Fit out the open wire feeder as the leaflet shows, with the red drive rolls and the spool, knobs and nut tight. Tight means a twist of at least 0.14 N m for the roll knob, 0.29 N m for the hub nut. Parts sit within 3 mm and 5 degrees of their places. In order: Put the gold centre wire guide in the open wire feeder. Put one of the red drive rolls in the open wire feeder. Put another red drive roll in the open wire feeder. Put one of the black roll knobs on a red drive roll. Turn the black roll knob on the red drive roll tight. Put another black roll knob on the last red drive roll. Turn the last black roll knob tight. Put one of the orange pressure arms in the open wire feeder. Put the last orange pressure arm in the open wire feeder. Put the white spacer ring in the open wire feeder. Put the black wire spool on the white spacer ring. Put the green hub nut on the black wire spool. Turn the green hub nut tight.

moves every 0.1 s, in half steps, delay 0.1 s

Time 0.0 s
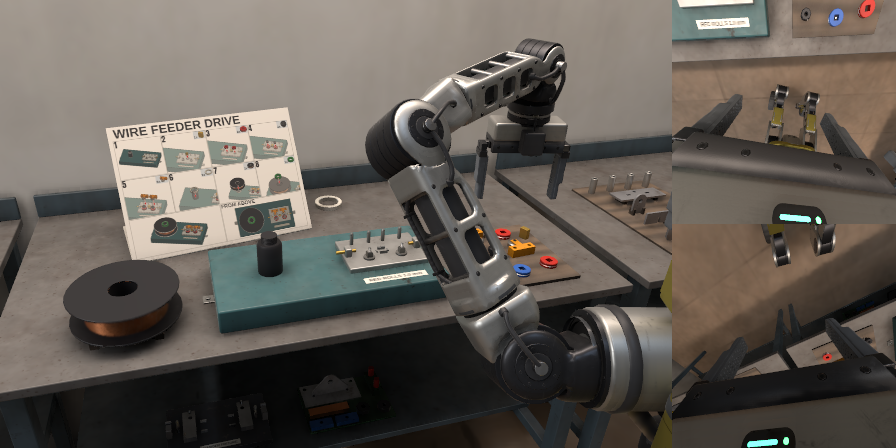C527 R650600453500600500400500500110e713558420 L577595468500600500600500501110e524554421

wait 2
R500502500e502496501 L500502500e497496500
Re503490502 Le496490502
Re505486504 Le493484503
Re505482504 Le493482503
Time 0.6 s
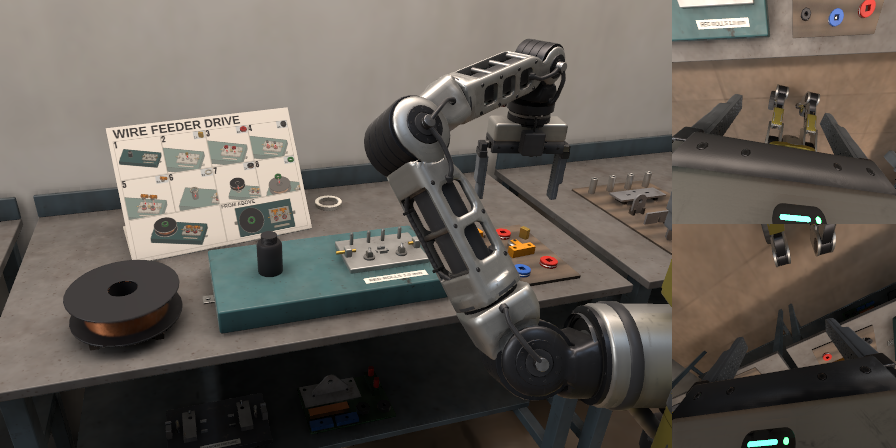C527 R650601453500600500400500500110e713557420 L577595468500600500600500501110e524553421

Re506478505 Le492478504
Re505474506 Le492474504
Re507472507 Le491470506
Re507470507 Le491470506
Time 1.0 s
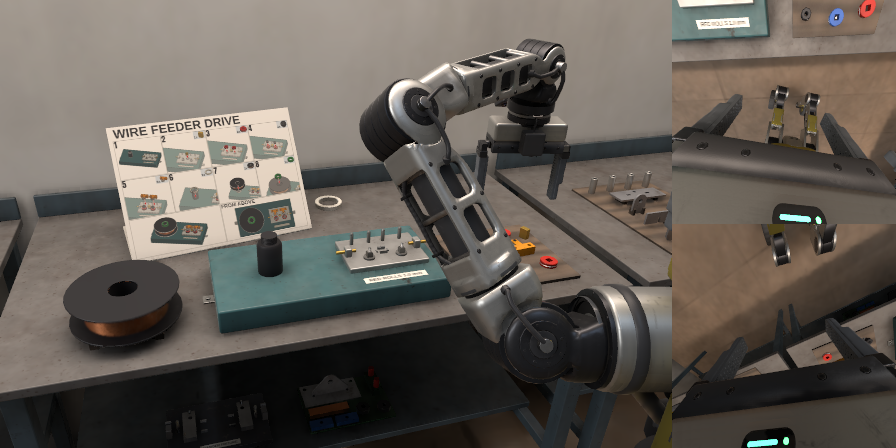C527 R650601453500600500400500500110e715552421 L577595468500600500600500501110e523549422

Re506468509 Le491470506
Re504468508 Le493468507
Re504468508 Le493468507
Re503470510 Le493468507
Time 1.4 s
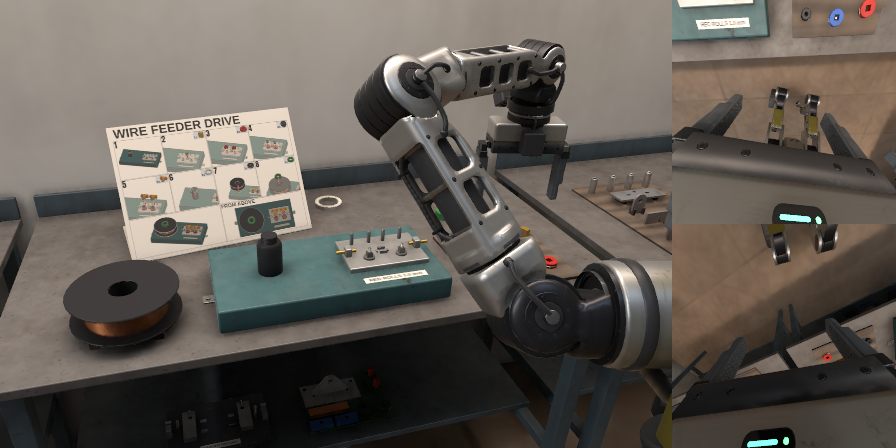C527 R650601453500600500400500500110e716546423 L577595468500600500600500501110e521542423

Re503470510 Le494470508
Re501472508 Le495472506
R500498500e501476508 L500500500e496476505
Re503482507 L500498500e496480505
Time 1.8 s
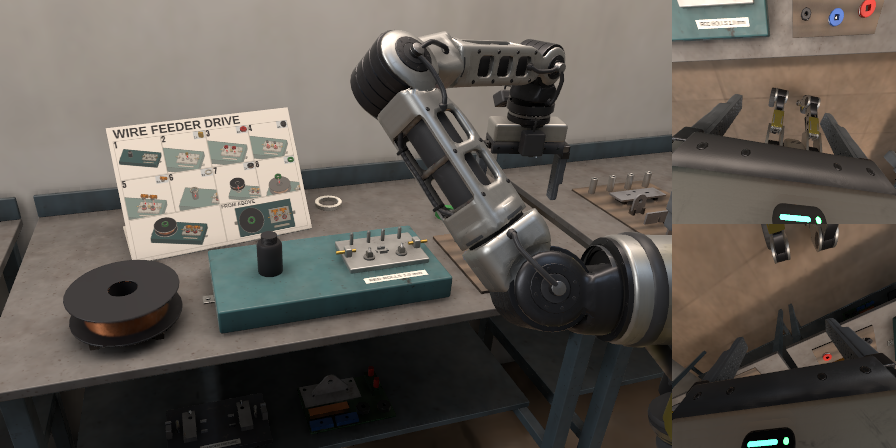C527 R650601453500600500400500500110e716539425 L577595468500600500600500501110e520535425

Re501484506 Le498484503
hold
hold
hold
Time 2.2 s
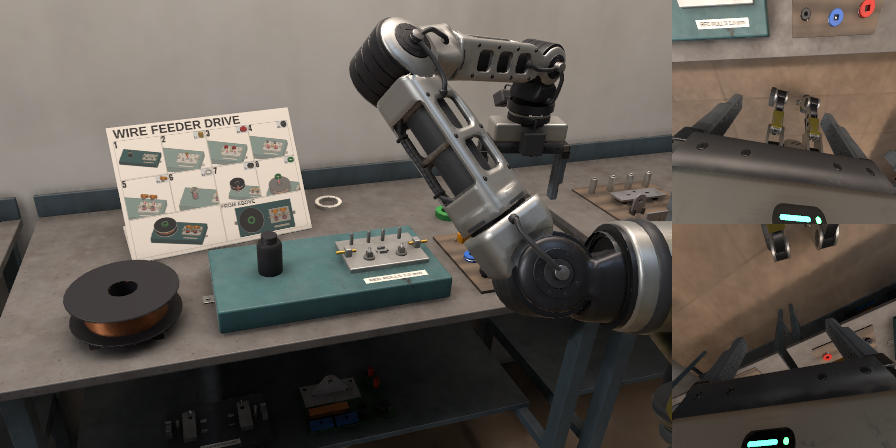C527 R651601453500600500400500500110e717536426 L577595468500600500600500501110e519532426

hold
hold
B501500506
B503500516
B506500528
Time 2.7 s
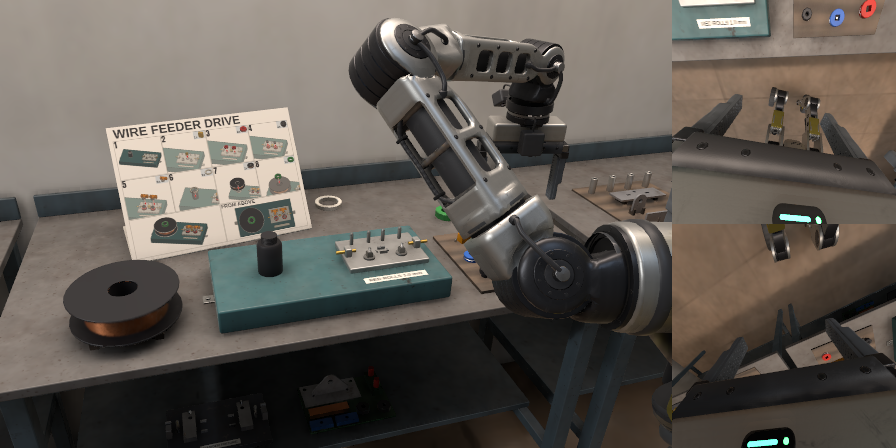C527 R650601454500600500400500498110e716536426 L576595468500600500600500502110e519532425

B508500538
R499500502 L497500500 B510501548
B511501557
R497500500 B512501565
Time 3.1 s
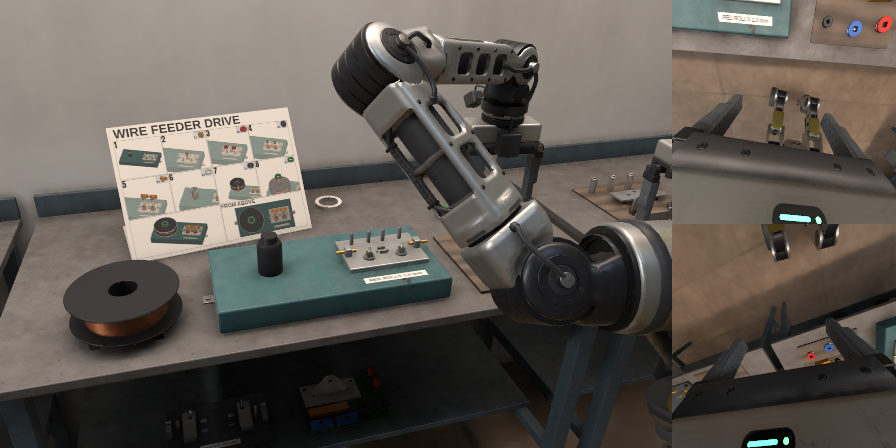C527 R639601461500600500401500486110e710536440 L564595466500600500599500514110e514532418

B514501571
B515501575
B515501577
B515501579
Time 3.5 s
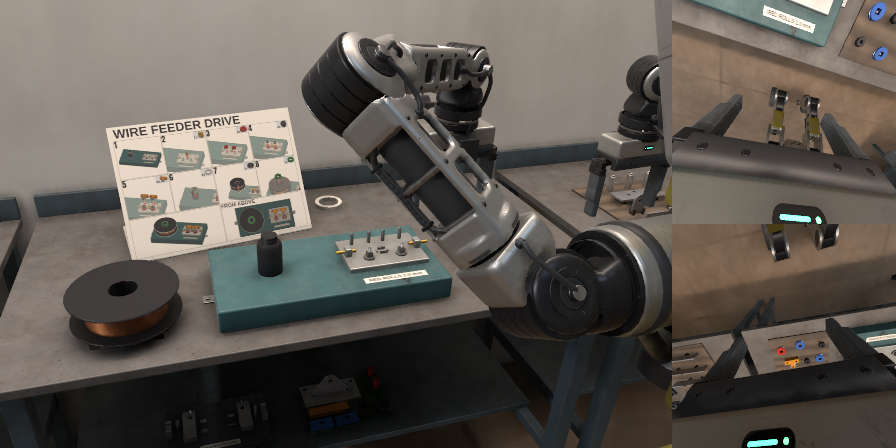C527 R619601470500600500406500465110e693536464 L545595459500600500594500535110e506532401

B515501578
B515501576
B514501571
B513501566
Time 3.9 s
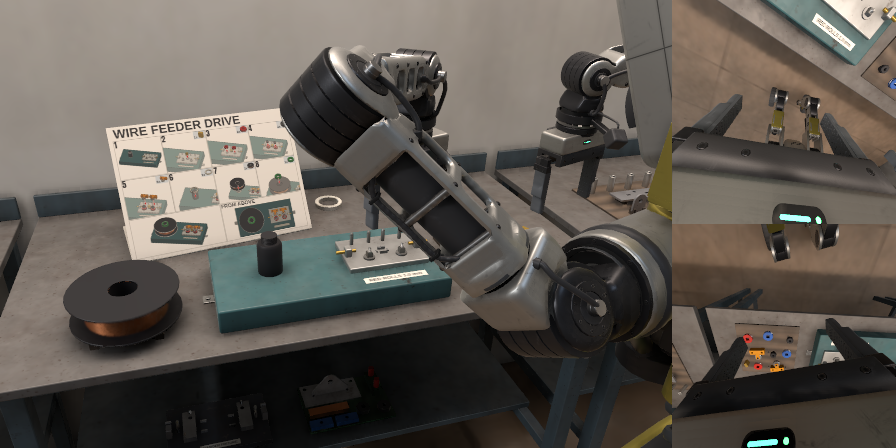C527 R596601475500600500417500444110e670536486 L527595447500600500583500556110e503532382

B512500559
B510500550
B508500540
B506501530
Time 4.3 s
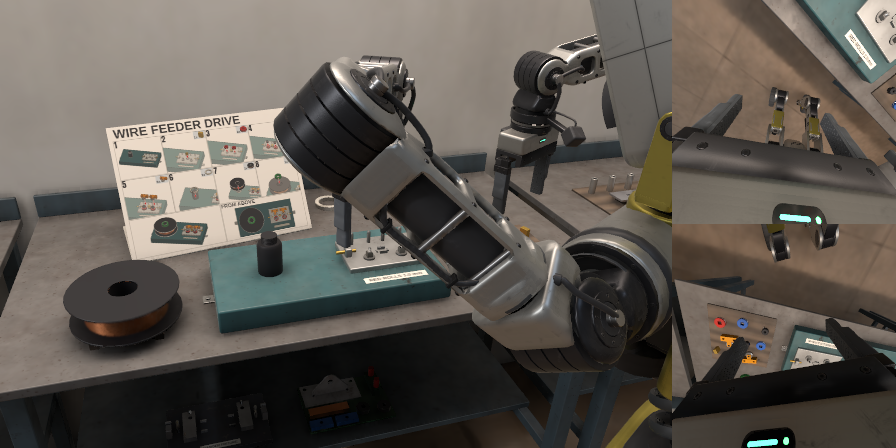C527 R580601475500600500427500431110e648536500 L516595436500600500573500569110e503532366

B503500519
L502500501
R504498501
hold
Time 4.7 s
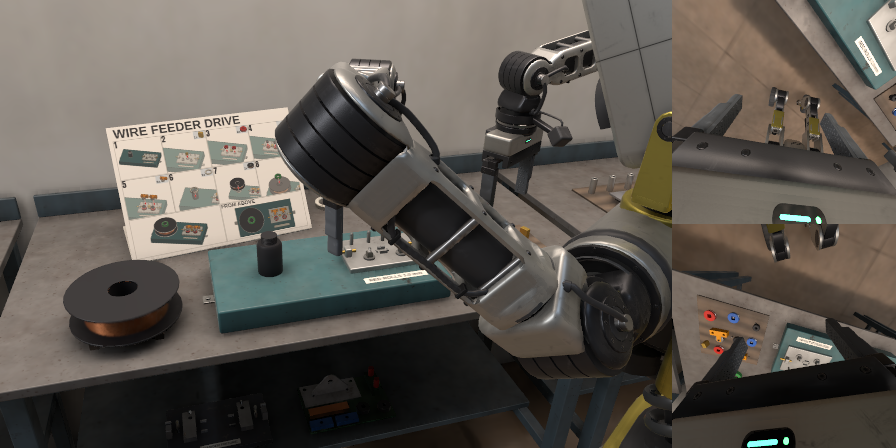C527 R575601475500600500431500428110e641536503 L513595432500600500569500572110e504532361

R500500500
hold
hold
hold
R512514524500530500460
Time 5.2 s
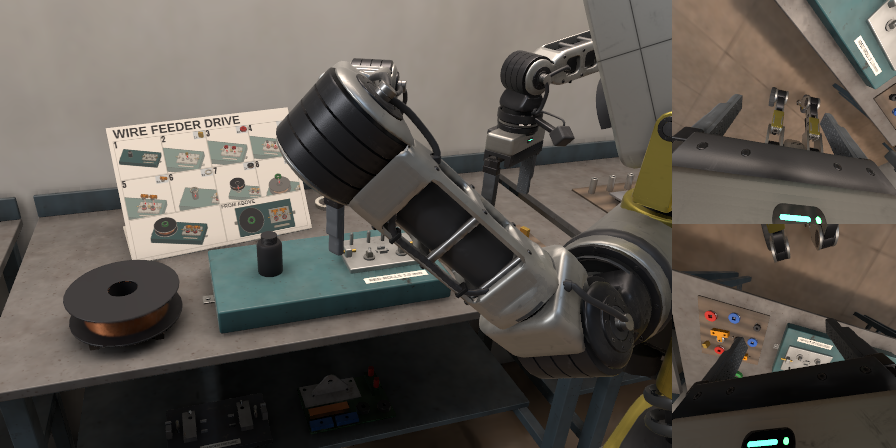C527 R576600475500600500431500428110e641536503 L513595432500600500569500572110e504532361

R524530549500560500460
R532538562500574500460
R533538563500578500460e546544521
R533538563500580500500e547562527
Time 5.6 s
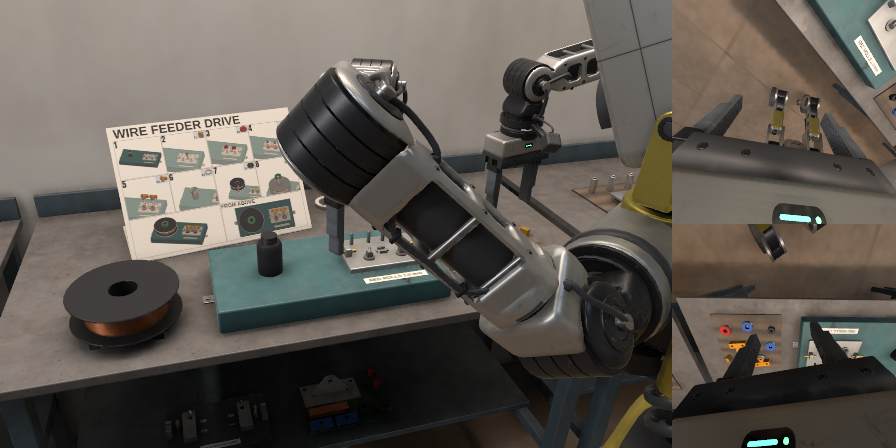C527 R580606483500600500410500457062e648540505 L513595432500600500569500572110e504532361

R532540565500580500500e545566523
R532540565501580498500e546564518
R532540565501580498500e542562513
R532540565500580500500e543556506
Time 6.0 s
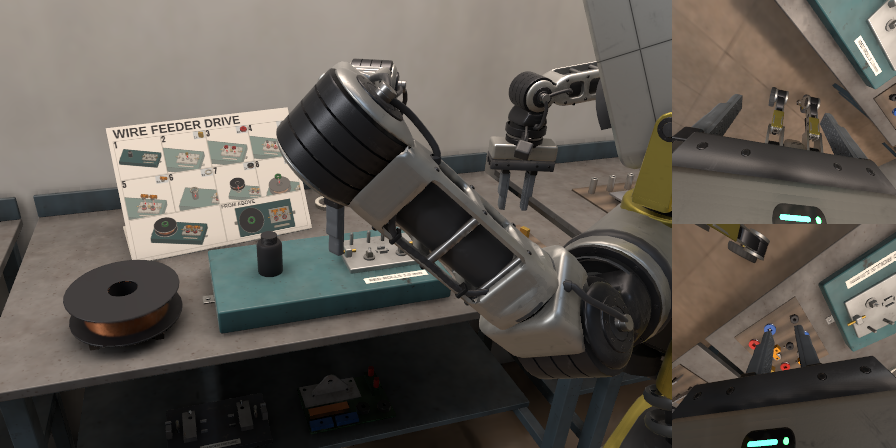C527 R587614497500600499401500515030e658554510 L513595432500600500569500572110e504532361

R533540563502580501500e539552501
R533538563503580500500
R532538565501578498500
R532540565500580500500e528540495
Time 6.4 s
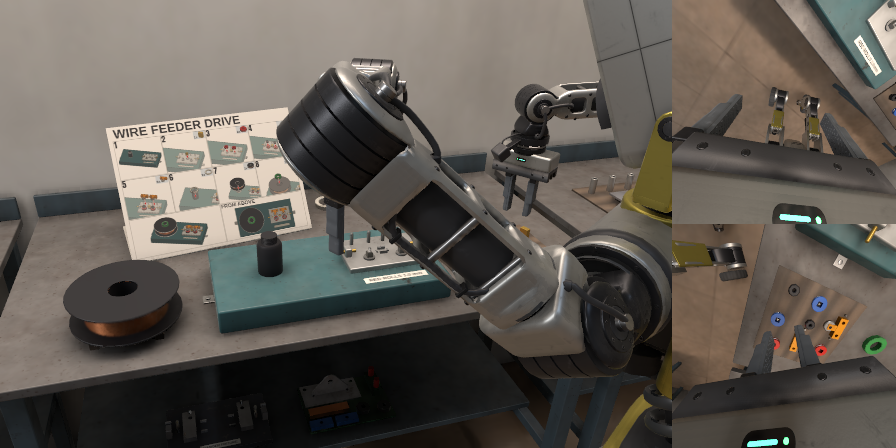C527 R594623511500600500427500569030e666565510 L513595432500600500569500572110e504532361

R534540566500580500500
R535540565500580500500
R532538565501580498500
R532540565501578498500
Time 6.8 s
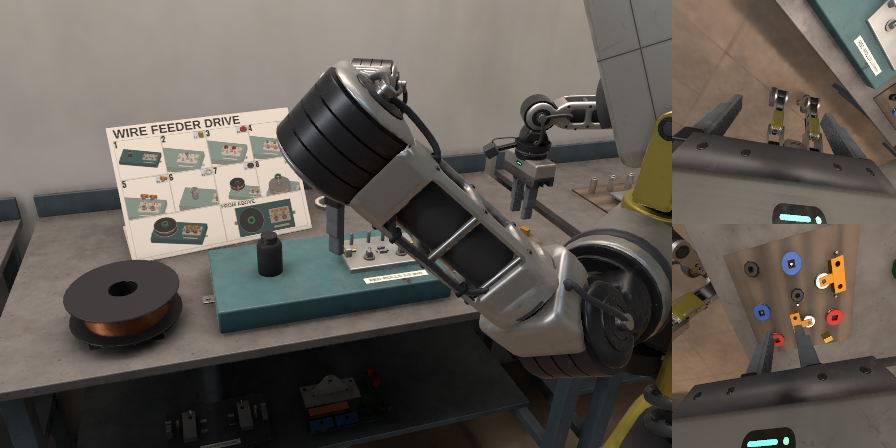C527 R601632525500600499479501598030e672572509 L513595432500600500569500572110e504532361

R532540565502578501500
R533540563502580501500
R532538562501580498500
R530536561501576498500
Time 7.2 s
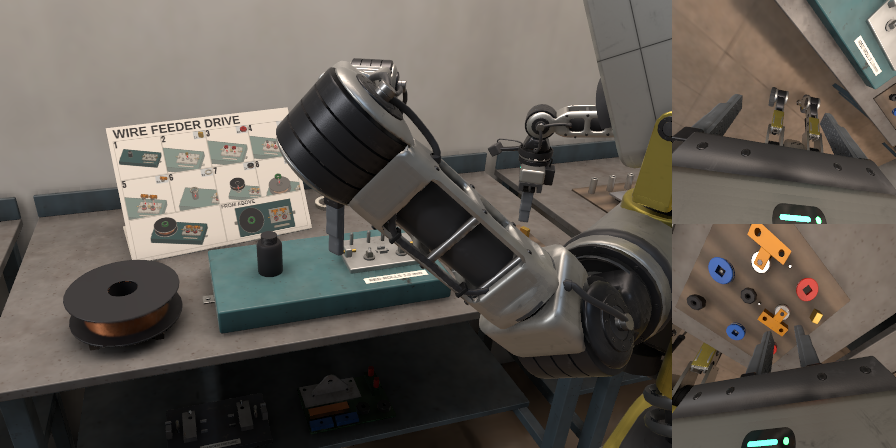C527 R609640539500600500538501593030e673575509 L513595432500600500569500572110e504532361

R527532554500566500500
R517520532502540501500
R505506511
hold
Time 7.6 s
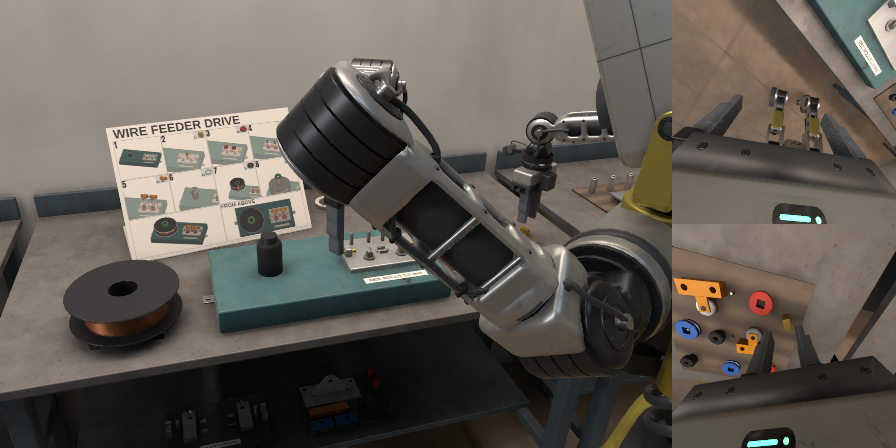C527 R614647550500600499575501566030e672576510 L513595432500600500569500572110e504532361

hold
R502516501500510500500
R505532504500520500500
R503538502500516500500
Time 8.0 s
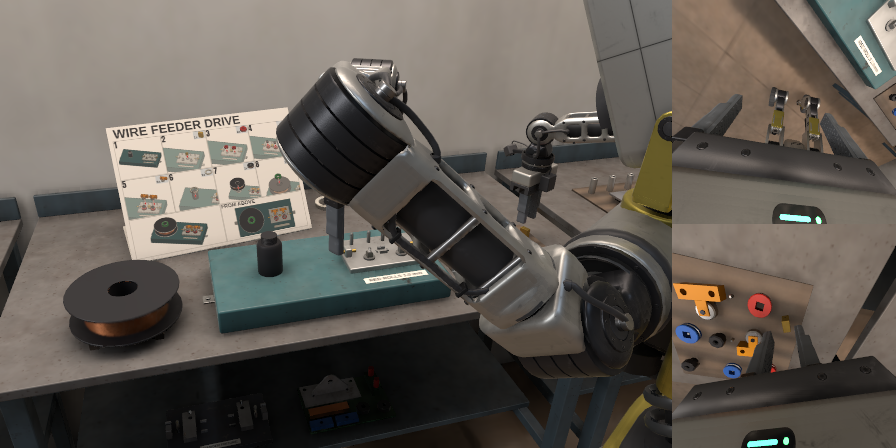C527 R614648550500600500577500563030e672577510 L513595432500600500569500572110e504532361

R502534501500508500500
R500524500500504500500
R500514500500502500492
hold
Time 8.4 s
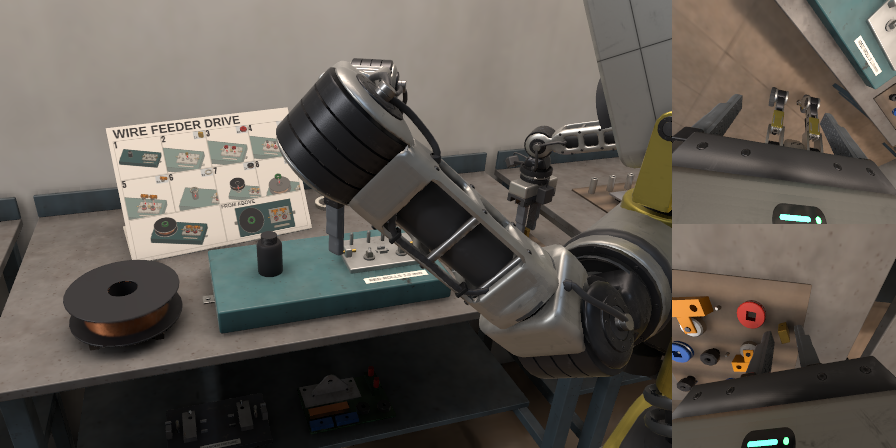C527 R615655550500600500582500557030e671578510 L513595432500600500569500572110e504532361

R500502500500500500492
R500502500
R500502500500500500494
hold
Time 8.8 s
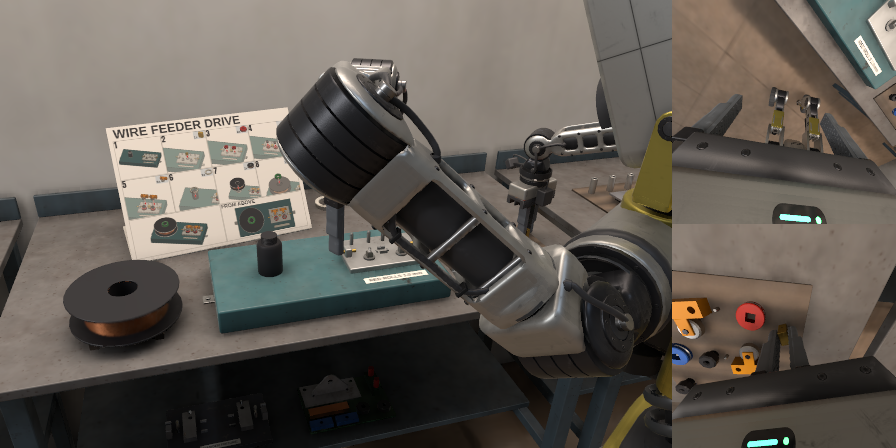C527 R615656550500600500583500556013e670578510 L513595432500600500569500572110e504532361

hold
R500472500500498500500 L490514500500474500480e492510501
R498444499500496500495 L479530502500448500500e486518502
R489422495500484500500 L472538502500434500500e488516503
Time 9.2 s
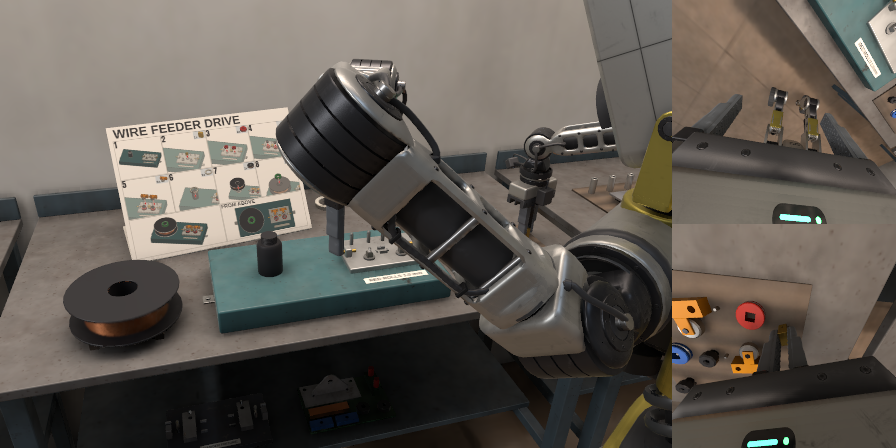C527 R615654550500600500582500557011e671578510 L513596433500600500564500577109e503533361

R478414489500470500500 L469538502500428500500e483520503
R461424482500464500500 L470538503500426500500e476528502
R444442475500464500500 L469540502500426500500e476532502
R426462466498464499500 L469540502502426501500e477534501
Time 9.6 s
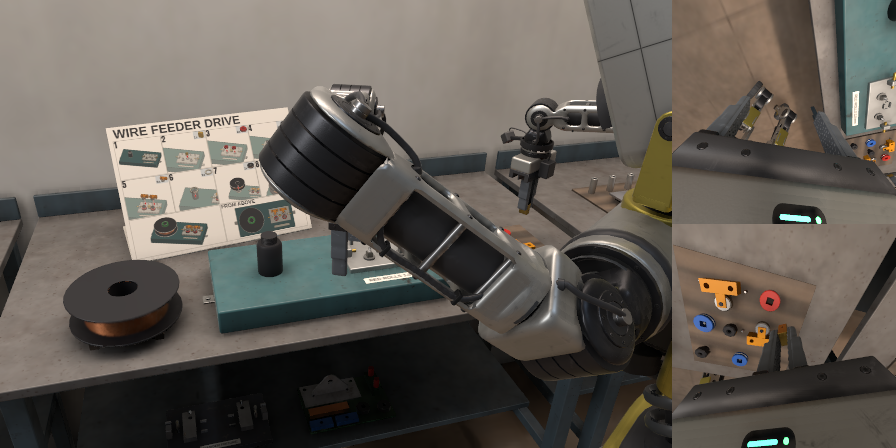C527 R610637548500600500571500571011e671574510 L506604433500600500517500599090e499538362

R415478461498464499500 L472540502502426501500e482530502
R407490458500466500500 L472540502500426500500e483530503
R404498455500466500500 L472540502500428500500e486526505
R402500454499466502500 L472538502500432500500e485526504
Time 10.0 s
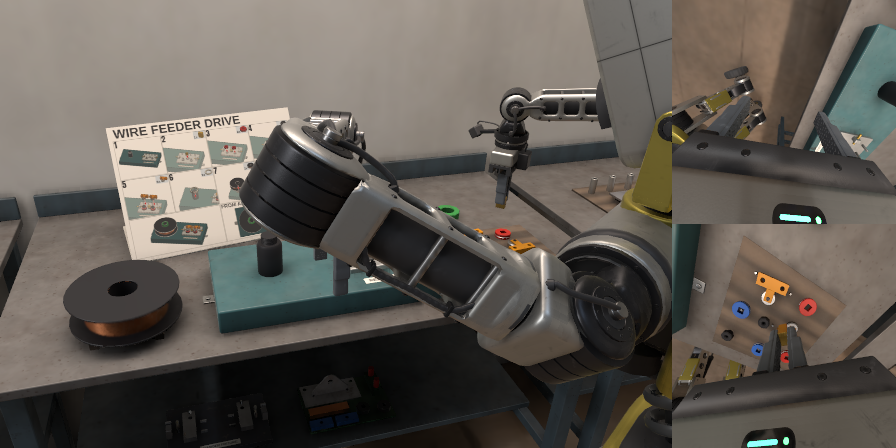C527 R593632540501600500549500587011e659569514 L500613433500600500462500593090e495544363

R402500454500468503500e422494513 L476532502500440500500e486526502
R404500455502468501500 L486520502500464500500
R404500455500468500500 L494506501
R404498455499468502500
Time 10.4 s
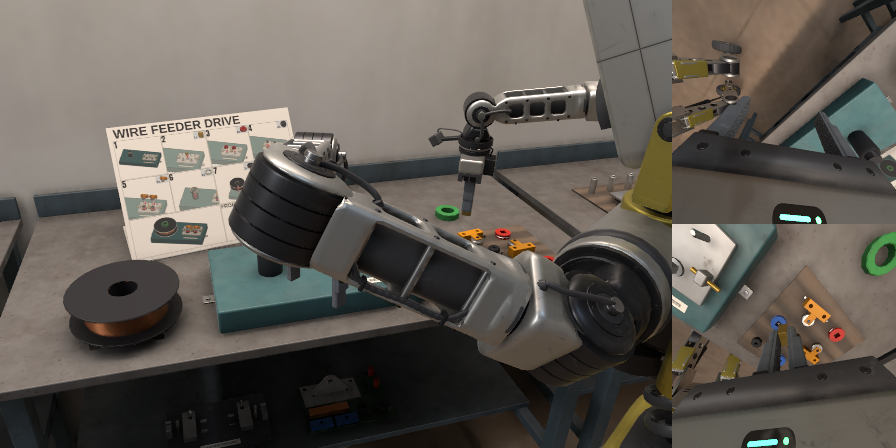C527 R571632530500600500526500597011e642567517 L495620434500600500428501570090e492549364

R404500455499468502500
R404500455500468500500
R404500455502466501500
R404498455502466501500
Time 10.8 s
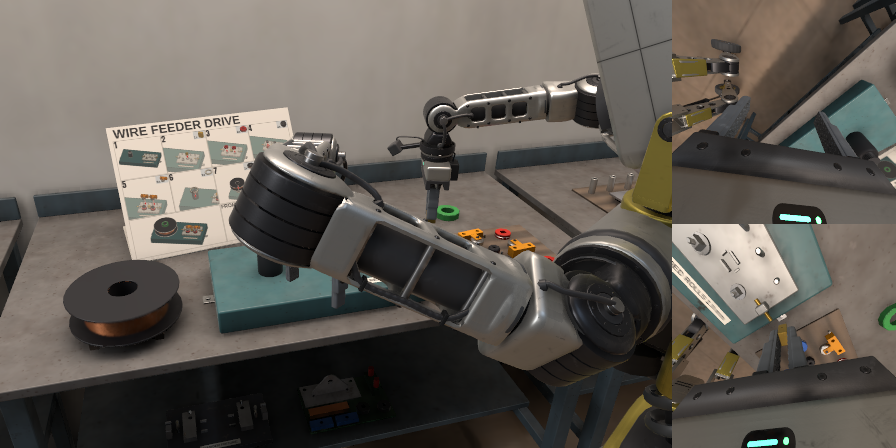C527 R551632521501600499502501600011e622567516 L495620434500600500428500570090e492549364

R407502458500468500500e407504465
R422508464499472502500e425508468
R445514473500478503500e449508475
R472508487502488501500e478506486
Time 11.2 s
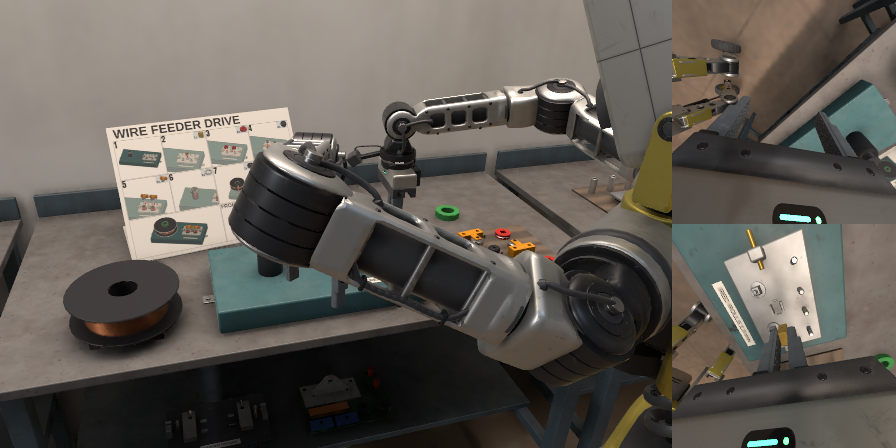C527 R531632512501600499478501598011e602568509 L495620434500600500428500570090e492549364

hold
hold
hold
R500500500
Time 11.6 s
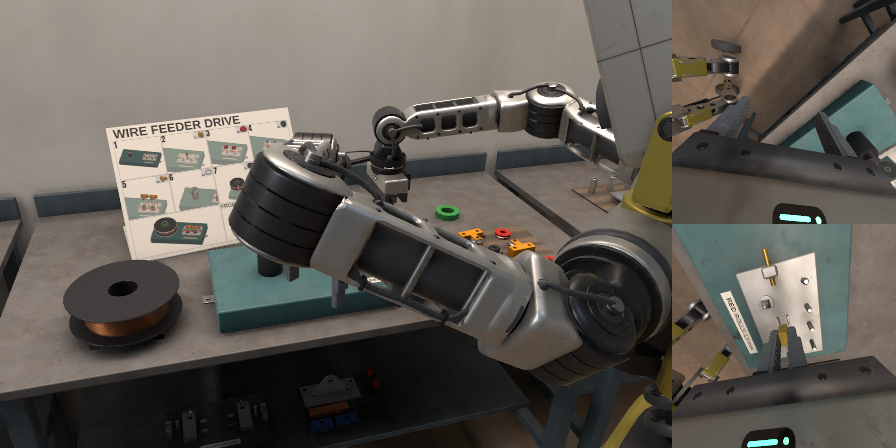C527 R528633510500600500473500596011e599569507 L495620434500600500428500570090e492549364

hold
R500508500
R498520499500498500500
R498530499
R498532499
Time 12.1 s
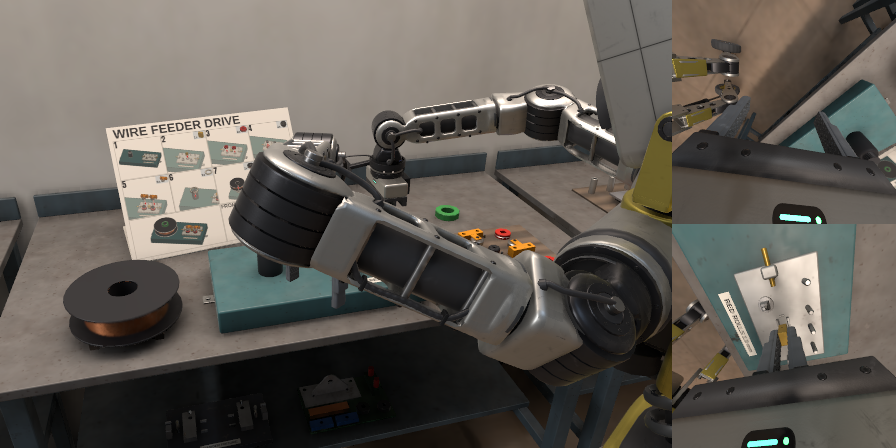C527 R527636510500600500473500596011e599570507 L495620434500600500428500570090e492549364

R498528499
R498522499
R500516500
R500510500
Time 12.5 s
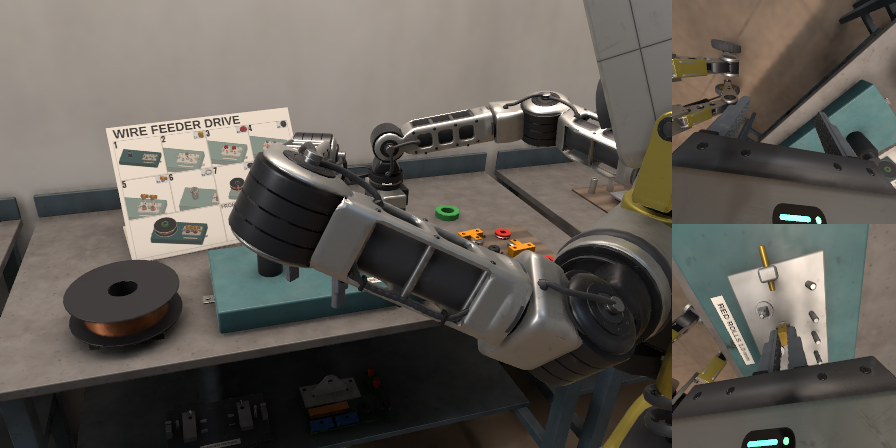C527 R527642510500600500473500596011e598573507 L495620434500600500428500570090e492549364

R500506500
hold
R500504500
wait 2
R500504500500500500512
hold
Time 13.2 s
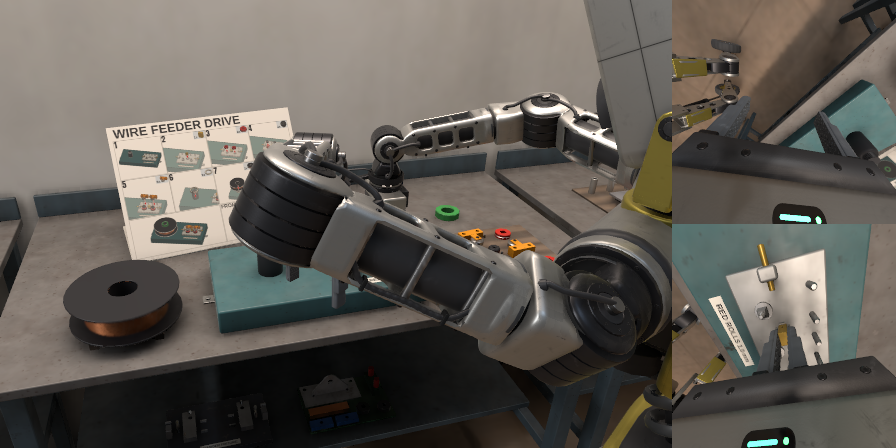C527 R527643510500600500473500596011e598574507 L495620434500600500428500570090e492549364

hold
hold
R500484500
R500458500
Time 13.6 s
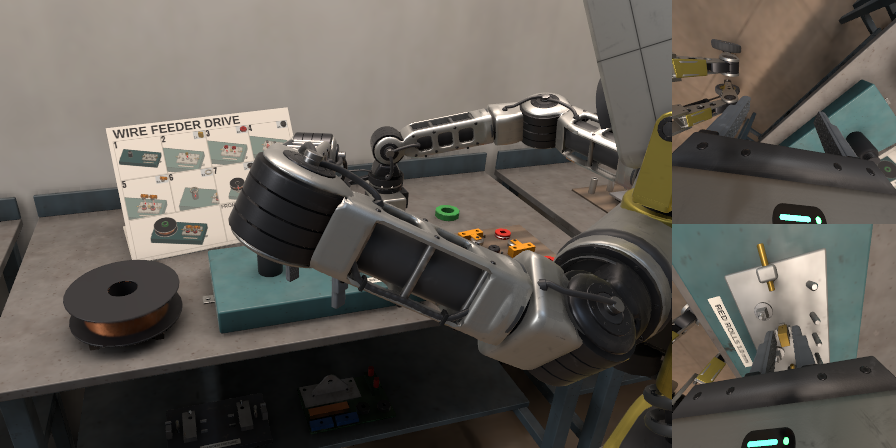C527 R527643510500600500473500596023e598574507 L495620434500600500428500570090e492549364

R525446503499506502500
R566460508500516500500
R597480513500522500532
R608492514498524499500
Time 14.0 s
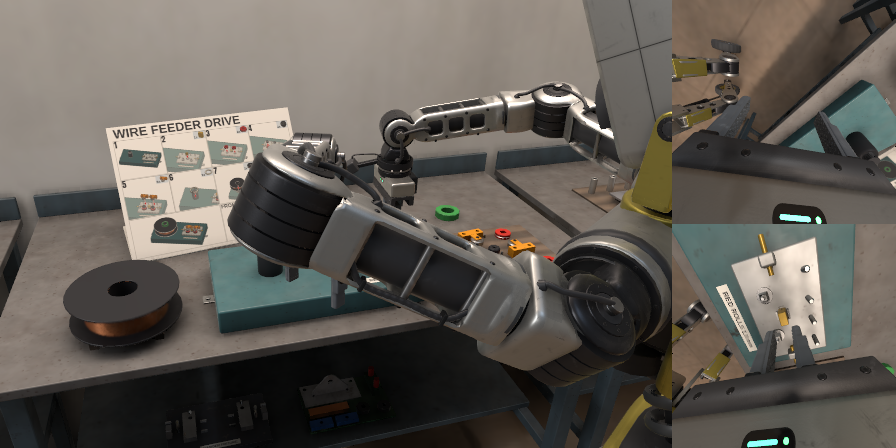C527 R533634511500600500478500597023e605569510 L495620434500600500428500570090e492549364

R611498513498524499500
R609500512498522499500e608488518
R609502512500522500500
R611502513501522498500
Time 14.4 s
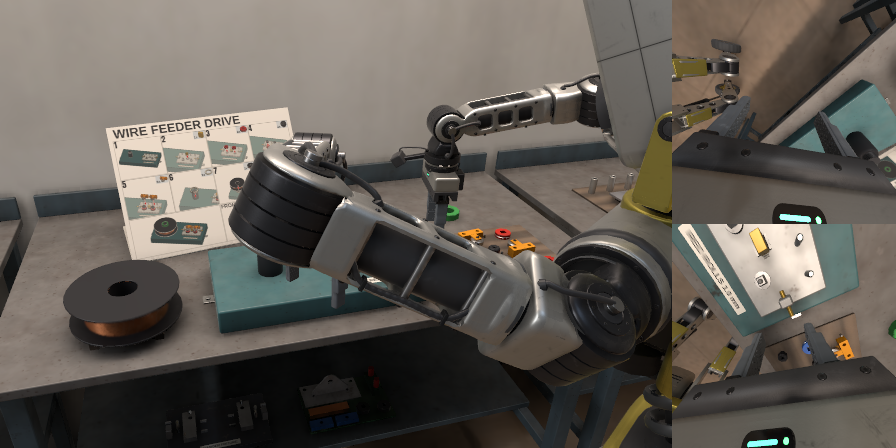C527 R557633513499600500495500600055e628566517 L495620434500600500428500570090e492549364

R611502513500522497500
R611500513498522499500
R611500513498522499500
R611500513500522497500
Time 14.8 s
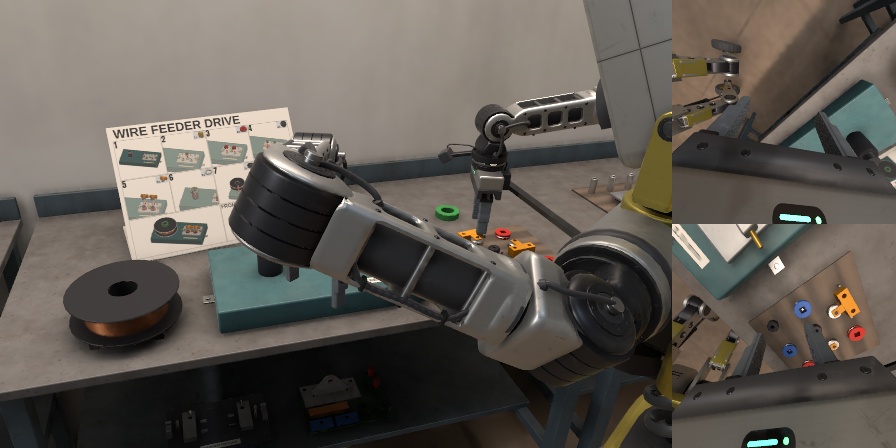C527 R580633516499600500511500599055e652569516 L495620434500600500428500570090e492549364

R609504512500522497500
R609510512500524500500
R602526512500526500500
R591548511500528497500
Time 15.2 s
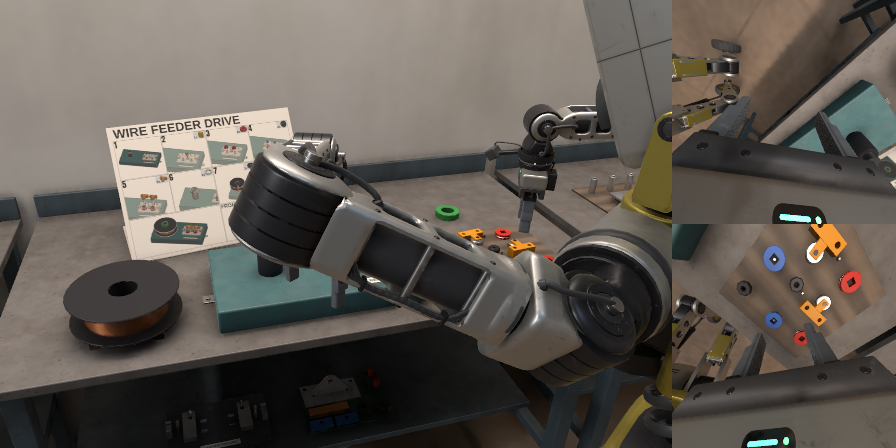C527 R604634518499600500528500596055e676577507 L495620434500600500428500570090e492549364

R570566509500526497500
R541574505500522500500
R518560503500516500500
R506530502
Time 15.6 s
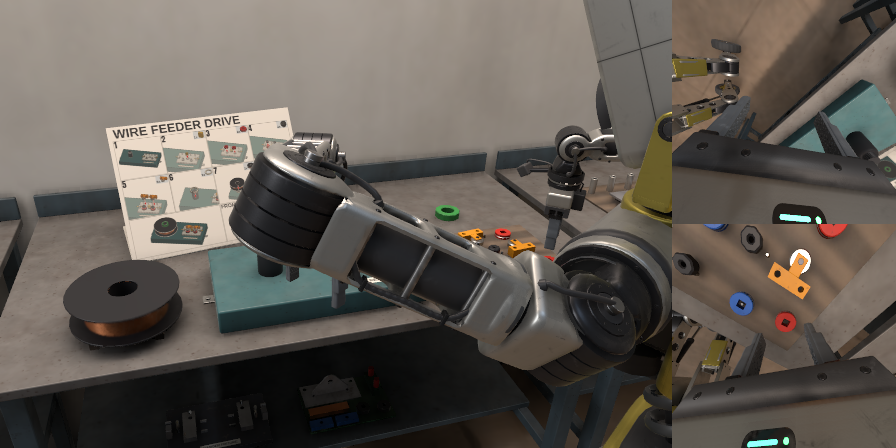C527 R619647520499600500545500589055e688584498 L495619434500600500428500570090e492549364

R500506500
hold
hold
R500500500500522500500
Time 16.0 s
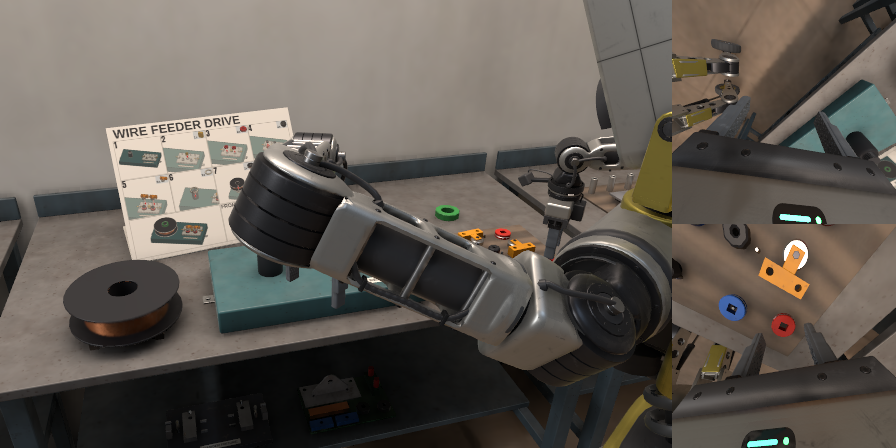C527 R620651520500600500548500588055e688584498 L495620434500600500428500570090e492549364

R500500500500546500500
R498500499500558500500
R498500499500560500500
R501500498500558500500
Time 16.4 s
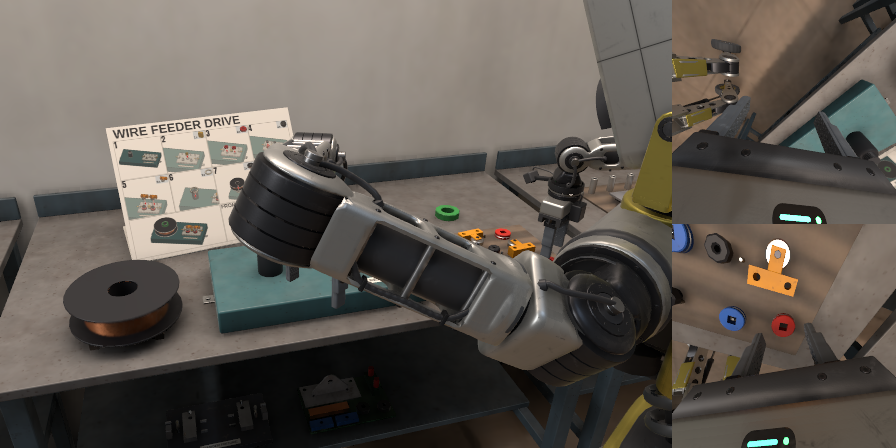C527 R620651520500600500570500571055e688584498 L495620434500600500428500570090e492549364

R501500498500552500500
R500500500500532500500
hold
hold
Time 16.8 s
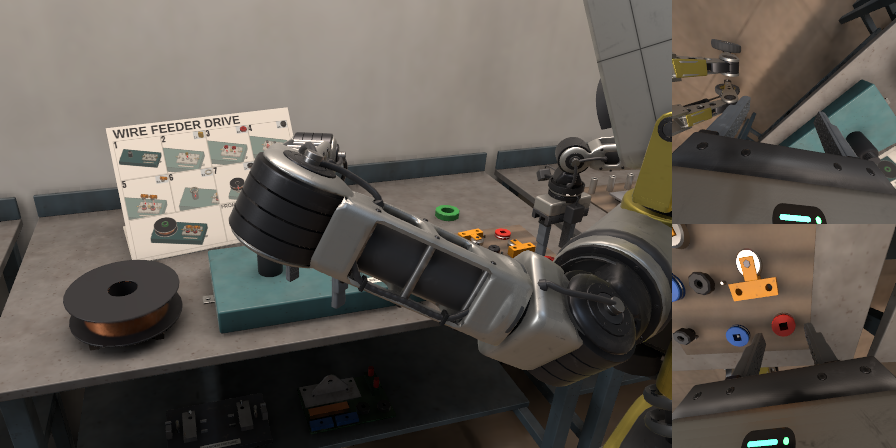C527 R620651520500600500591500542055e688584498 L495620434500600500428500570090e492549364

hold
R500514500
R500530500
R500536500
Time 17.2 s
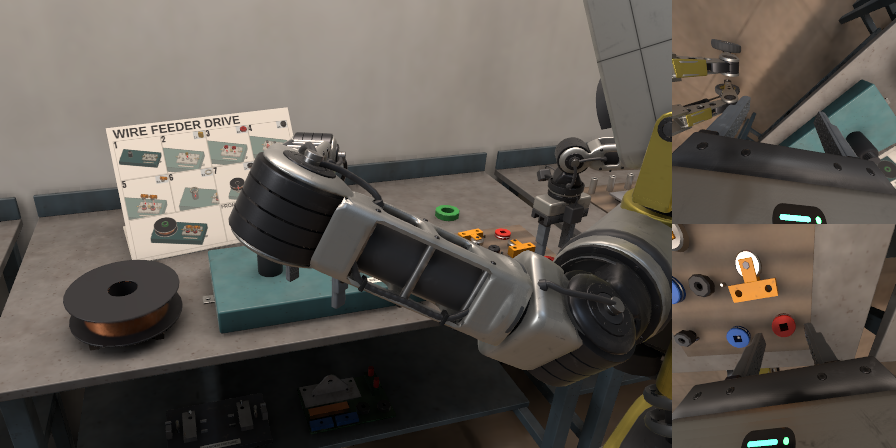C527 R620652520500600500591500542055e688584498 L495620434500600500428500570090e492549364

R500532500
R500522500
R500510500500500500492
R500504500
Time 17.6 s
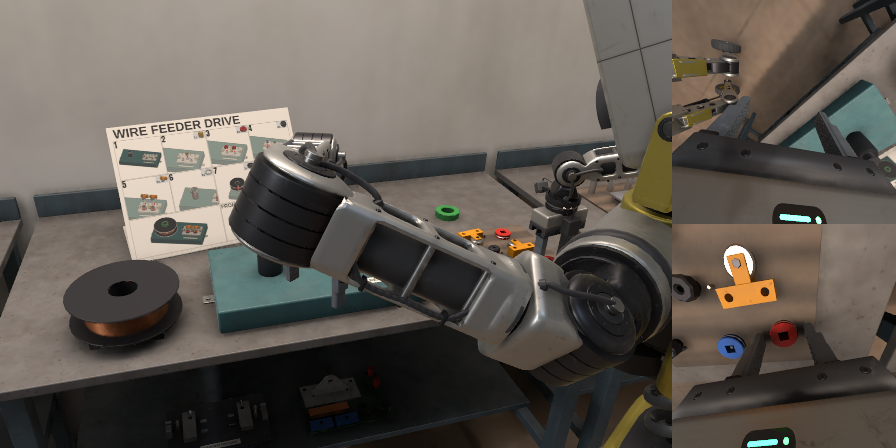C527 R620658520500600500591500542055e686583500 L495620434500600500428500570090e492549364

R500504500500498500492
R500502500500498500492
R500500500500500500492
R500500500500500500492
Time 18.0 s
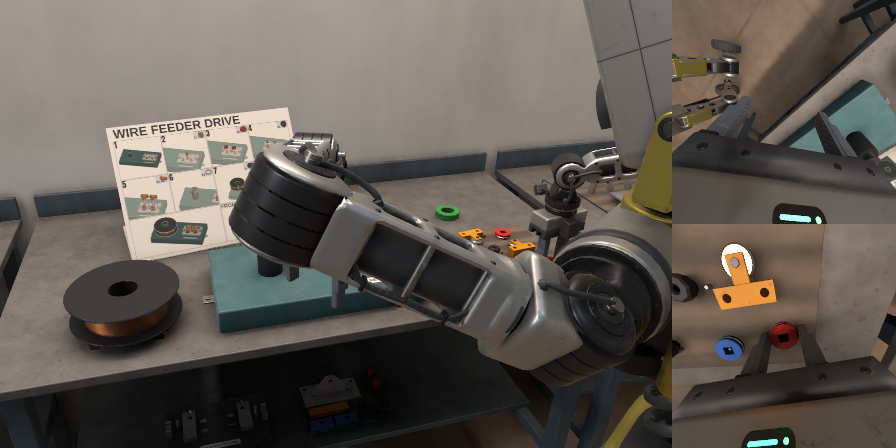C527 R620659520500600500591500542039e686583500 L495620434500600500428500570090e492549364

hold
R500500500500500500492
R500500500500500500492
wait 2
R500468500500498500500
R496436499500494500500
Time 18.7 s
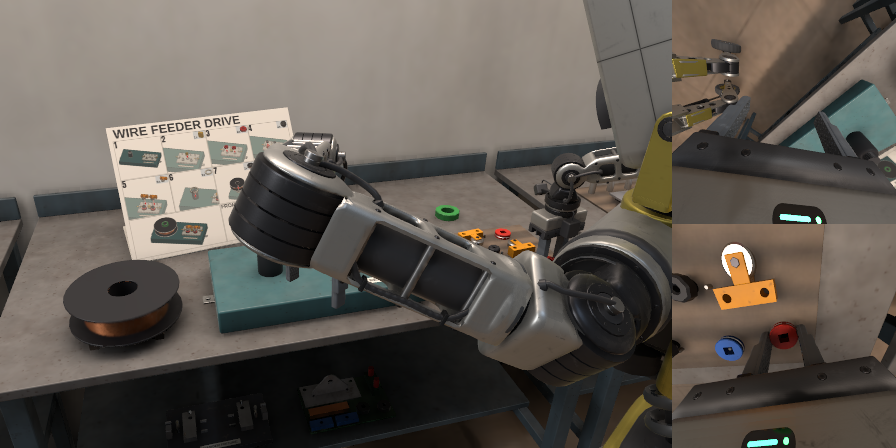C527 R620659520500600500591500542036e686583500 L495620434500600500428500570090e492549364

R482412497500474500500
R465406494500454500500
R435420490500444500500
R411444487500442500500
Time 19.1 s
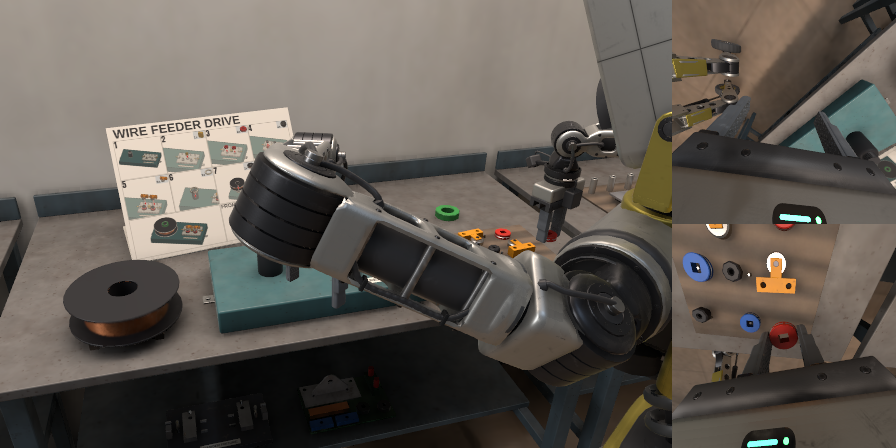C527 R614640519499600500578500563036e686582500 L495619434500600500428500570090e492549364

R395470486501446498500e404460559
R390486482500450500500e394458552
R387496483500454500500
R387500483499456502500
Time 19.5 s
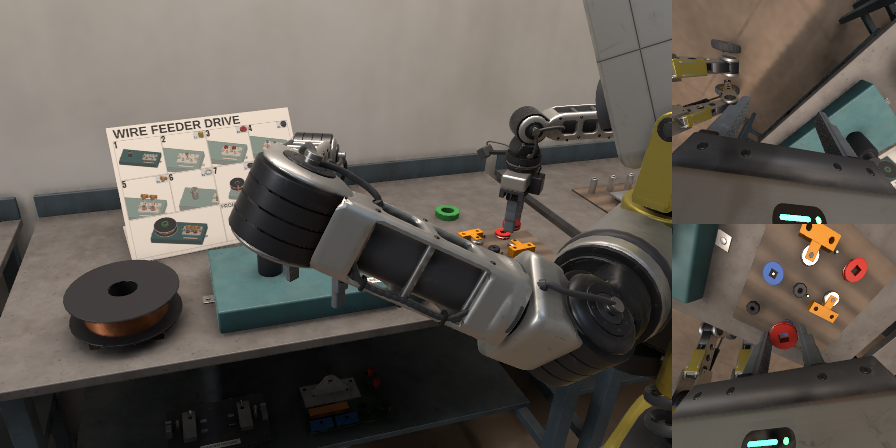C527 R592634516501600500547500588036e666574512 L495620434500600500428500570090e492549364

R387500483499456502500
R387500483500456503500
R387500483500456503500
R388500484500456500500
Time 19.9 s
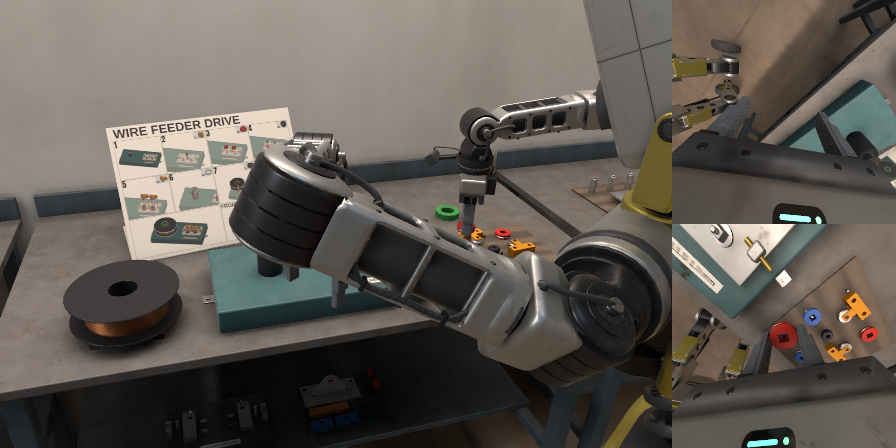C527 R567634512500600500516500599036e642570518 L495619434500600500428500570090e492549364

R388500484500456500500
R391500483500456503500
R411508487500460503500e413502477
R434514492502468501500
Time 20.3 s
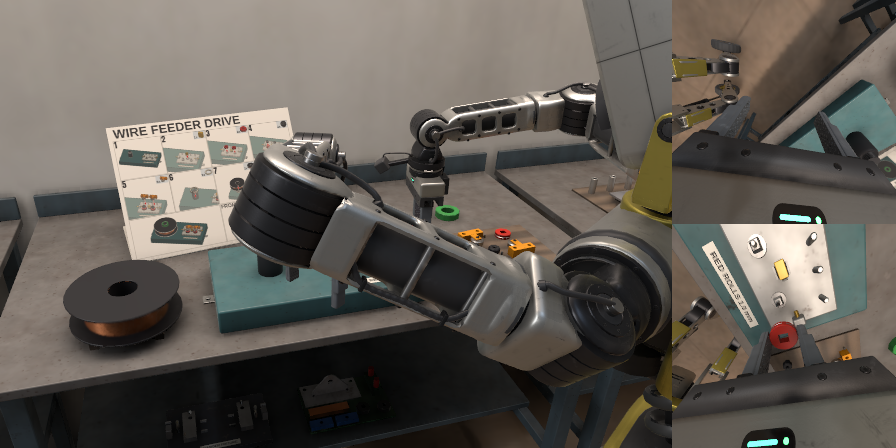C527 R544634508500600499483501599036e617571515 L495620434500600500428500570090e492549364

R465510497502484501500
hold
hold
R500500503500500500500
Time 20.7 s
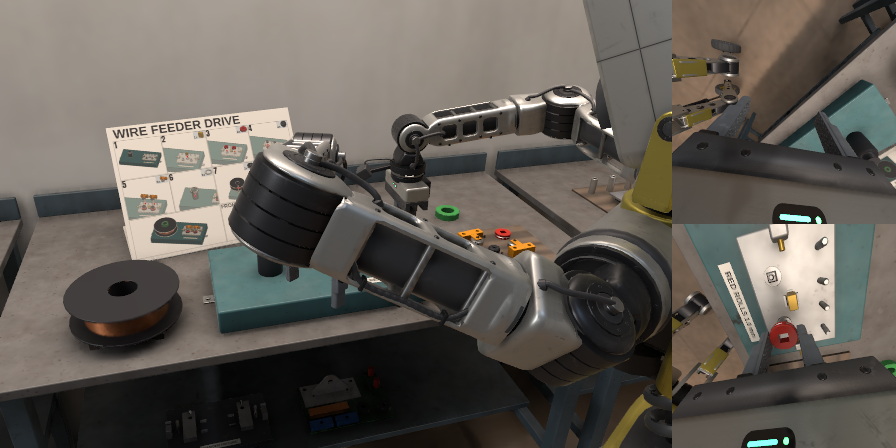C527 R537636508500600500473500596036e608571512 L495620434500600500428500570090e492549364

hold
R500500500
hold
R500510500500498500500
R502520501
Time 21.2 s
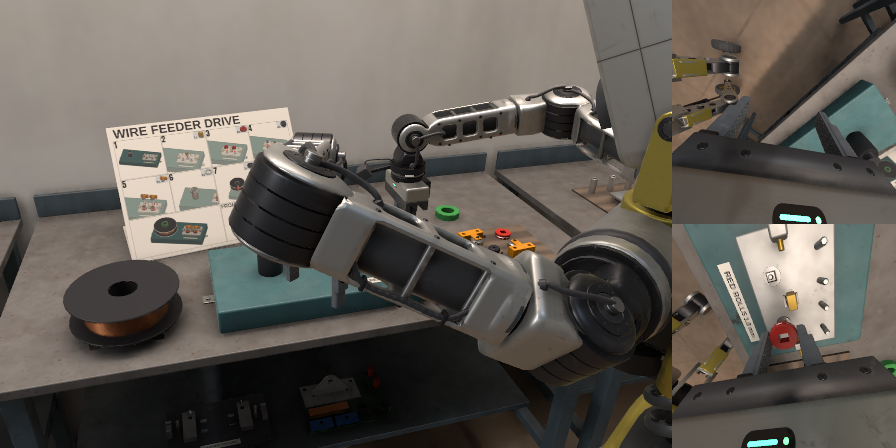C527 R537636508500600500472500596036e608571512 L495620434500600500428500570090e492549364

R502524501500498500500
R500522500500498500500
R500520500
R500520500
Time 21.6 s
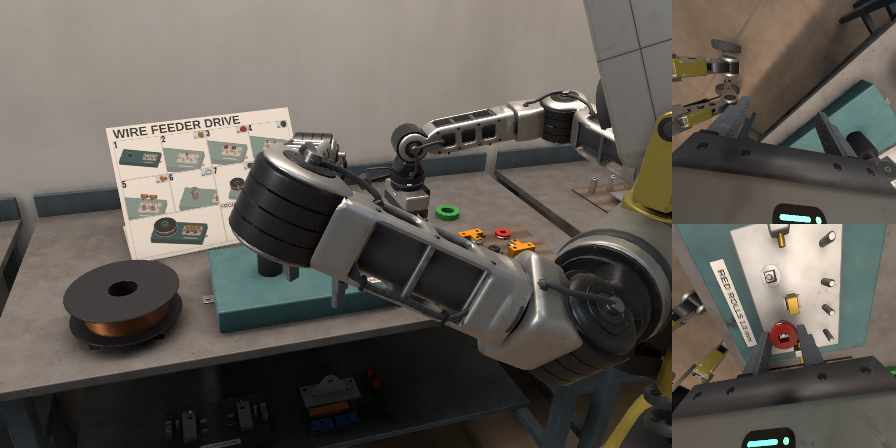C527 R537641508500600500471500596036e608574513 L495620434500600500428500570090e492549364

R500518500
R500514500
R500508500
hold
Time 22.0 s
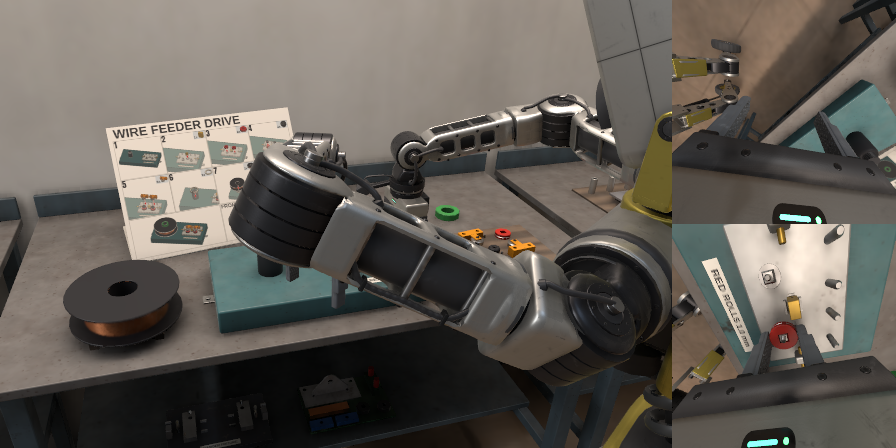C527 R537645508500600500471500596036e608576513 L495619434500600500428500570090e492549364

hold
R500504500500500500510
R500504500500500500509
hold
hold
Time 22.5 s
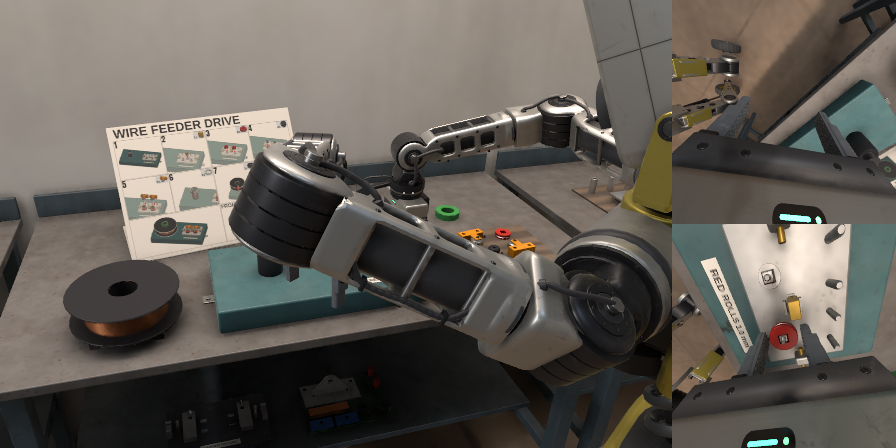C527 R537645508500600500471500596045e608576513 L495620434500600500428500570090e492549364

R500484500
R500458500
R518448513
R550460533500502500500
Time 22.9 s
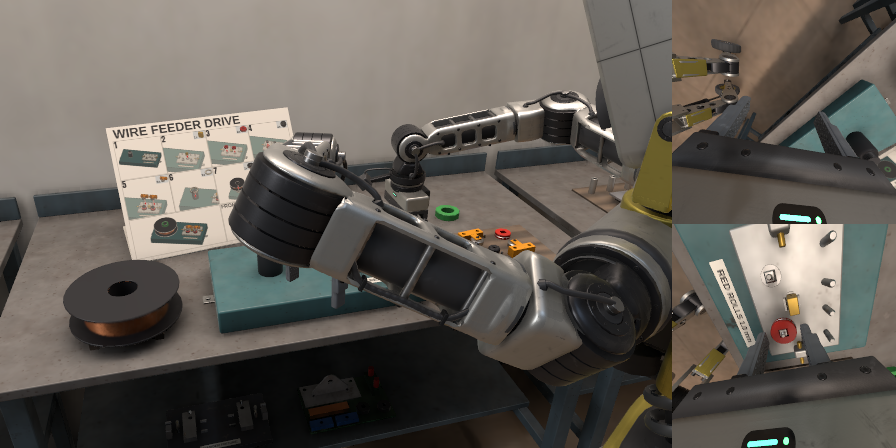C527 R537640508500600500471500596045e608574513 L495620434500600500428500570090e492549364

R576478552500504500510
R586492559500506500500
R587498560
R587500560498504499500
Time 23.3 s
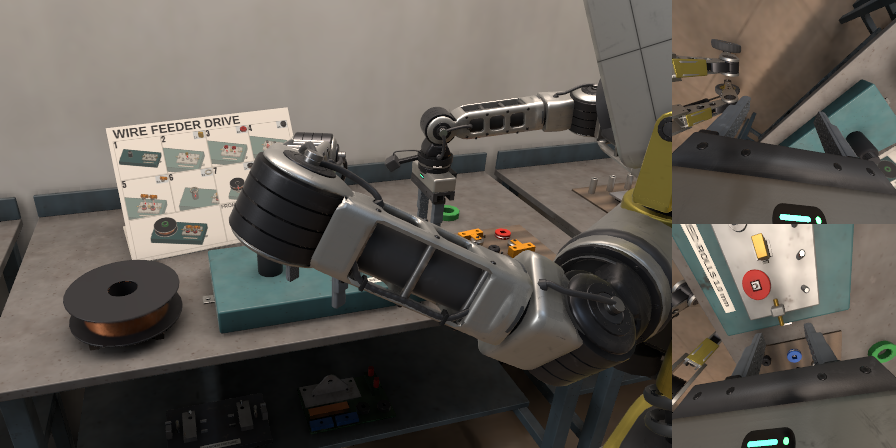C527 R554635519500600500474500597055e623572517 L495620434500600500428500570090e492549364

R587500560498506499500
R588500559e579502500
R587500560500504500500e575498495
R586500559500504500500
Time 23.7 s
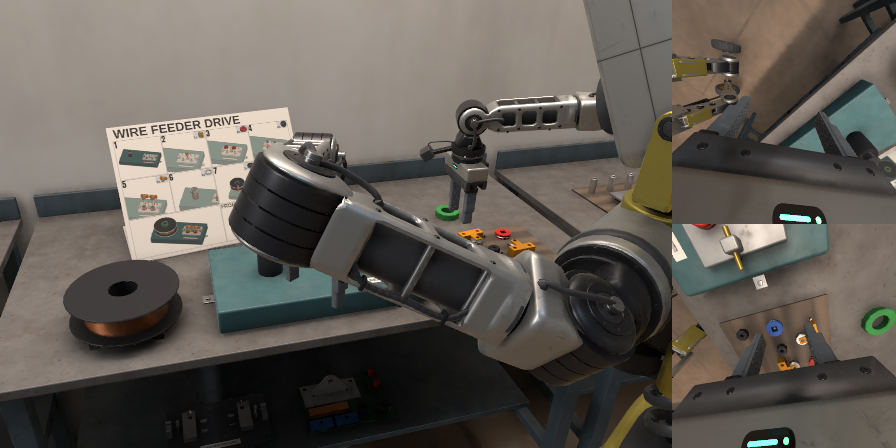C527 R573635532500600500477500597055e641573518 L495619434500600500428500570090e492549364

R586504559501506498500
R587506560501506498500
R584520558
R576540552500506500500
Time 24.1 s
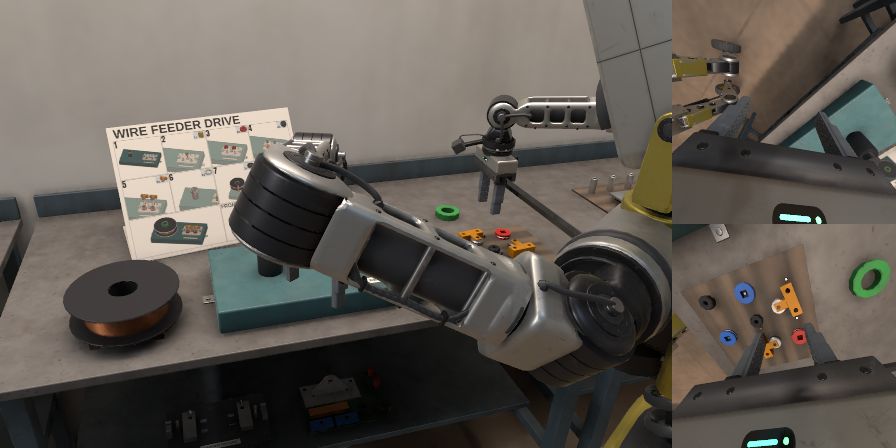C527 R592636545500600500480500598055e656574516 L495620434500600500428500570090e492549364

R558558539500506500500
R534568525501504498500
R515554511501504498500
R503526502
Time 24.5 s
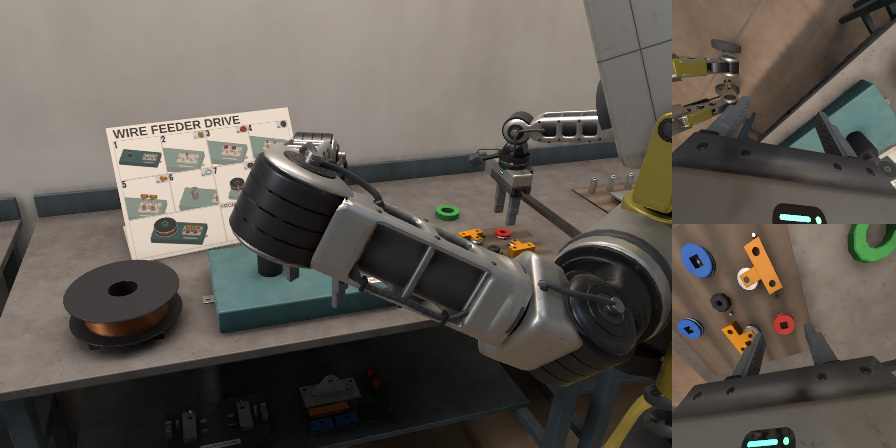C527 R602649552500600500484500599055e662579514 L495619434500600500428500570090e492549364

hold
R500500500
hold
R501508498
R504522498500502500500
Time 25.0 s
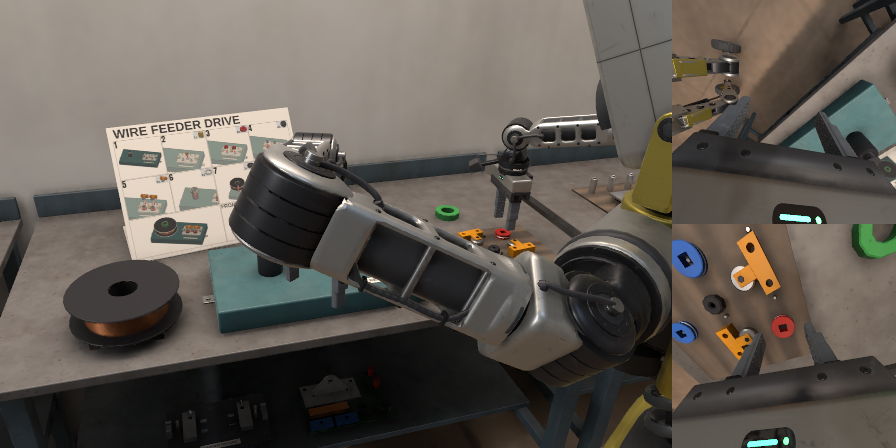C527 R602651552500600500484500599055e662580514 L495620434500600500428500570090e492549364

R504532498
R503534500500502500500
R500528500
R500518500
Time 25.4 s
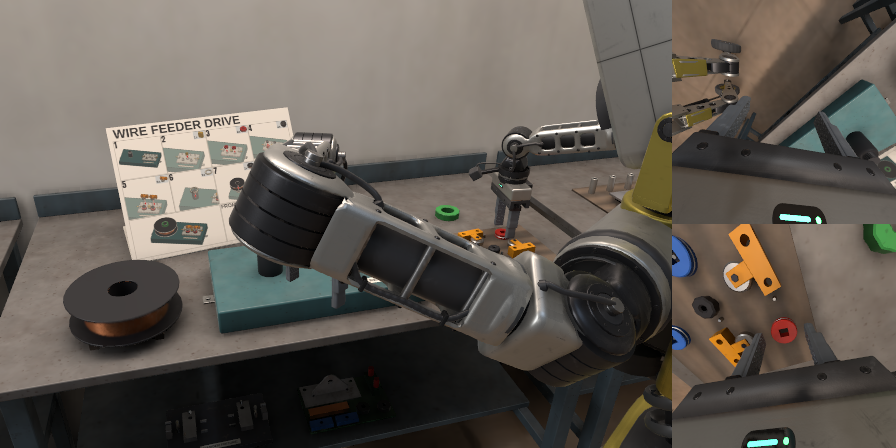C527 R603656552500600500486500599055e661581514 L495620434500600500428500570090e492549364

R500508500500500500492
hold
R500502500
R500502500500500500492
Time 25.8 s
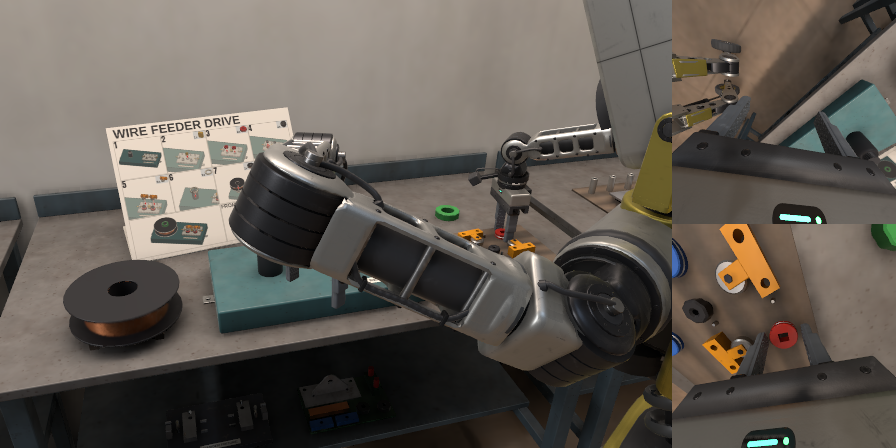C527 R603659552500600500486500599047e661582515 L495620434500600500428500570090e492549364

hold
R500500500500500500492
hold
hold
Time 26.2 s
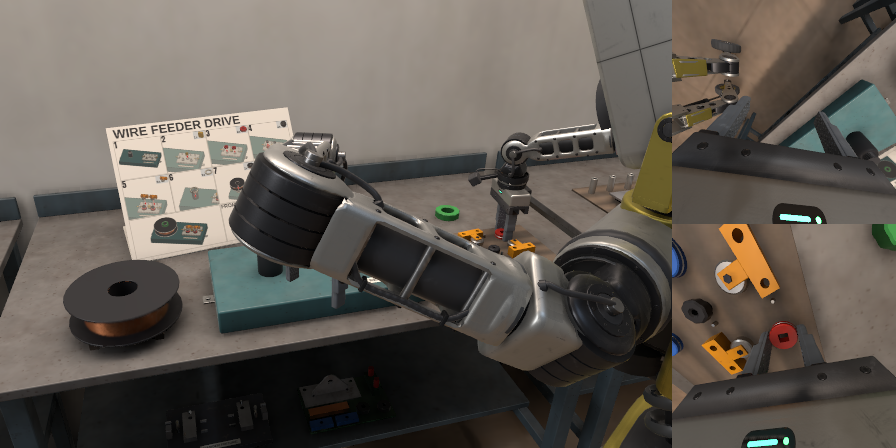C527 R603659552500600500486500599036e661582515 L495620434500600500428500570090e492549364

R500500500500500500492
R500500500500500500492
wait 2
R500468500e506484499 Le500498500
R497436498
R484412491500498500500
R470406481500496500500
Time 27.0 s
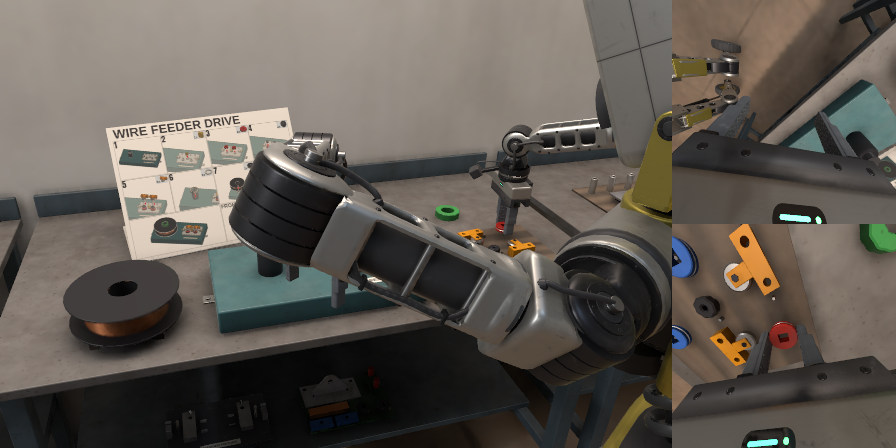C527 R603653552500600500486500599036e662580514 L495619434500600500428500570090e492549364

R443418466500494500500
R422442454500494500500
R410470447
R403488443500496500500e429480513
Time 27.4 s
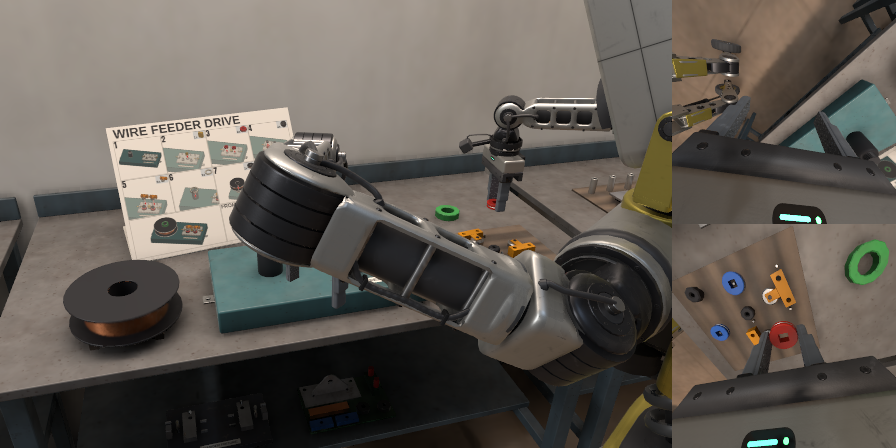C527 R592636545500600500482500598036e657575516 L495620434500600500428500570090e492549364

R402496441499496502500
R402498441499496502500
R403500443500496500500
R403500443500496500500
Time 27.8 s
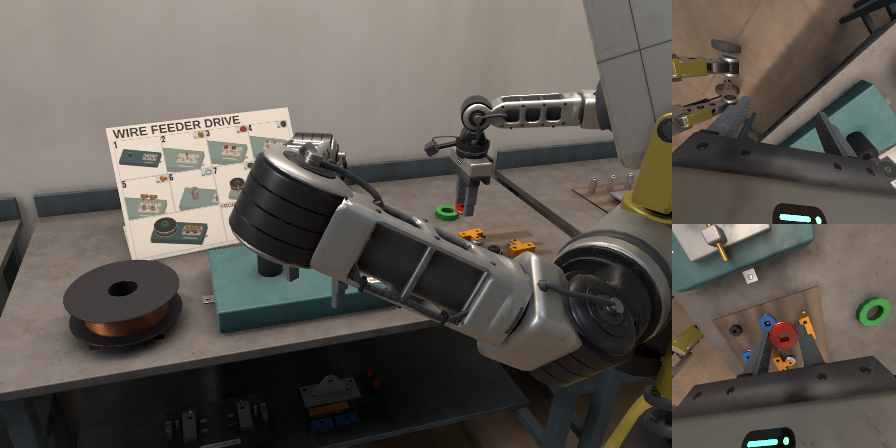C527 R571634533500600500480500598036e641572518 L495620434500600500428500570090e492549364

R402500441500496500500
R402500441499496502500
R404500441499496502500
R403498443502496501500e406494469
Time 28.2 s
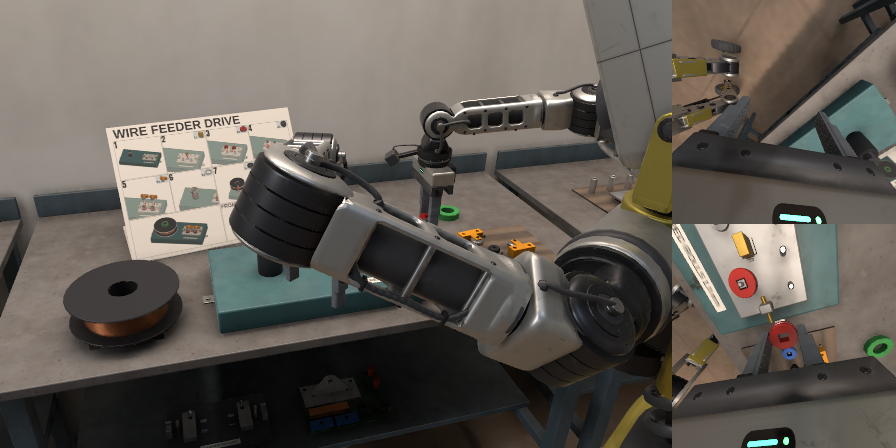C527 R549634520501600500477500597036e621572516 L495620434500600500428500570090e492549364

R402498441502496501500
R405500444502496501500
R422508451499496502500
R441514465499496502500
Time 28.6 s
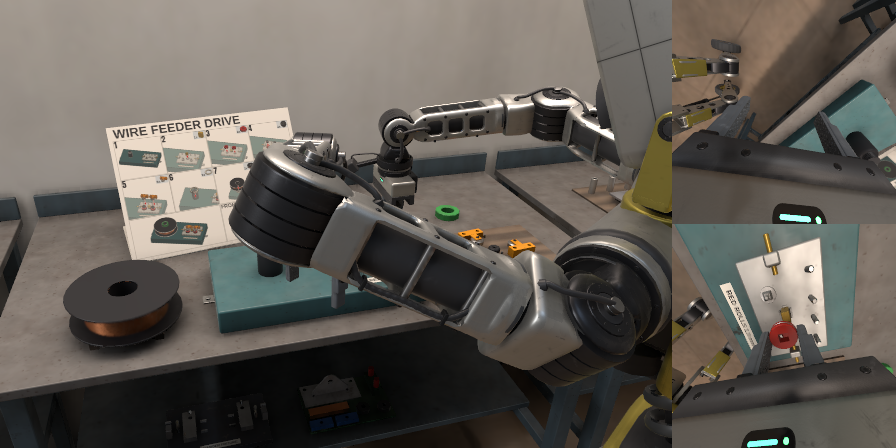C527 R528634508501600500474500597036e600572508 L495620434500600500428500570090e492549364

R468510482
hold
hold
hold
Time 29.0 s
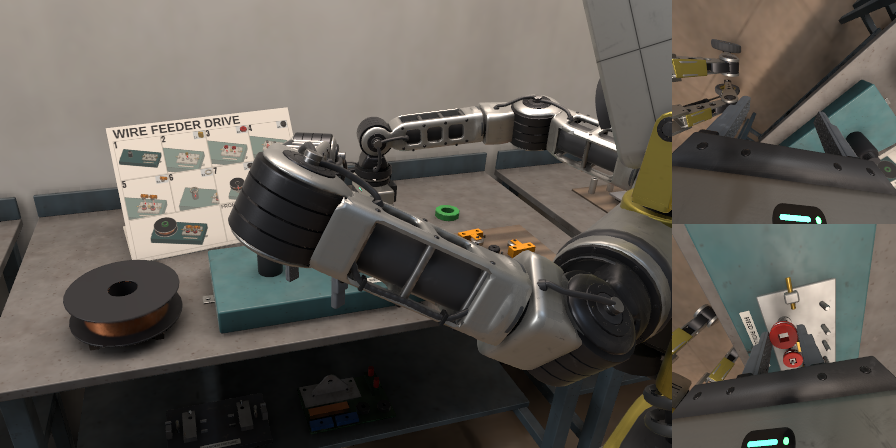C527 R520636503500600500472500596036e592574503 L495620434500600500428500570090e492549364

hold
hold
R500510500
R500520500
R502524501500498500500
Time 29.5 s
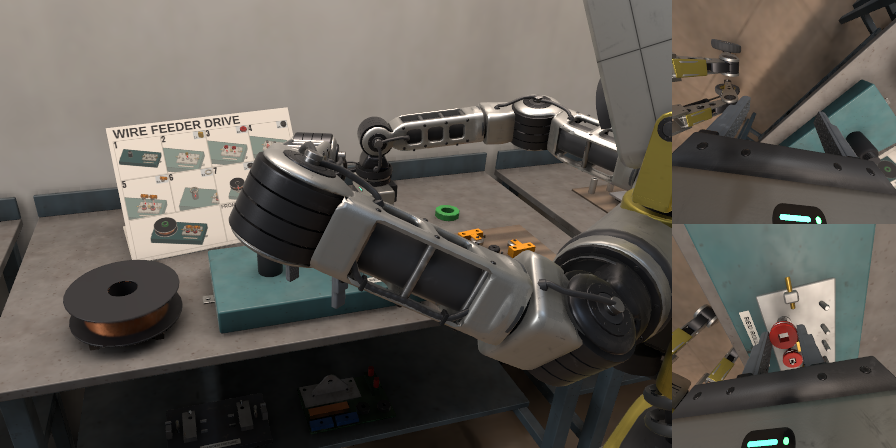C527 R520637503500600500472500596036e592574504 L495620434500600500428500570090e492549364

R502522501
R502522501
R499522502
R499518502
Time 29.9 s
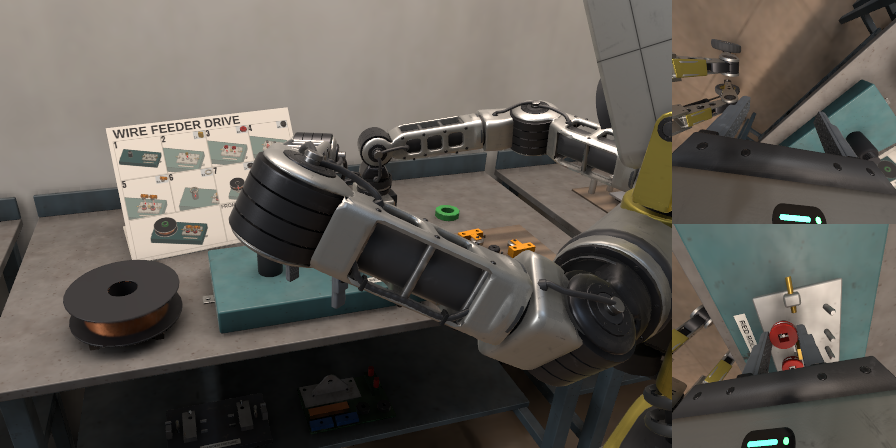C527 R521642503500600500471500596036e592577504 L495620434500600500428500570090e492549364

R500514500
R500508500
hold
hold
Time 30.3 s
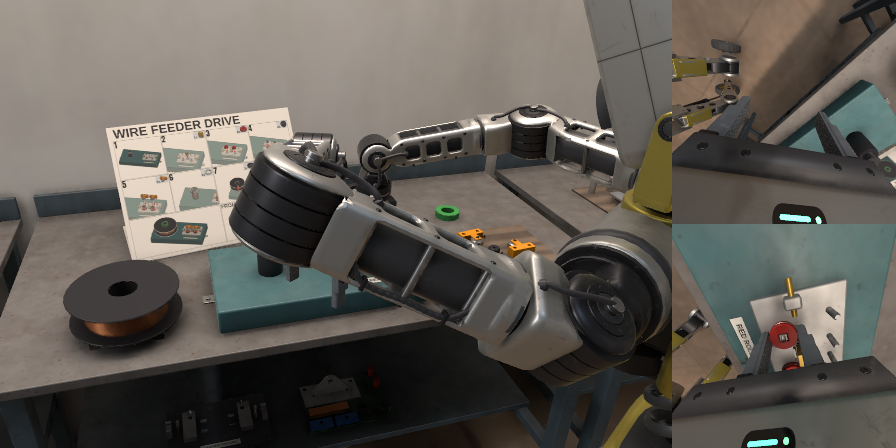C527 R521645503500600500471500596036e592578504 L495619434500600500428500570090e492549364

R500504500500500500510
R500504500500500500509
hold
hold
R500484500
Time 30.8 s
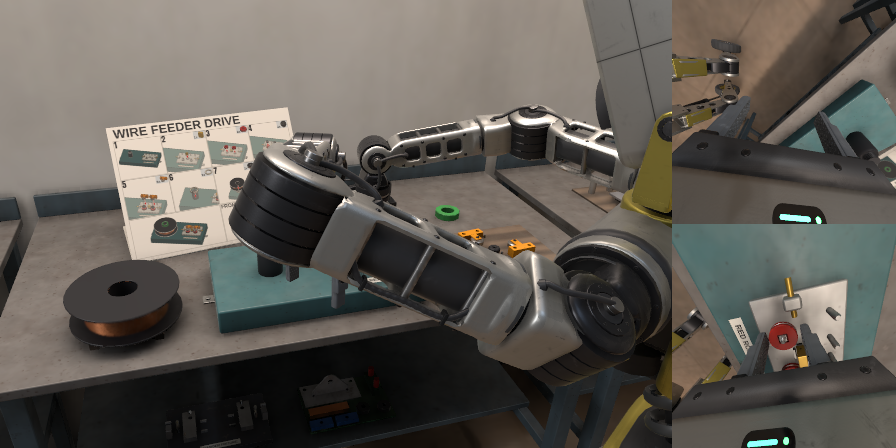C527 R521645503500600500471500596045e592579504 L495620434500600500428500570090e492549364

R500456500500498500500
R516440502500478500500
R544444504500448500500
R574462507500430500497
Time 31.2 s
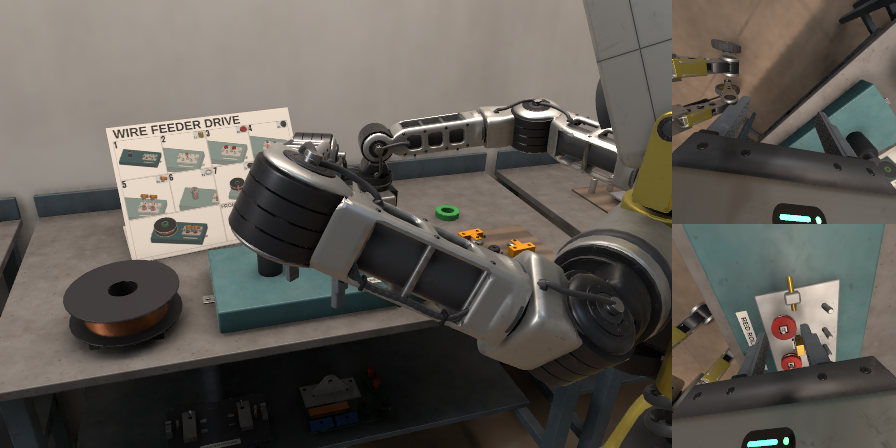C527 R522638503500600500465500594045e594575505 L495620434500600500428500570090e492549364

R596482510500426500500
R609496510501426498500
R612500509500424497500e601490534
R612500509500424497500e605496526
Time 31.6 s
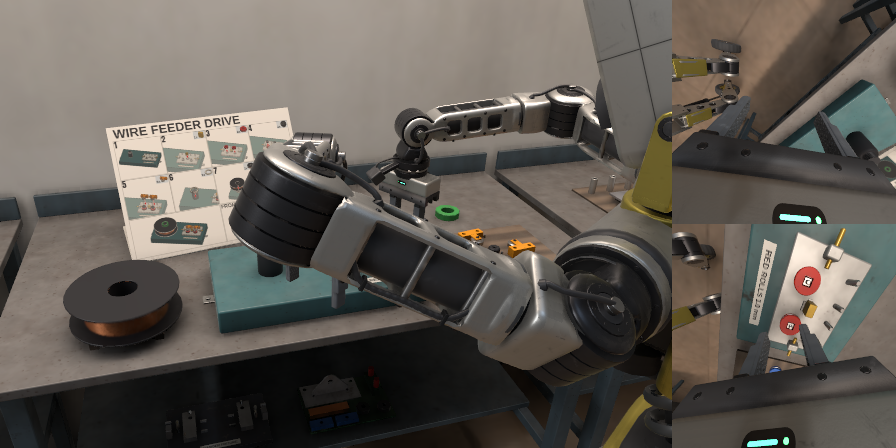C527 R541633505499600501422499563042e612571514 L495620434500600500428500570090e492549364

R612500509498426499500e608502518
R609506510498426499500
R603514510500424497500
R593528508500422497500
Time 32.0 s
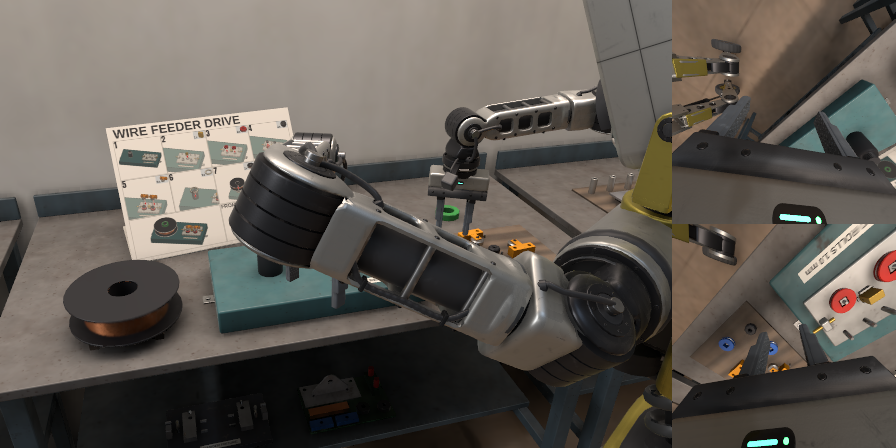C527 R564633507499600500401499512042e636571518 L495620434500600500428500570090e492549364

R577544506500422497500
R554556504500428500500
R530564502500436500500
R514550501501456498500
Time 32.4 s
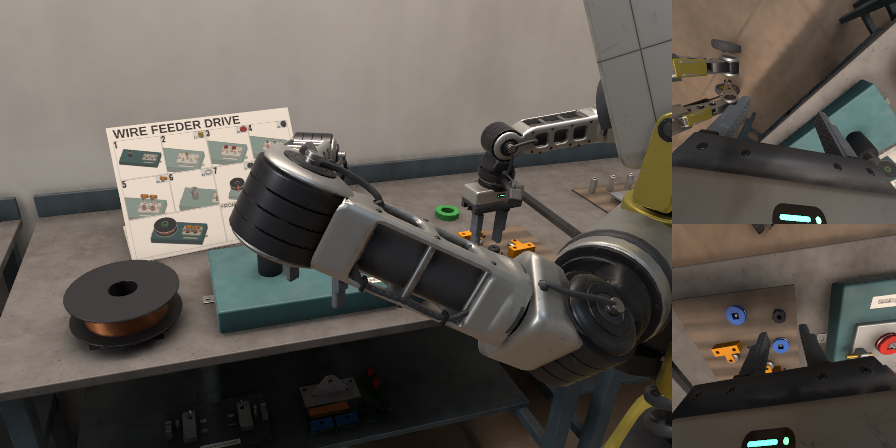C527 R581641508499600500410499457042e652577517 L495619434500600500428500570090e492549364

R506524502500480497500
hold
R500500500500500500500
hold
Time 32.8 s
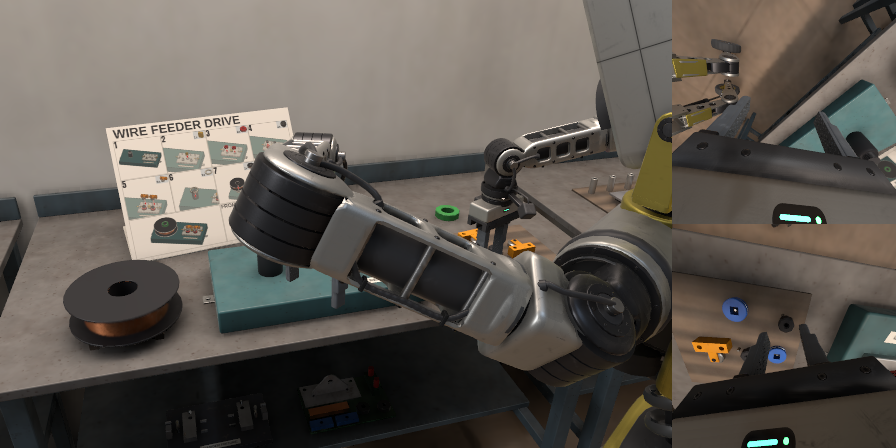C527 R583648508500600500421500439042e653579517 L495620434500600500428500570090e492549364

hold
R497516498
R494532498
R496536499e486506502
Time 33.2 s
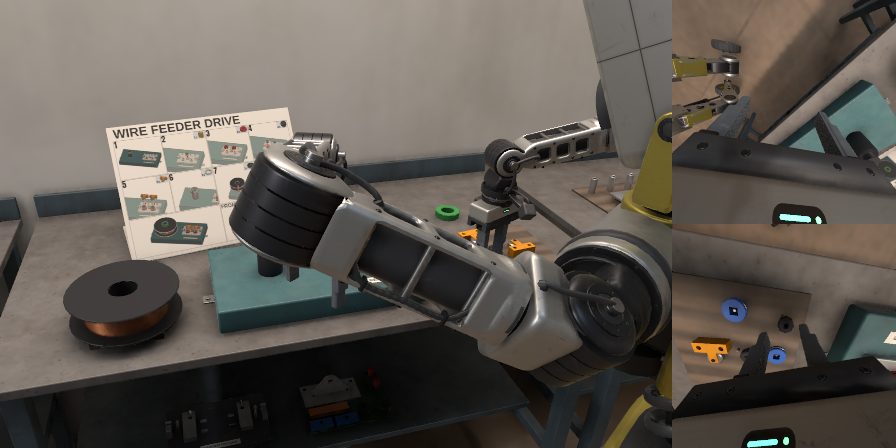C527 R582649508500600500421500439042e653580517 L495619434500600500428500570090e492549364

R498530499
R500520500
R500512500500500500492
R500506500
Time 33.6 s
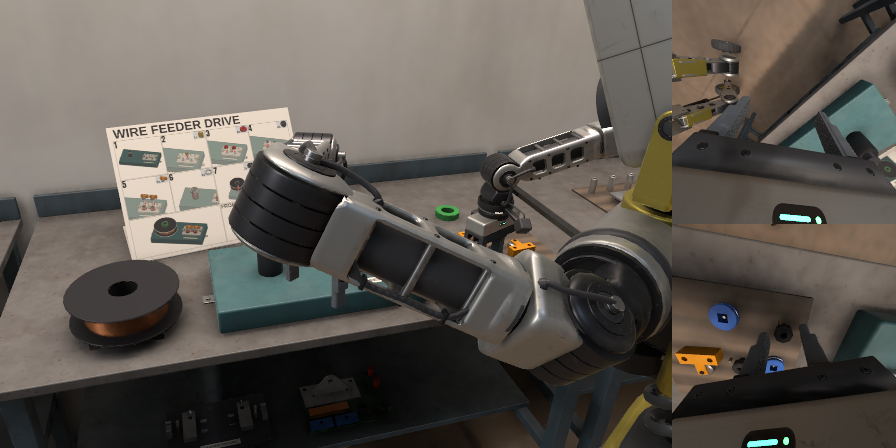C527 R582655508500600500420500439042e651581517 L495620434500600500428500570090e492549364

R500504500500500500492
hold
R500500500500500500492
hold
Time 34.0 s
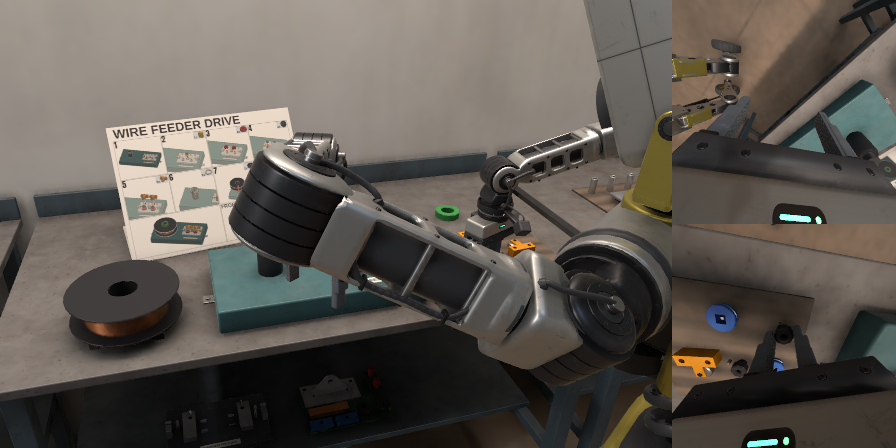C527 R582656508500600500420500439025e650581517 L495620434500600500428500570090e492549364

hold
R500474500
R498444499500498500492
R490420500500488500500
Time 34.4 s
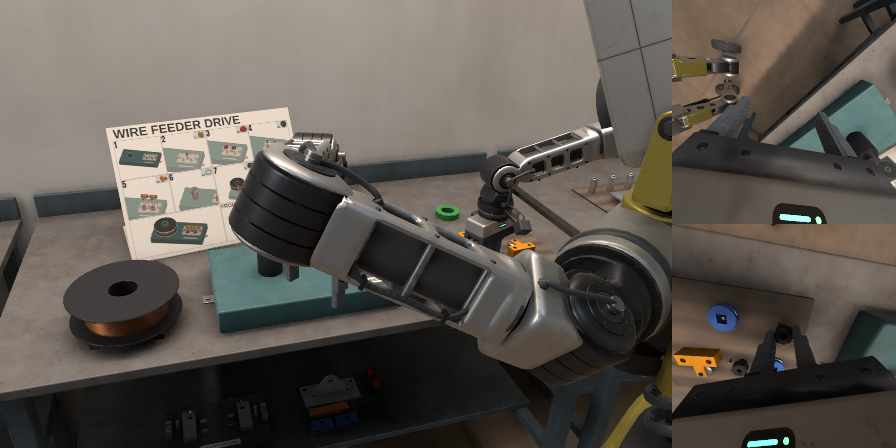C527 R582655508500600500420500439024e651581517 L495620434500600500428500570090e492549364

R477408498500476500500
R454414496500470500500
R430430494500468500500e430462504
R411454493500468500500
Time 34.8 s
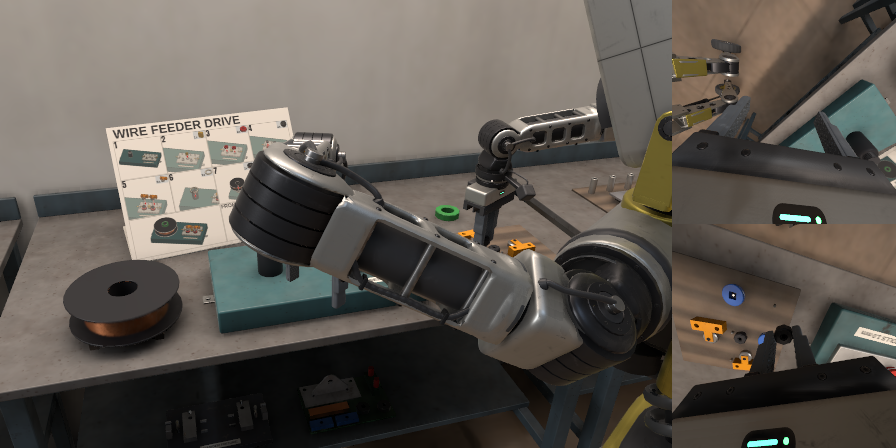C527 R577636507500600500430500428024e648575518 L495619434500600500428500570090e492549364

R403474491500470500500
R398490491500474500500
R397498492500476500500
R395500491502476501500
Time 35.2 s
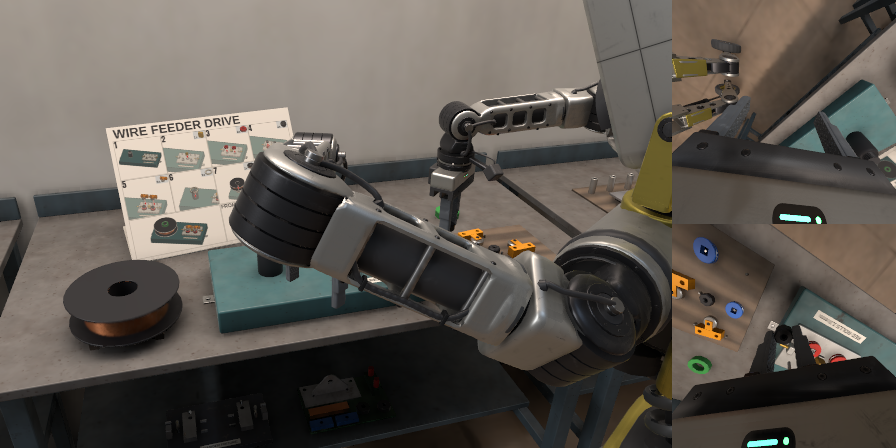C527 R556629506501600500448500415024e627570517 L495619434500600500428500570090e492549364

R395502491500476503500
R397502492500476503500
R400502492500476503500
R416508494502480501500
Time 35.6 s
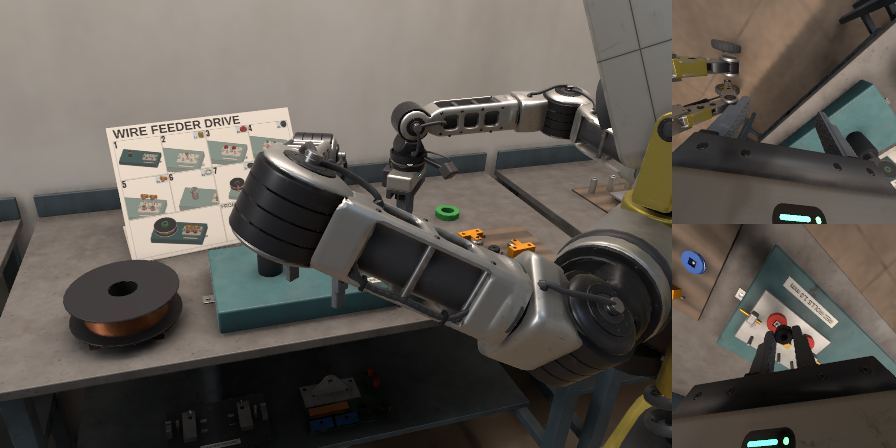C527 R534629504501600499464500407024e606572511 L495620434500600500428500570090e492549364

R441514497502484501500
R470512501
R492506501
hold
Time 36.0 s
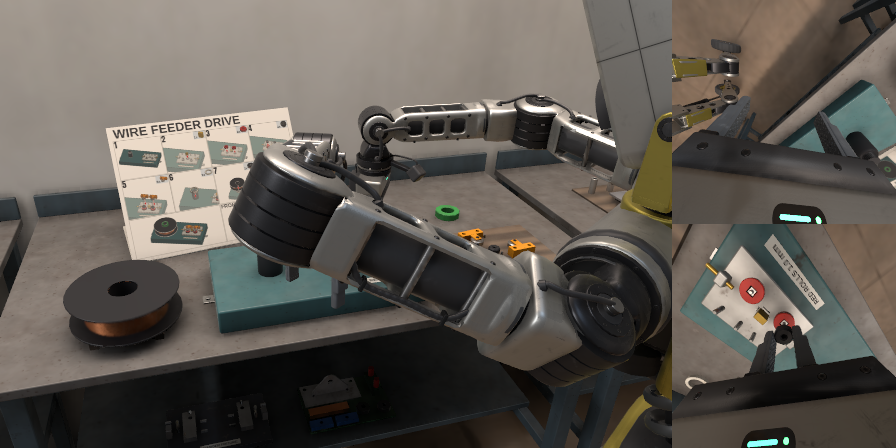C527 R521631503500600500476500403024e593574504 L495620434500600500428500570090e492549364

R502500501500500500500
hold
R499502502
R496518502
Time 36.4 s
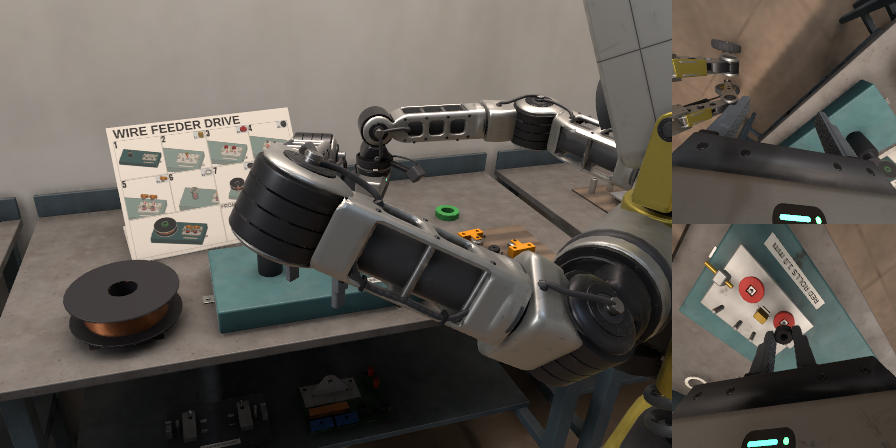C527 R521631503500600500476500403024e593574504 L495620434500600500428500570090e492549364

R494532501
R497532500
R500522500
R500514500
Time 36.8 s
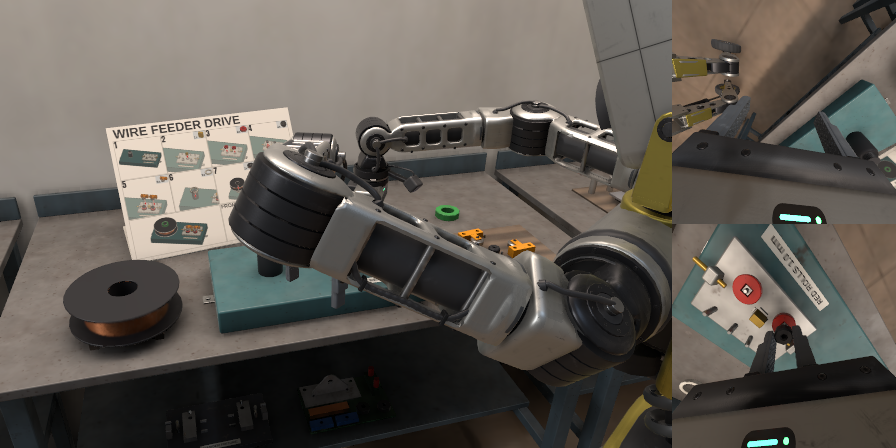C527 R520637503500600500476500403024e592577503 L495620434500600500428500570090e492549364

R500510500
hold
hold
R499504502500546500500
R499504502500592500500
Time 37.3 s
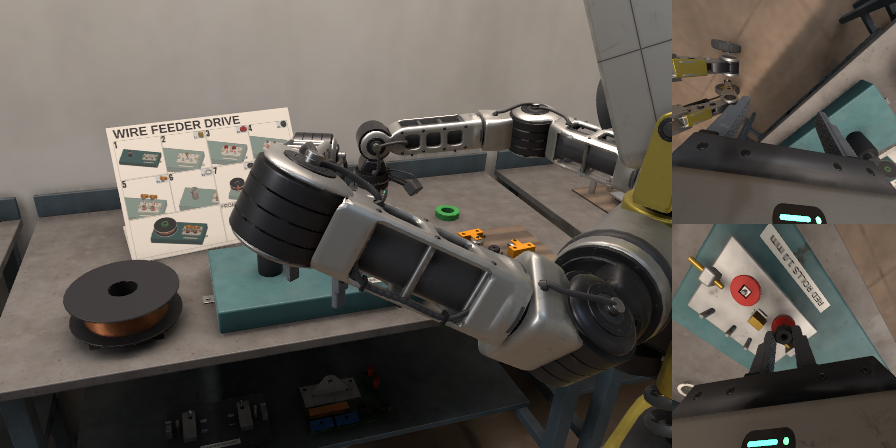C527 R520638503500600500476500403024e592578504 L495619434500600500428500570090e492549364

R500504500500612500500e498490499
R500504500500614500500
R500504500500614500500
R500504500500614500500
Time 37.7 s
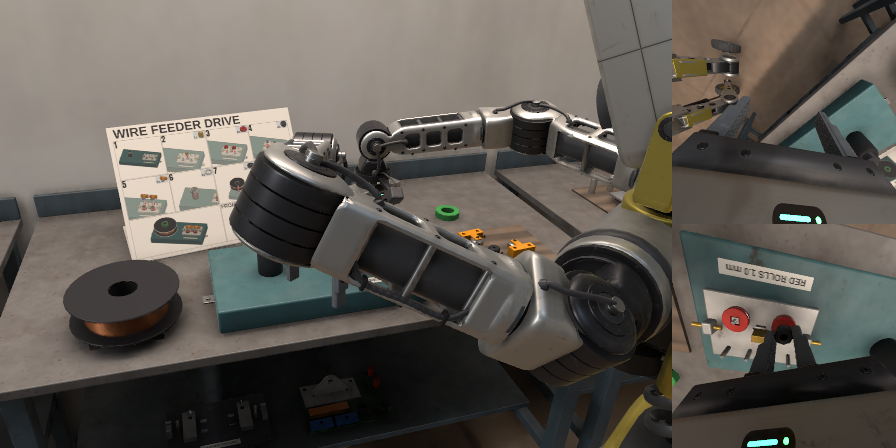C527 R520638503500600500416500445024e592576503 L495619434500600500428500570090e492549364

R498504499500614500500
R498504499500614500500
R498504499500614500500
R498504499500614500500
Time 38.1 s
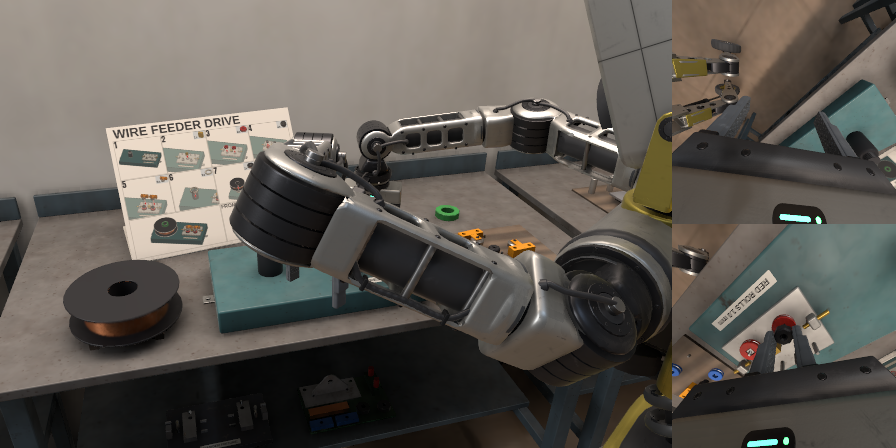C527 R520638503500600500403500525024e592575503 L495619434500600500428500570090e492549364

R497504498500612500500
R496504499500612500500
R496504499500614500500
R496504499500614500500e498490496
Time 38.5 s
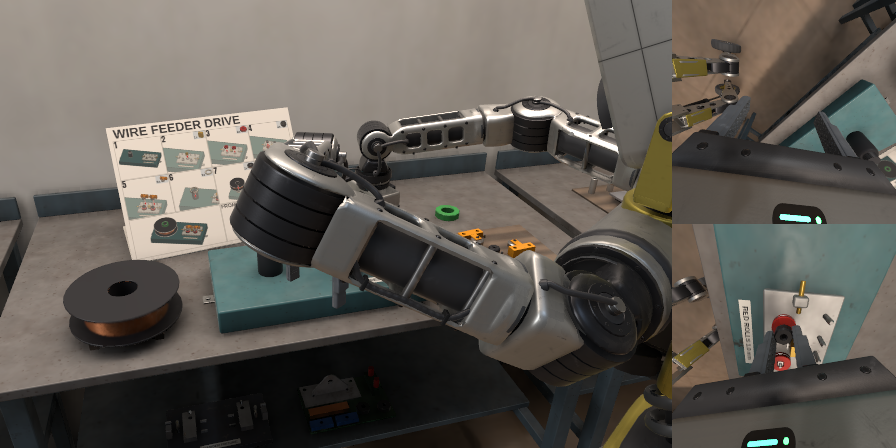C527 R521638503500600500453500588024e592575503 L495619434500600500428500570090e492549364

R496504499500614500500
R494504501502614501500
R494504501502614501500
R494504501502614501500
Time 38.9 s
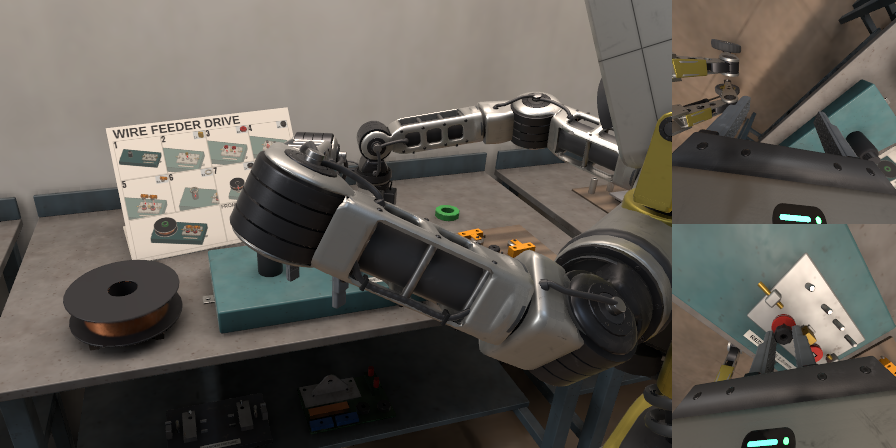C527 R521638503501600500535500594024e591573503 L495619434500600500428500570090e492549364

R496504502502614501500
R496504502502614501500
R496504502502614501500e496488495
R495504504502614501500
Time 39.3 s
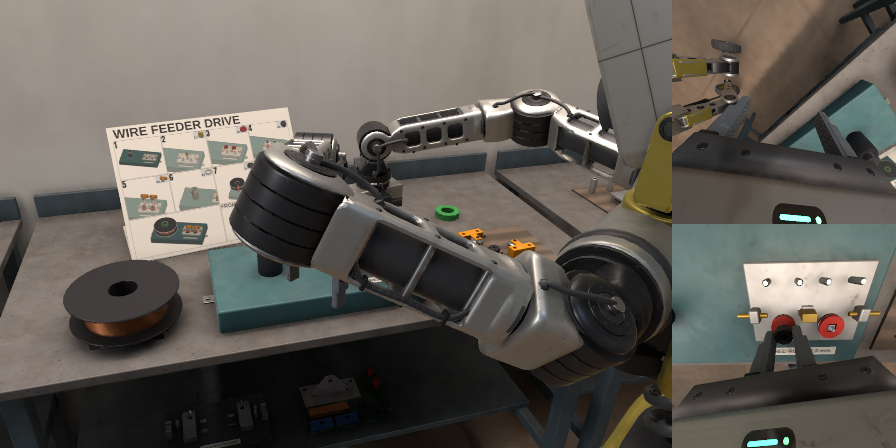C527 R520638503500600500593500537024e591571502 L495619434500600500428500570090e492549364

R496504502500614500500
R498504503500616500500
R498504503500616500500
R498504503500612500500
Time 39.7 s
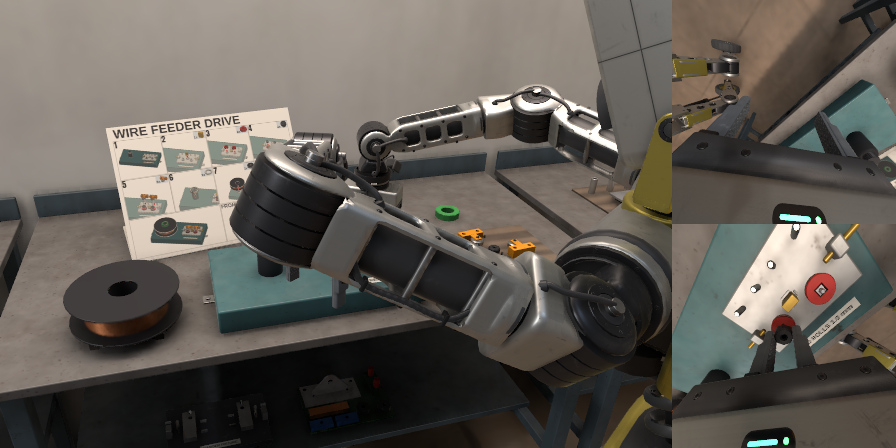C527 R520638503500600499590500456024e591569501 L495619434500600500428500570090e492549364

R498504503500598500500
R498504503500580500510
R499504502500548500507
R500502500500510500500
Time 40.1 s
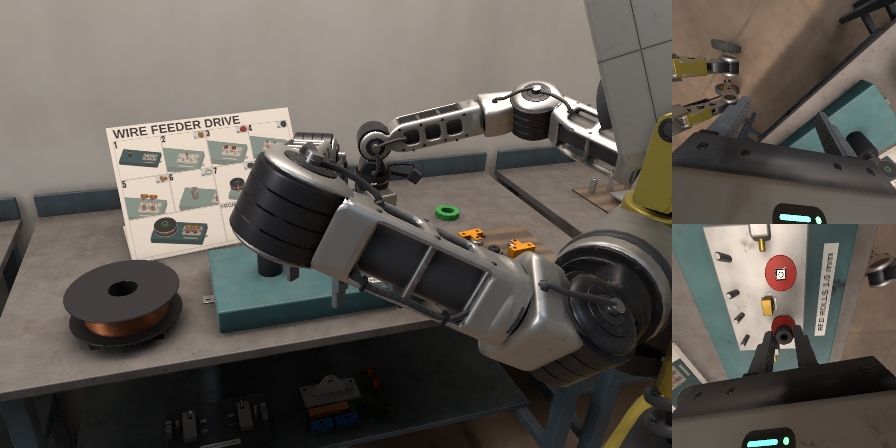C527 R520639503500600500538500408034e590568501 L495619434500600500428500570090e492549364

R500498500500458500500
R500500500500414500500
R500500500500394500500
R500500500500390500500e502502501
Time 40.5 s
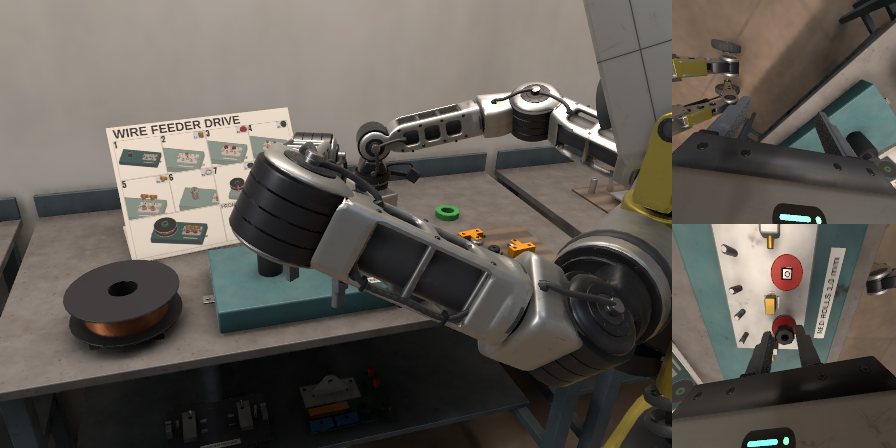C527 R520639503500600500560500420031e590569501 L495619434500600500428500570090e492549364

R500500500502390501500
R500500500502390501500
R500500500500392500500
R500500500500392500500
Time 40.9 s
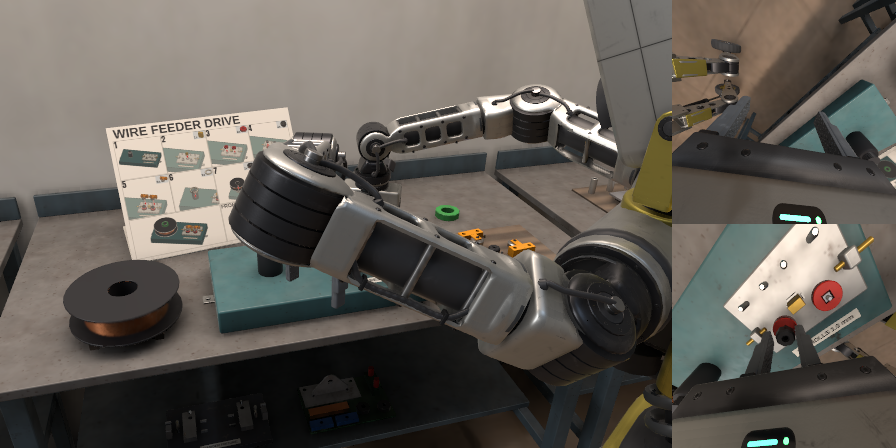C527 R520639503500600500599500489031e591570502 L495620434500600500428500570090e492549364

R500500500500390500500
R500500500500390500500
R502500501500392500500
R500500500500392500500
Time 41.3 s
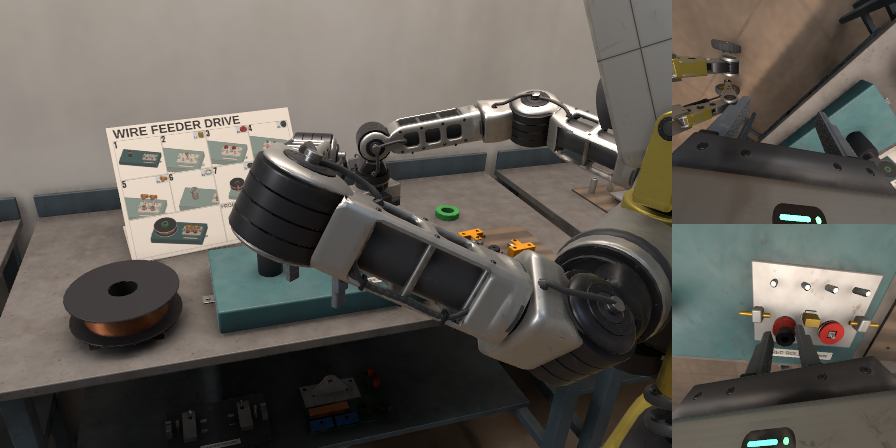C527 R520639503500600500576500564031e591572502 L495620434500600500428500570090e492549364

R500500500500390500500
R500500500500390500500
R500500500500390500500
R500500500500390500500
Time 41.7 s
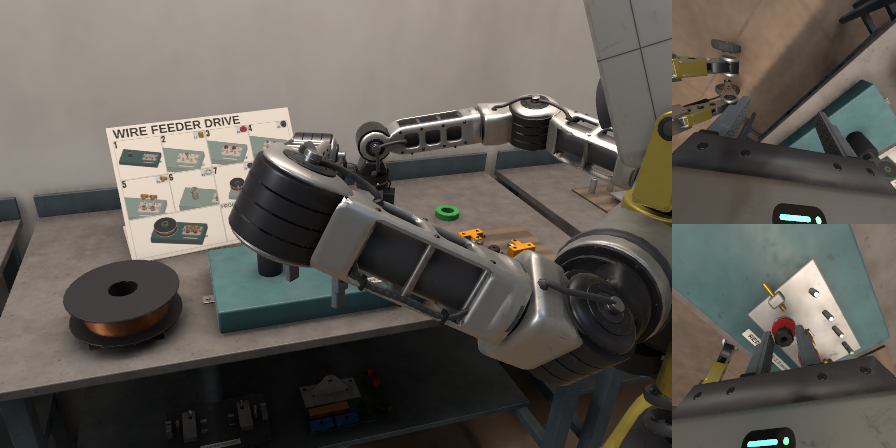C527 R520639503500600500506500600031e591574503 L495620434500600500428500570090e492549364

R500500500500392500500
R500500500500392500500
R500500500500390500500
R500500500500390500500e504498501
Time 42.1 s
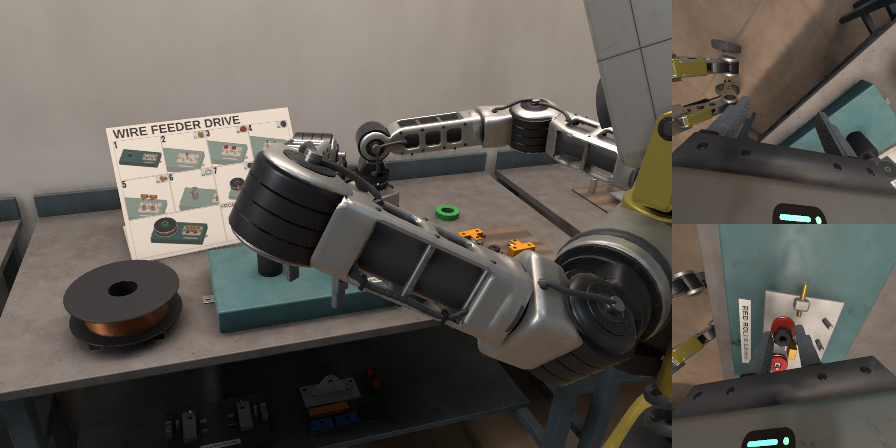C527 R520639503500600500432500573031e591575503 L495620434500600500428500570090e492549364

R500500500500390500500
R500498500500392500500
R500500500500392500500
R500500500500390500500
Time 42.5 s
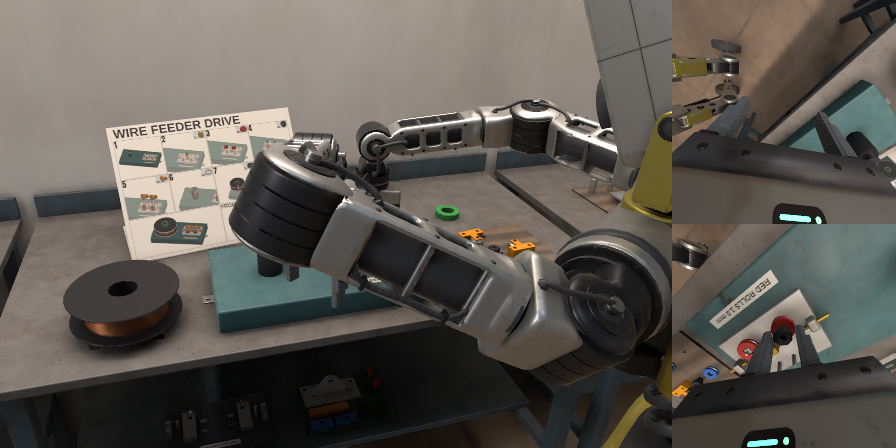C527 R520639503500600500400500500031e592576503 L495620434500600500428500570090e492549364

R500500500500390500500
R500500500500392500500
R500500500500392500500
R500500500500396500500
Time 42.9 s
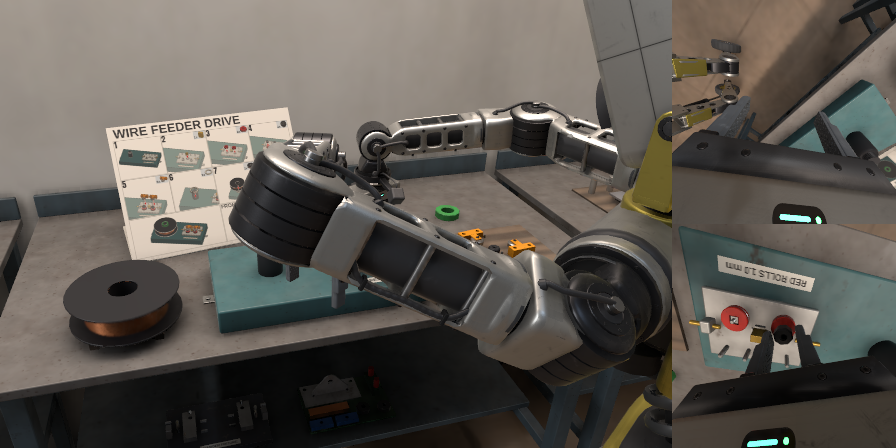C527 R520638503500600500431500428031e592577504 L495620434500600500428500570090e492549364

R500500500500430500500
R500500500500468500492
R500500500501488498500
hold
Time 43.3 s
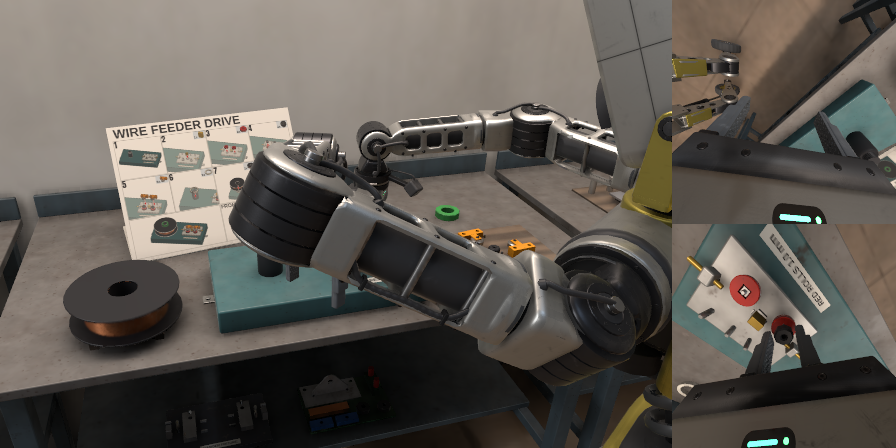C527 R520639503499600500477500403029e592578504 L495620434500600500428500570090e492549364

R500500500500498500492
hold
R500500500500500500492
hold
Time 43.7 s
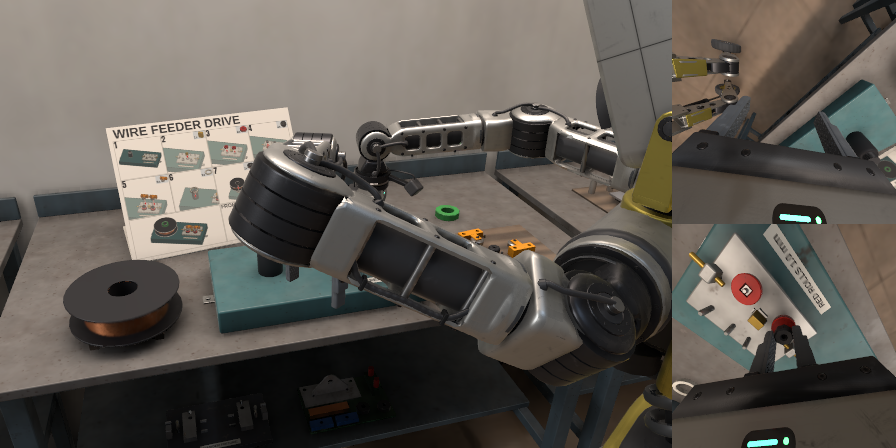C527 R520639503500600500479500402024e592578504 L495620434500600500428500570090e492549364

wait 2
R500500500500544500500
R500500500500588500500
R500500500500606500500e497488498
R500500500500606500500
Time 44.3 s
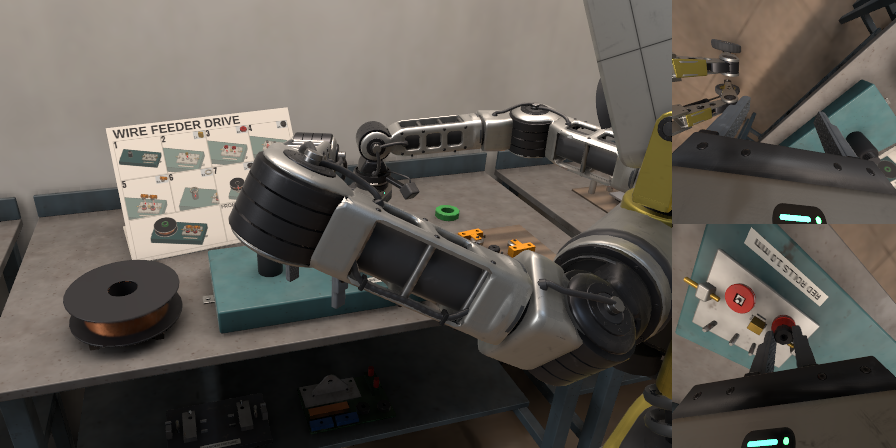C527 R520639503500600500450500413024e592578504 L495620434500600500428500570090e492549364

R500500500500606500500
R498500499500606500500
R498500499500608500500
R498500499500608500500
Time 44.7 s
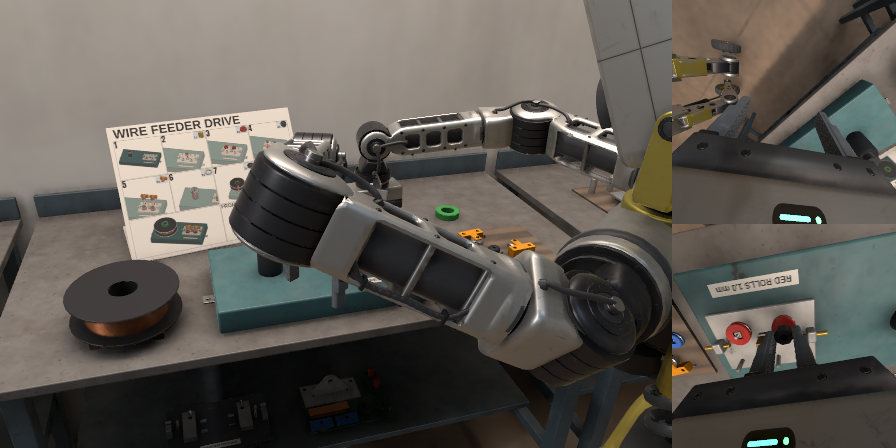C527 R520639503500600500403500475024e592576503 L495620434500600500428500570090e492549364

R498500499500606500500
R498500499500606500500
R497500498500606500500
R496500499500606500500
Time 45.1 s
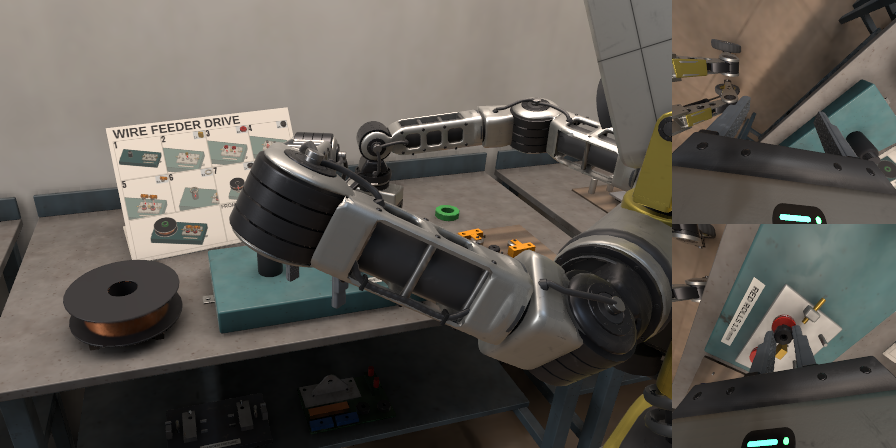C527 R520639503500600500414500552024e592575503 L495619434500600500428500570090e492549364

R496500499500606500500
R496500499500608503500
R494500501500608503500e497488498
R494500501502606501500
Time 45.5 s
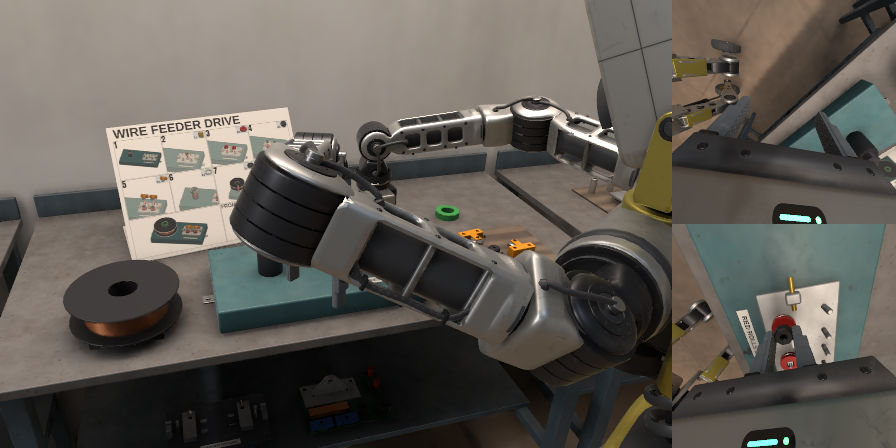C527 R521639503501600500477500597024e592574503 L495619434500600500428500570090e492549364

R494500501502606501500
R494500501502608501500
R496500502502608501500
R495500504502606501500
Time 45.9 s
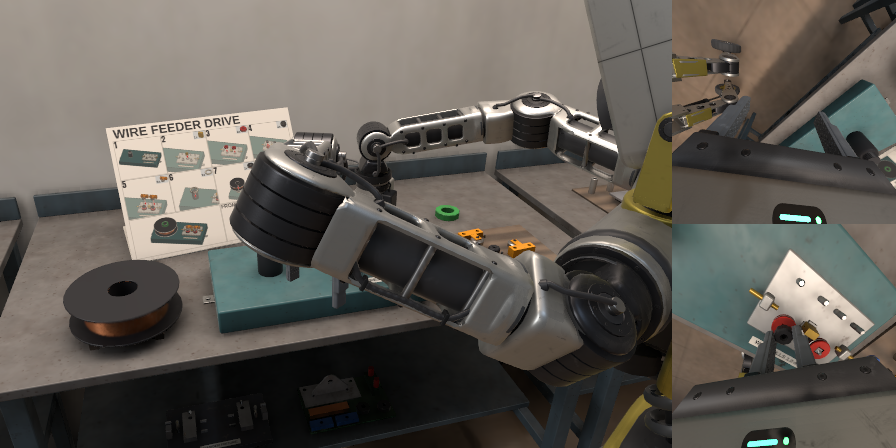C527 R521639503501600500553500585024e591572503 L495619434500600500428500570090e492549364

R495500504502606501500
R495500504502608501500
R495500504502608501500
R496500505502606501500
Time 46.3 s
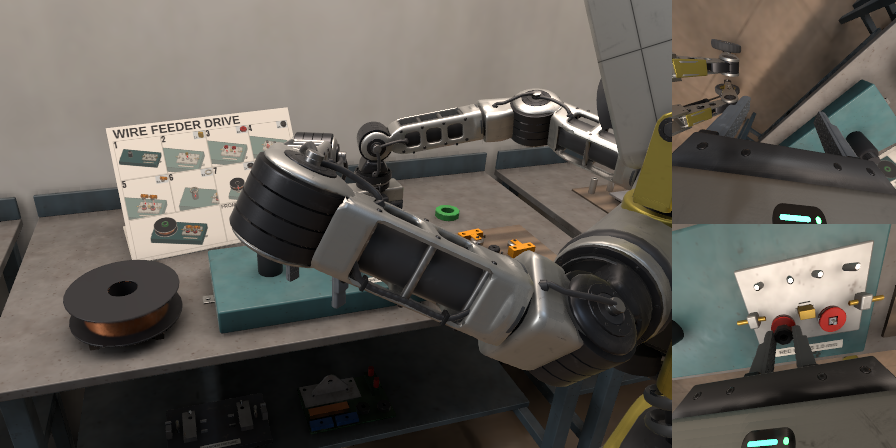C527 R520639503500600499598500522024e591571502 L495619434500600500428500570090e492549364

R498500503500606500500e496486495
R498500503500608500500
R498500503501608498500
R498500503501604498500
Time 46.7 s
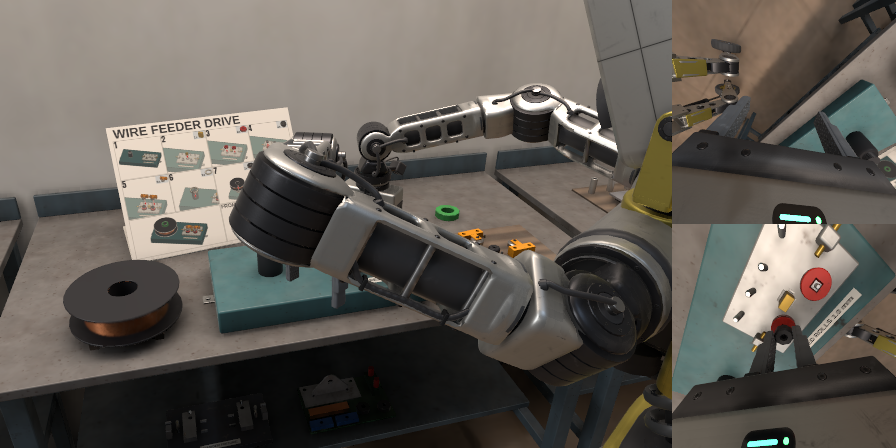C527 R520639503500600499584500446024e591569501 L495619434500600500428500570090e492549364

R499500504500584500500
R500500503500562500510
R500500503500534500507
hold
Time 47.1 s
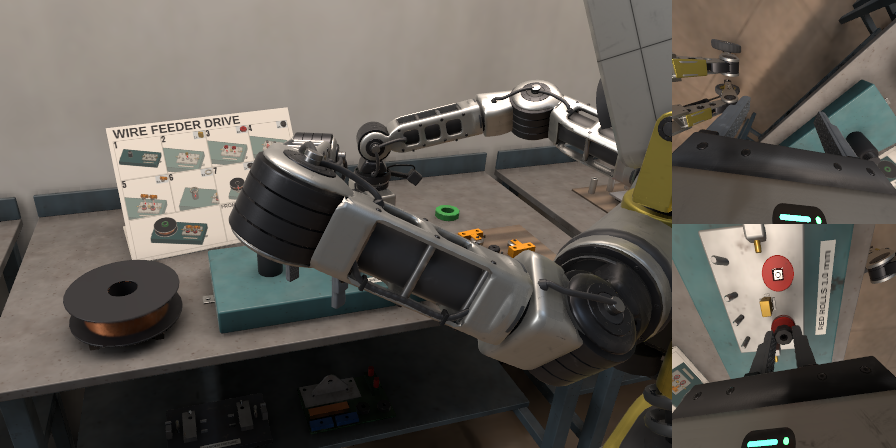C527 R520639503500600500536500407024e590567501 L495620434500600500428500570090e492549364

hold
hold
R500500500500500500500
R500500500500492500500
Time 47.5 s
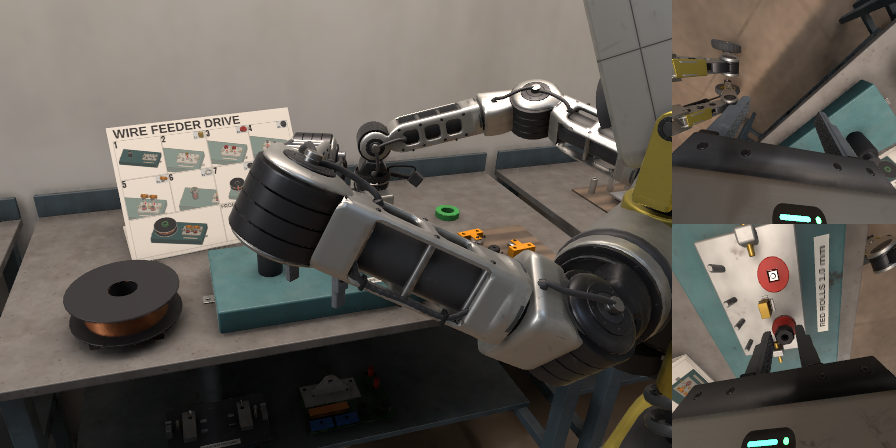C527 R520639503500600500531500405031e590567501 L495620434500600500428500570090e492549364

R500500500500454500500
R500502500500414500500
R500502500500396500500
R500500500500392500500
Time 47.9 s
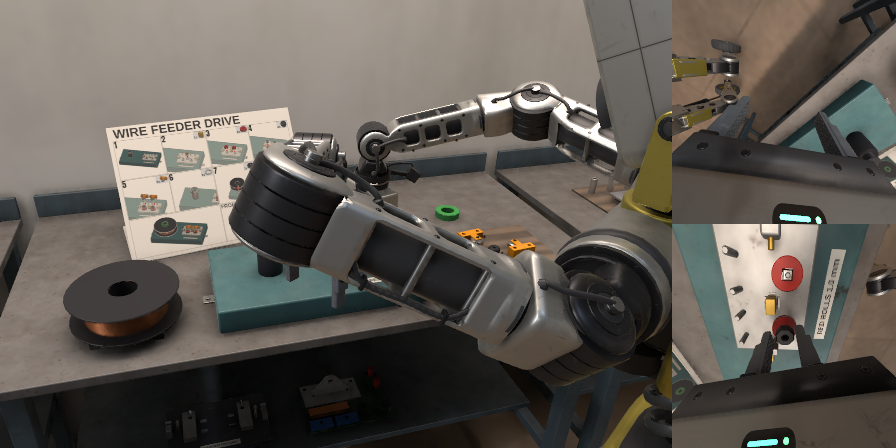C527 R520639503500600500560500420031e590568501 L495620434500600500428500570090e492549364

R498498499500390500500
R500500500500390500500
R500500500500392500500
R500500500500392500500
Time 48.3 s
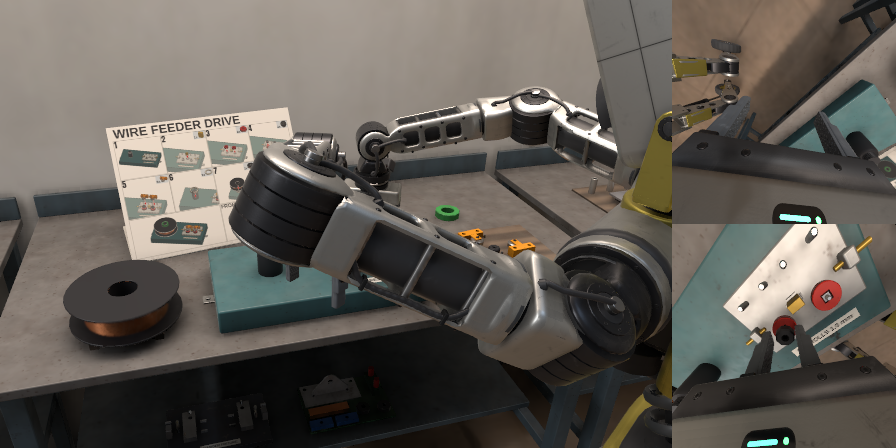C527 R520639503500600500599500489031e591571502 L495620434500600500428500570090e492549364

R500500500500390500500
R500500500499390502500
R500500500499390502500
R500500500502390501500e502500501
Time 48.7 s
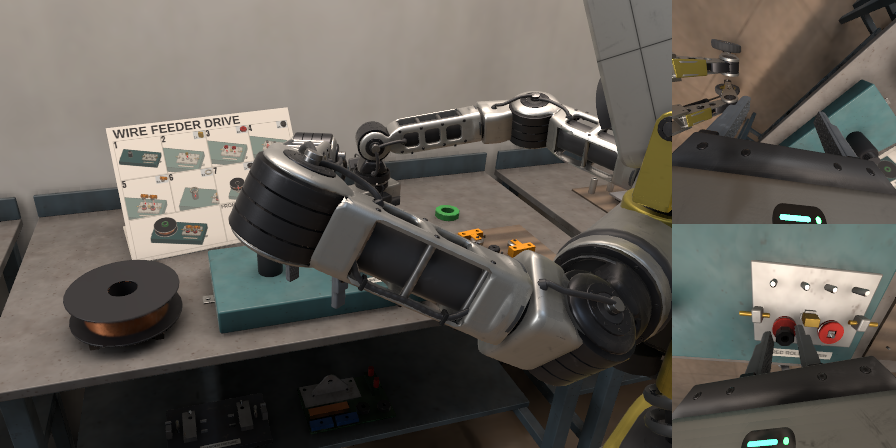C527 R520639503500600500577500564031e591573502 L495620434500600500428500570090e492549364

R500502500502392501500
R500500500500392500500
R500500500500390500500
R500500500500390500500
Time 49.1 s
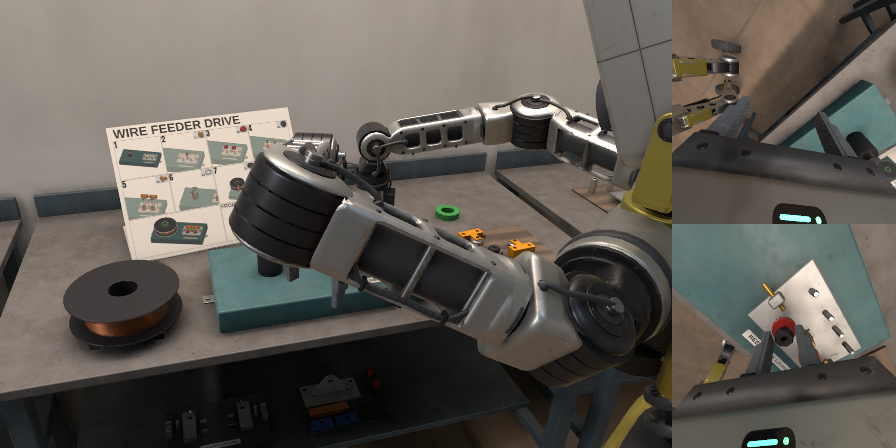C527 R520639503500600500506500600031e591573503 L495620434500600500428500570090e492549364

R500500500500392500500
R500500500500392500500
R500500500500390500500
R500500500500390500500
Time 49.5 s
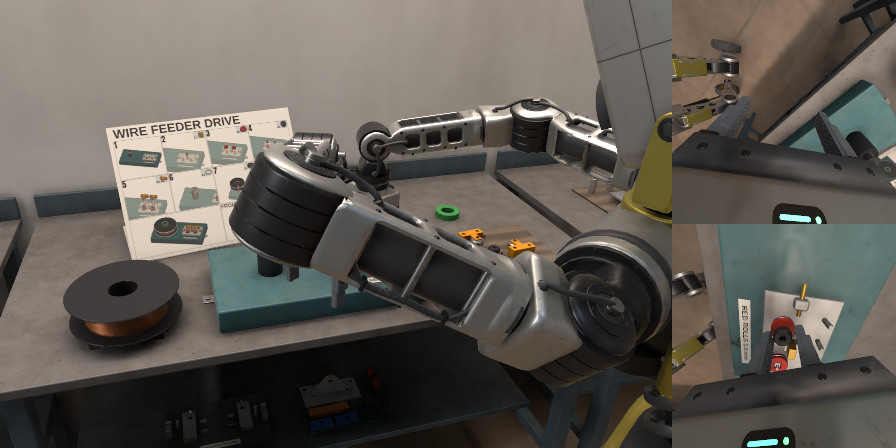C527 R520639503500600500432500573031e592575503 L495620434500600500428500570090e492549364

R500500500500390500500
R500500500500390500500
R500500500500392500500
R500500500500392500500e498496499
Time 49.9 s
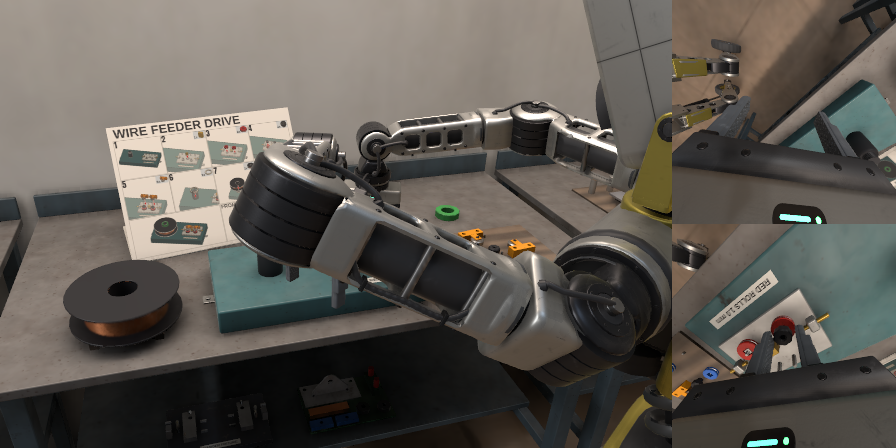C527 R520639503500600500400500500031e592577503 L495620434500600500428500570090e492549364

R500500500500390500500
R498500499500390500500
R500500500500392500500
R500500500500398500500
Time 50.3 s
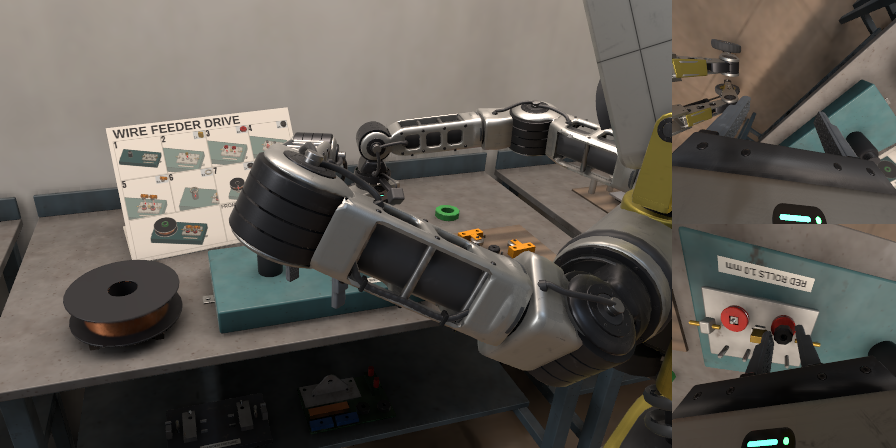C527 R520639503500600500431500428031e592577503 L495620434500600500428500570090e492549364

R500500500500430500500
R500500500500468500492
R500500500500488500500
R502500501500494500492
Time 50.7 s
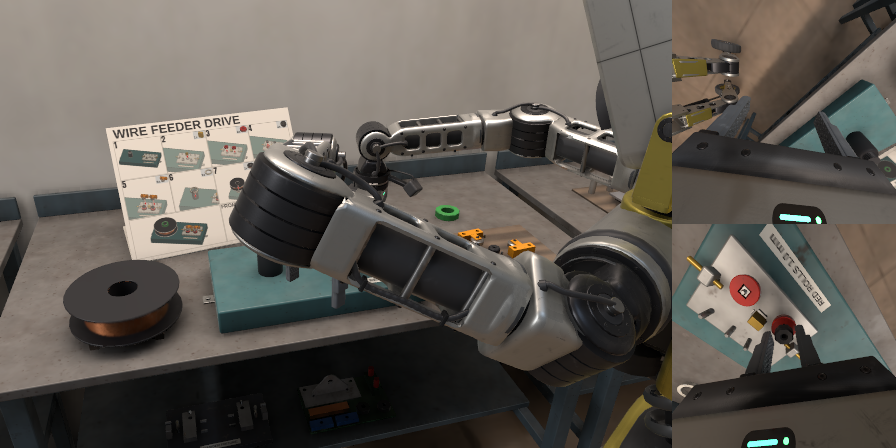C527 R520639503500600500477499403025e592578504 L495620434500600500428500570090e492549364

hold
R500500500500500500492
hold
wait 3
R502502501500544500500
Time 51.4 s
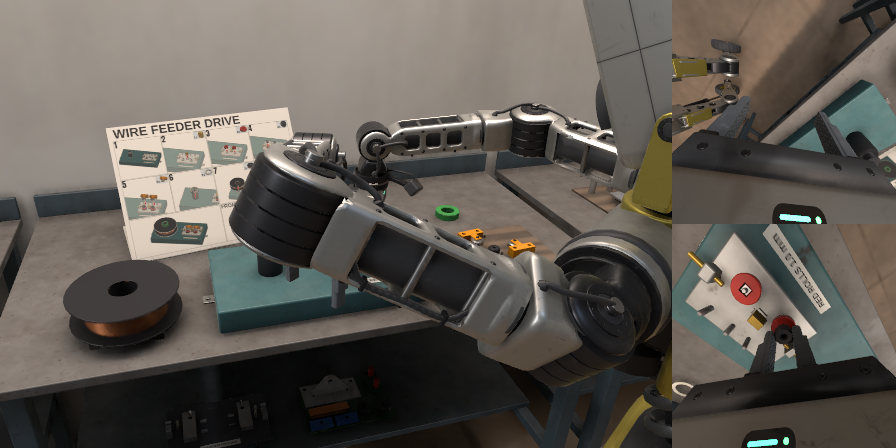C527 R520639503500600500479500402024e592578504 L495620434500600500428500570090e492549364

R502502501500588500500
R500502500501606498500
R500502500501606498500
R500500500500606500500
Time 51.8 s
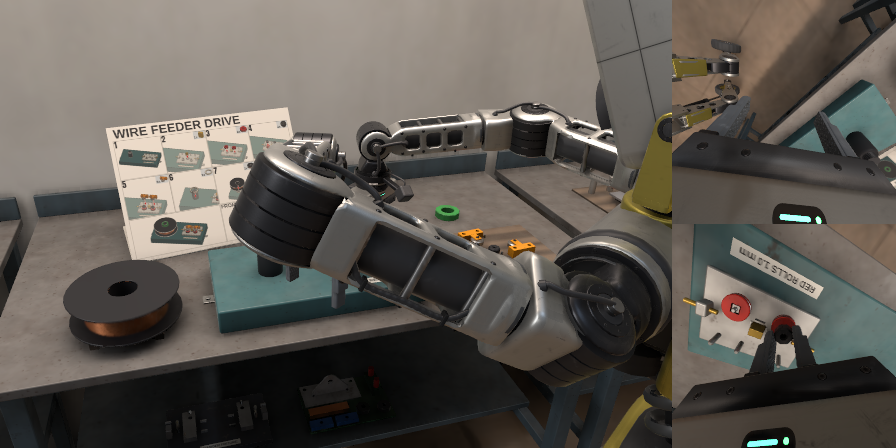C527 R520639503500600500434500425024e592577504 L495620434500600500428500570090e492549364

R501500498500606500500
R500502497500608500500
R498502499500608500500e495490496
R497500498500606500500
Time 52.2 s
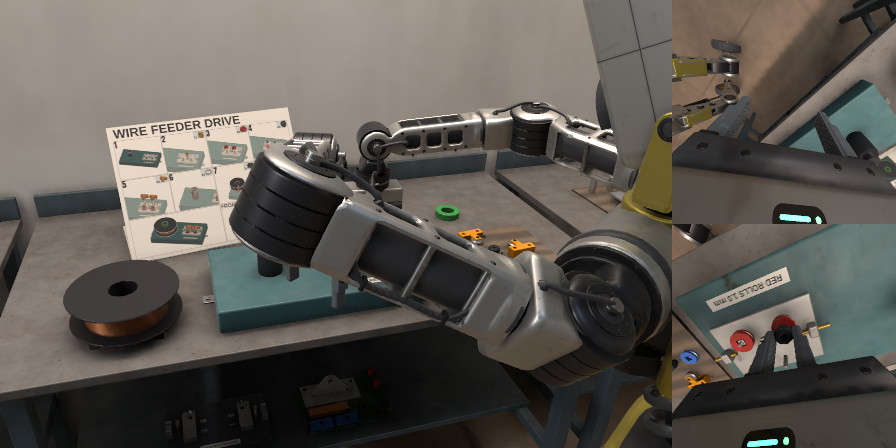C527 R520639503500600500400500495024e592577504 L495620434500600500428500570090e492549364

R497500498500606500500
R497500498500606500500
R497500498500606500500
R496500499500608500500
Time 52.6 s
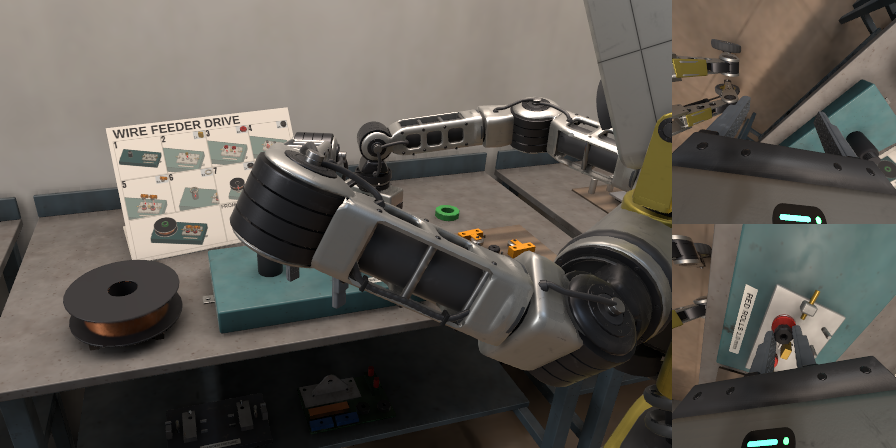C527 R521639503500600500426500568024e592575503 L495619434500600500428500570090e492549364

R494500498499608502500
R493500500500606503500
R494500501502606501500
R494500501500608503500
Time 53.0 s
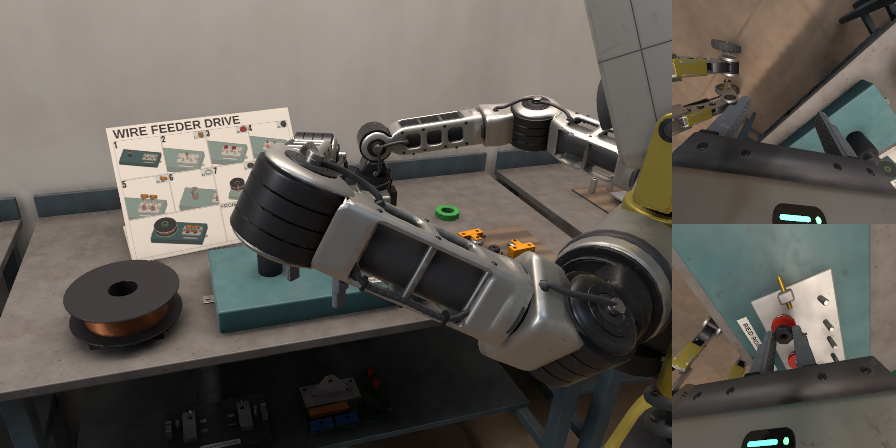C527 R521639503501600500497500600024e592574503 L495619434500600500428500570090e492549364

R493500503500608503500e497490498
R493500503502606501500
R493500503502606501500
R495500504502608501500
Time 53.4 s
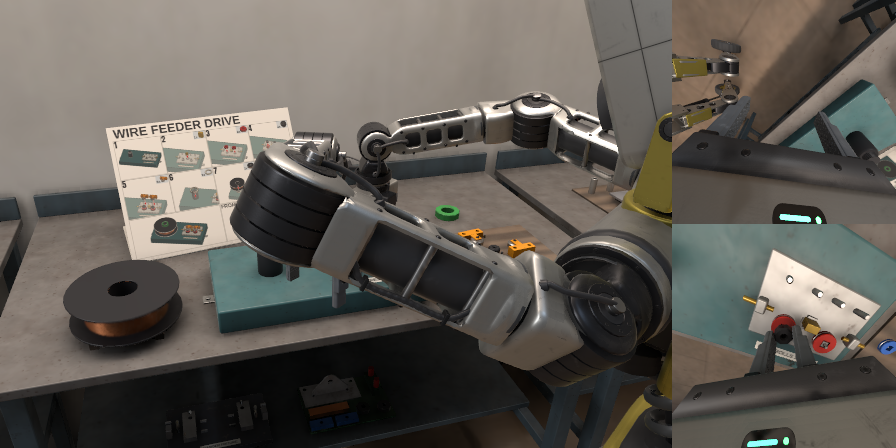C527 R521639503501600499569500573024e591572503 L495619434500600500428500570090e492549364

R495500504502608501500
R496500505502608501500
R496500505502606501500e496484495
R496500505503606500500
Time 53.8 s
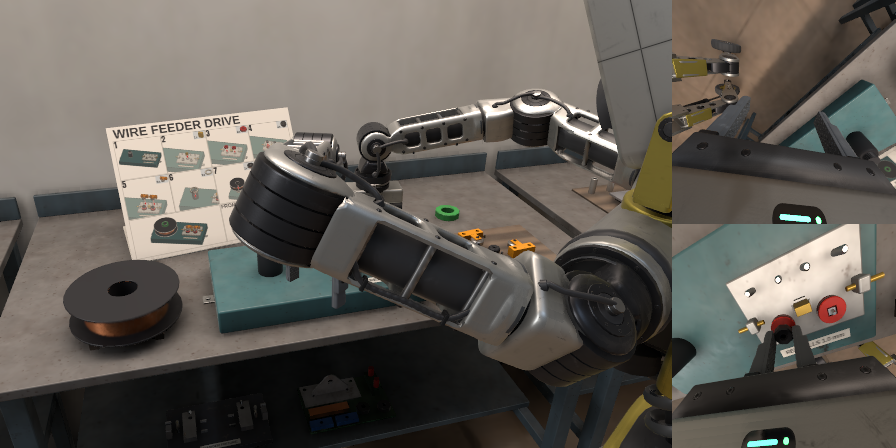C527 R520639502500600499600500501024e591571502 L495619434500600500428500570090e492549364

R496500505501608498500
R499500504500608500500
R499500504502604501500
R499500504500586500500
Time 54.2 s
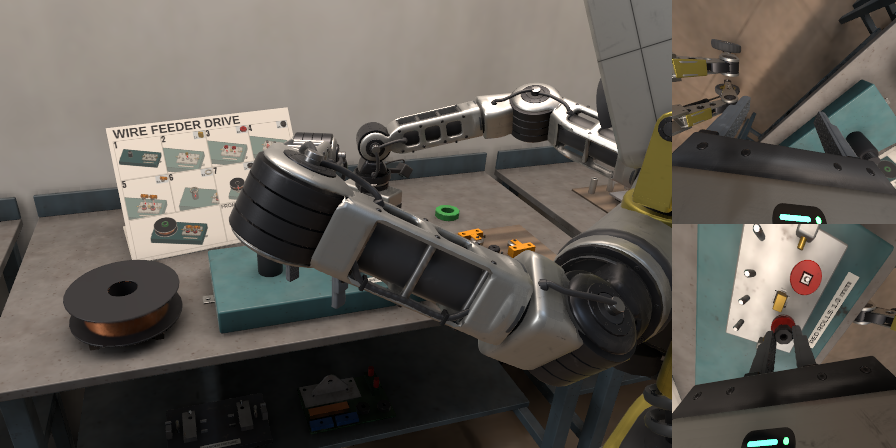C527 R520639503500600499571500430024e590568501 L495620434500600500428500570090e492549364

R500500503500562500510
R500500503501534498507
R500500500500504500500
R500500500500456500500
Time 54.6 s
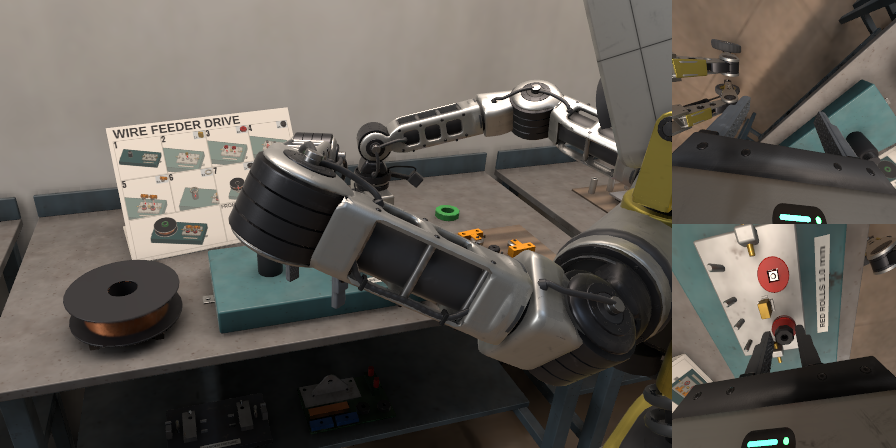C527 R520639503500600500531500405031e590567501 L495620434500600500428500570090e492549364

R500500500500416500500
R500500500500396500500
R500500500500394500500
R500500500500394500500
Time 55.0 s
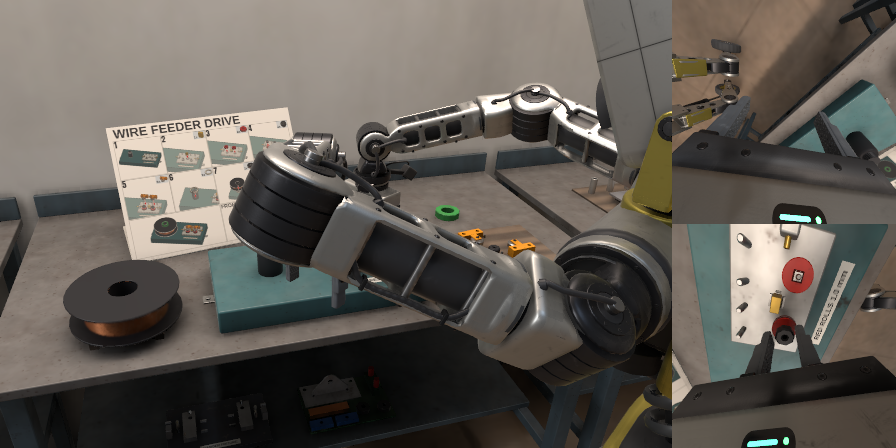C527 R520639503500600500573500432031e590569501 L495620434500600500428500570090e492549364

R500502500500392500500
R499500502500392500500
R500500500500394500500
R500500500500394500500
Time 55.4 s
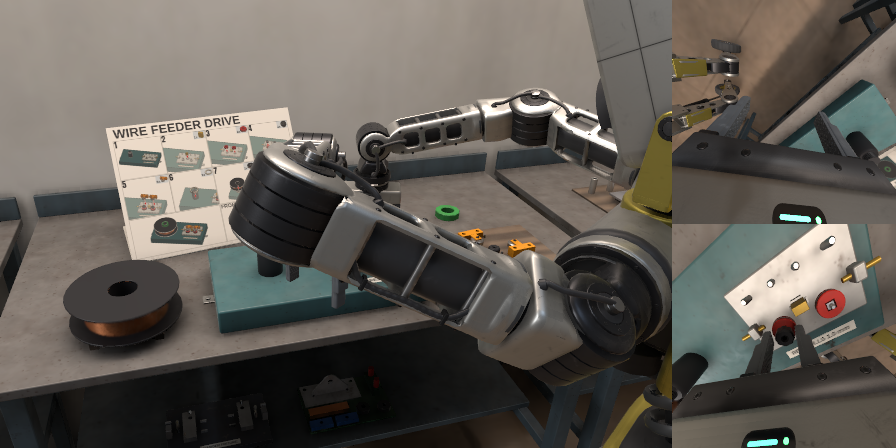C527 R520639503500600500600500505031e591571502 L495620434500600500428500570090e492549364

R500500500499392502500
R500500500499394502500
R500500500500394500500
R500500500500392500500
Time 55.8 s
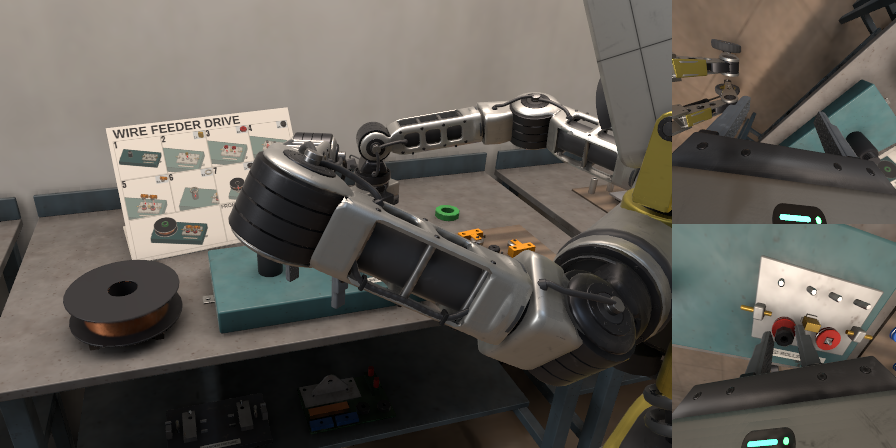C527 R520639503500600500566500575031e591573503 L495620434500600500428500570090e492549364

R500500500500392500500e500502500
R500500500500394500500
R498500499502400501500
R500500500500432500500
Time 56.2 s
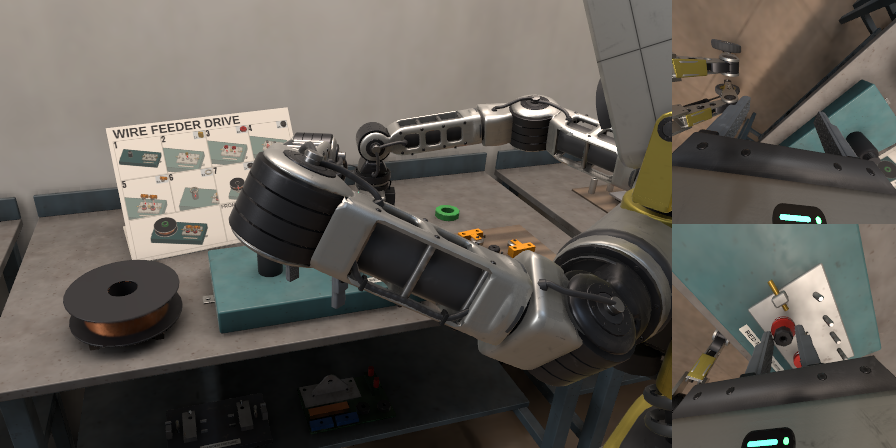C527 R520639503500600500493500600031e591574503 L495620434500600500428500570090e492549364

R500500500500468500492
R500500500500488500500
R499500502500496500492
hold
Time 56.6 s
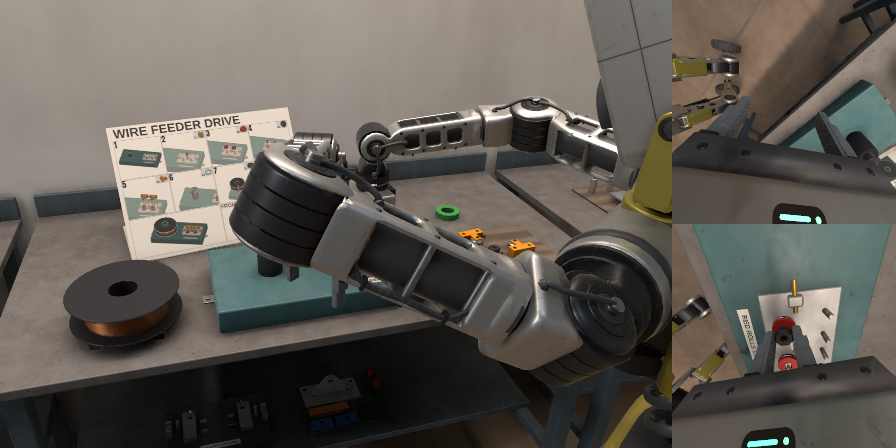C527 R520639503500600500461500592024e591575503 L495619434500600500428500570090e492549364

R499500502499500502492
hold
hold
R499500502500542500500
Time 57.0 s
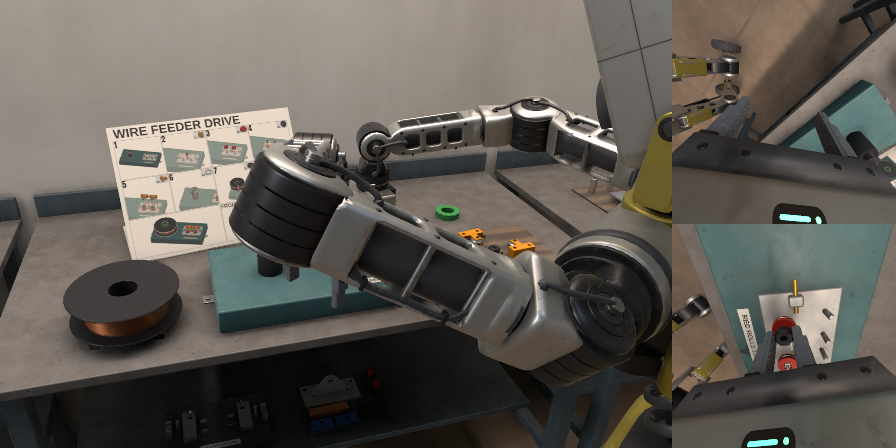C527 R520639503500600500460500592024e592575503 L495619434500600500428500570090e492549364

R499500502500586500500
R499500502500602500500
R499500502500602500500
R499500502500602500500e500488497
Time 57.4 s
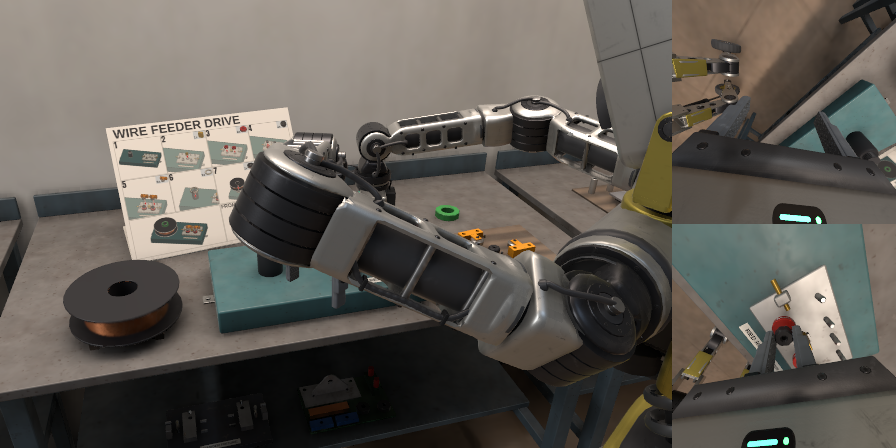C527 R520639503500600500508500600024e592574503 L495619434500600500428500570090e492549364

R499500502500604500500
R499500502500604500500
R497500500500602500500
R497500500500602500500
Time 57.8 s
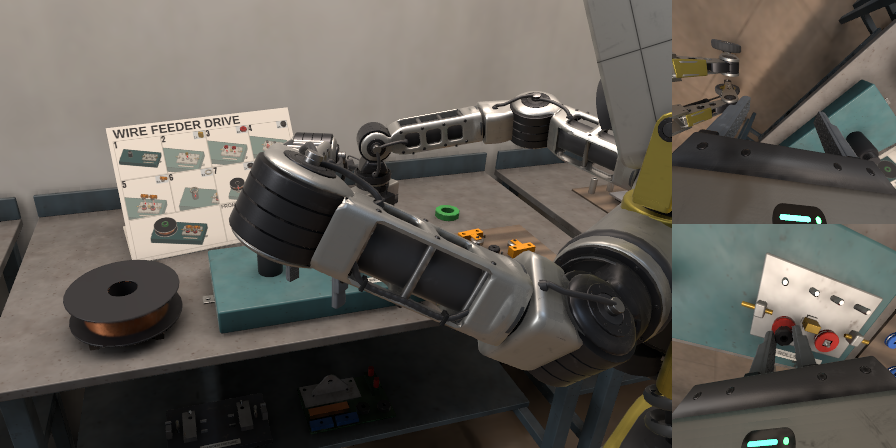C527 R520639503500600500575500566024e591572503 L495620434500600500428500570090e492549364

R497500500500600500500
R497500500500584500500
R497500500500564500500
R497500500500544500500
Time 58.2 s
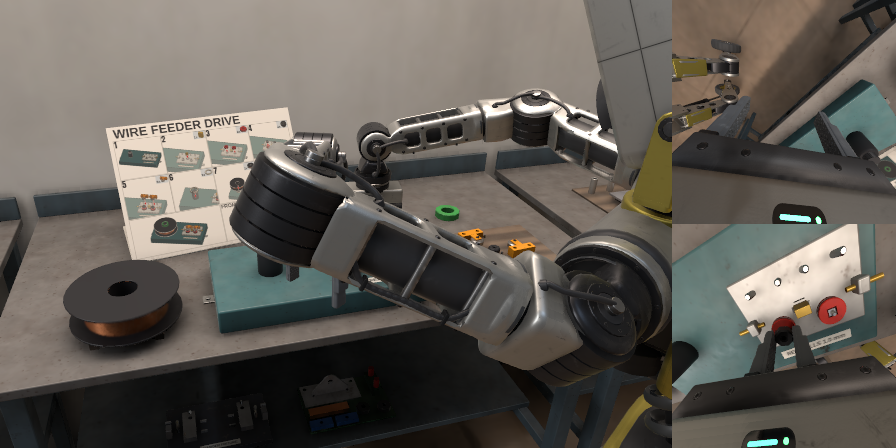C527 R520639503500600500600500503024e591571502 L495619434500600500428500570090e492549364

R497500498500528500500
R497500498500516500500
hold
hold
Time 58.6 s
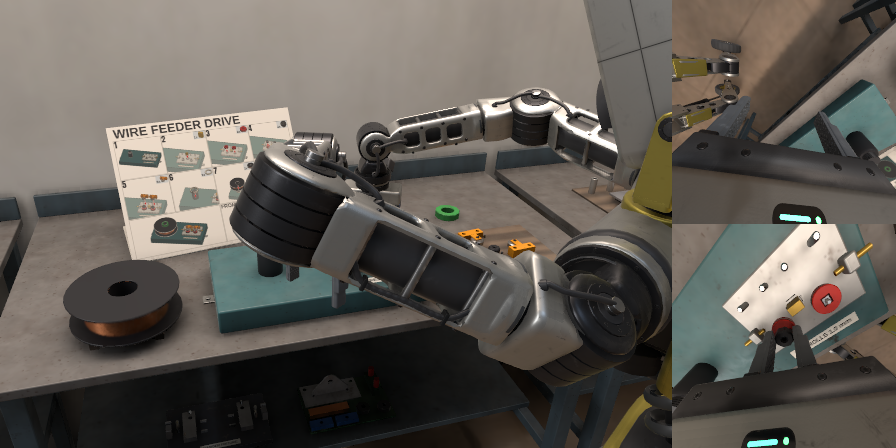C527 R520639503501600500598499481025e591571502 L495619434500600500428500570090e492549364

R497500498499502502510
R497500498499500502508
hold
hold
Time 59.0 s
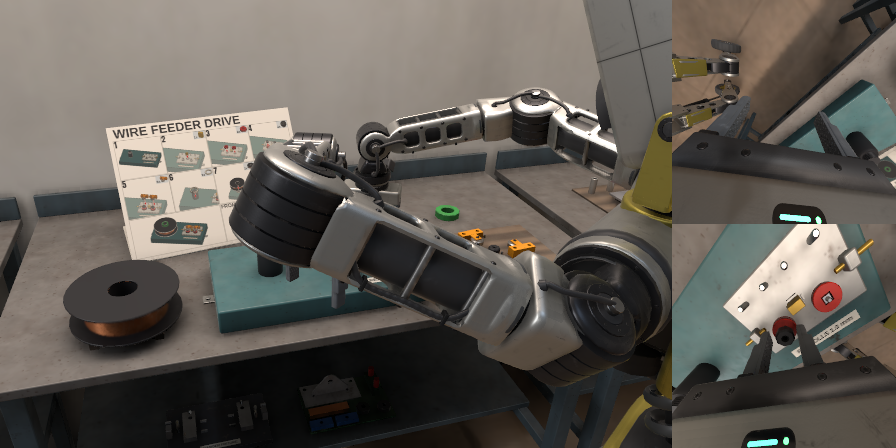C527 R520639503500600500598500480033e591571502 L495620434500600500428500570090e492549364

R500496500
R500472500
R506448502500494500500
R539452514500468500500
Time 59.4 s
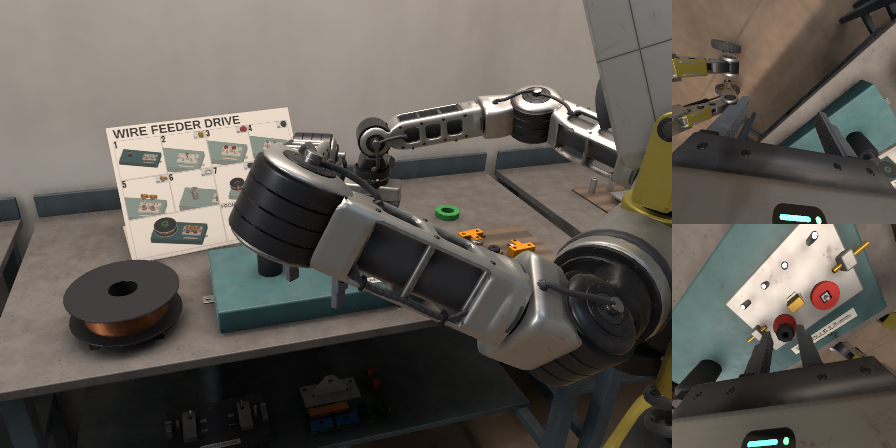C527 R520635503500600500598500481033e591570502 L495620434500600500428500570090e492549364

R576470528500442500510e577470543
R596486537500432500500
R601496538500434500500
R604502538500434500500
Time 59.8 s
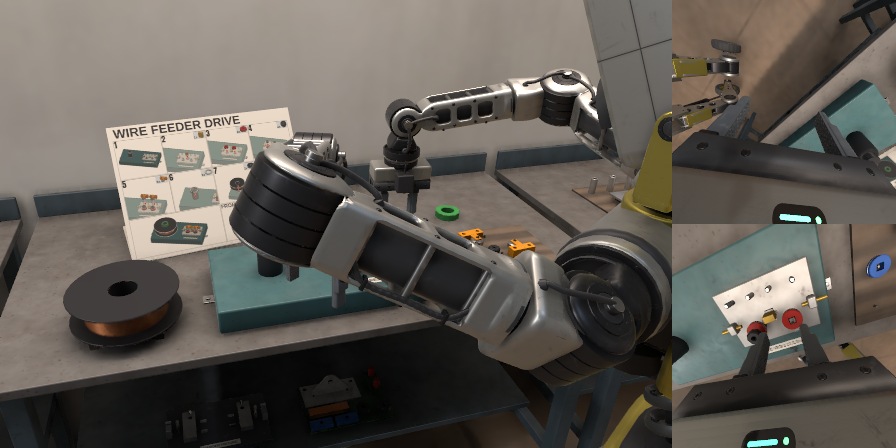C527 R536629509500600500598500521043e605564509 L495619434500600500428500570090e492549364

R604500538501434498500
R602500539501436498500
R601500538498436499500
R602502539498434499500
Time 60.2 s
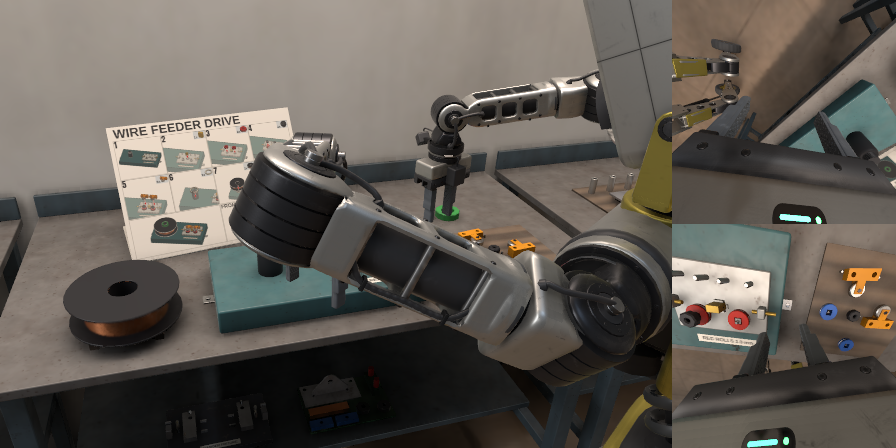C527 R558629517499600500576500564043e627565516 L495620434500600500428500570090e492549364

R601504538501434498500
R599512537501430498500e593516493
R593524535498426499500e584520489
R578546529498424499500e567526489
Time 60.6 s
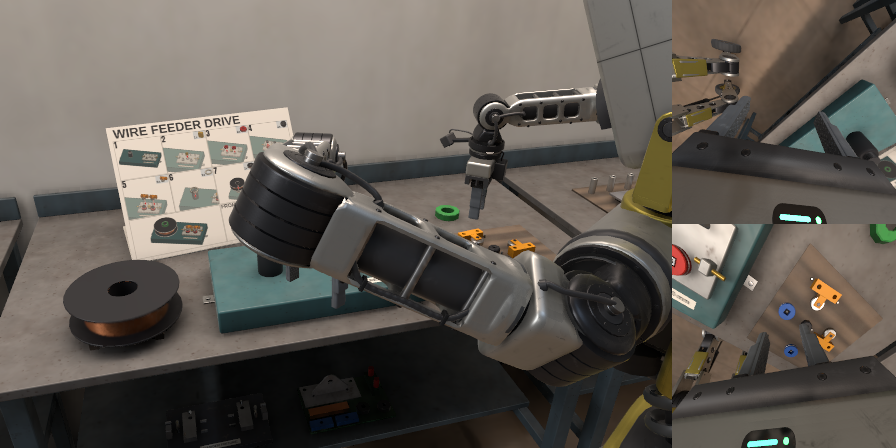C527 R580631525499600500535500594043e649568516 L495620434500600500428500570090e492549364

R559564520501424498500
R538570512501434498500
R520566507500448500500
R506542505500470500500
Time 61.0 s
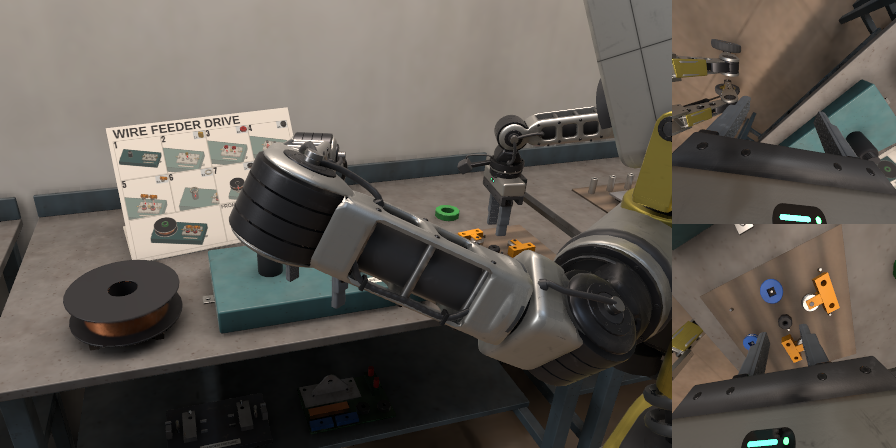C527 R591644529500600500484500599043e660574515 L495620434500600500428500570090e492549364

hold
R498500499
hold
R500502500
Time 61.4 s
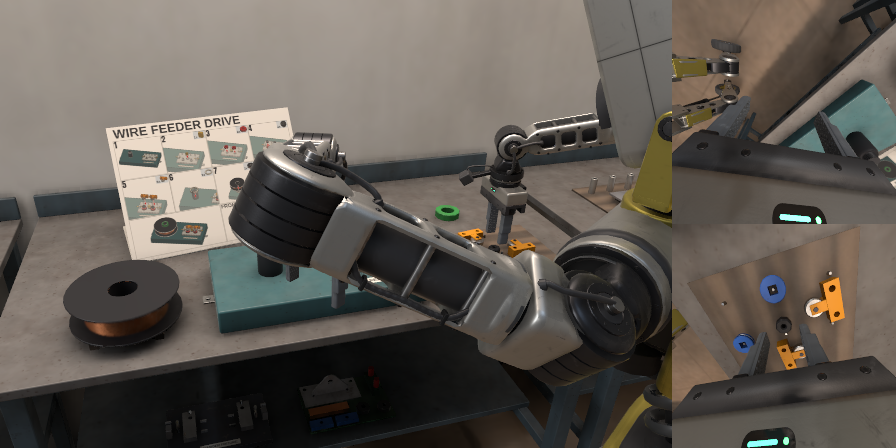C527 R592648529500600500476500597043e660576515 L495620434500600500428500570090e492549364

R500514500
R503530500
R503536500
R500532500
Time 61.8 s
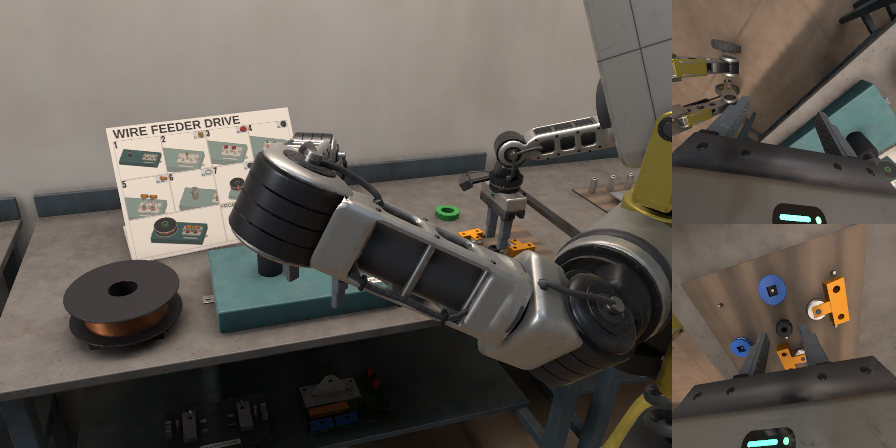C527 R592652529500600500476500597043e660577515 L495620434500600500428500570090e492549364

R500520500
R500510500500500500492
R500506500
R500504500500500500492
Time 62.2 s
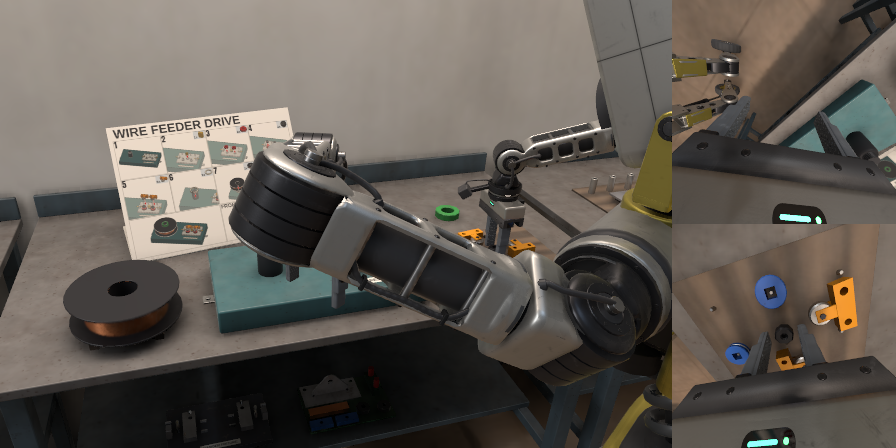C527 R592656529500600500476500597035e659578515 L495620434500600500428500570090e492549364

R500502500500500500492
R500500500500500500492
R500498500500500500492
hold
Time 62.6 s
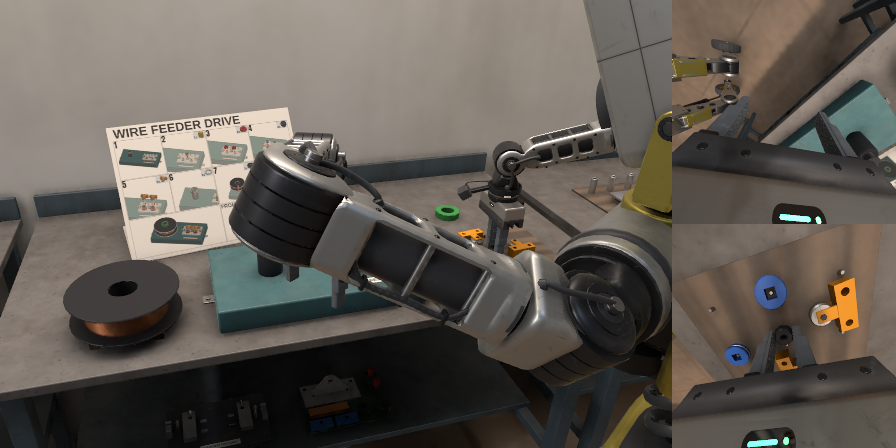C527 R592656529500600500476500597024e659578515 L495620434500600500428500570090e492549364

hold
R500500500500500500492
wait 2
R500472500500496500500
R499442502500488500500
R494428498500462500500
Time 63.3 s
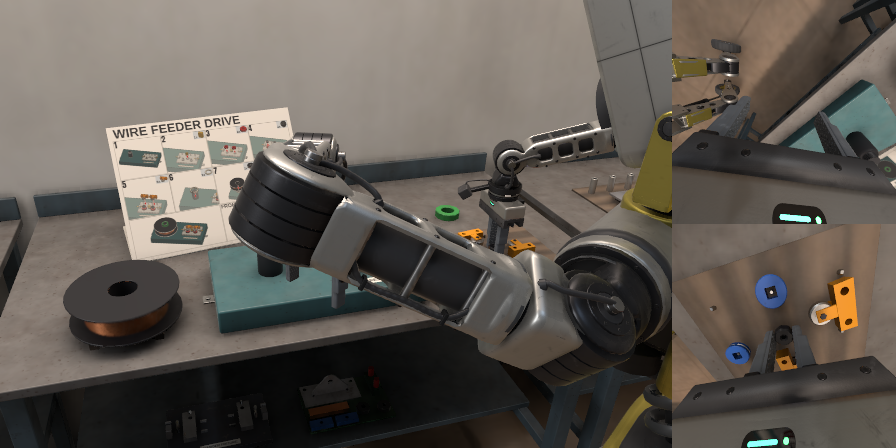C527 R592654529500600500475500597024e659578515 L495620434500600500428500570090e492549364

R489430495500434500500e500474497
R481436492500422500500
R471444489500420500500
R462456485498420499500
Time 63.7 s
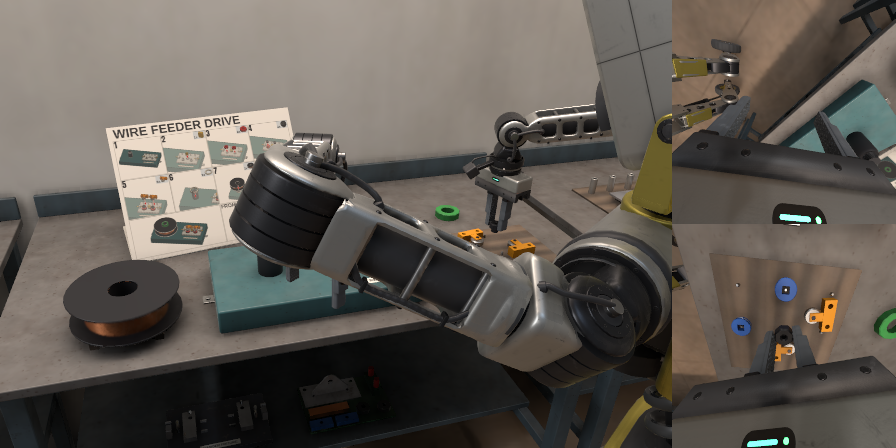C527 R590639528500600500438500578024e660573514 L495620434500600500428500570090e492550364

R454464482500420500500
R446472479500418500500
R439480476500418500500
R431490473500420500500e435486508
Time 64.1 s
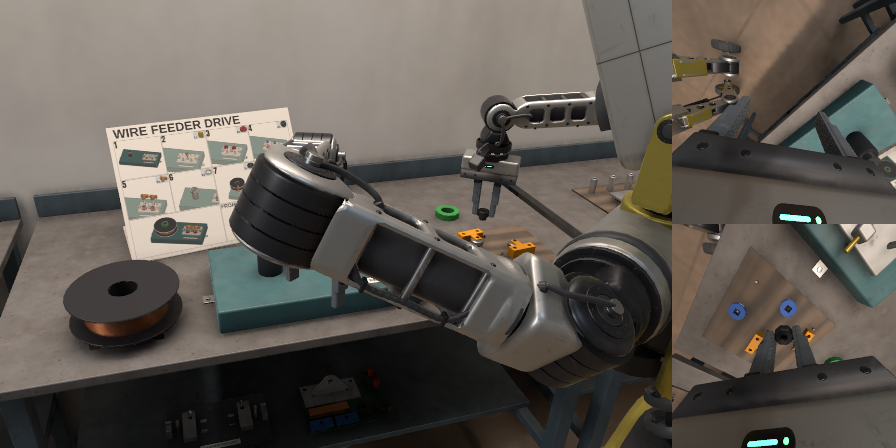C527 R580631525500600500404500529024e652570516 L495619434500600500428500570090e492550364

R425496471500420500500e428484505
R423498469500420500500
R421500470500420500500
R421500470499420502500
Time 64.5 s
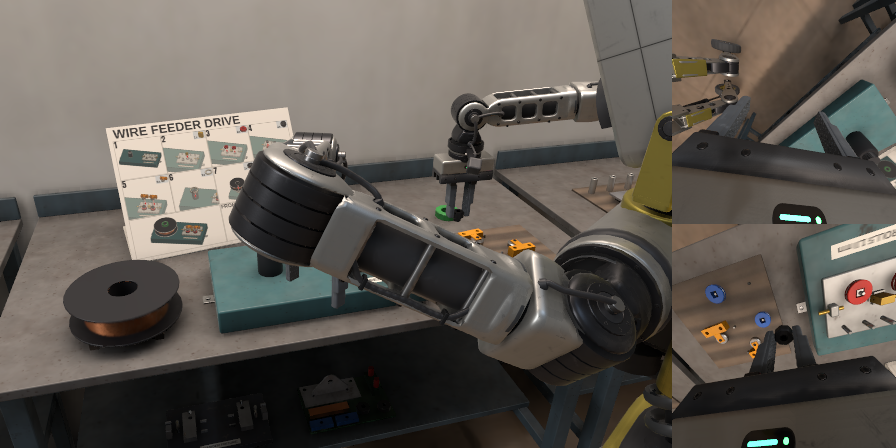C527 R564629518501600500405501470024e636568517 L495620434500600500428500570090e492549364

R422500468500420503500
R422500468502420501500
R423502469500422500500
R437508474500430500500e440506481
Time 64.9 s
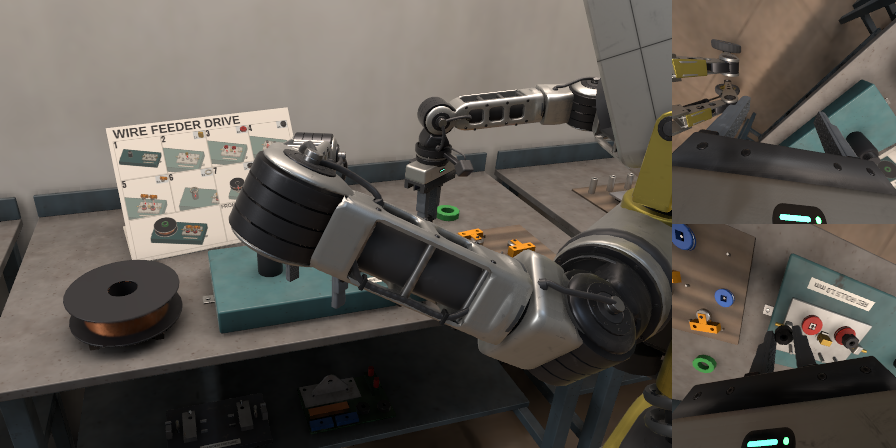C527 R547629512500600500438500421024e619569515 L495620434500600500428500570090e492549364

R454512482500442503500e459504485
R477508491500466503500
R492504497500488500500
hold
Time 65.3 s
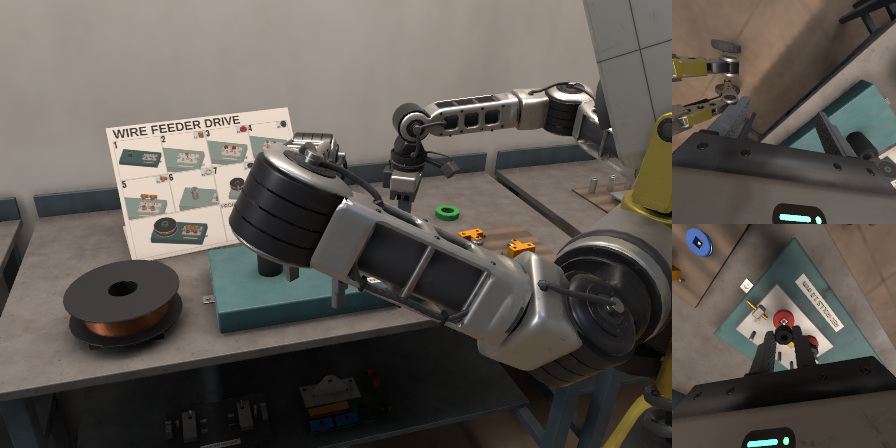C527 R537631508500600500475500403024e609570512 L495620434500600500428500570090e492549364

hold
R503516500
R503532500
R503534500
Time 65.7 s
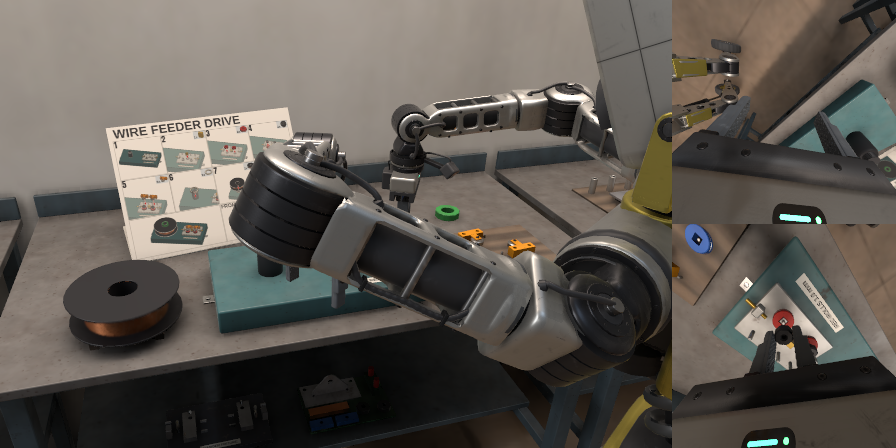C527 R537632508500600500476500403024e609570512 L495619434500600500428500570090e492549364

R500524500
R500514500
R500510500
hold
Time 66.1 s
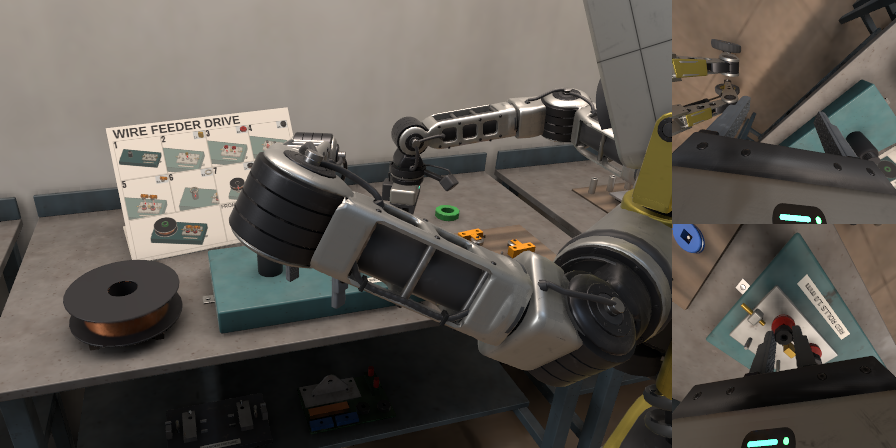C527 R537638508500600500476500403024e608573513 L495619434500600500428500570090e492549364

hold
R501502498500546500500
R501502498500592500500
R501502498498612499500
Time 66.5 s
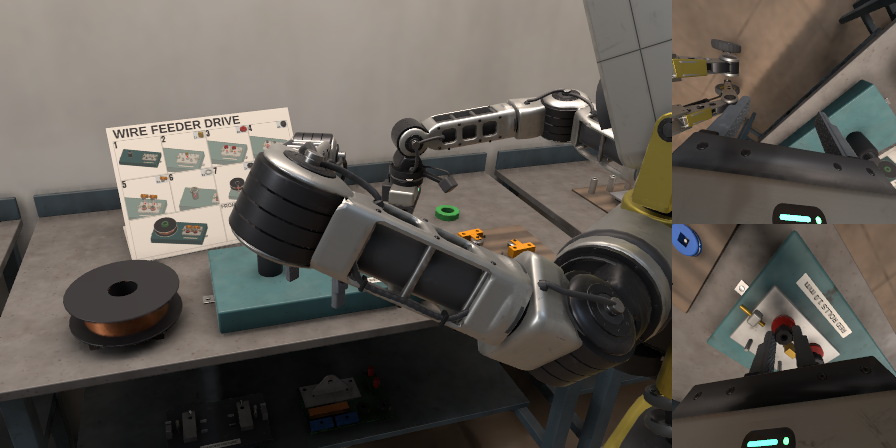C527 R537638508500600500464500407024e608573513 L495620434500600500428500570090e492549364

R501502498498614499500e501490498
R501502498500614500500
R500502497500612500500
R500502497499612502500
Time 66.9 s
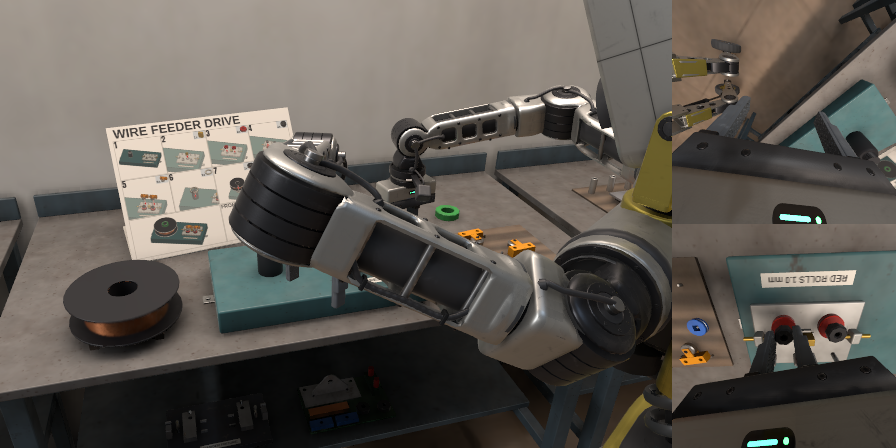C527 R537638508500600500407500464024e608571512 L495619434500600500428500570090e492549364

R500502497499612502500
R500502497499614502500e497490498
R498502496499614502500
R497502498500612500500
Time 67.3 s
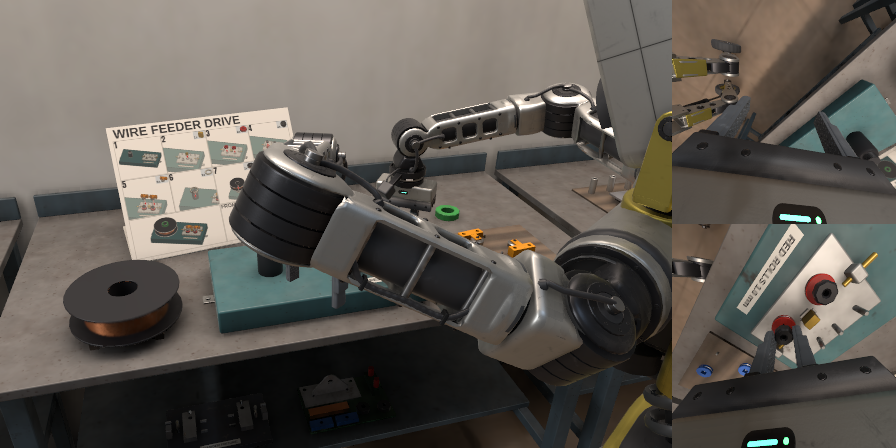C527 R537638508500600500411500545024e608570512 L495620434500600500428500570090e492549364

R497502498500612500500
R497502498499614502500e500488497
R496502499499614502500
R497502500500612500500
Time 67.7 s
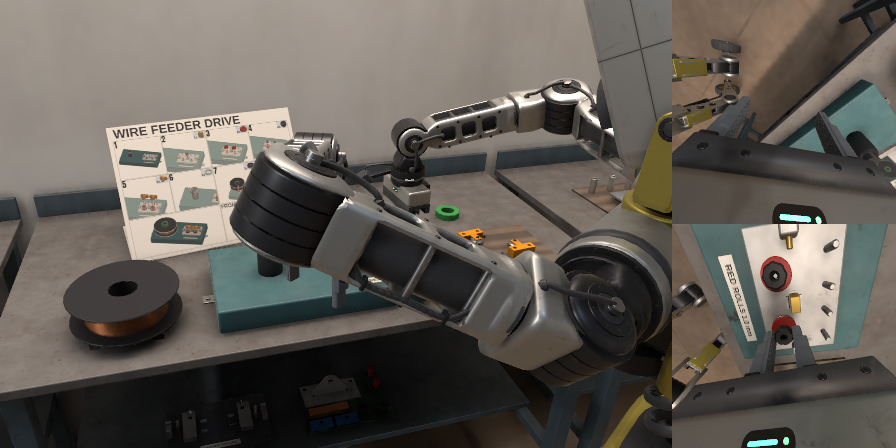C527 R537638508500600500474500596024e607568511 L495619434500600500428500570090e492549364

R497502500500612500500
R497502500502612501500e496486495
R497502500502614501500
R497502500500614500500
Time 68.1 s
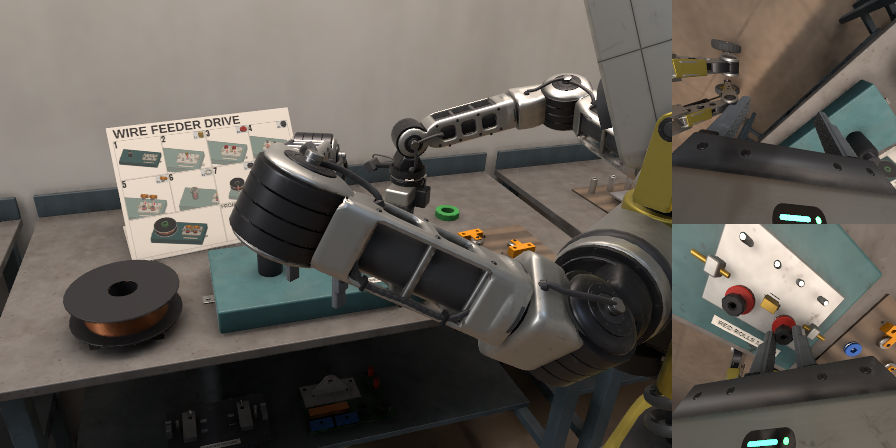C527 R537638508500600500553500585024e607566511 L495620434500600500428500570090e492549364

R499502502500612500500
R499502502500612500500e495484494
R499502502500614500500
R499502502500614500500
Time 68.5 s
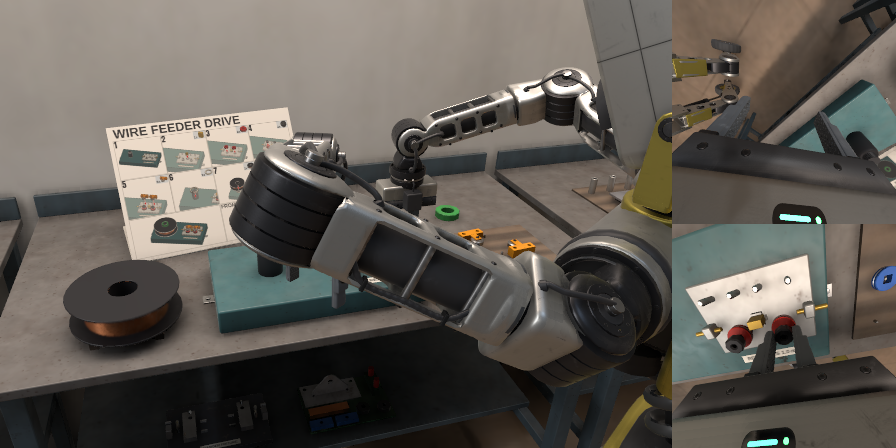C527 R537638508500600500599500517024e606563510 L495619434500600500428500570090e492549364

R499502502500612500500
R500502503500612500500
R502502501500610500500
R502502501501590498500
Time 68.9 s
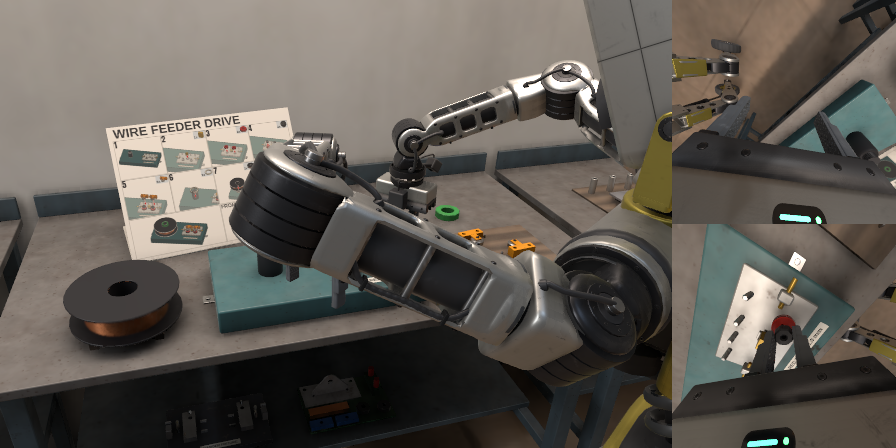C527 R537638508500600500578500438024e605560508 L495620434500600500428500570090e492549364

R502502501501566498510e493484490
R502502501500536500507
R500502500500512500500
R500500500500502500500
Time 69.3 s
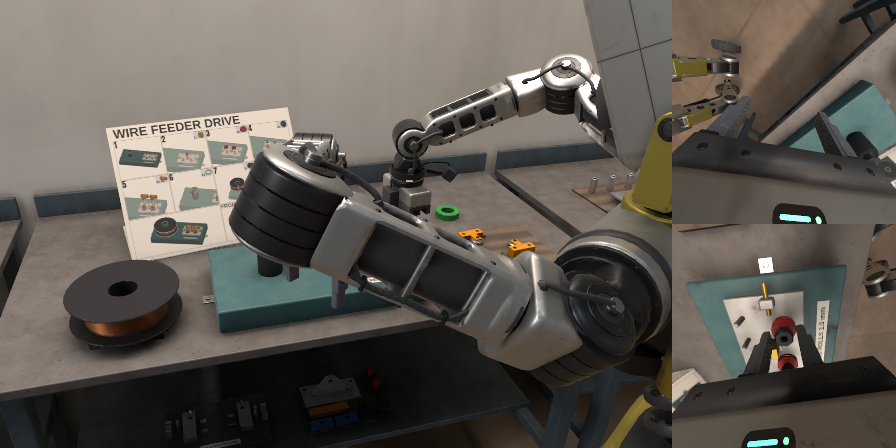C527 R537639508500600500538500408031e604557507 L495620434500600500428500570090e492549364

R500500500500492500500
R500500500500454500500
R500500500500414500500
R500500500500396500500
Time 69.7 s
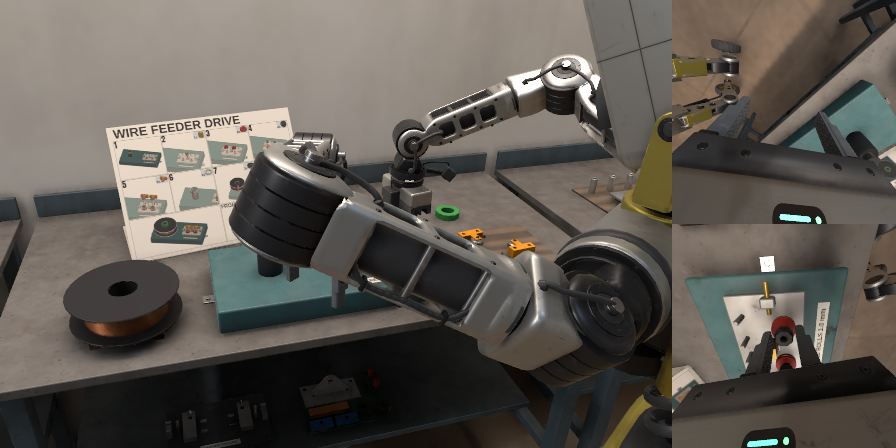C527 R537639508500600500550500413031e605558507 L495619434500600500428500570090e492549364

R500500500500392500500
R500500500500390500500
R500500500500390500500
R499498502500390500500
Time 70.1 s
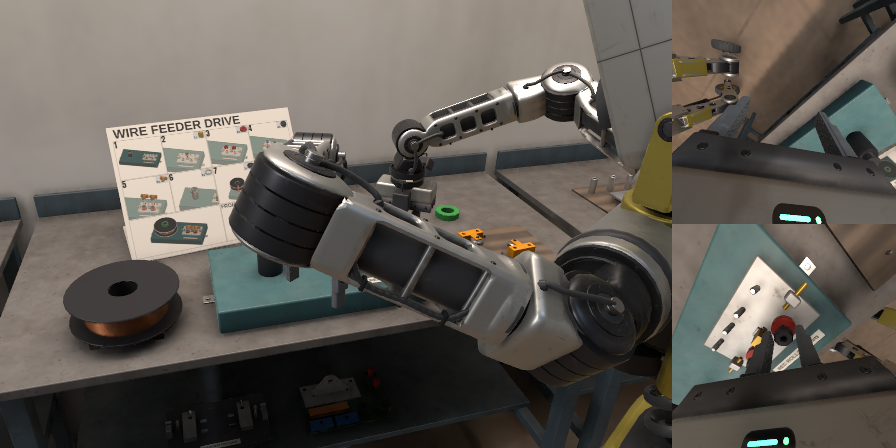C527 R537639508500600500597500475031e606562509 L495620434500600500428500570090e492549364

R500500500500392500500e500508503
R500500500502392501500
R498500499500390500500
R500500500500390500500
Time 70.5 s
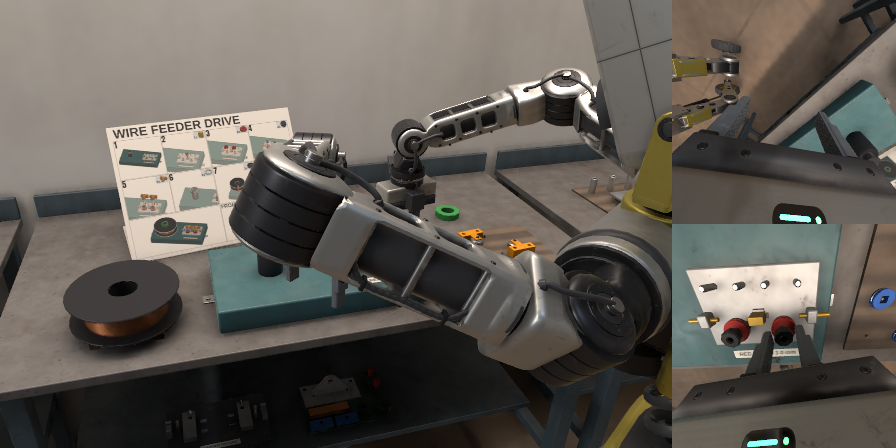C527 R537639508500600500585500553031e607564510 L495620434500600500428500570090e492549364

R500500500500392500500
R500500500500392500500
R500500500500390500500
R500500500500390500500e503506502
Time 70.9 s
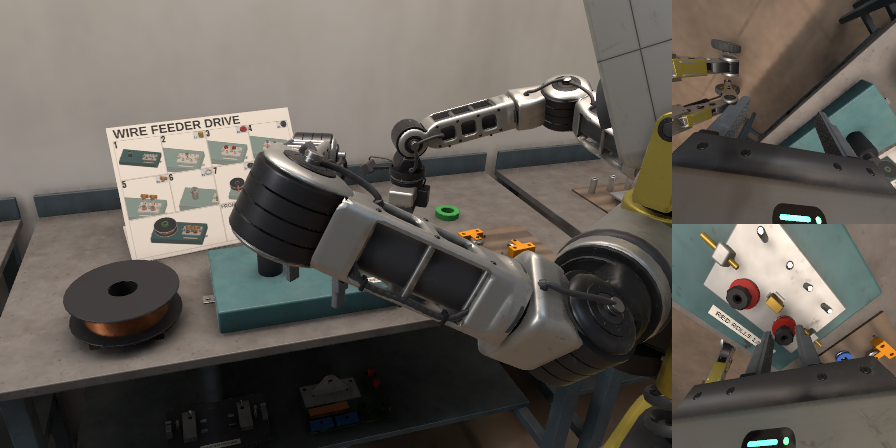C527 R537639508500600500520500598031e607567511 L495620434500600500428500570090e492549364

R500502500500390500500
R500500500500390500500
R500500500500392500500
R500500500500392500500
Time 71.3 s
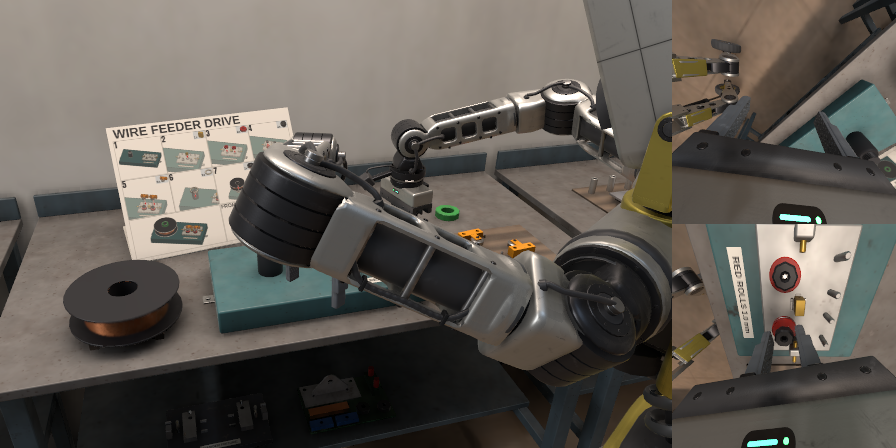C527 R537639508500600500442500581031e608569512 L495620434500600500428500570090e492549364

R500500500500390500500e502504501
R500500500500390500500
R500500500500392500500
R500500500500392500500
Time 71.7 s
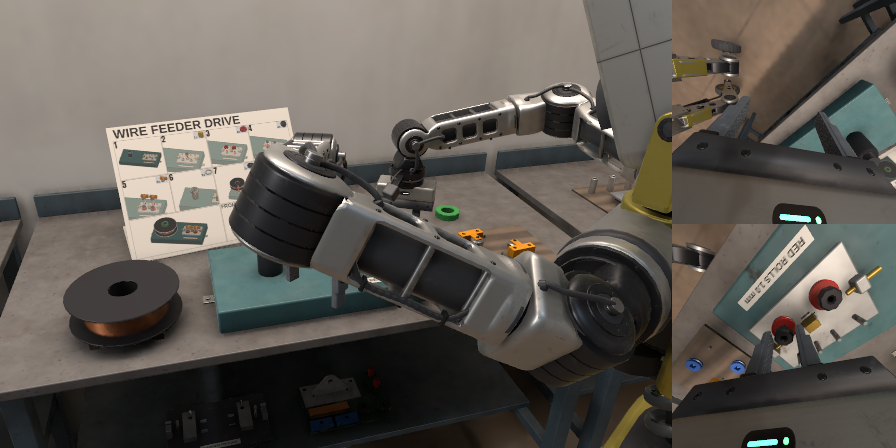C527 R537639508500600500401500514031e608571512 L495620434500600500428500570090e492549364

R500500500500390500500
R500500500500390500500
R500500500501390498500e500504500
R500500500501392498500
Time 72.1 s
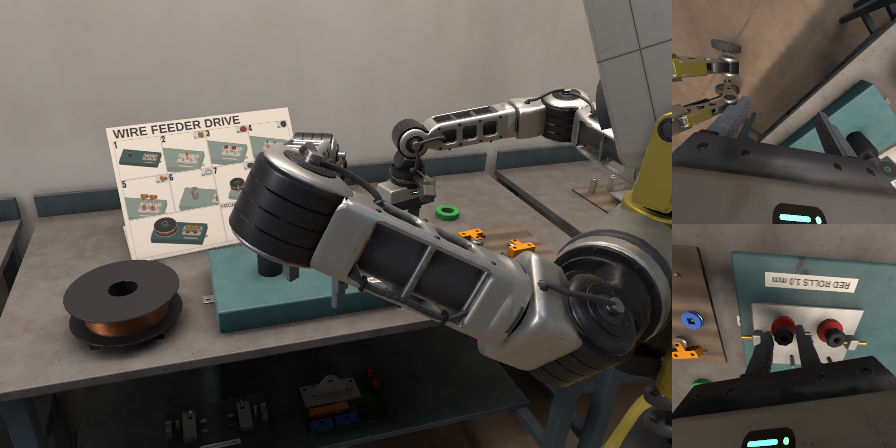C527 R537639508499600500422500438031e609573513 L495620434500600500428500570090e492549364

R498500499500398500500
R500500500500430500500
R500500500500468500492
R500500500500488500500
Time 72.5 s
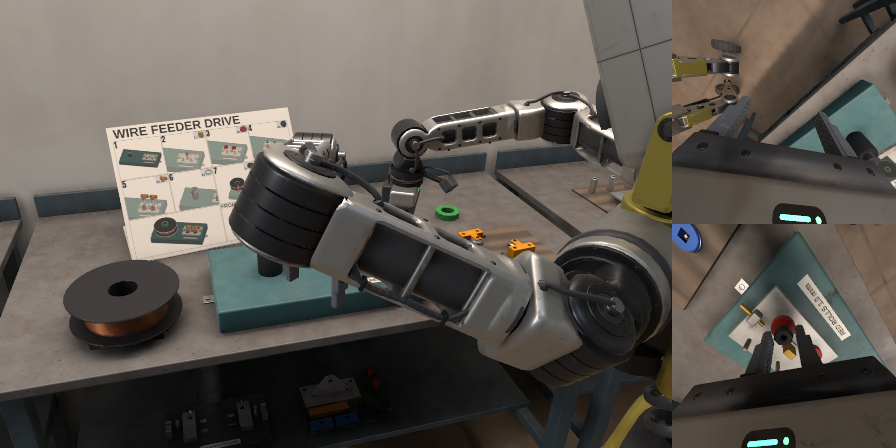C527 R537639508500600500480500402031e608574513 L495620434500600500428500570090e492549364

R500500500500494500492
R500500500500498500492
hold
R500500500500500500492
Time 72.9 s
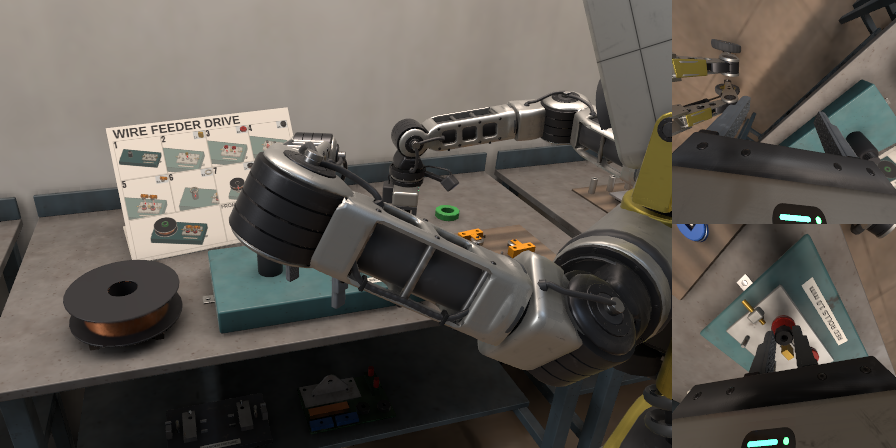C527 R537639508500600500486500401024e608574513 L495620434500600500428500570090e492549364

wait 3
R500500500500544500500e497488498
R500500500500588500500
R500500500500606500500
R500500500500606500500
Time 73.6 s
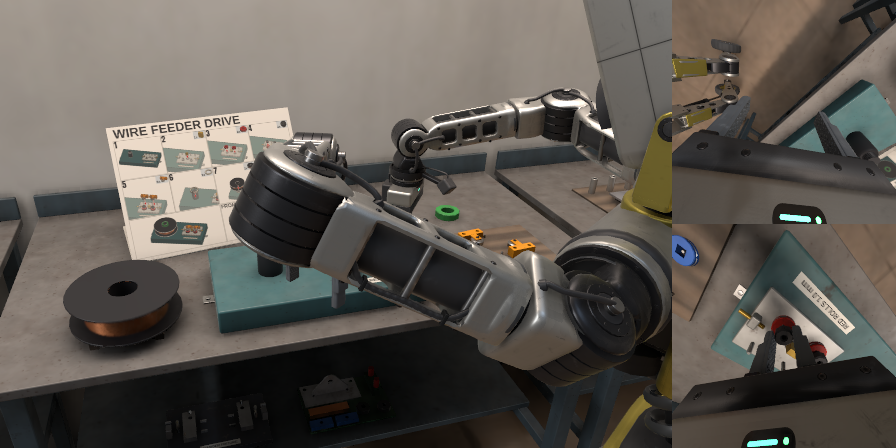C527 R537639508500600500456500410024e608573512 L495620434500600500428500570090e492549364

R500500500500606500500
R500500500500608500500
R500500500500608500500
R500500500500606500500e497490498
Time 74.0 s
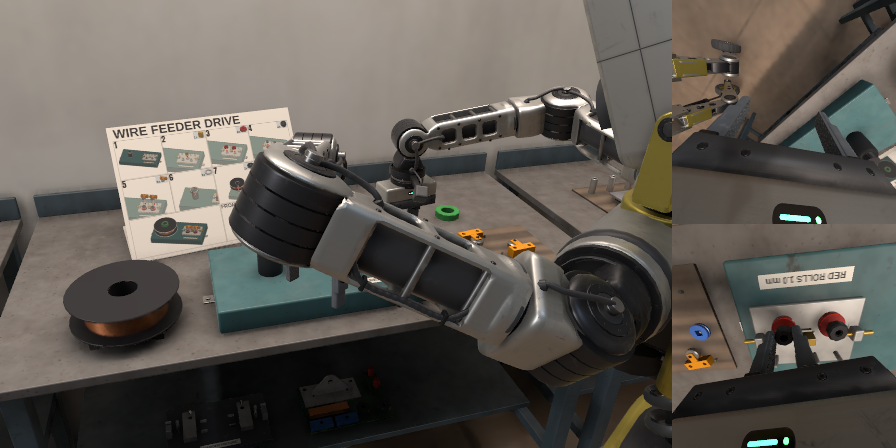C527 R537639508500600500405500469024e608572512 L495620434500600500428500570090e492549364

R498500499500606500500
R498500499500608500500
R498500499500608500500
R500500500500606500500e500488497
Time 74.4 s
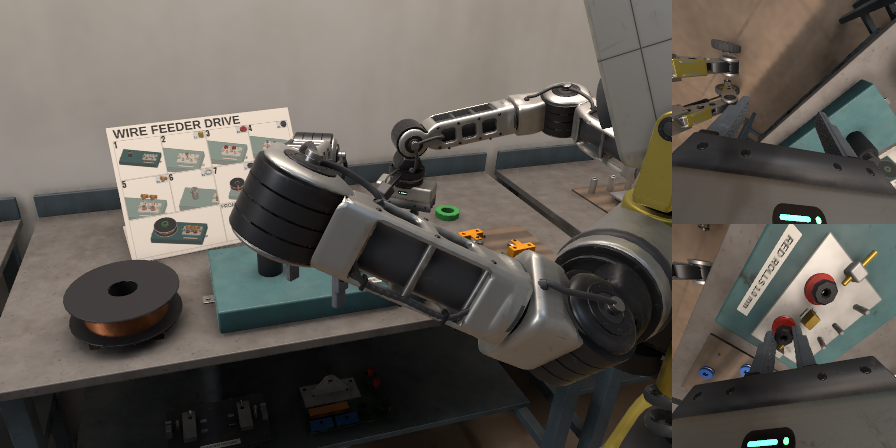C527 R537639508500600500411500546024e608570512 L495619434500600500428500570090e492549364

R498500499500606500500
R498500499500606500500
R498500499500606500500
R498500499500606500500
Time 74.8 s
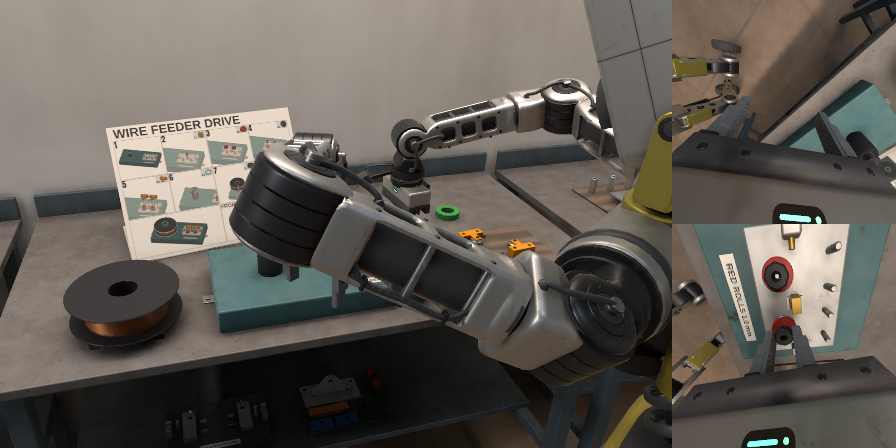C527 R537639508500600500470500596024e607568511 L495620434500600500428500570090e492549364

R498500499500608500500e498488496
R498500499500608500500
R498500499500606500500
R500500500500606500500
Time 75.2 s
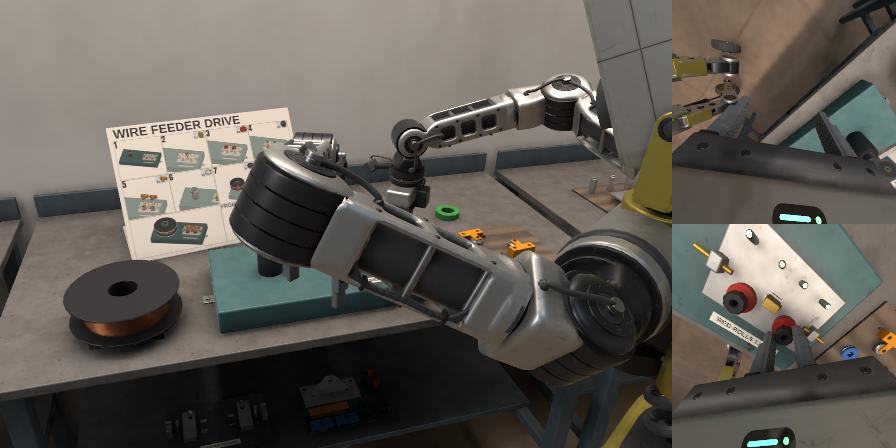C527 R537639508500600500548500588024e607566511 L495620434500600500428500570090e492549364

R500500500500606500500e496484495
R500500500500606500500
R500500500500608500500
R500500500500608500500
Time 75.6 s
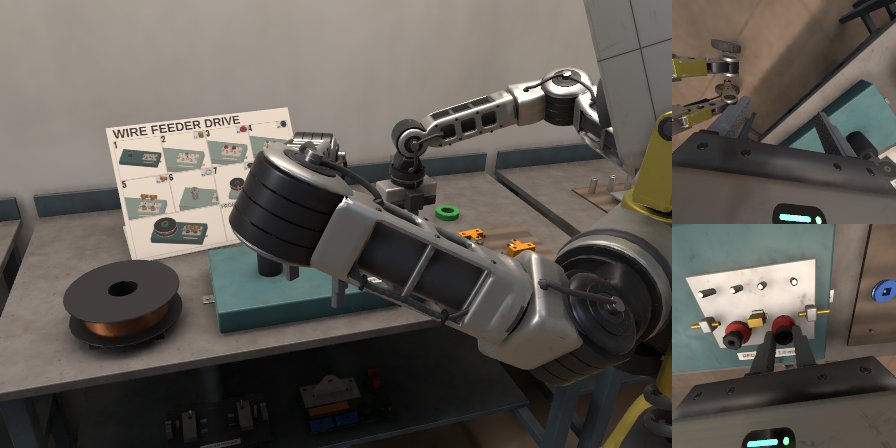C527 R537639508500600500596500528024e606563510 L495619434500600500428500570090e492549364

R500500500500606500500
R500500500500606500500
R500500500500606500500e493480490
R500500500500604500500
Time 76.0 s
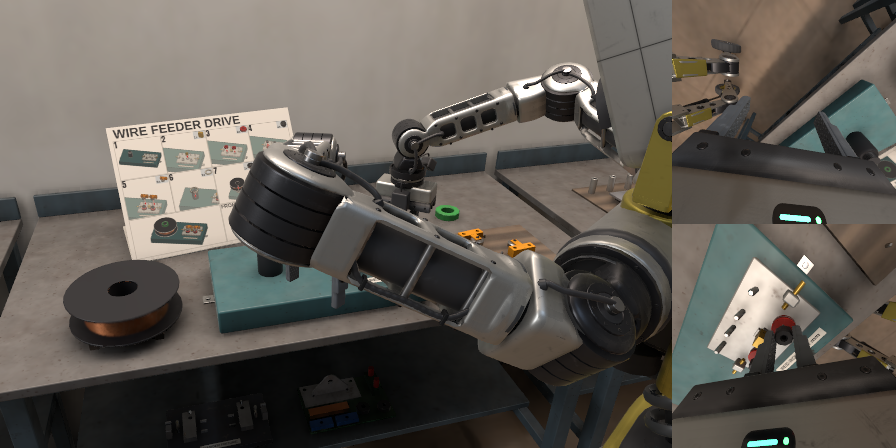C527 R537639508500600500587500451024e606561509 L495620434500600500428500570090e492549364

R500500500500586500500
R500500500500562500510
R500500500500532500507
hold
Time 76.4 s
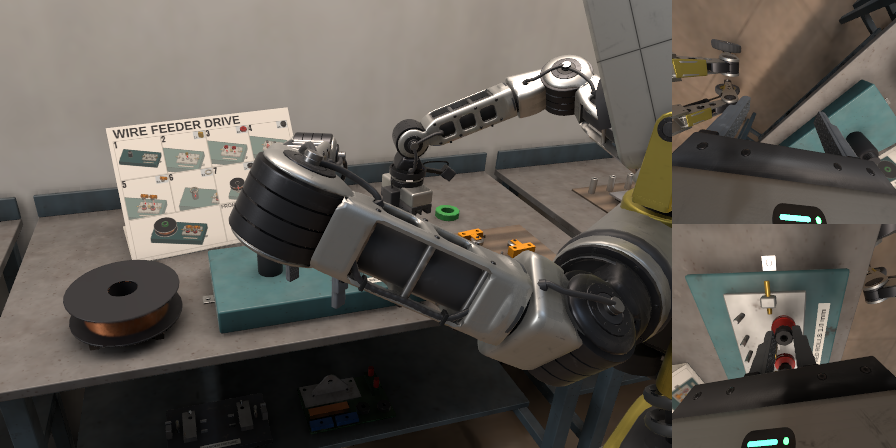C527 R537639508500600500541500409032e605558507 L495620434500600500428500570090e492549364

R500500500500502500500
R500500500500494500500
R500500500500454500500
R500500500500414500500
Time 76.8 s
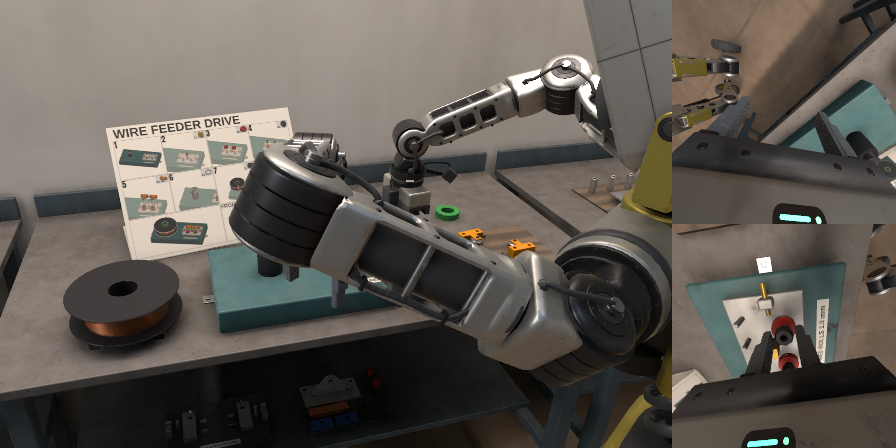C527 R537639508500600500538500408031e605558507 L495620434500600500428500570090e492549364

R500502500500394500500
R500500500500390500500
R500500500500390500500
R500500500501392498500
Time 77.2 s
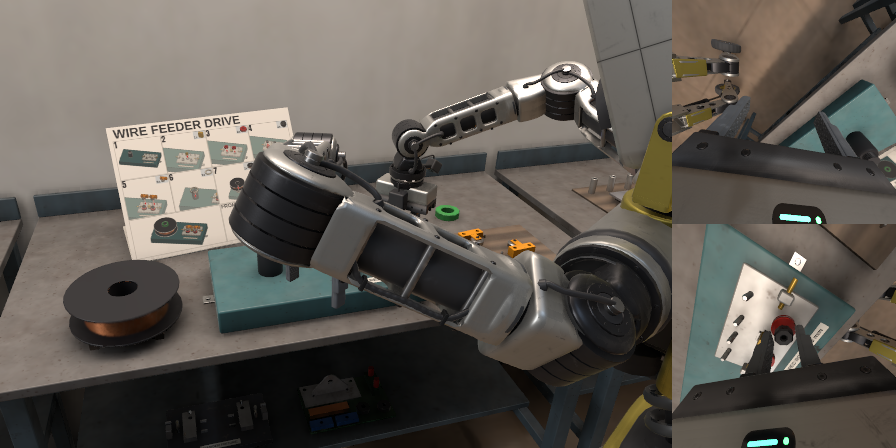C527 R537639508500600500590500456031e606561509 L495620434500600500428500570090e492549364

R500500500500392500500
R499500502500390500500e505508504
R500500500500390500500
R500500500500392500500
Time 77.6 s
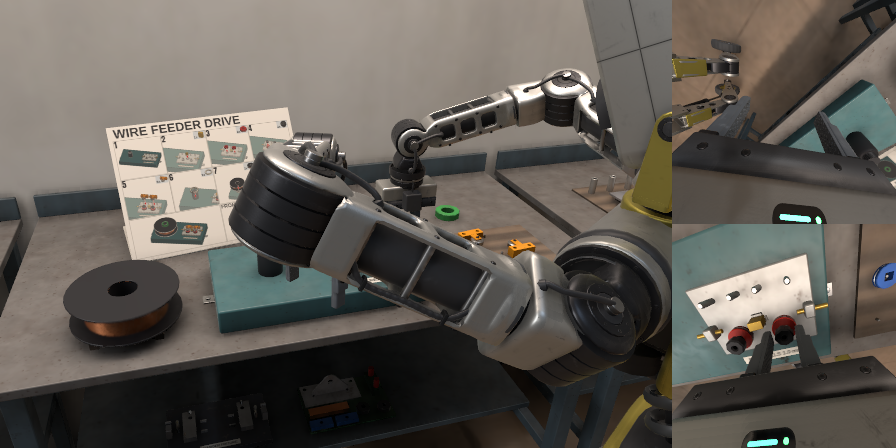C527 R537639508500600500594500535031e606564510 L495620434500600500428500570090e492549364

R502500501500392500500
R500500500500390500500
R500502500500390500500
R500500500499392502500e503504502
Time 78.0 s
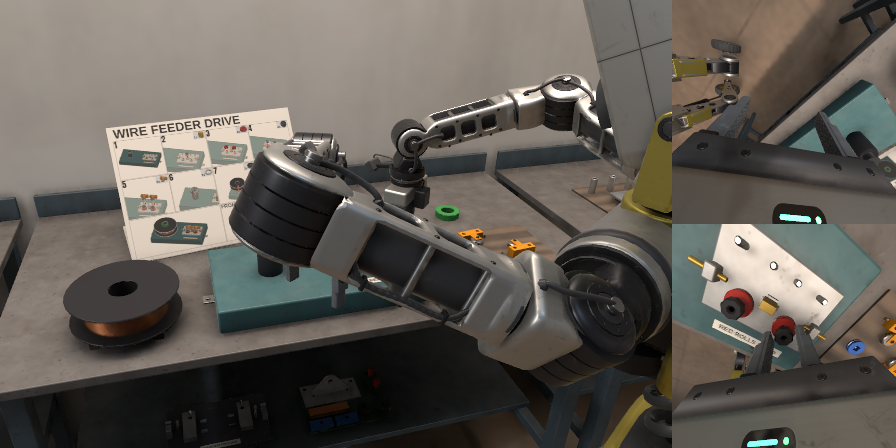C527 R537639508500600500539500592031e607567511 L495620434500600500428500570090e492549364

R500500500499392502500
R500500500500390500500
R500500500500390500500
R500500500500390500500
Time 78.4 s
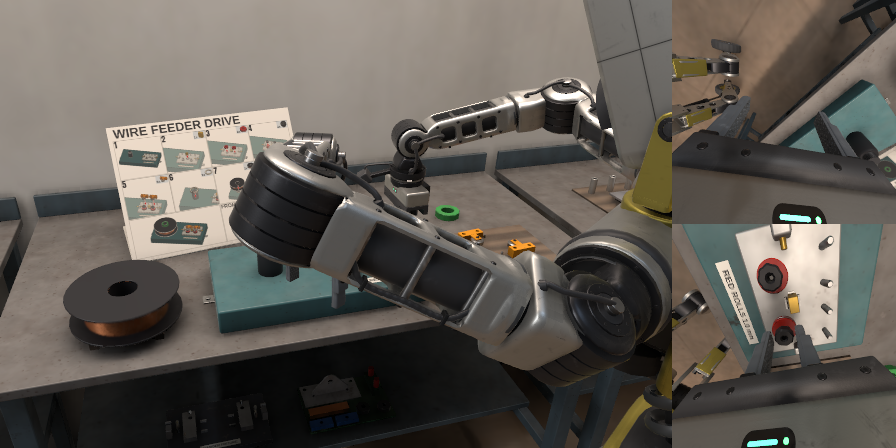C527 R537639508500600500460500592031e607569511 L495620434500600500428500570090e492549364

R500500500500390500500
R500500500500392500500
R500500500500392500500e502504501
R500500500500390500500
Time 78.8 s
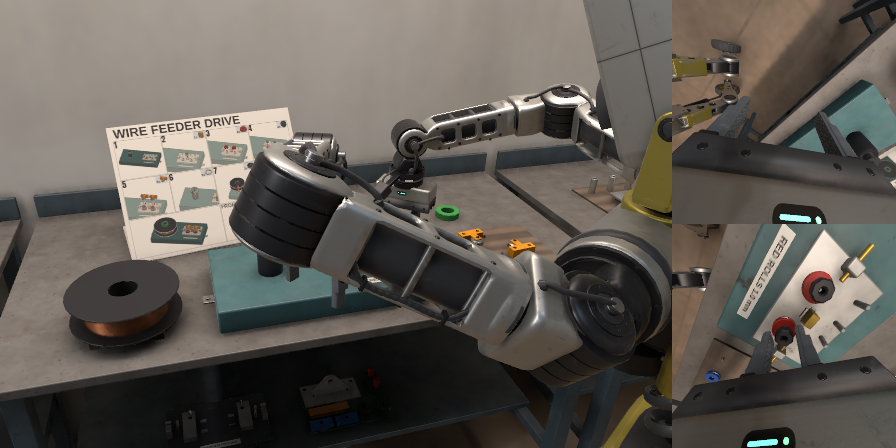C527 R537639508500600500406500534031e608571512 L495620434500600500428500570090e492549364

R500500500500390500500
R500502500500392500500
R500500500500392500500
R500500500500390500500e500502500
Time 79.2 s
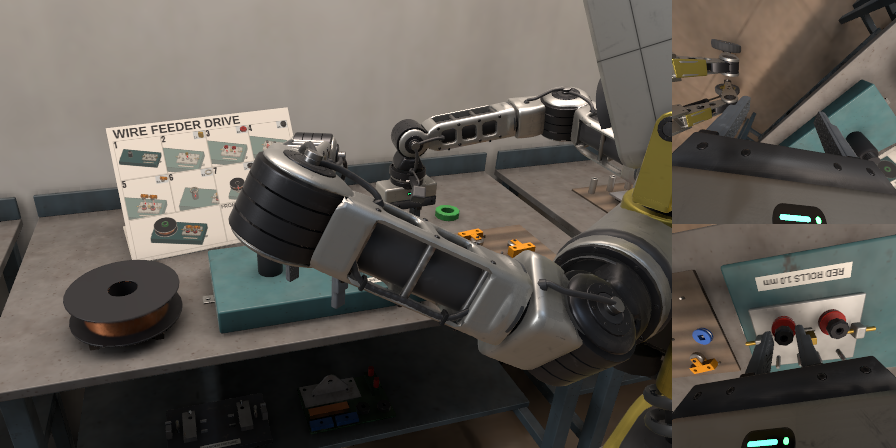C527 R537639508500600500411500455031e608573512 L495620434500600500428500570090e492549364

R500500500500390500500
R498500499500398500500
R500500500500432500500
R500500500500468500492
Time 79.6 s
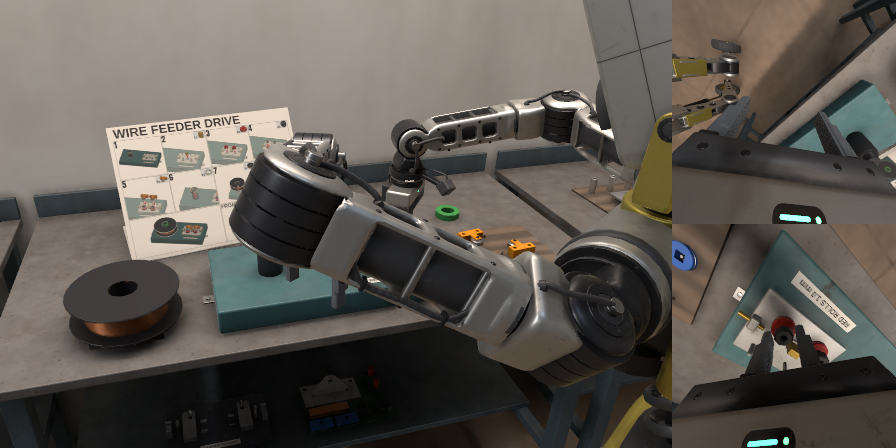C527 R537639508500600500469500405031e608574513 L495620434500600500428500570090e492549364

R500500500500488500500
R500500500500494500492
hold
R500500500500500500492
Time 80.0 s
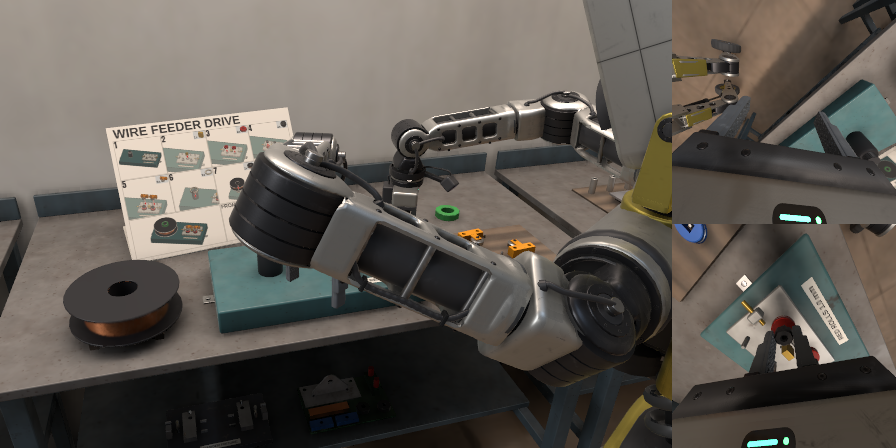C527 R537639508500600500485500401024e608574513 L495620434500600500428500570090e492549364

hold
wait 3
R500500500500544500500
R500500500500588500500
R500500500500604500500e498492499
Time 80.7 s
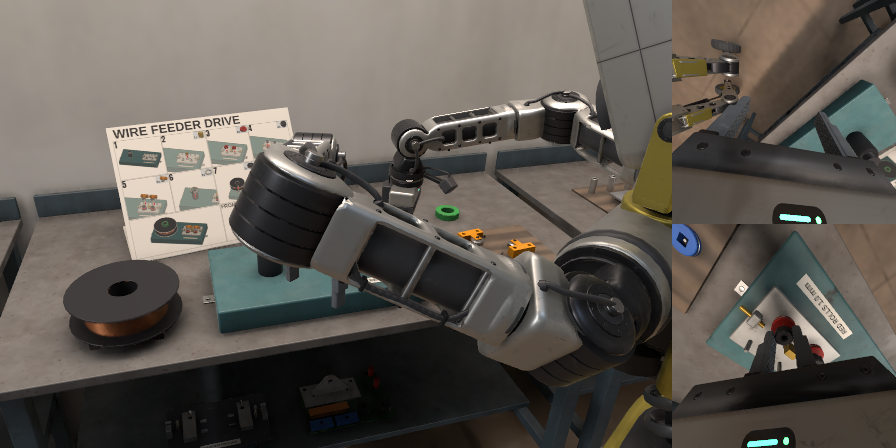C527 R537639508500600500464500407024e608574513 L495620434500600500428500570090e492549364

R500500500500606500500
R500500500500606500500
R500500500500606500500e497490498
R500500500500608500500
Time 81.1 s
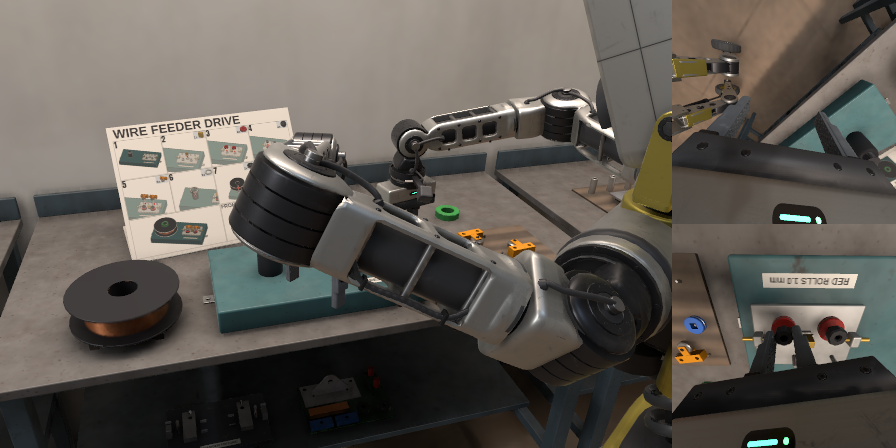C527 R537639508500600500409500460024e608573513 L495620434500600500428500570090e492549364

R500500500500608500500
R500500500500606500500
R498500499500606500500
R498500499500606500500e498486496
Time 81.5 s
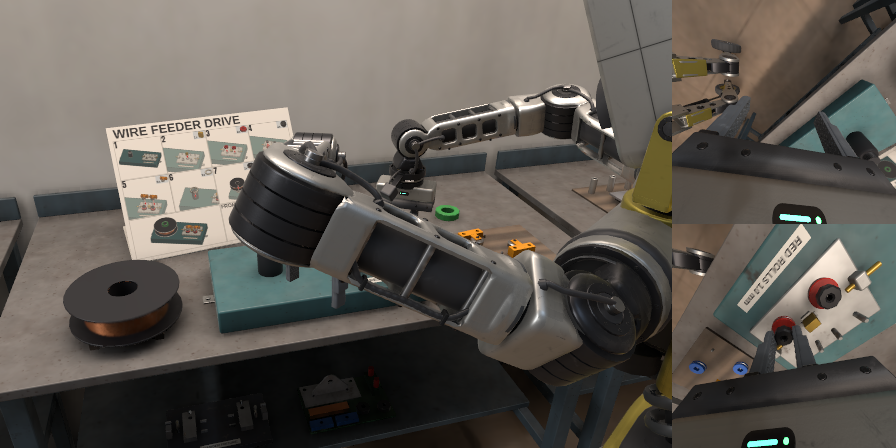C527 R537639508500600500407500537024e608571512 L495620434500600500428500570090e492549364

R498500499500606500500
R500500500500606500500
R500500500500608500500
R498500499500608500500
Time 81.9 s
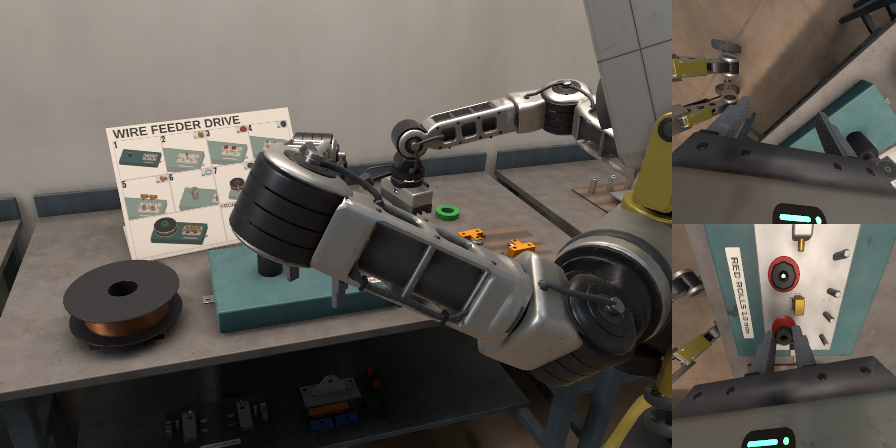C527 R537639508500600500461500592024e608569512 L495620434500600500428500570090e492549364

R498500499500606500500
R498500499500606500500e498486496
R498500499500606500500
R500500500500606500500
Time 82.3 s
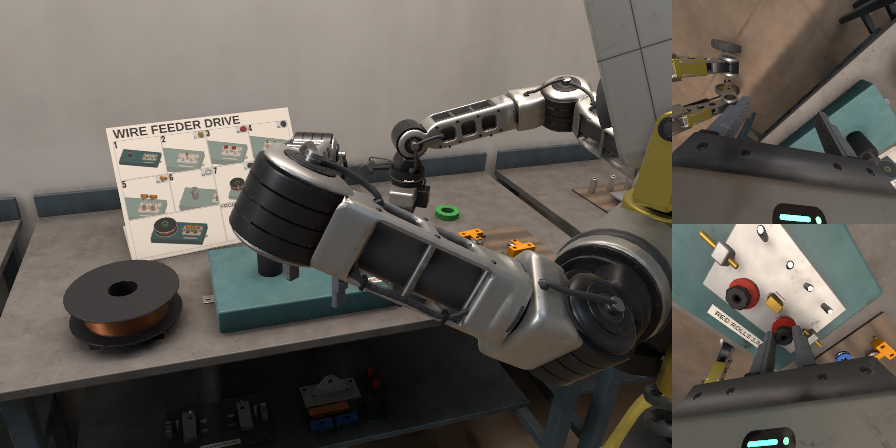C527 R537639508500600500539500592024e607567511 L495619434500600500428500570090e492549364

R500500500500608500500
R500500500500608500500
R500500500500606500500e495484494
R500500500500606500500
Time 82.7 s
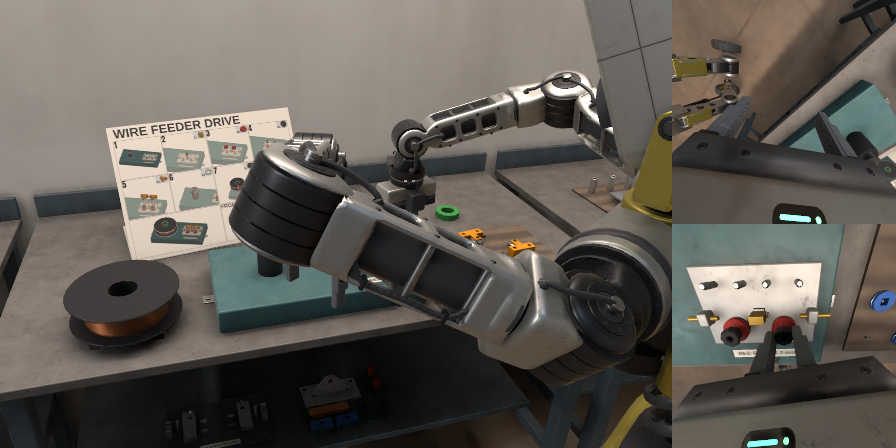C527 R537639508500600500593500537024e607565510 L495620434500600500428500570090e492549364

R500500500500606500500
R500500500500606500500
R500500500500606500500
R500500500500608500500
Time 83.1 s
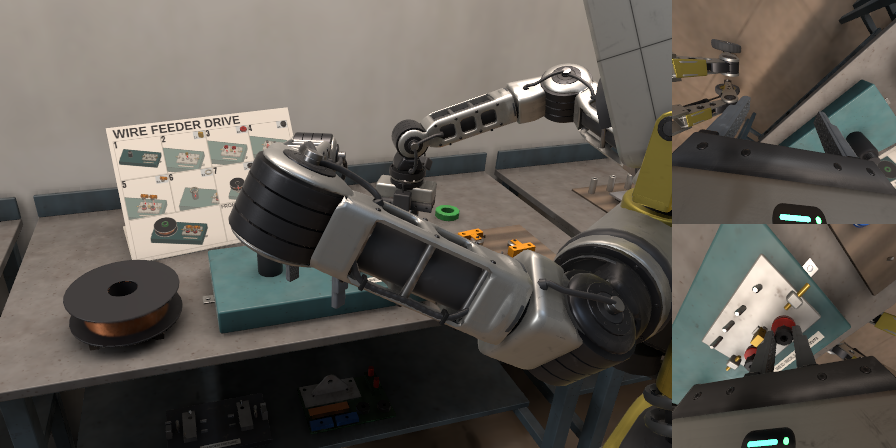C527 R537639508500600500592500460024e606562509 L495620434500600500428500570090e492549364

R500500500500604500500
R500500500500584500500
R500500500500562500510e494484491
R500500500500534500507
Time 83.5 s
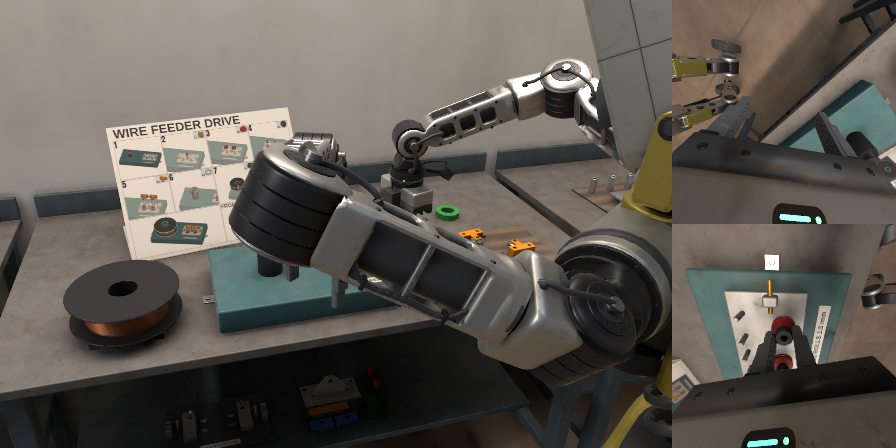C527 R537639508500600500546500411024e605560508 L495620434500600500428500570090e492549364

hold
hold
R500500500500492500500
R500500500500456500500
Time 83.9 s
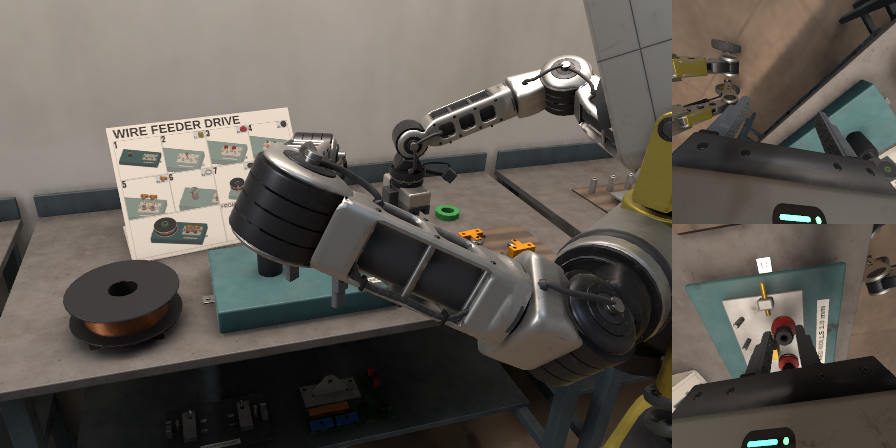C527 R537639508500600500538500407031e604558507 L495619434500600500428500570090e492549364

R500500500500416500500
R500502500500396500500
R500500500500394500500
R500500500500394500500
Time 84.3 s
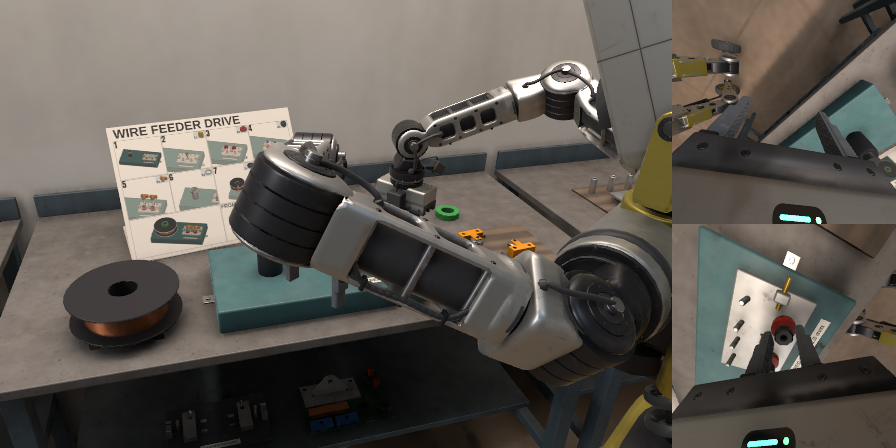C527 R537639508500600500584500446031e605560508 L495620434500600500428500570090e492549364

R500500500500394500500
R500500500500392500500
R499500502500392500500
R500500500500394500500
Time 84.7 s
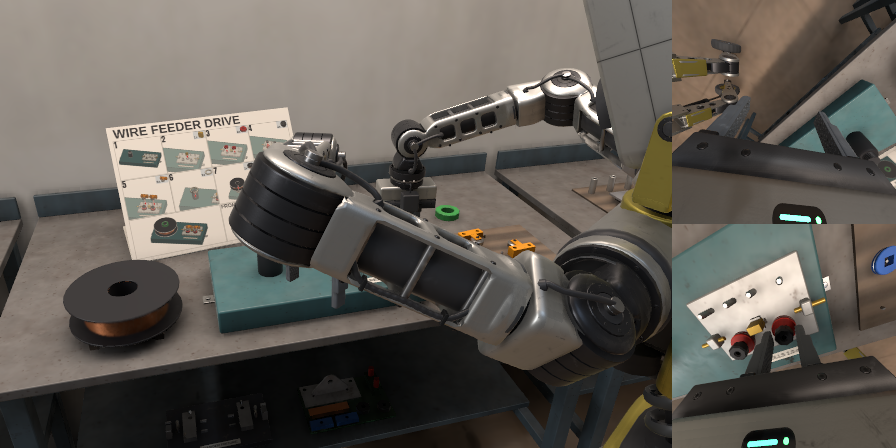C527 R537639508500600500598500522031e606564510 L495620434500600500428500570090e492549364

R500500500500394500500e503506502
R500500500500394500500
R500500500500394500500
R500502500500392500500
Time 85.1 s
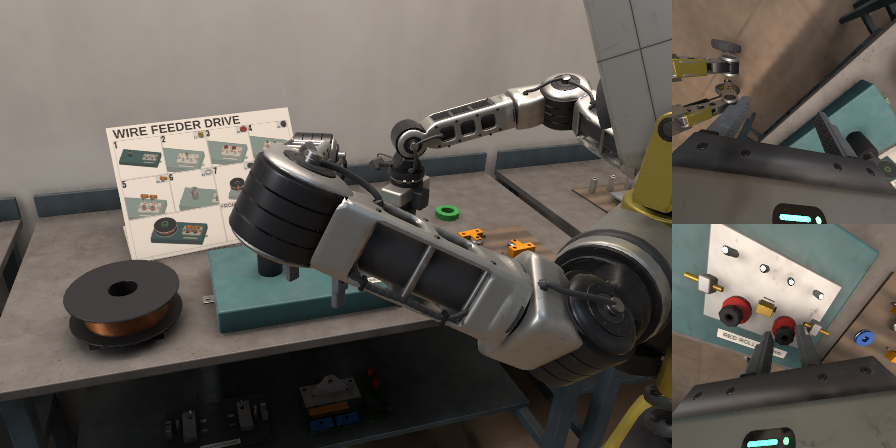C527 R537639508501600500553500585031e607566511 L495620434500600500428500570090e492549364

R500500500499392502500
R500500500499394502500
R500500500500400500500e502504501
R500500500500432500500
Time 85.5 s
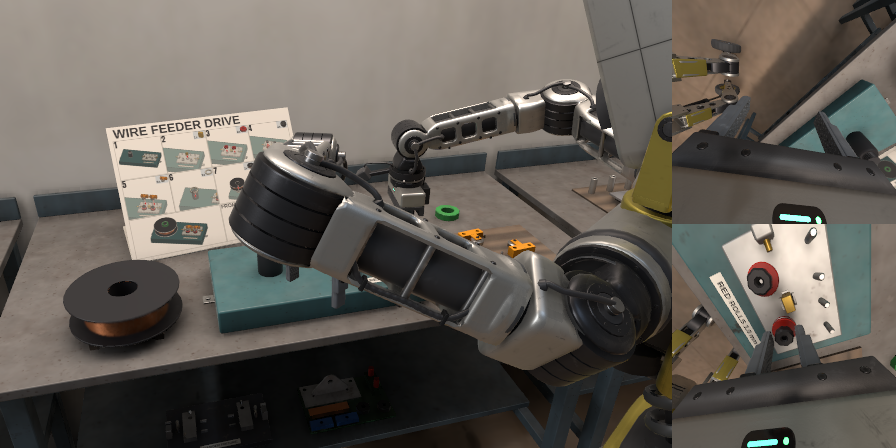C527 R537639508500600500477500597031e608569512 L495620434500600500428500570090e492549364

R500500500500468500492
R500500500500488500500
R500500500
R500500500500498500492
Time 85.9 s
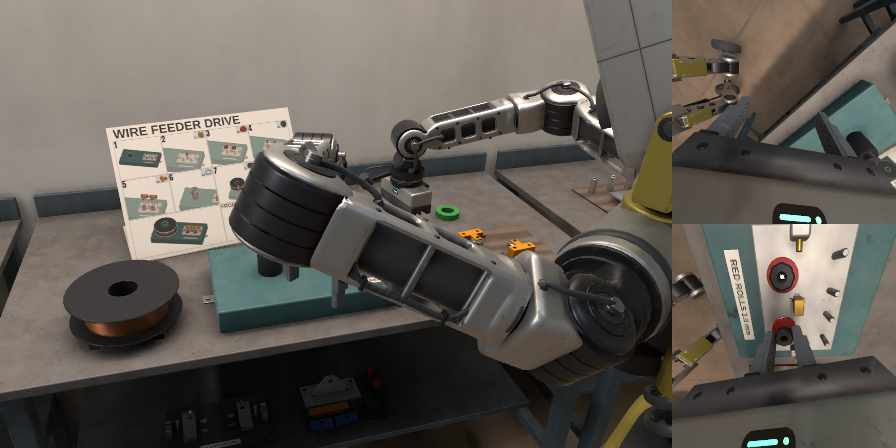C527 R537639508500600500454500589024e607569512 L495620434500600500428500570090e492549364

hold
R500500500500500500492
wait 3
R500500500500542500500
R500500500500586500500
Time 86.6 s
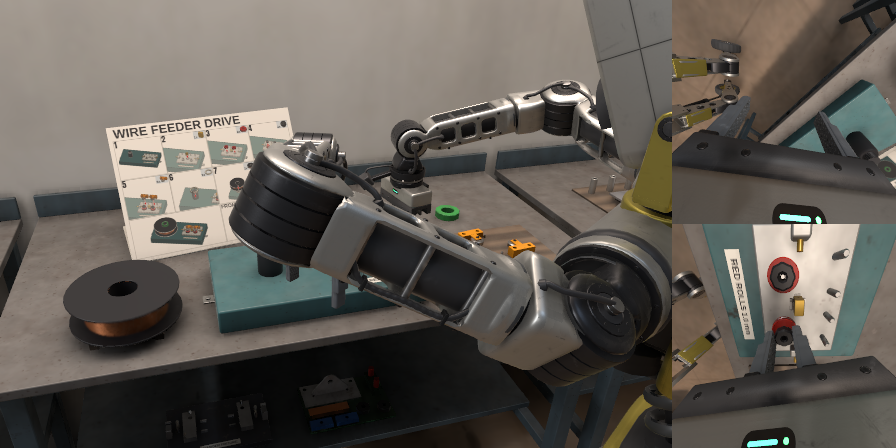C527 R537639508500600500453500588024e607569512 L495620434500600500428500570090e492549364

R500500500500602500500
R500500500500602500500
R500500500500602500500e496484495
R500500500500602500500
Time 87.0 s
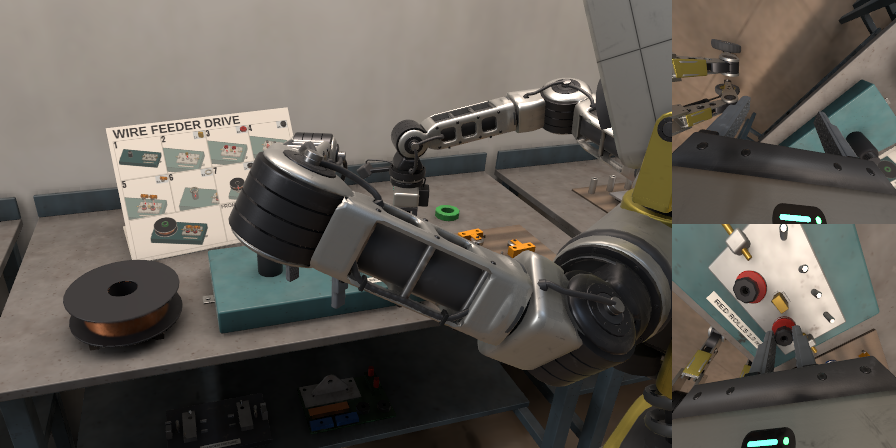C527 R537639508500600500520500598024e607568511 L495620434500600500428500570090e492549364

R500500500500602500500
R501500498500604500500
R501500498500604500500
R501500498500598500500
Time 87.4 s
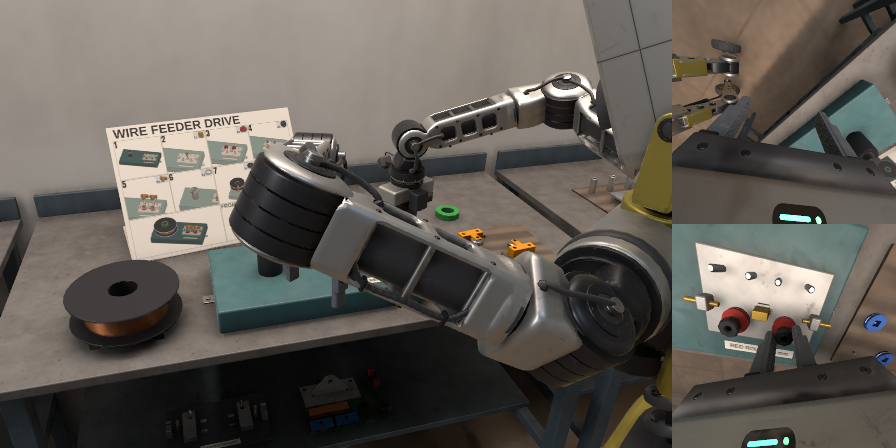C527 R537639508500600500582500557024e607565510 L495620434500600500428500570090e492549364

R500500497500582500500
R498500499498564499500
R498500499498544499500
R500500500500530500500
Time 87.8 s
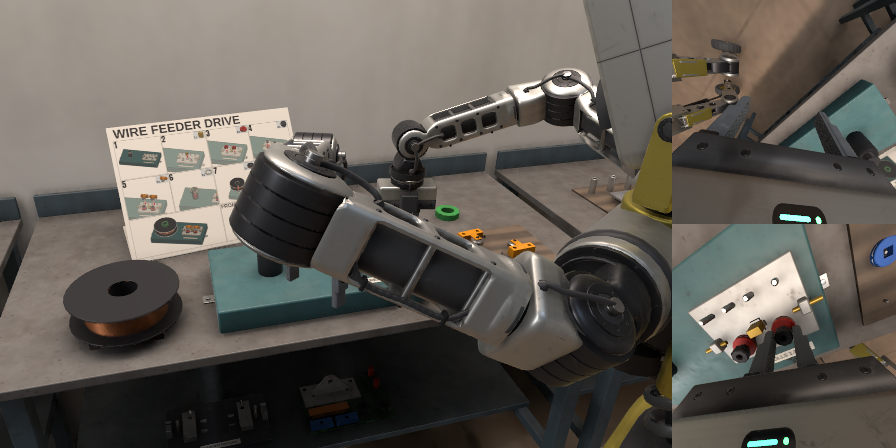C527 R537639508500600500600500500025e606564510 L495619434500600500428500570090e492549364

R500500500500516500500
Re500492497
hold
hold
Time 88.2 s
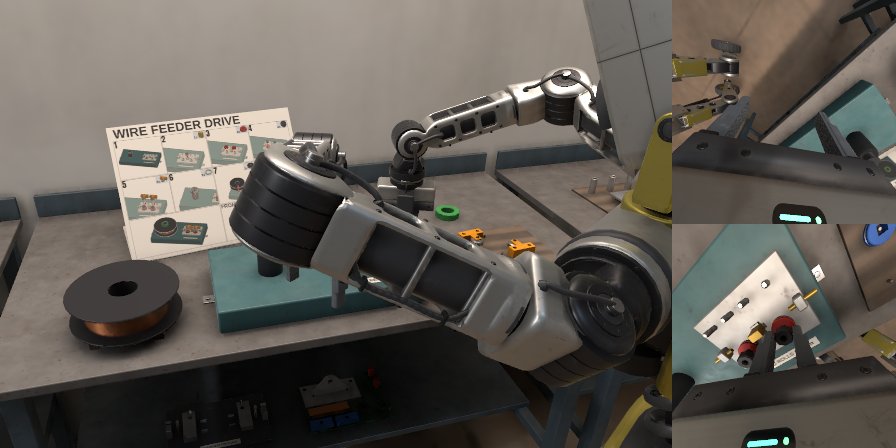C527 R537639508500600500599500487025e606563509 L495619434500600500428500570090e492549364

R500500500500502500510
R500500500500502500508
hold
hold
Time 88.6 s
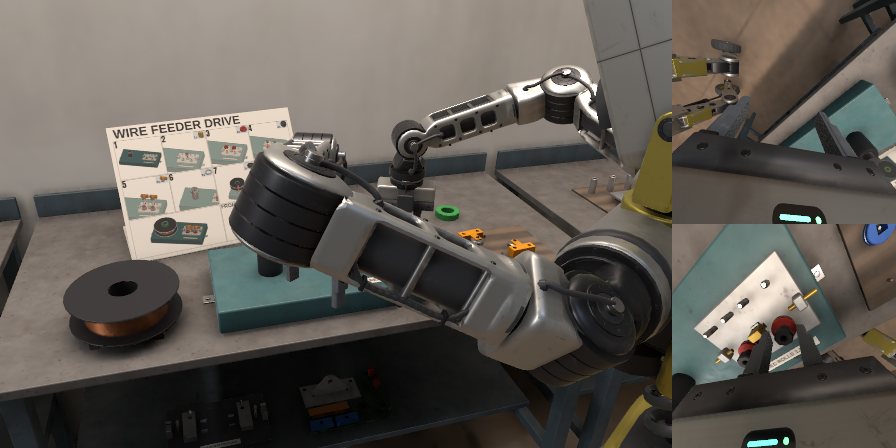C527 R537639508500600500599500486033e606563509 L495620434500600500428500570090e492549364

R500494500
R502470501500498500500
R507446507500496500500
R537452531500488500500
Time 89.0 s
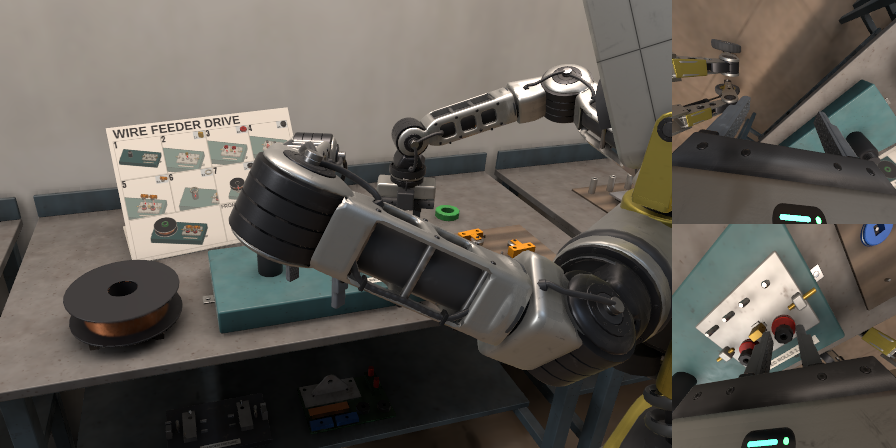C527 R537637508500600500599500487033e606561509 L495620434500600500428500570090e492549364

R567472558500480500540
R583490572500478500540
R587498575500478500526
R587500575500478500500
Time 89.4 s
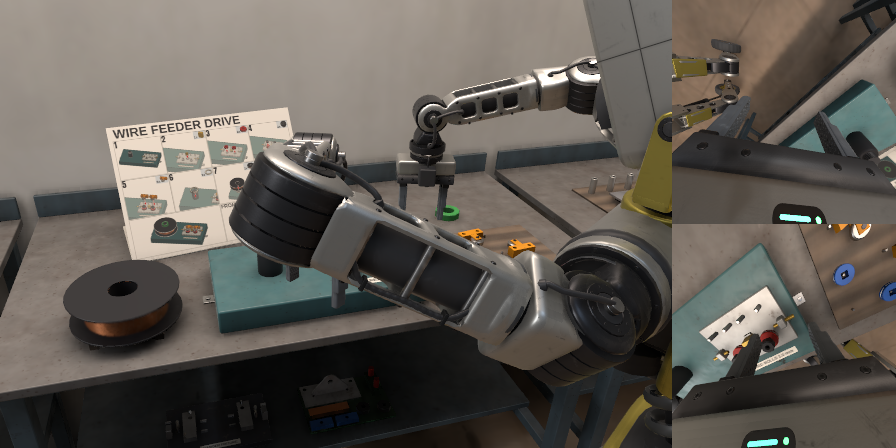C527 R549629518500600500600500499073e620559513 L495620434500600500428500570090e492549364

R587500575501478498500
R587508575501476498500e569512507
R583518572500476500500e564514504
R575540567500474500500
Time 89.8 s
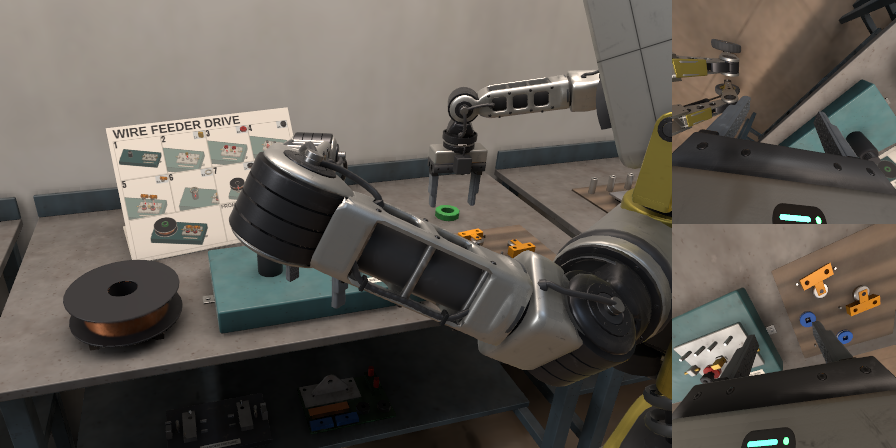C527 R568630534500600500599500516076e637562516 L495619434500600500428500570090e492549364

R562562557500472500500
R540578536501474498500
R522576518501480498500
R508548506500488500500
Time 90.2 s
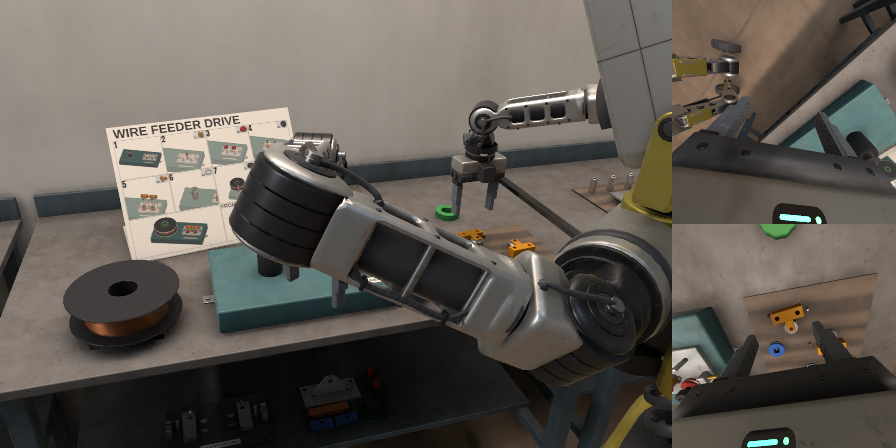C527 R581642546500600500594500535076e645569517 L495620434500600500428500570090e492549364

hold
hold
hold
R498516499
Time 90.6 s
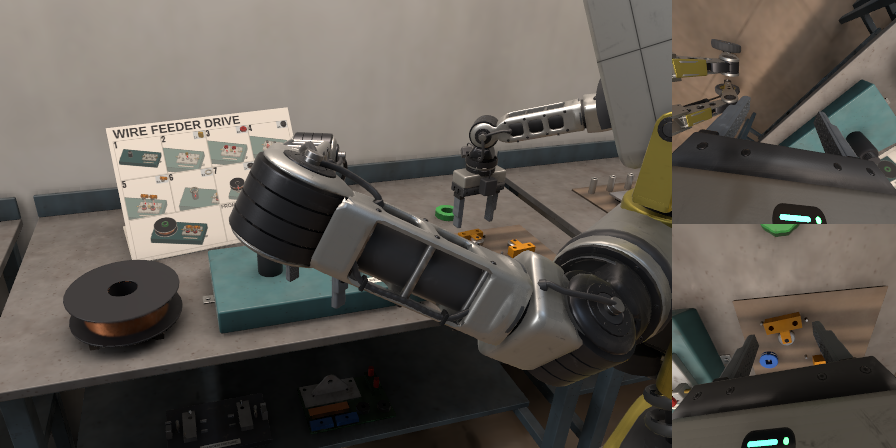C527 R583648547500600500592500540076e645571518 L495619434500600500428500570090e492549364

R498530499
R497536500
R497532500
R500522500
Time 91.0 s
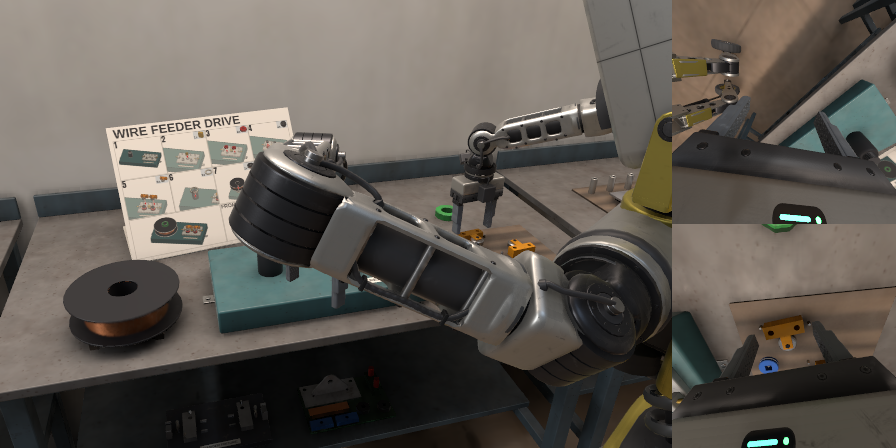C527 R582653547500600499592500540076e643573518 L495620434500600500428500570090e492549364

R500510500500500500492
R500504500
R500502500500500500492
R500502500
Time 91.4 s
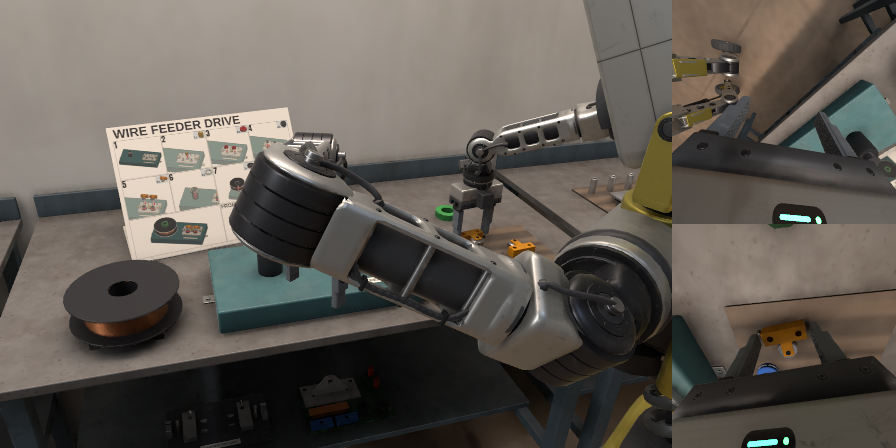C527 R582656547500600499592500540068e643575518 L495620434500600500428500570090e492549364

R500500500502500501492
hold
R500500500
hold
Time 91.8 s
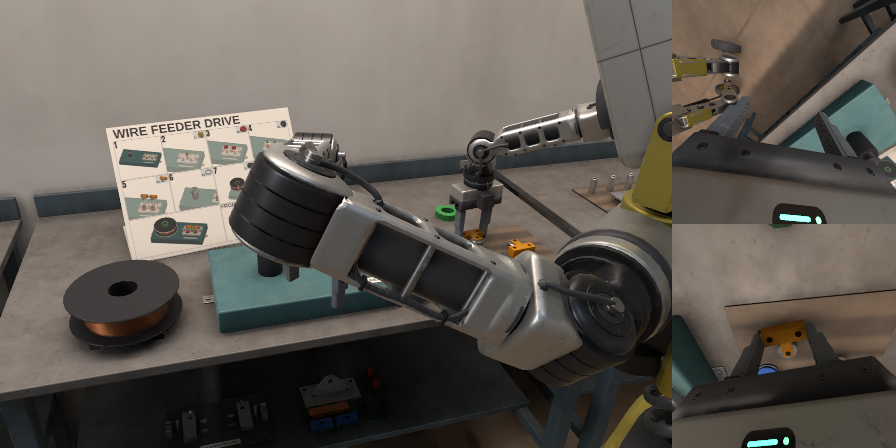C527 R582657547500600500592500540057e643575518 L495620434500600500428500570090e492549364

R500500500500500500492
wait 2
R500474500
R498444499
R491418496500502500500e504464495
R480408490498504499500
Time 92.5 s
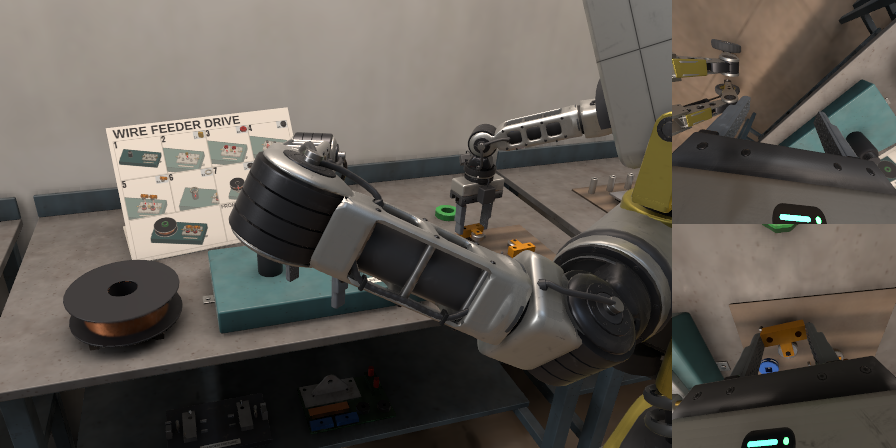C527 R582651547499600500592500540057e644573518 L495620434500600500428500570090e492549364

R458414482498504499500
R438428473500506500500
R421452465500506500500
R410472460500504500500
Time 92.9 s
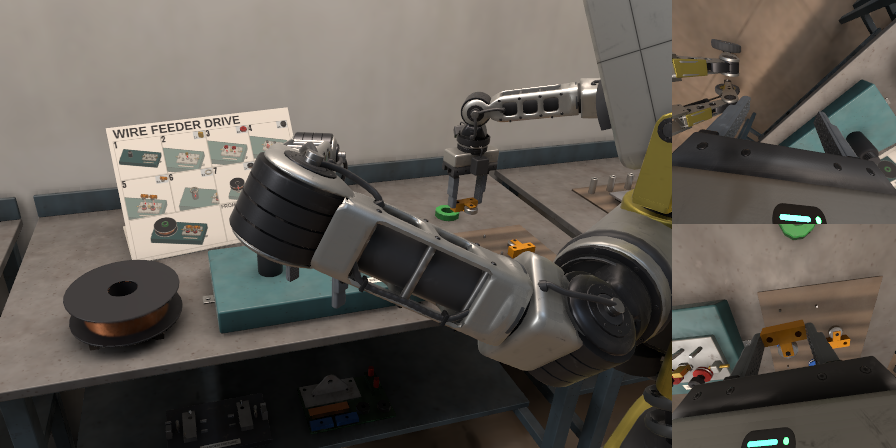C527 R574633543500600500593500537057e640565517 L495619434500600500428500570090e492549364

R407488458500504500500
R404496458500504500500
R406498459500504500500
R404500458500504500500e408500473
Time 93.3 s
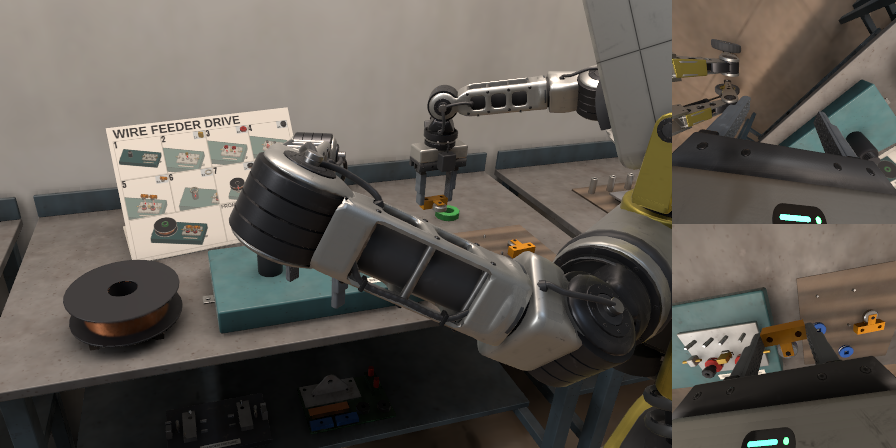C527 R554629534500600500594500533057e622563515 L495620434500600500428500570090e492549364

R404500458502504501500
R406500457502504501500
R407500458500504500500
R409500459499504502500
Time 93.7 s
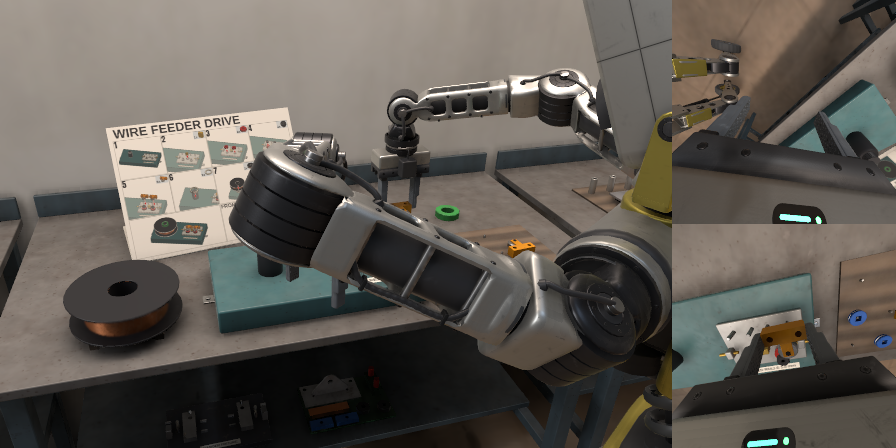C527 R533629525500600500595500530057e602564508 L495620434500600500428500570090e492549364

R423506467500504503500
R445512477
R471510489
R491504496500500500500
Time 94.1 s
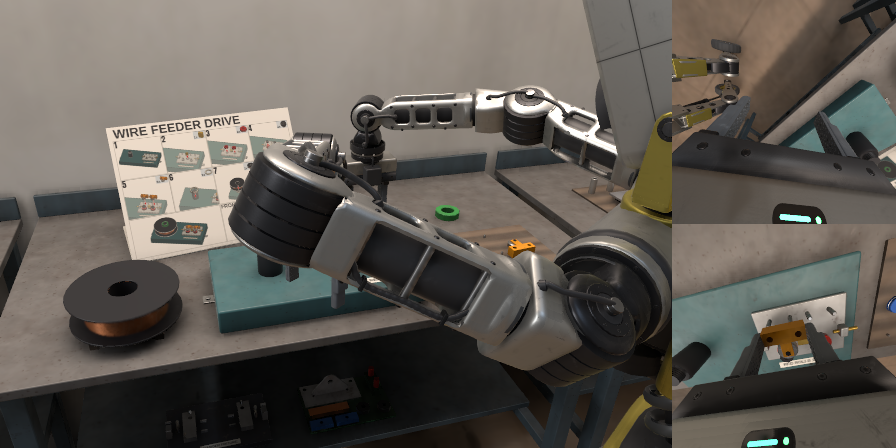C527 R517631518500600500596500528057e586570497 L495620434500600500428500570090e492549364

hold
hold
R503514502500502500500
R505526504
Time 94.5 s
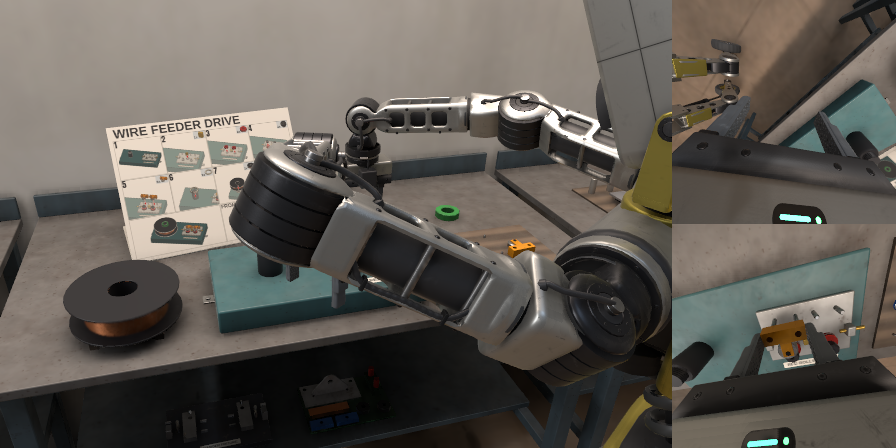C527 R516631518500600500596500528057e584571496 L495620434500600500428500570090e492549364

R503528502
R502524501
R500528500
R500536500
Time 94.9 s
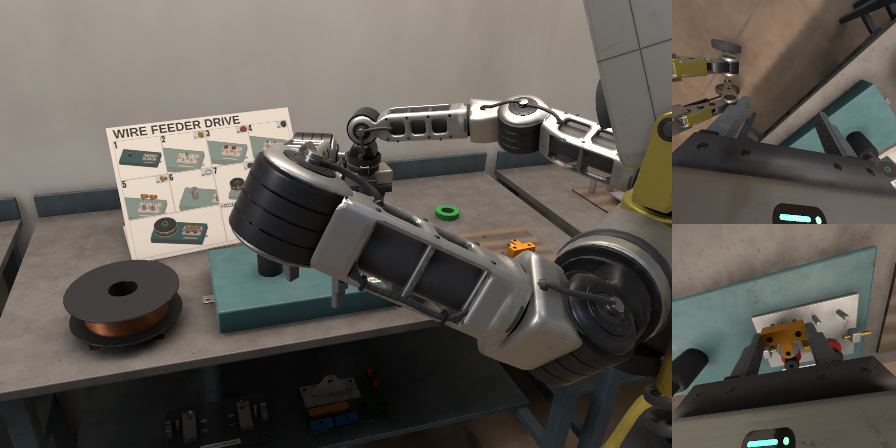C527 R516637518500600500596500527057e585573497 L495620434500600500428500570090e492549364

R500534503
R502520501
R500508503
hold
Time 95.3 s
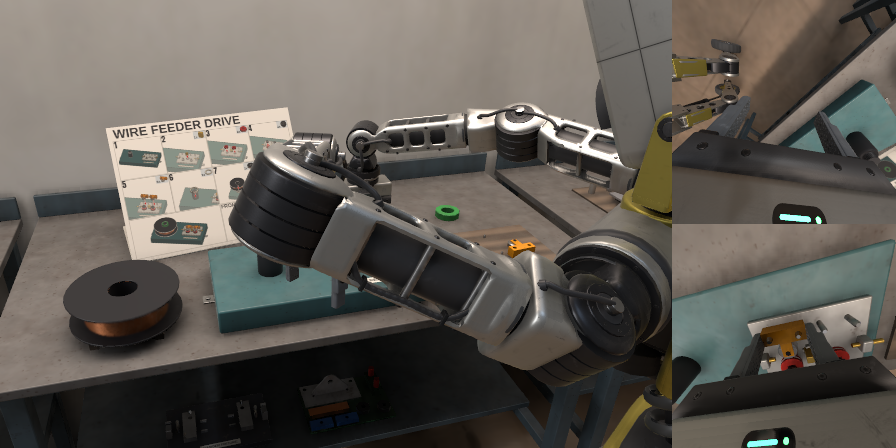C527 R516643518500600500596500527057e584577497 L495620434500600500428500570090e492549364

hold
R502504501500500500510
hold
R500502500
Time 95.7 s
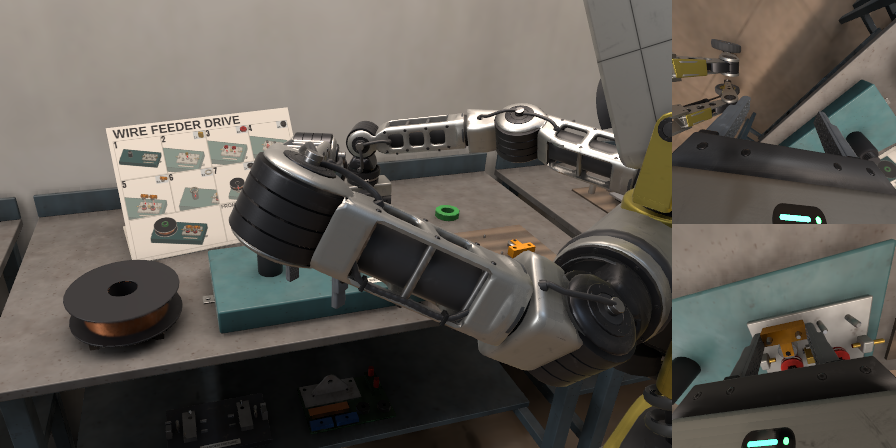C527 R516643518500600500596500527067e584577497 L495620434500600500428500570090e492549364

hold
R498494499
R500472500
R506450502
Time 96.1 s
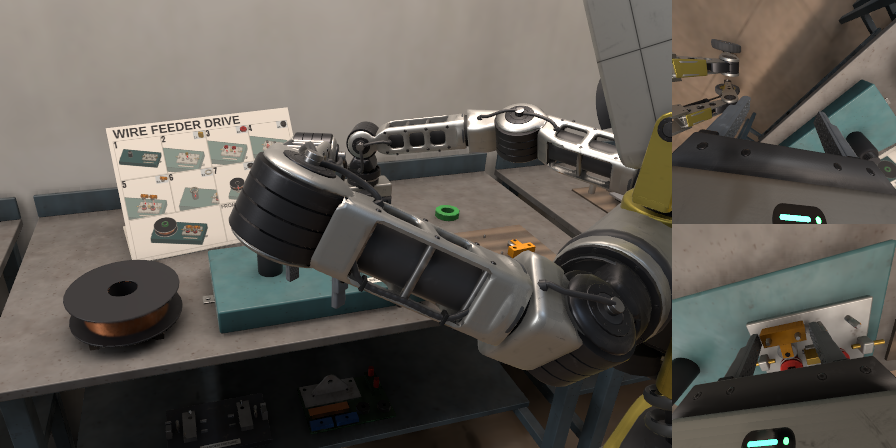C527 R516643518500600500596500527067e584577497 L495620434500600500428500570090e492549364

R539452508
R576468511500498500509
R600484515500496500500
R604496516e604462550
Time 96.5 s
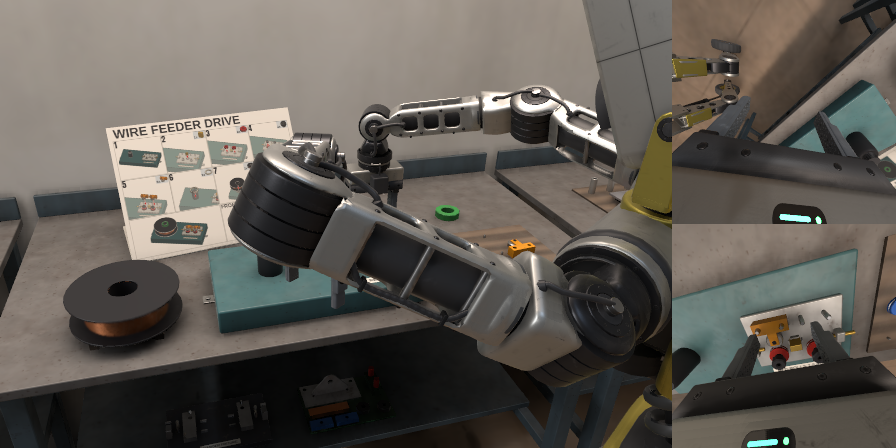C527 R524634519500600500596500528076e594568504 L495620434500600500428500570090e492549364

R607500516
R609500517498498499500
R609502517
R609502517500496497500
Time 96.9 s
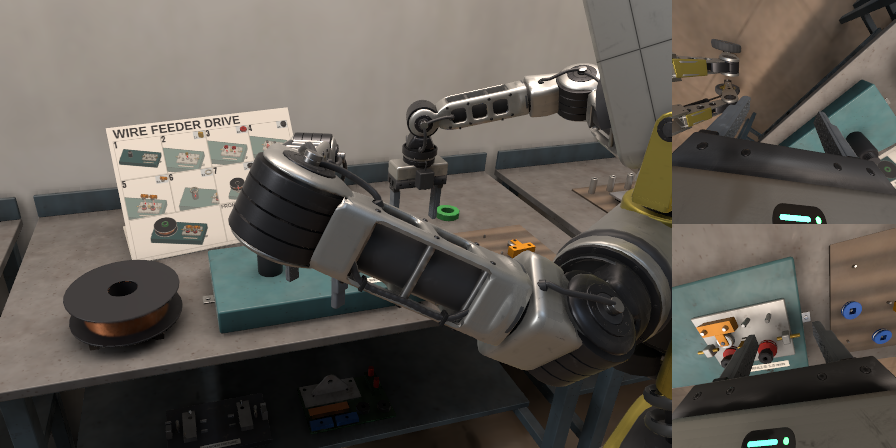C527 R547633522499600500596501529076e617562513 L495620434500600500428500570090e492549364

R607500516
R607500516500498500500
R606502517500498500500
R606502517
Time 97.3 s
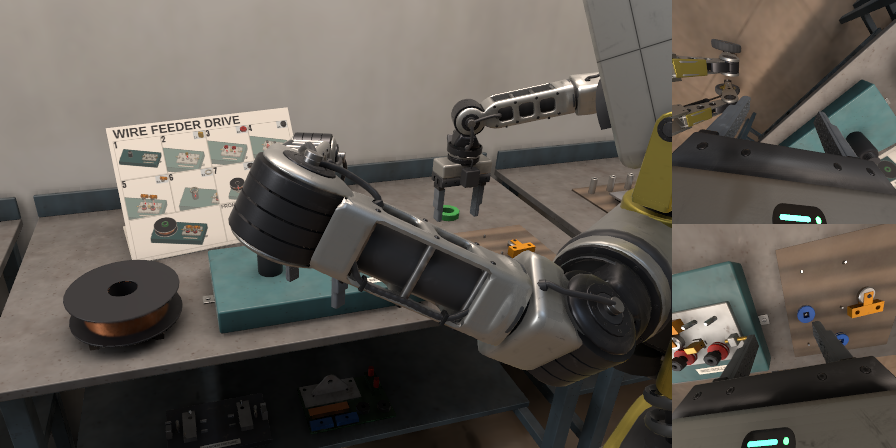C527 R570634526499600500595501531076e640562516 L495620434500600500428500570090e492549364

R606502517500496497500e604536486
R607506516e601544479
R600524515498498499500e588542474
R588544514500498500500e577548472
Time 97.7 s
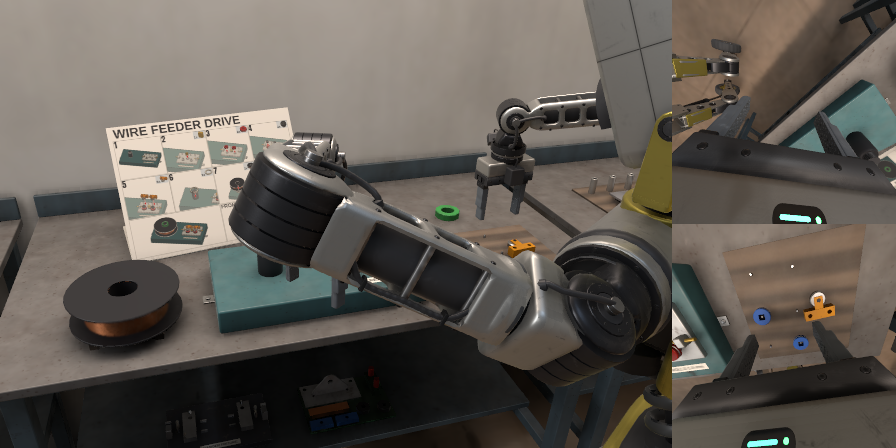C527 R593634529500600500594500533076e663569513 L495619434500600500428500570090e492549364

R562560510500496500500
R535566506
R513544502
R504516501501500498500
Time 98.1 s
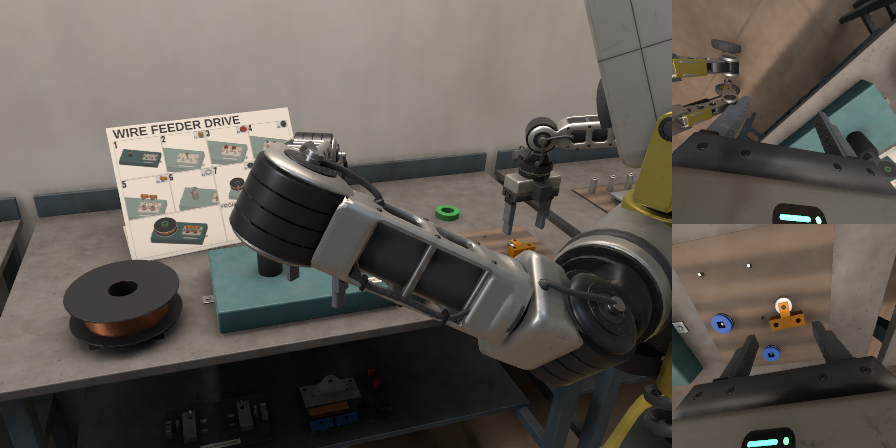C527 R607646531499600500594501535076e674577508 L495619434500600500428500570090e492549364

R500502500
hold
hold
R500514500
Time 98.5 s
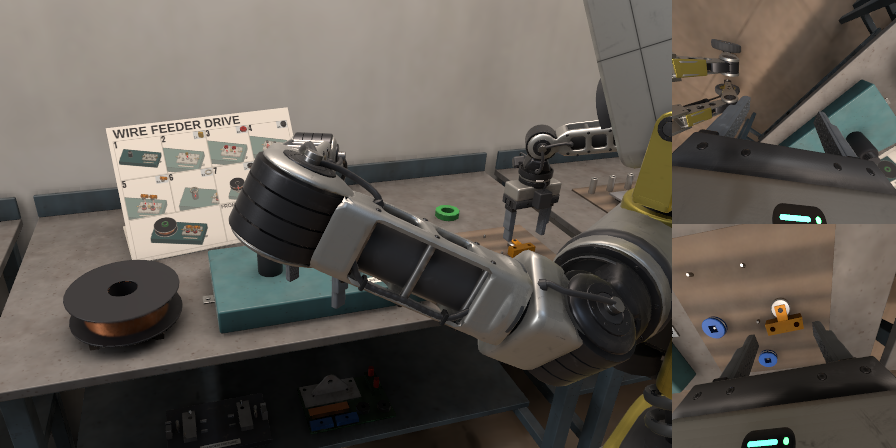C527 R608648531500600500594500535076e674578508 L495620434500600500428500570090e492549364

R501528498
R502534497
R501532498
R500522500
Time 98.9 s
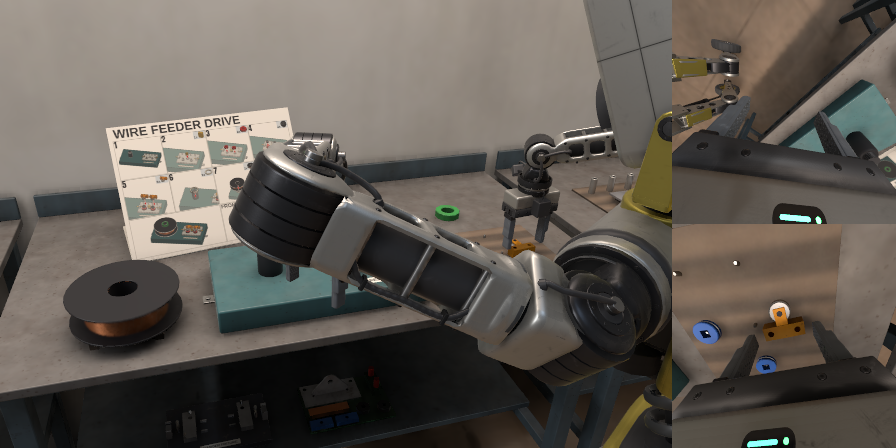C527 R608654531500600500594500535076e674578509 L495620434500600500428500570090e492549364

R500512500500502500492
R500506500
R500504500500500500492
R500502500500500500492
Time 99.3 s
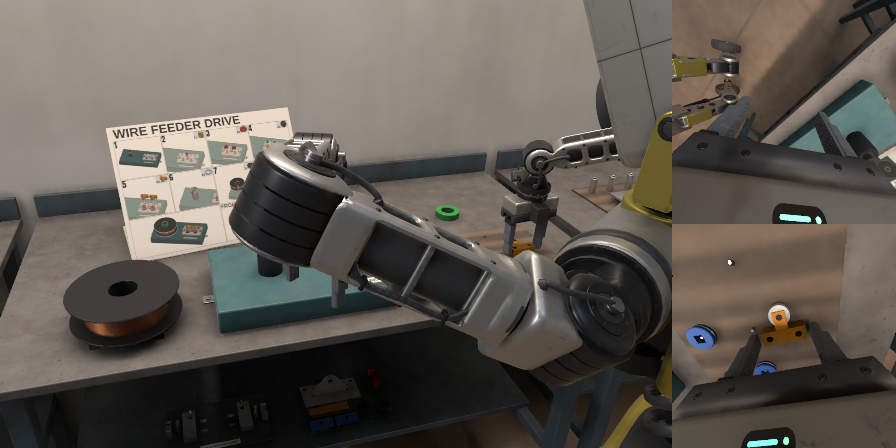C527 R608656531500600500594500535064e673579509 L495620434500600500428500570090e492549364

R500500500500500500492
R500500500500500500492
R500500500500500500492
hold
R500500500500500500492
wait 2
R500472500500498500500
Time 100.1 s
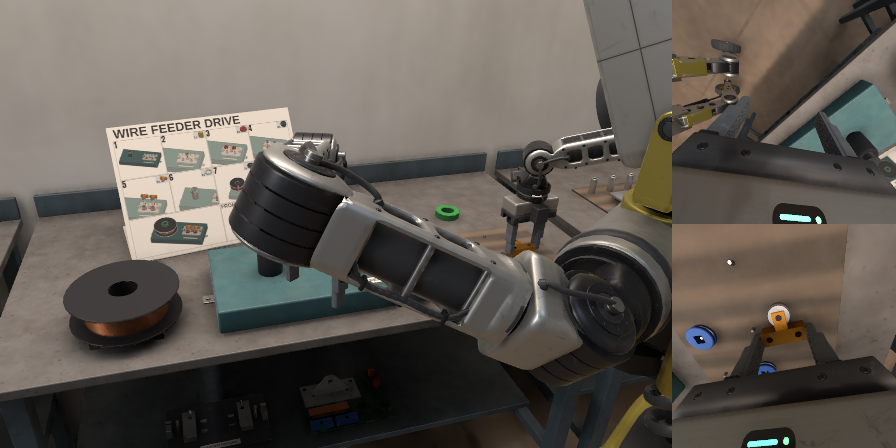C527 R608657531500600500594500535057e673579509 L495620434500600500428500570090e492549364

R500444500500490500500
R496430499500466500500
R488430499500440500500
R480434498500426500500
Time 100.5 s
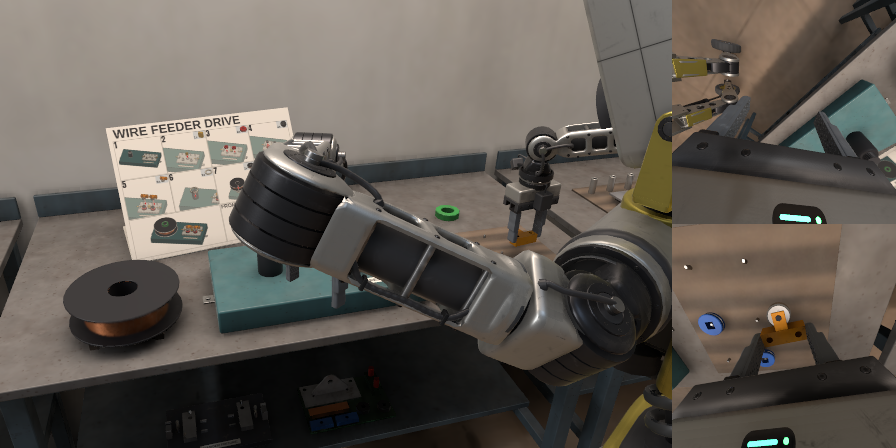C527 R608647531500600500589500545057e675578508 L495619434500600500428500570090e492549364

R471442496500422500500
R462454495500424500500
R454462496500424500500
R445470495500424500500
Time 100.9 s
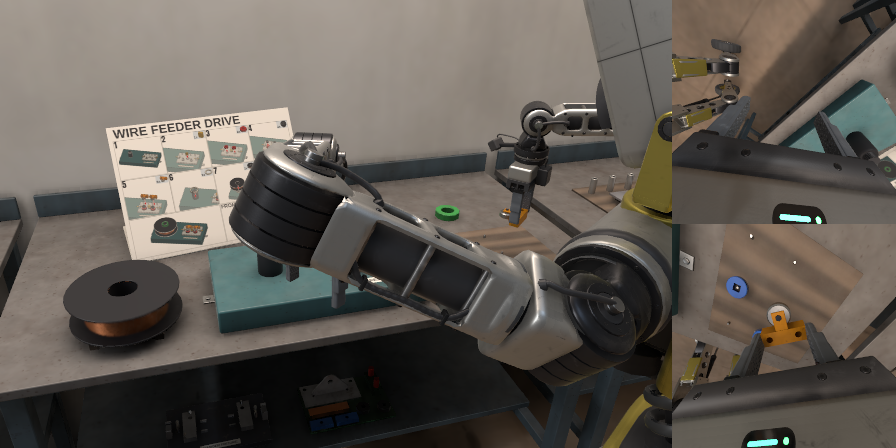C527 R602635530500600500551500586057e671575510 L495620434500600500428500570090e492549364

R439478493500424500500
R430488491500424500500e434476519
R423494491500424500500e428476517
R418496490502424501500
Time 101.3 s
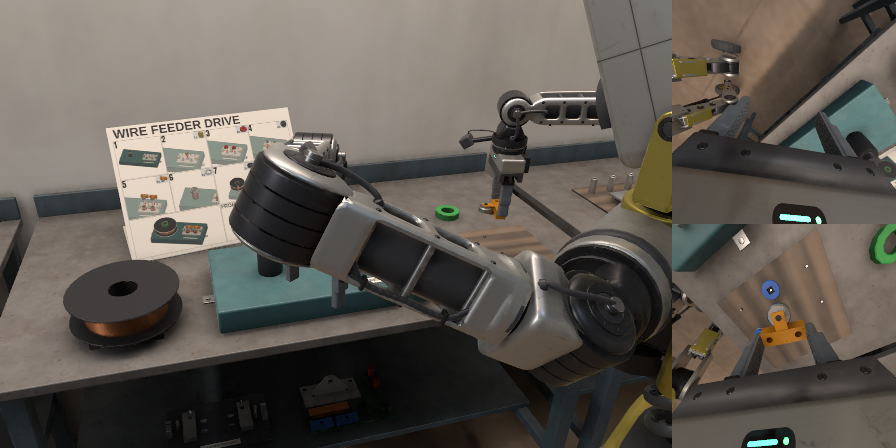C527 R588630529500600500497500600057e659570514 L495620434500600500428500570090e492549364

R417498489499424502500
R415500491499424502500
R415500491502424501500
R417500489502424501500
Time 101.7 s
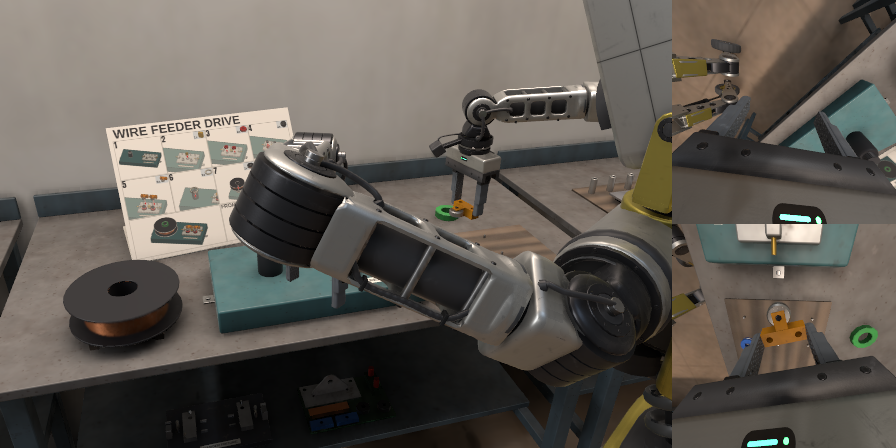C527 R570629527500600499443501582057e642568517 L495619434500600500428500570090e492549364

R418498490500424500500
R418498490500424500500e417498489
R417500489502424501500e420500484
R415500491500424503500e418508480
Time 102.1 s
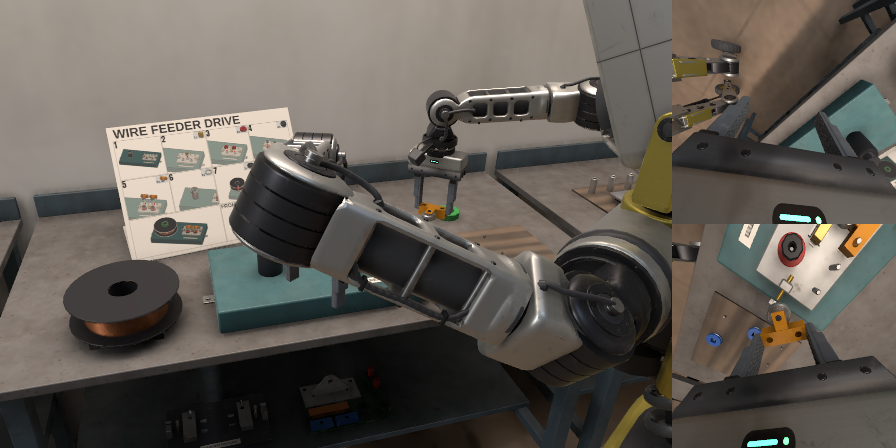C527 R552629525501600500408501539057e624568516 L495619434500600500428500570090e492549364

R420502492500426500500e420510474
R436506493500434500500
R455512494502446501500
R477510498500468503500
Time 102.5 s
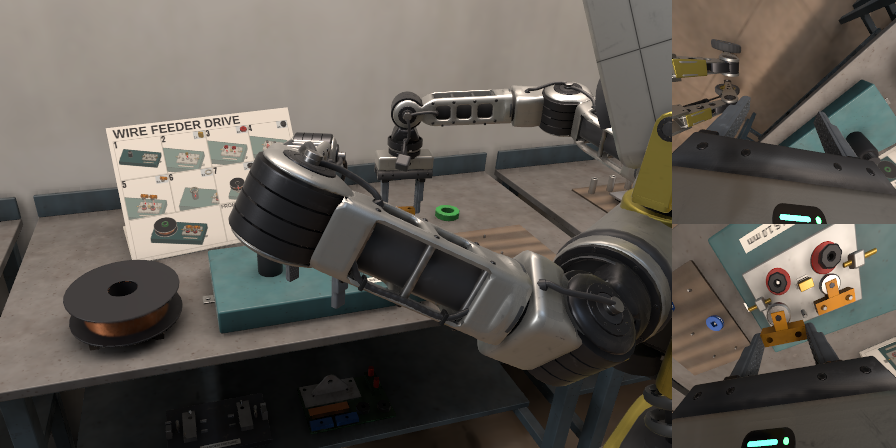C527 R536630523501600500401501486057e607570511 L495620434500600500428500570090e492549364

R493502500
hold
hold
R502512501
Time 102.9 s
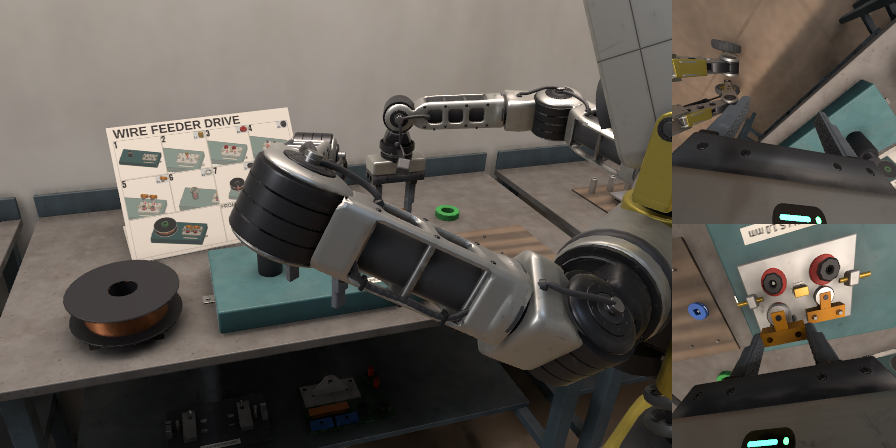C527 R533631523499600500404499472057e604572510 L495620434500600500428500570090e492549364

R502526501
R502530501
R500524500
R500528500
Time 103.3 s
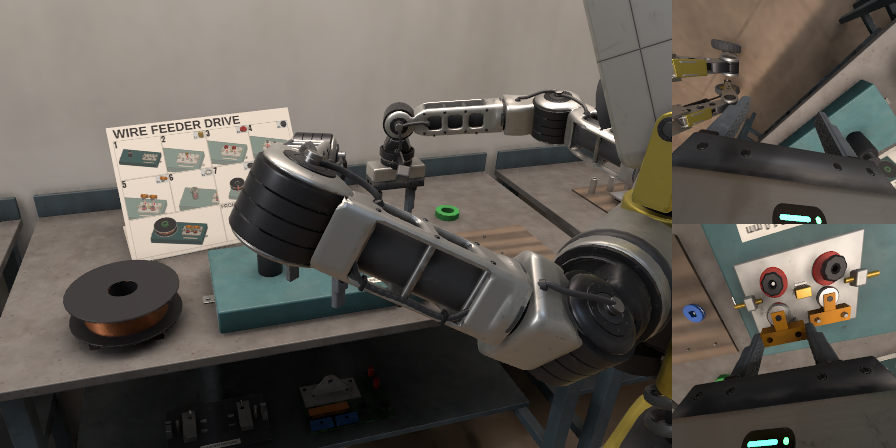C527 R533636523500600500404500472057e604574511 L495620434500600500428500570090e492549364

R500534500
R500530500
R500520500
R500508500
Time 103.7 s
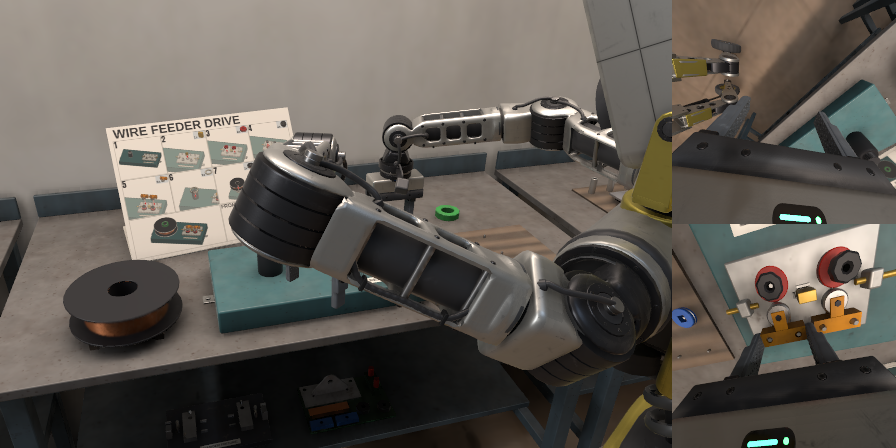C527 R533642523499600500404499472057e604577511 L495620434500600500428500570090e492549364

R500502500
hold
hold
R500502500500500500510
R500502500500500500503
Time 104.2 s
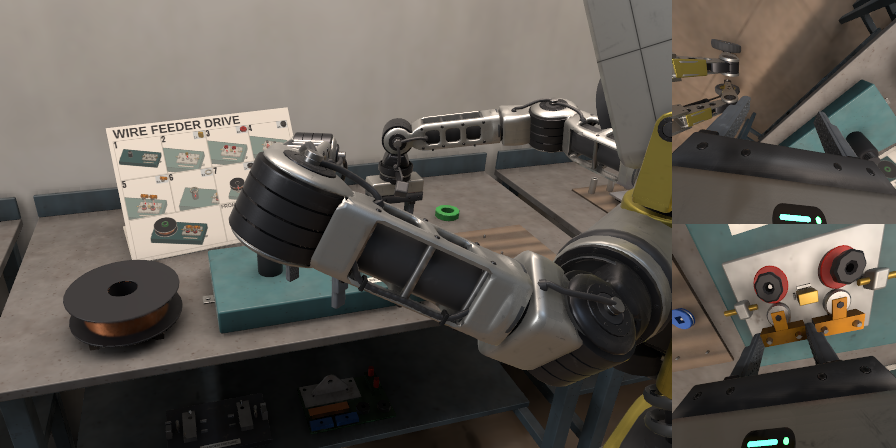C527 R533643523500600500404500472060e603577511 L495620434500600500428500570090e492549364

R498490499
R498464499
R503434502500514500500
R508414506500536500500
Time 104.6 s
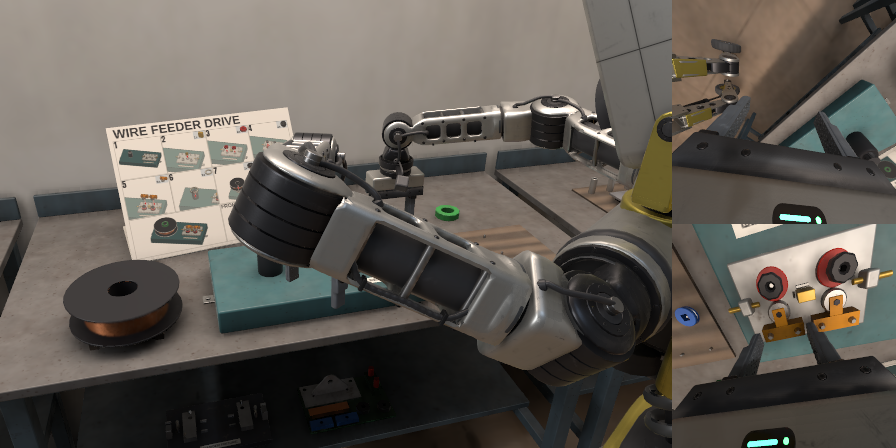C527 R533638523500600500404500473060e604576511 L495620434500600500428500570090e492549364

R522414514500556500532
R546426526500566500500
R565452537498564499500
R579478545498558499500e570478519
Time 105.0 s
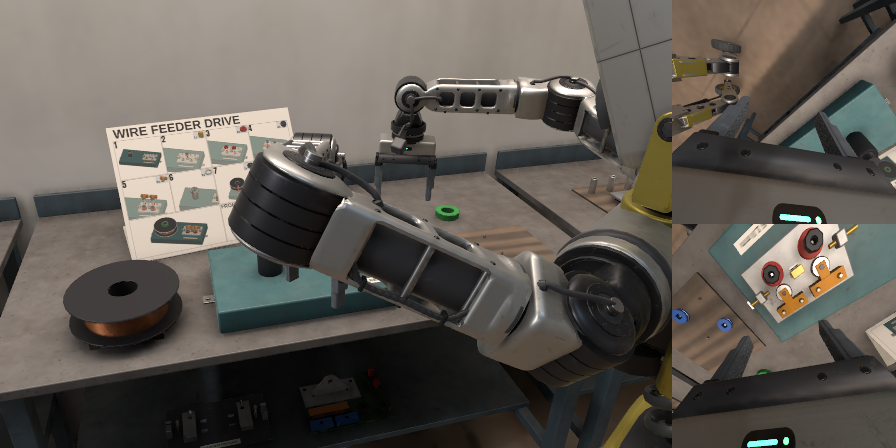C527 R540621527500600500401500515092e609567512 L495620434500600500428500570090e492549364

R574500541500550500500e569490517
R557510531500540500500
R533512519500526500500
R514508508500512500500
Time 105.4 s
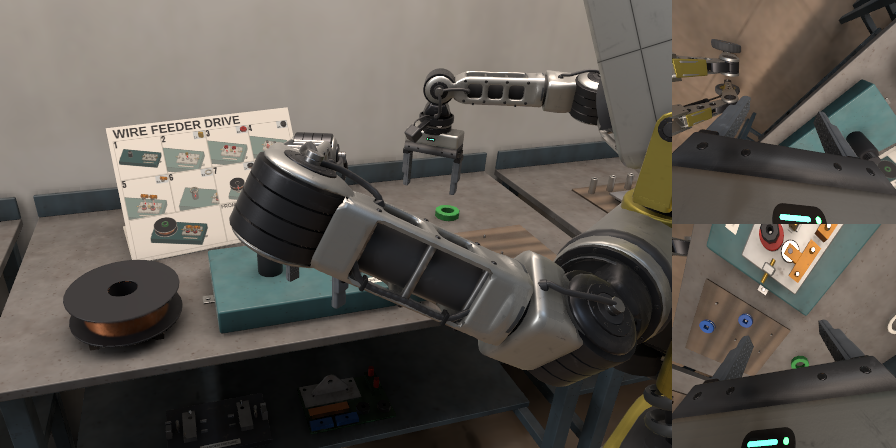C527 R554621535500600500412500547092e623565516 L495620434500600500428500570090e492549364

hold
hold
hold
B500500503
B501500512
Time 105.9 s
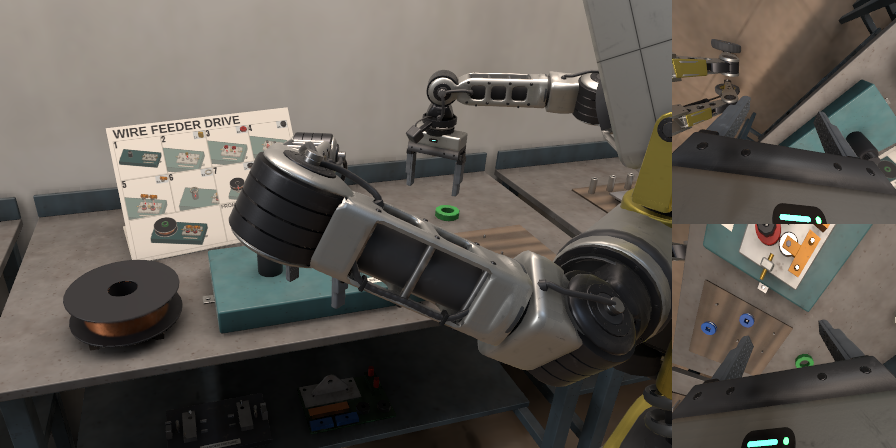C527 R555622535499600500413499550092e625566516 L495620434500600500428500570090e492549364

B502500526
R497500498 B504500540
L500500497500498500500 B505500551
L500500497 B505500561
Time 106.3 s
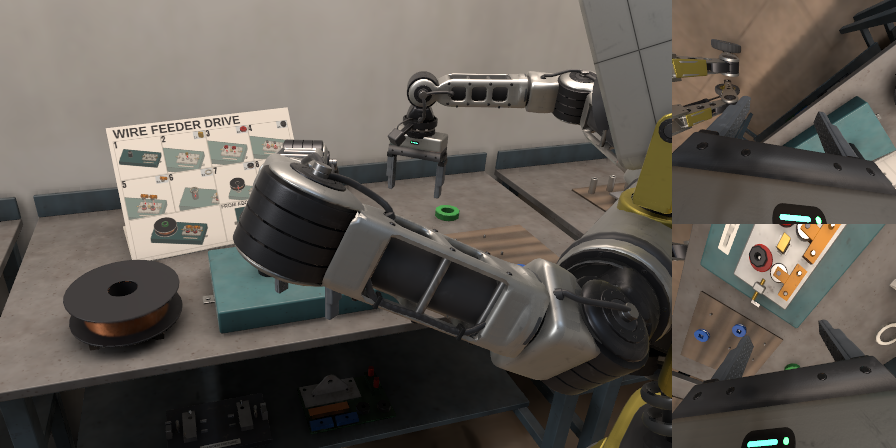C527 R542622530499600500409499542092e616566518 L491619424500600500422500563090e494549356

R498500499 B505501568
R498498499 B506501573
L498500499 B507500575
B507500575
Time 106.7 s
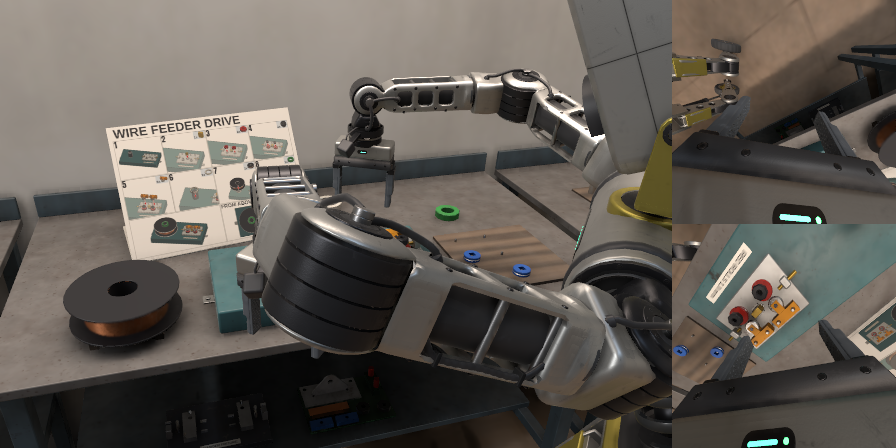C527 R513622515500600500402500522092e589566518 L486619401500600500411500545090e502549336

B506500571
B505501565
B505501557
R502500501500500500500 B504500547
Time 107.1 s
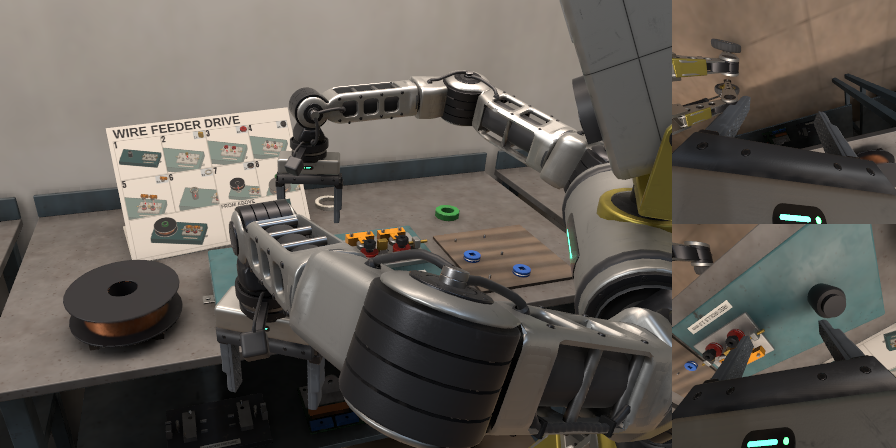C527 R488622495500600500400500501092e561566513 L485619377500600500403500525090e516549316

B503500535
L500500503 B502500521
R500500503 L500500503 B502500508
B508500497
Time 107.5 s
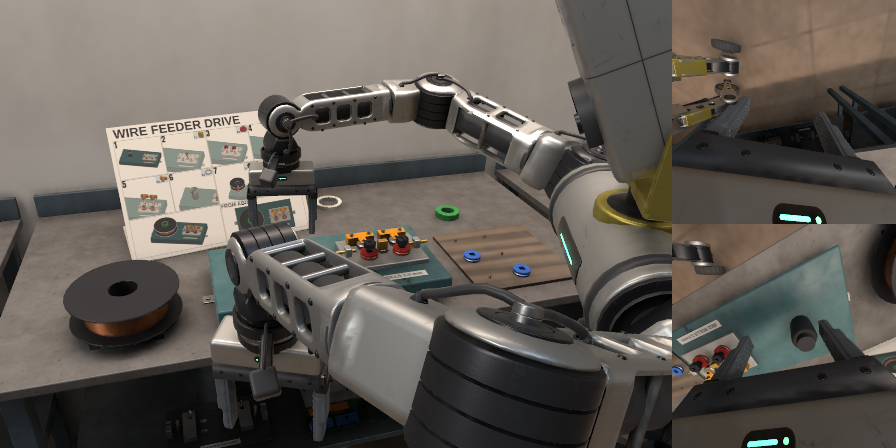C527 R479622484500600500400500492092e547566508 L486620367500600500401500516090e524549308

B520500490
R499502502 B534499484
B545499479
L498502503500502500500 B554499474
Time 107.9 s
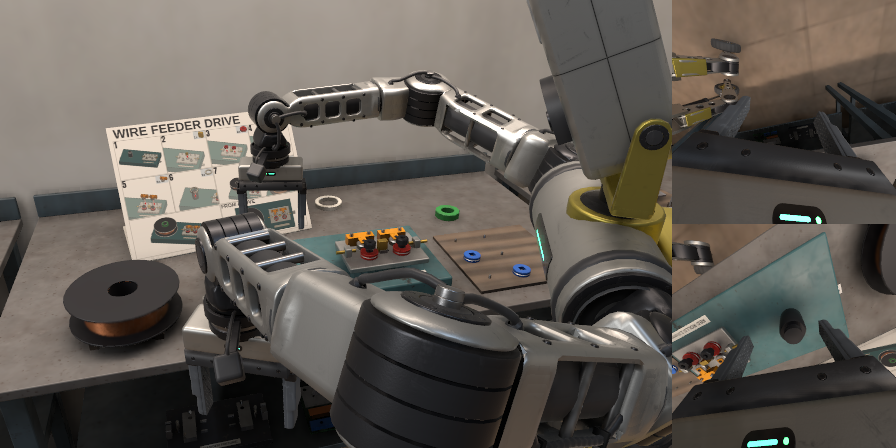C527 R472621491500600500400500496092e542566511 L475619373500600500402500520090e514549311

B560499471
B563498470
R499502502 B562498471
B558498472
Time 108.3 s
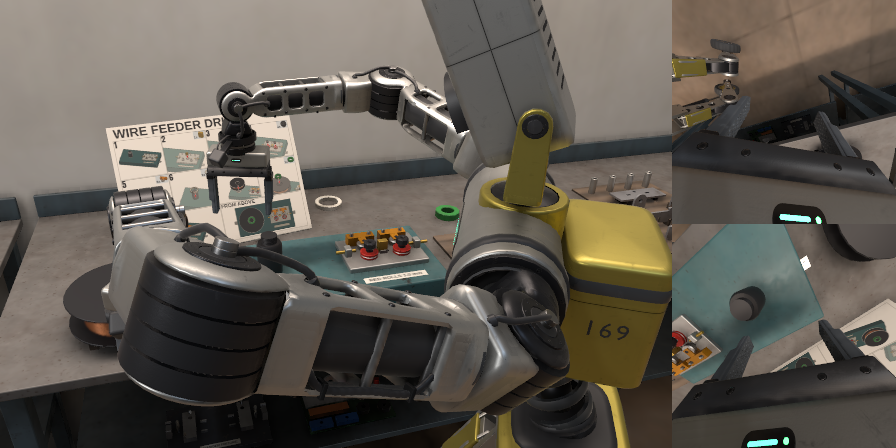C527 R455622507500600500400500504092e528566521 L448620390500600500404500529090e482549324

B551499475
B542499480
B531500485
R502498497 L501498498 B518500491
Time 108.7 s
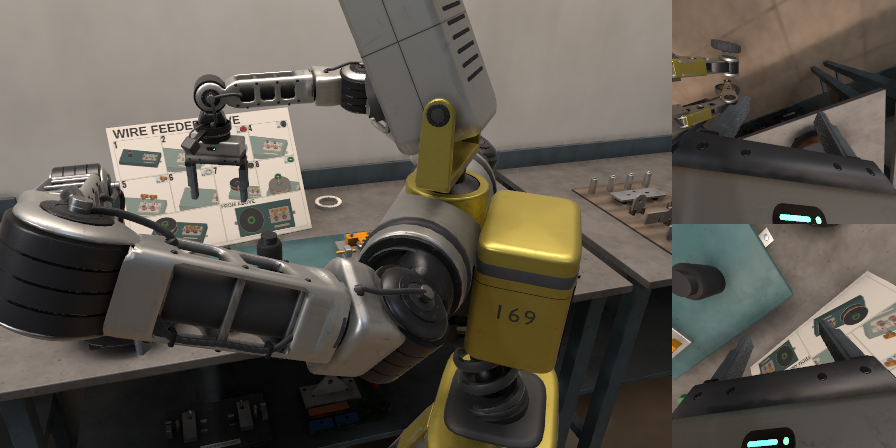C527 R442622521500600500401500511092e515566531 L427620405500600500407500536090e455549338

hold
hold
hold
hold
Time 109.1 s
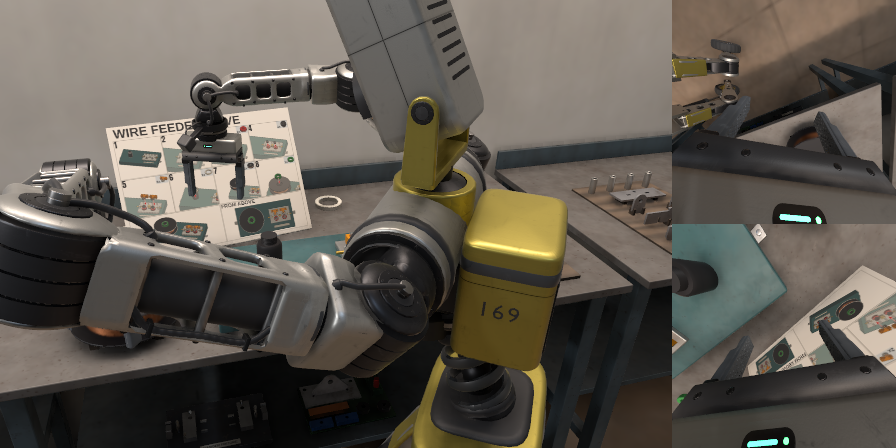C527 R441622523500600500401500512092e512566533 L425619407500600500407500537090e449549341

hold
hold
R520500517500512500500
R541500539500528500500
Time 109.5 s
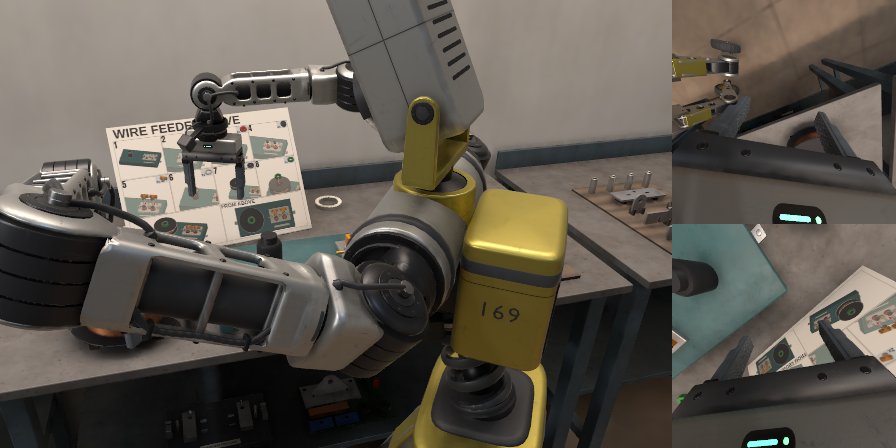C527 R441622523500600500401500513092e512566533 L425620407500600500407500537090e449549341

R561500559500540500500
R574500568500548500500
R581500573500552500500
R579500574500554500500
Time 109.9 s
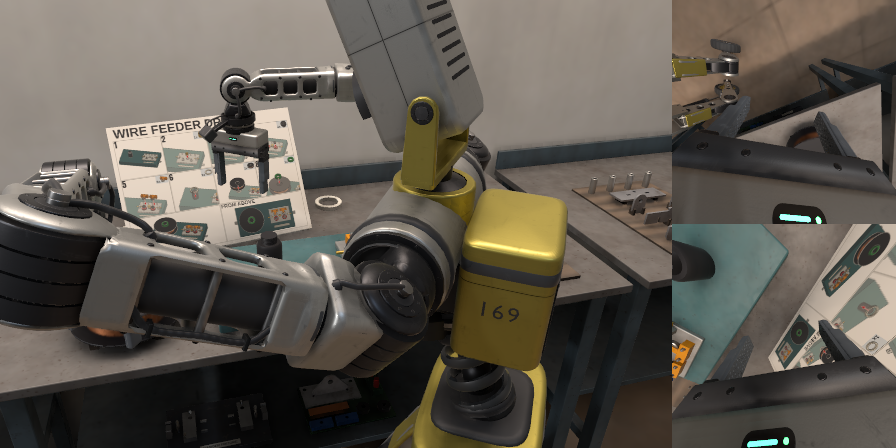C527 R455622536500600500410500543092e525566539 L424620407500600500407500537090e449549341

R579500574500554500500
R579500574498552499500
R578500576498552499500
R577500578501554498500e563508506
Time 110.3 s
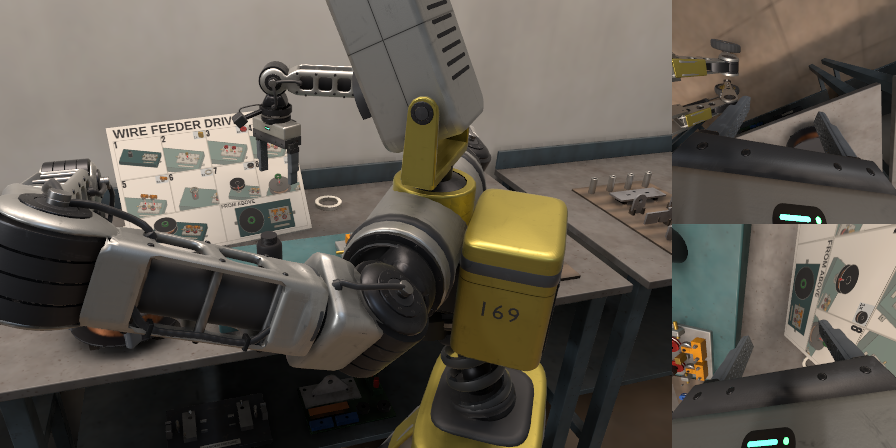C527 R472622552499600500434500575092e542570544 L424619407500600500407500537090e449549341

R575500577501554498500
R574498578500556500500
R571500583500556500500
R564500586501556498500
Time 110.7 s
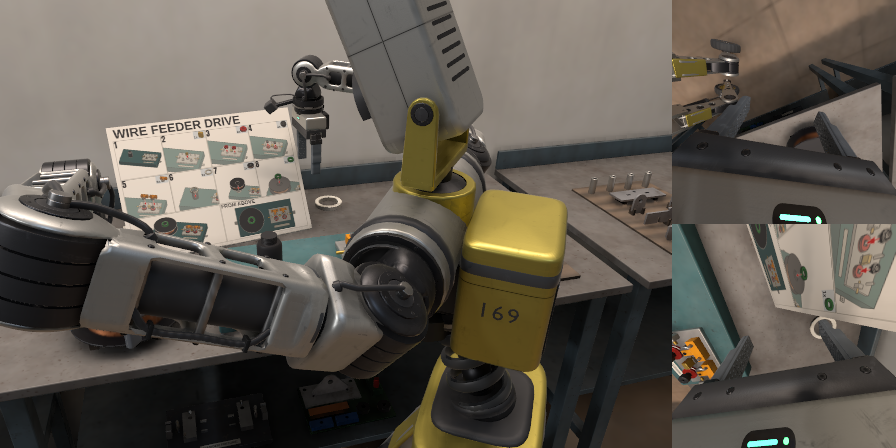C527 R489622569499600500470500595092e556573545 L424619407500600500407500537090e449549341

R551502591501558498500
R534508593500560500500
R509538580500564500500
R491574557501566498500
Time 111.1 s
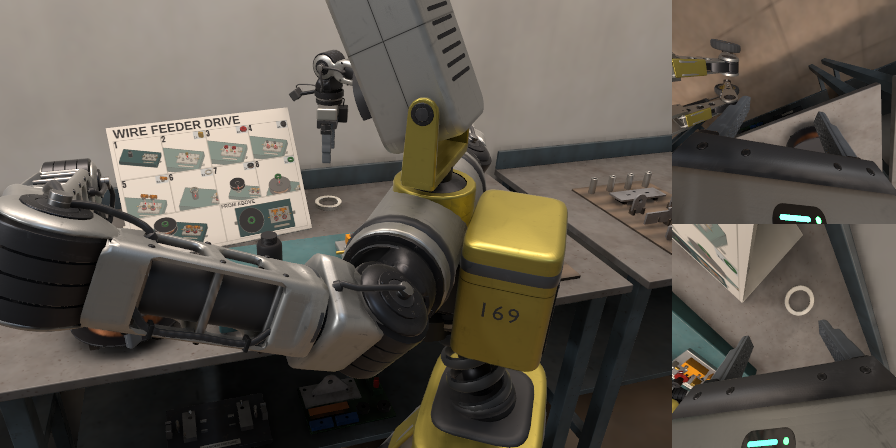C527 R499623588499600499514501599092e557574545 L424619407500600500407500537090e449549341

R487598535501564498500
R492604519503560500500e473520500
R496600509502552501500
R496584502502542501500
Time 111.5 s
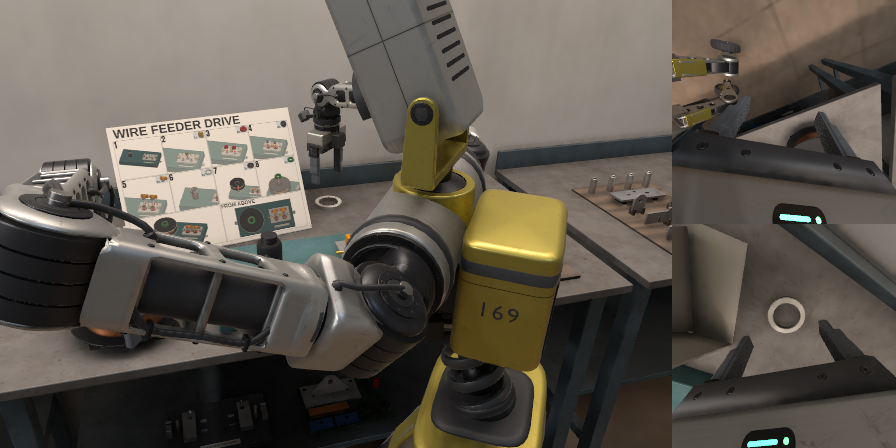C527 R497643595500600500558500582092e548577545 L424619407500600500407500537090e449549341

R497552500500524500500
hold
R498500499502500501500
hold
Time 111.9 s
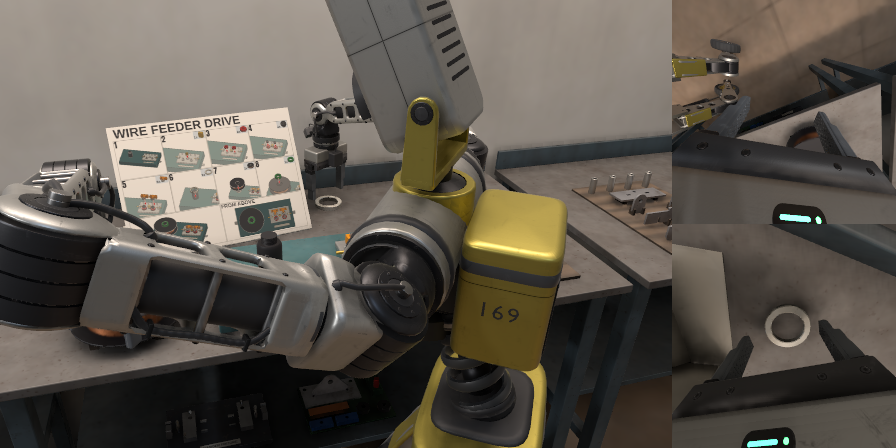C527 R497653595500600500569500572092e545581545 L424620407500600500407500537090e449549341

hold
R506516502
R510530503
R510536503
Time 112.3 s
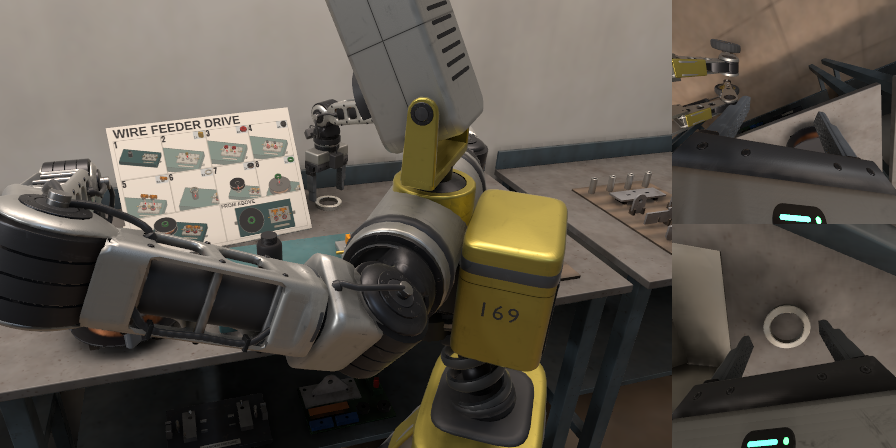C527 R498655595500600500569500572092e546581545 L424620407500600500407500537090e449549341

R504532501
R500522500
R500510500500500500492
R500504500
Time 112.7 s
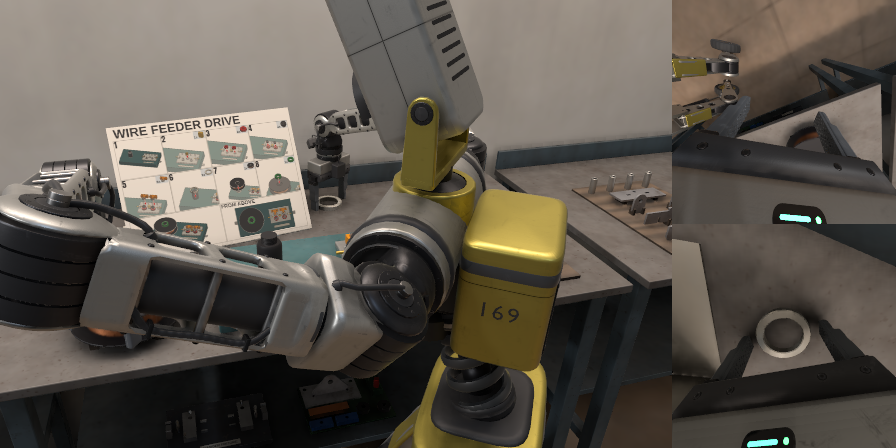C527 R498661596500600500569500572092e545584545 L424620407500600500407500537090e449549341

hold
R500502500500500500492
hold
R500500500500500500492
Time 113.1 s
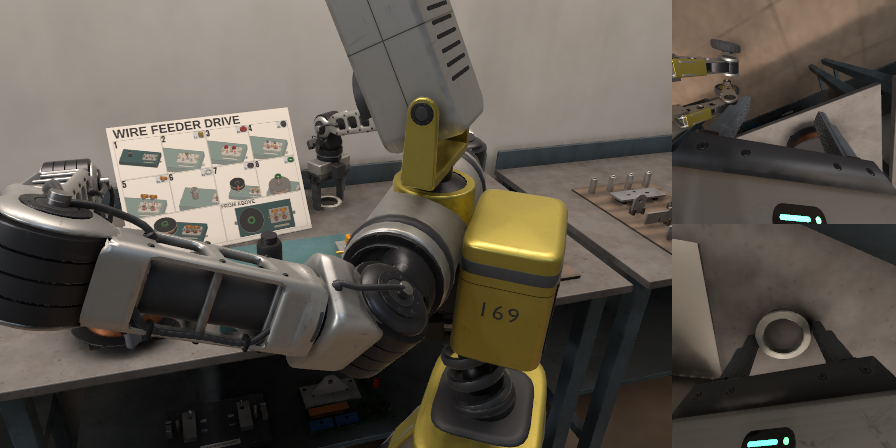C527 R498661596500600500569500572076e545584545 L424620407500600500407500537090e449549341

hold
R500500500500500500492
hold
R500500500500500500492
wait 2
R500472500
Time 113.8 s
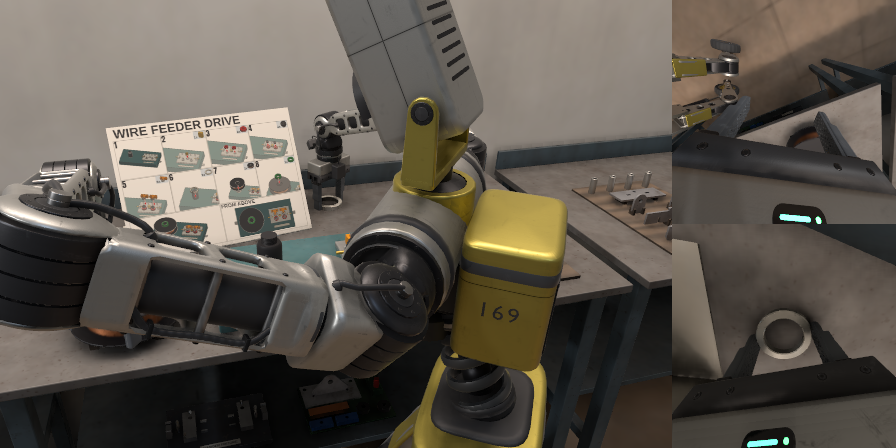C527 R498661596500600500569500572070e545584545 L424619407500600500407500537090e449549341

R500440500500496500500
R501414496500482500500
R501402491500470500500
R501400486498464499500
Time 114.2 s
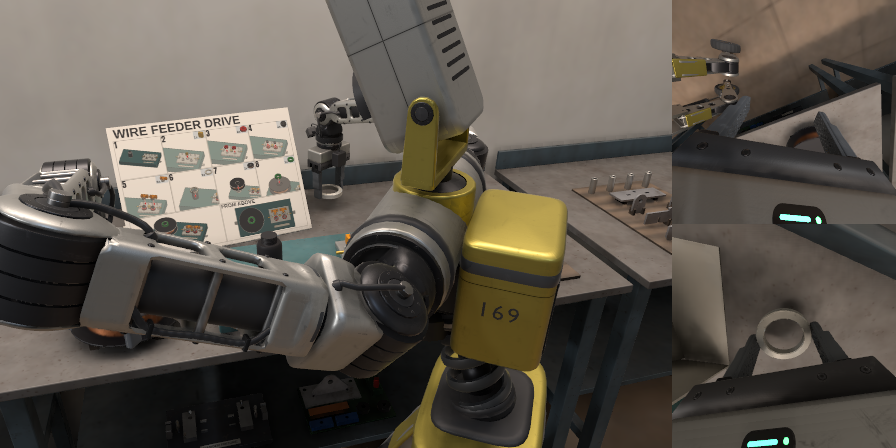C527 R498650595500600500565500576070e549580545 L424619407500600500407500537090e449549341

R499406477498464499500
R499418464500464500500
R499430453500462500500
R500448436498462499500
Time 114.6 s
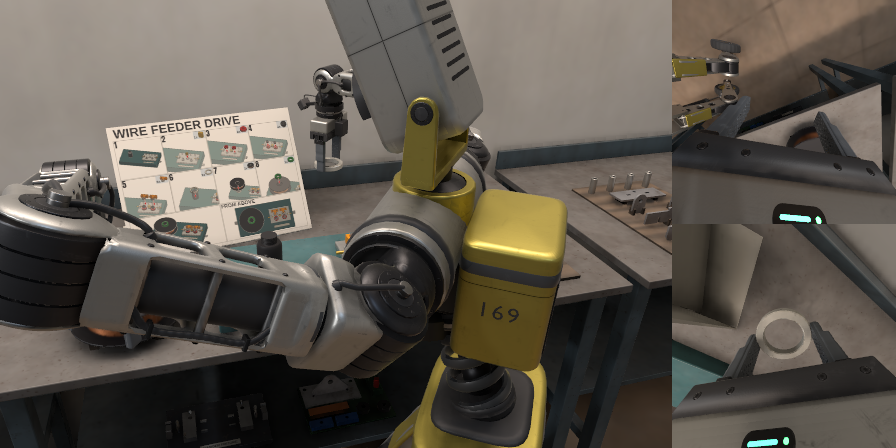C527 R498630590499600500542500591070e555576545 L424620407500600500407500537090e449549341

R497466419498464499500
R493482404498464499500
R490494394498464499500
R484500392498466499500e518500496
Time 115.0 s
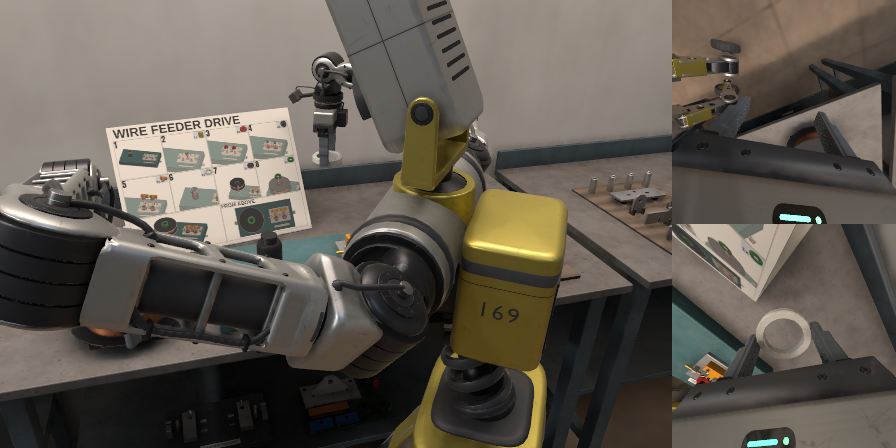C527 R498621574500600501515499599070e563576544 L424619407500600500407500537090e449549341

R478504393498466499500e506496499
R471502393497466500500e490488500
R466502394497464500500e476486502
R463500394497466500500
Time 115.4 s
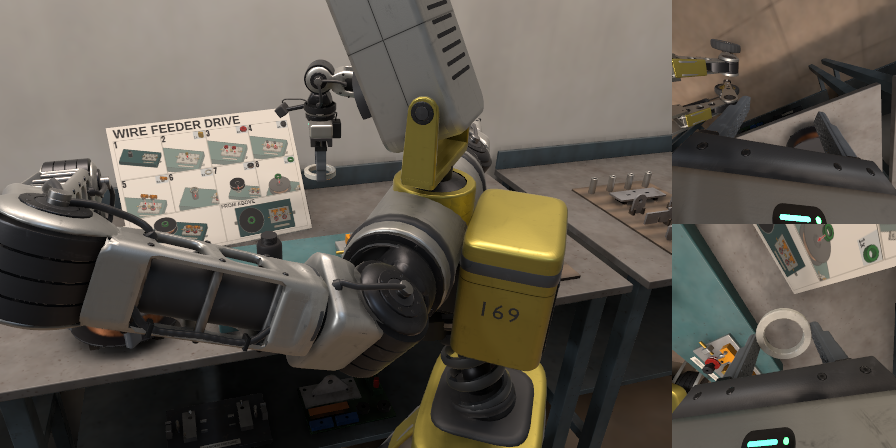C527 R493621551500600501489499599070e564576544 L424619407500600500407500537090e449549341

R462502396498466499500
R459502396500466500500
R458502398499464502500
R456500400497466500500
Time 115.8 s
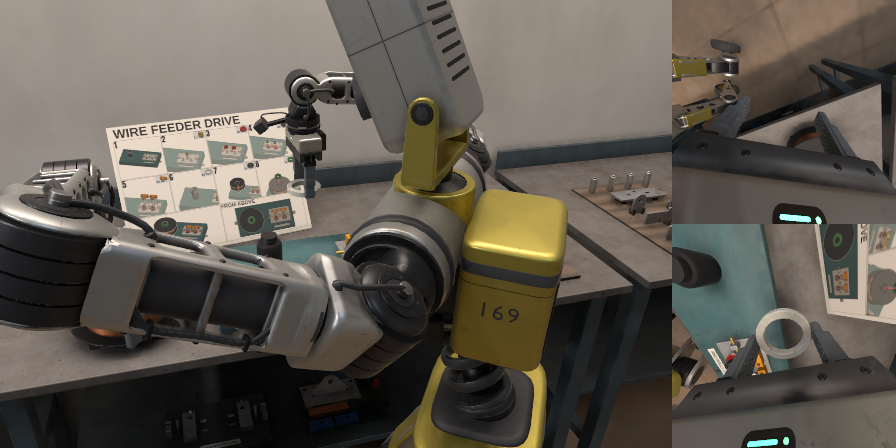C527 R485621529500600501464499593070e555571545 L424619407500600500407500537090e449549341

R456500400497466500500e422468488
R458500398500466500500e417466482
R459502404500466500500e418472478
R466508421497470500500
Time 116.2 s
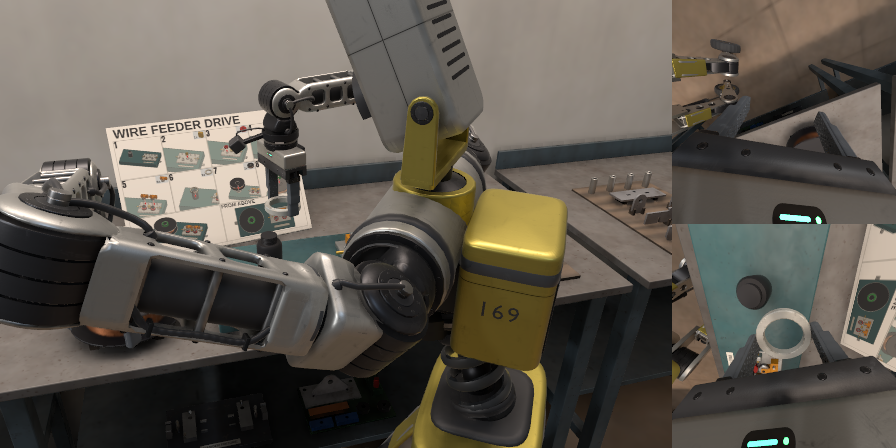C527 R475621507500600501441500581070e538565542 L424619407500600500407500537090e449549341

R475514442497476500500
R488510469499486502500
hold
hold
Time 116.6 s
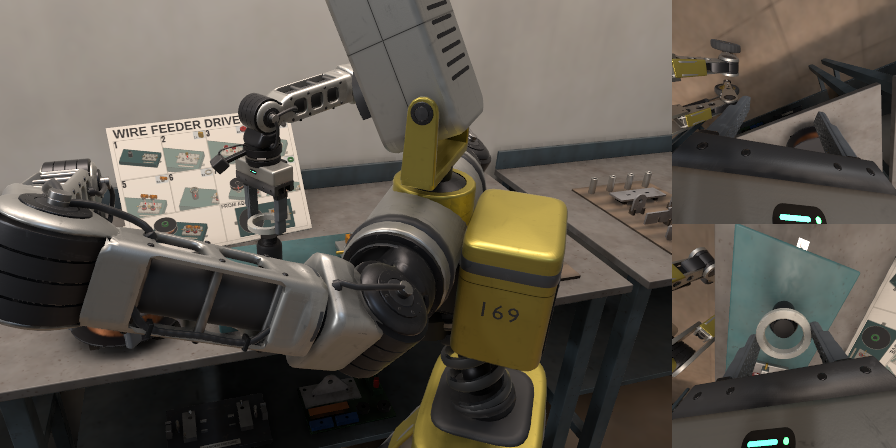C527 R470624494500600500428500569070e526563539 L424620407500600500407500537090e449549341

hold
R500516503
R504530505
R505536506
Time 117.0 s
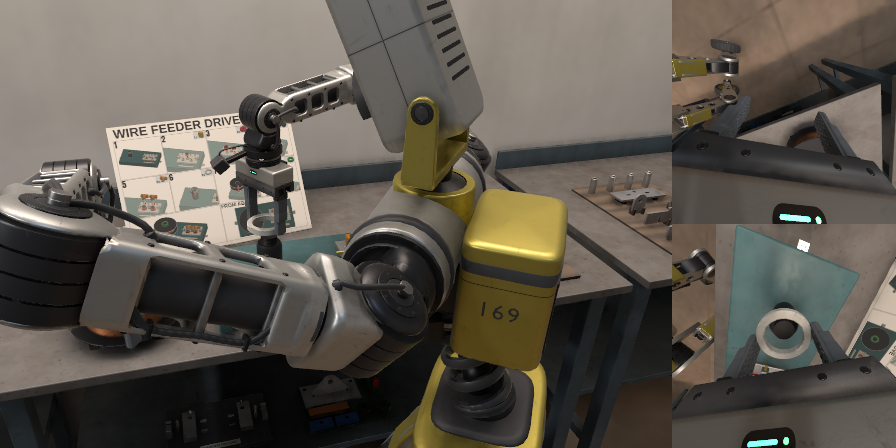C527 R470625494500600500428500569070e526564539 L424619407500600500407500537090e449549341

R504534505
R503528502
R502526501
R500540500
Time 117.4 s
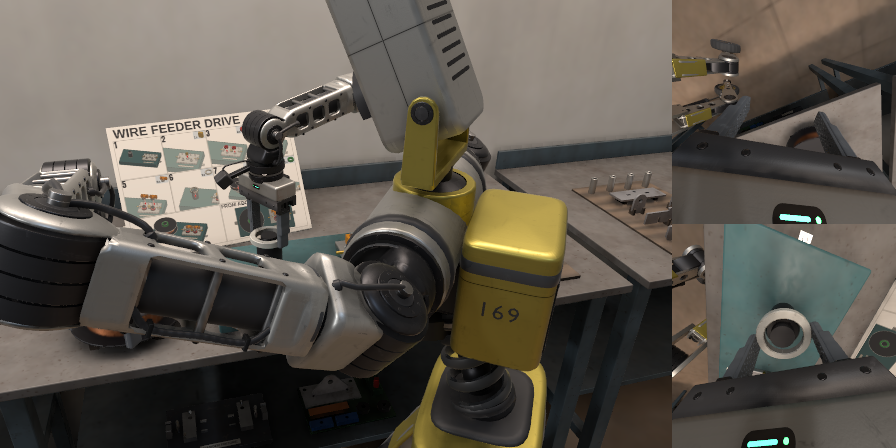C527 R471632495500600500428500569070e527567540 L424619407500600500407500537090e449549341

R500556500
R499566502e487518498
R499562502
R499544502
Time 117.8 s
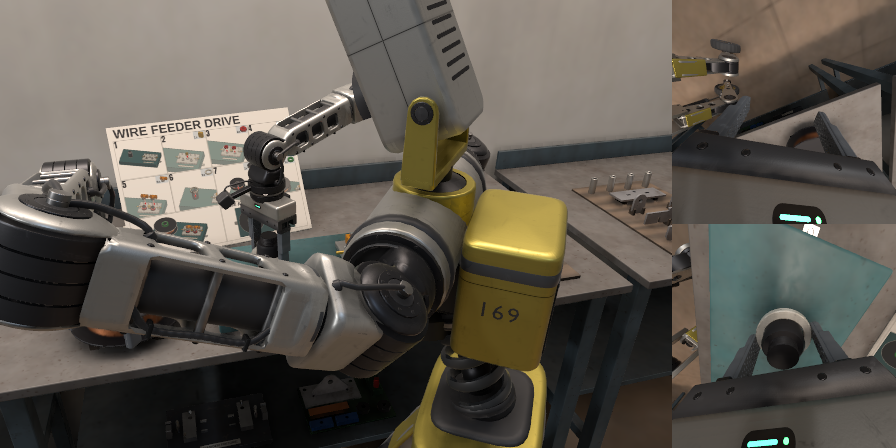C527 R471643495500600500428500569070e525571540 L424620407500600500407500537090e449549341

R500524503
R500510503
hold
hold
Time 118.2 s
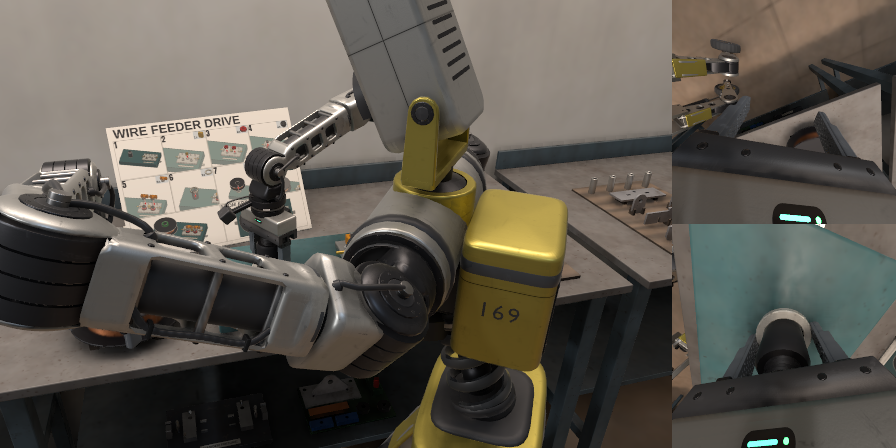C527 R471649495500600499428500569070e524573540 L424619407500600500407500537090e449549341

R499504502501500498514
hold
hold
hold
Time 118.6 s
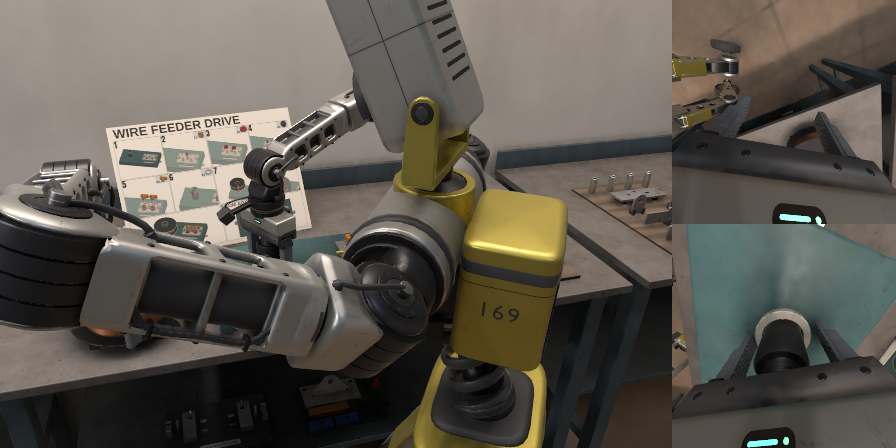C527 R471649495500600500428500569084e523573539 L424620407500600500407500537090e449549341

R502498501 L496502505501500498480
R502470501500500500500 L479514522511500495500
R500436500 L461528541520502492500
R498408499 L447536556527504490500
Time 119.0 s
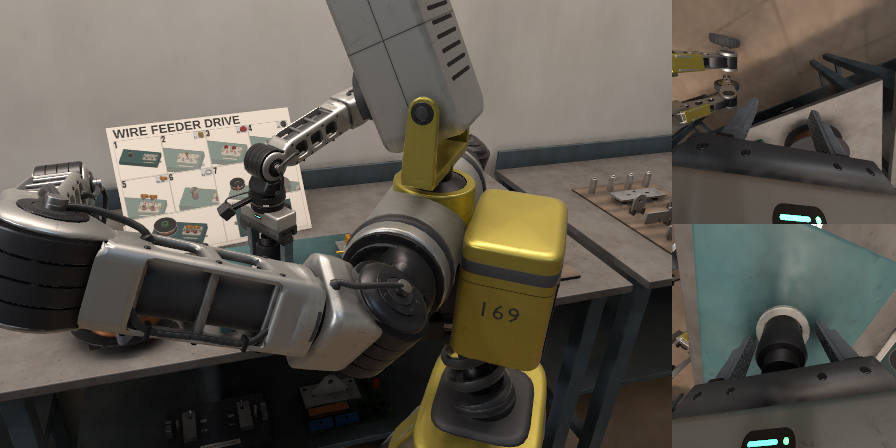C527 R471645495500600500428500569084e524572540 L422621410502600505407500537070e448551342

R496396499499500502500 L439540567531504488500
R476400500491494509500 L435542569534502487500
R450414501483488513492e507478497 L435544569534502487500
R419444503479484515500e484486491 L435544569535502486500
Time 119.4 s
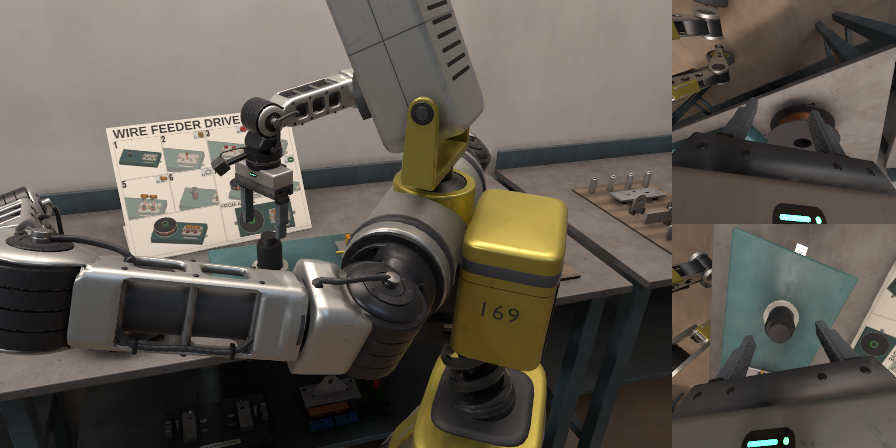C527 R467624495496600496426500567084e528565540 L409630424512595527408501539070e442562349

R396474504481484516493 L435542569534502487500
R385496506479486515500 L441536561531502491500
R385504506479486515500 L454528550526502492500
R389516507478486516500 L473516530516502494500
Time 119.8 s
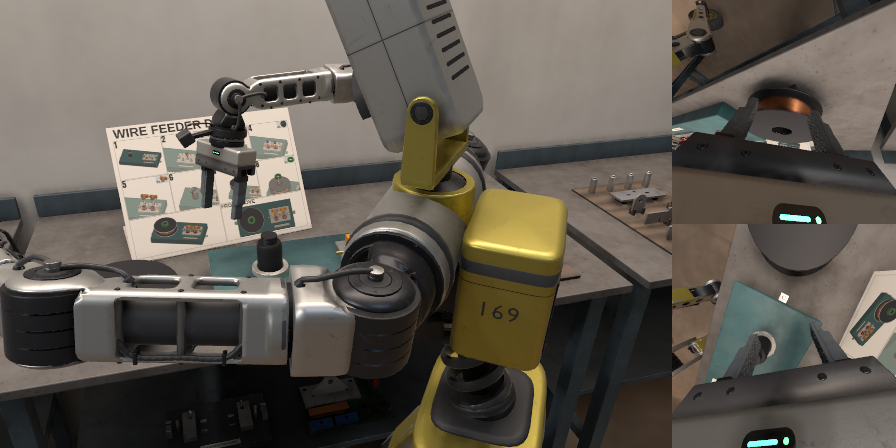C527 R445618496487597480419501558070e521565537 L396638438522585548409500541070e437577362

R393532504476484517500
R407556502473484517500
R427578499473484517500 L500500500
R454588499477486515500
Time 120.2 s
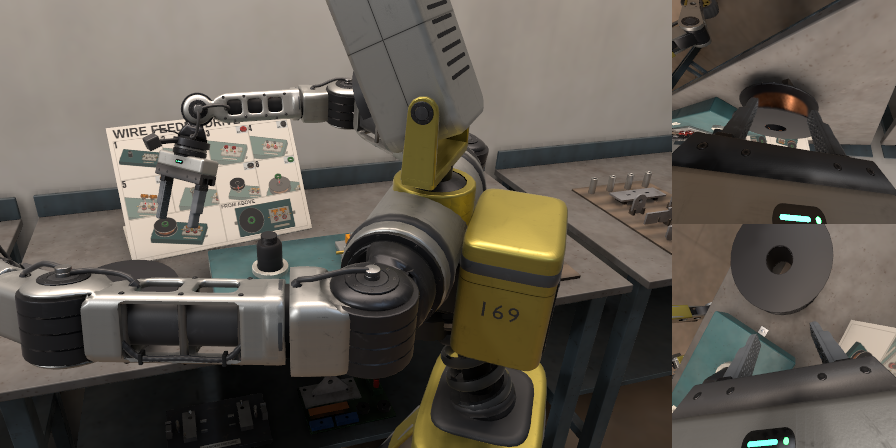C527 R424626497479589460412501548070e508574531 L394640440523582552409500541070e437582367

R477582498482488512500
R493552500490494507500
R498518499496498502500
hold
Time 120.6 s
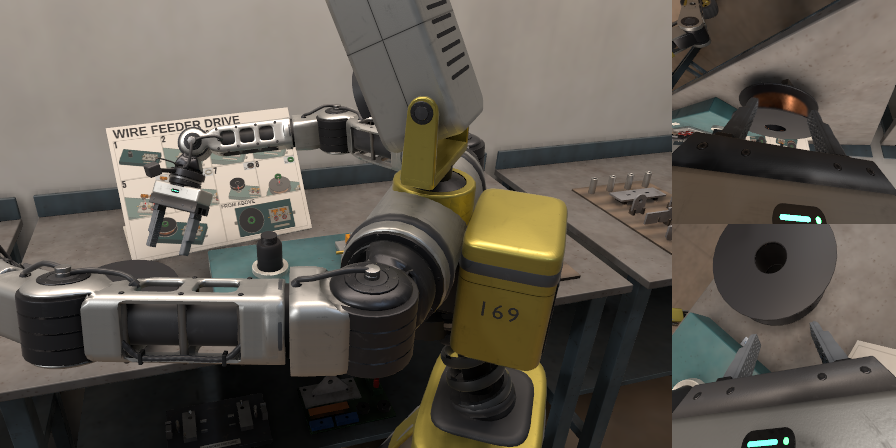C527 R419640497476582449409500541070e504587528 L394640440523582552409500541070e436582367

hold
R496522492 L503520510
R490540483 L506540519
R485550472 L508548526
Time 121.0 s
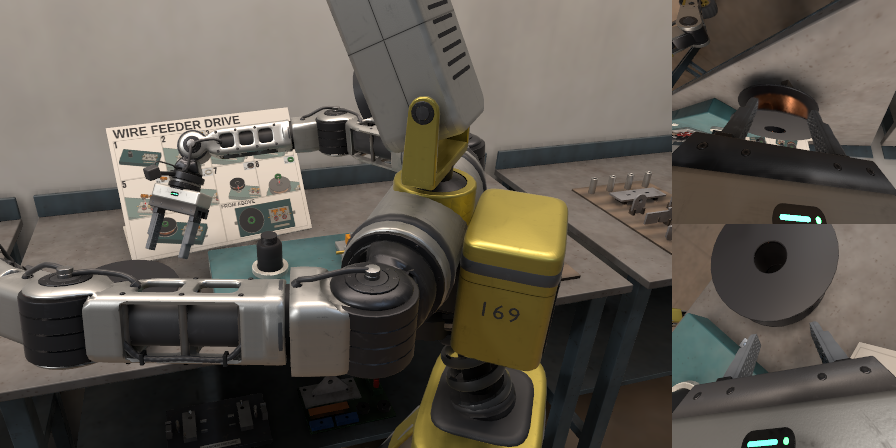C527 R419643496477583448409500541070e504588528 L394643442523582552409500541070e437583368

R484542471 L509542529
R487528471 L513526529
R488510472 L512510528
R491502481 L507500517
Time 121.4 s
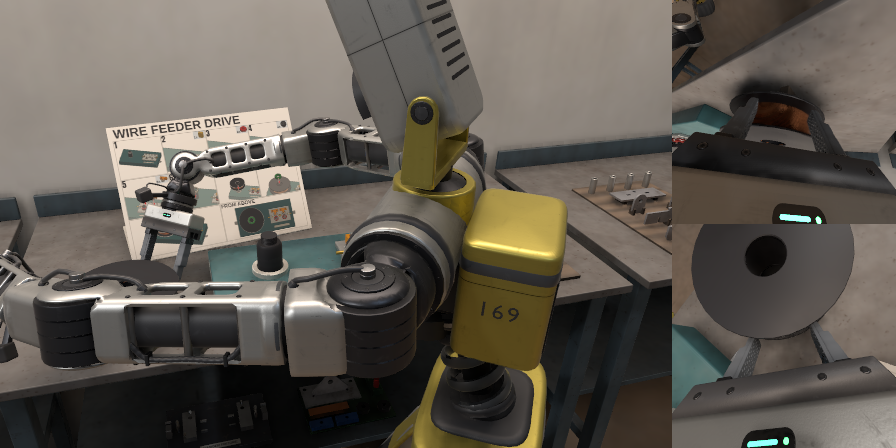C527 R416650489477583448409500541070e500592524 L397650448523582552409500541070e437588373

hold
R498498496
hold
R500496497 L502496501
R500484497 L502484501
R500468497e499478504 L499468502
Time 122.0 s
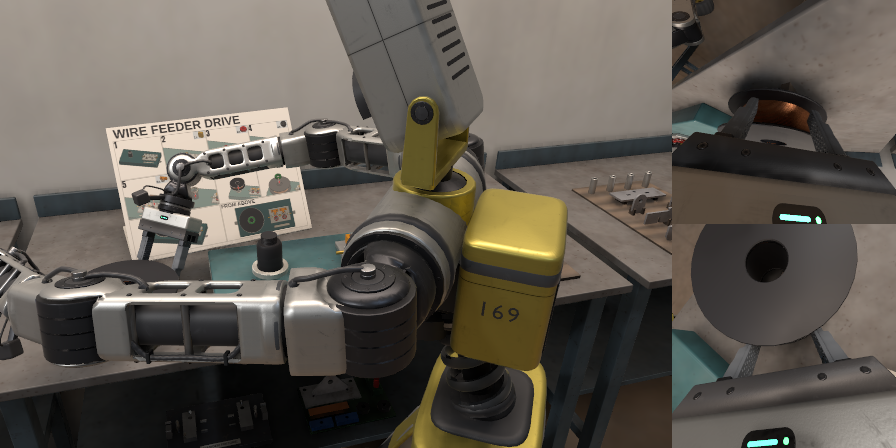C527 R415650488477583449409500541070e499592523 L397650449523583551409500542070e437588374

R498446496 L500448503
R497426493 L504430505e496460495
R500412493 L504412505e499450494
R499402494 L504402505
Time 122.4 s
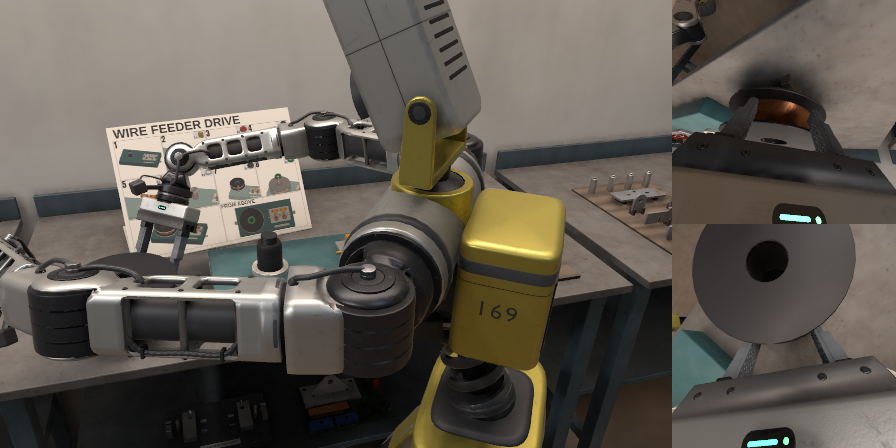C527 R415643489478583449409501541070e499588524 L397643448523583550409500541071e437583372

R499396494 L505396506
R506394495 L511396508
R525404503 L532406518
R546418511 L552420527
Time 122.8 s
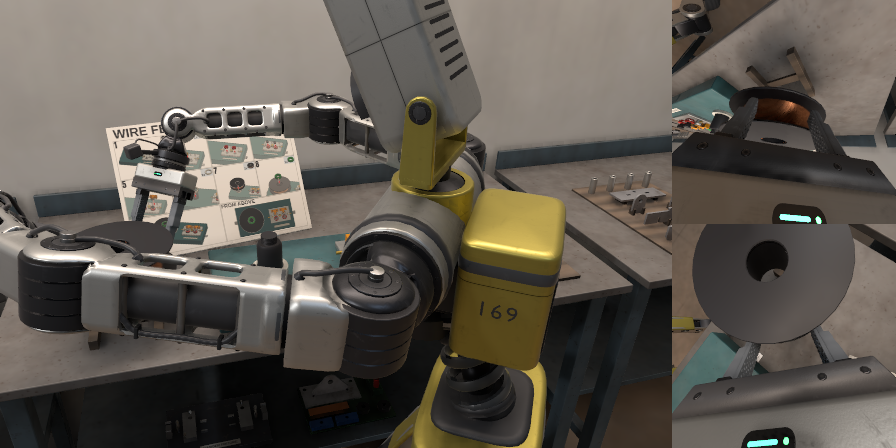C527 R416625489478583450409501542070e500579525 L397625448523583550409500541071e437573371

R565440520 L570442536
R575456522 L581458538
R581472524 L587472540
R581480524e578492542 L587480540e507470493
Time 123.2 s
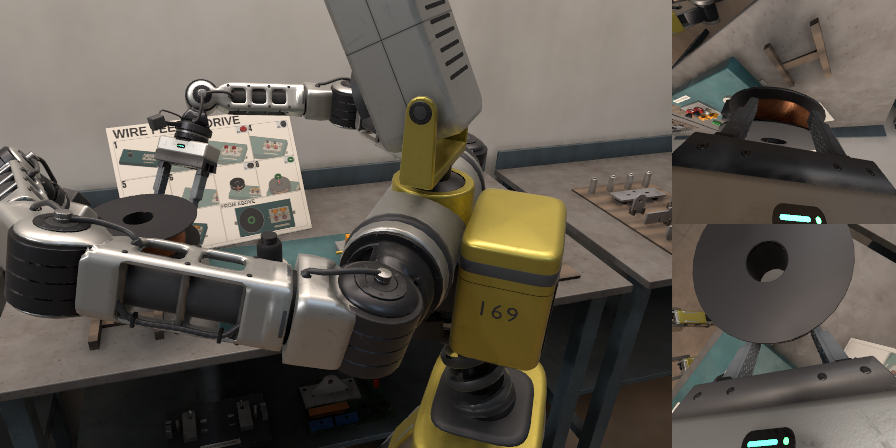C527 R428615495478583450409501542070e512575534 L410615454523583550409500541071e438566366

R583484525 L590484540
R583484525 L590484540
R583486525 L588486542
R580486526 L588486542
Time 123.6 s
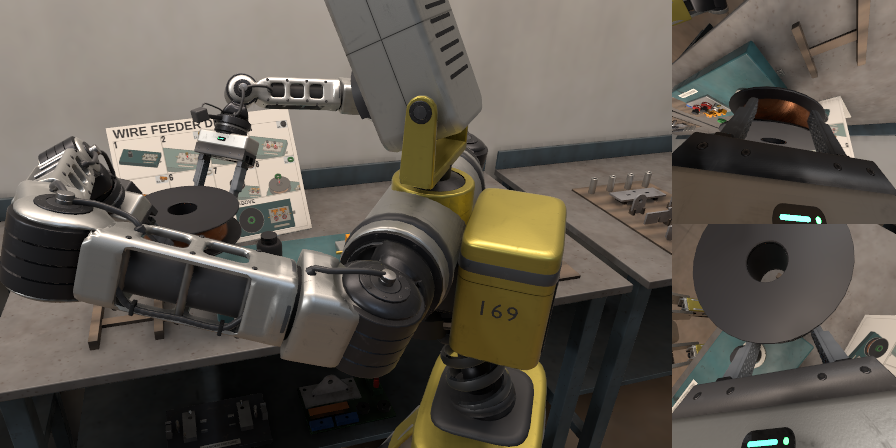C527 R446614502477583449409501542070e530575542 L428614461523583550409500541071e440560365

R580486526 L588484542
R583486525 L588484542
R583488525 L588486542e514468532
R580490526 L587488540e518466537
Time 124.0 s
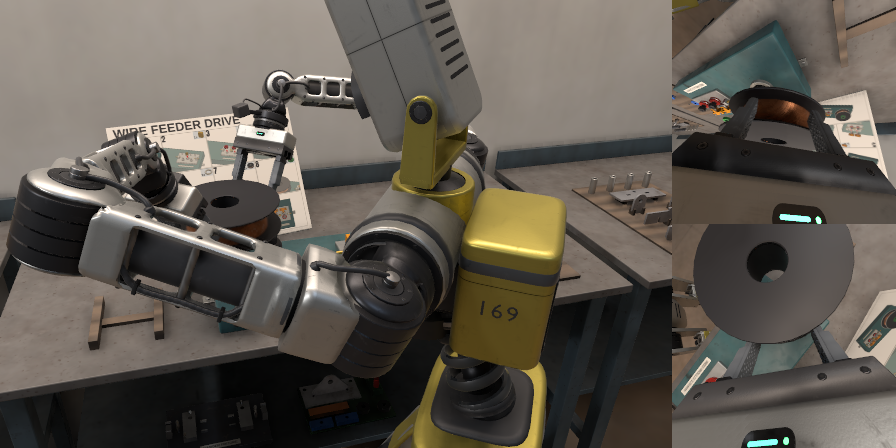C527 R464614509477583449409501542070e548577545 L445614468523583550409500541071e441555370

R568498519 L573496535
R551506512 L557504527
R526504502 L533500516504500498500
L515492511
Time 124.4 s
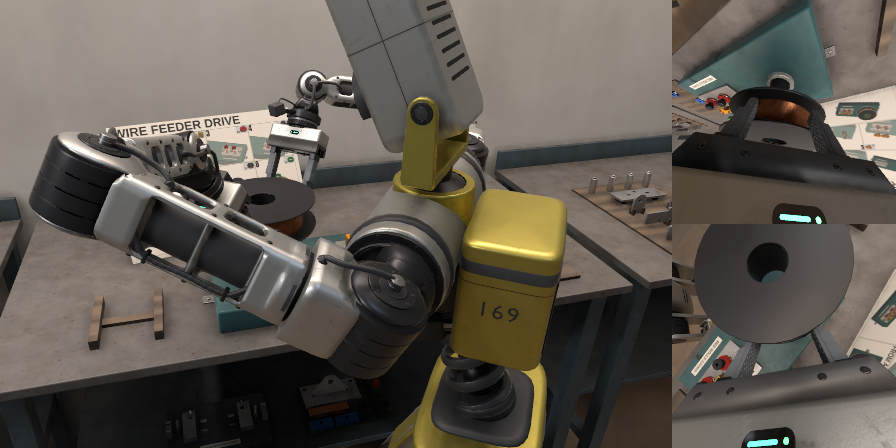C527 R478616515477583449409501542070e563580545 L460616474523584550409500541071e444550377

hold
R499488492
hold
R499492492 L504490508
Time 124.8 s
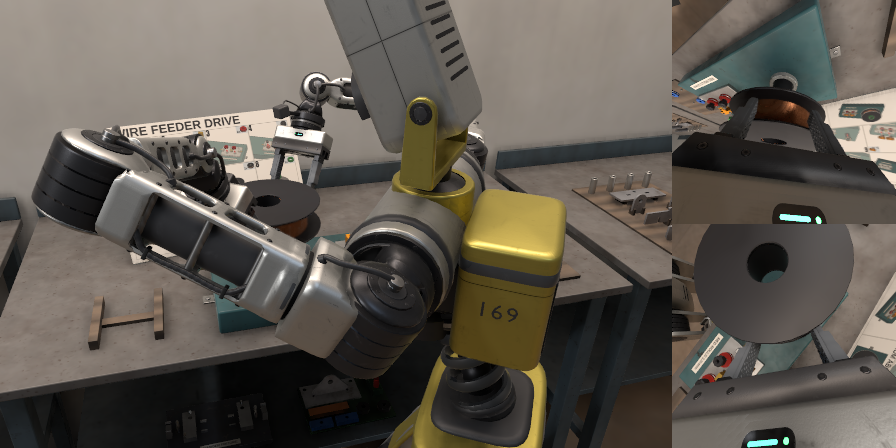C527 R480616515478583449409501542070e564580544 L461617474523584550409501541071e444550378

R497508490 L503504507
R497522490 L503518507
R497528490 L503524507
R499526492 L503524507
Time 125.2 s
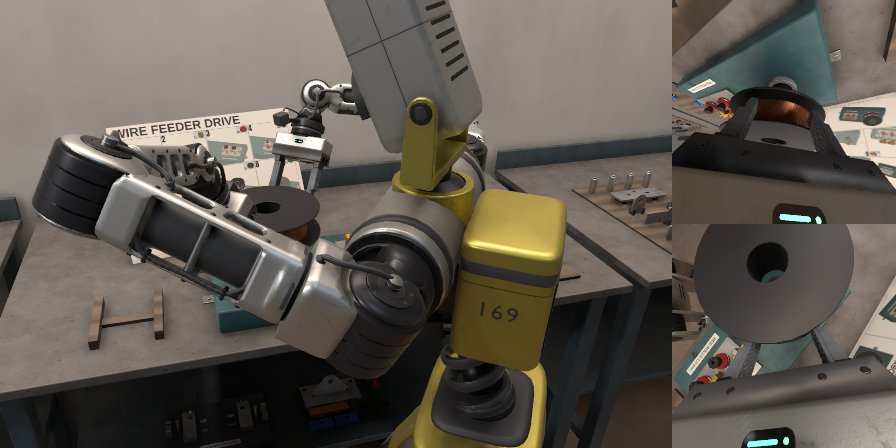C527 R479621515478583449409501542070e564580544 L461621474523584550409501541071e444552378

R499524492 L504522508
R499526492 L504524508
R497534490 L503532507
R497544493 L503544510
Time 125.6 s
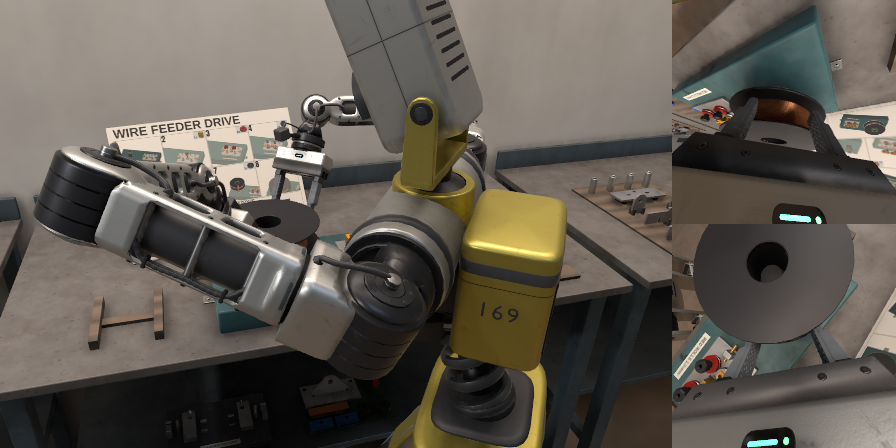C527 R479629515477583449409501542070e564581544 L461629474523583550409501541071e443555380

R497538493 L503536510
R497528493 L503526510
R497520493 L503520510
R497516493 L503514510
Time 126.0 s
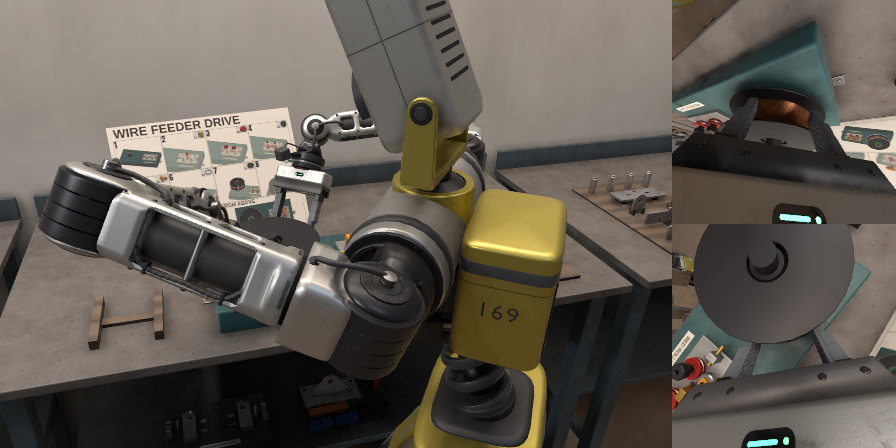C527 R480638515478583449409501541070e564583544 L461638474523583550409500541071e441560382

L501512506
R498508496
hold
hold
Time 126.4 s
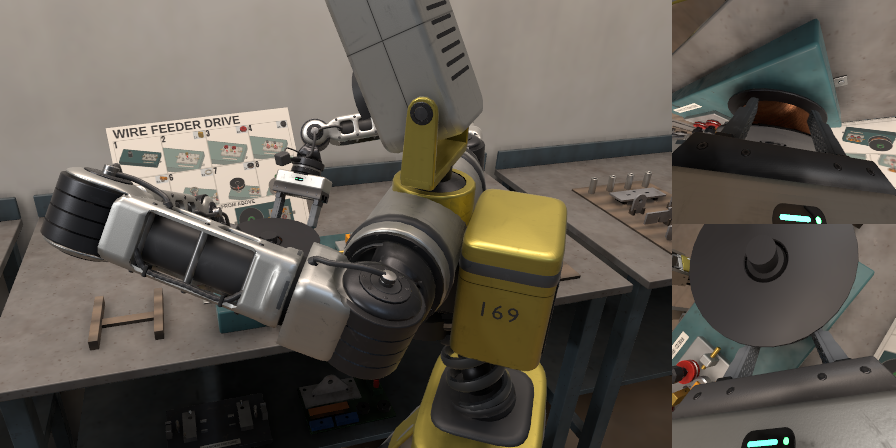C527 R479640514477583449409500541070e563583545 L462640475523582552409500541070e441562383

hold
R502498504 L498500499
R509498519 L493500483
R516492536 L486494465
R516462536 L482466463
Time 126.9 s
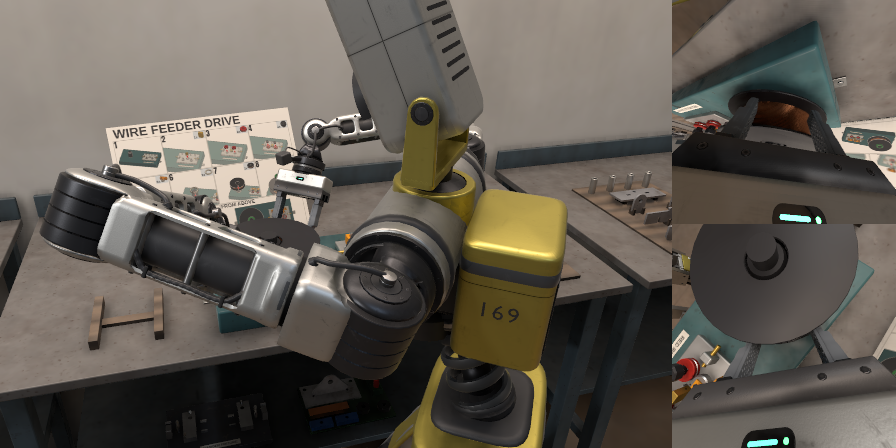C527 R480640516477583449409500541070e564583544 L461640474523583551409500541070e441562382

R515430531500502500512 L485434469499500502500e506464457
R520432541500514500500 L485414472492500504500e516444467
R527452559500526500500 L483412468483498507500
R535476577500534500500 L473430446477498508500
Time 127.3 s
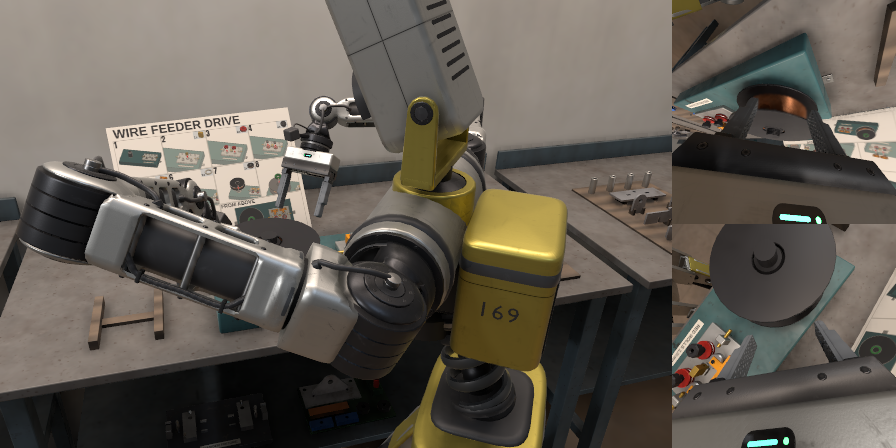C527 R484629524474583450411500545082e569582543 L457628467522584550409499541070e442554373

R540494588500536500500 L457454422475498511500
R535512577500534500500 L449480407476498510500
R525520558500528500500 L447496403476498510500
R512516531501518498500e515508493 L445502401477498508500e513488448
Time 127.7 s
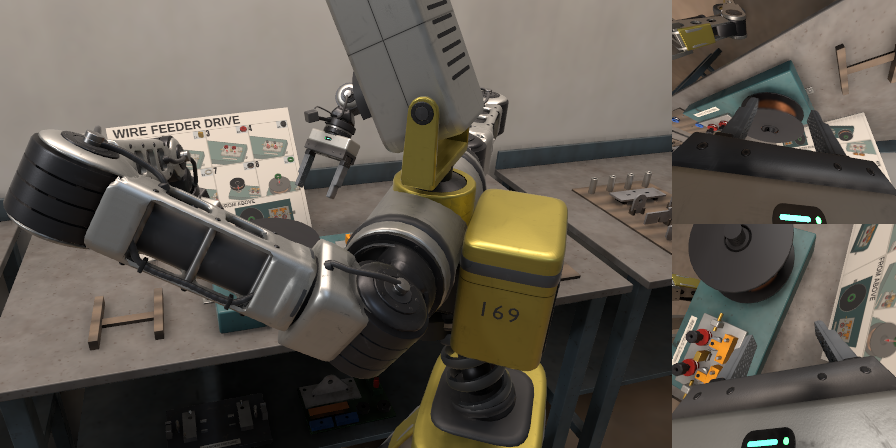C527 R492627541462582458425500566082e580581540 L449617452514593535408500539070e446546363

L444502400477498508500e515488452
L445504401477498508500
L445504401476498510500
R500500500 L445504401476498510500
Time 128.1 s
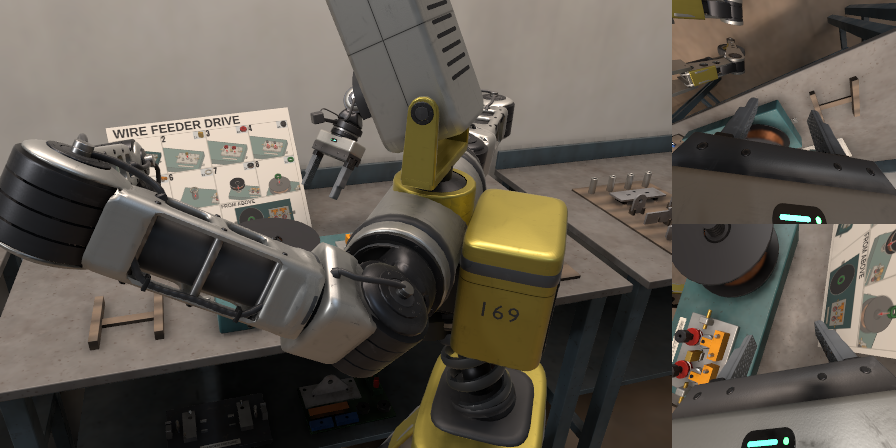C527 R493629545459583461431500572082e582582539 L437617430508598520407500538070e448544352

L447504403479498509500e505518452
L455510418480498508500e499528460
L467516439484498506500e496526475
L482512470489498505500e495516489
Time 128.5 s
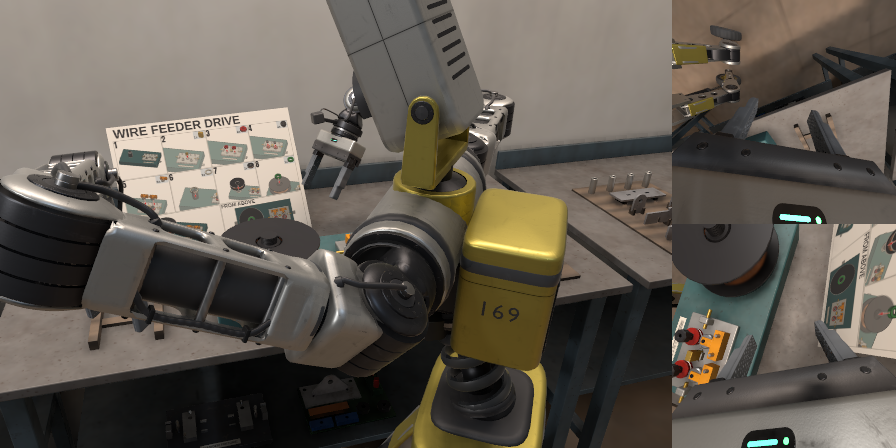C527 R493629545460583461430500572082e582582539 L427618411502600505407500537070e450547342

L494504491496500502500
hold
hold
B498500499
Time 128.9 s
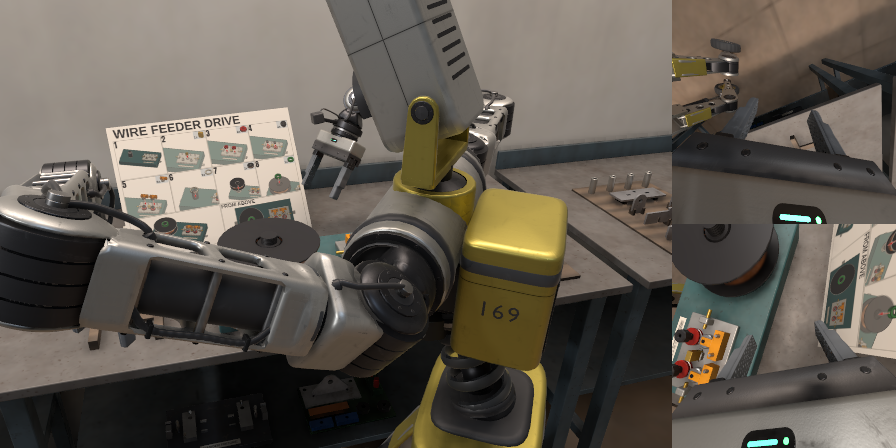C527 R493629545460583461430500572082e582582539 L424620407500600500407500536070e449549341

B490500489
B477501472
R507498500 B464501454
R507498500 L504496501 B457502446
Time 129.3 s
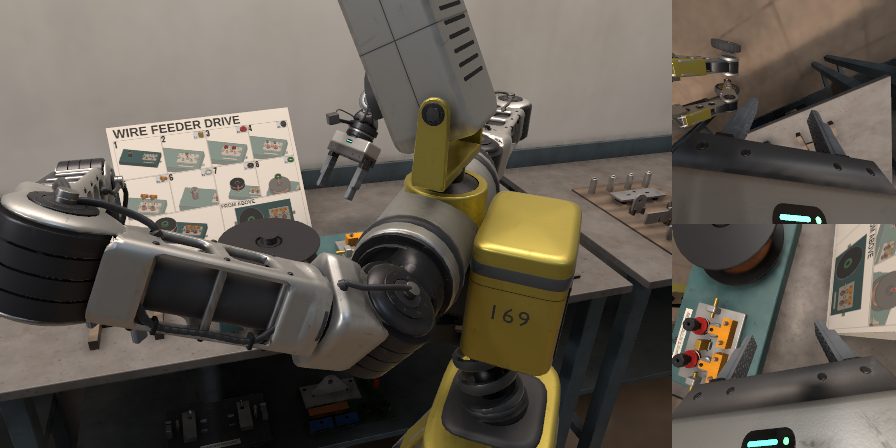C527 R506629545458583463434500575082e591582536 L430620411500600500409500541070e451549343

B458502447
B466501459
B482500477
hold
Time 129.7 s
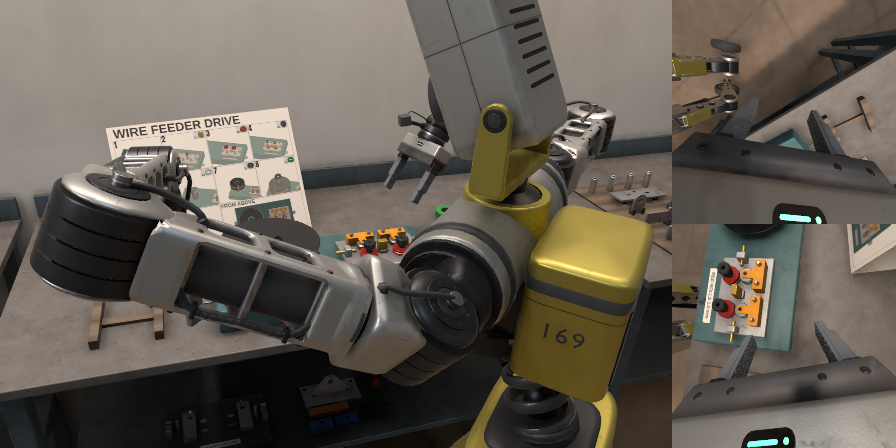C527 R541629542452583470446500584082e624582520 L446619420500600500416500554070e457549350

R492502501 L494504501
hold
hold
hold
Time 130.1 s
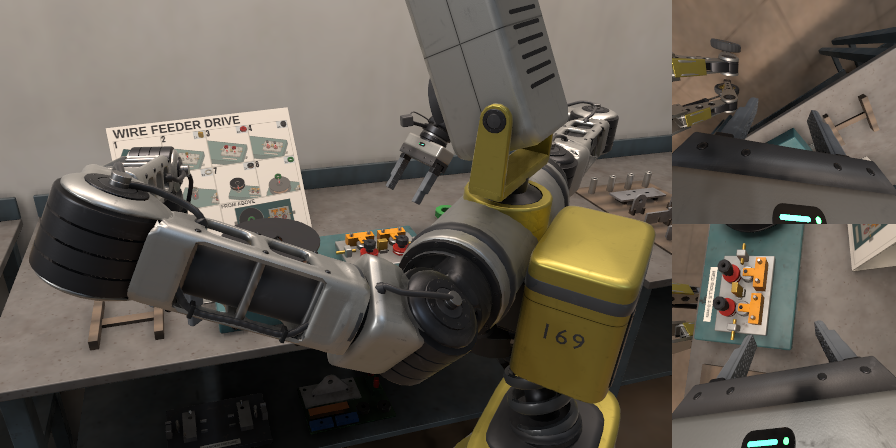C527 R540629542453583470446500584082e626582519 L445620420500600500416500554070e457549351

hold
hold
R505502504501500498500
R521516525506500492500
R543532550511500481500
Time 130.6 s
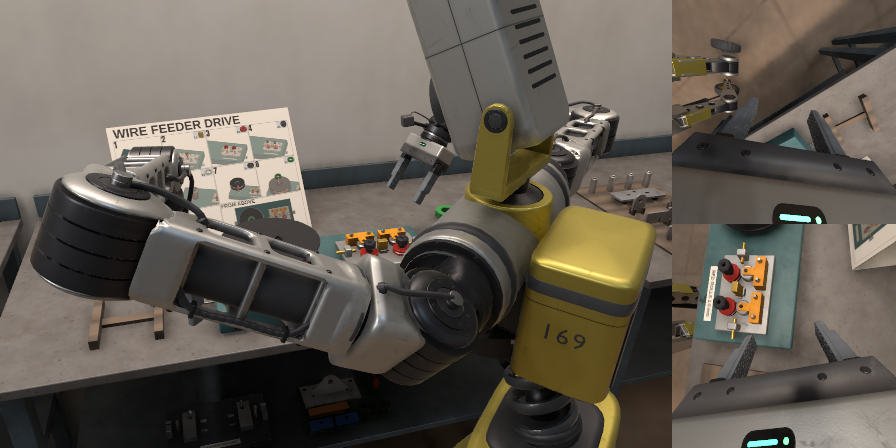C527 R540629542453583470446500584082e626582519 L445620420500600500416500554070e457549351

R560542568516500474500
R568548576518500471500
R572550581519500470500
R572550581519500470500
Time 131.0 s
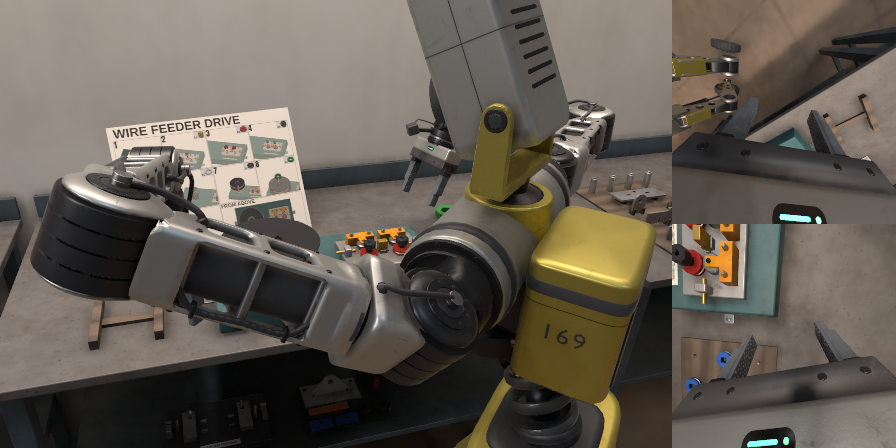C527 R552637556468592479446500584082e624582520 L446620420500600500416500554070e457549351

R572548581521500471500
R570546580521500471500
R563542573520500472500
R553534560515500476500
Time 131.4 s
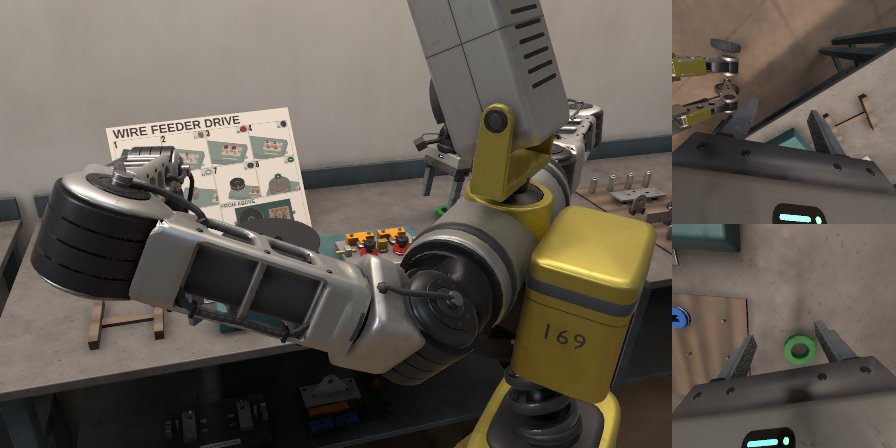C527 R568648573489599493446500584082e620582522 L446620420500600500416500554070e457549351

R531520535509500487500
R511508513
R502500501501500498500
R500500500
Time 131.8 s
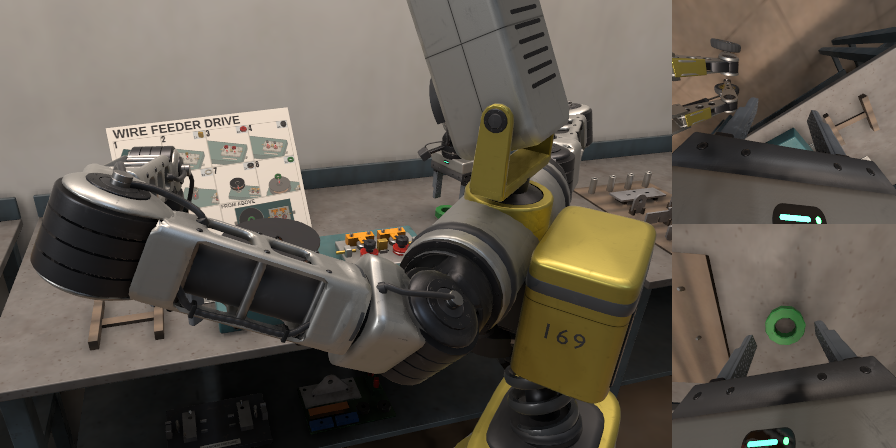C527 R575652581499600500446500584082e617583524 L445620420500600500416500554070e457549351

hold
hold
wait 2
R497500500
hold
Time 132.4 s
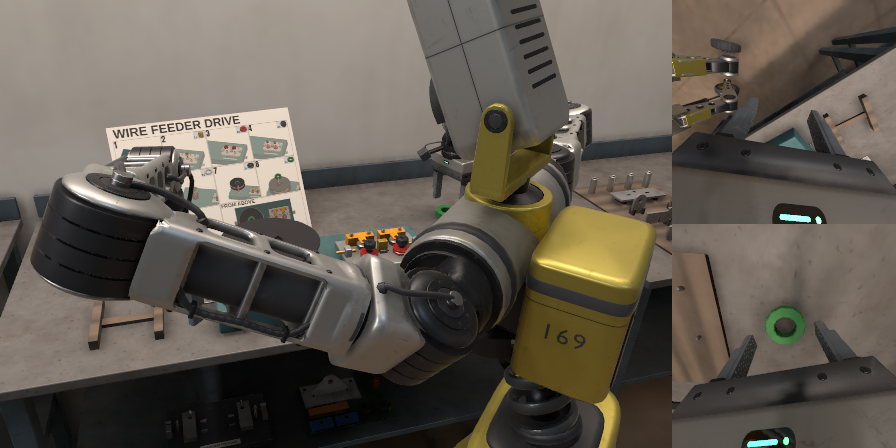C527 R575652581500600500446500584082e617583524 L445620420500600500416500554070e457549351

hold
hold
R502516501500502500500
R500530503500504500500
R500536503
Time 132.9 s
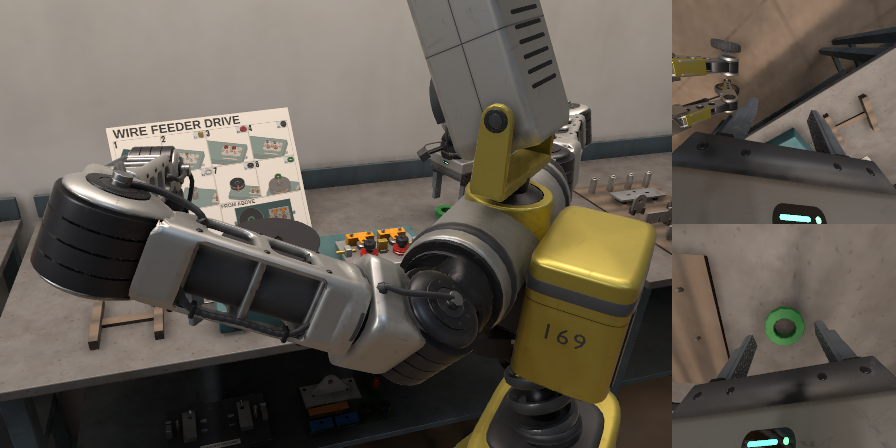C527 R575654581500600500446500584082e616583524 L446620420500600500416500554070e457549351

R499532502
R500522500
R500510500500500500492
R500504500
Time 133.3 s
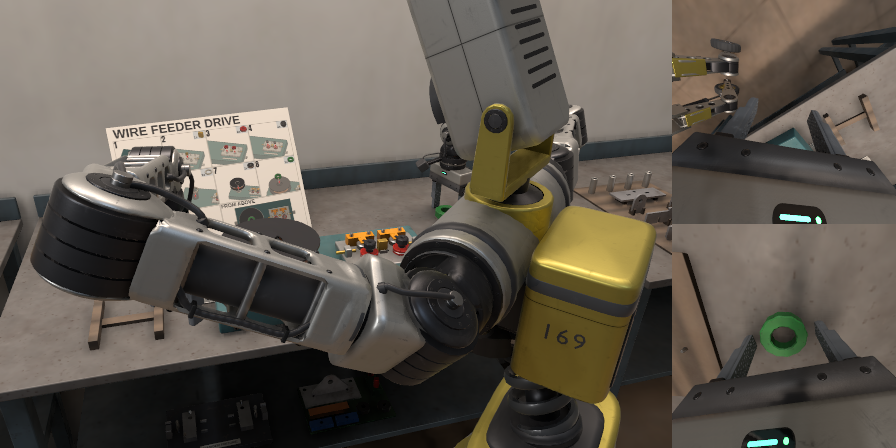C527 R575660582500600499448500585082e614584525 L446620420500600500416500554070e457549351

R500502500502500501492
R500502500500500500492
hold
R500500500500500500492
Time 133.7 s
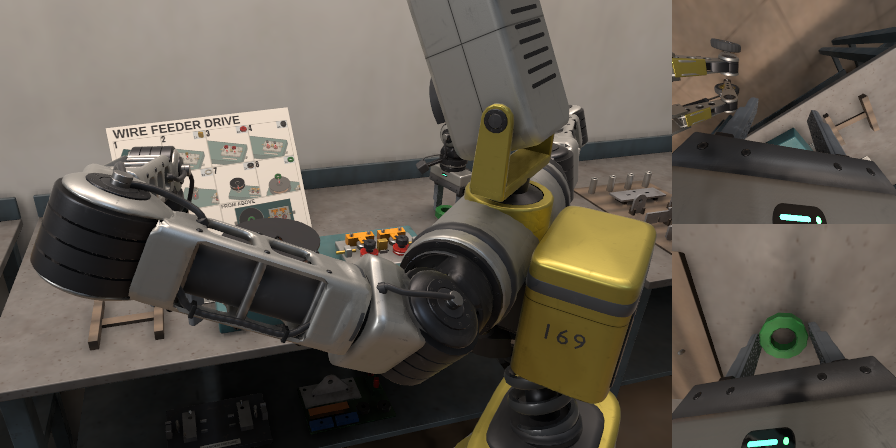C527 R575661582500600500448500585066e614584525 L446620420500600500416500554070e457549351

hold
R500500500500500500492
hold
R498500499500500500492
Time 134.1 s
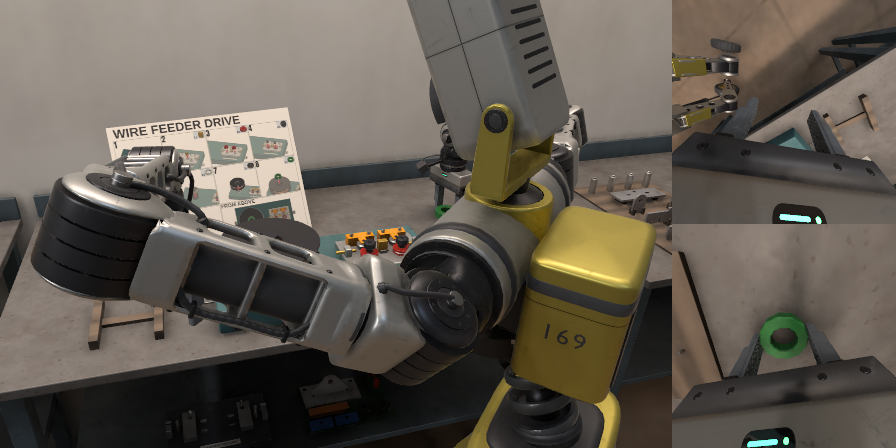C527 R575661582500600500448500585059e614584525 L446620420500600500416500554070e457549351

hold
hold
R502468501500498500500
R500436500500492500500
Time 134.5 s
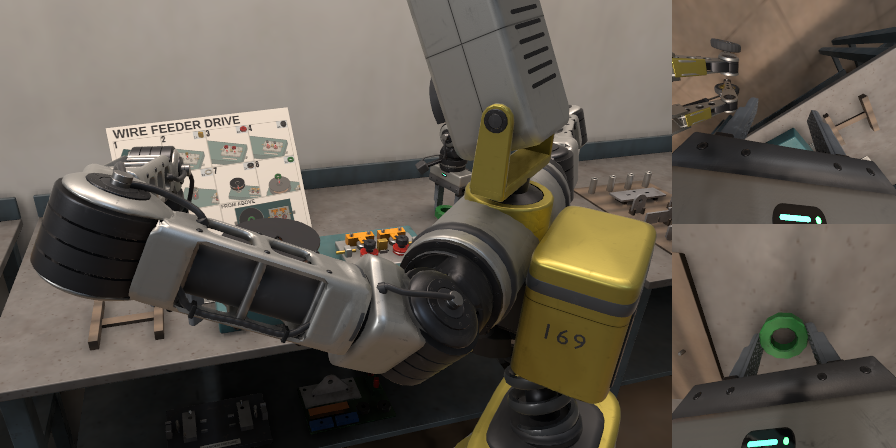C527 R575661581500600499447500585059e614584525 L445620420500600500416500554070e457549351

R495408496500474500500
R488396489500456500500
R475394480500442500500
R462400468500436500500
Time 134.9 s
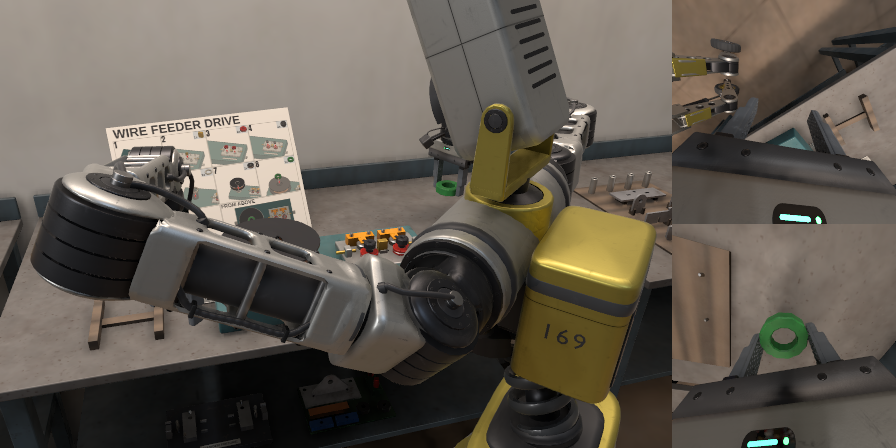C527 R573640580499600500429500570059e618582524 L445620420500600500416500554070e457549351

R445416453498434499500
R432434444498434499500
R421454436500438500500
R415470429500442500500
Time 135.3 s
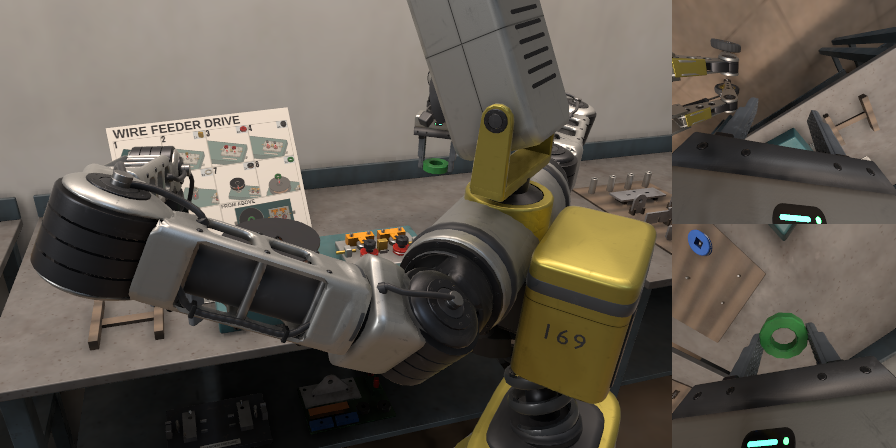C527 R560623570500600500404500528059e616581524 L445620420500600500416500554070e457549351

R412486427500446500500e465488514 Le500500500
R412496427498450499500
R412498427499452502500
R413500425499452502500
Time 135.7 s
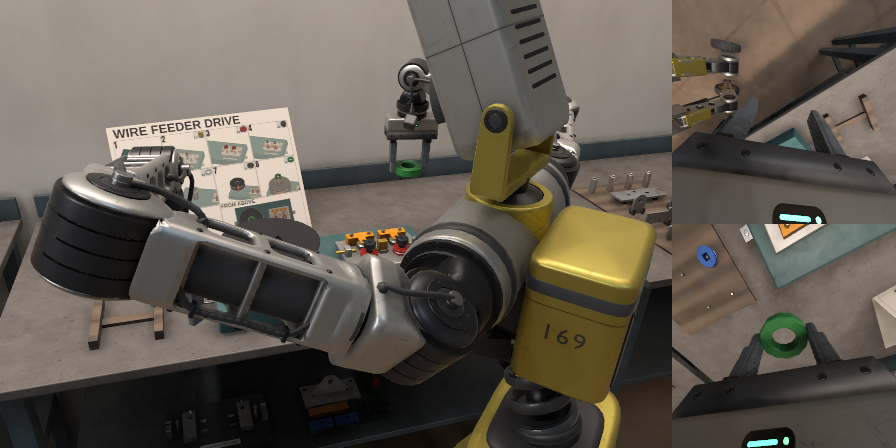C527 R542620554501600500401501489059e609579528 L446620420500600500416500554070e457549351

R412500427499452502500
R412500427498452499500
R411500426500452500500
R412500427500452500500
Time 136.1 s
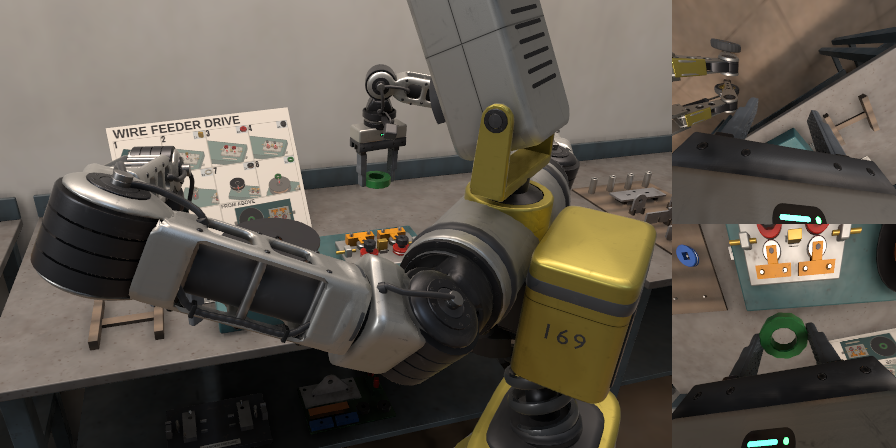C527 R523620538501600500411501454059e595577531 L446620420500600500416500554070e457549351

R413500425499452502500e417486502
R413500425499452502500
R412498427500452500500
R412500427500452500500
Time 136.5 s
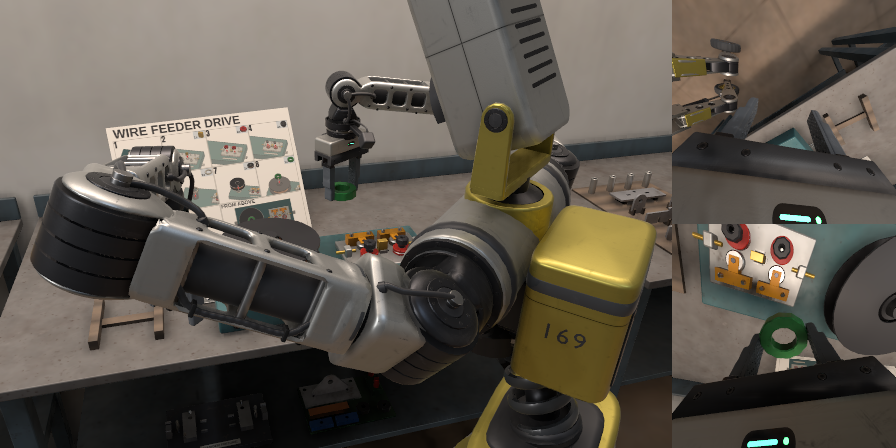C527 R503620522500600500433500425059e577575532 L446620420500600500416500554070e457549351

R412500427499454502500
R412500427499454502500
R412500427502452501500
R415500429502452501500
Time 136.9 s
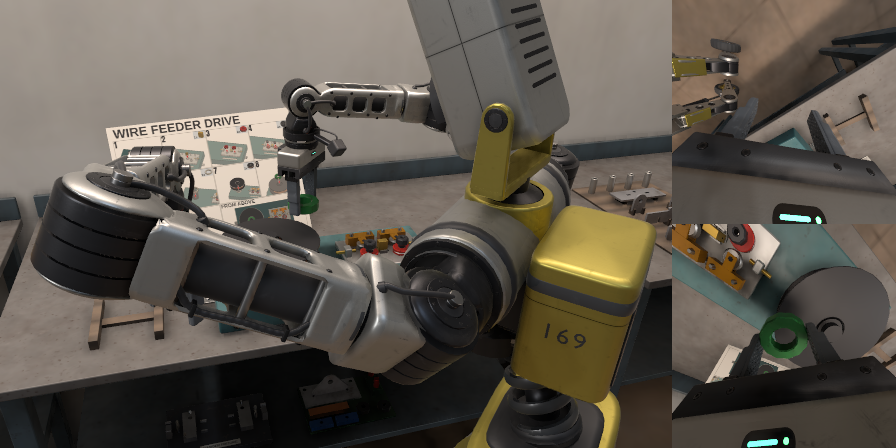C527 R484621506501600500464500407059e556574527 L446620420500600500416500554070e457549351

R432506441499458502500
R452512458499466502500
R474512479500482503500
R490504493502494501500
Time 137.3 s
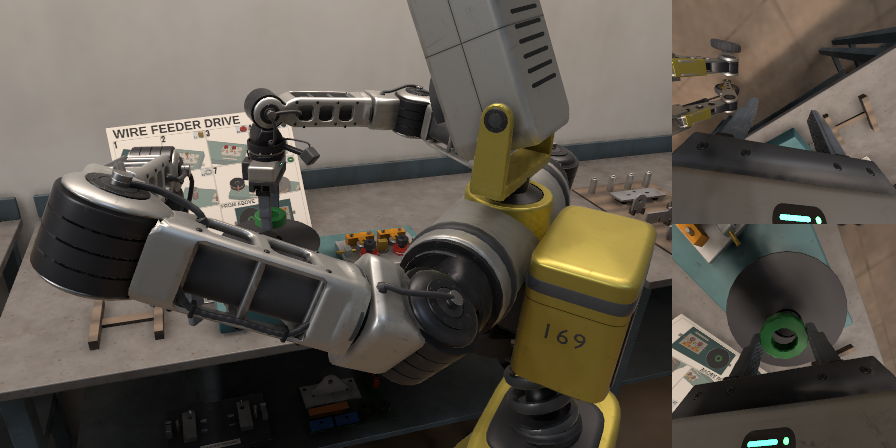C527 R471622495500600500492500400059e540575519 L445620420500600500416500554070e457549351

R500500500
hold
hold
hold
R500516500
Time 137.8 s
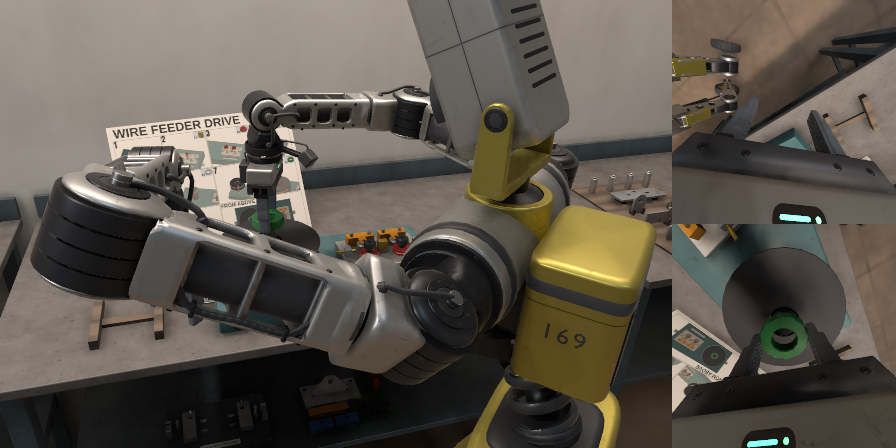C527 R471622495500600500493500400059e539575518 L445620420500600500416500554070e457549351

R500534500
R500534500
R500524500
R500514500
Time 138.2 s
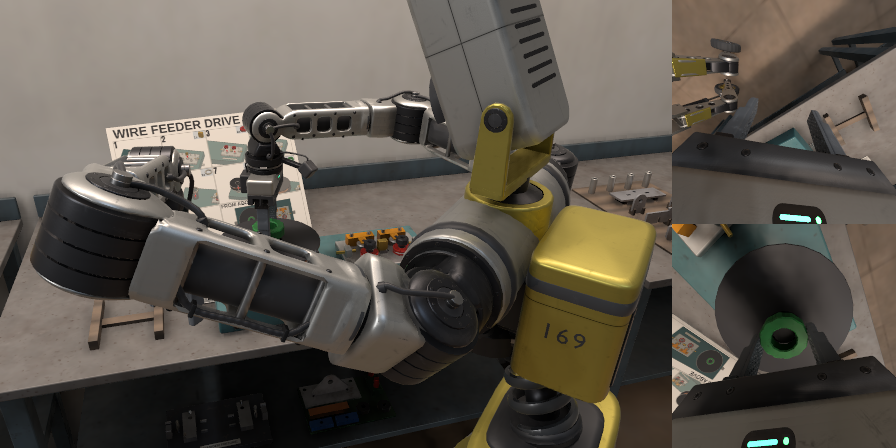C527 R470628495500600500492500400059e539577518 L445620420500600500416500554070e457549351

R500510500
hold
hold
R500504503500546500500e500492500
R500504503500592500500
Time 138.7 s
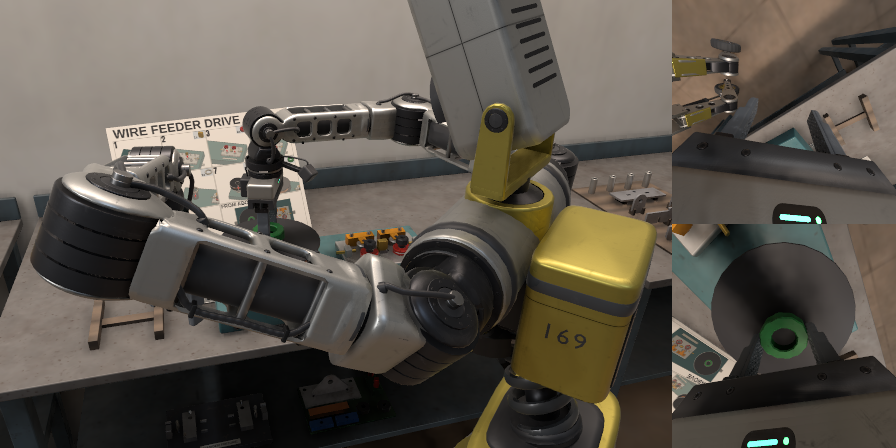C527 R470630495500600500493500400059e539578518 L446620420500600500416500554070e457549351

R502504501500610500500
R500504500499612502500
R500504500499612502500
R500504500500612500500
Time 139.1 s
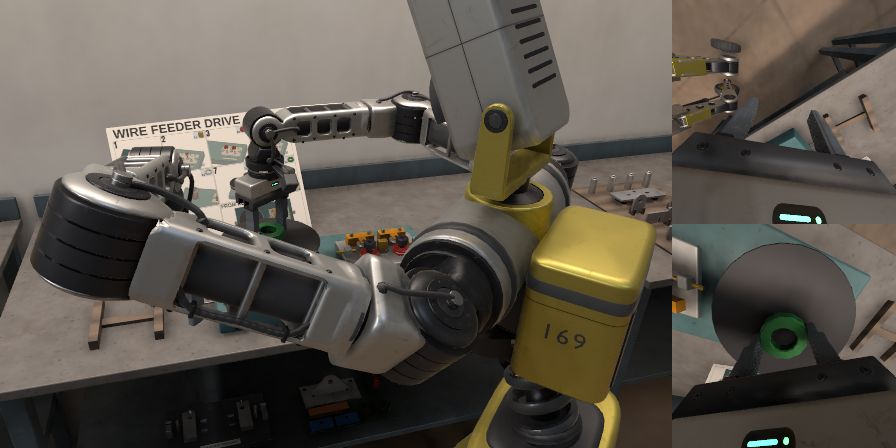C527 R471630495500600500428500431059e539577518 L446620420500600500416500554070e457549351

R500504500500612500500
R500504500499614502500
R500504500499614502500
R498504499500612500500
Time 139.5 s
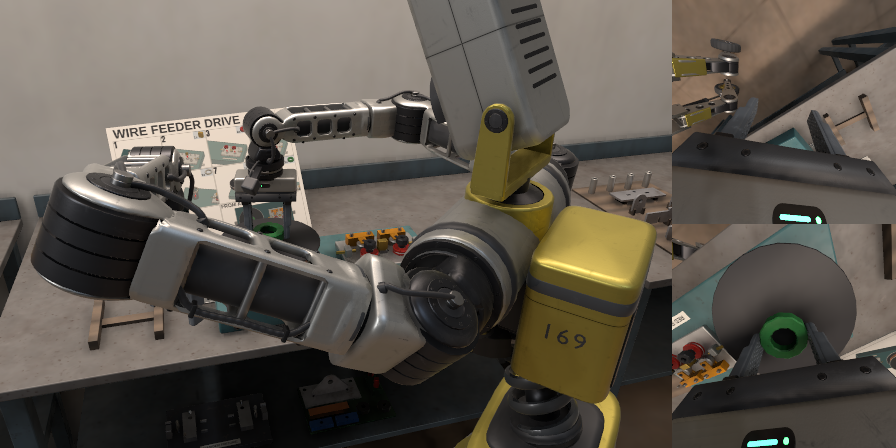C527 R471630495500600500400500507059e539577518 L446620420500600500416500554070e457549351

R498504499500612500500
R498504499499612502500e500490500
R497504500500612500500
R497504500500612500500
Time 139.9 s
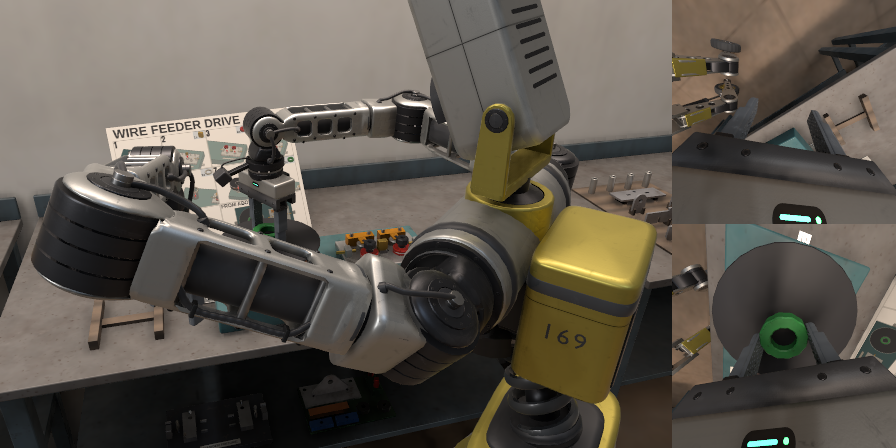C527 R471630495500600500437500578059e539576518 L446620420500600500416500554070e457549351

R497504500500612500500
R497504500500612500500
R497504500500614500500
R496504502500614500500
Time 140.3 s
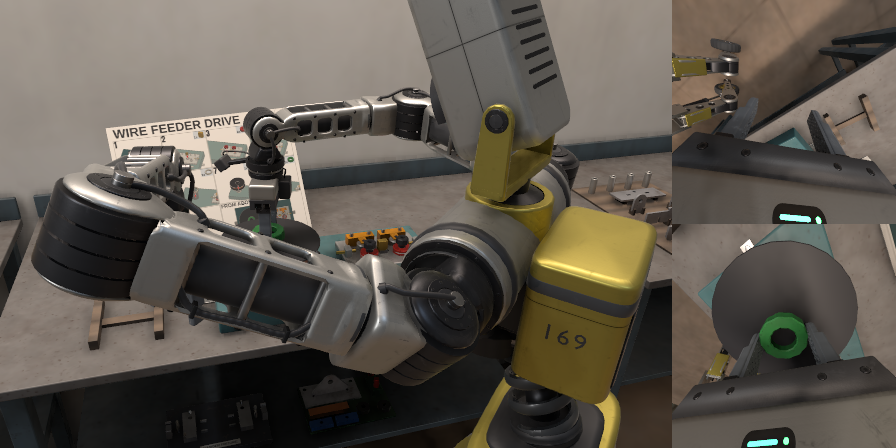C527 R471630495500600500514500599059e539575518 L446620420500600500416500554070e457549351

R496504502500612500500
R496504502500612500500
R496504502500612500500
R498504503500612500500
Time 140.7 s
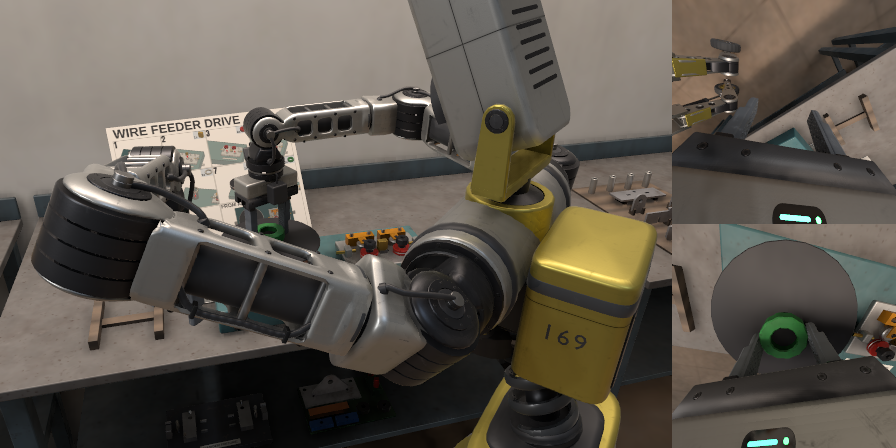C527 R471630494500600500582500557059e539575518 L446620420500600500416500554070e457549351

R498504503500614500500
R498504503500614500500
R498504503500612500500
R498504503500608500500
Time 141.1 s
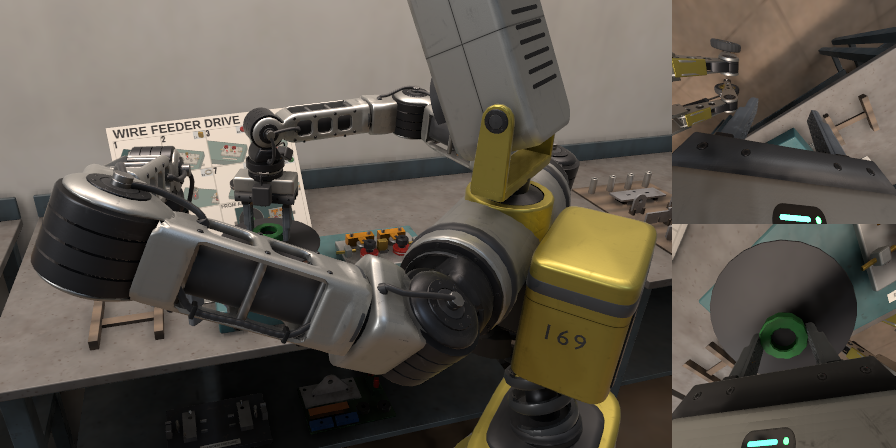C527 R471630494500600500598500478059e539575518 L446620420500600500416500554070e457549351

R498504503500590500500e503490500
R498504503500564500512
R499504504500536500500
hold
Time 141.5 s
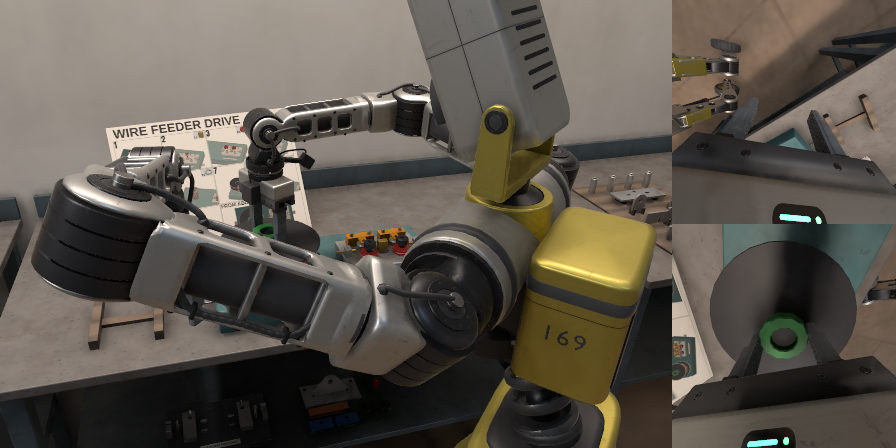C527 R470630495500600500565500424072e539573518 L446620420500600500416500554070e457550351

R501500498
R500500497500492500500
R498500499500454500500
R500500500500414500500
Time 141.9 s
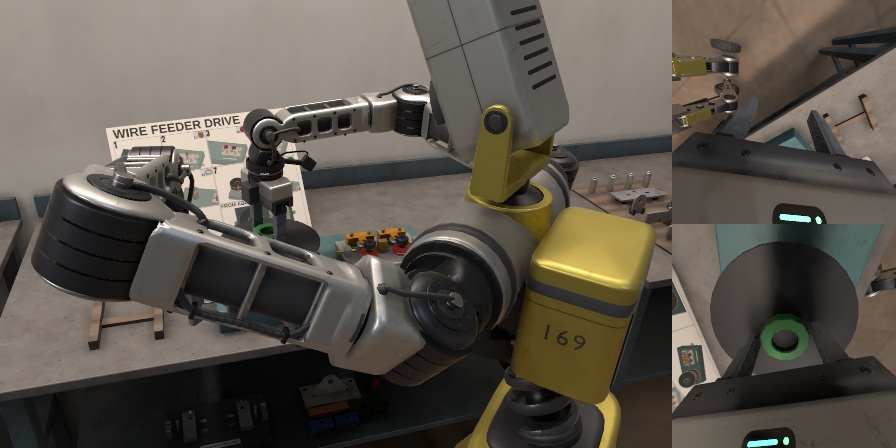C527 R470631495500600500562500421071e539573518 L446620420500600500416500554070e457550351

R500498500500396500500
R502498501500392500500
R500500500500392500500
R500500500500392500500
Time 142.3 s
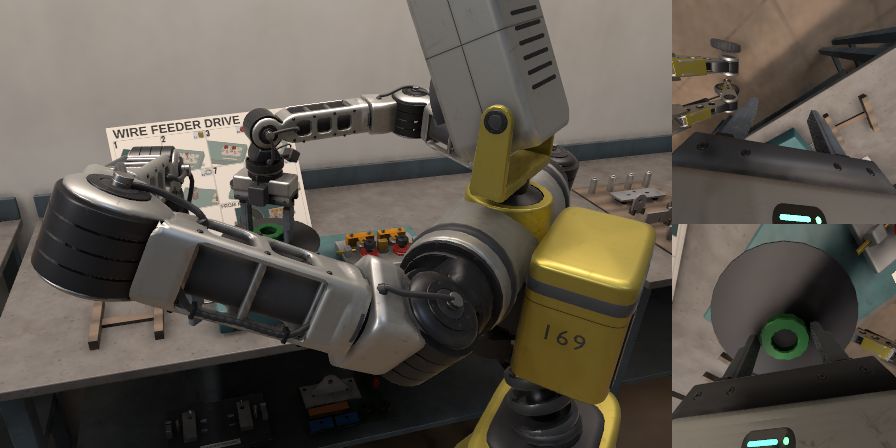C527 R470630495500600500598500480071e539574518 L445620420500600500416500554070e457550351

R500500500500392500500
R500500500500392500500
R500500500500392500500
R500500500500390500500
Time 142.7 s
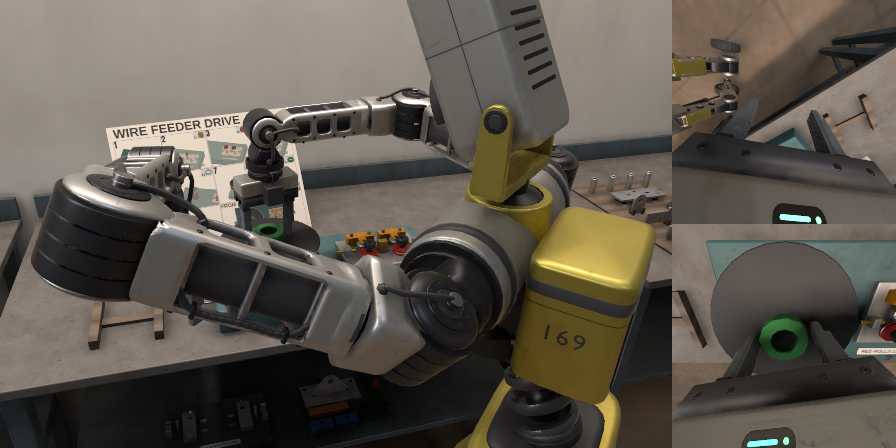C527 R470631495500600500582500557071e539576518 L446620420500600500416500554070e457550351

R500500500502390501500
R500500500500392503500
R500500500500392500500
R500500500500392500500e500496500
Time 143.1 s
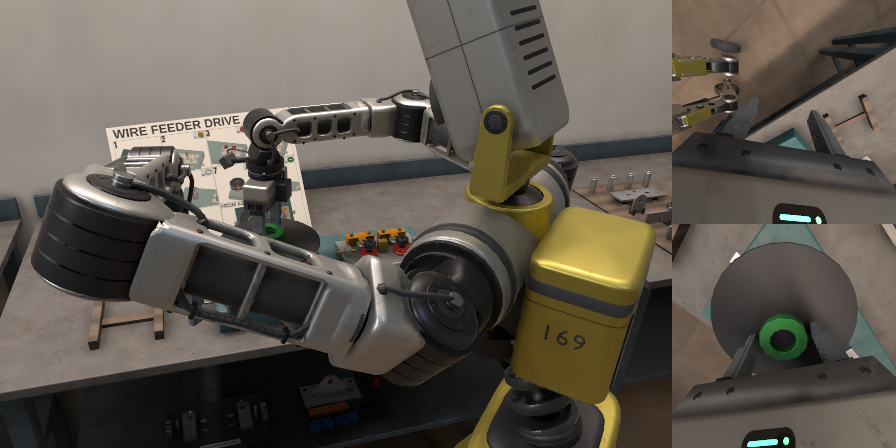C527 R471630495500600500515500599071e539577518 L445620420500600500416500554070e457550351

R498500499500392500500
R500500500500392500500
R500500500500392500500
R500500500500392500500
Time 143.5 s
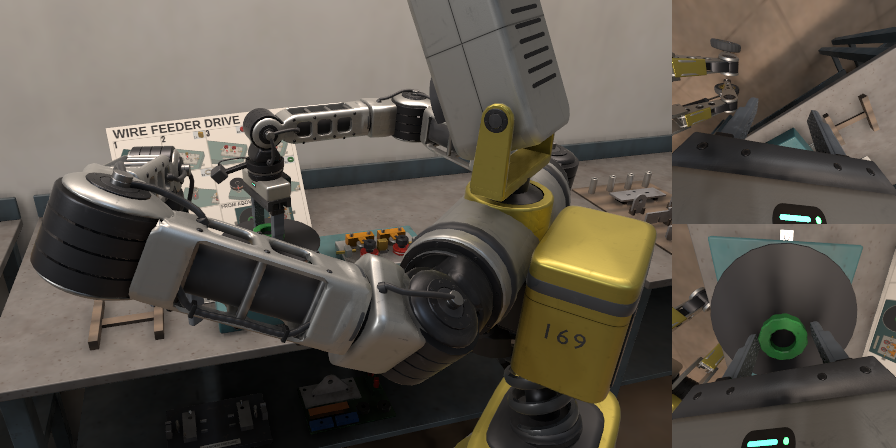C527 R470630495500600500439500579071e539577518 L446620420500600500416500554070e457549351

R500500500500390500500
R500500500500390500500
R500500500500392500500
R500500500500392500500
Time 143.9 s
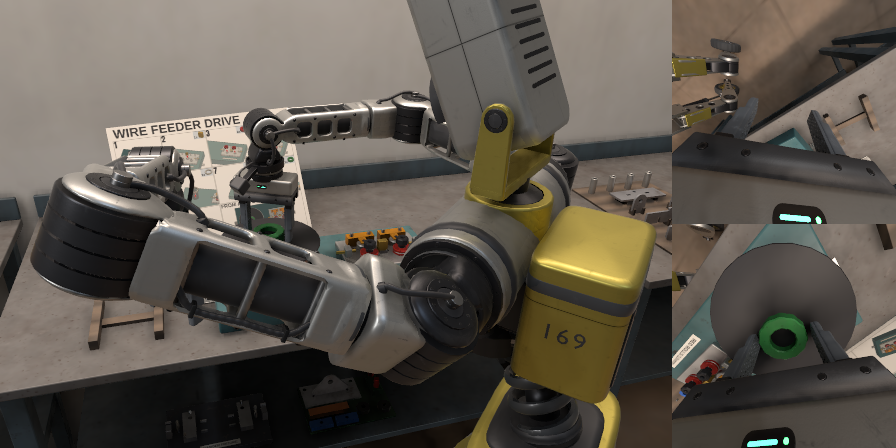C527 R470630495500600500401500510071e539577518 L446620420500600500416500554070e457549351

R500498500500392500500
R500498500500392500500
R500500500500392500500
R500500500500398500500
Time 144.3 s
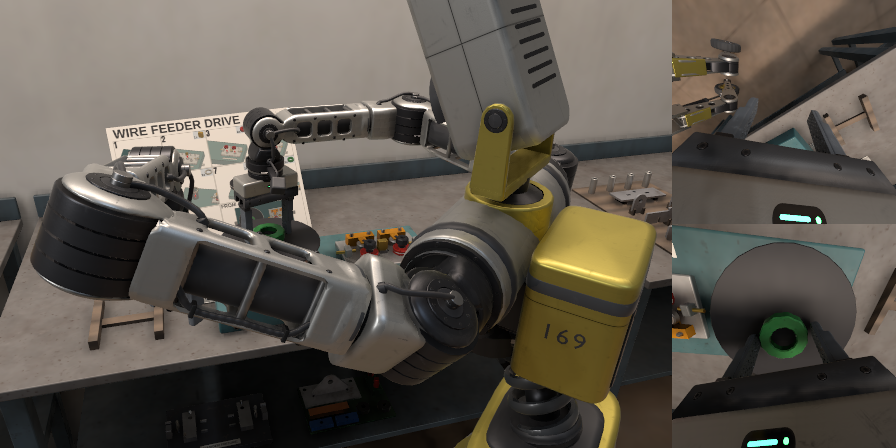C527 R470630495500600500424500436071e539578518 L446620420500600500416500554070e457549351

R500500500500430500500
R500500500500468500492
R500500500500488500500
hold
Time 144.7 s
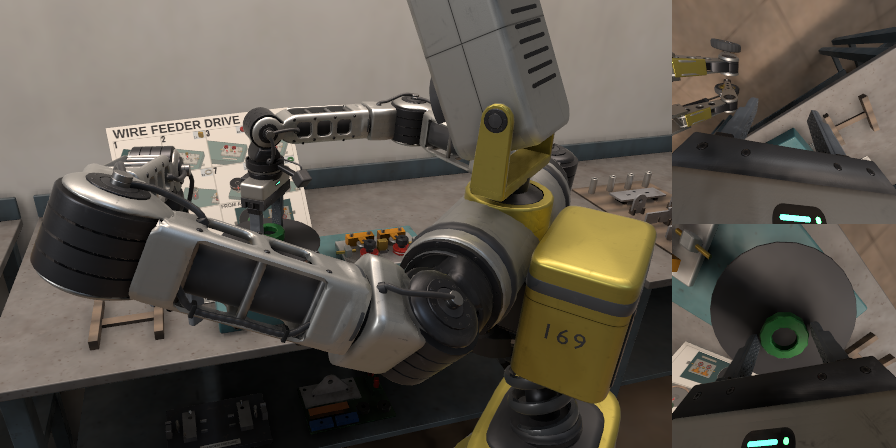C527 R470630495500600499466500406070e539579518 L446620420500600500416500554070e457549351

R500500500500498500492
hold
R500500500502500501492
hold
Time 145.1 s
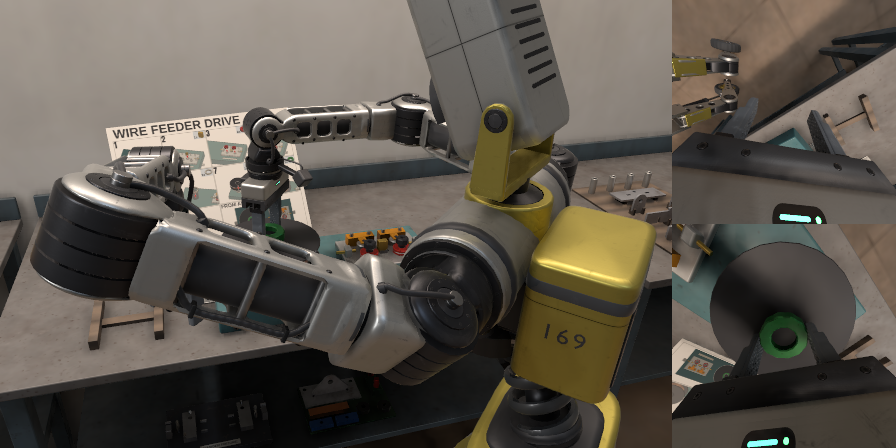C527 R470630495500600499469499405059e539579518 L445620420500600500416500554070e457549351

R500500500500500500492
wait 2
R500502500500546500500e498490499
R500502500501594498500
R500502500500612500500
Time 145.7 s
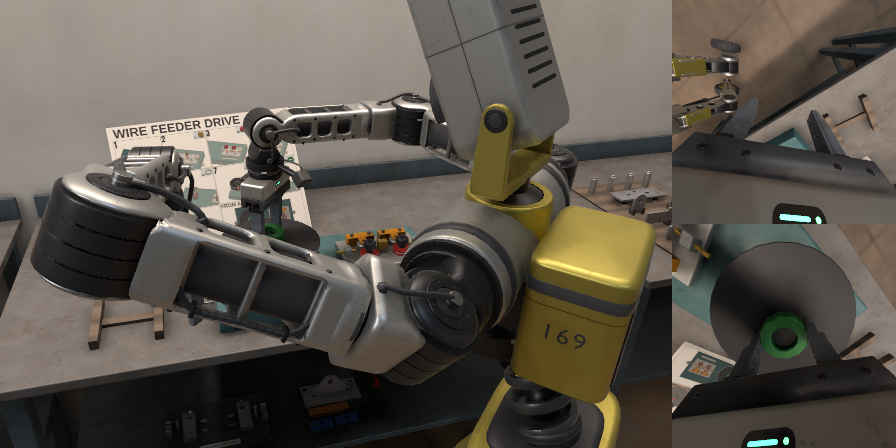C527 R470630495500600500457499410059e539578518 L446620420500600500416500554070e457549351

R500502500500612500500
R500502500500612500500
R500502500500612500500
R500502500498612499500
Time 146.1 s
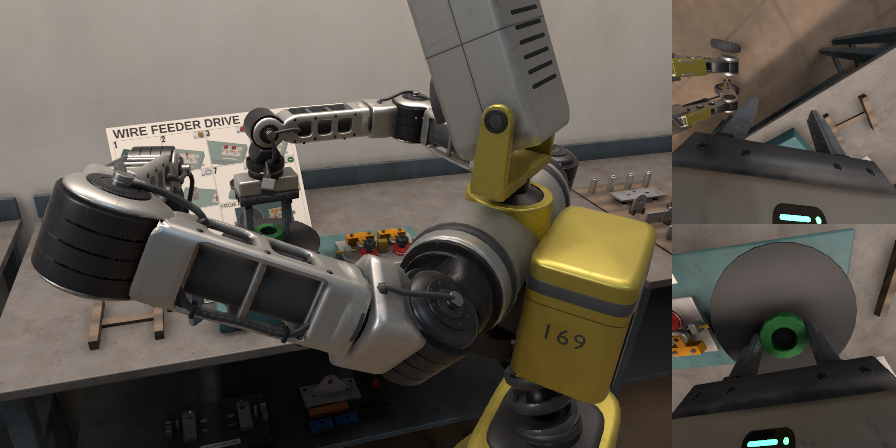C527 R471630495499600500404500472059e539577518 L446620420500600500416500554070e457549351

R498502499498612499500
R498502499500614500500
R498502499500614500500
R497502500498612499500
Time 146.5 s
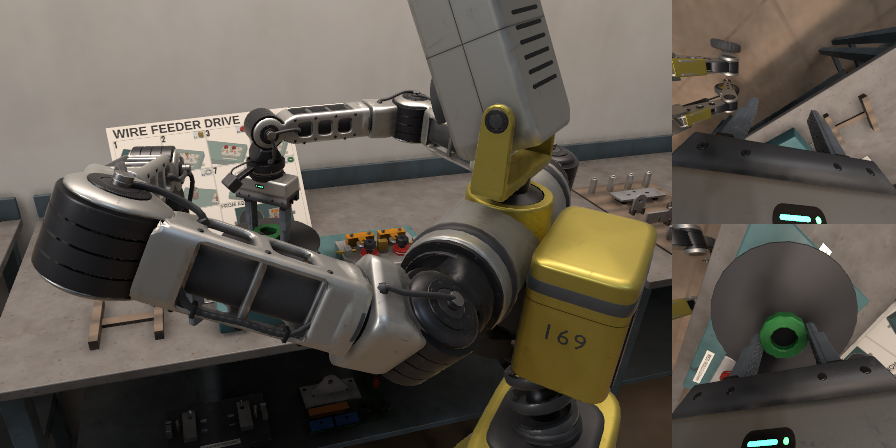C527 R471630495500600500415500552059e539577518 L446620420500600500416500554070e457549351

R497502500498612499500
R497502500500612500500
R497502500499614502500e500492500
R497502500499614502500
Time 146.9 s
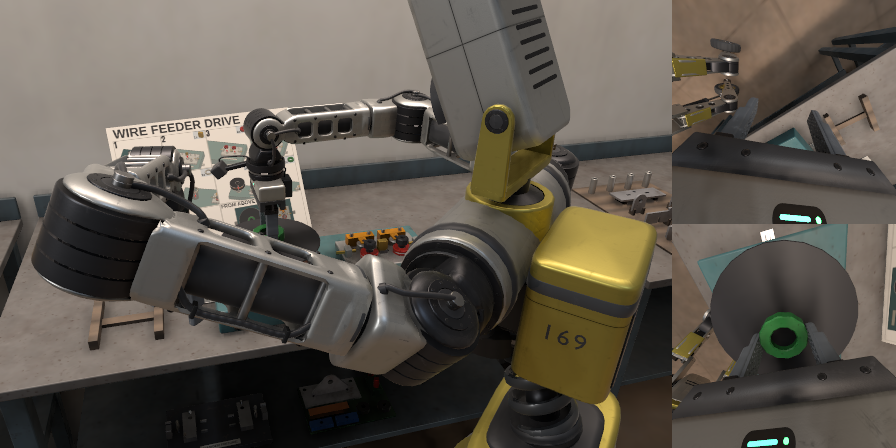C527 R471630495500600500481500598059e539577518 L446620420500600500416500554070e457549351

R496502502499612502500
R496502502499612502500
R496502502499614502500
R496502502499614502500
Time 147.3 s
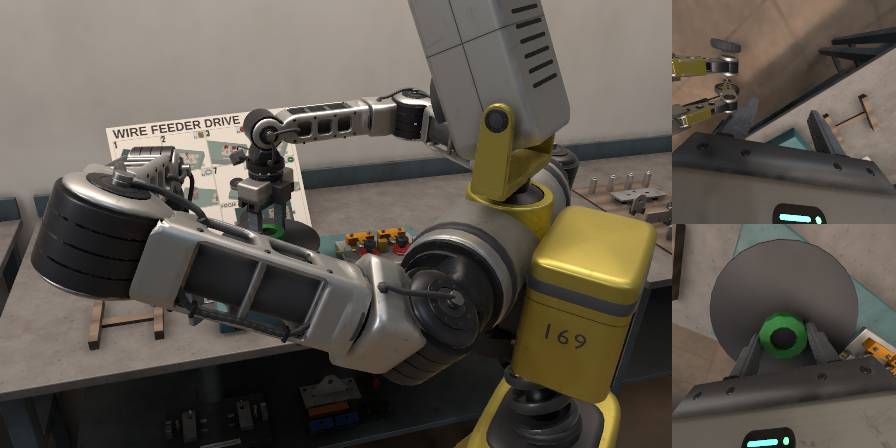C527 R471631494500600500560500580059e539576518 L446620420500600500416500554070e457549351

R498502503499612502500
R498502503499612502500
R498502503500614500500
R498502503500614500500e503490500
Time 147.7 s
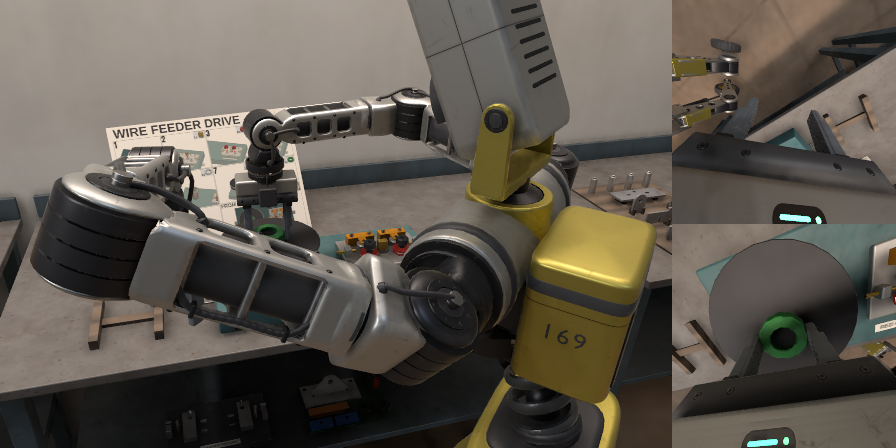C527 R471631494500600500600500509059e539575518 L446620420500600500416500554070e457549351

R498502503502610501500
R499502504500600500500
R499502504500584500512
R500500503502550501500
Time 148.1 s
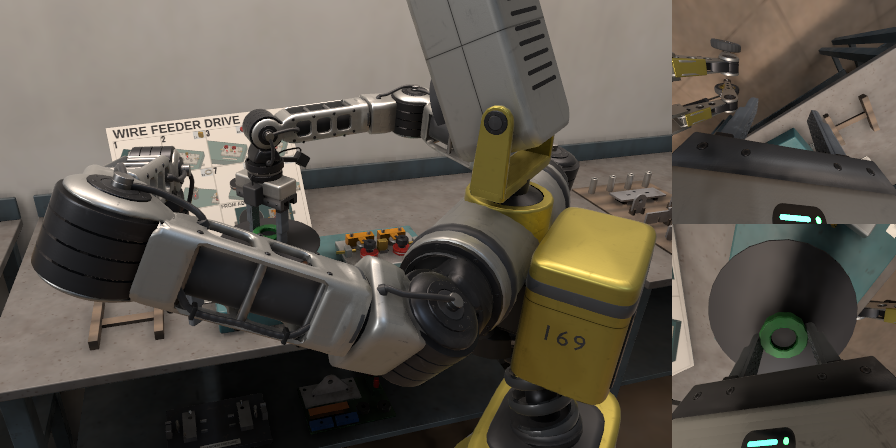C527 R470631494500600500576499435059e539574518 L446620420500600500416500554070e457550351

hold
R500500500
R500500500500492500500
R500500500500454500500
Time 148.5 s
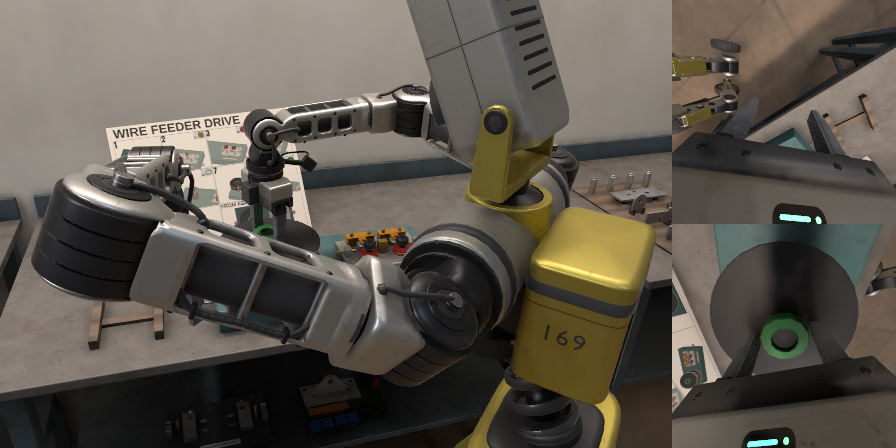C527 R471631495500600500559500420071e539574518 L446620420500600500416500554070e457550351

R500500500500414500500
R500500500500396500500
R500500500500392500500
R500500500500392500500
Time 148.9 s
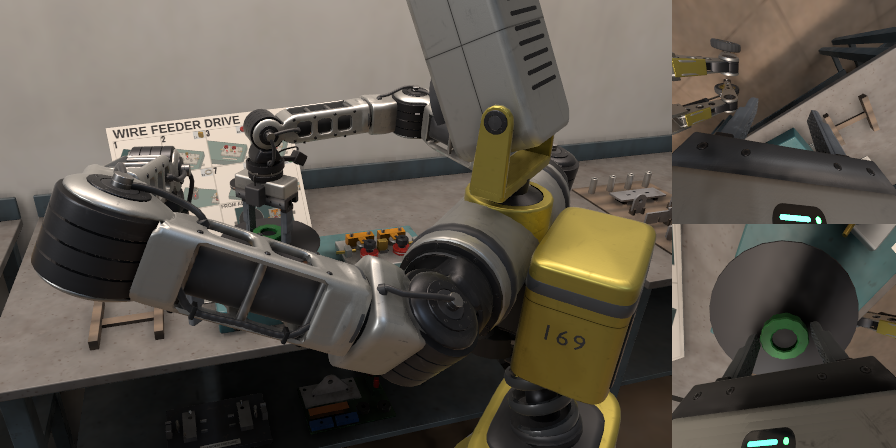C527 R471631495500600500592500460071e539574518 L446620420500600500416500554070e457550351

R500500500500392500500
R500500500500392500500
R500500500500390500500
R500500500500390500500
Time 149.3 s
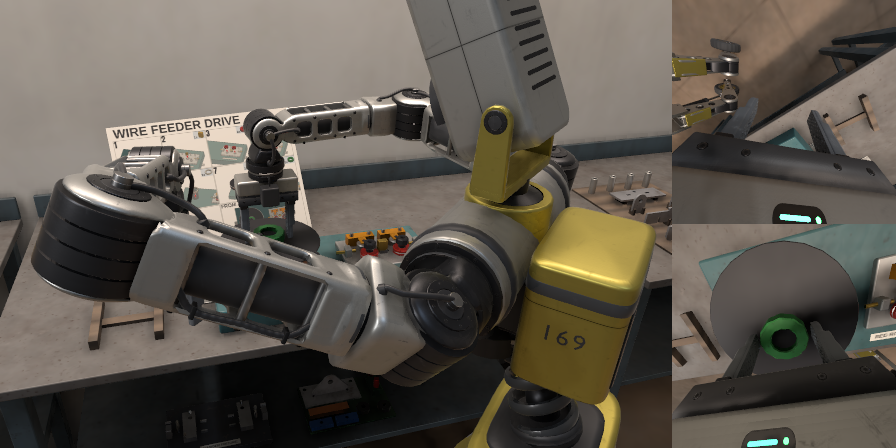C527 R471631495500600500592500539071e539576518 L446620420500600500416500554070e457550351

R500500500500392500500
R500500500502392501500
R498500499502392501500e498494499
R500500500500392500500
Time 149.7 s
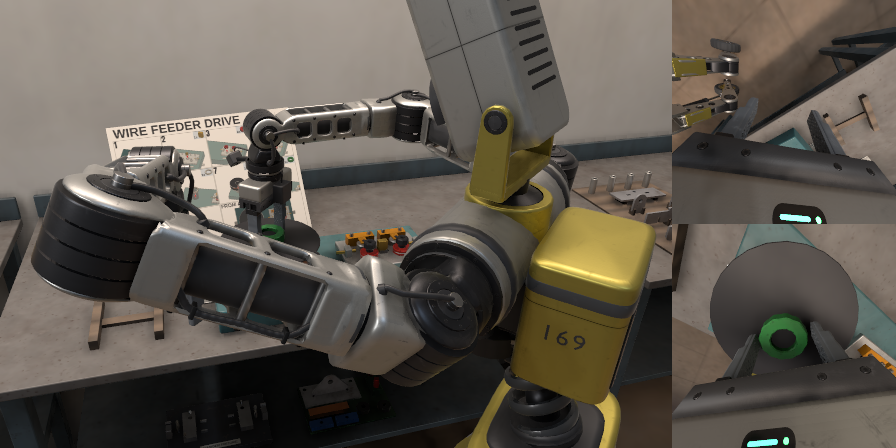C527 R471631495500600500535500594071e539577518 L445620420500600500416500554070e457550351

R500500500500392500500
R500502500500392500500
R500500500500390500500
R500500500500390500500
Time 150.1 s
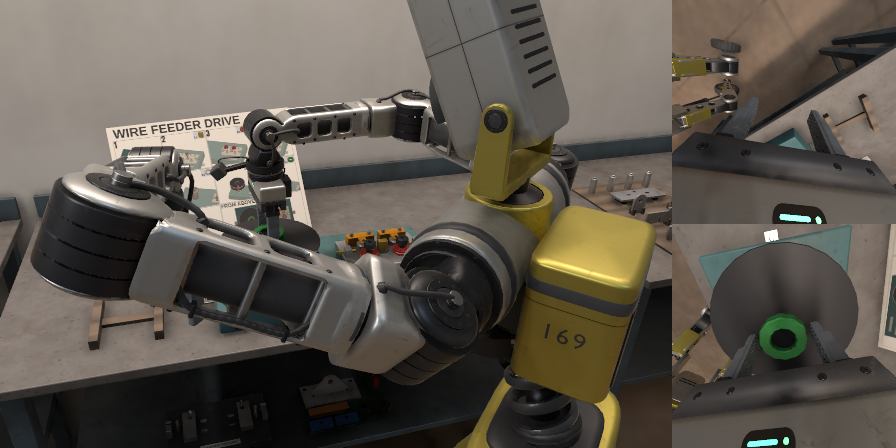C527 R470631495500600500457500590071e539577518 L445620420500600500416500554070e457549351

R500500500500392500500
R500500500500392500500
R500500500500392500500
R500500500500392500500
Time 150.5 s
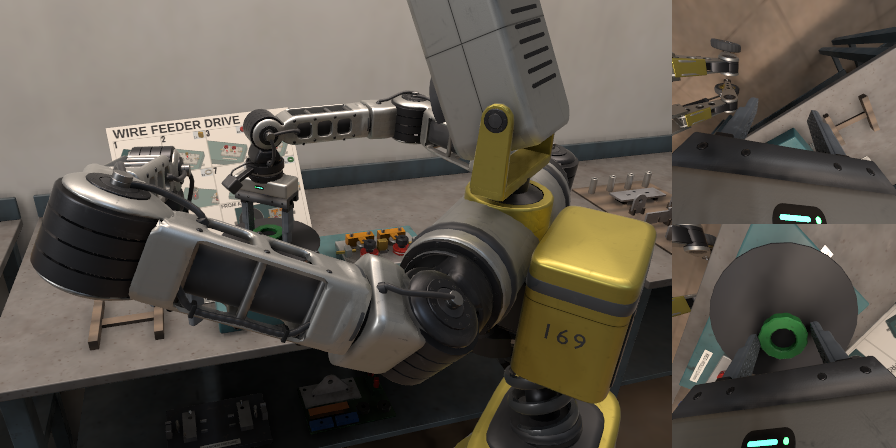C527 R470631495500600500405500531071e539577518 L446620420500600500416500554070e457549351

R500500500500392500500
R500500500500392500500
R500500500500392500500
R500500500500390500500
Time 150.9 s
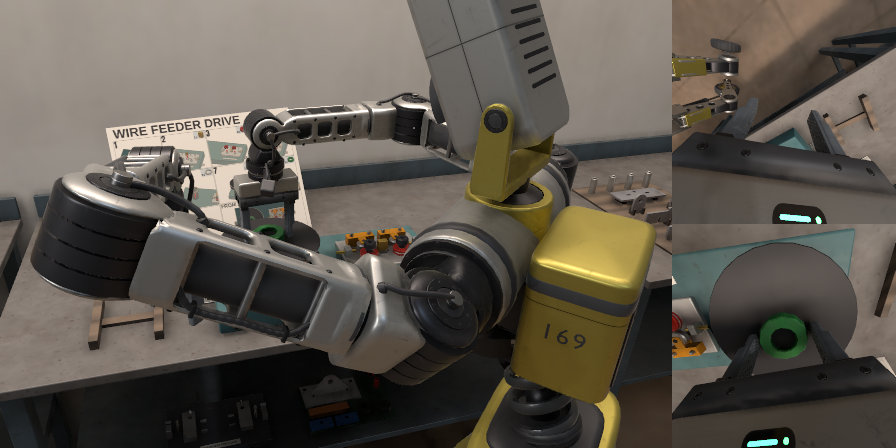C527 R470631495500600500412500453071e539578518 L446620420500600500416500554070e457549351

R500500500500398500500
R500500500500432500500
R500500500500468500492
R500500500500488500500
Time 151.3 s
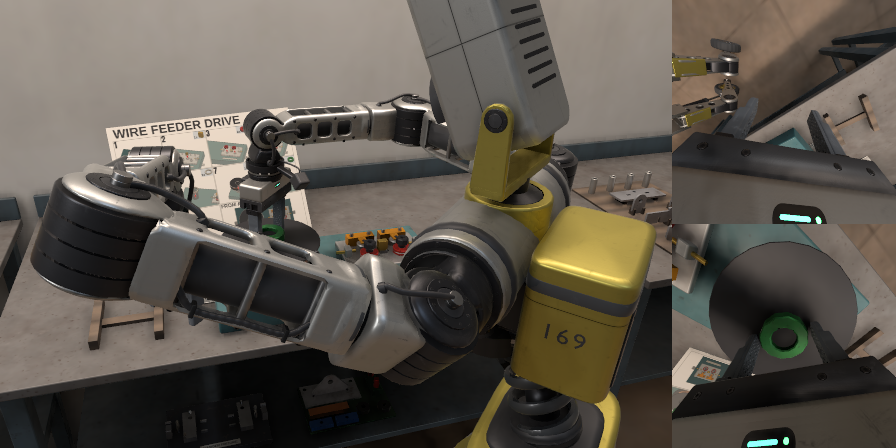C527 R470631495500600500462500407071e539579518 L446620420500600500416500554070e457549351

R500500500500494500492
R500500500500498500492
hold
R500500500500500500492
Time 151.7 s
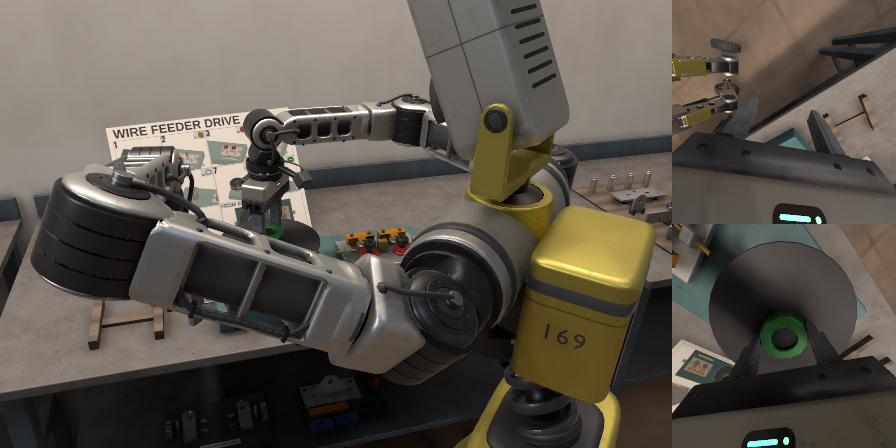C527 R470631495500600500468500405060e539579518 L445620420500600500416500554070e457549351

hold
R500500500500500500492
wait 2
R500500500500548500500e498490499
R500502500500594500500
R500502500500610500500
R500502500500612500500
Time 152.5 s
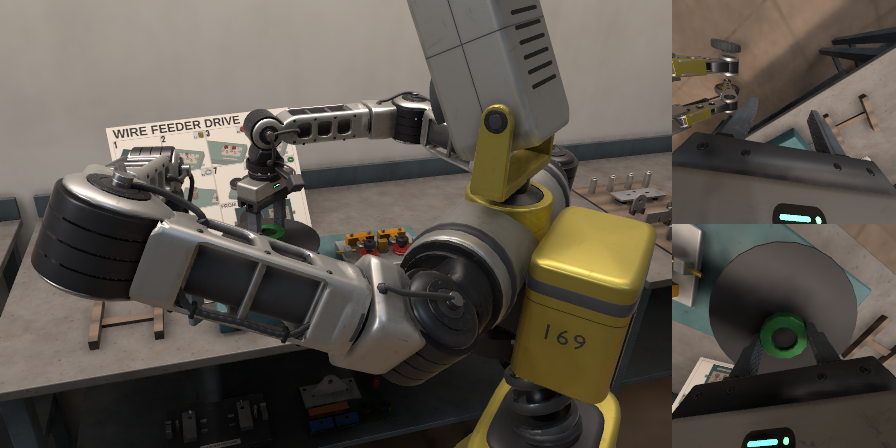C527 R470631495500600500438499421059e539578518 L446620420500600500416500554070e457550351

R500502500500612500500
R500502500500612500500
R500502500500612500500
R498502499498614499500
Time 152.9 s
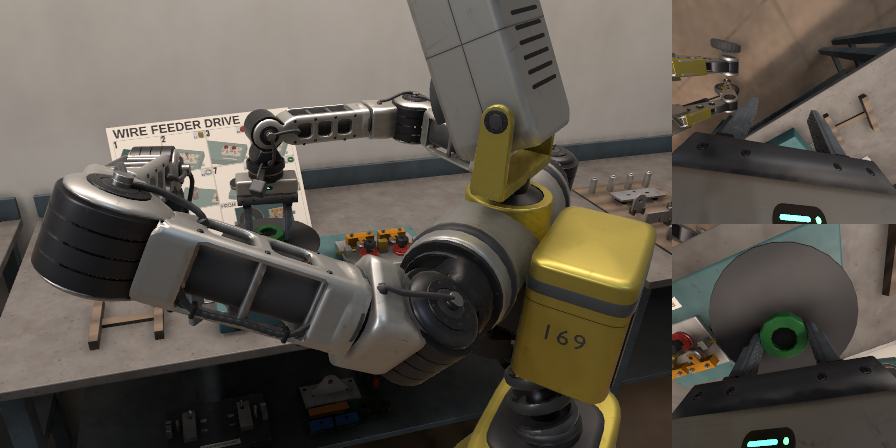C527 R471631495500600500400500492059e539577518 L446620420500600500416500554070e457550351

R498502499498614499500
R498502499500612500500
R497502500498612499500
R497502500498612499500
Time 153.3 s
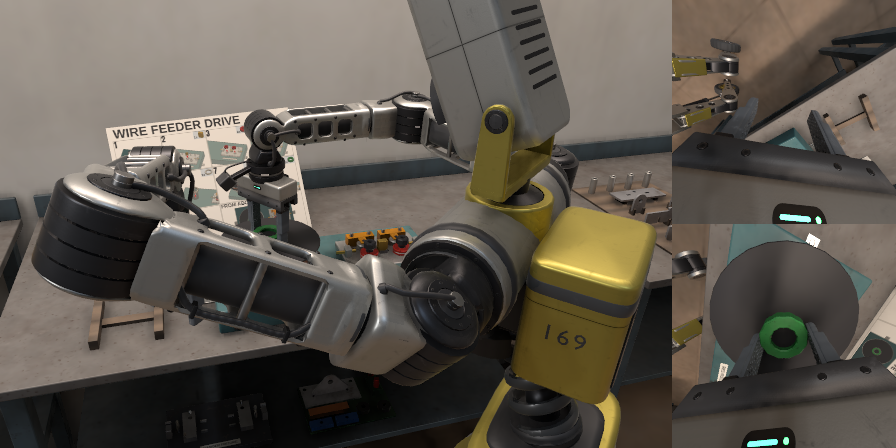C527 R471631495500600500428500569059e539577518 L446620420500600500416500554070e457550351

R497502500500614500500e498494499
R497502500500614500500
R497502500499612502500
R496502502499612502500
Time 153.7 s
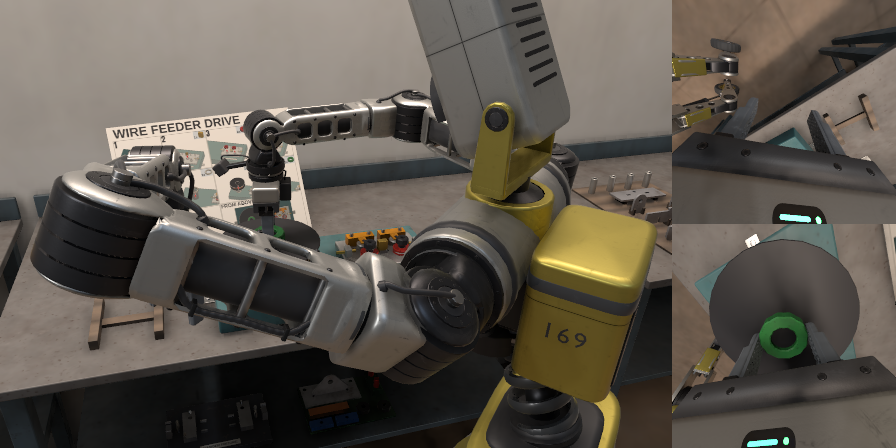C527 R471631495500600500503500600059e539577518 L446620420500600500416500554070e457549351

R496502502500614500500
R496502502500614500500
R496502502499612502500e498492499
R498502503500612500500
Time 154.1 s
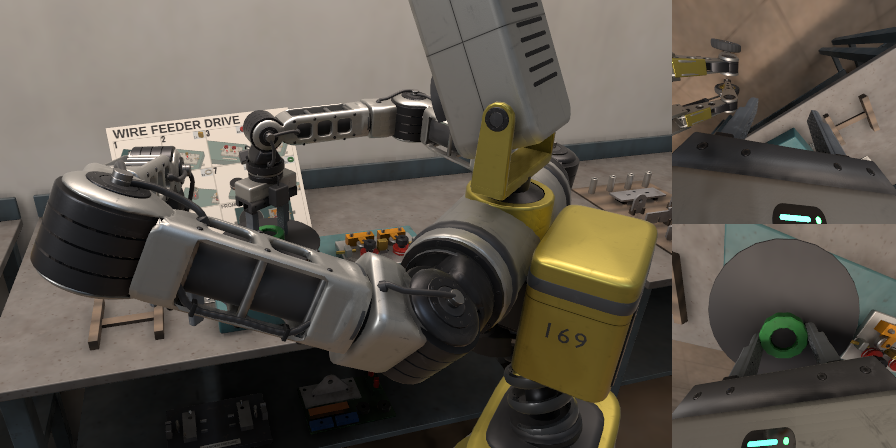C527 R471631494500600500576500565059e539576518 L446620420500600500416500554070e457549351

R498502503500614500500
R498502503500614500500
R498502503500612500500
R498502503500610500500
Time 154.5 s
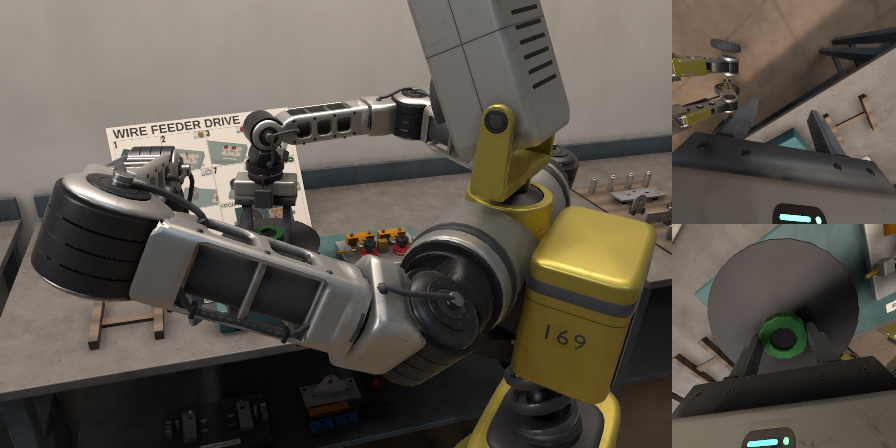C527 R471631494500600500599500487059e539575518 L446620420500600500416500554070e457549351

R498500503500600500500
R500500503500582500512
R500500503500548500500
R499500502500518500500
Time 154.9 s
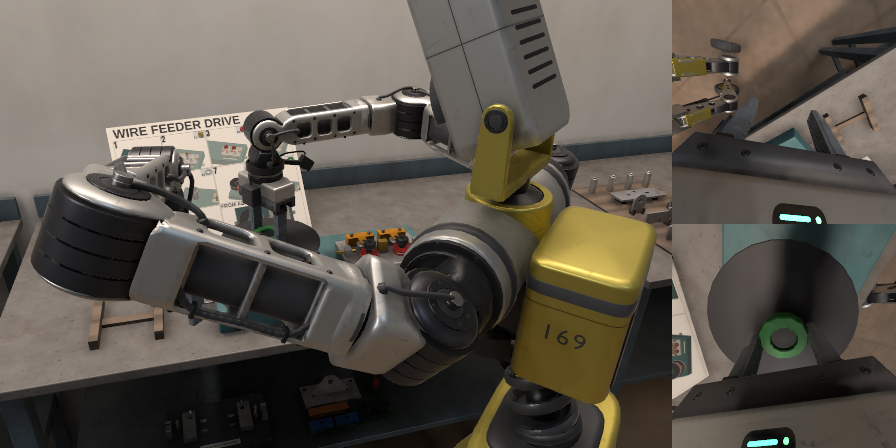C527 R471631495500600500566500424072e539575518 L445620420500600500416500554070e457549351

hold
R500500500500492500500
R500500500500456500500
R500500500500418500500
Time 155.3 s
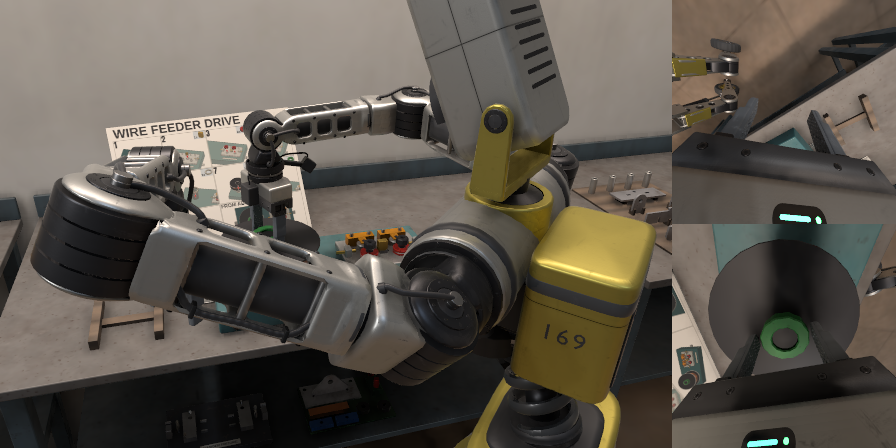C527 R470631495500600500561500421071e539575518 L445620420500600500416500554070e457549351

R500500500500400500500
R500500500500398500500
R500500500502398501500
R500502500502398501500
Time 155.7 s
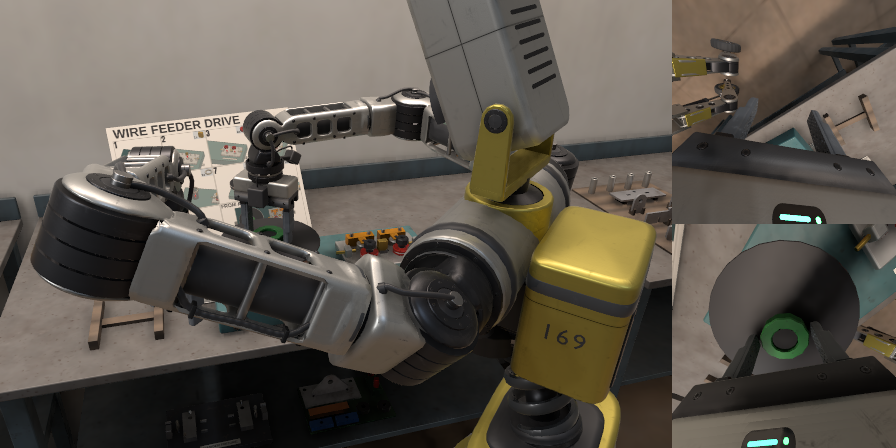C527 R470631495500600500597500476071e539576518 L446620420500600500416500554070e457549351

R500500500500398500500
R500500500500398500500e498494499
R500500500500396500500
R500500500500396500500
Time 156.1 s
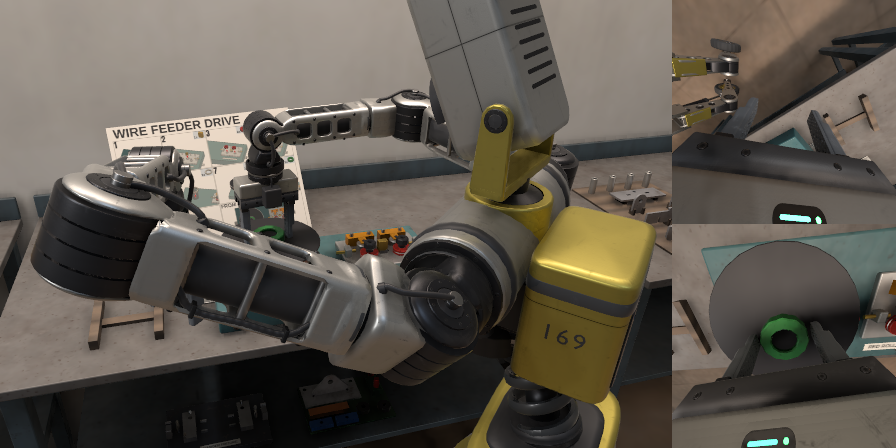C527 R470632495500600500587500549071e539576518 L445620420500600500416500554070e457549351

R500500500500398500500
R500500500500398500500
R500500500500398500500
R500500500500398500500
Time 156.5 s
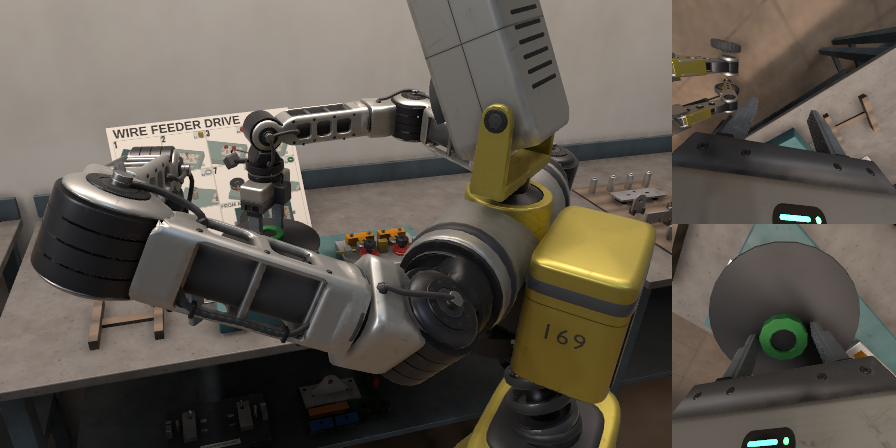C527 R470632495500600500528500596071e539576518 L445620420500600500416500554070e457549351

R500500500500398500500
R500500500500396500500
R500500500500396500500
R500500500500398500500
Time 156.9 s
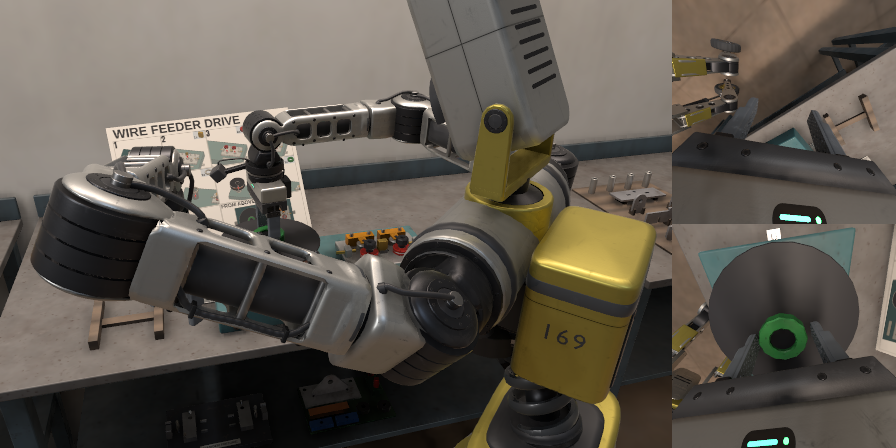C527 R470631495500600500454500589071e539577518 L446620420500600500416500554070e457549351

R500500500500398500500
R500500500500398500500
R500500500500398500500
R500500500500404500500
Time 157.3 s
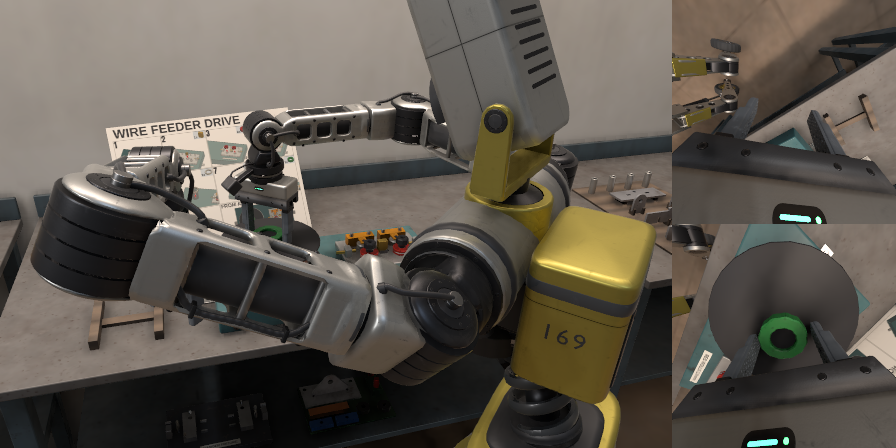C527 R470631495500600500405500532071e539578518 L446620420500600500416500554070e457549351

R500500500500434500500
R500500500500468500492
R500500500500488500500
hold
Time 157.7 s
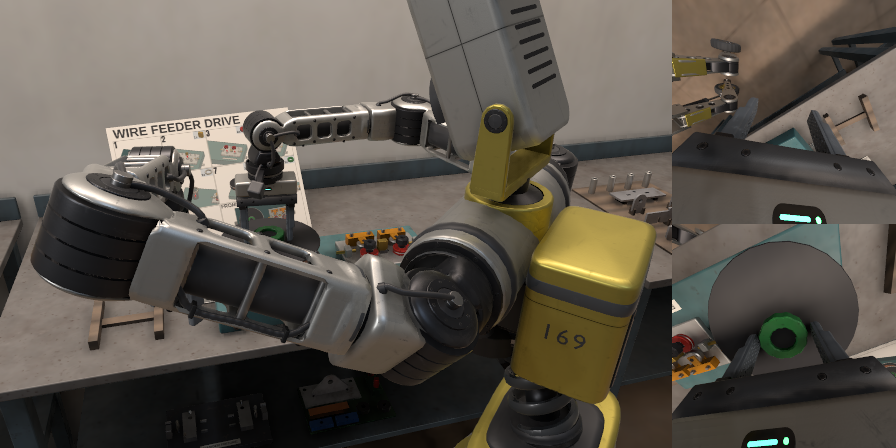C527 R470631495500600500402500483070e539578518 L446620420500600500416500554070e457549351

R500500500500498500492
hold
R498500499500500500492
hold
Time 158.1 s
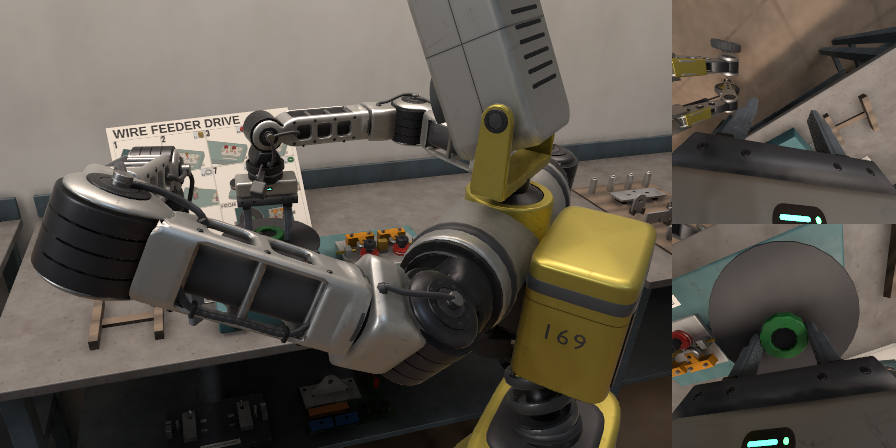C527 R471631495500600500402500480060e539578518 L446620420500600500416500554070e457549351

R498500499500500500492
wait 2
R498500499500548500500
R498500499500594500500e498494499
R498500499500612500500
R498500499500612500500
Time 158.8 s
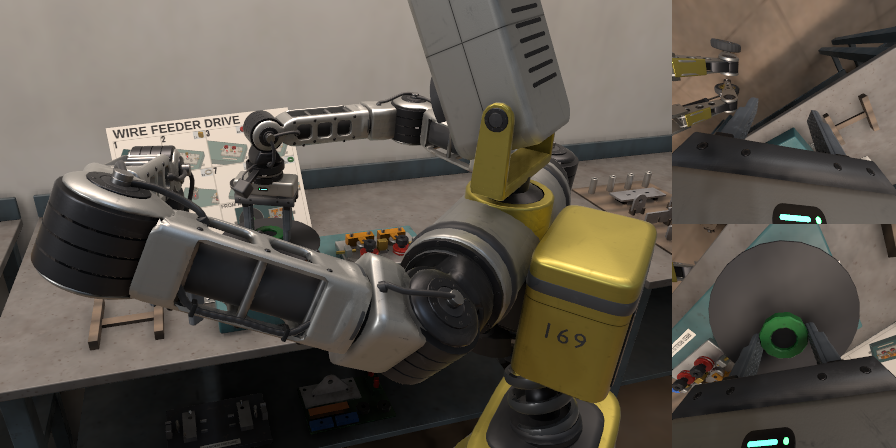C527 R471632495500600500403500523060e539578518 L446620420500600500416500554070e457549351

R498500499500614500500
R497500500500614500500
R497500500500614500500
R497500500500614500500e503492500
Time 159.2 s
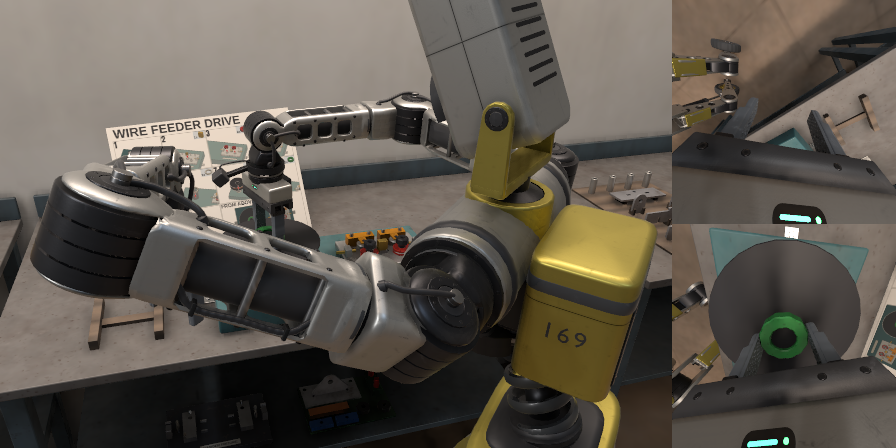C527 R471632495500600500452500588060e539578518 L446620420500600500416500554070e457549351

R497500500500614500500
R497500500500614500500
R496500502502614501500
R496500502502614501500
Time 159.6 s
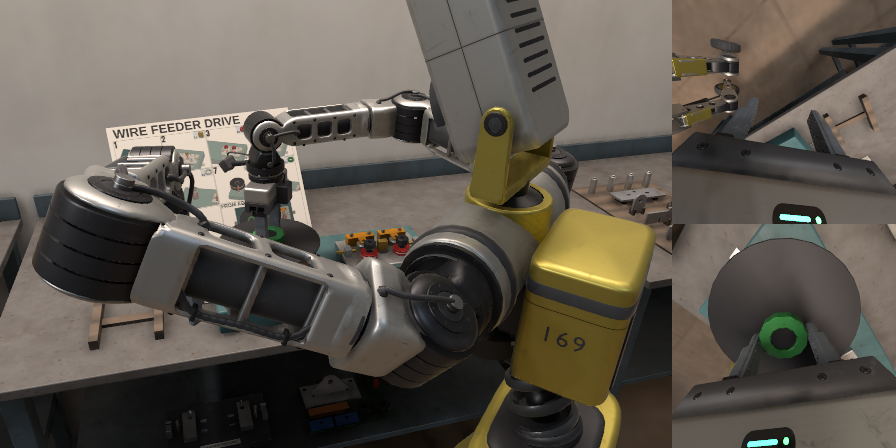C527 R471632495501600500533500595060e539577518 L446620420500600500416500554070e457550350

R496500502502614501500
R496500502502614501500
R498500503502614501500
R498500503502610501500
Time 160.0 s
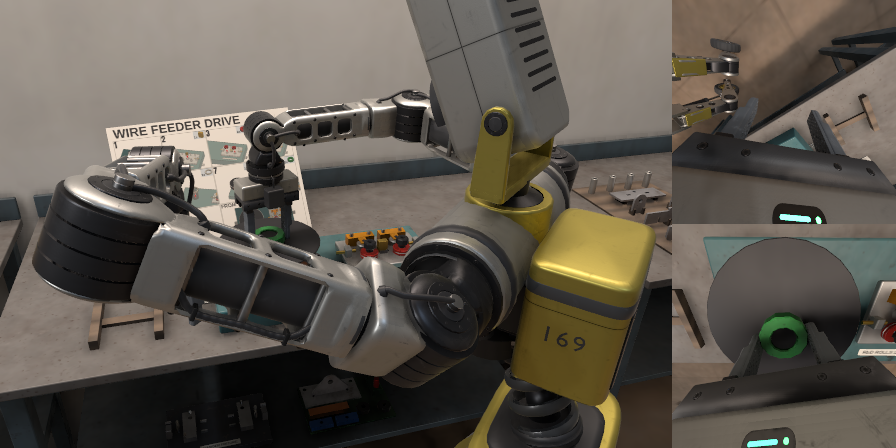C527 R471632494500600499592500540060e539576518 L446620420500600500416500554070e457550350

R498500503500590500500
R498500503500568500500
R498500503500552500500
R497500500500536500500
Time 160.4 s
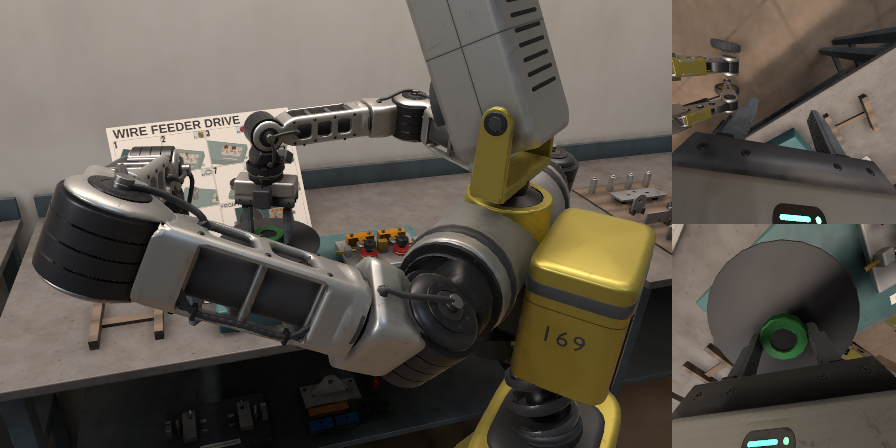C527 R471632495500600500599500484062e539576518 L446620420500600500416500554070e457550350

R497500500500522500500
hold
hold
R498500499500502500511
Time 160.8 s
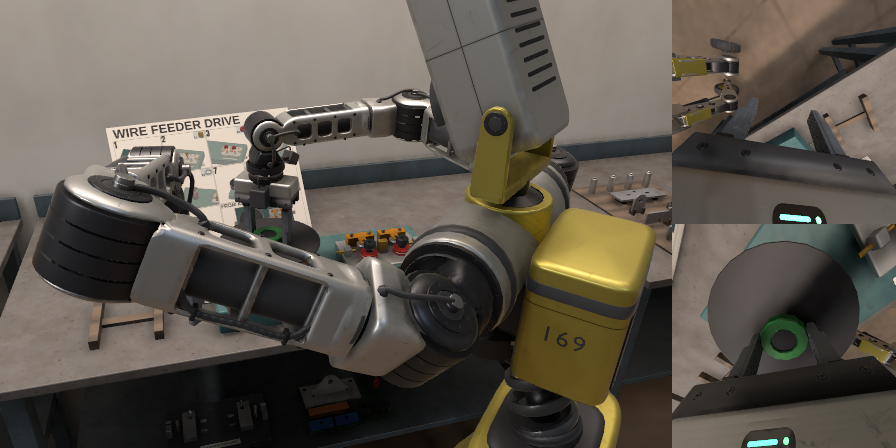C527 R471632495500600500596500473060e539576518 L446620420500600500416500554070e457550351

hold
R498496499500502500529
R500476500
R504450501
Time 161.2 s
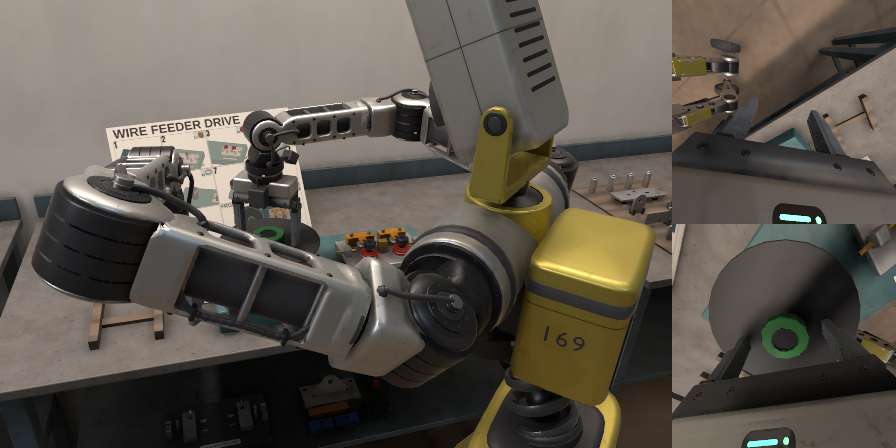C527 R470631495500600500596500472100e539576518 L445620420500600500416500554070e457550350

R519430504e517462507
R539422508e533458516
R563438516e553470529
R580462518e570484536
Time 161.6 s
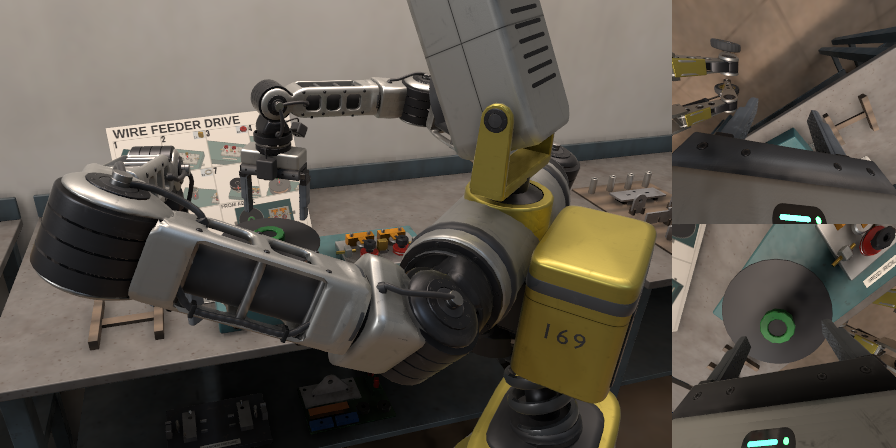C527 R476616496500600500596500472100e542569520 L445620420500600500416500554070e457549351

R576476518
R559484513
R533492506
R512498504
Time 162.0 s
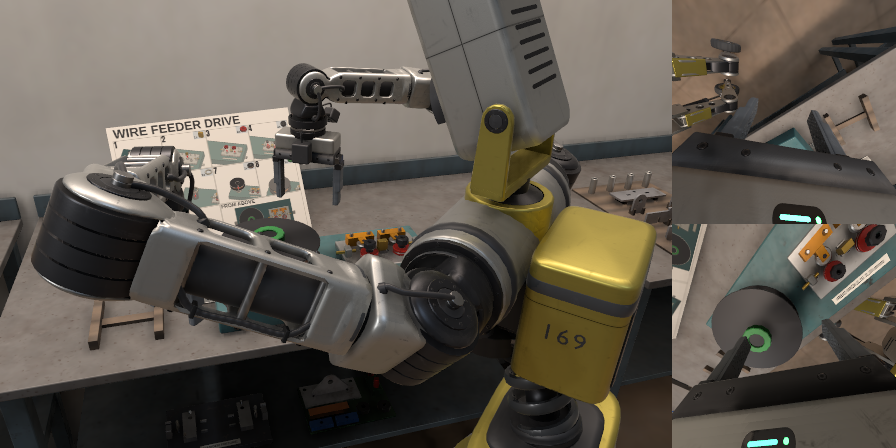C527 R491611499499600500596501472100e556566526 L446620420500600500416500554070e457550351

hold
hold
hold
hold
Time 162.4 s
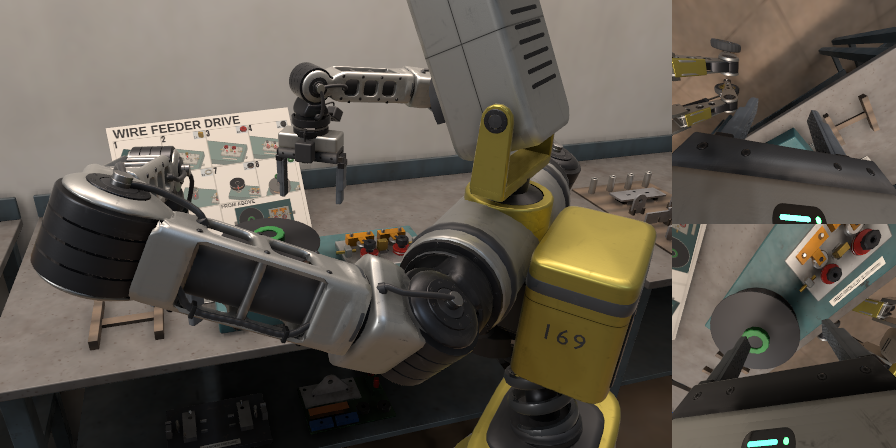C527 R491611500500600500596500472100e557566527 L446620420500600500416500554070e457549351

hold
hold
hold
hold
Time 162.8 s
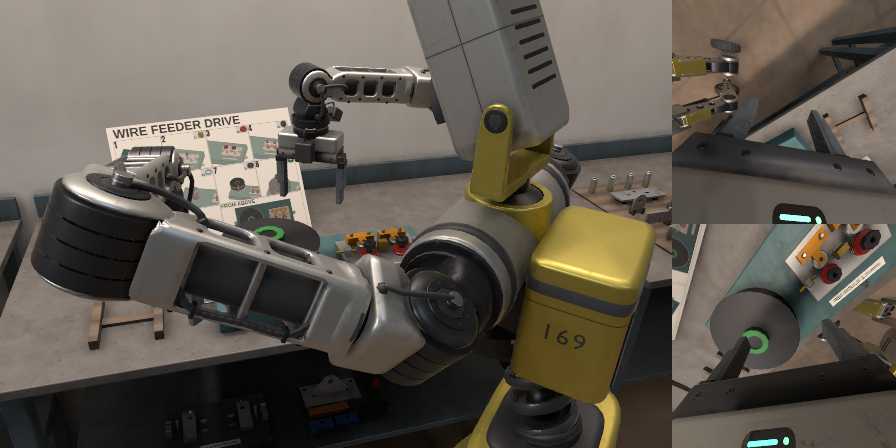C527 R491611500500600500596500472100e557566527 L446620420500600500416500554070e457549351

hold
hold
hold
hold
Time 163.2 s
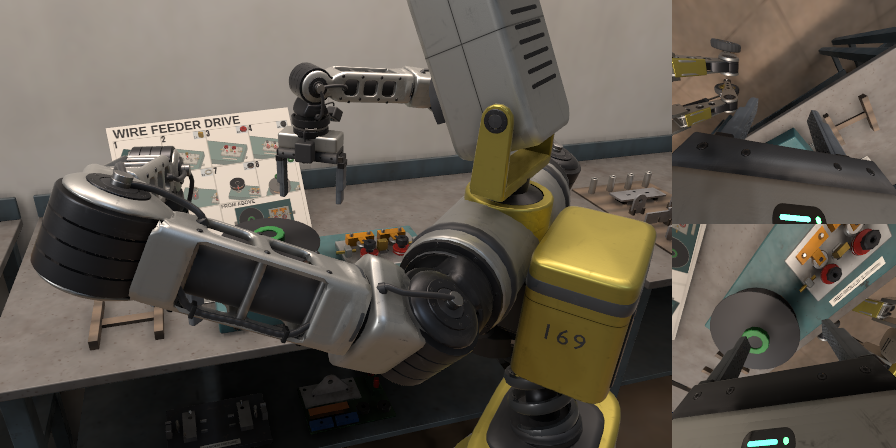C527 R491611500500600500596500472100e557566527 L446620420500600500416500554070e457549351

done
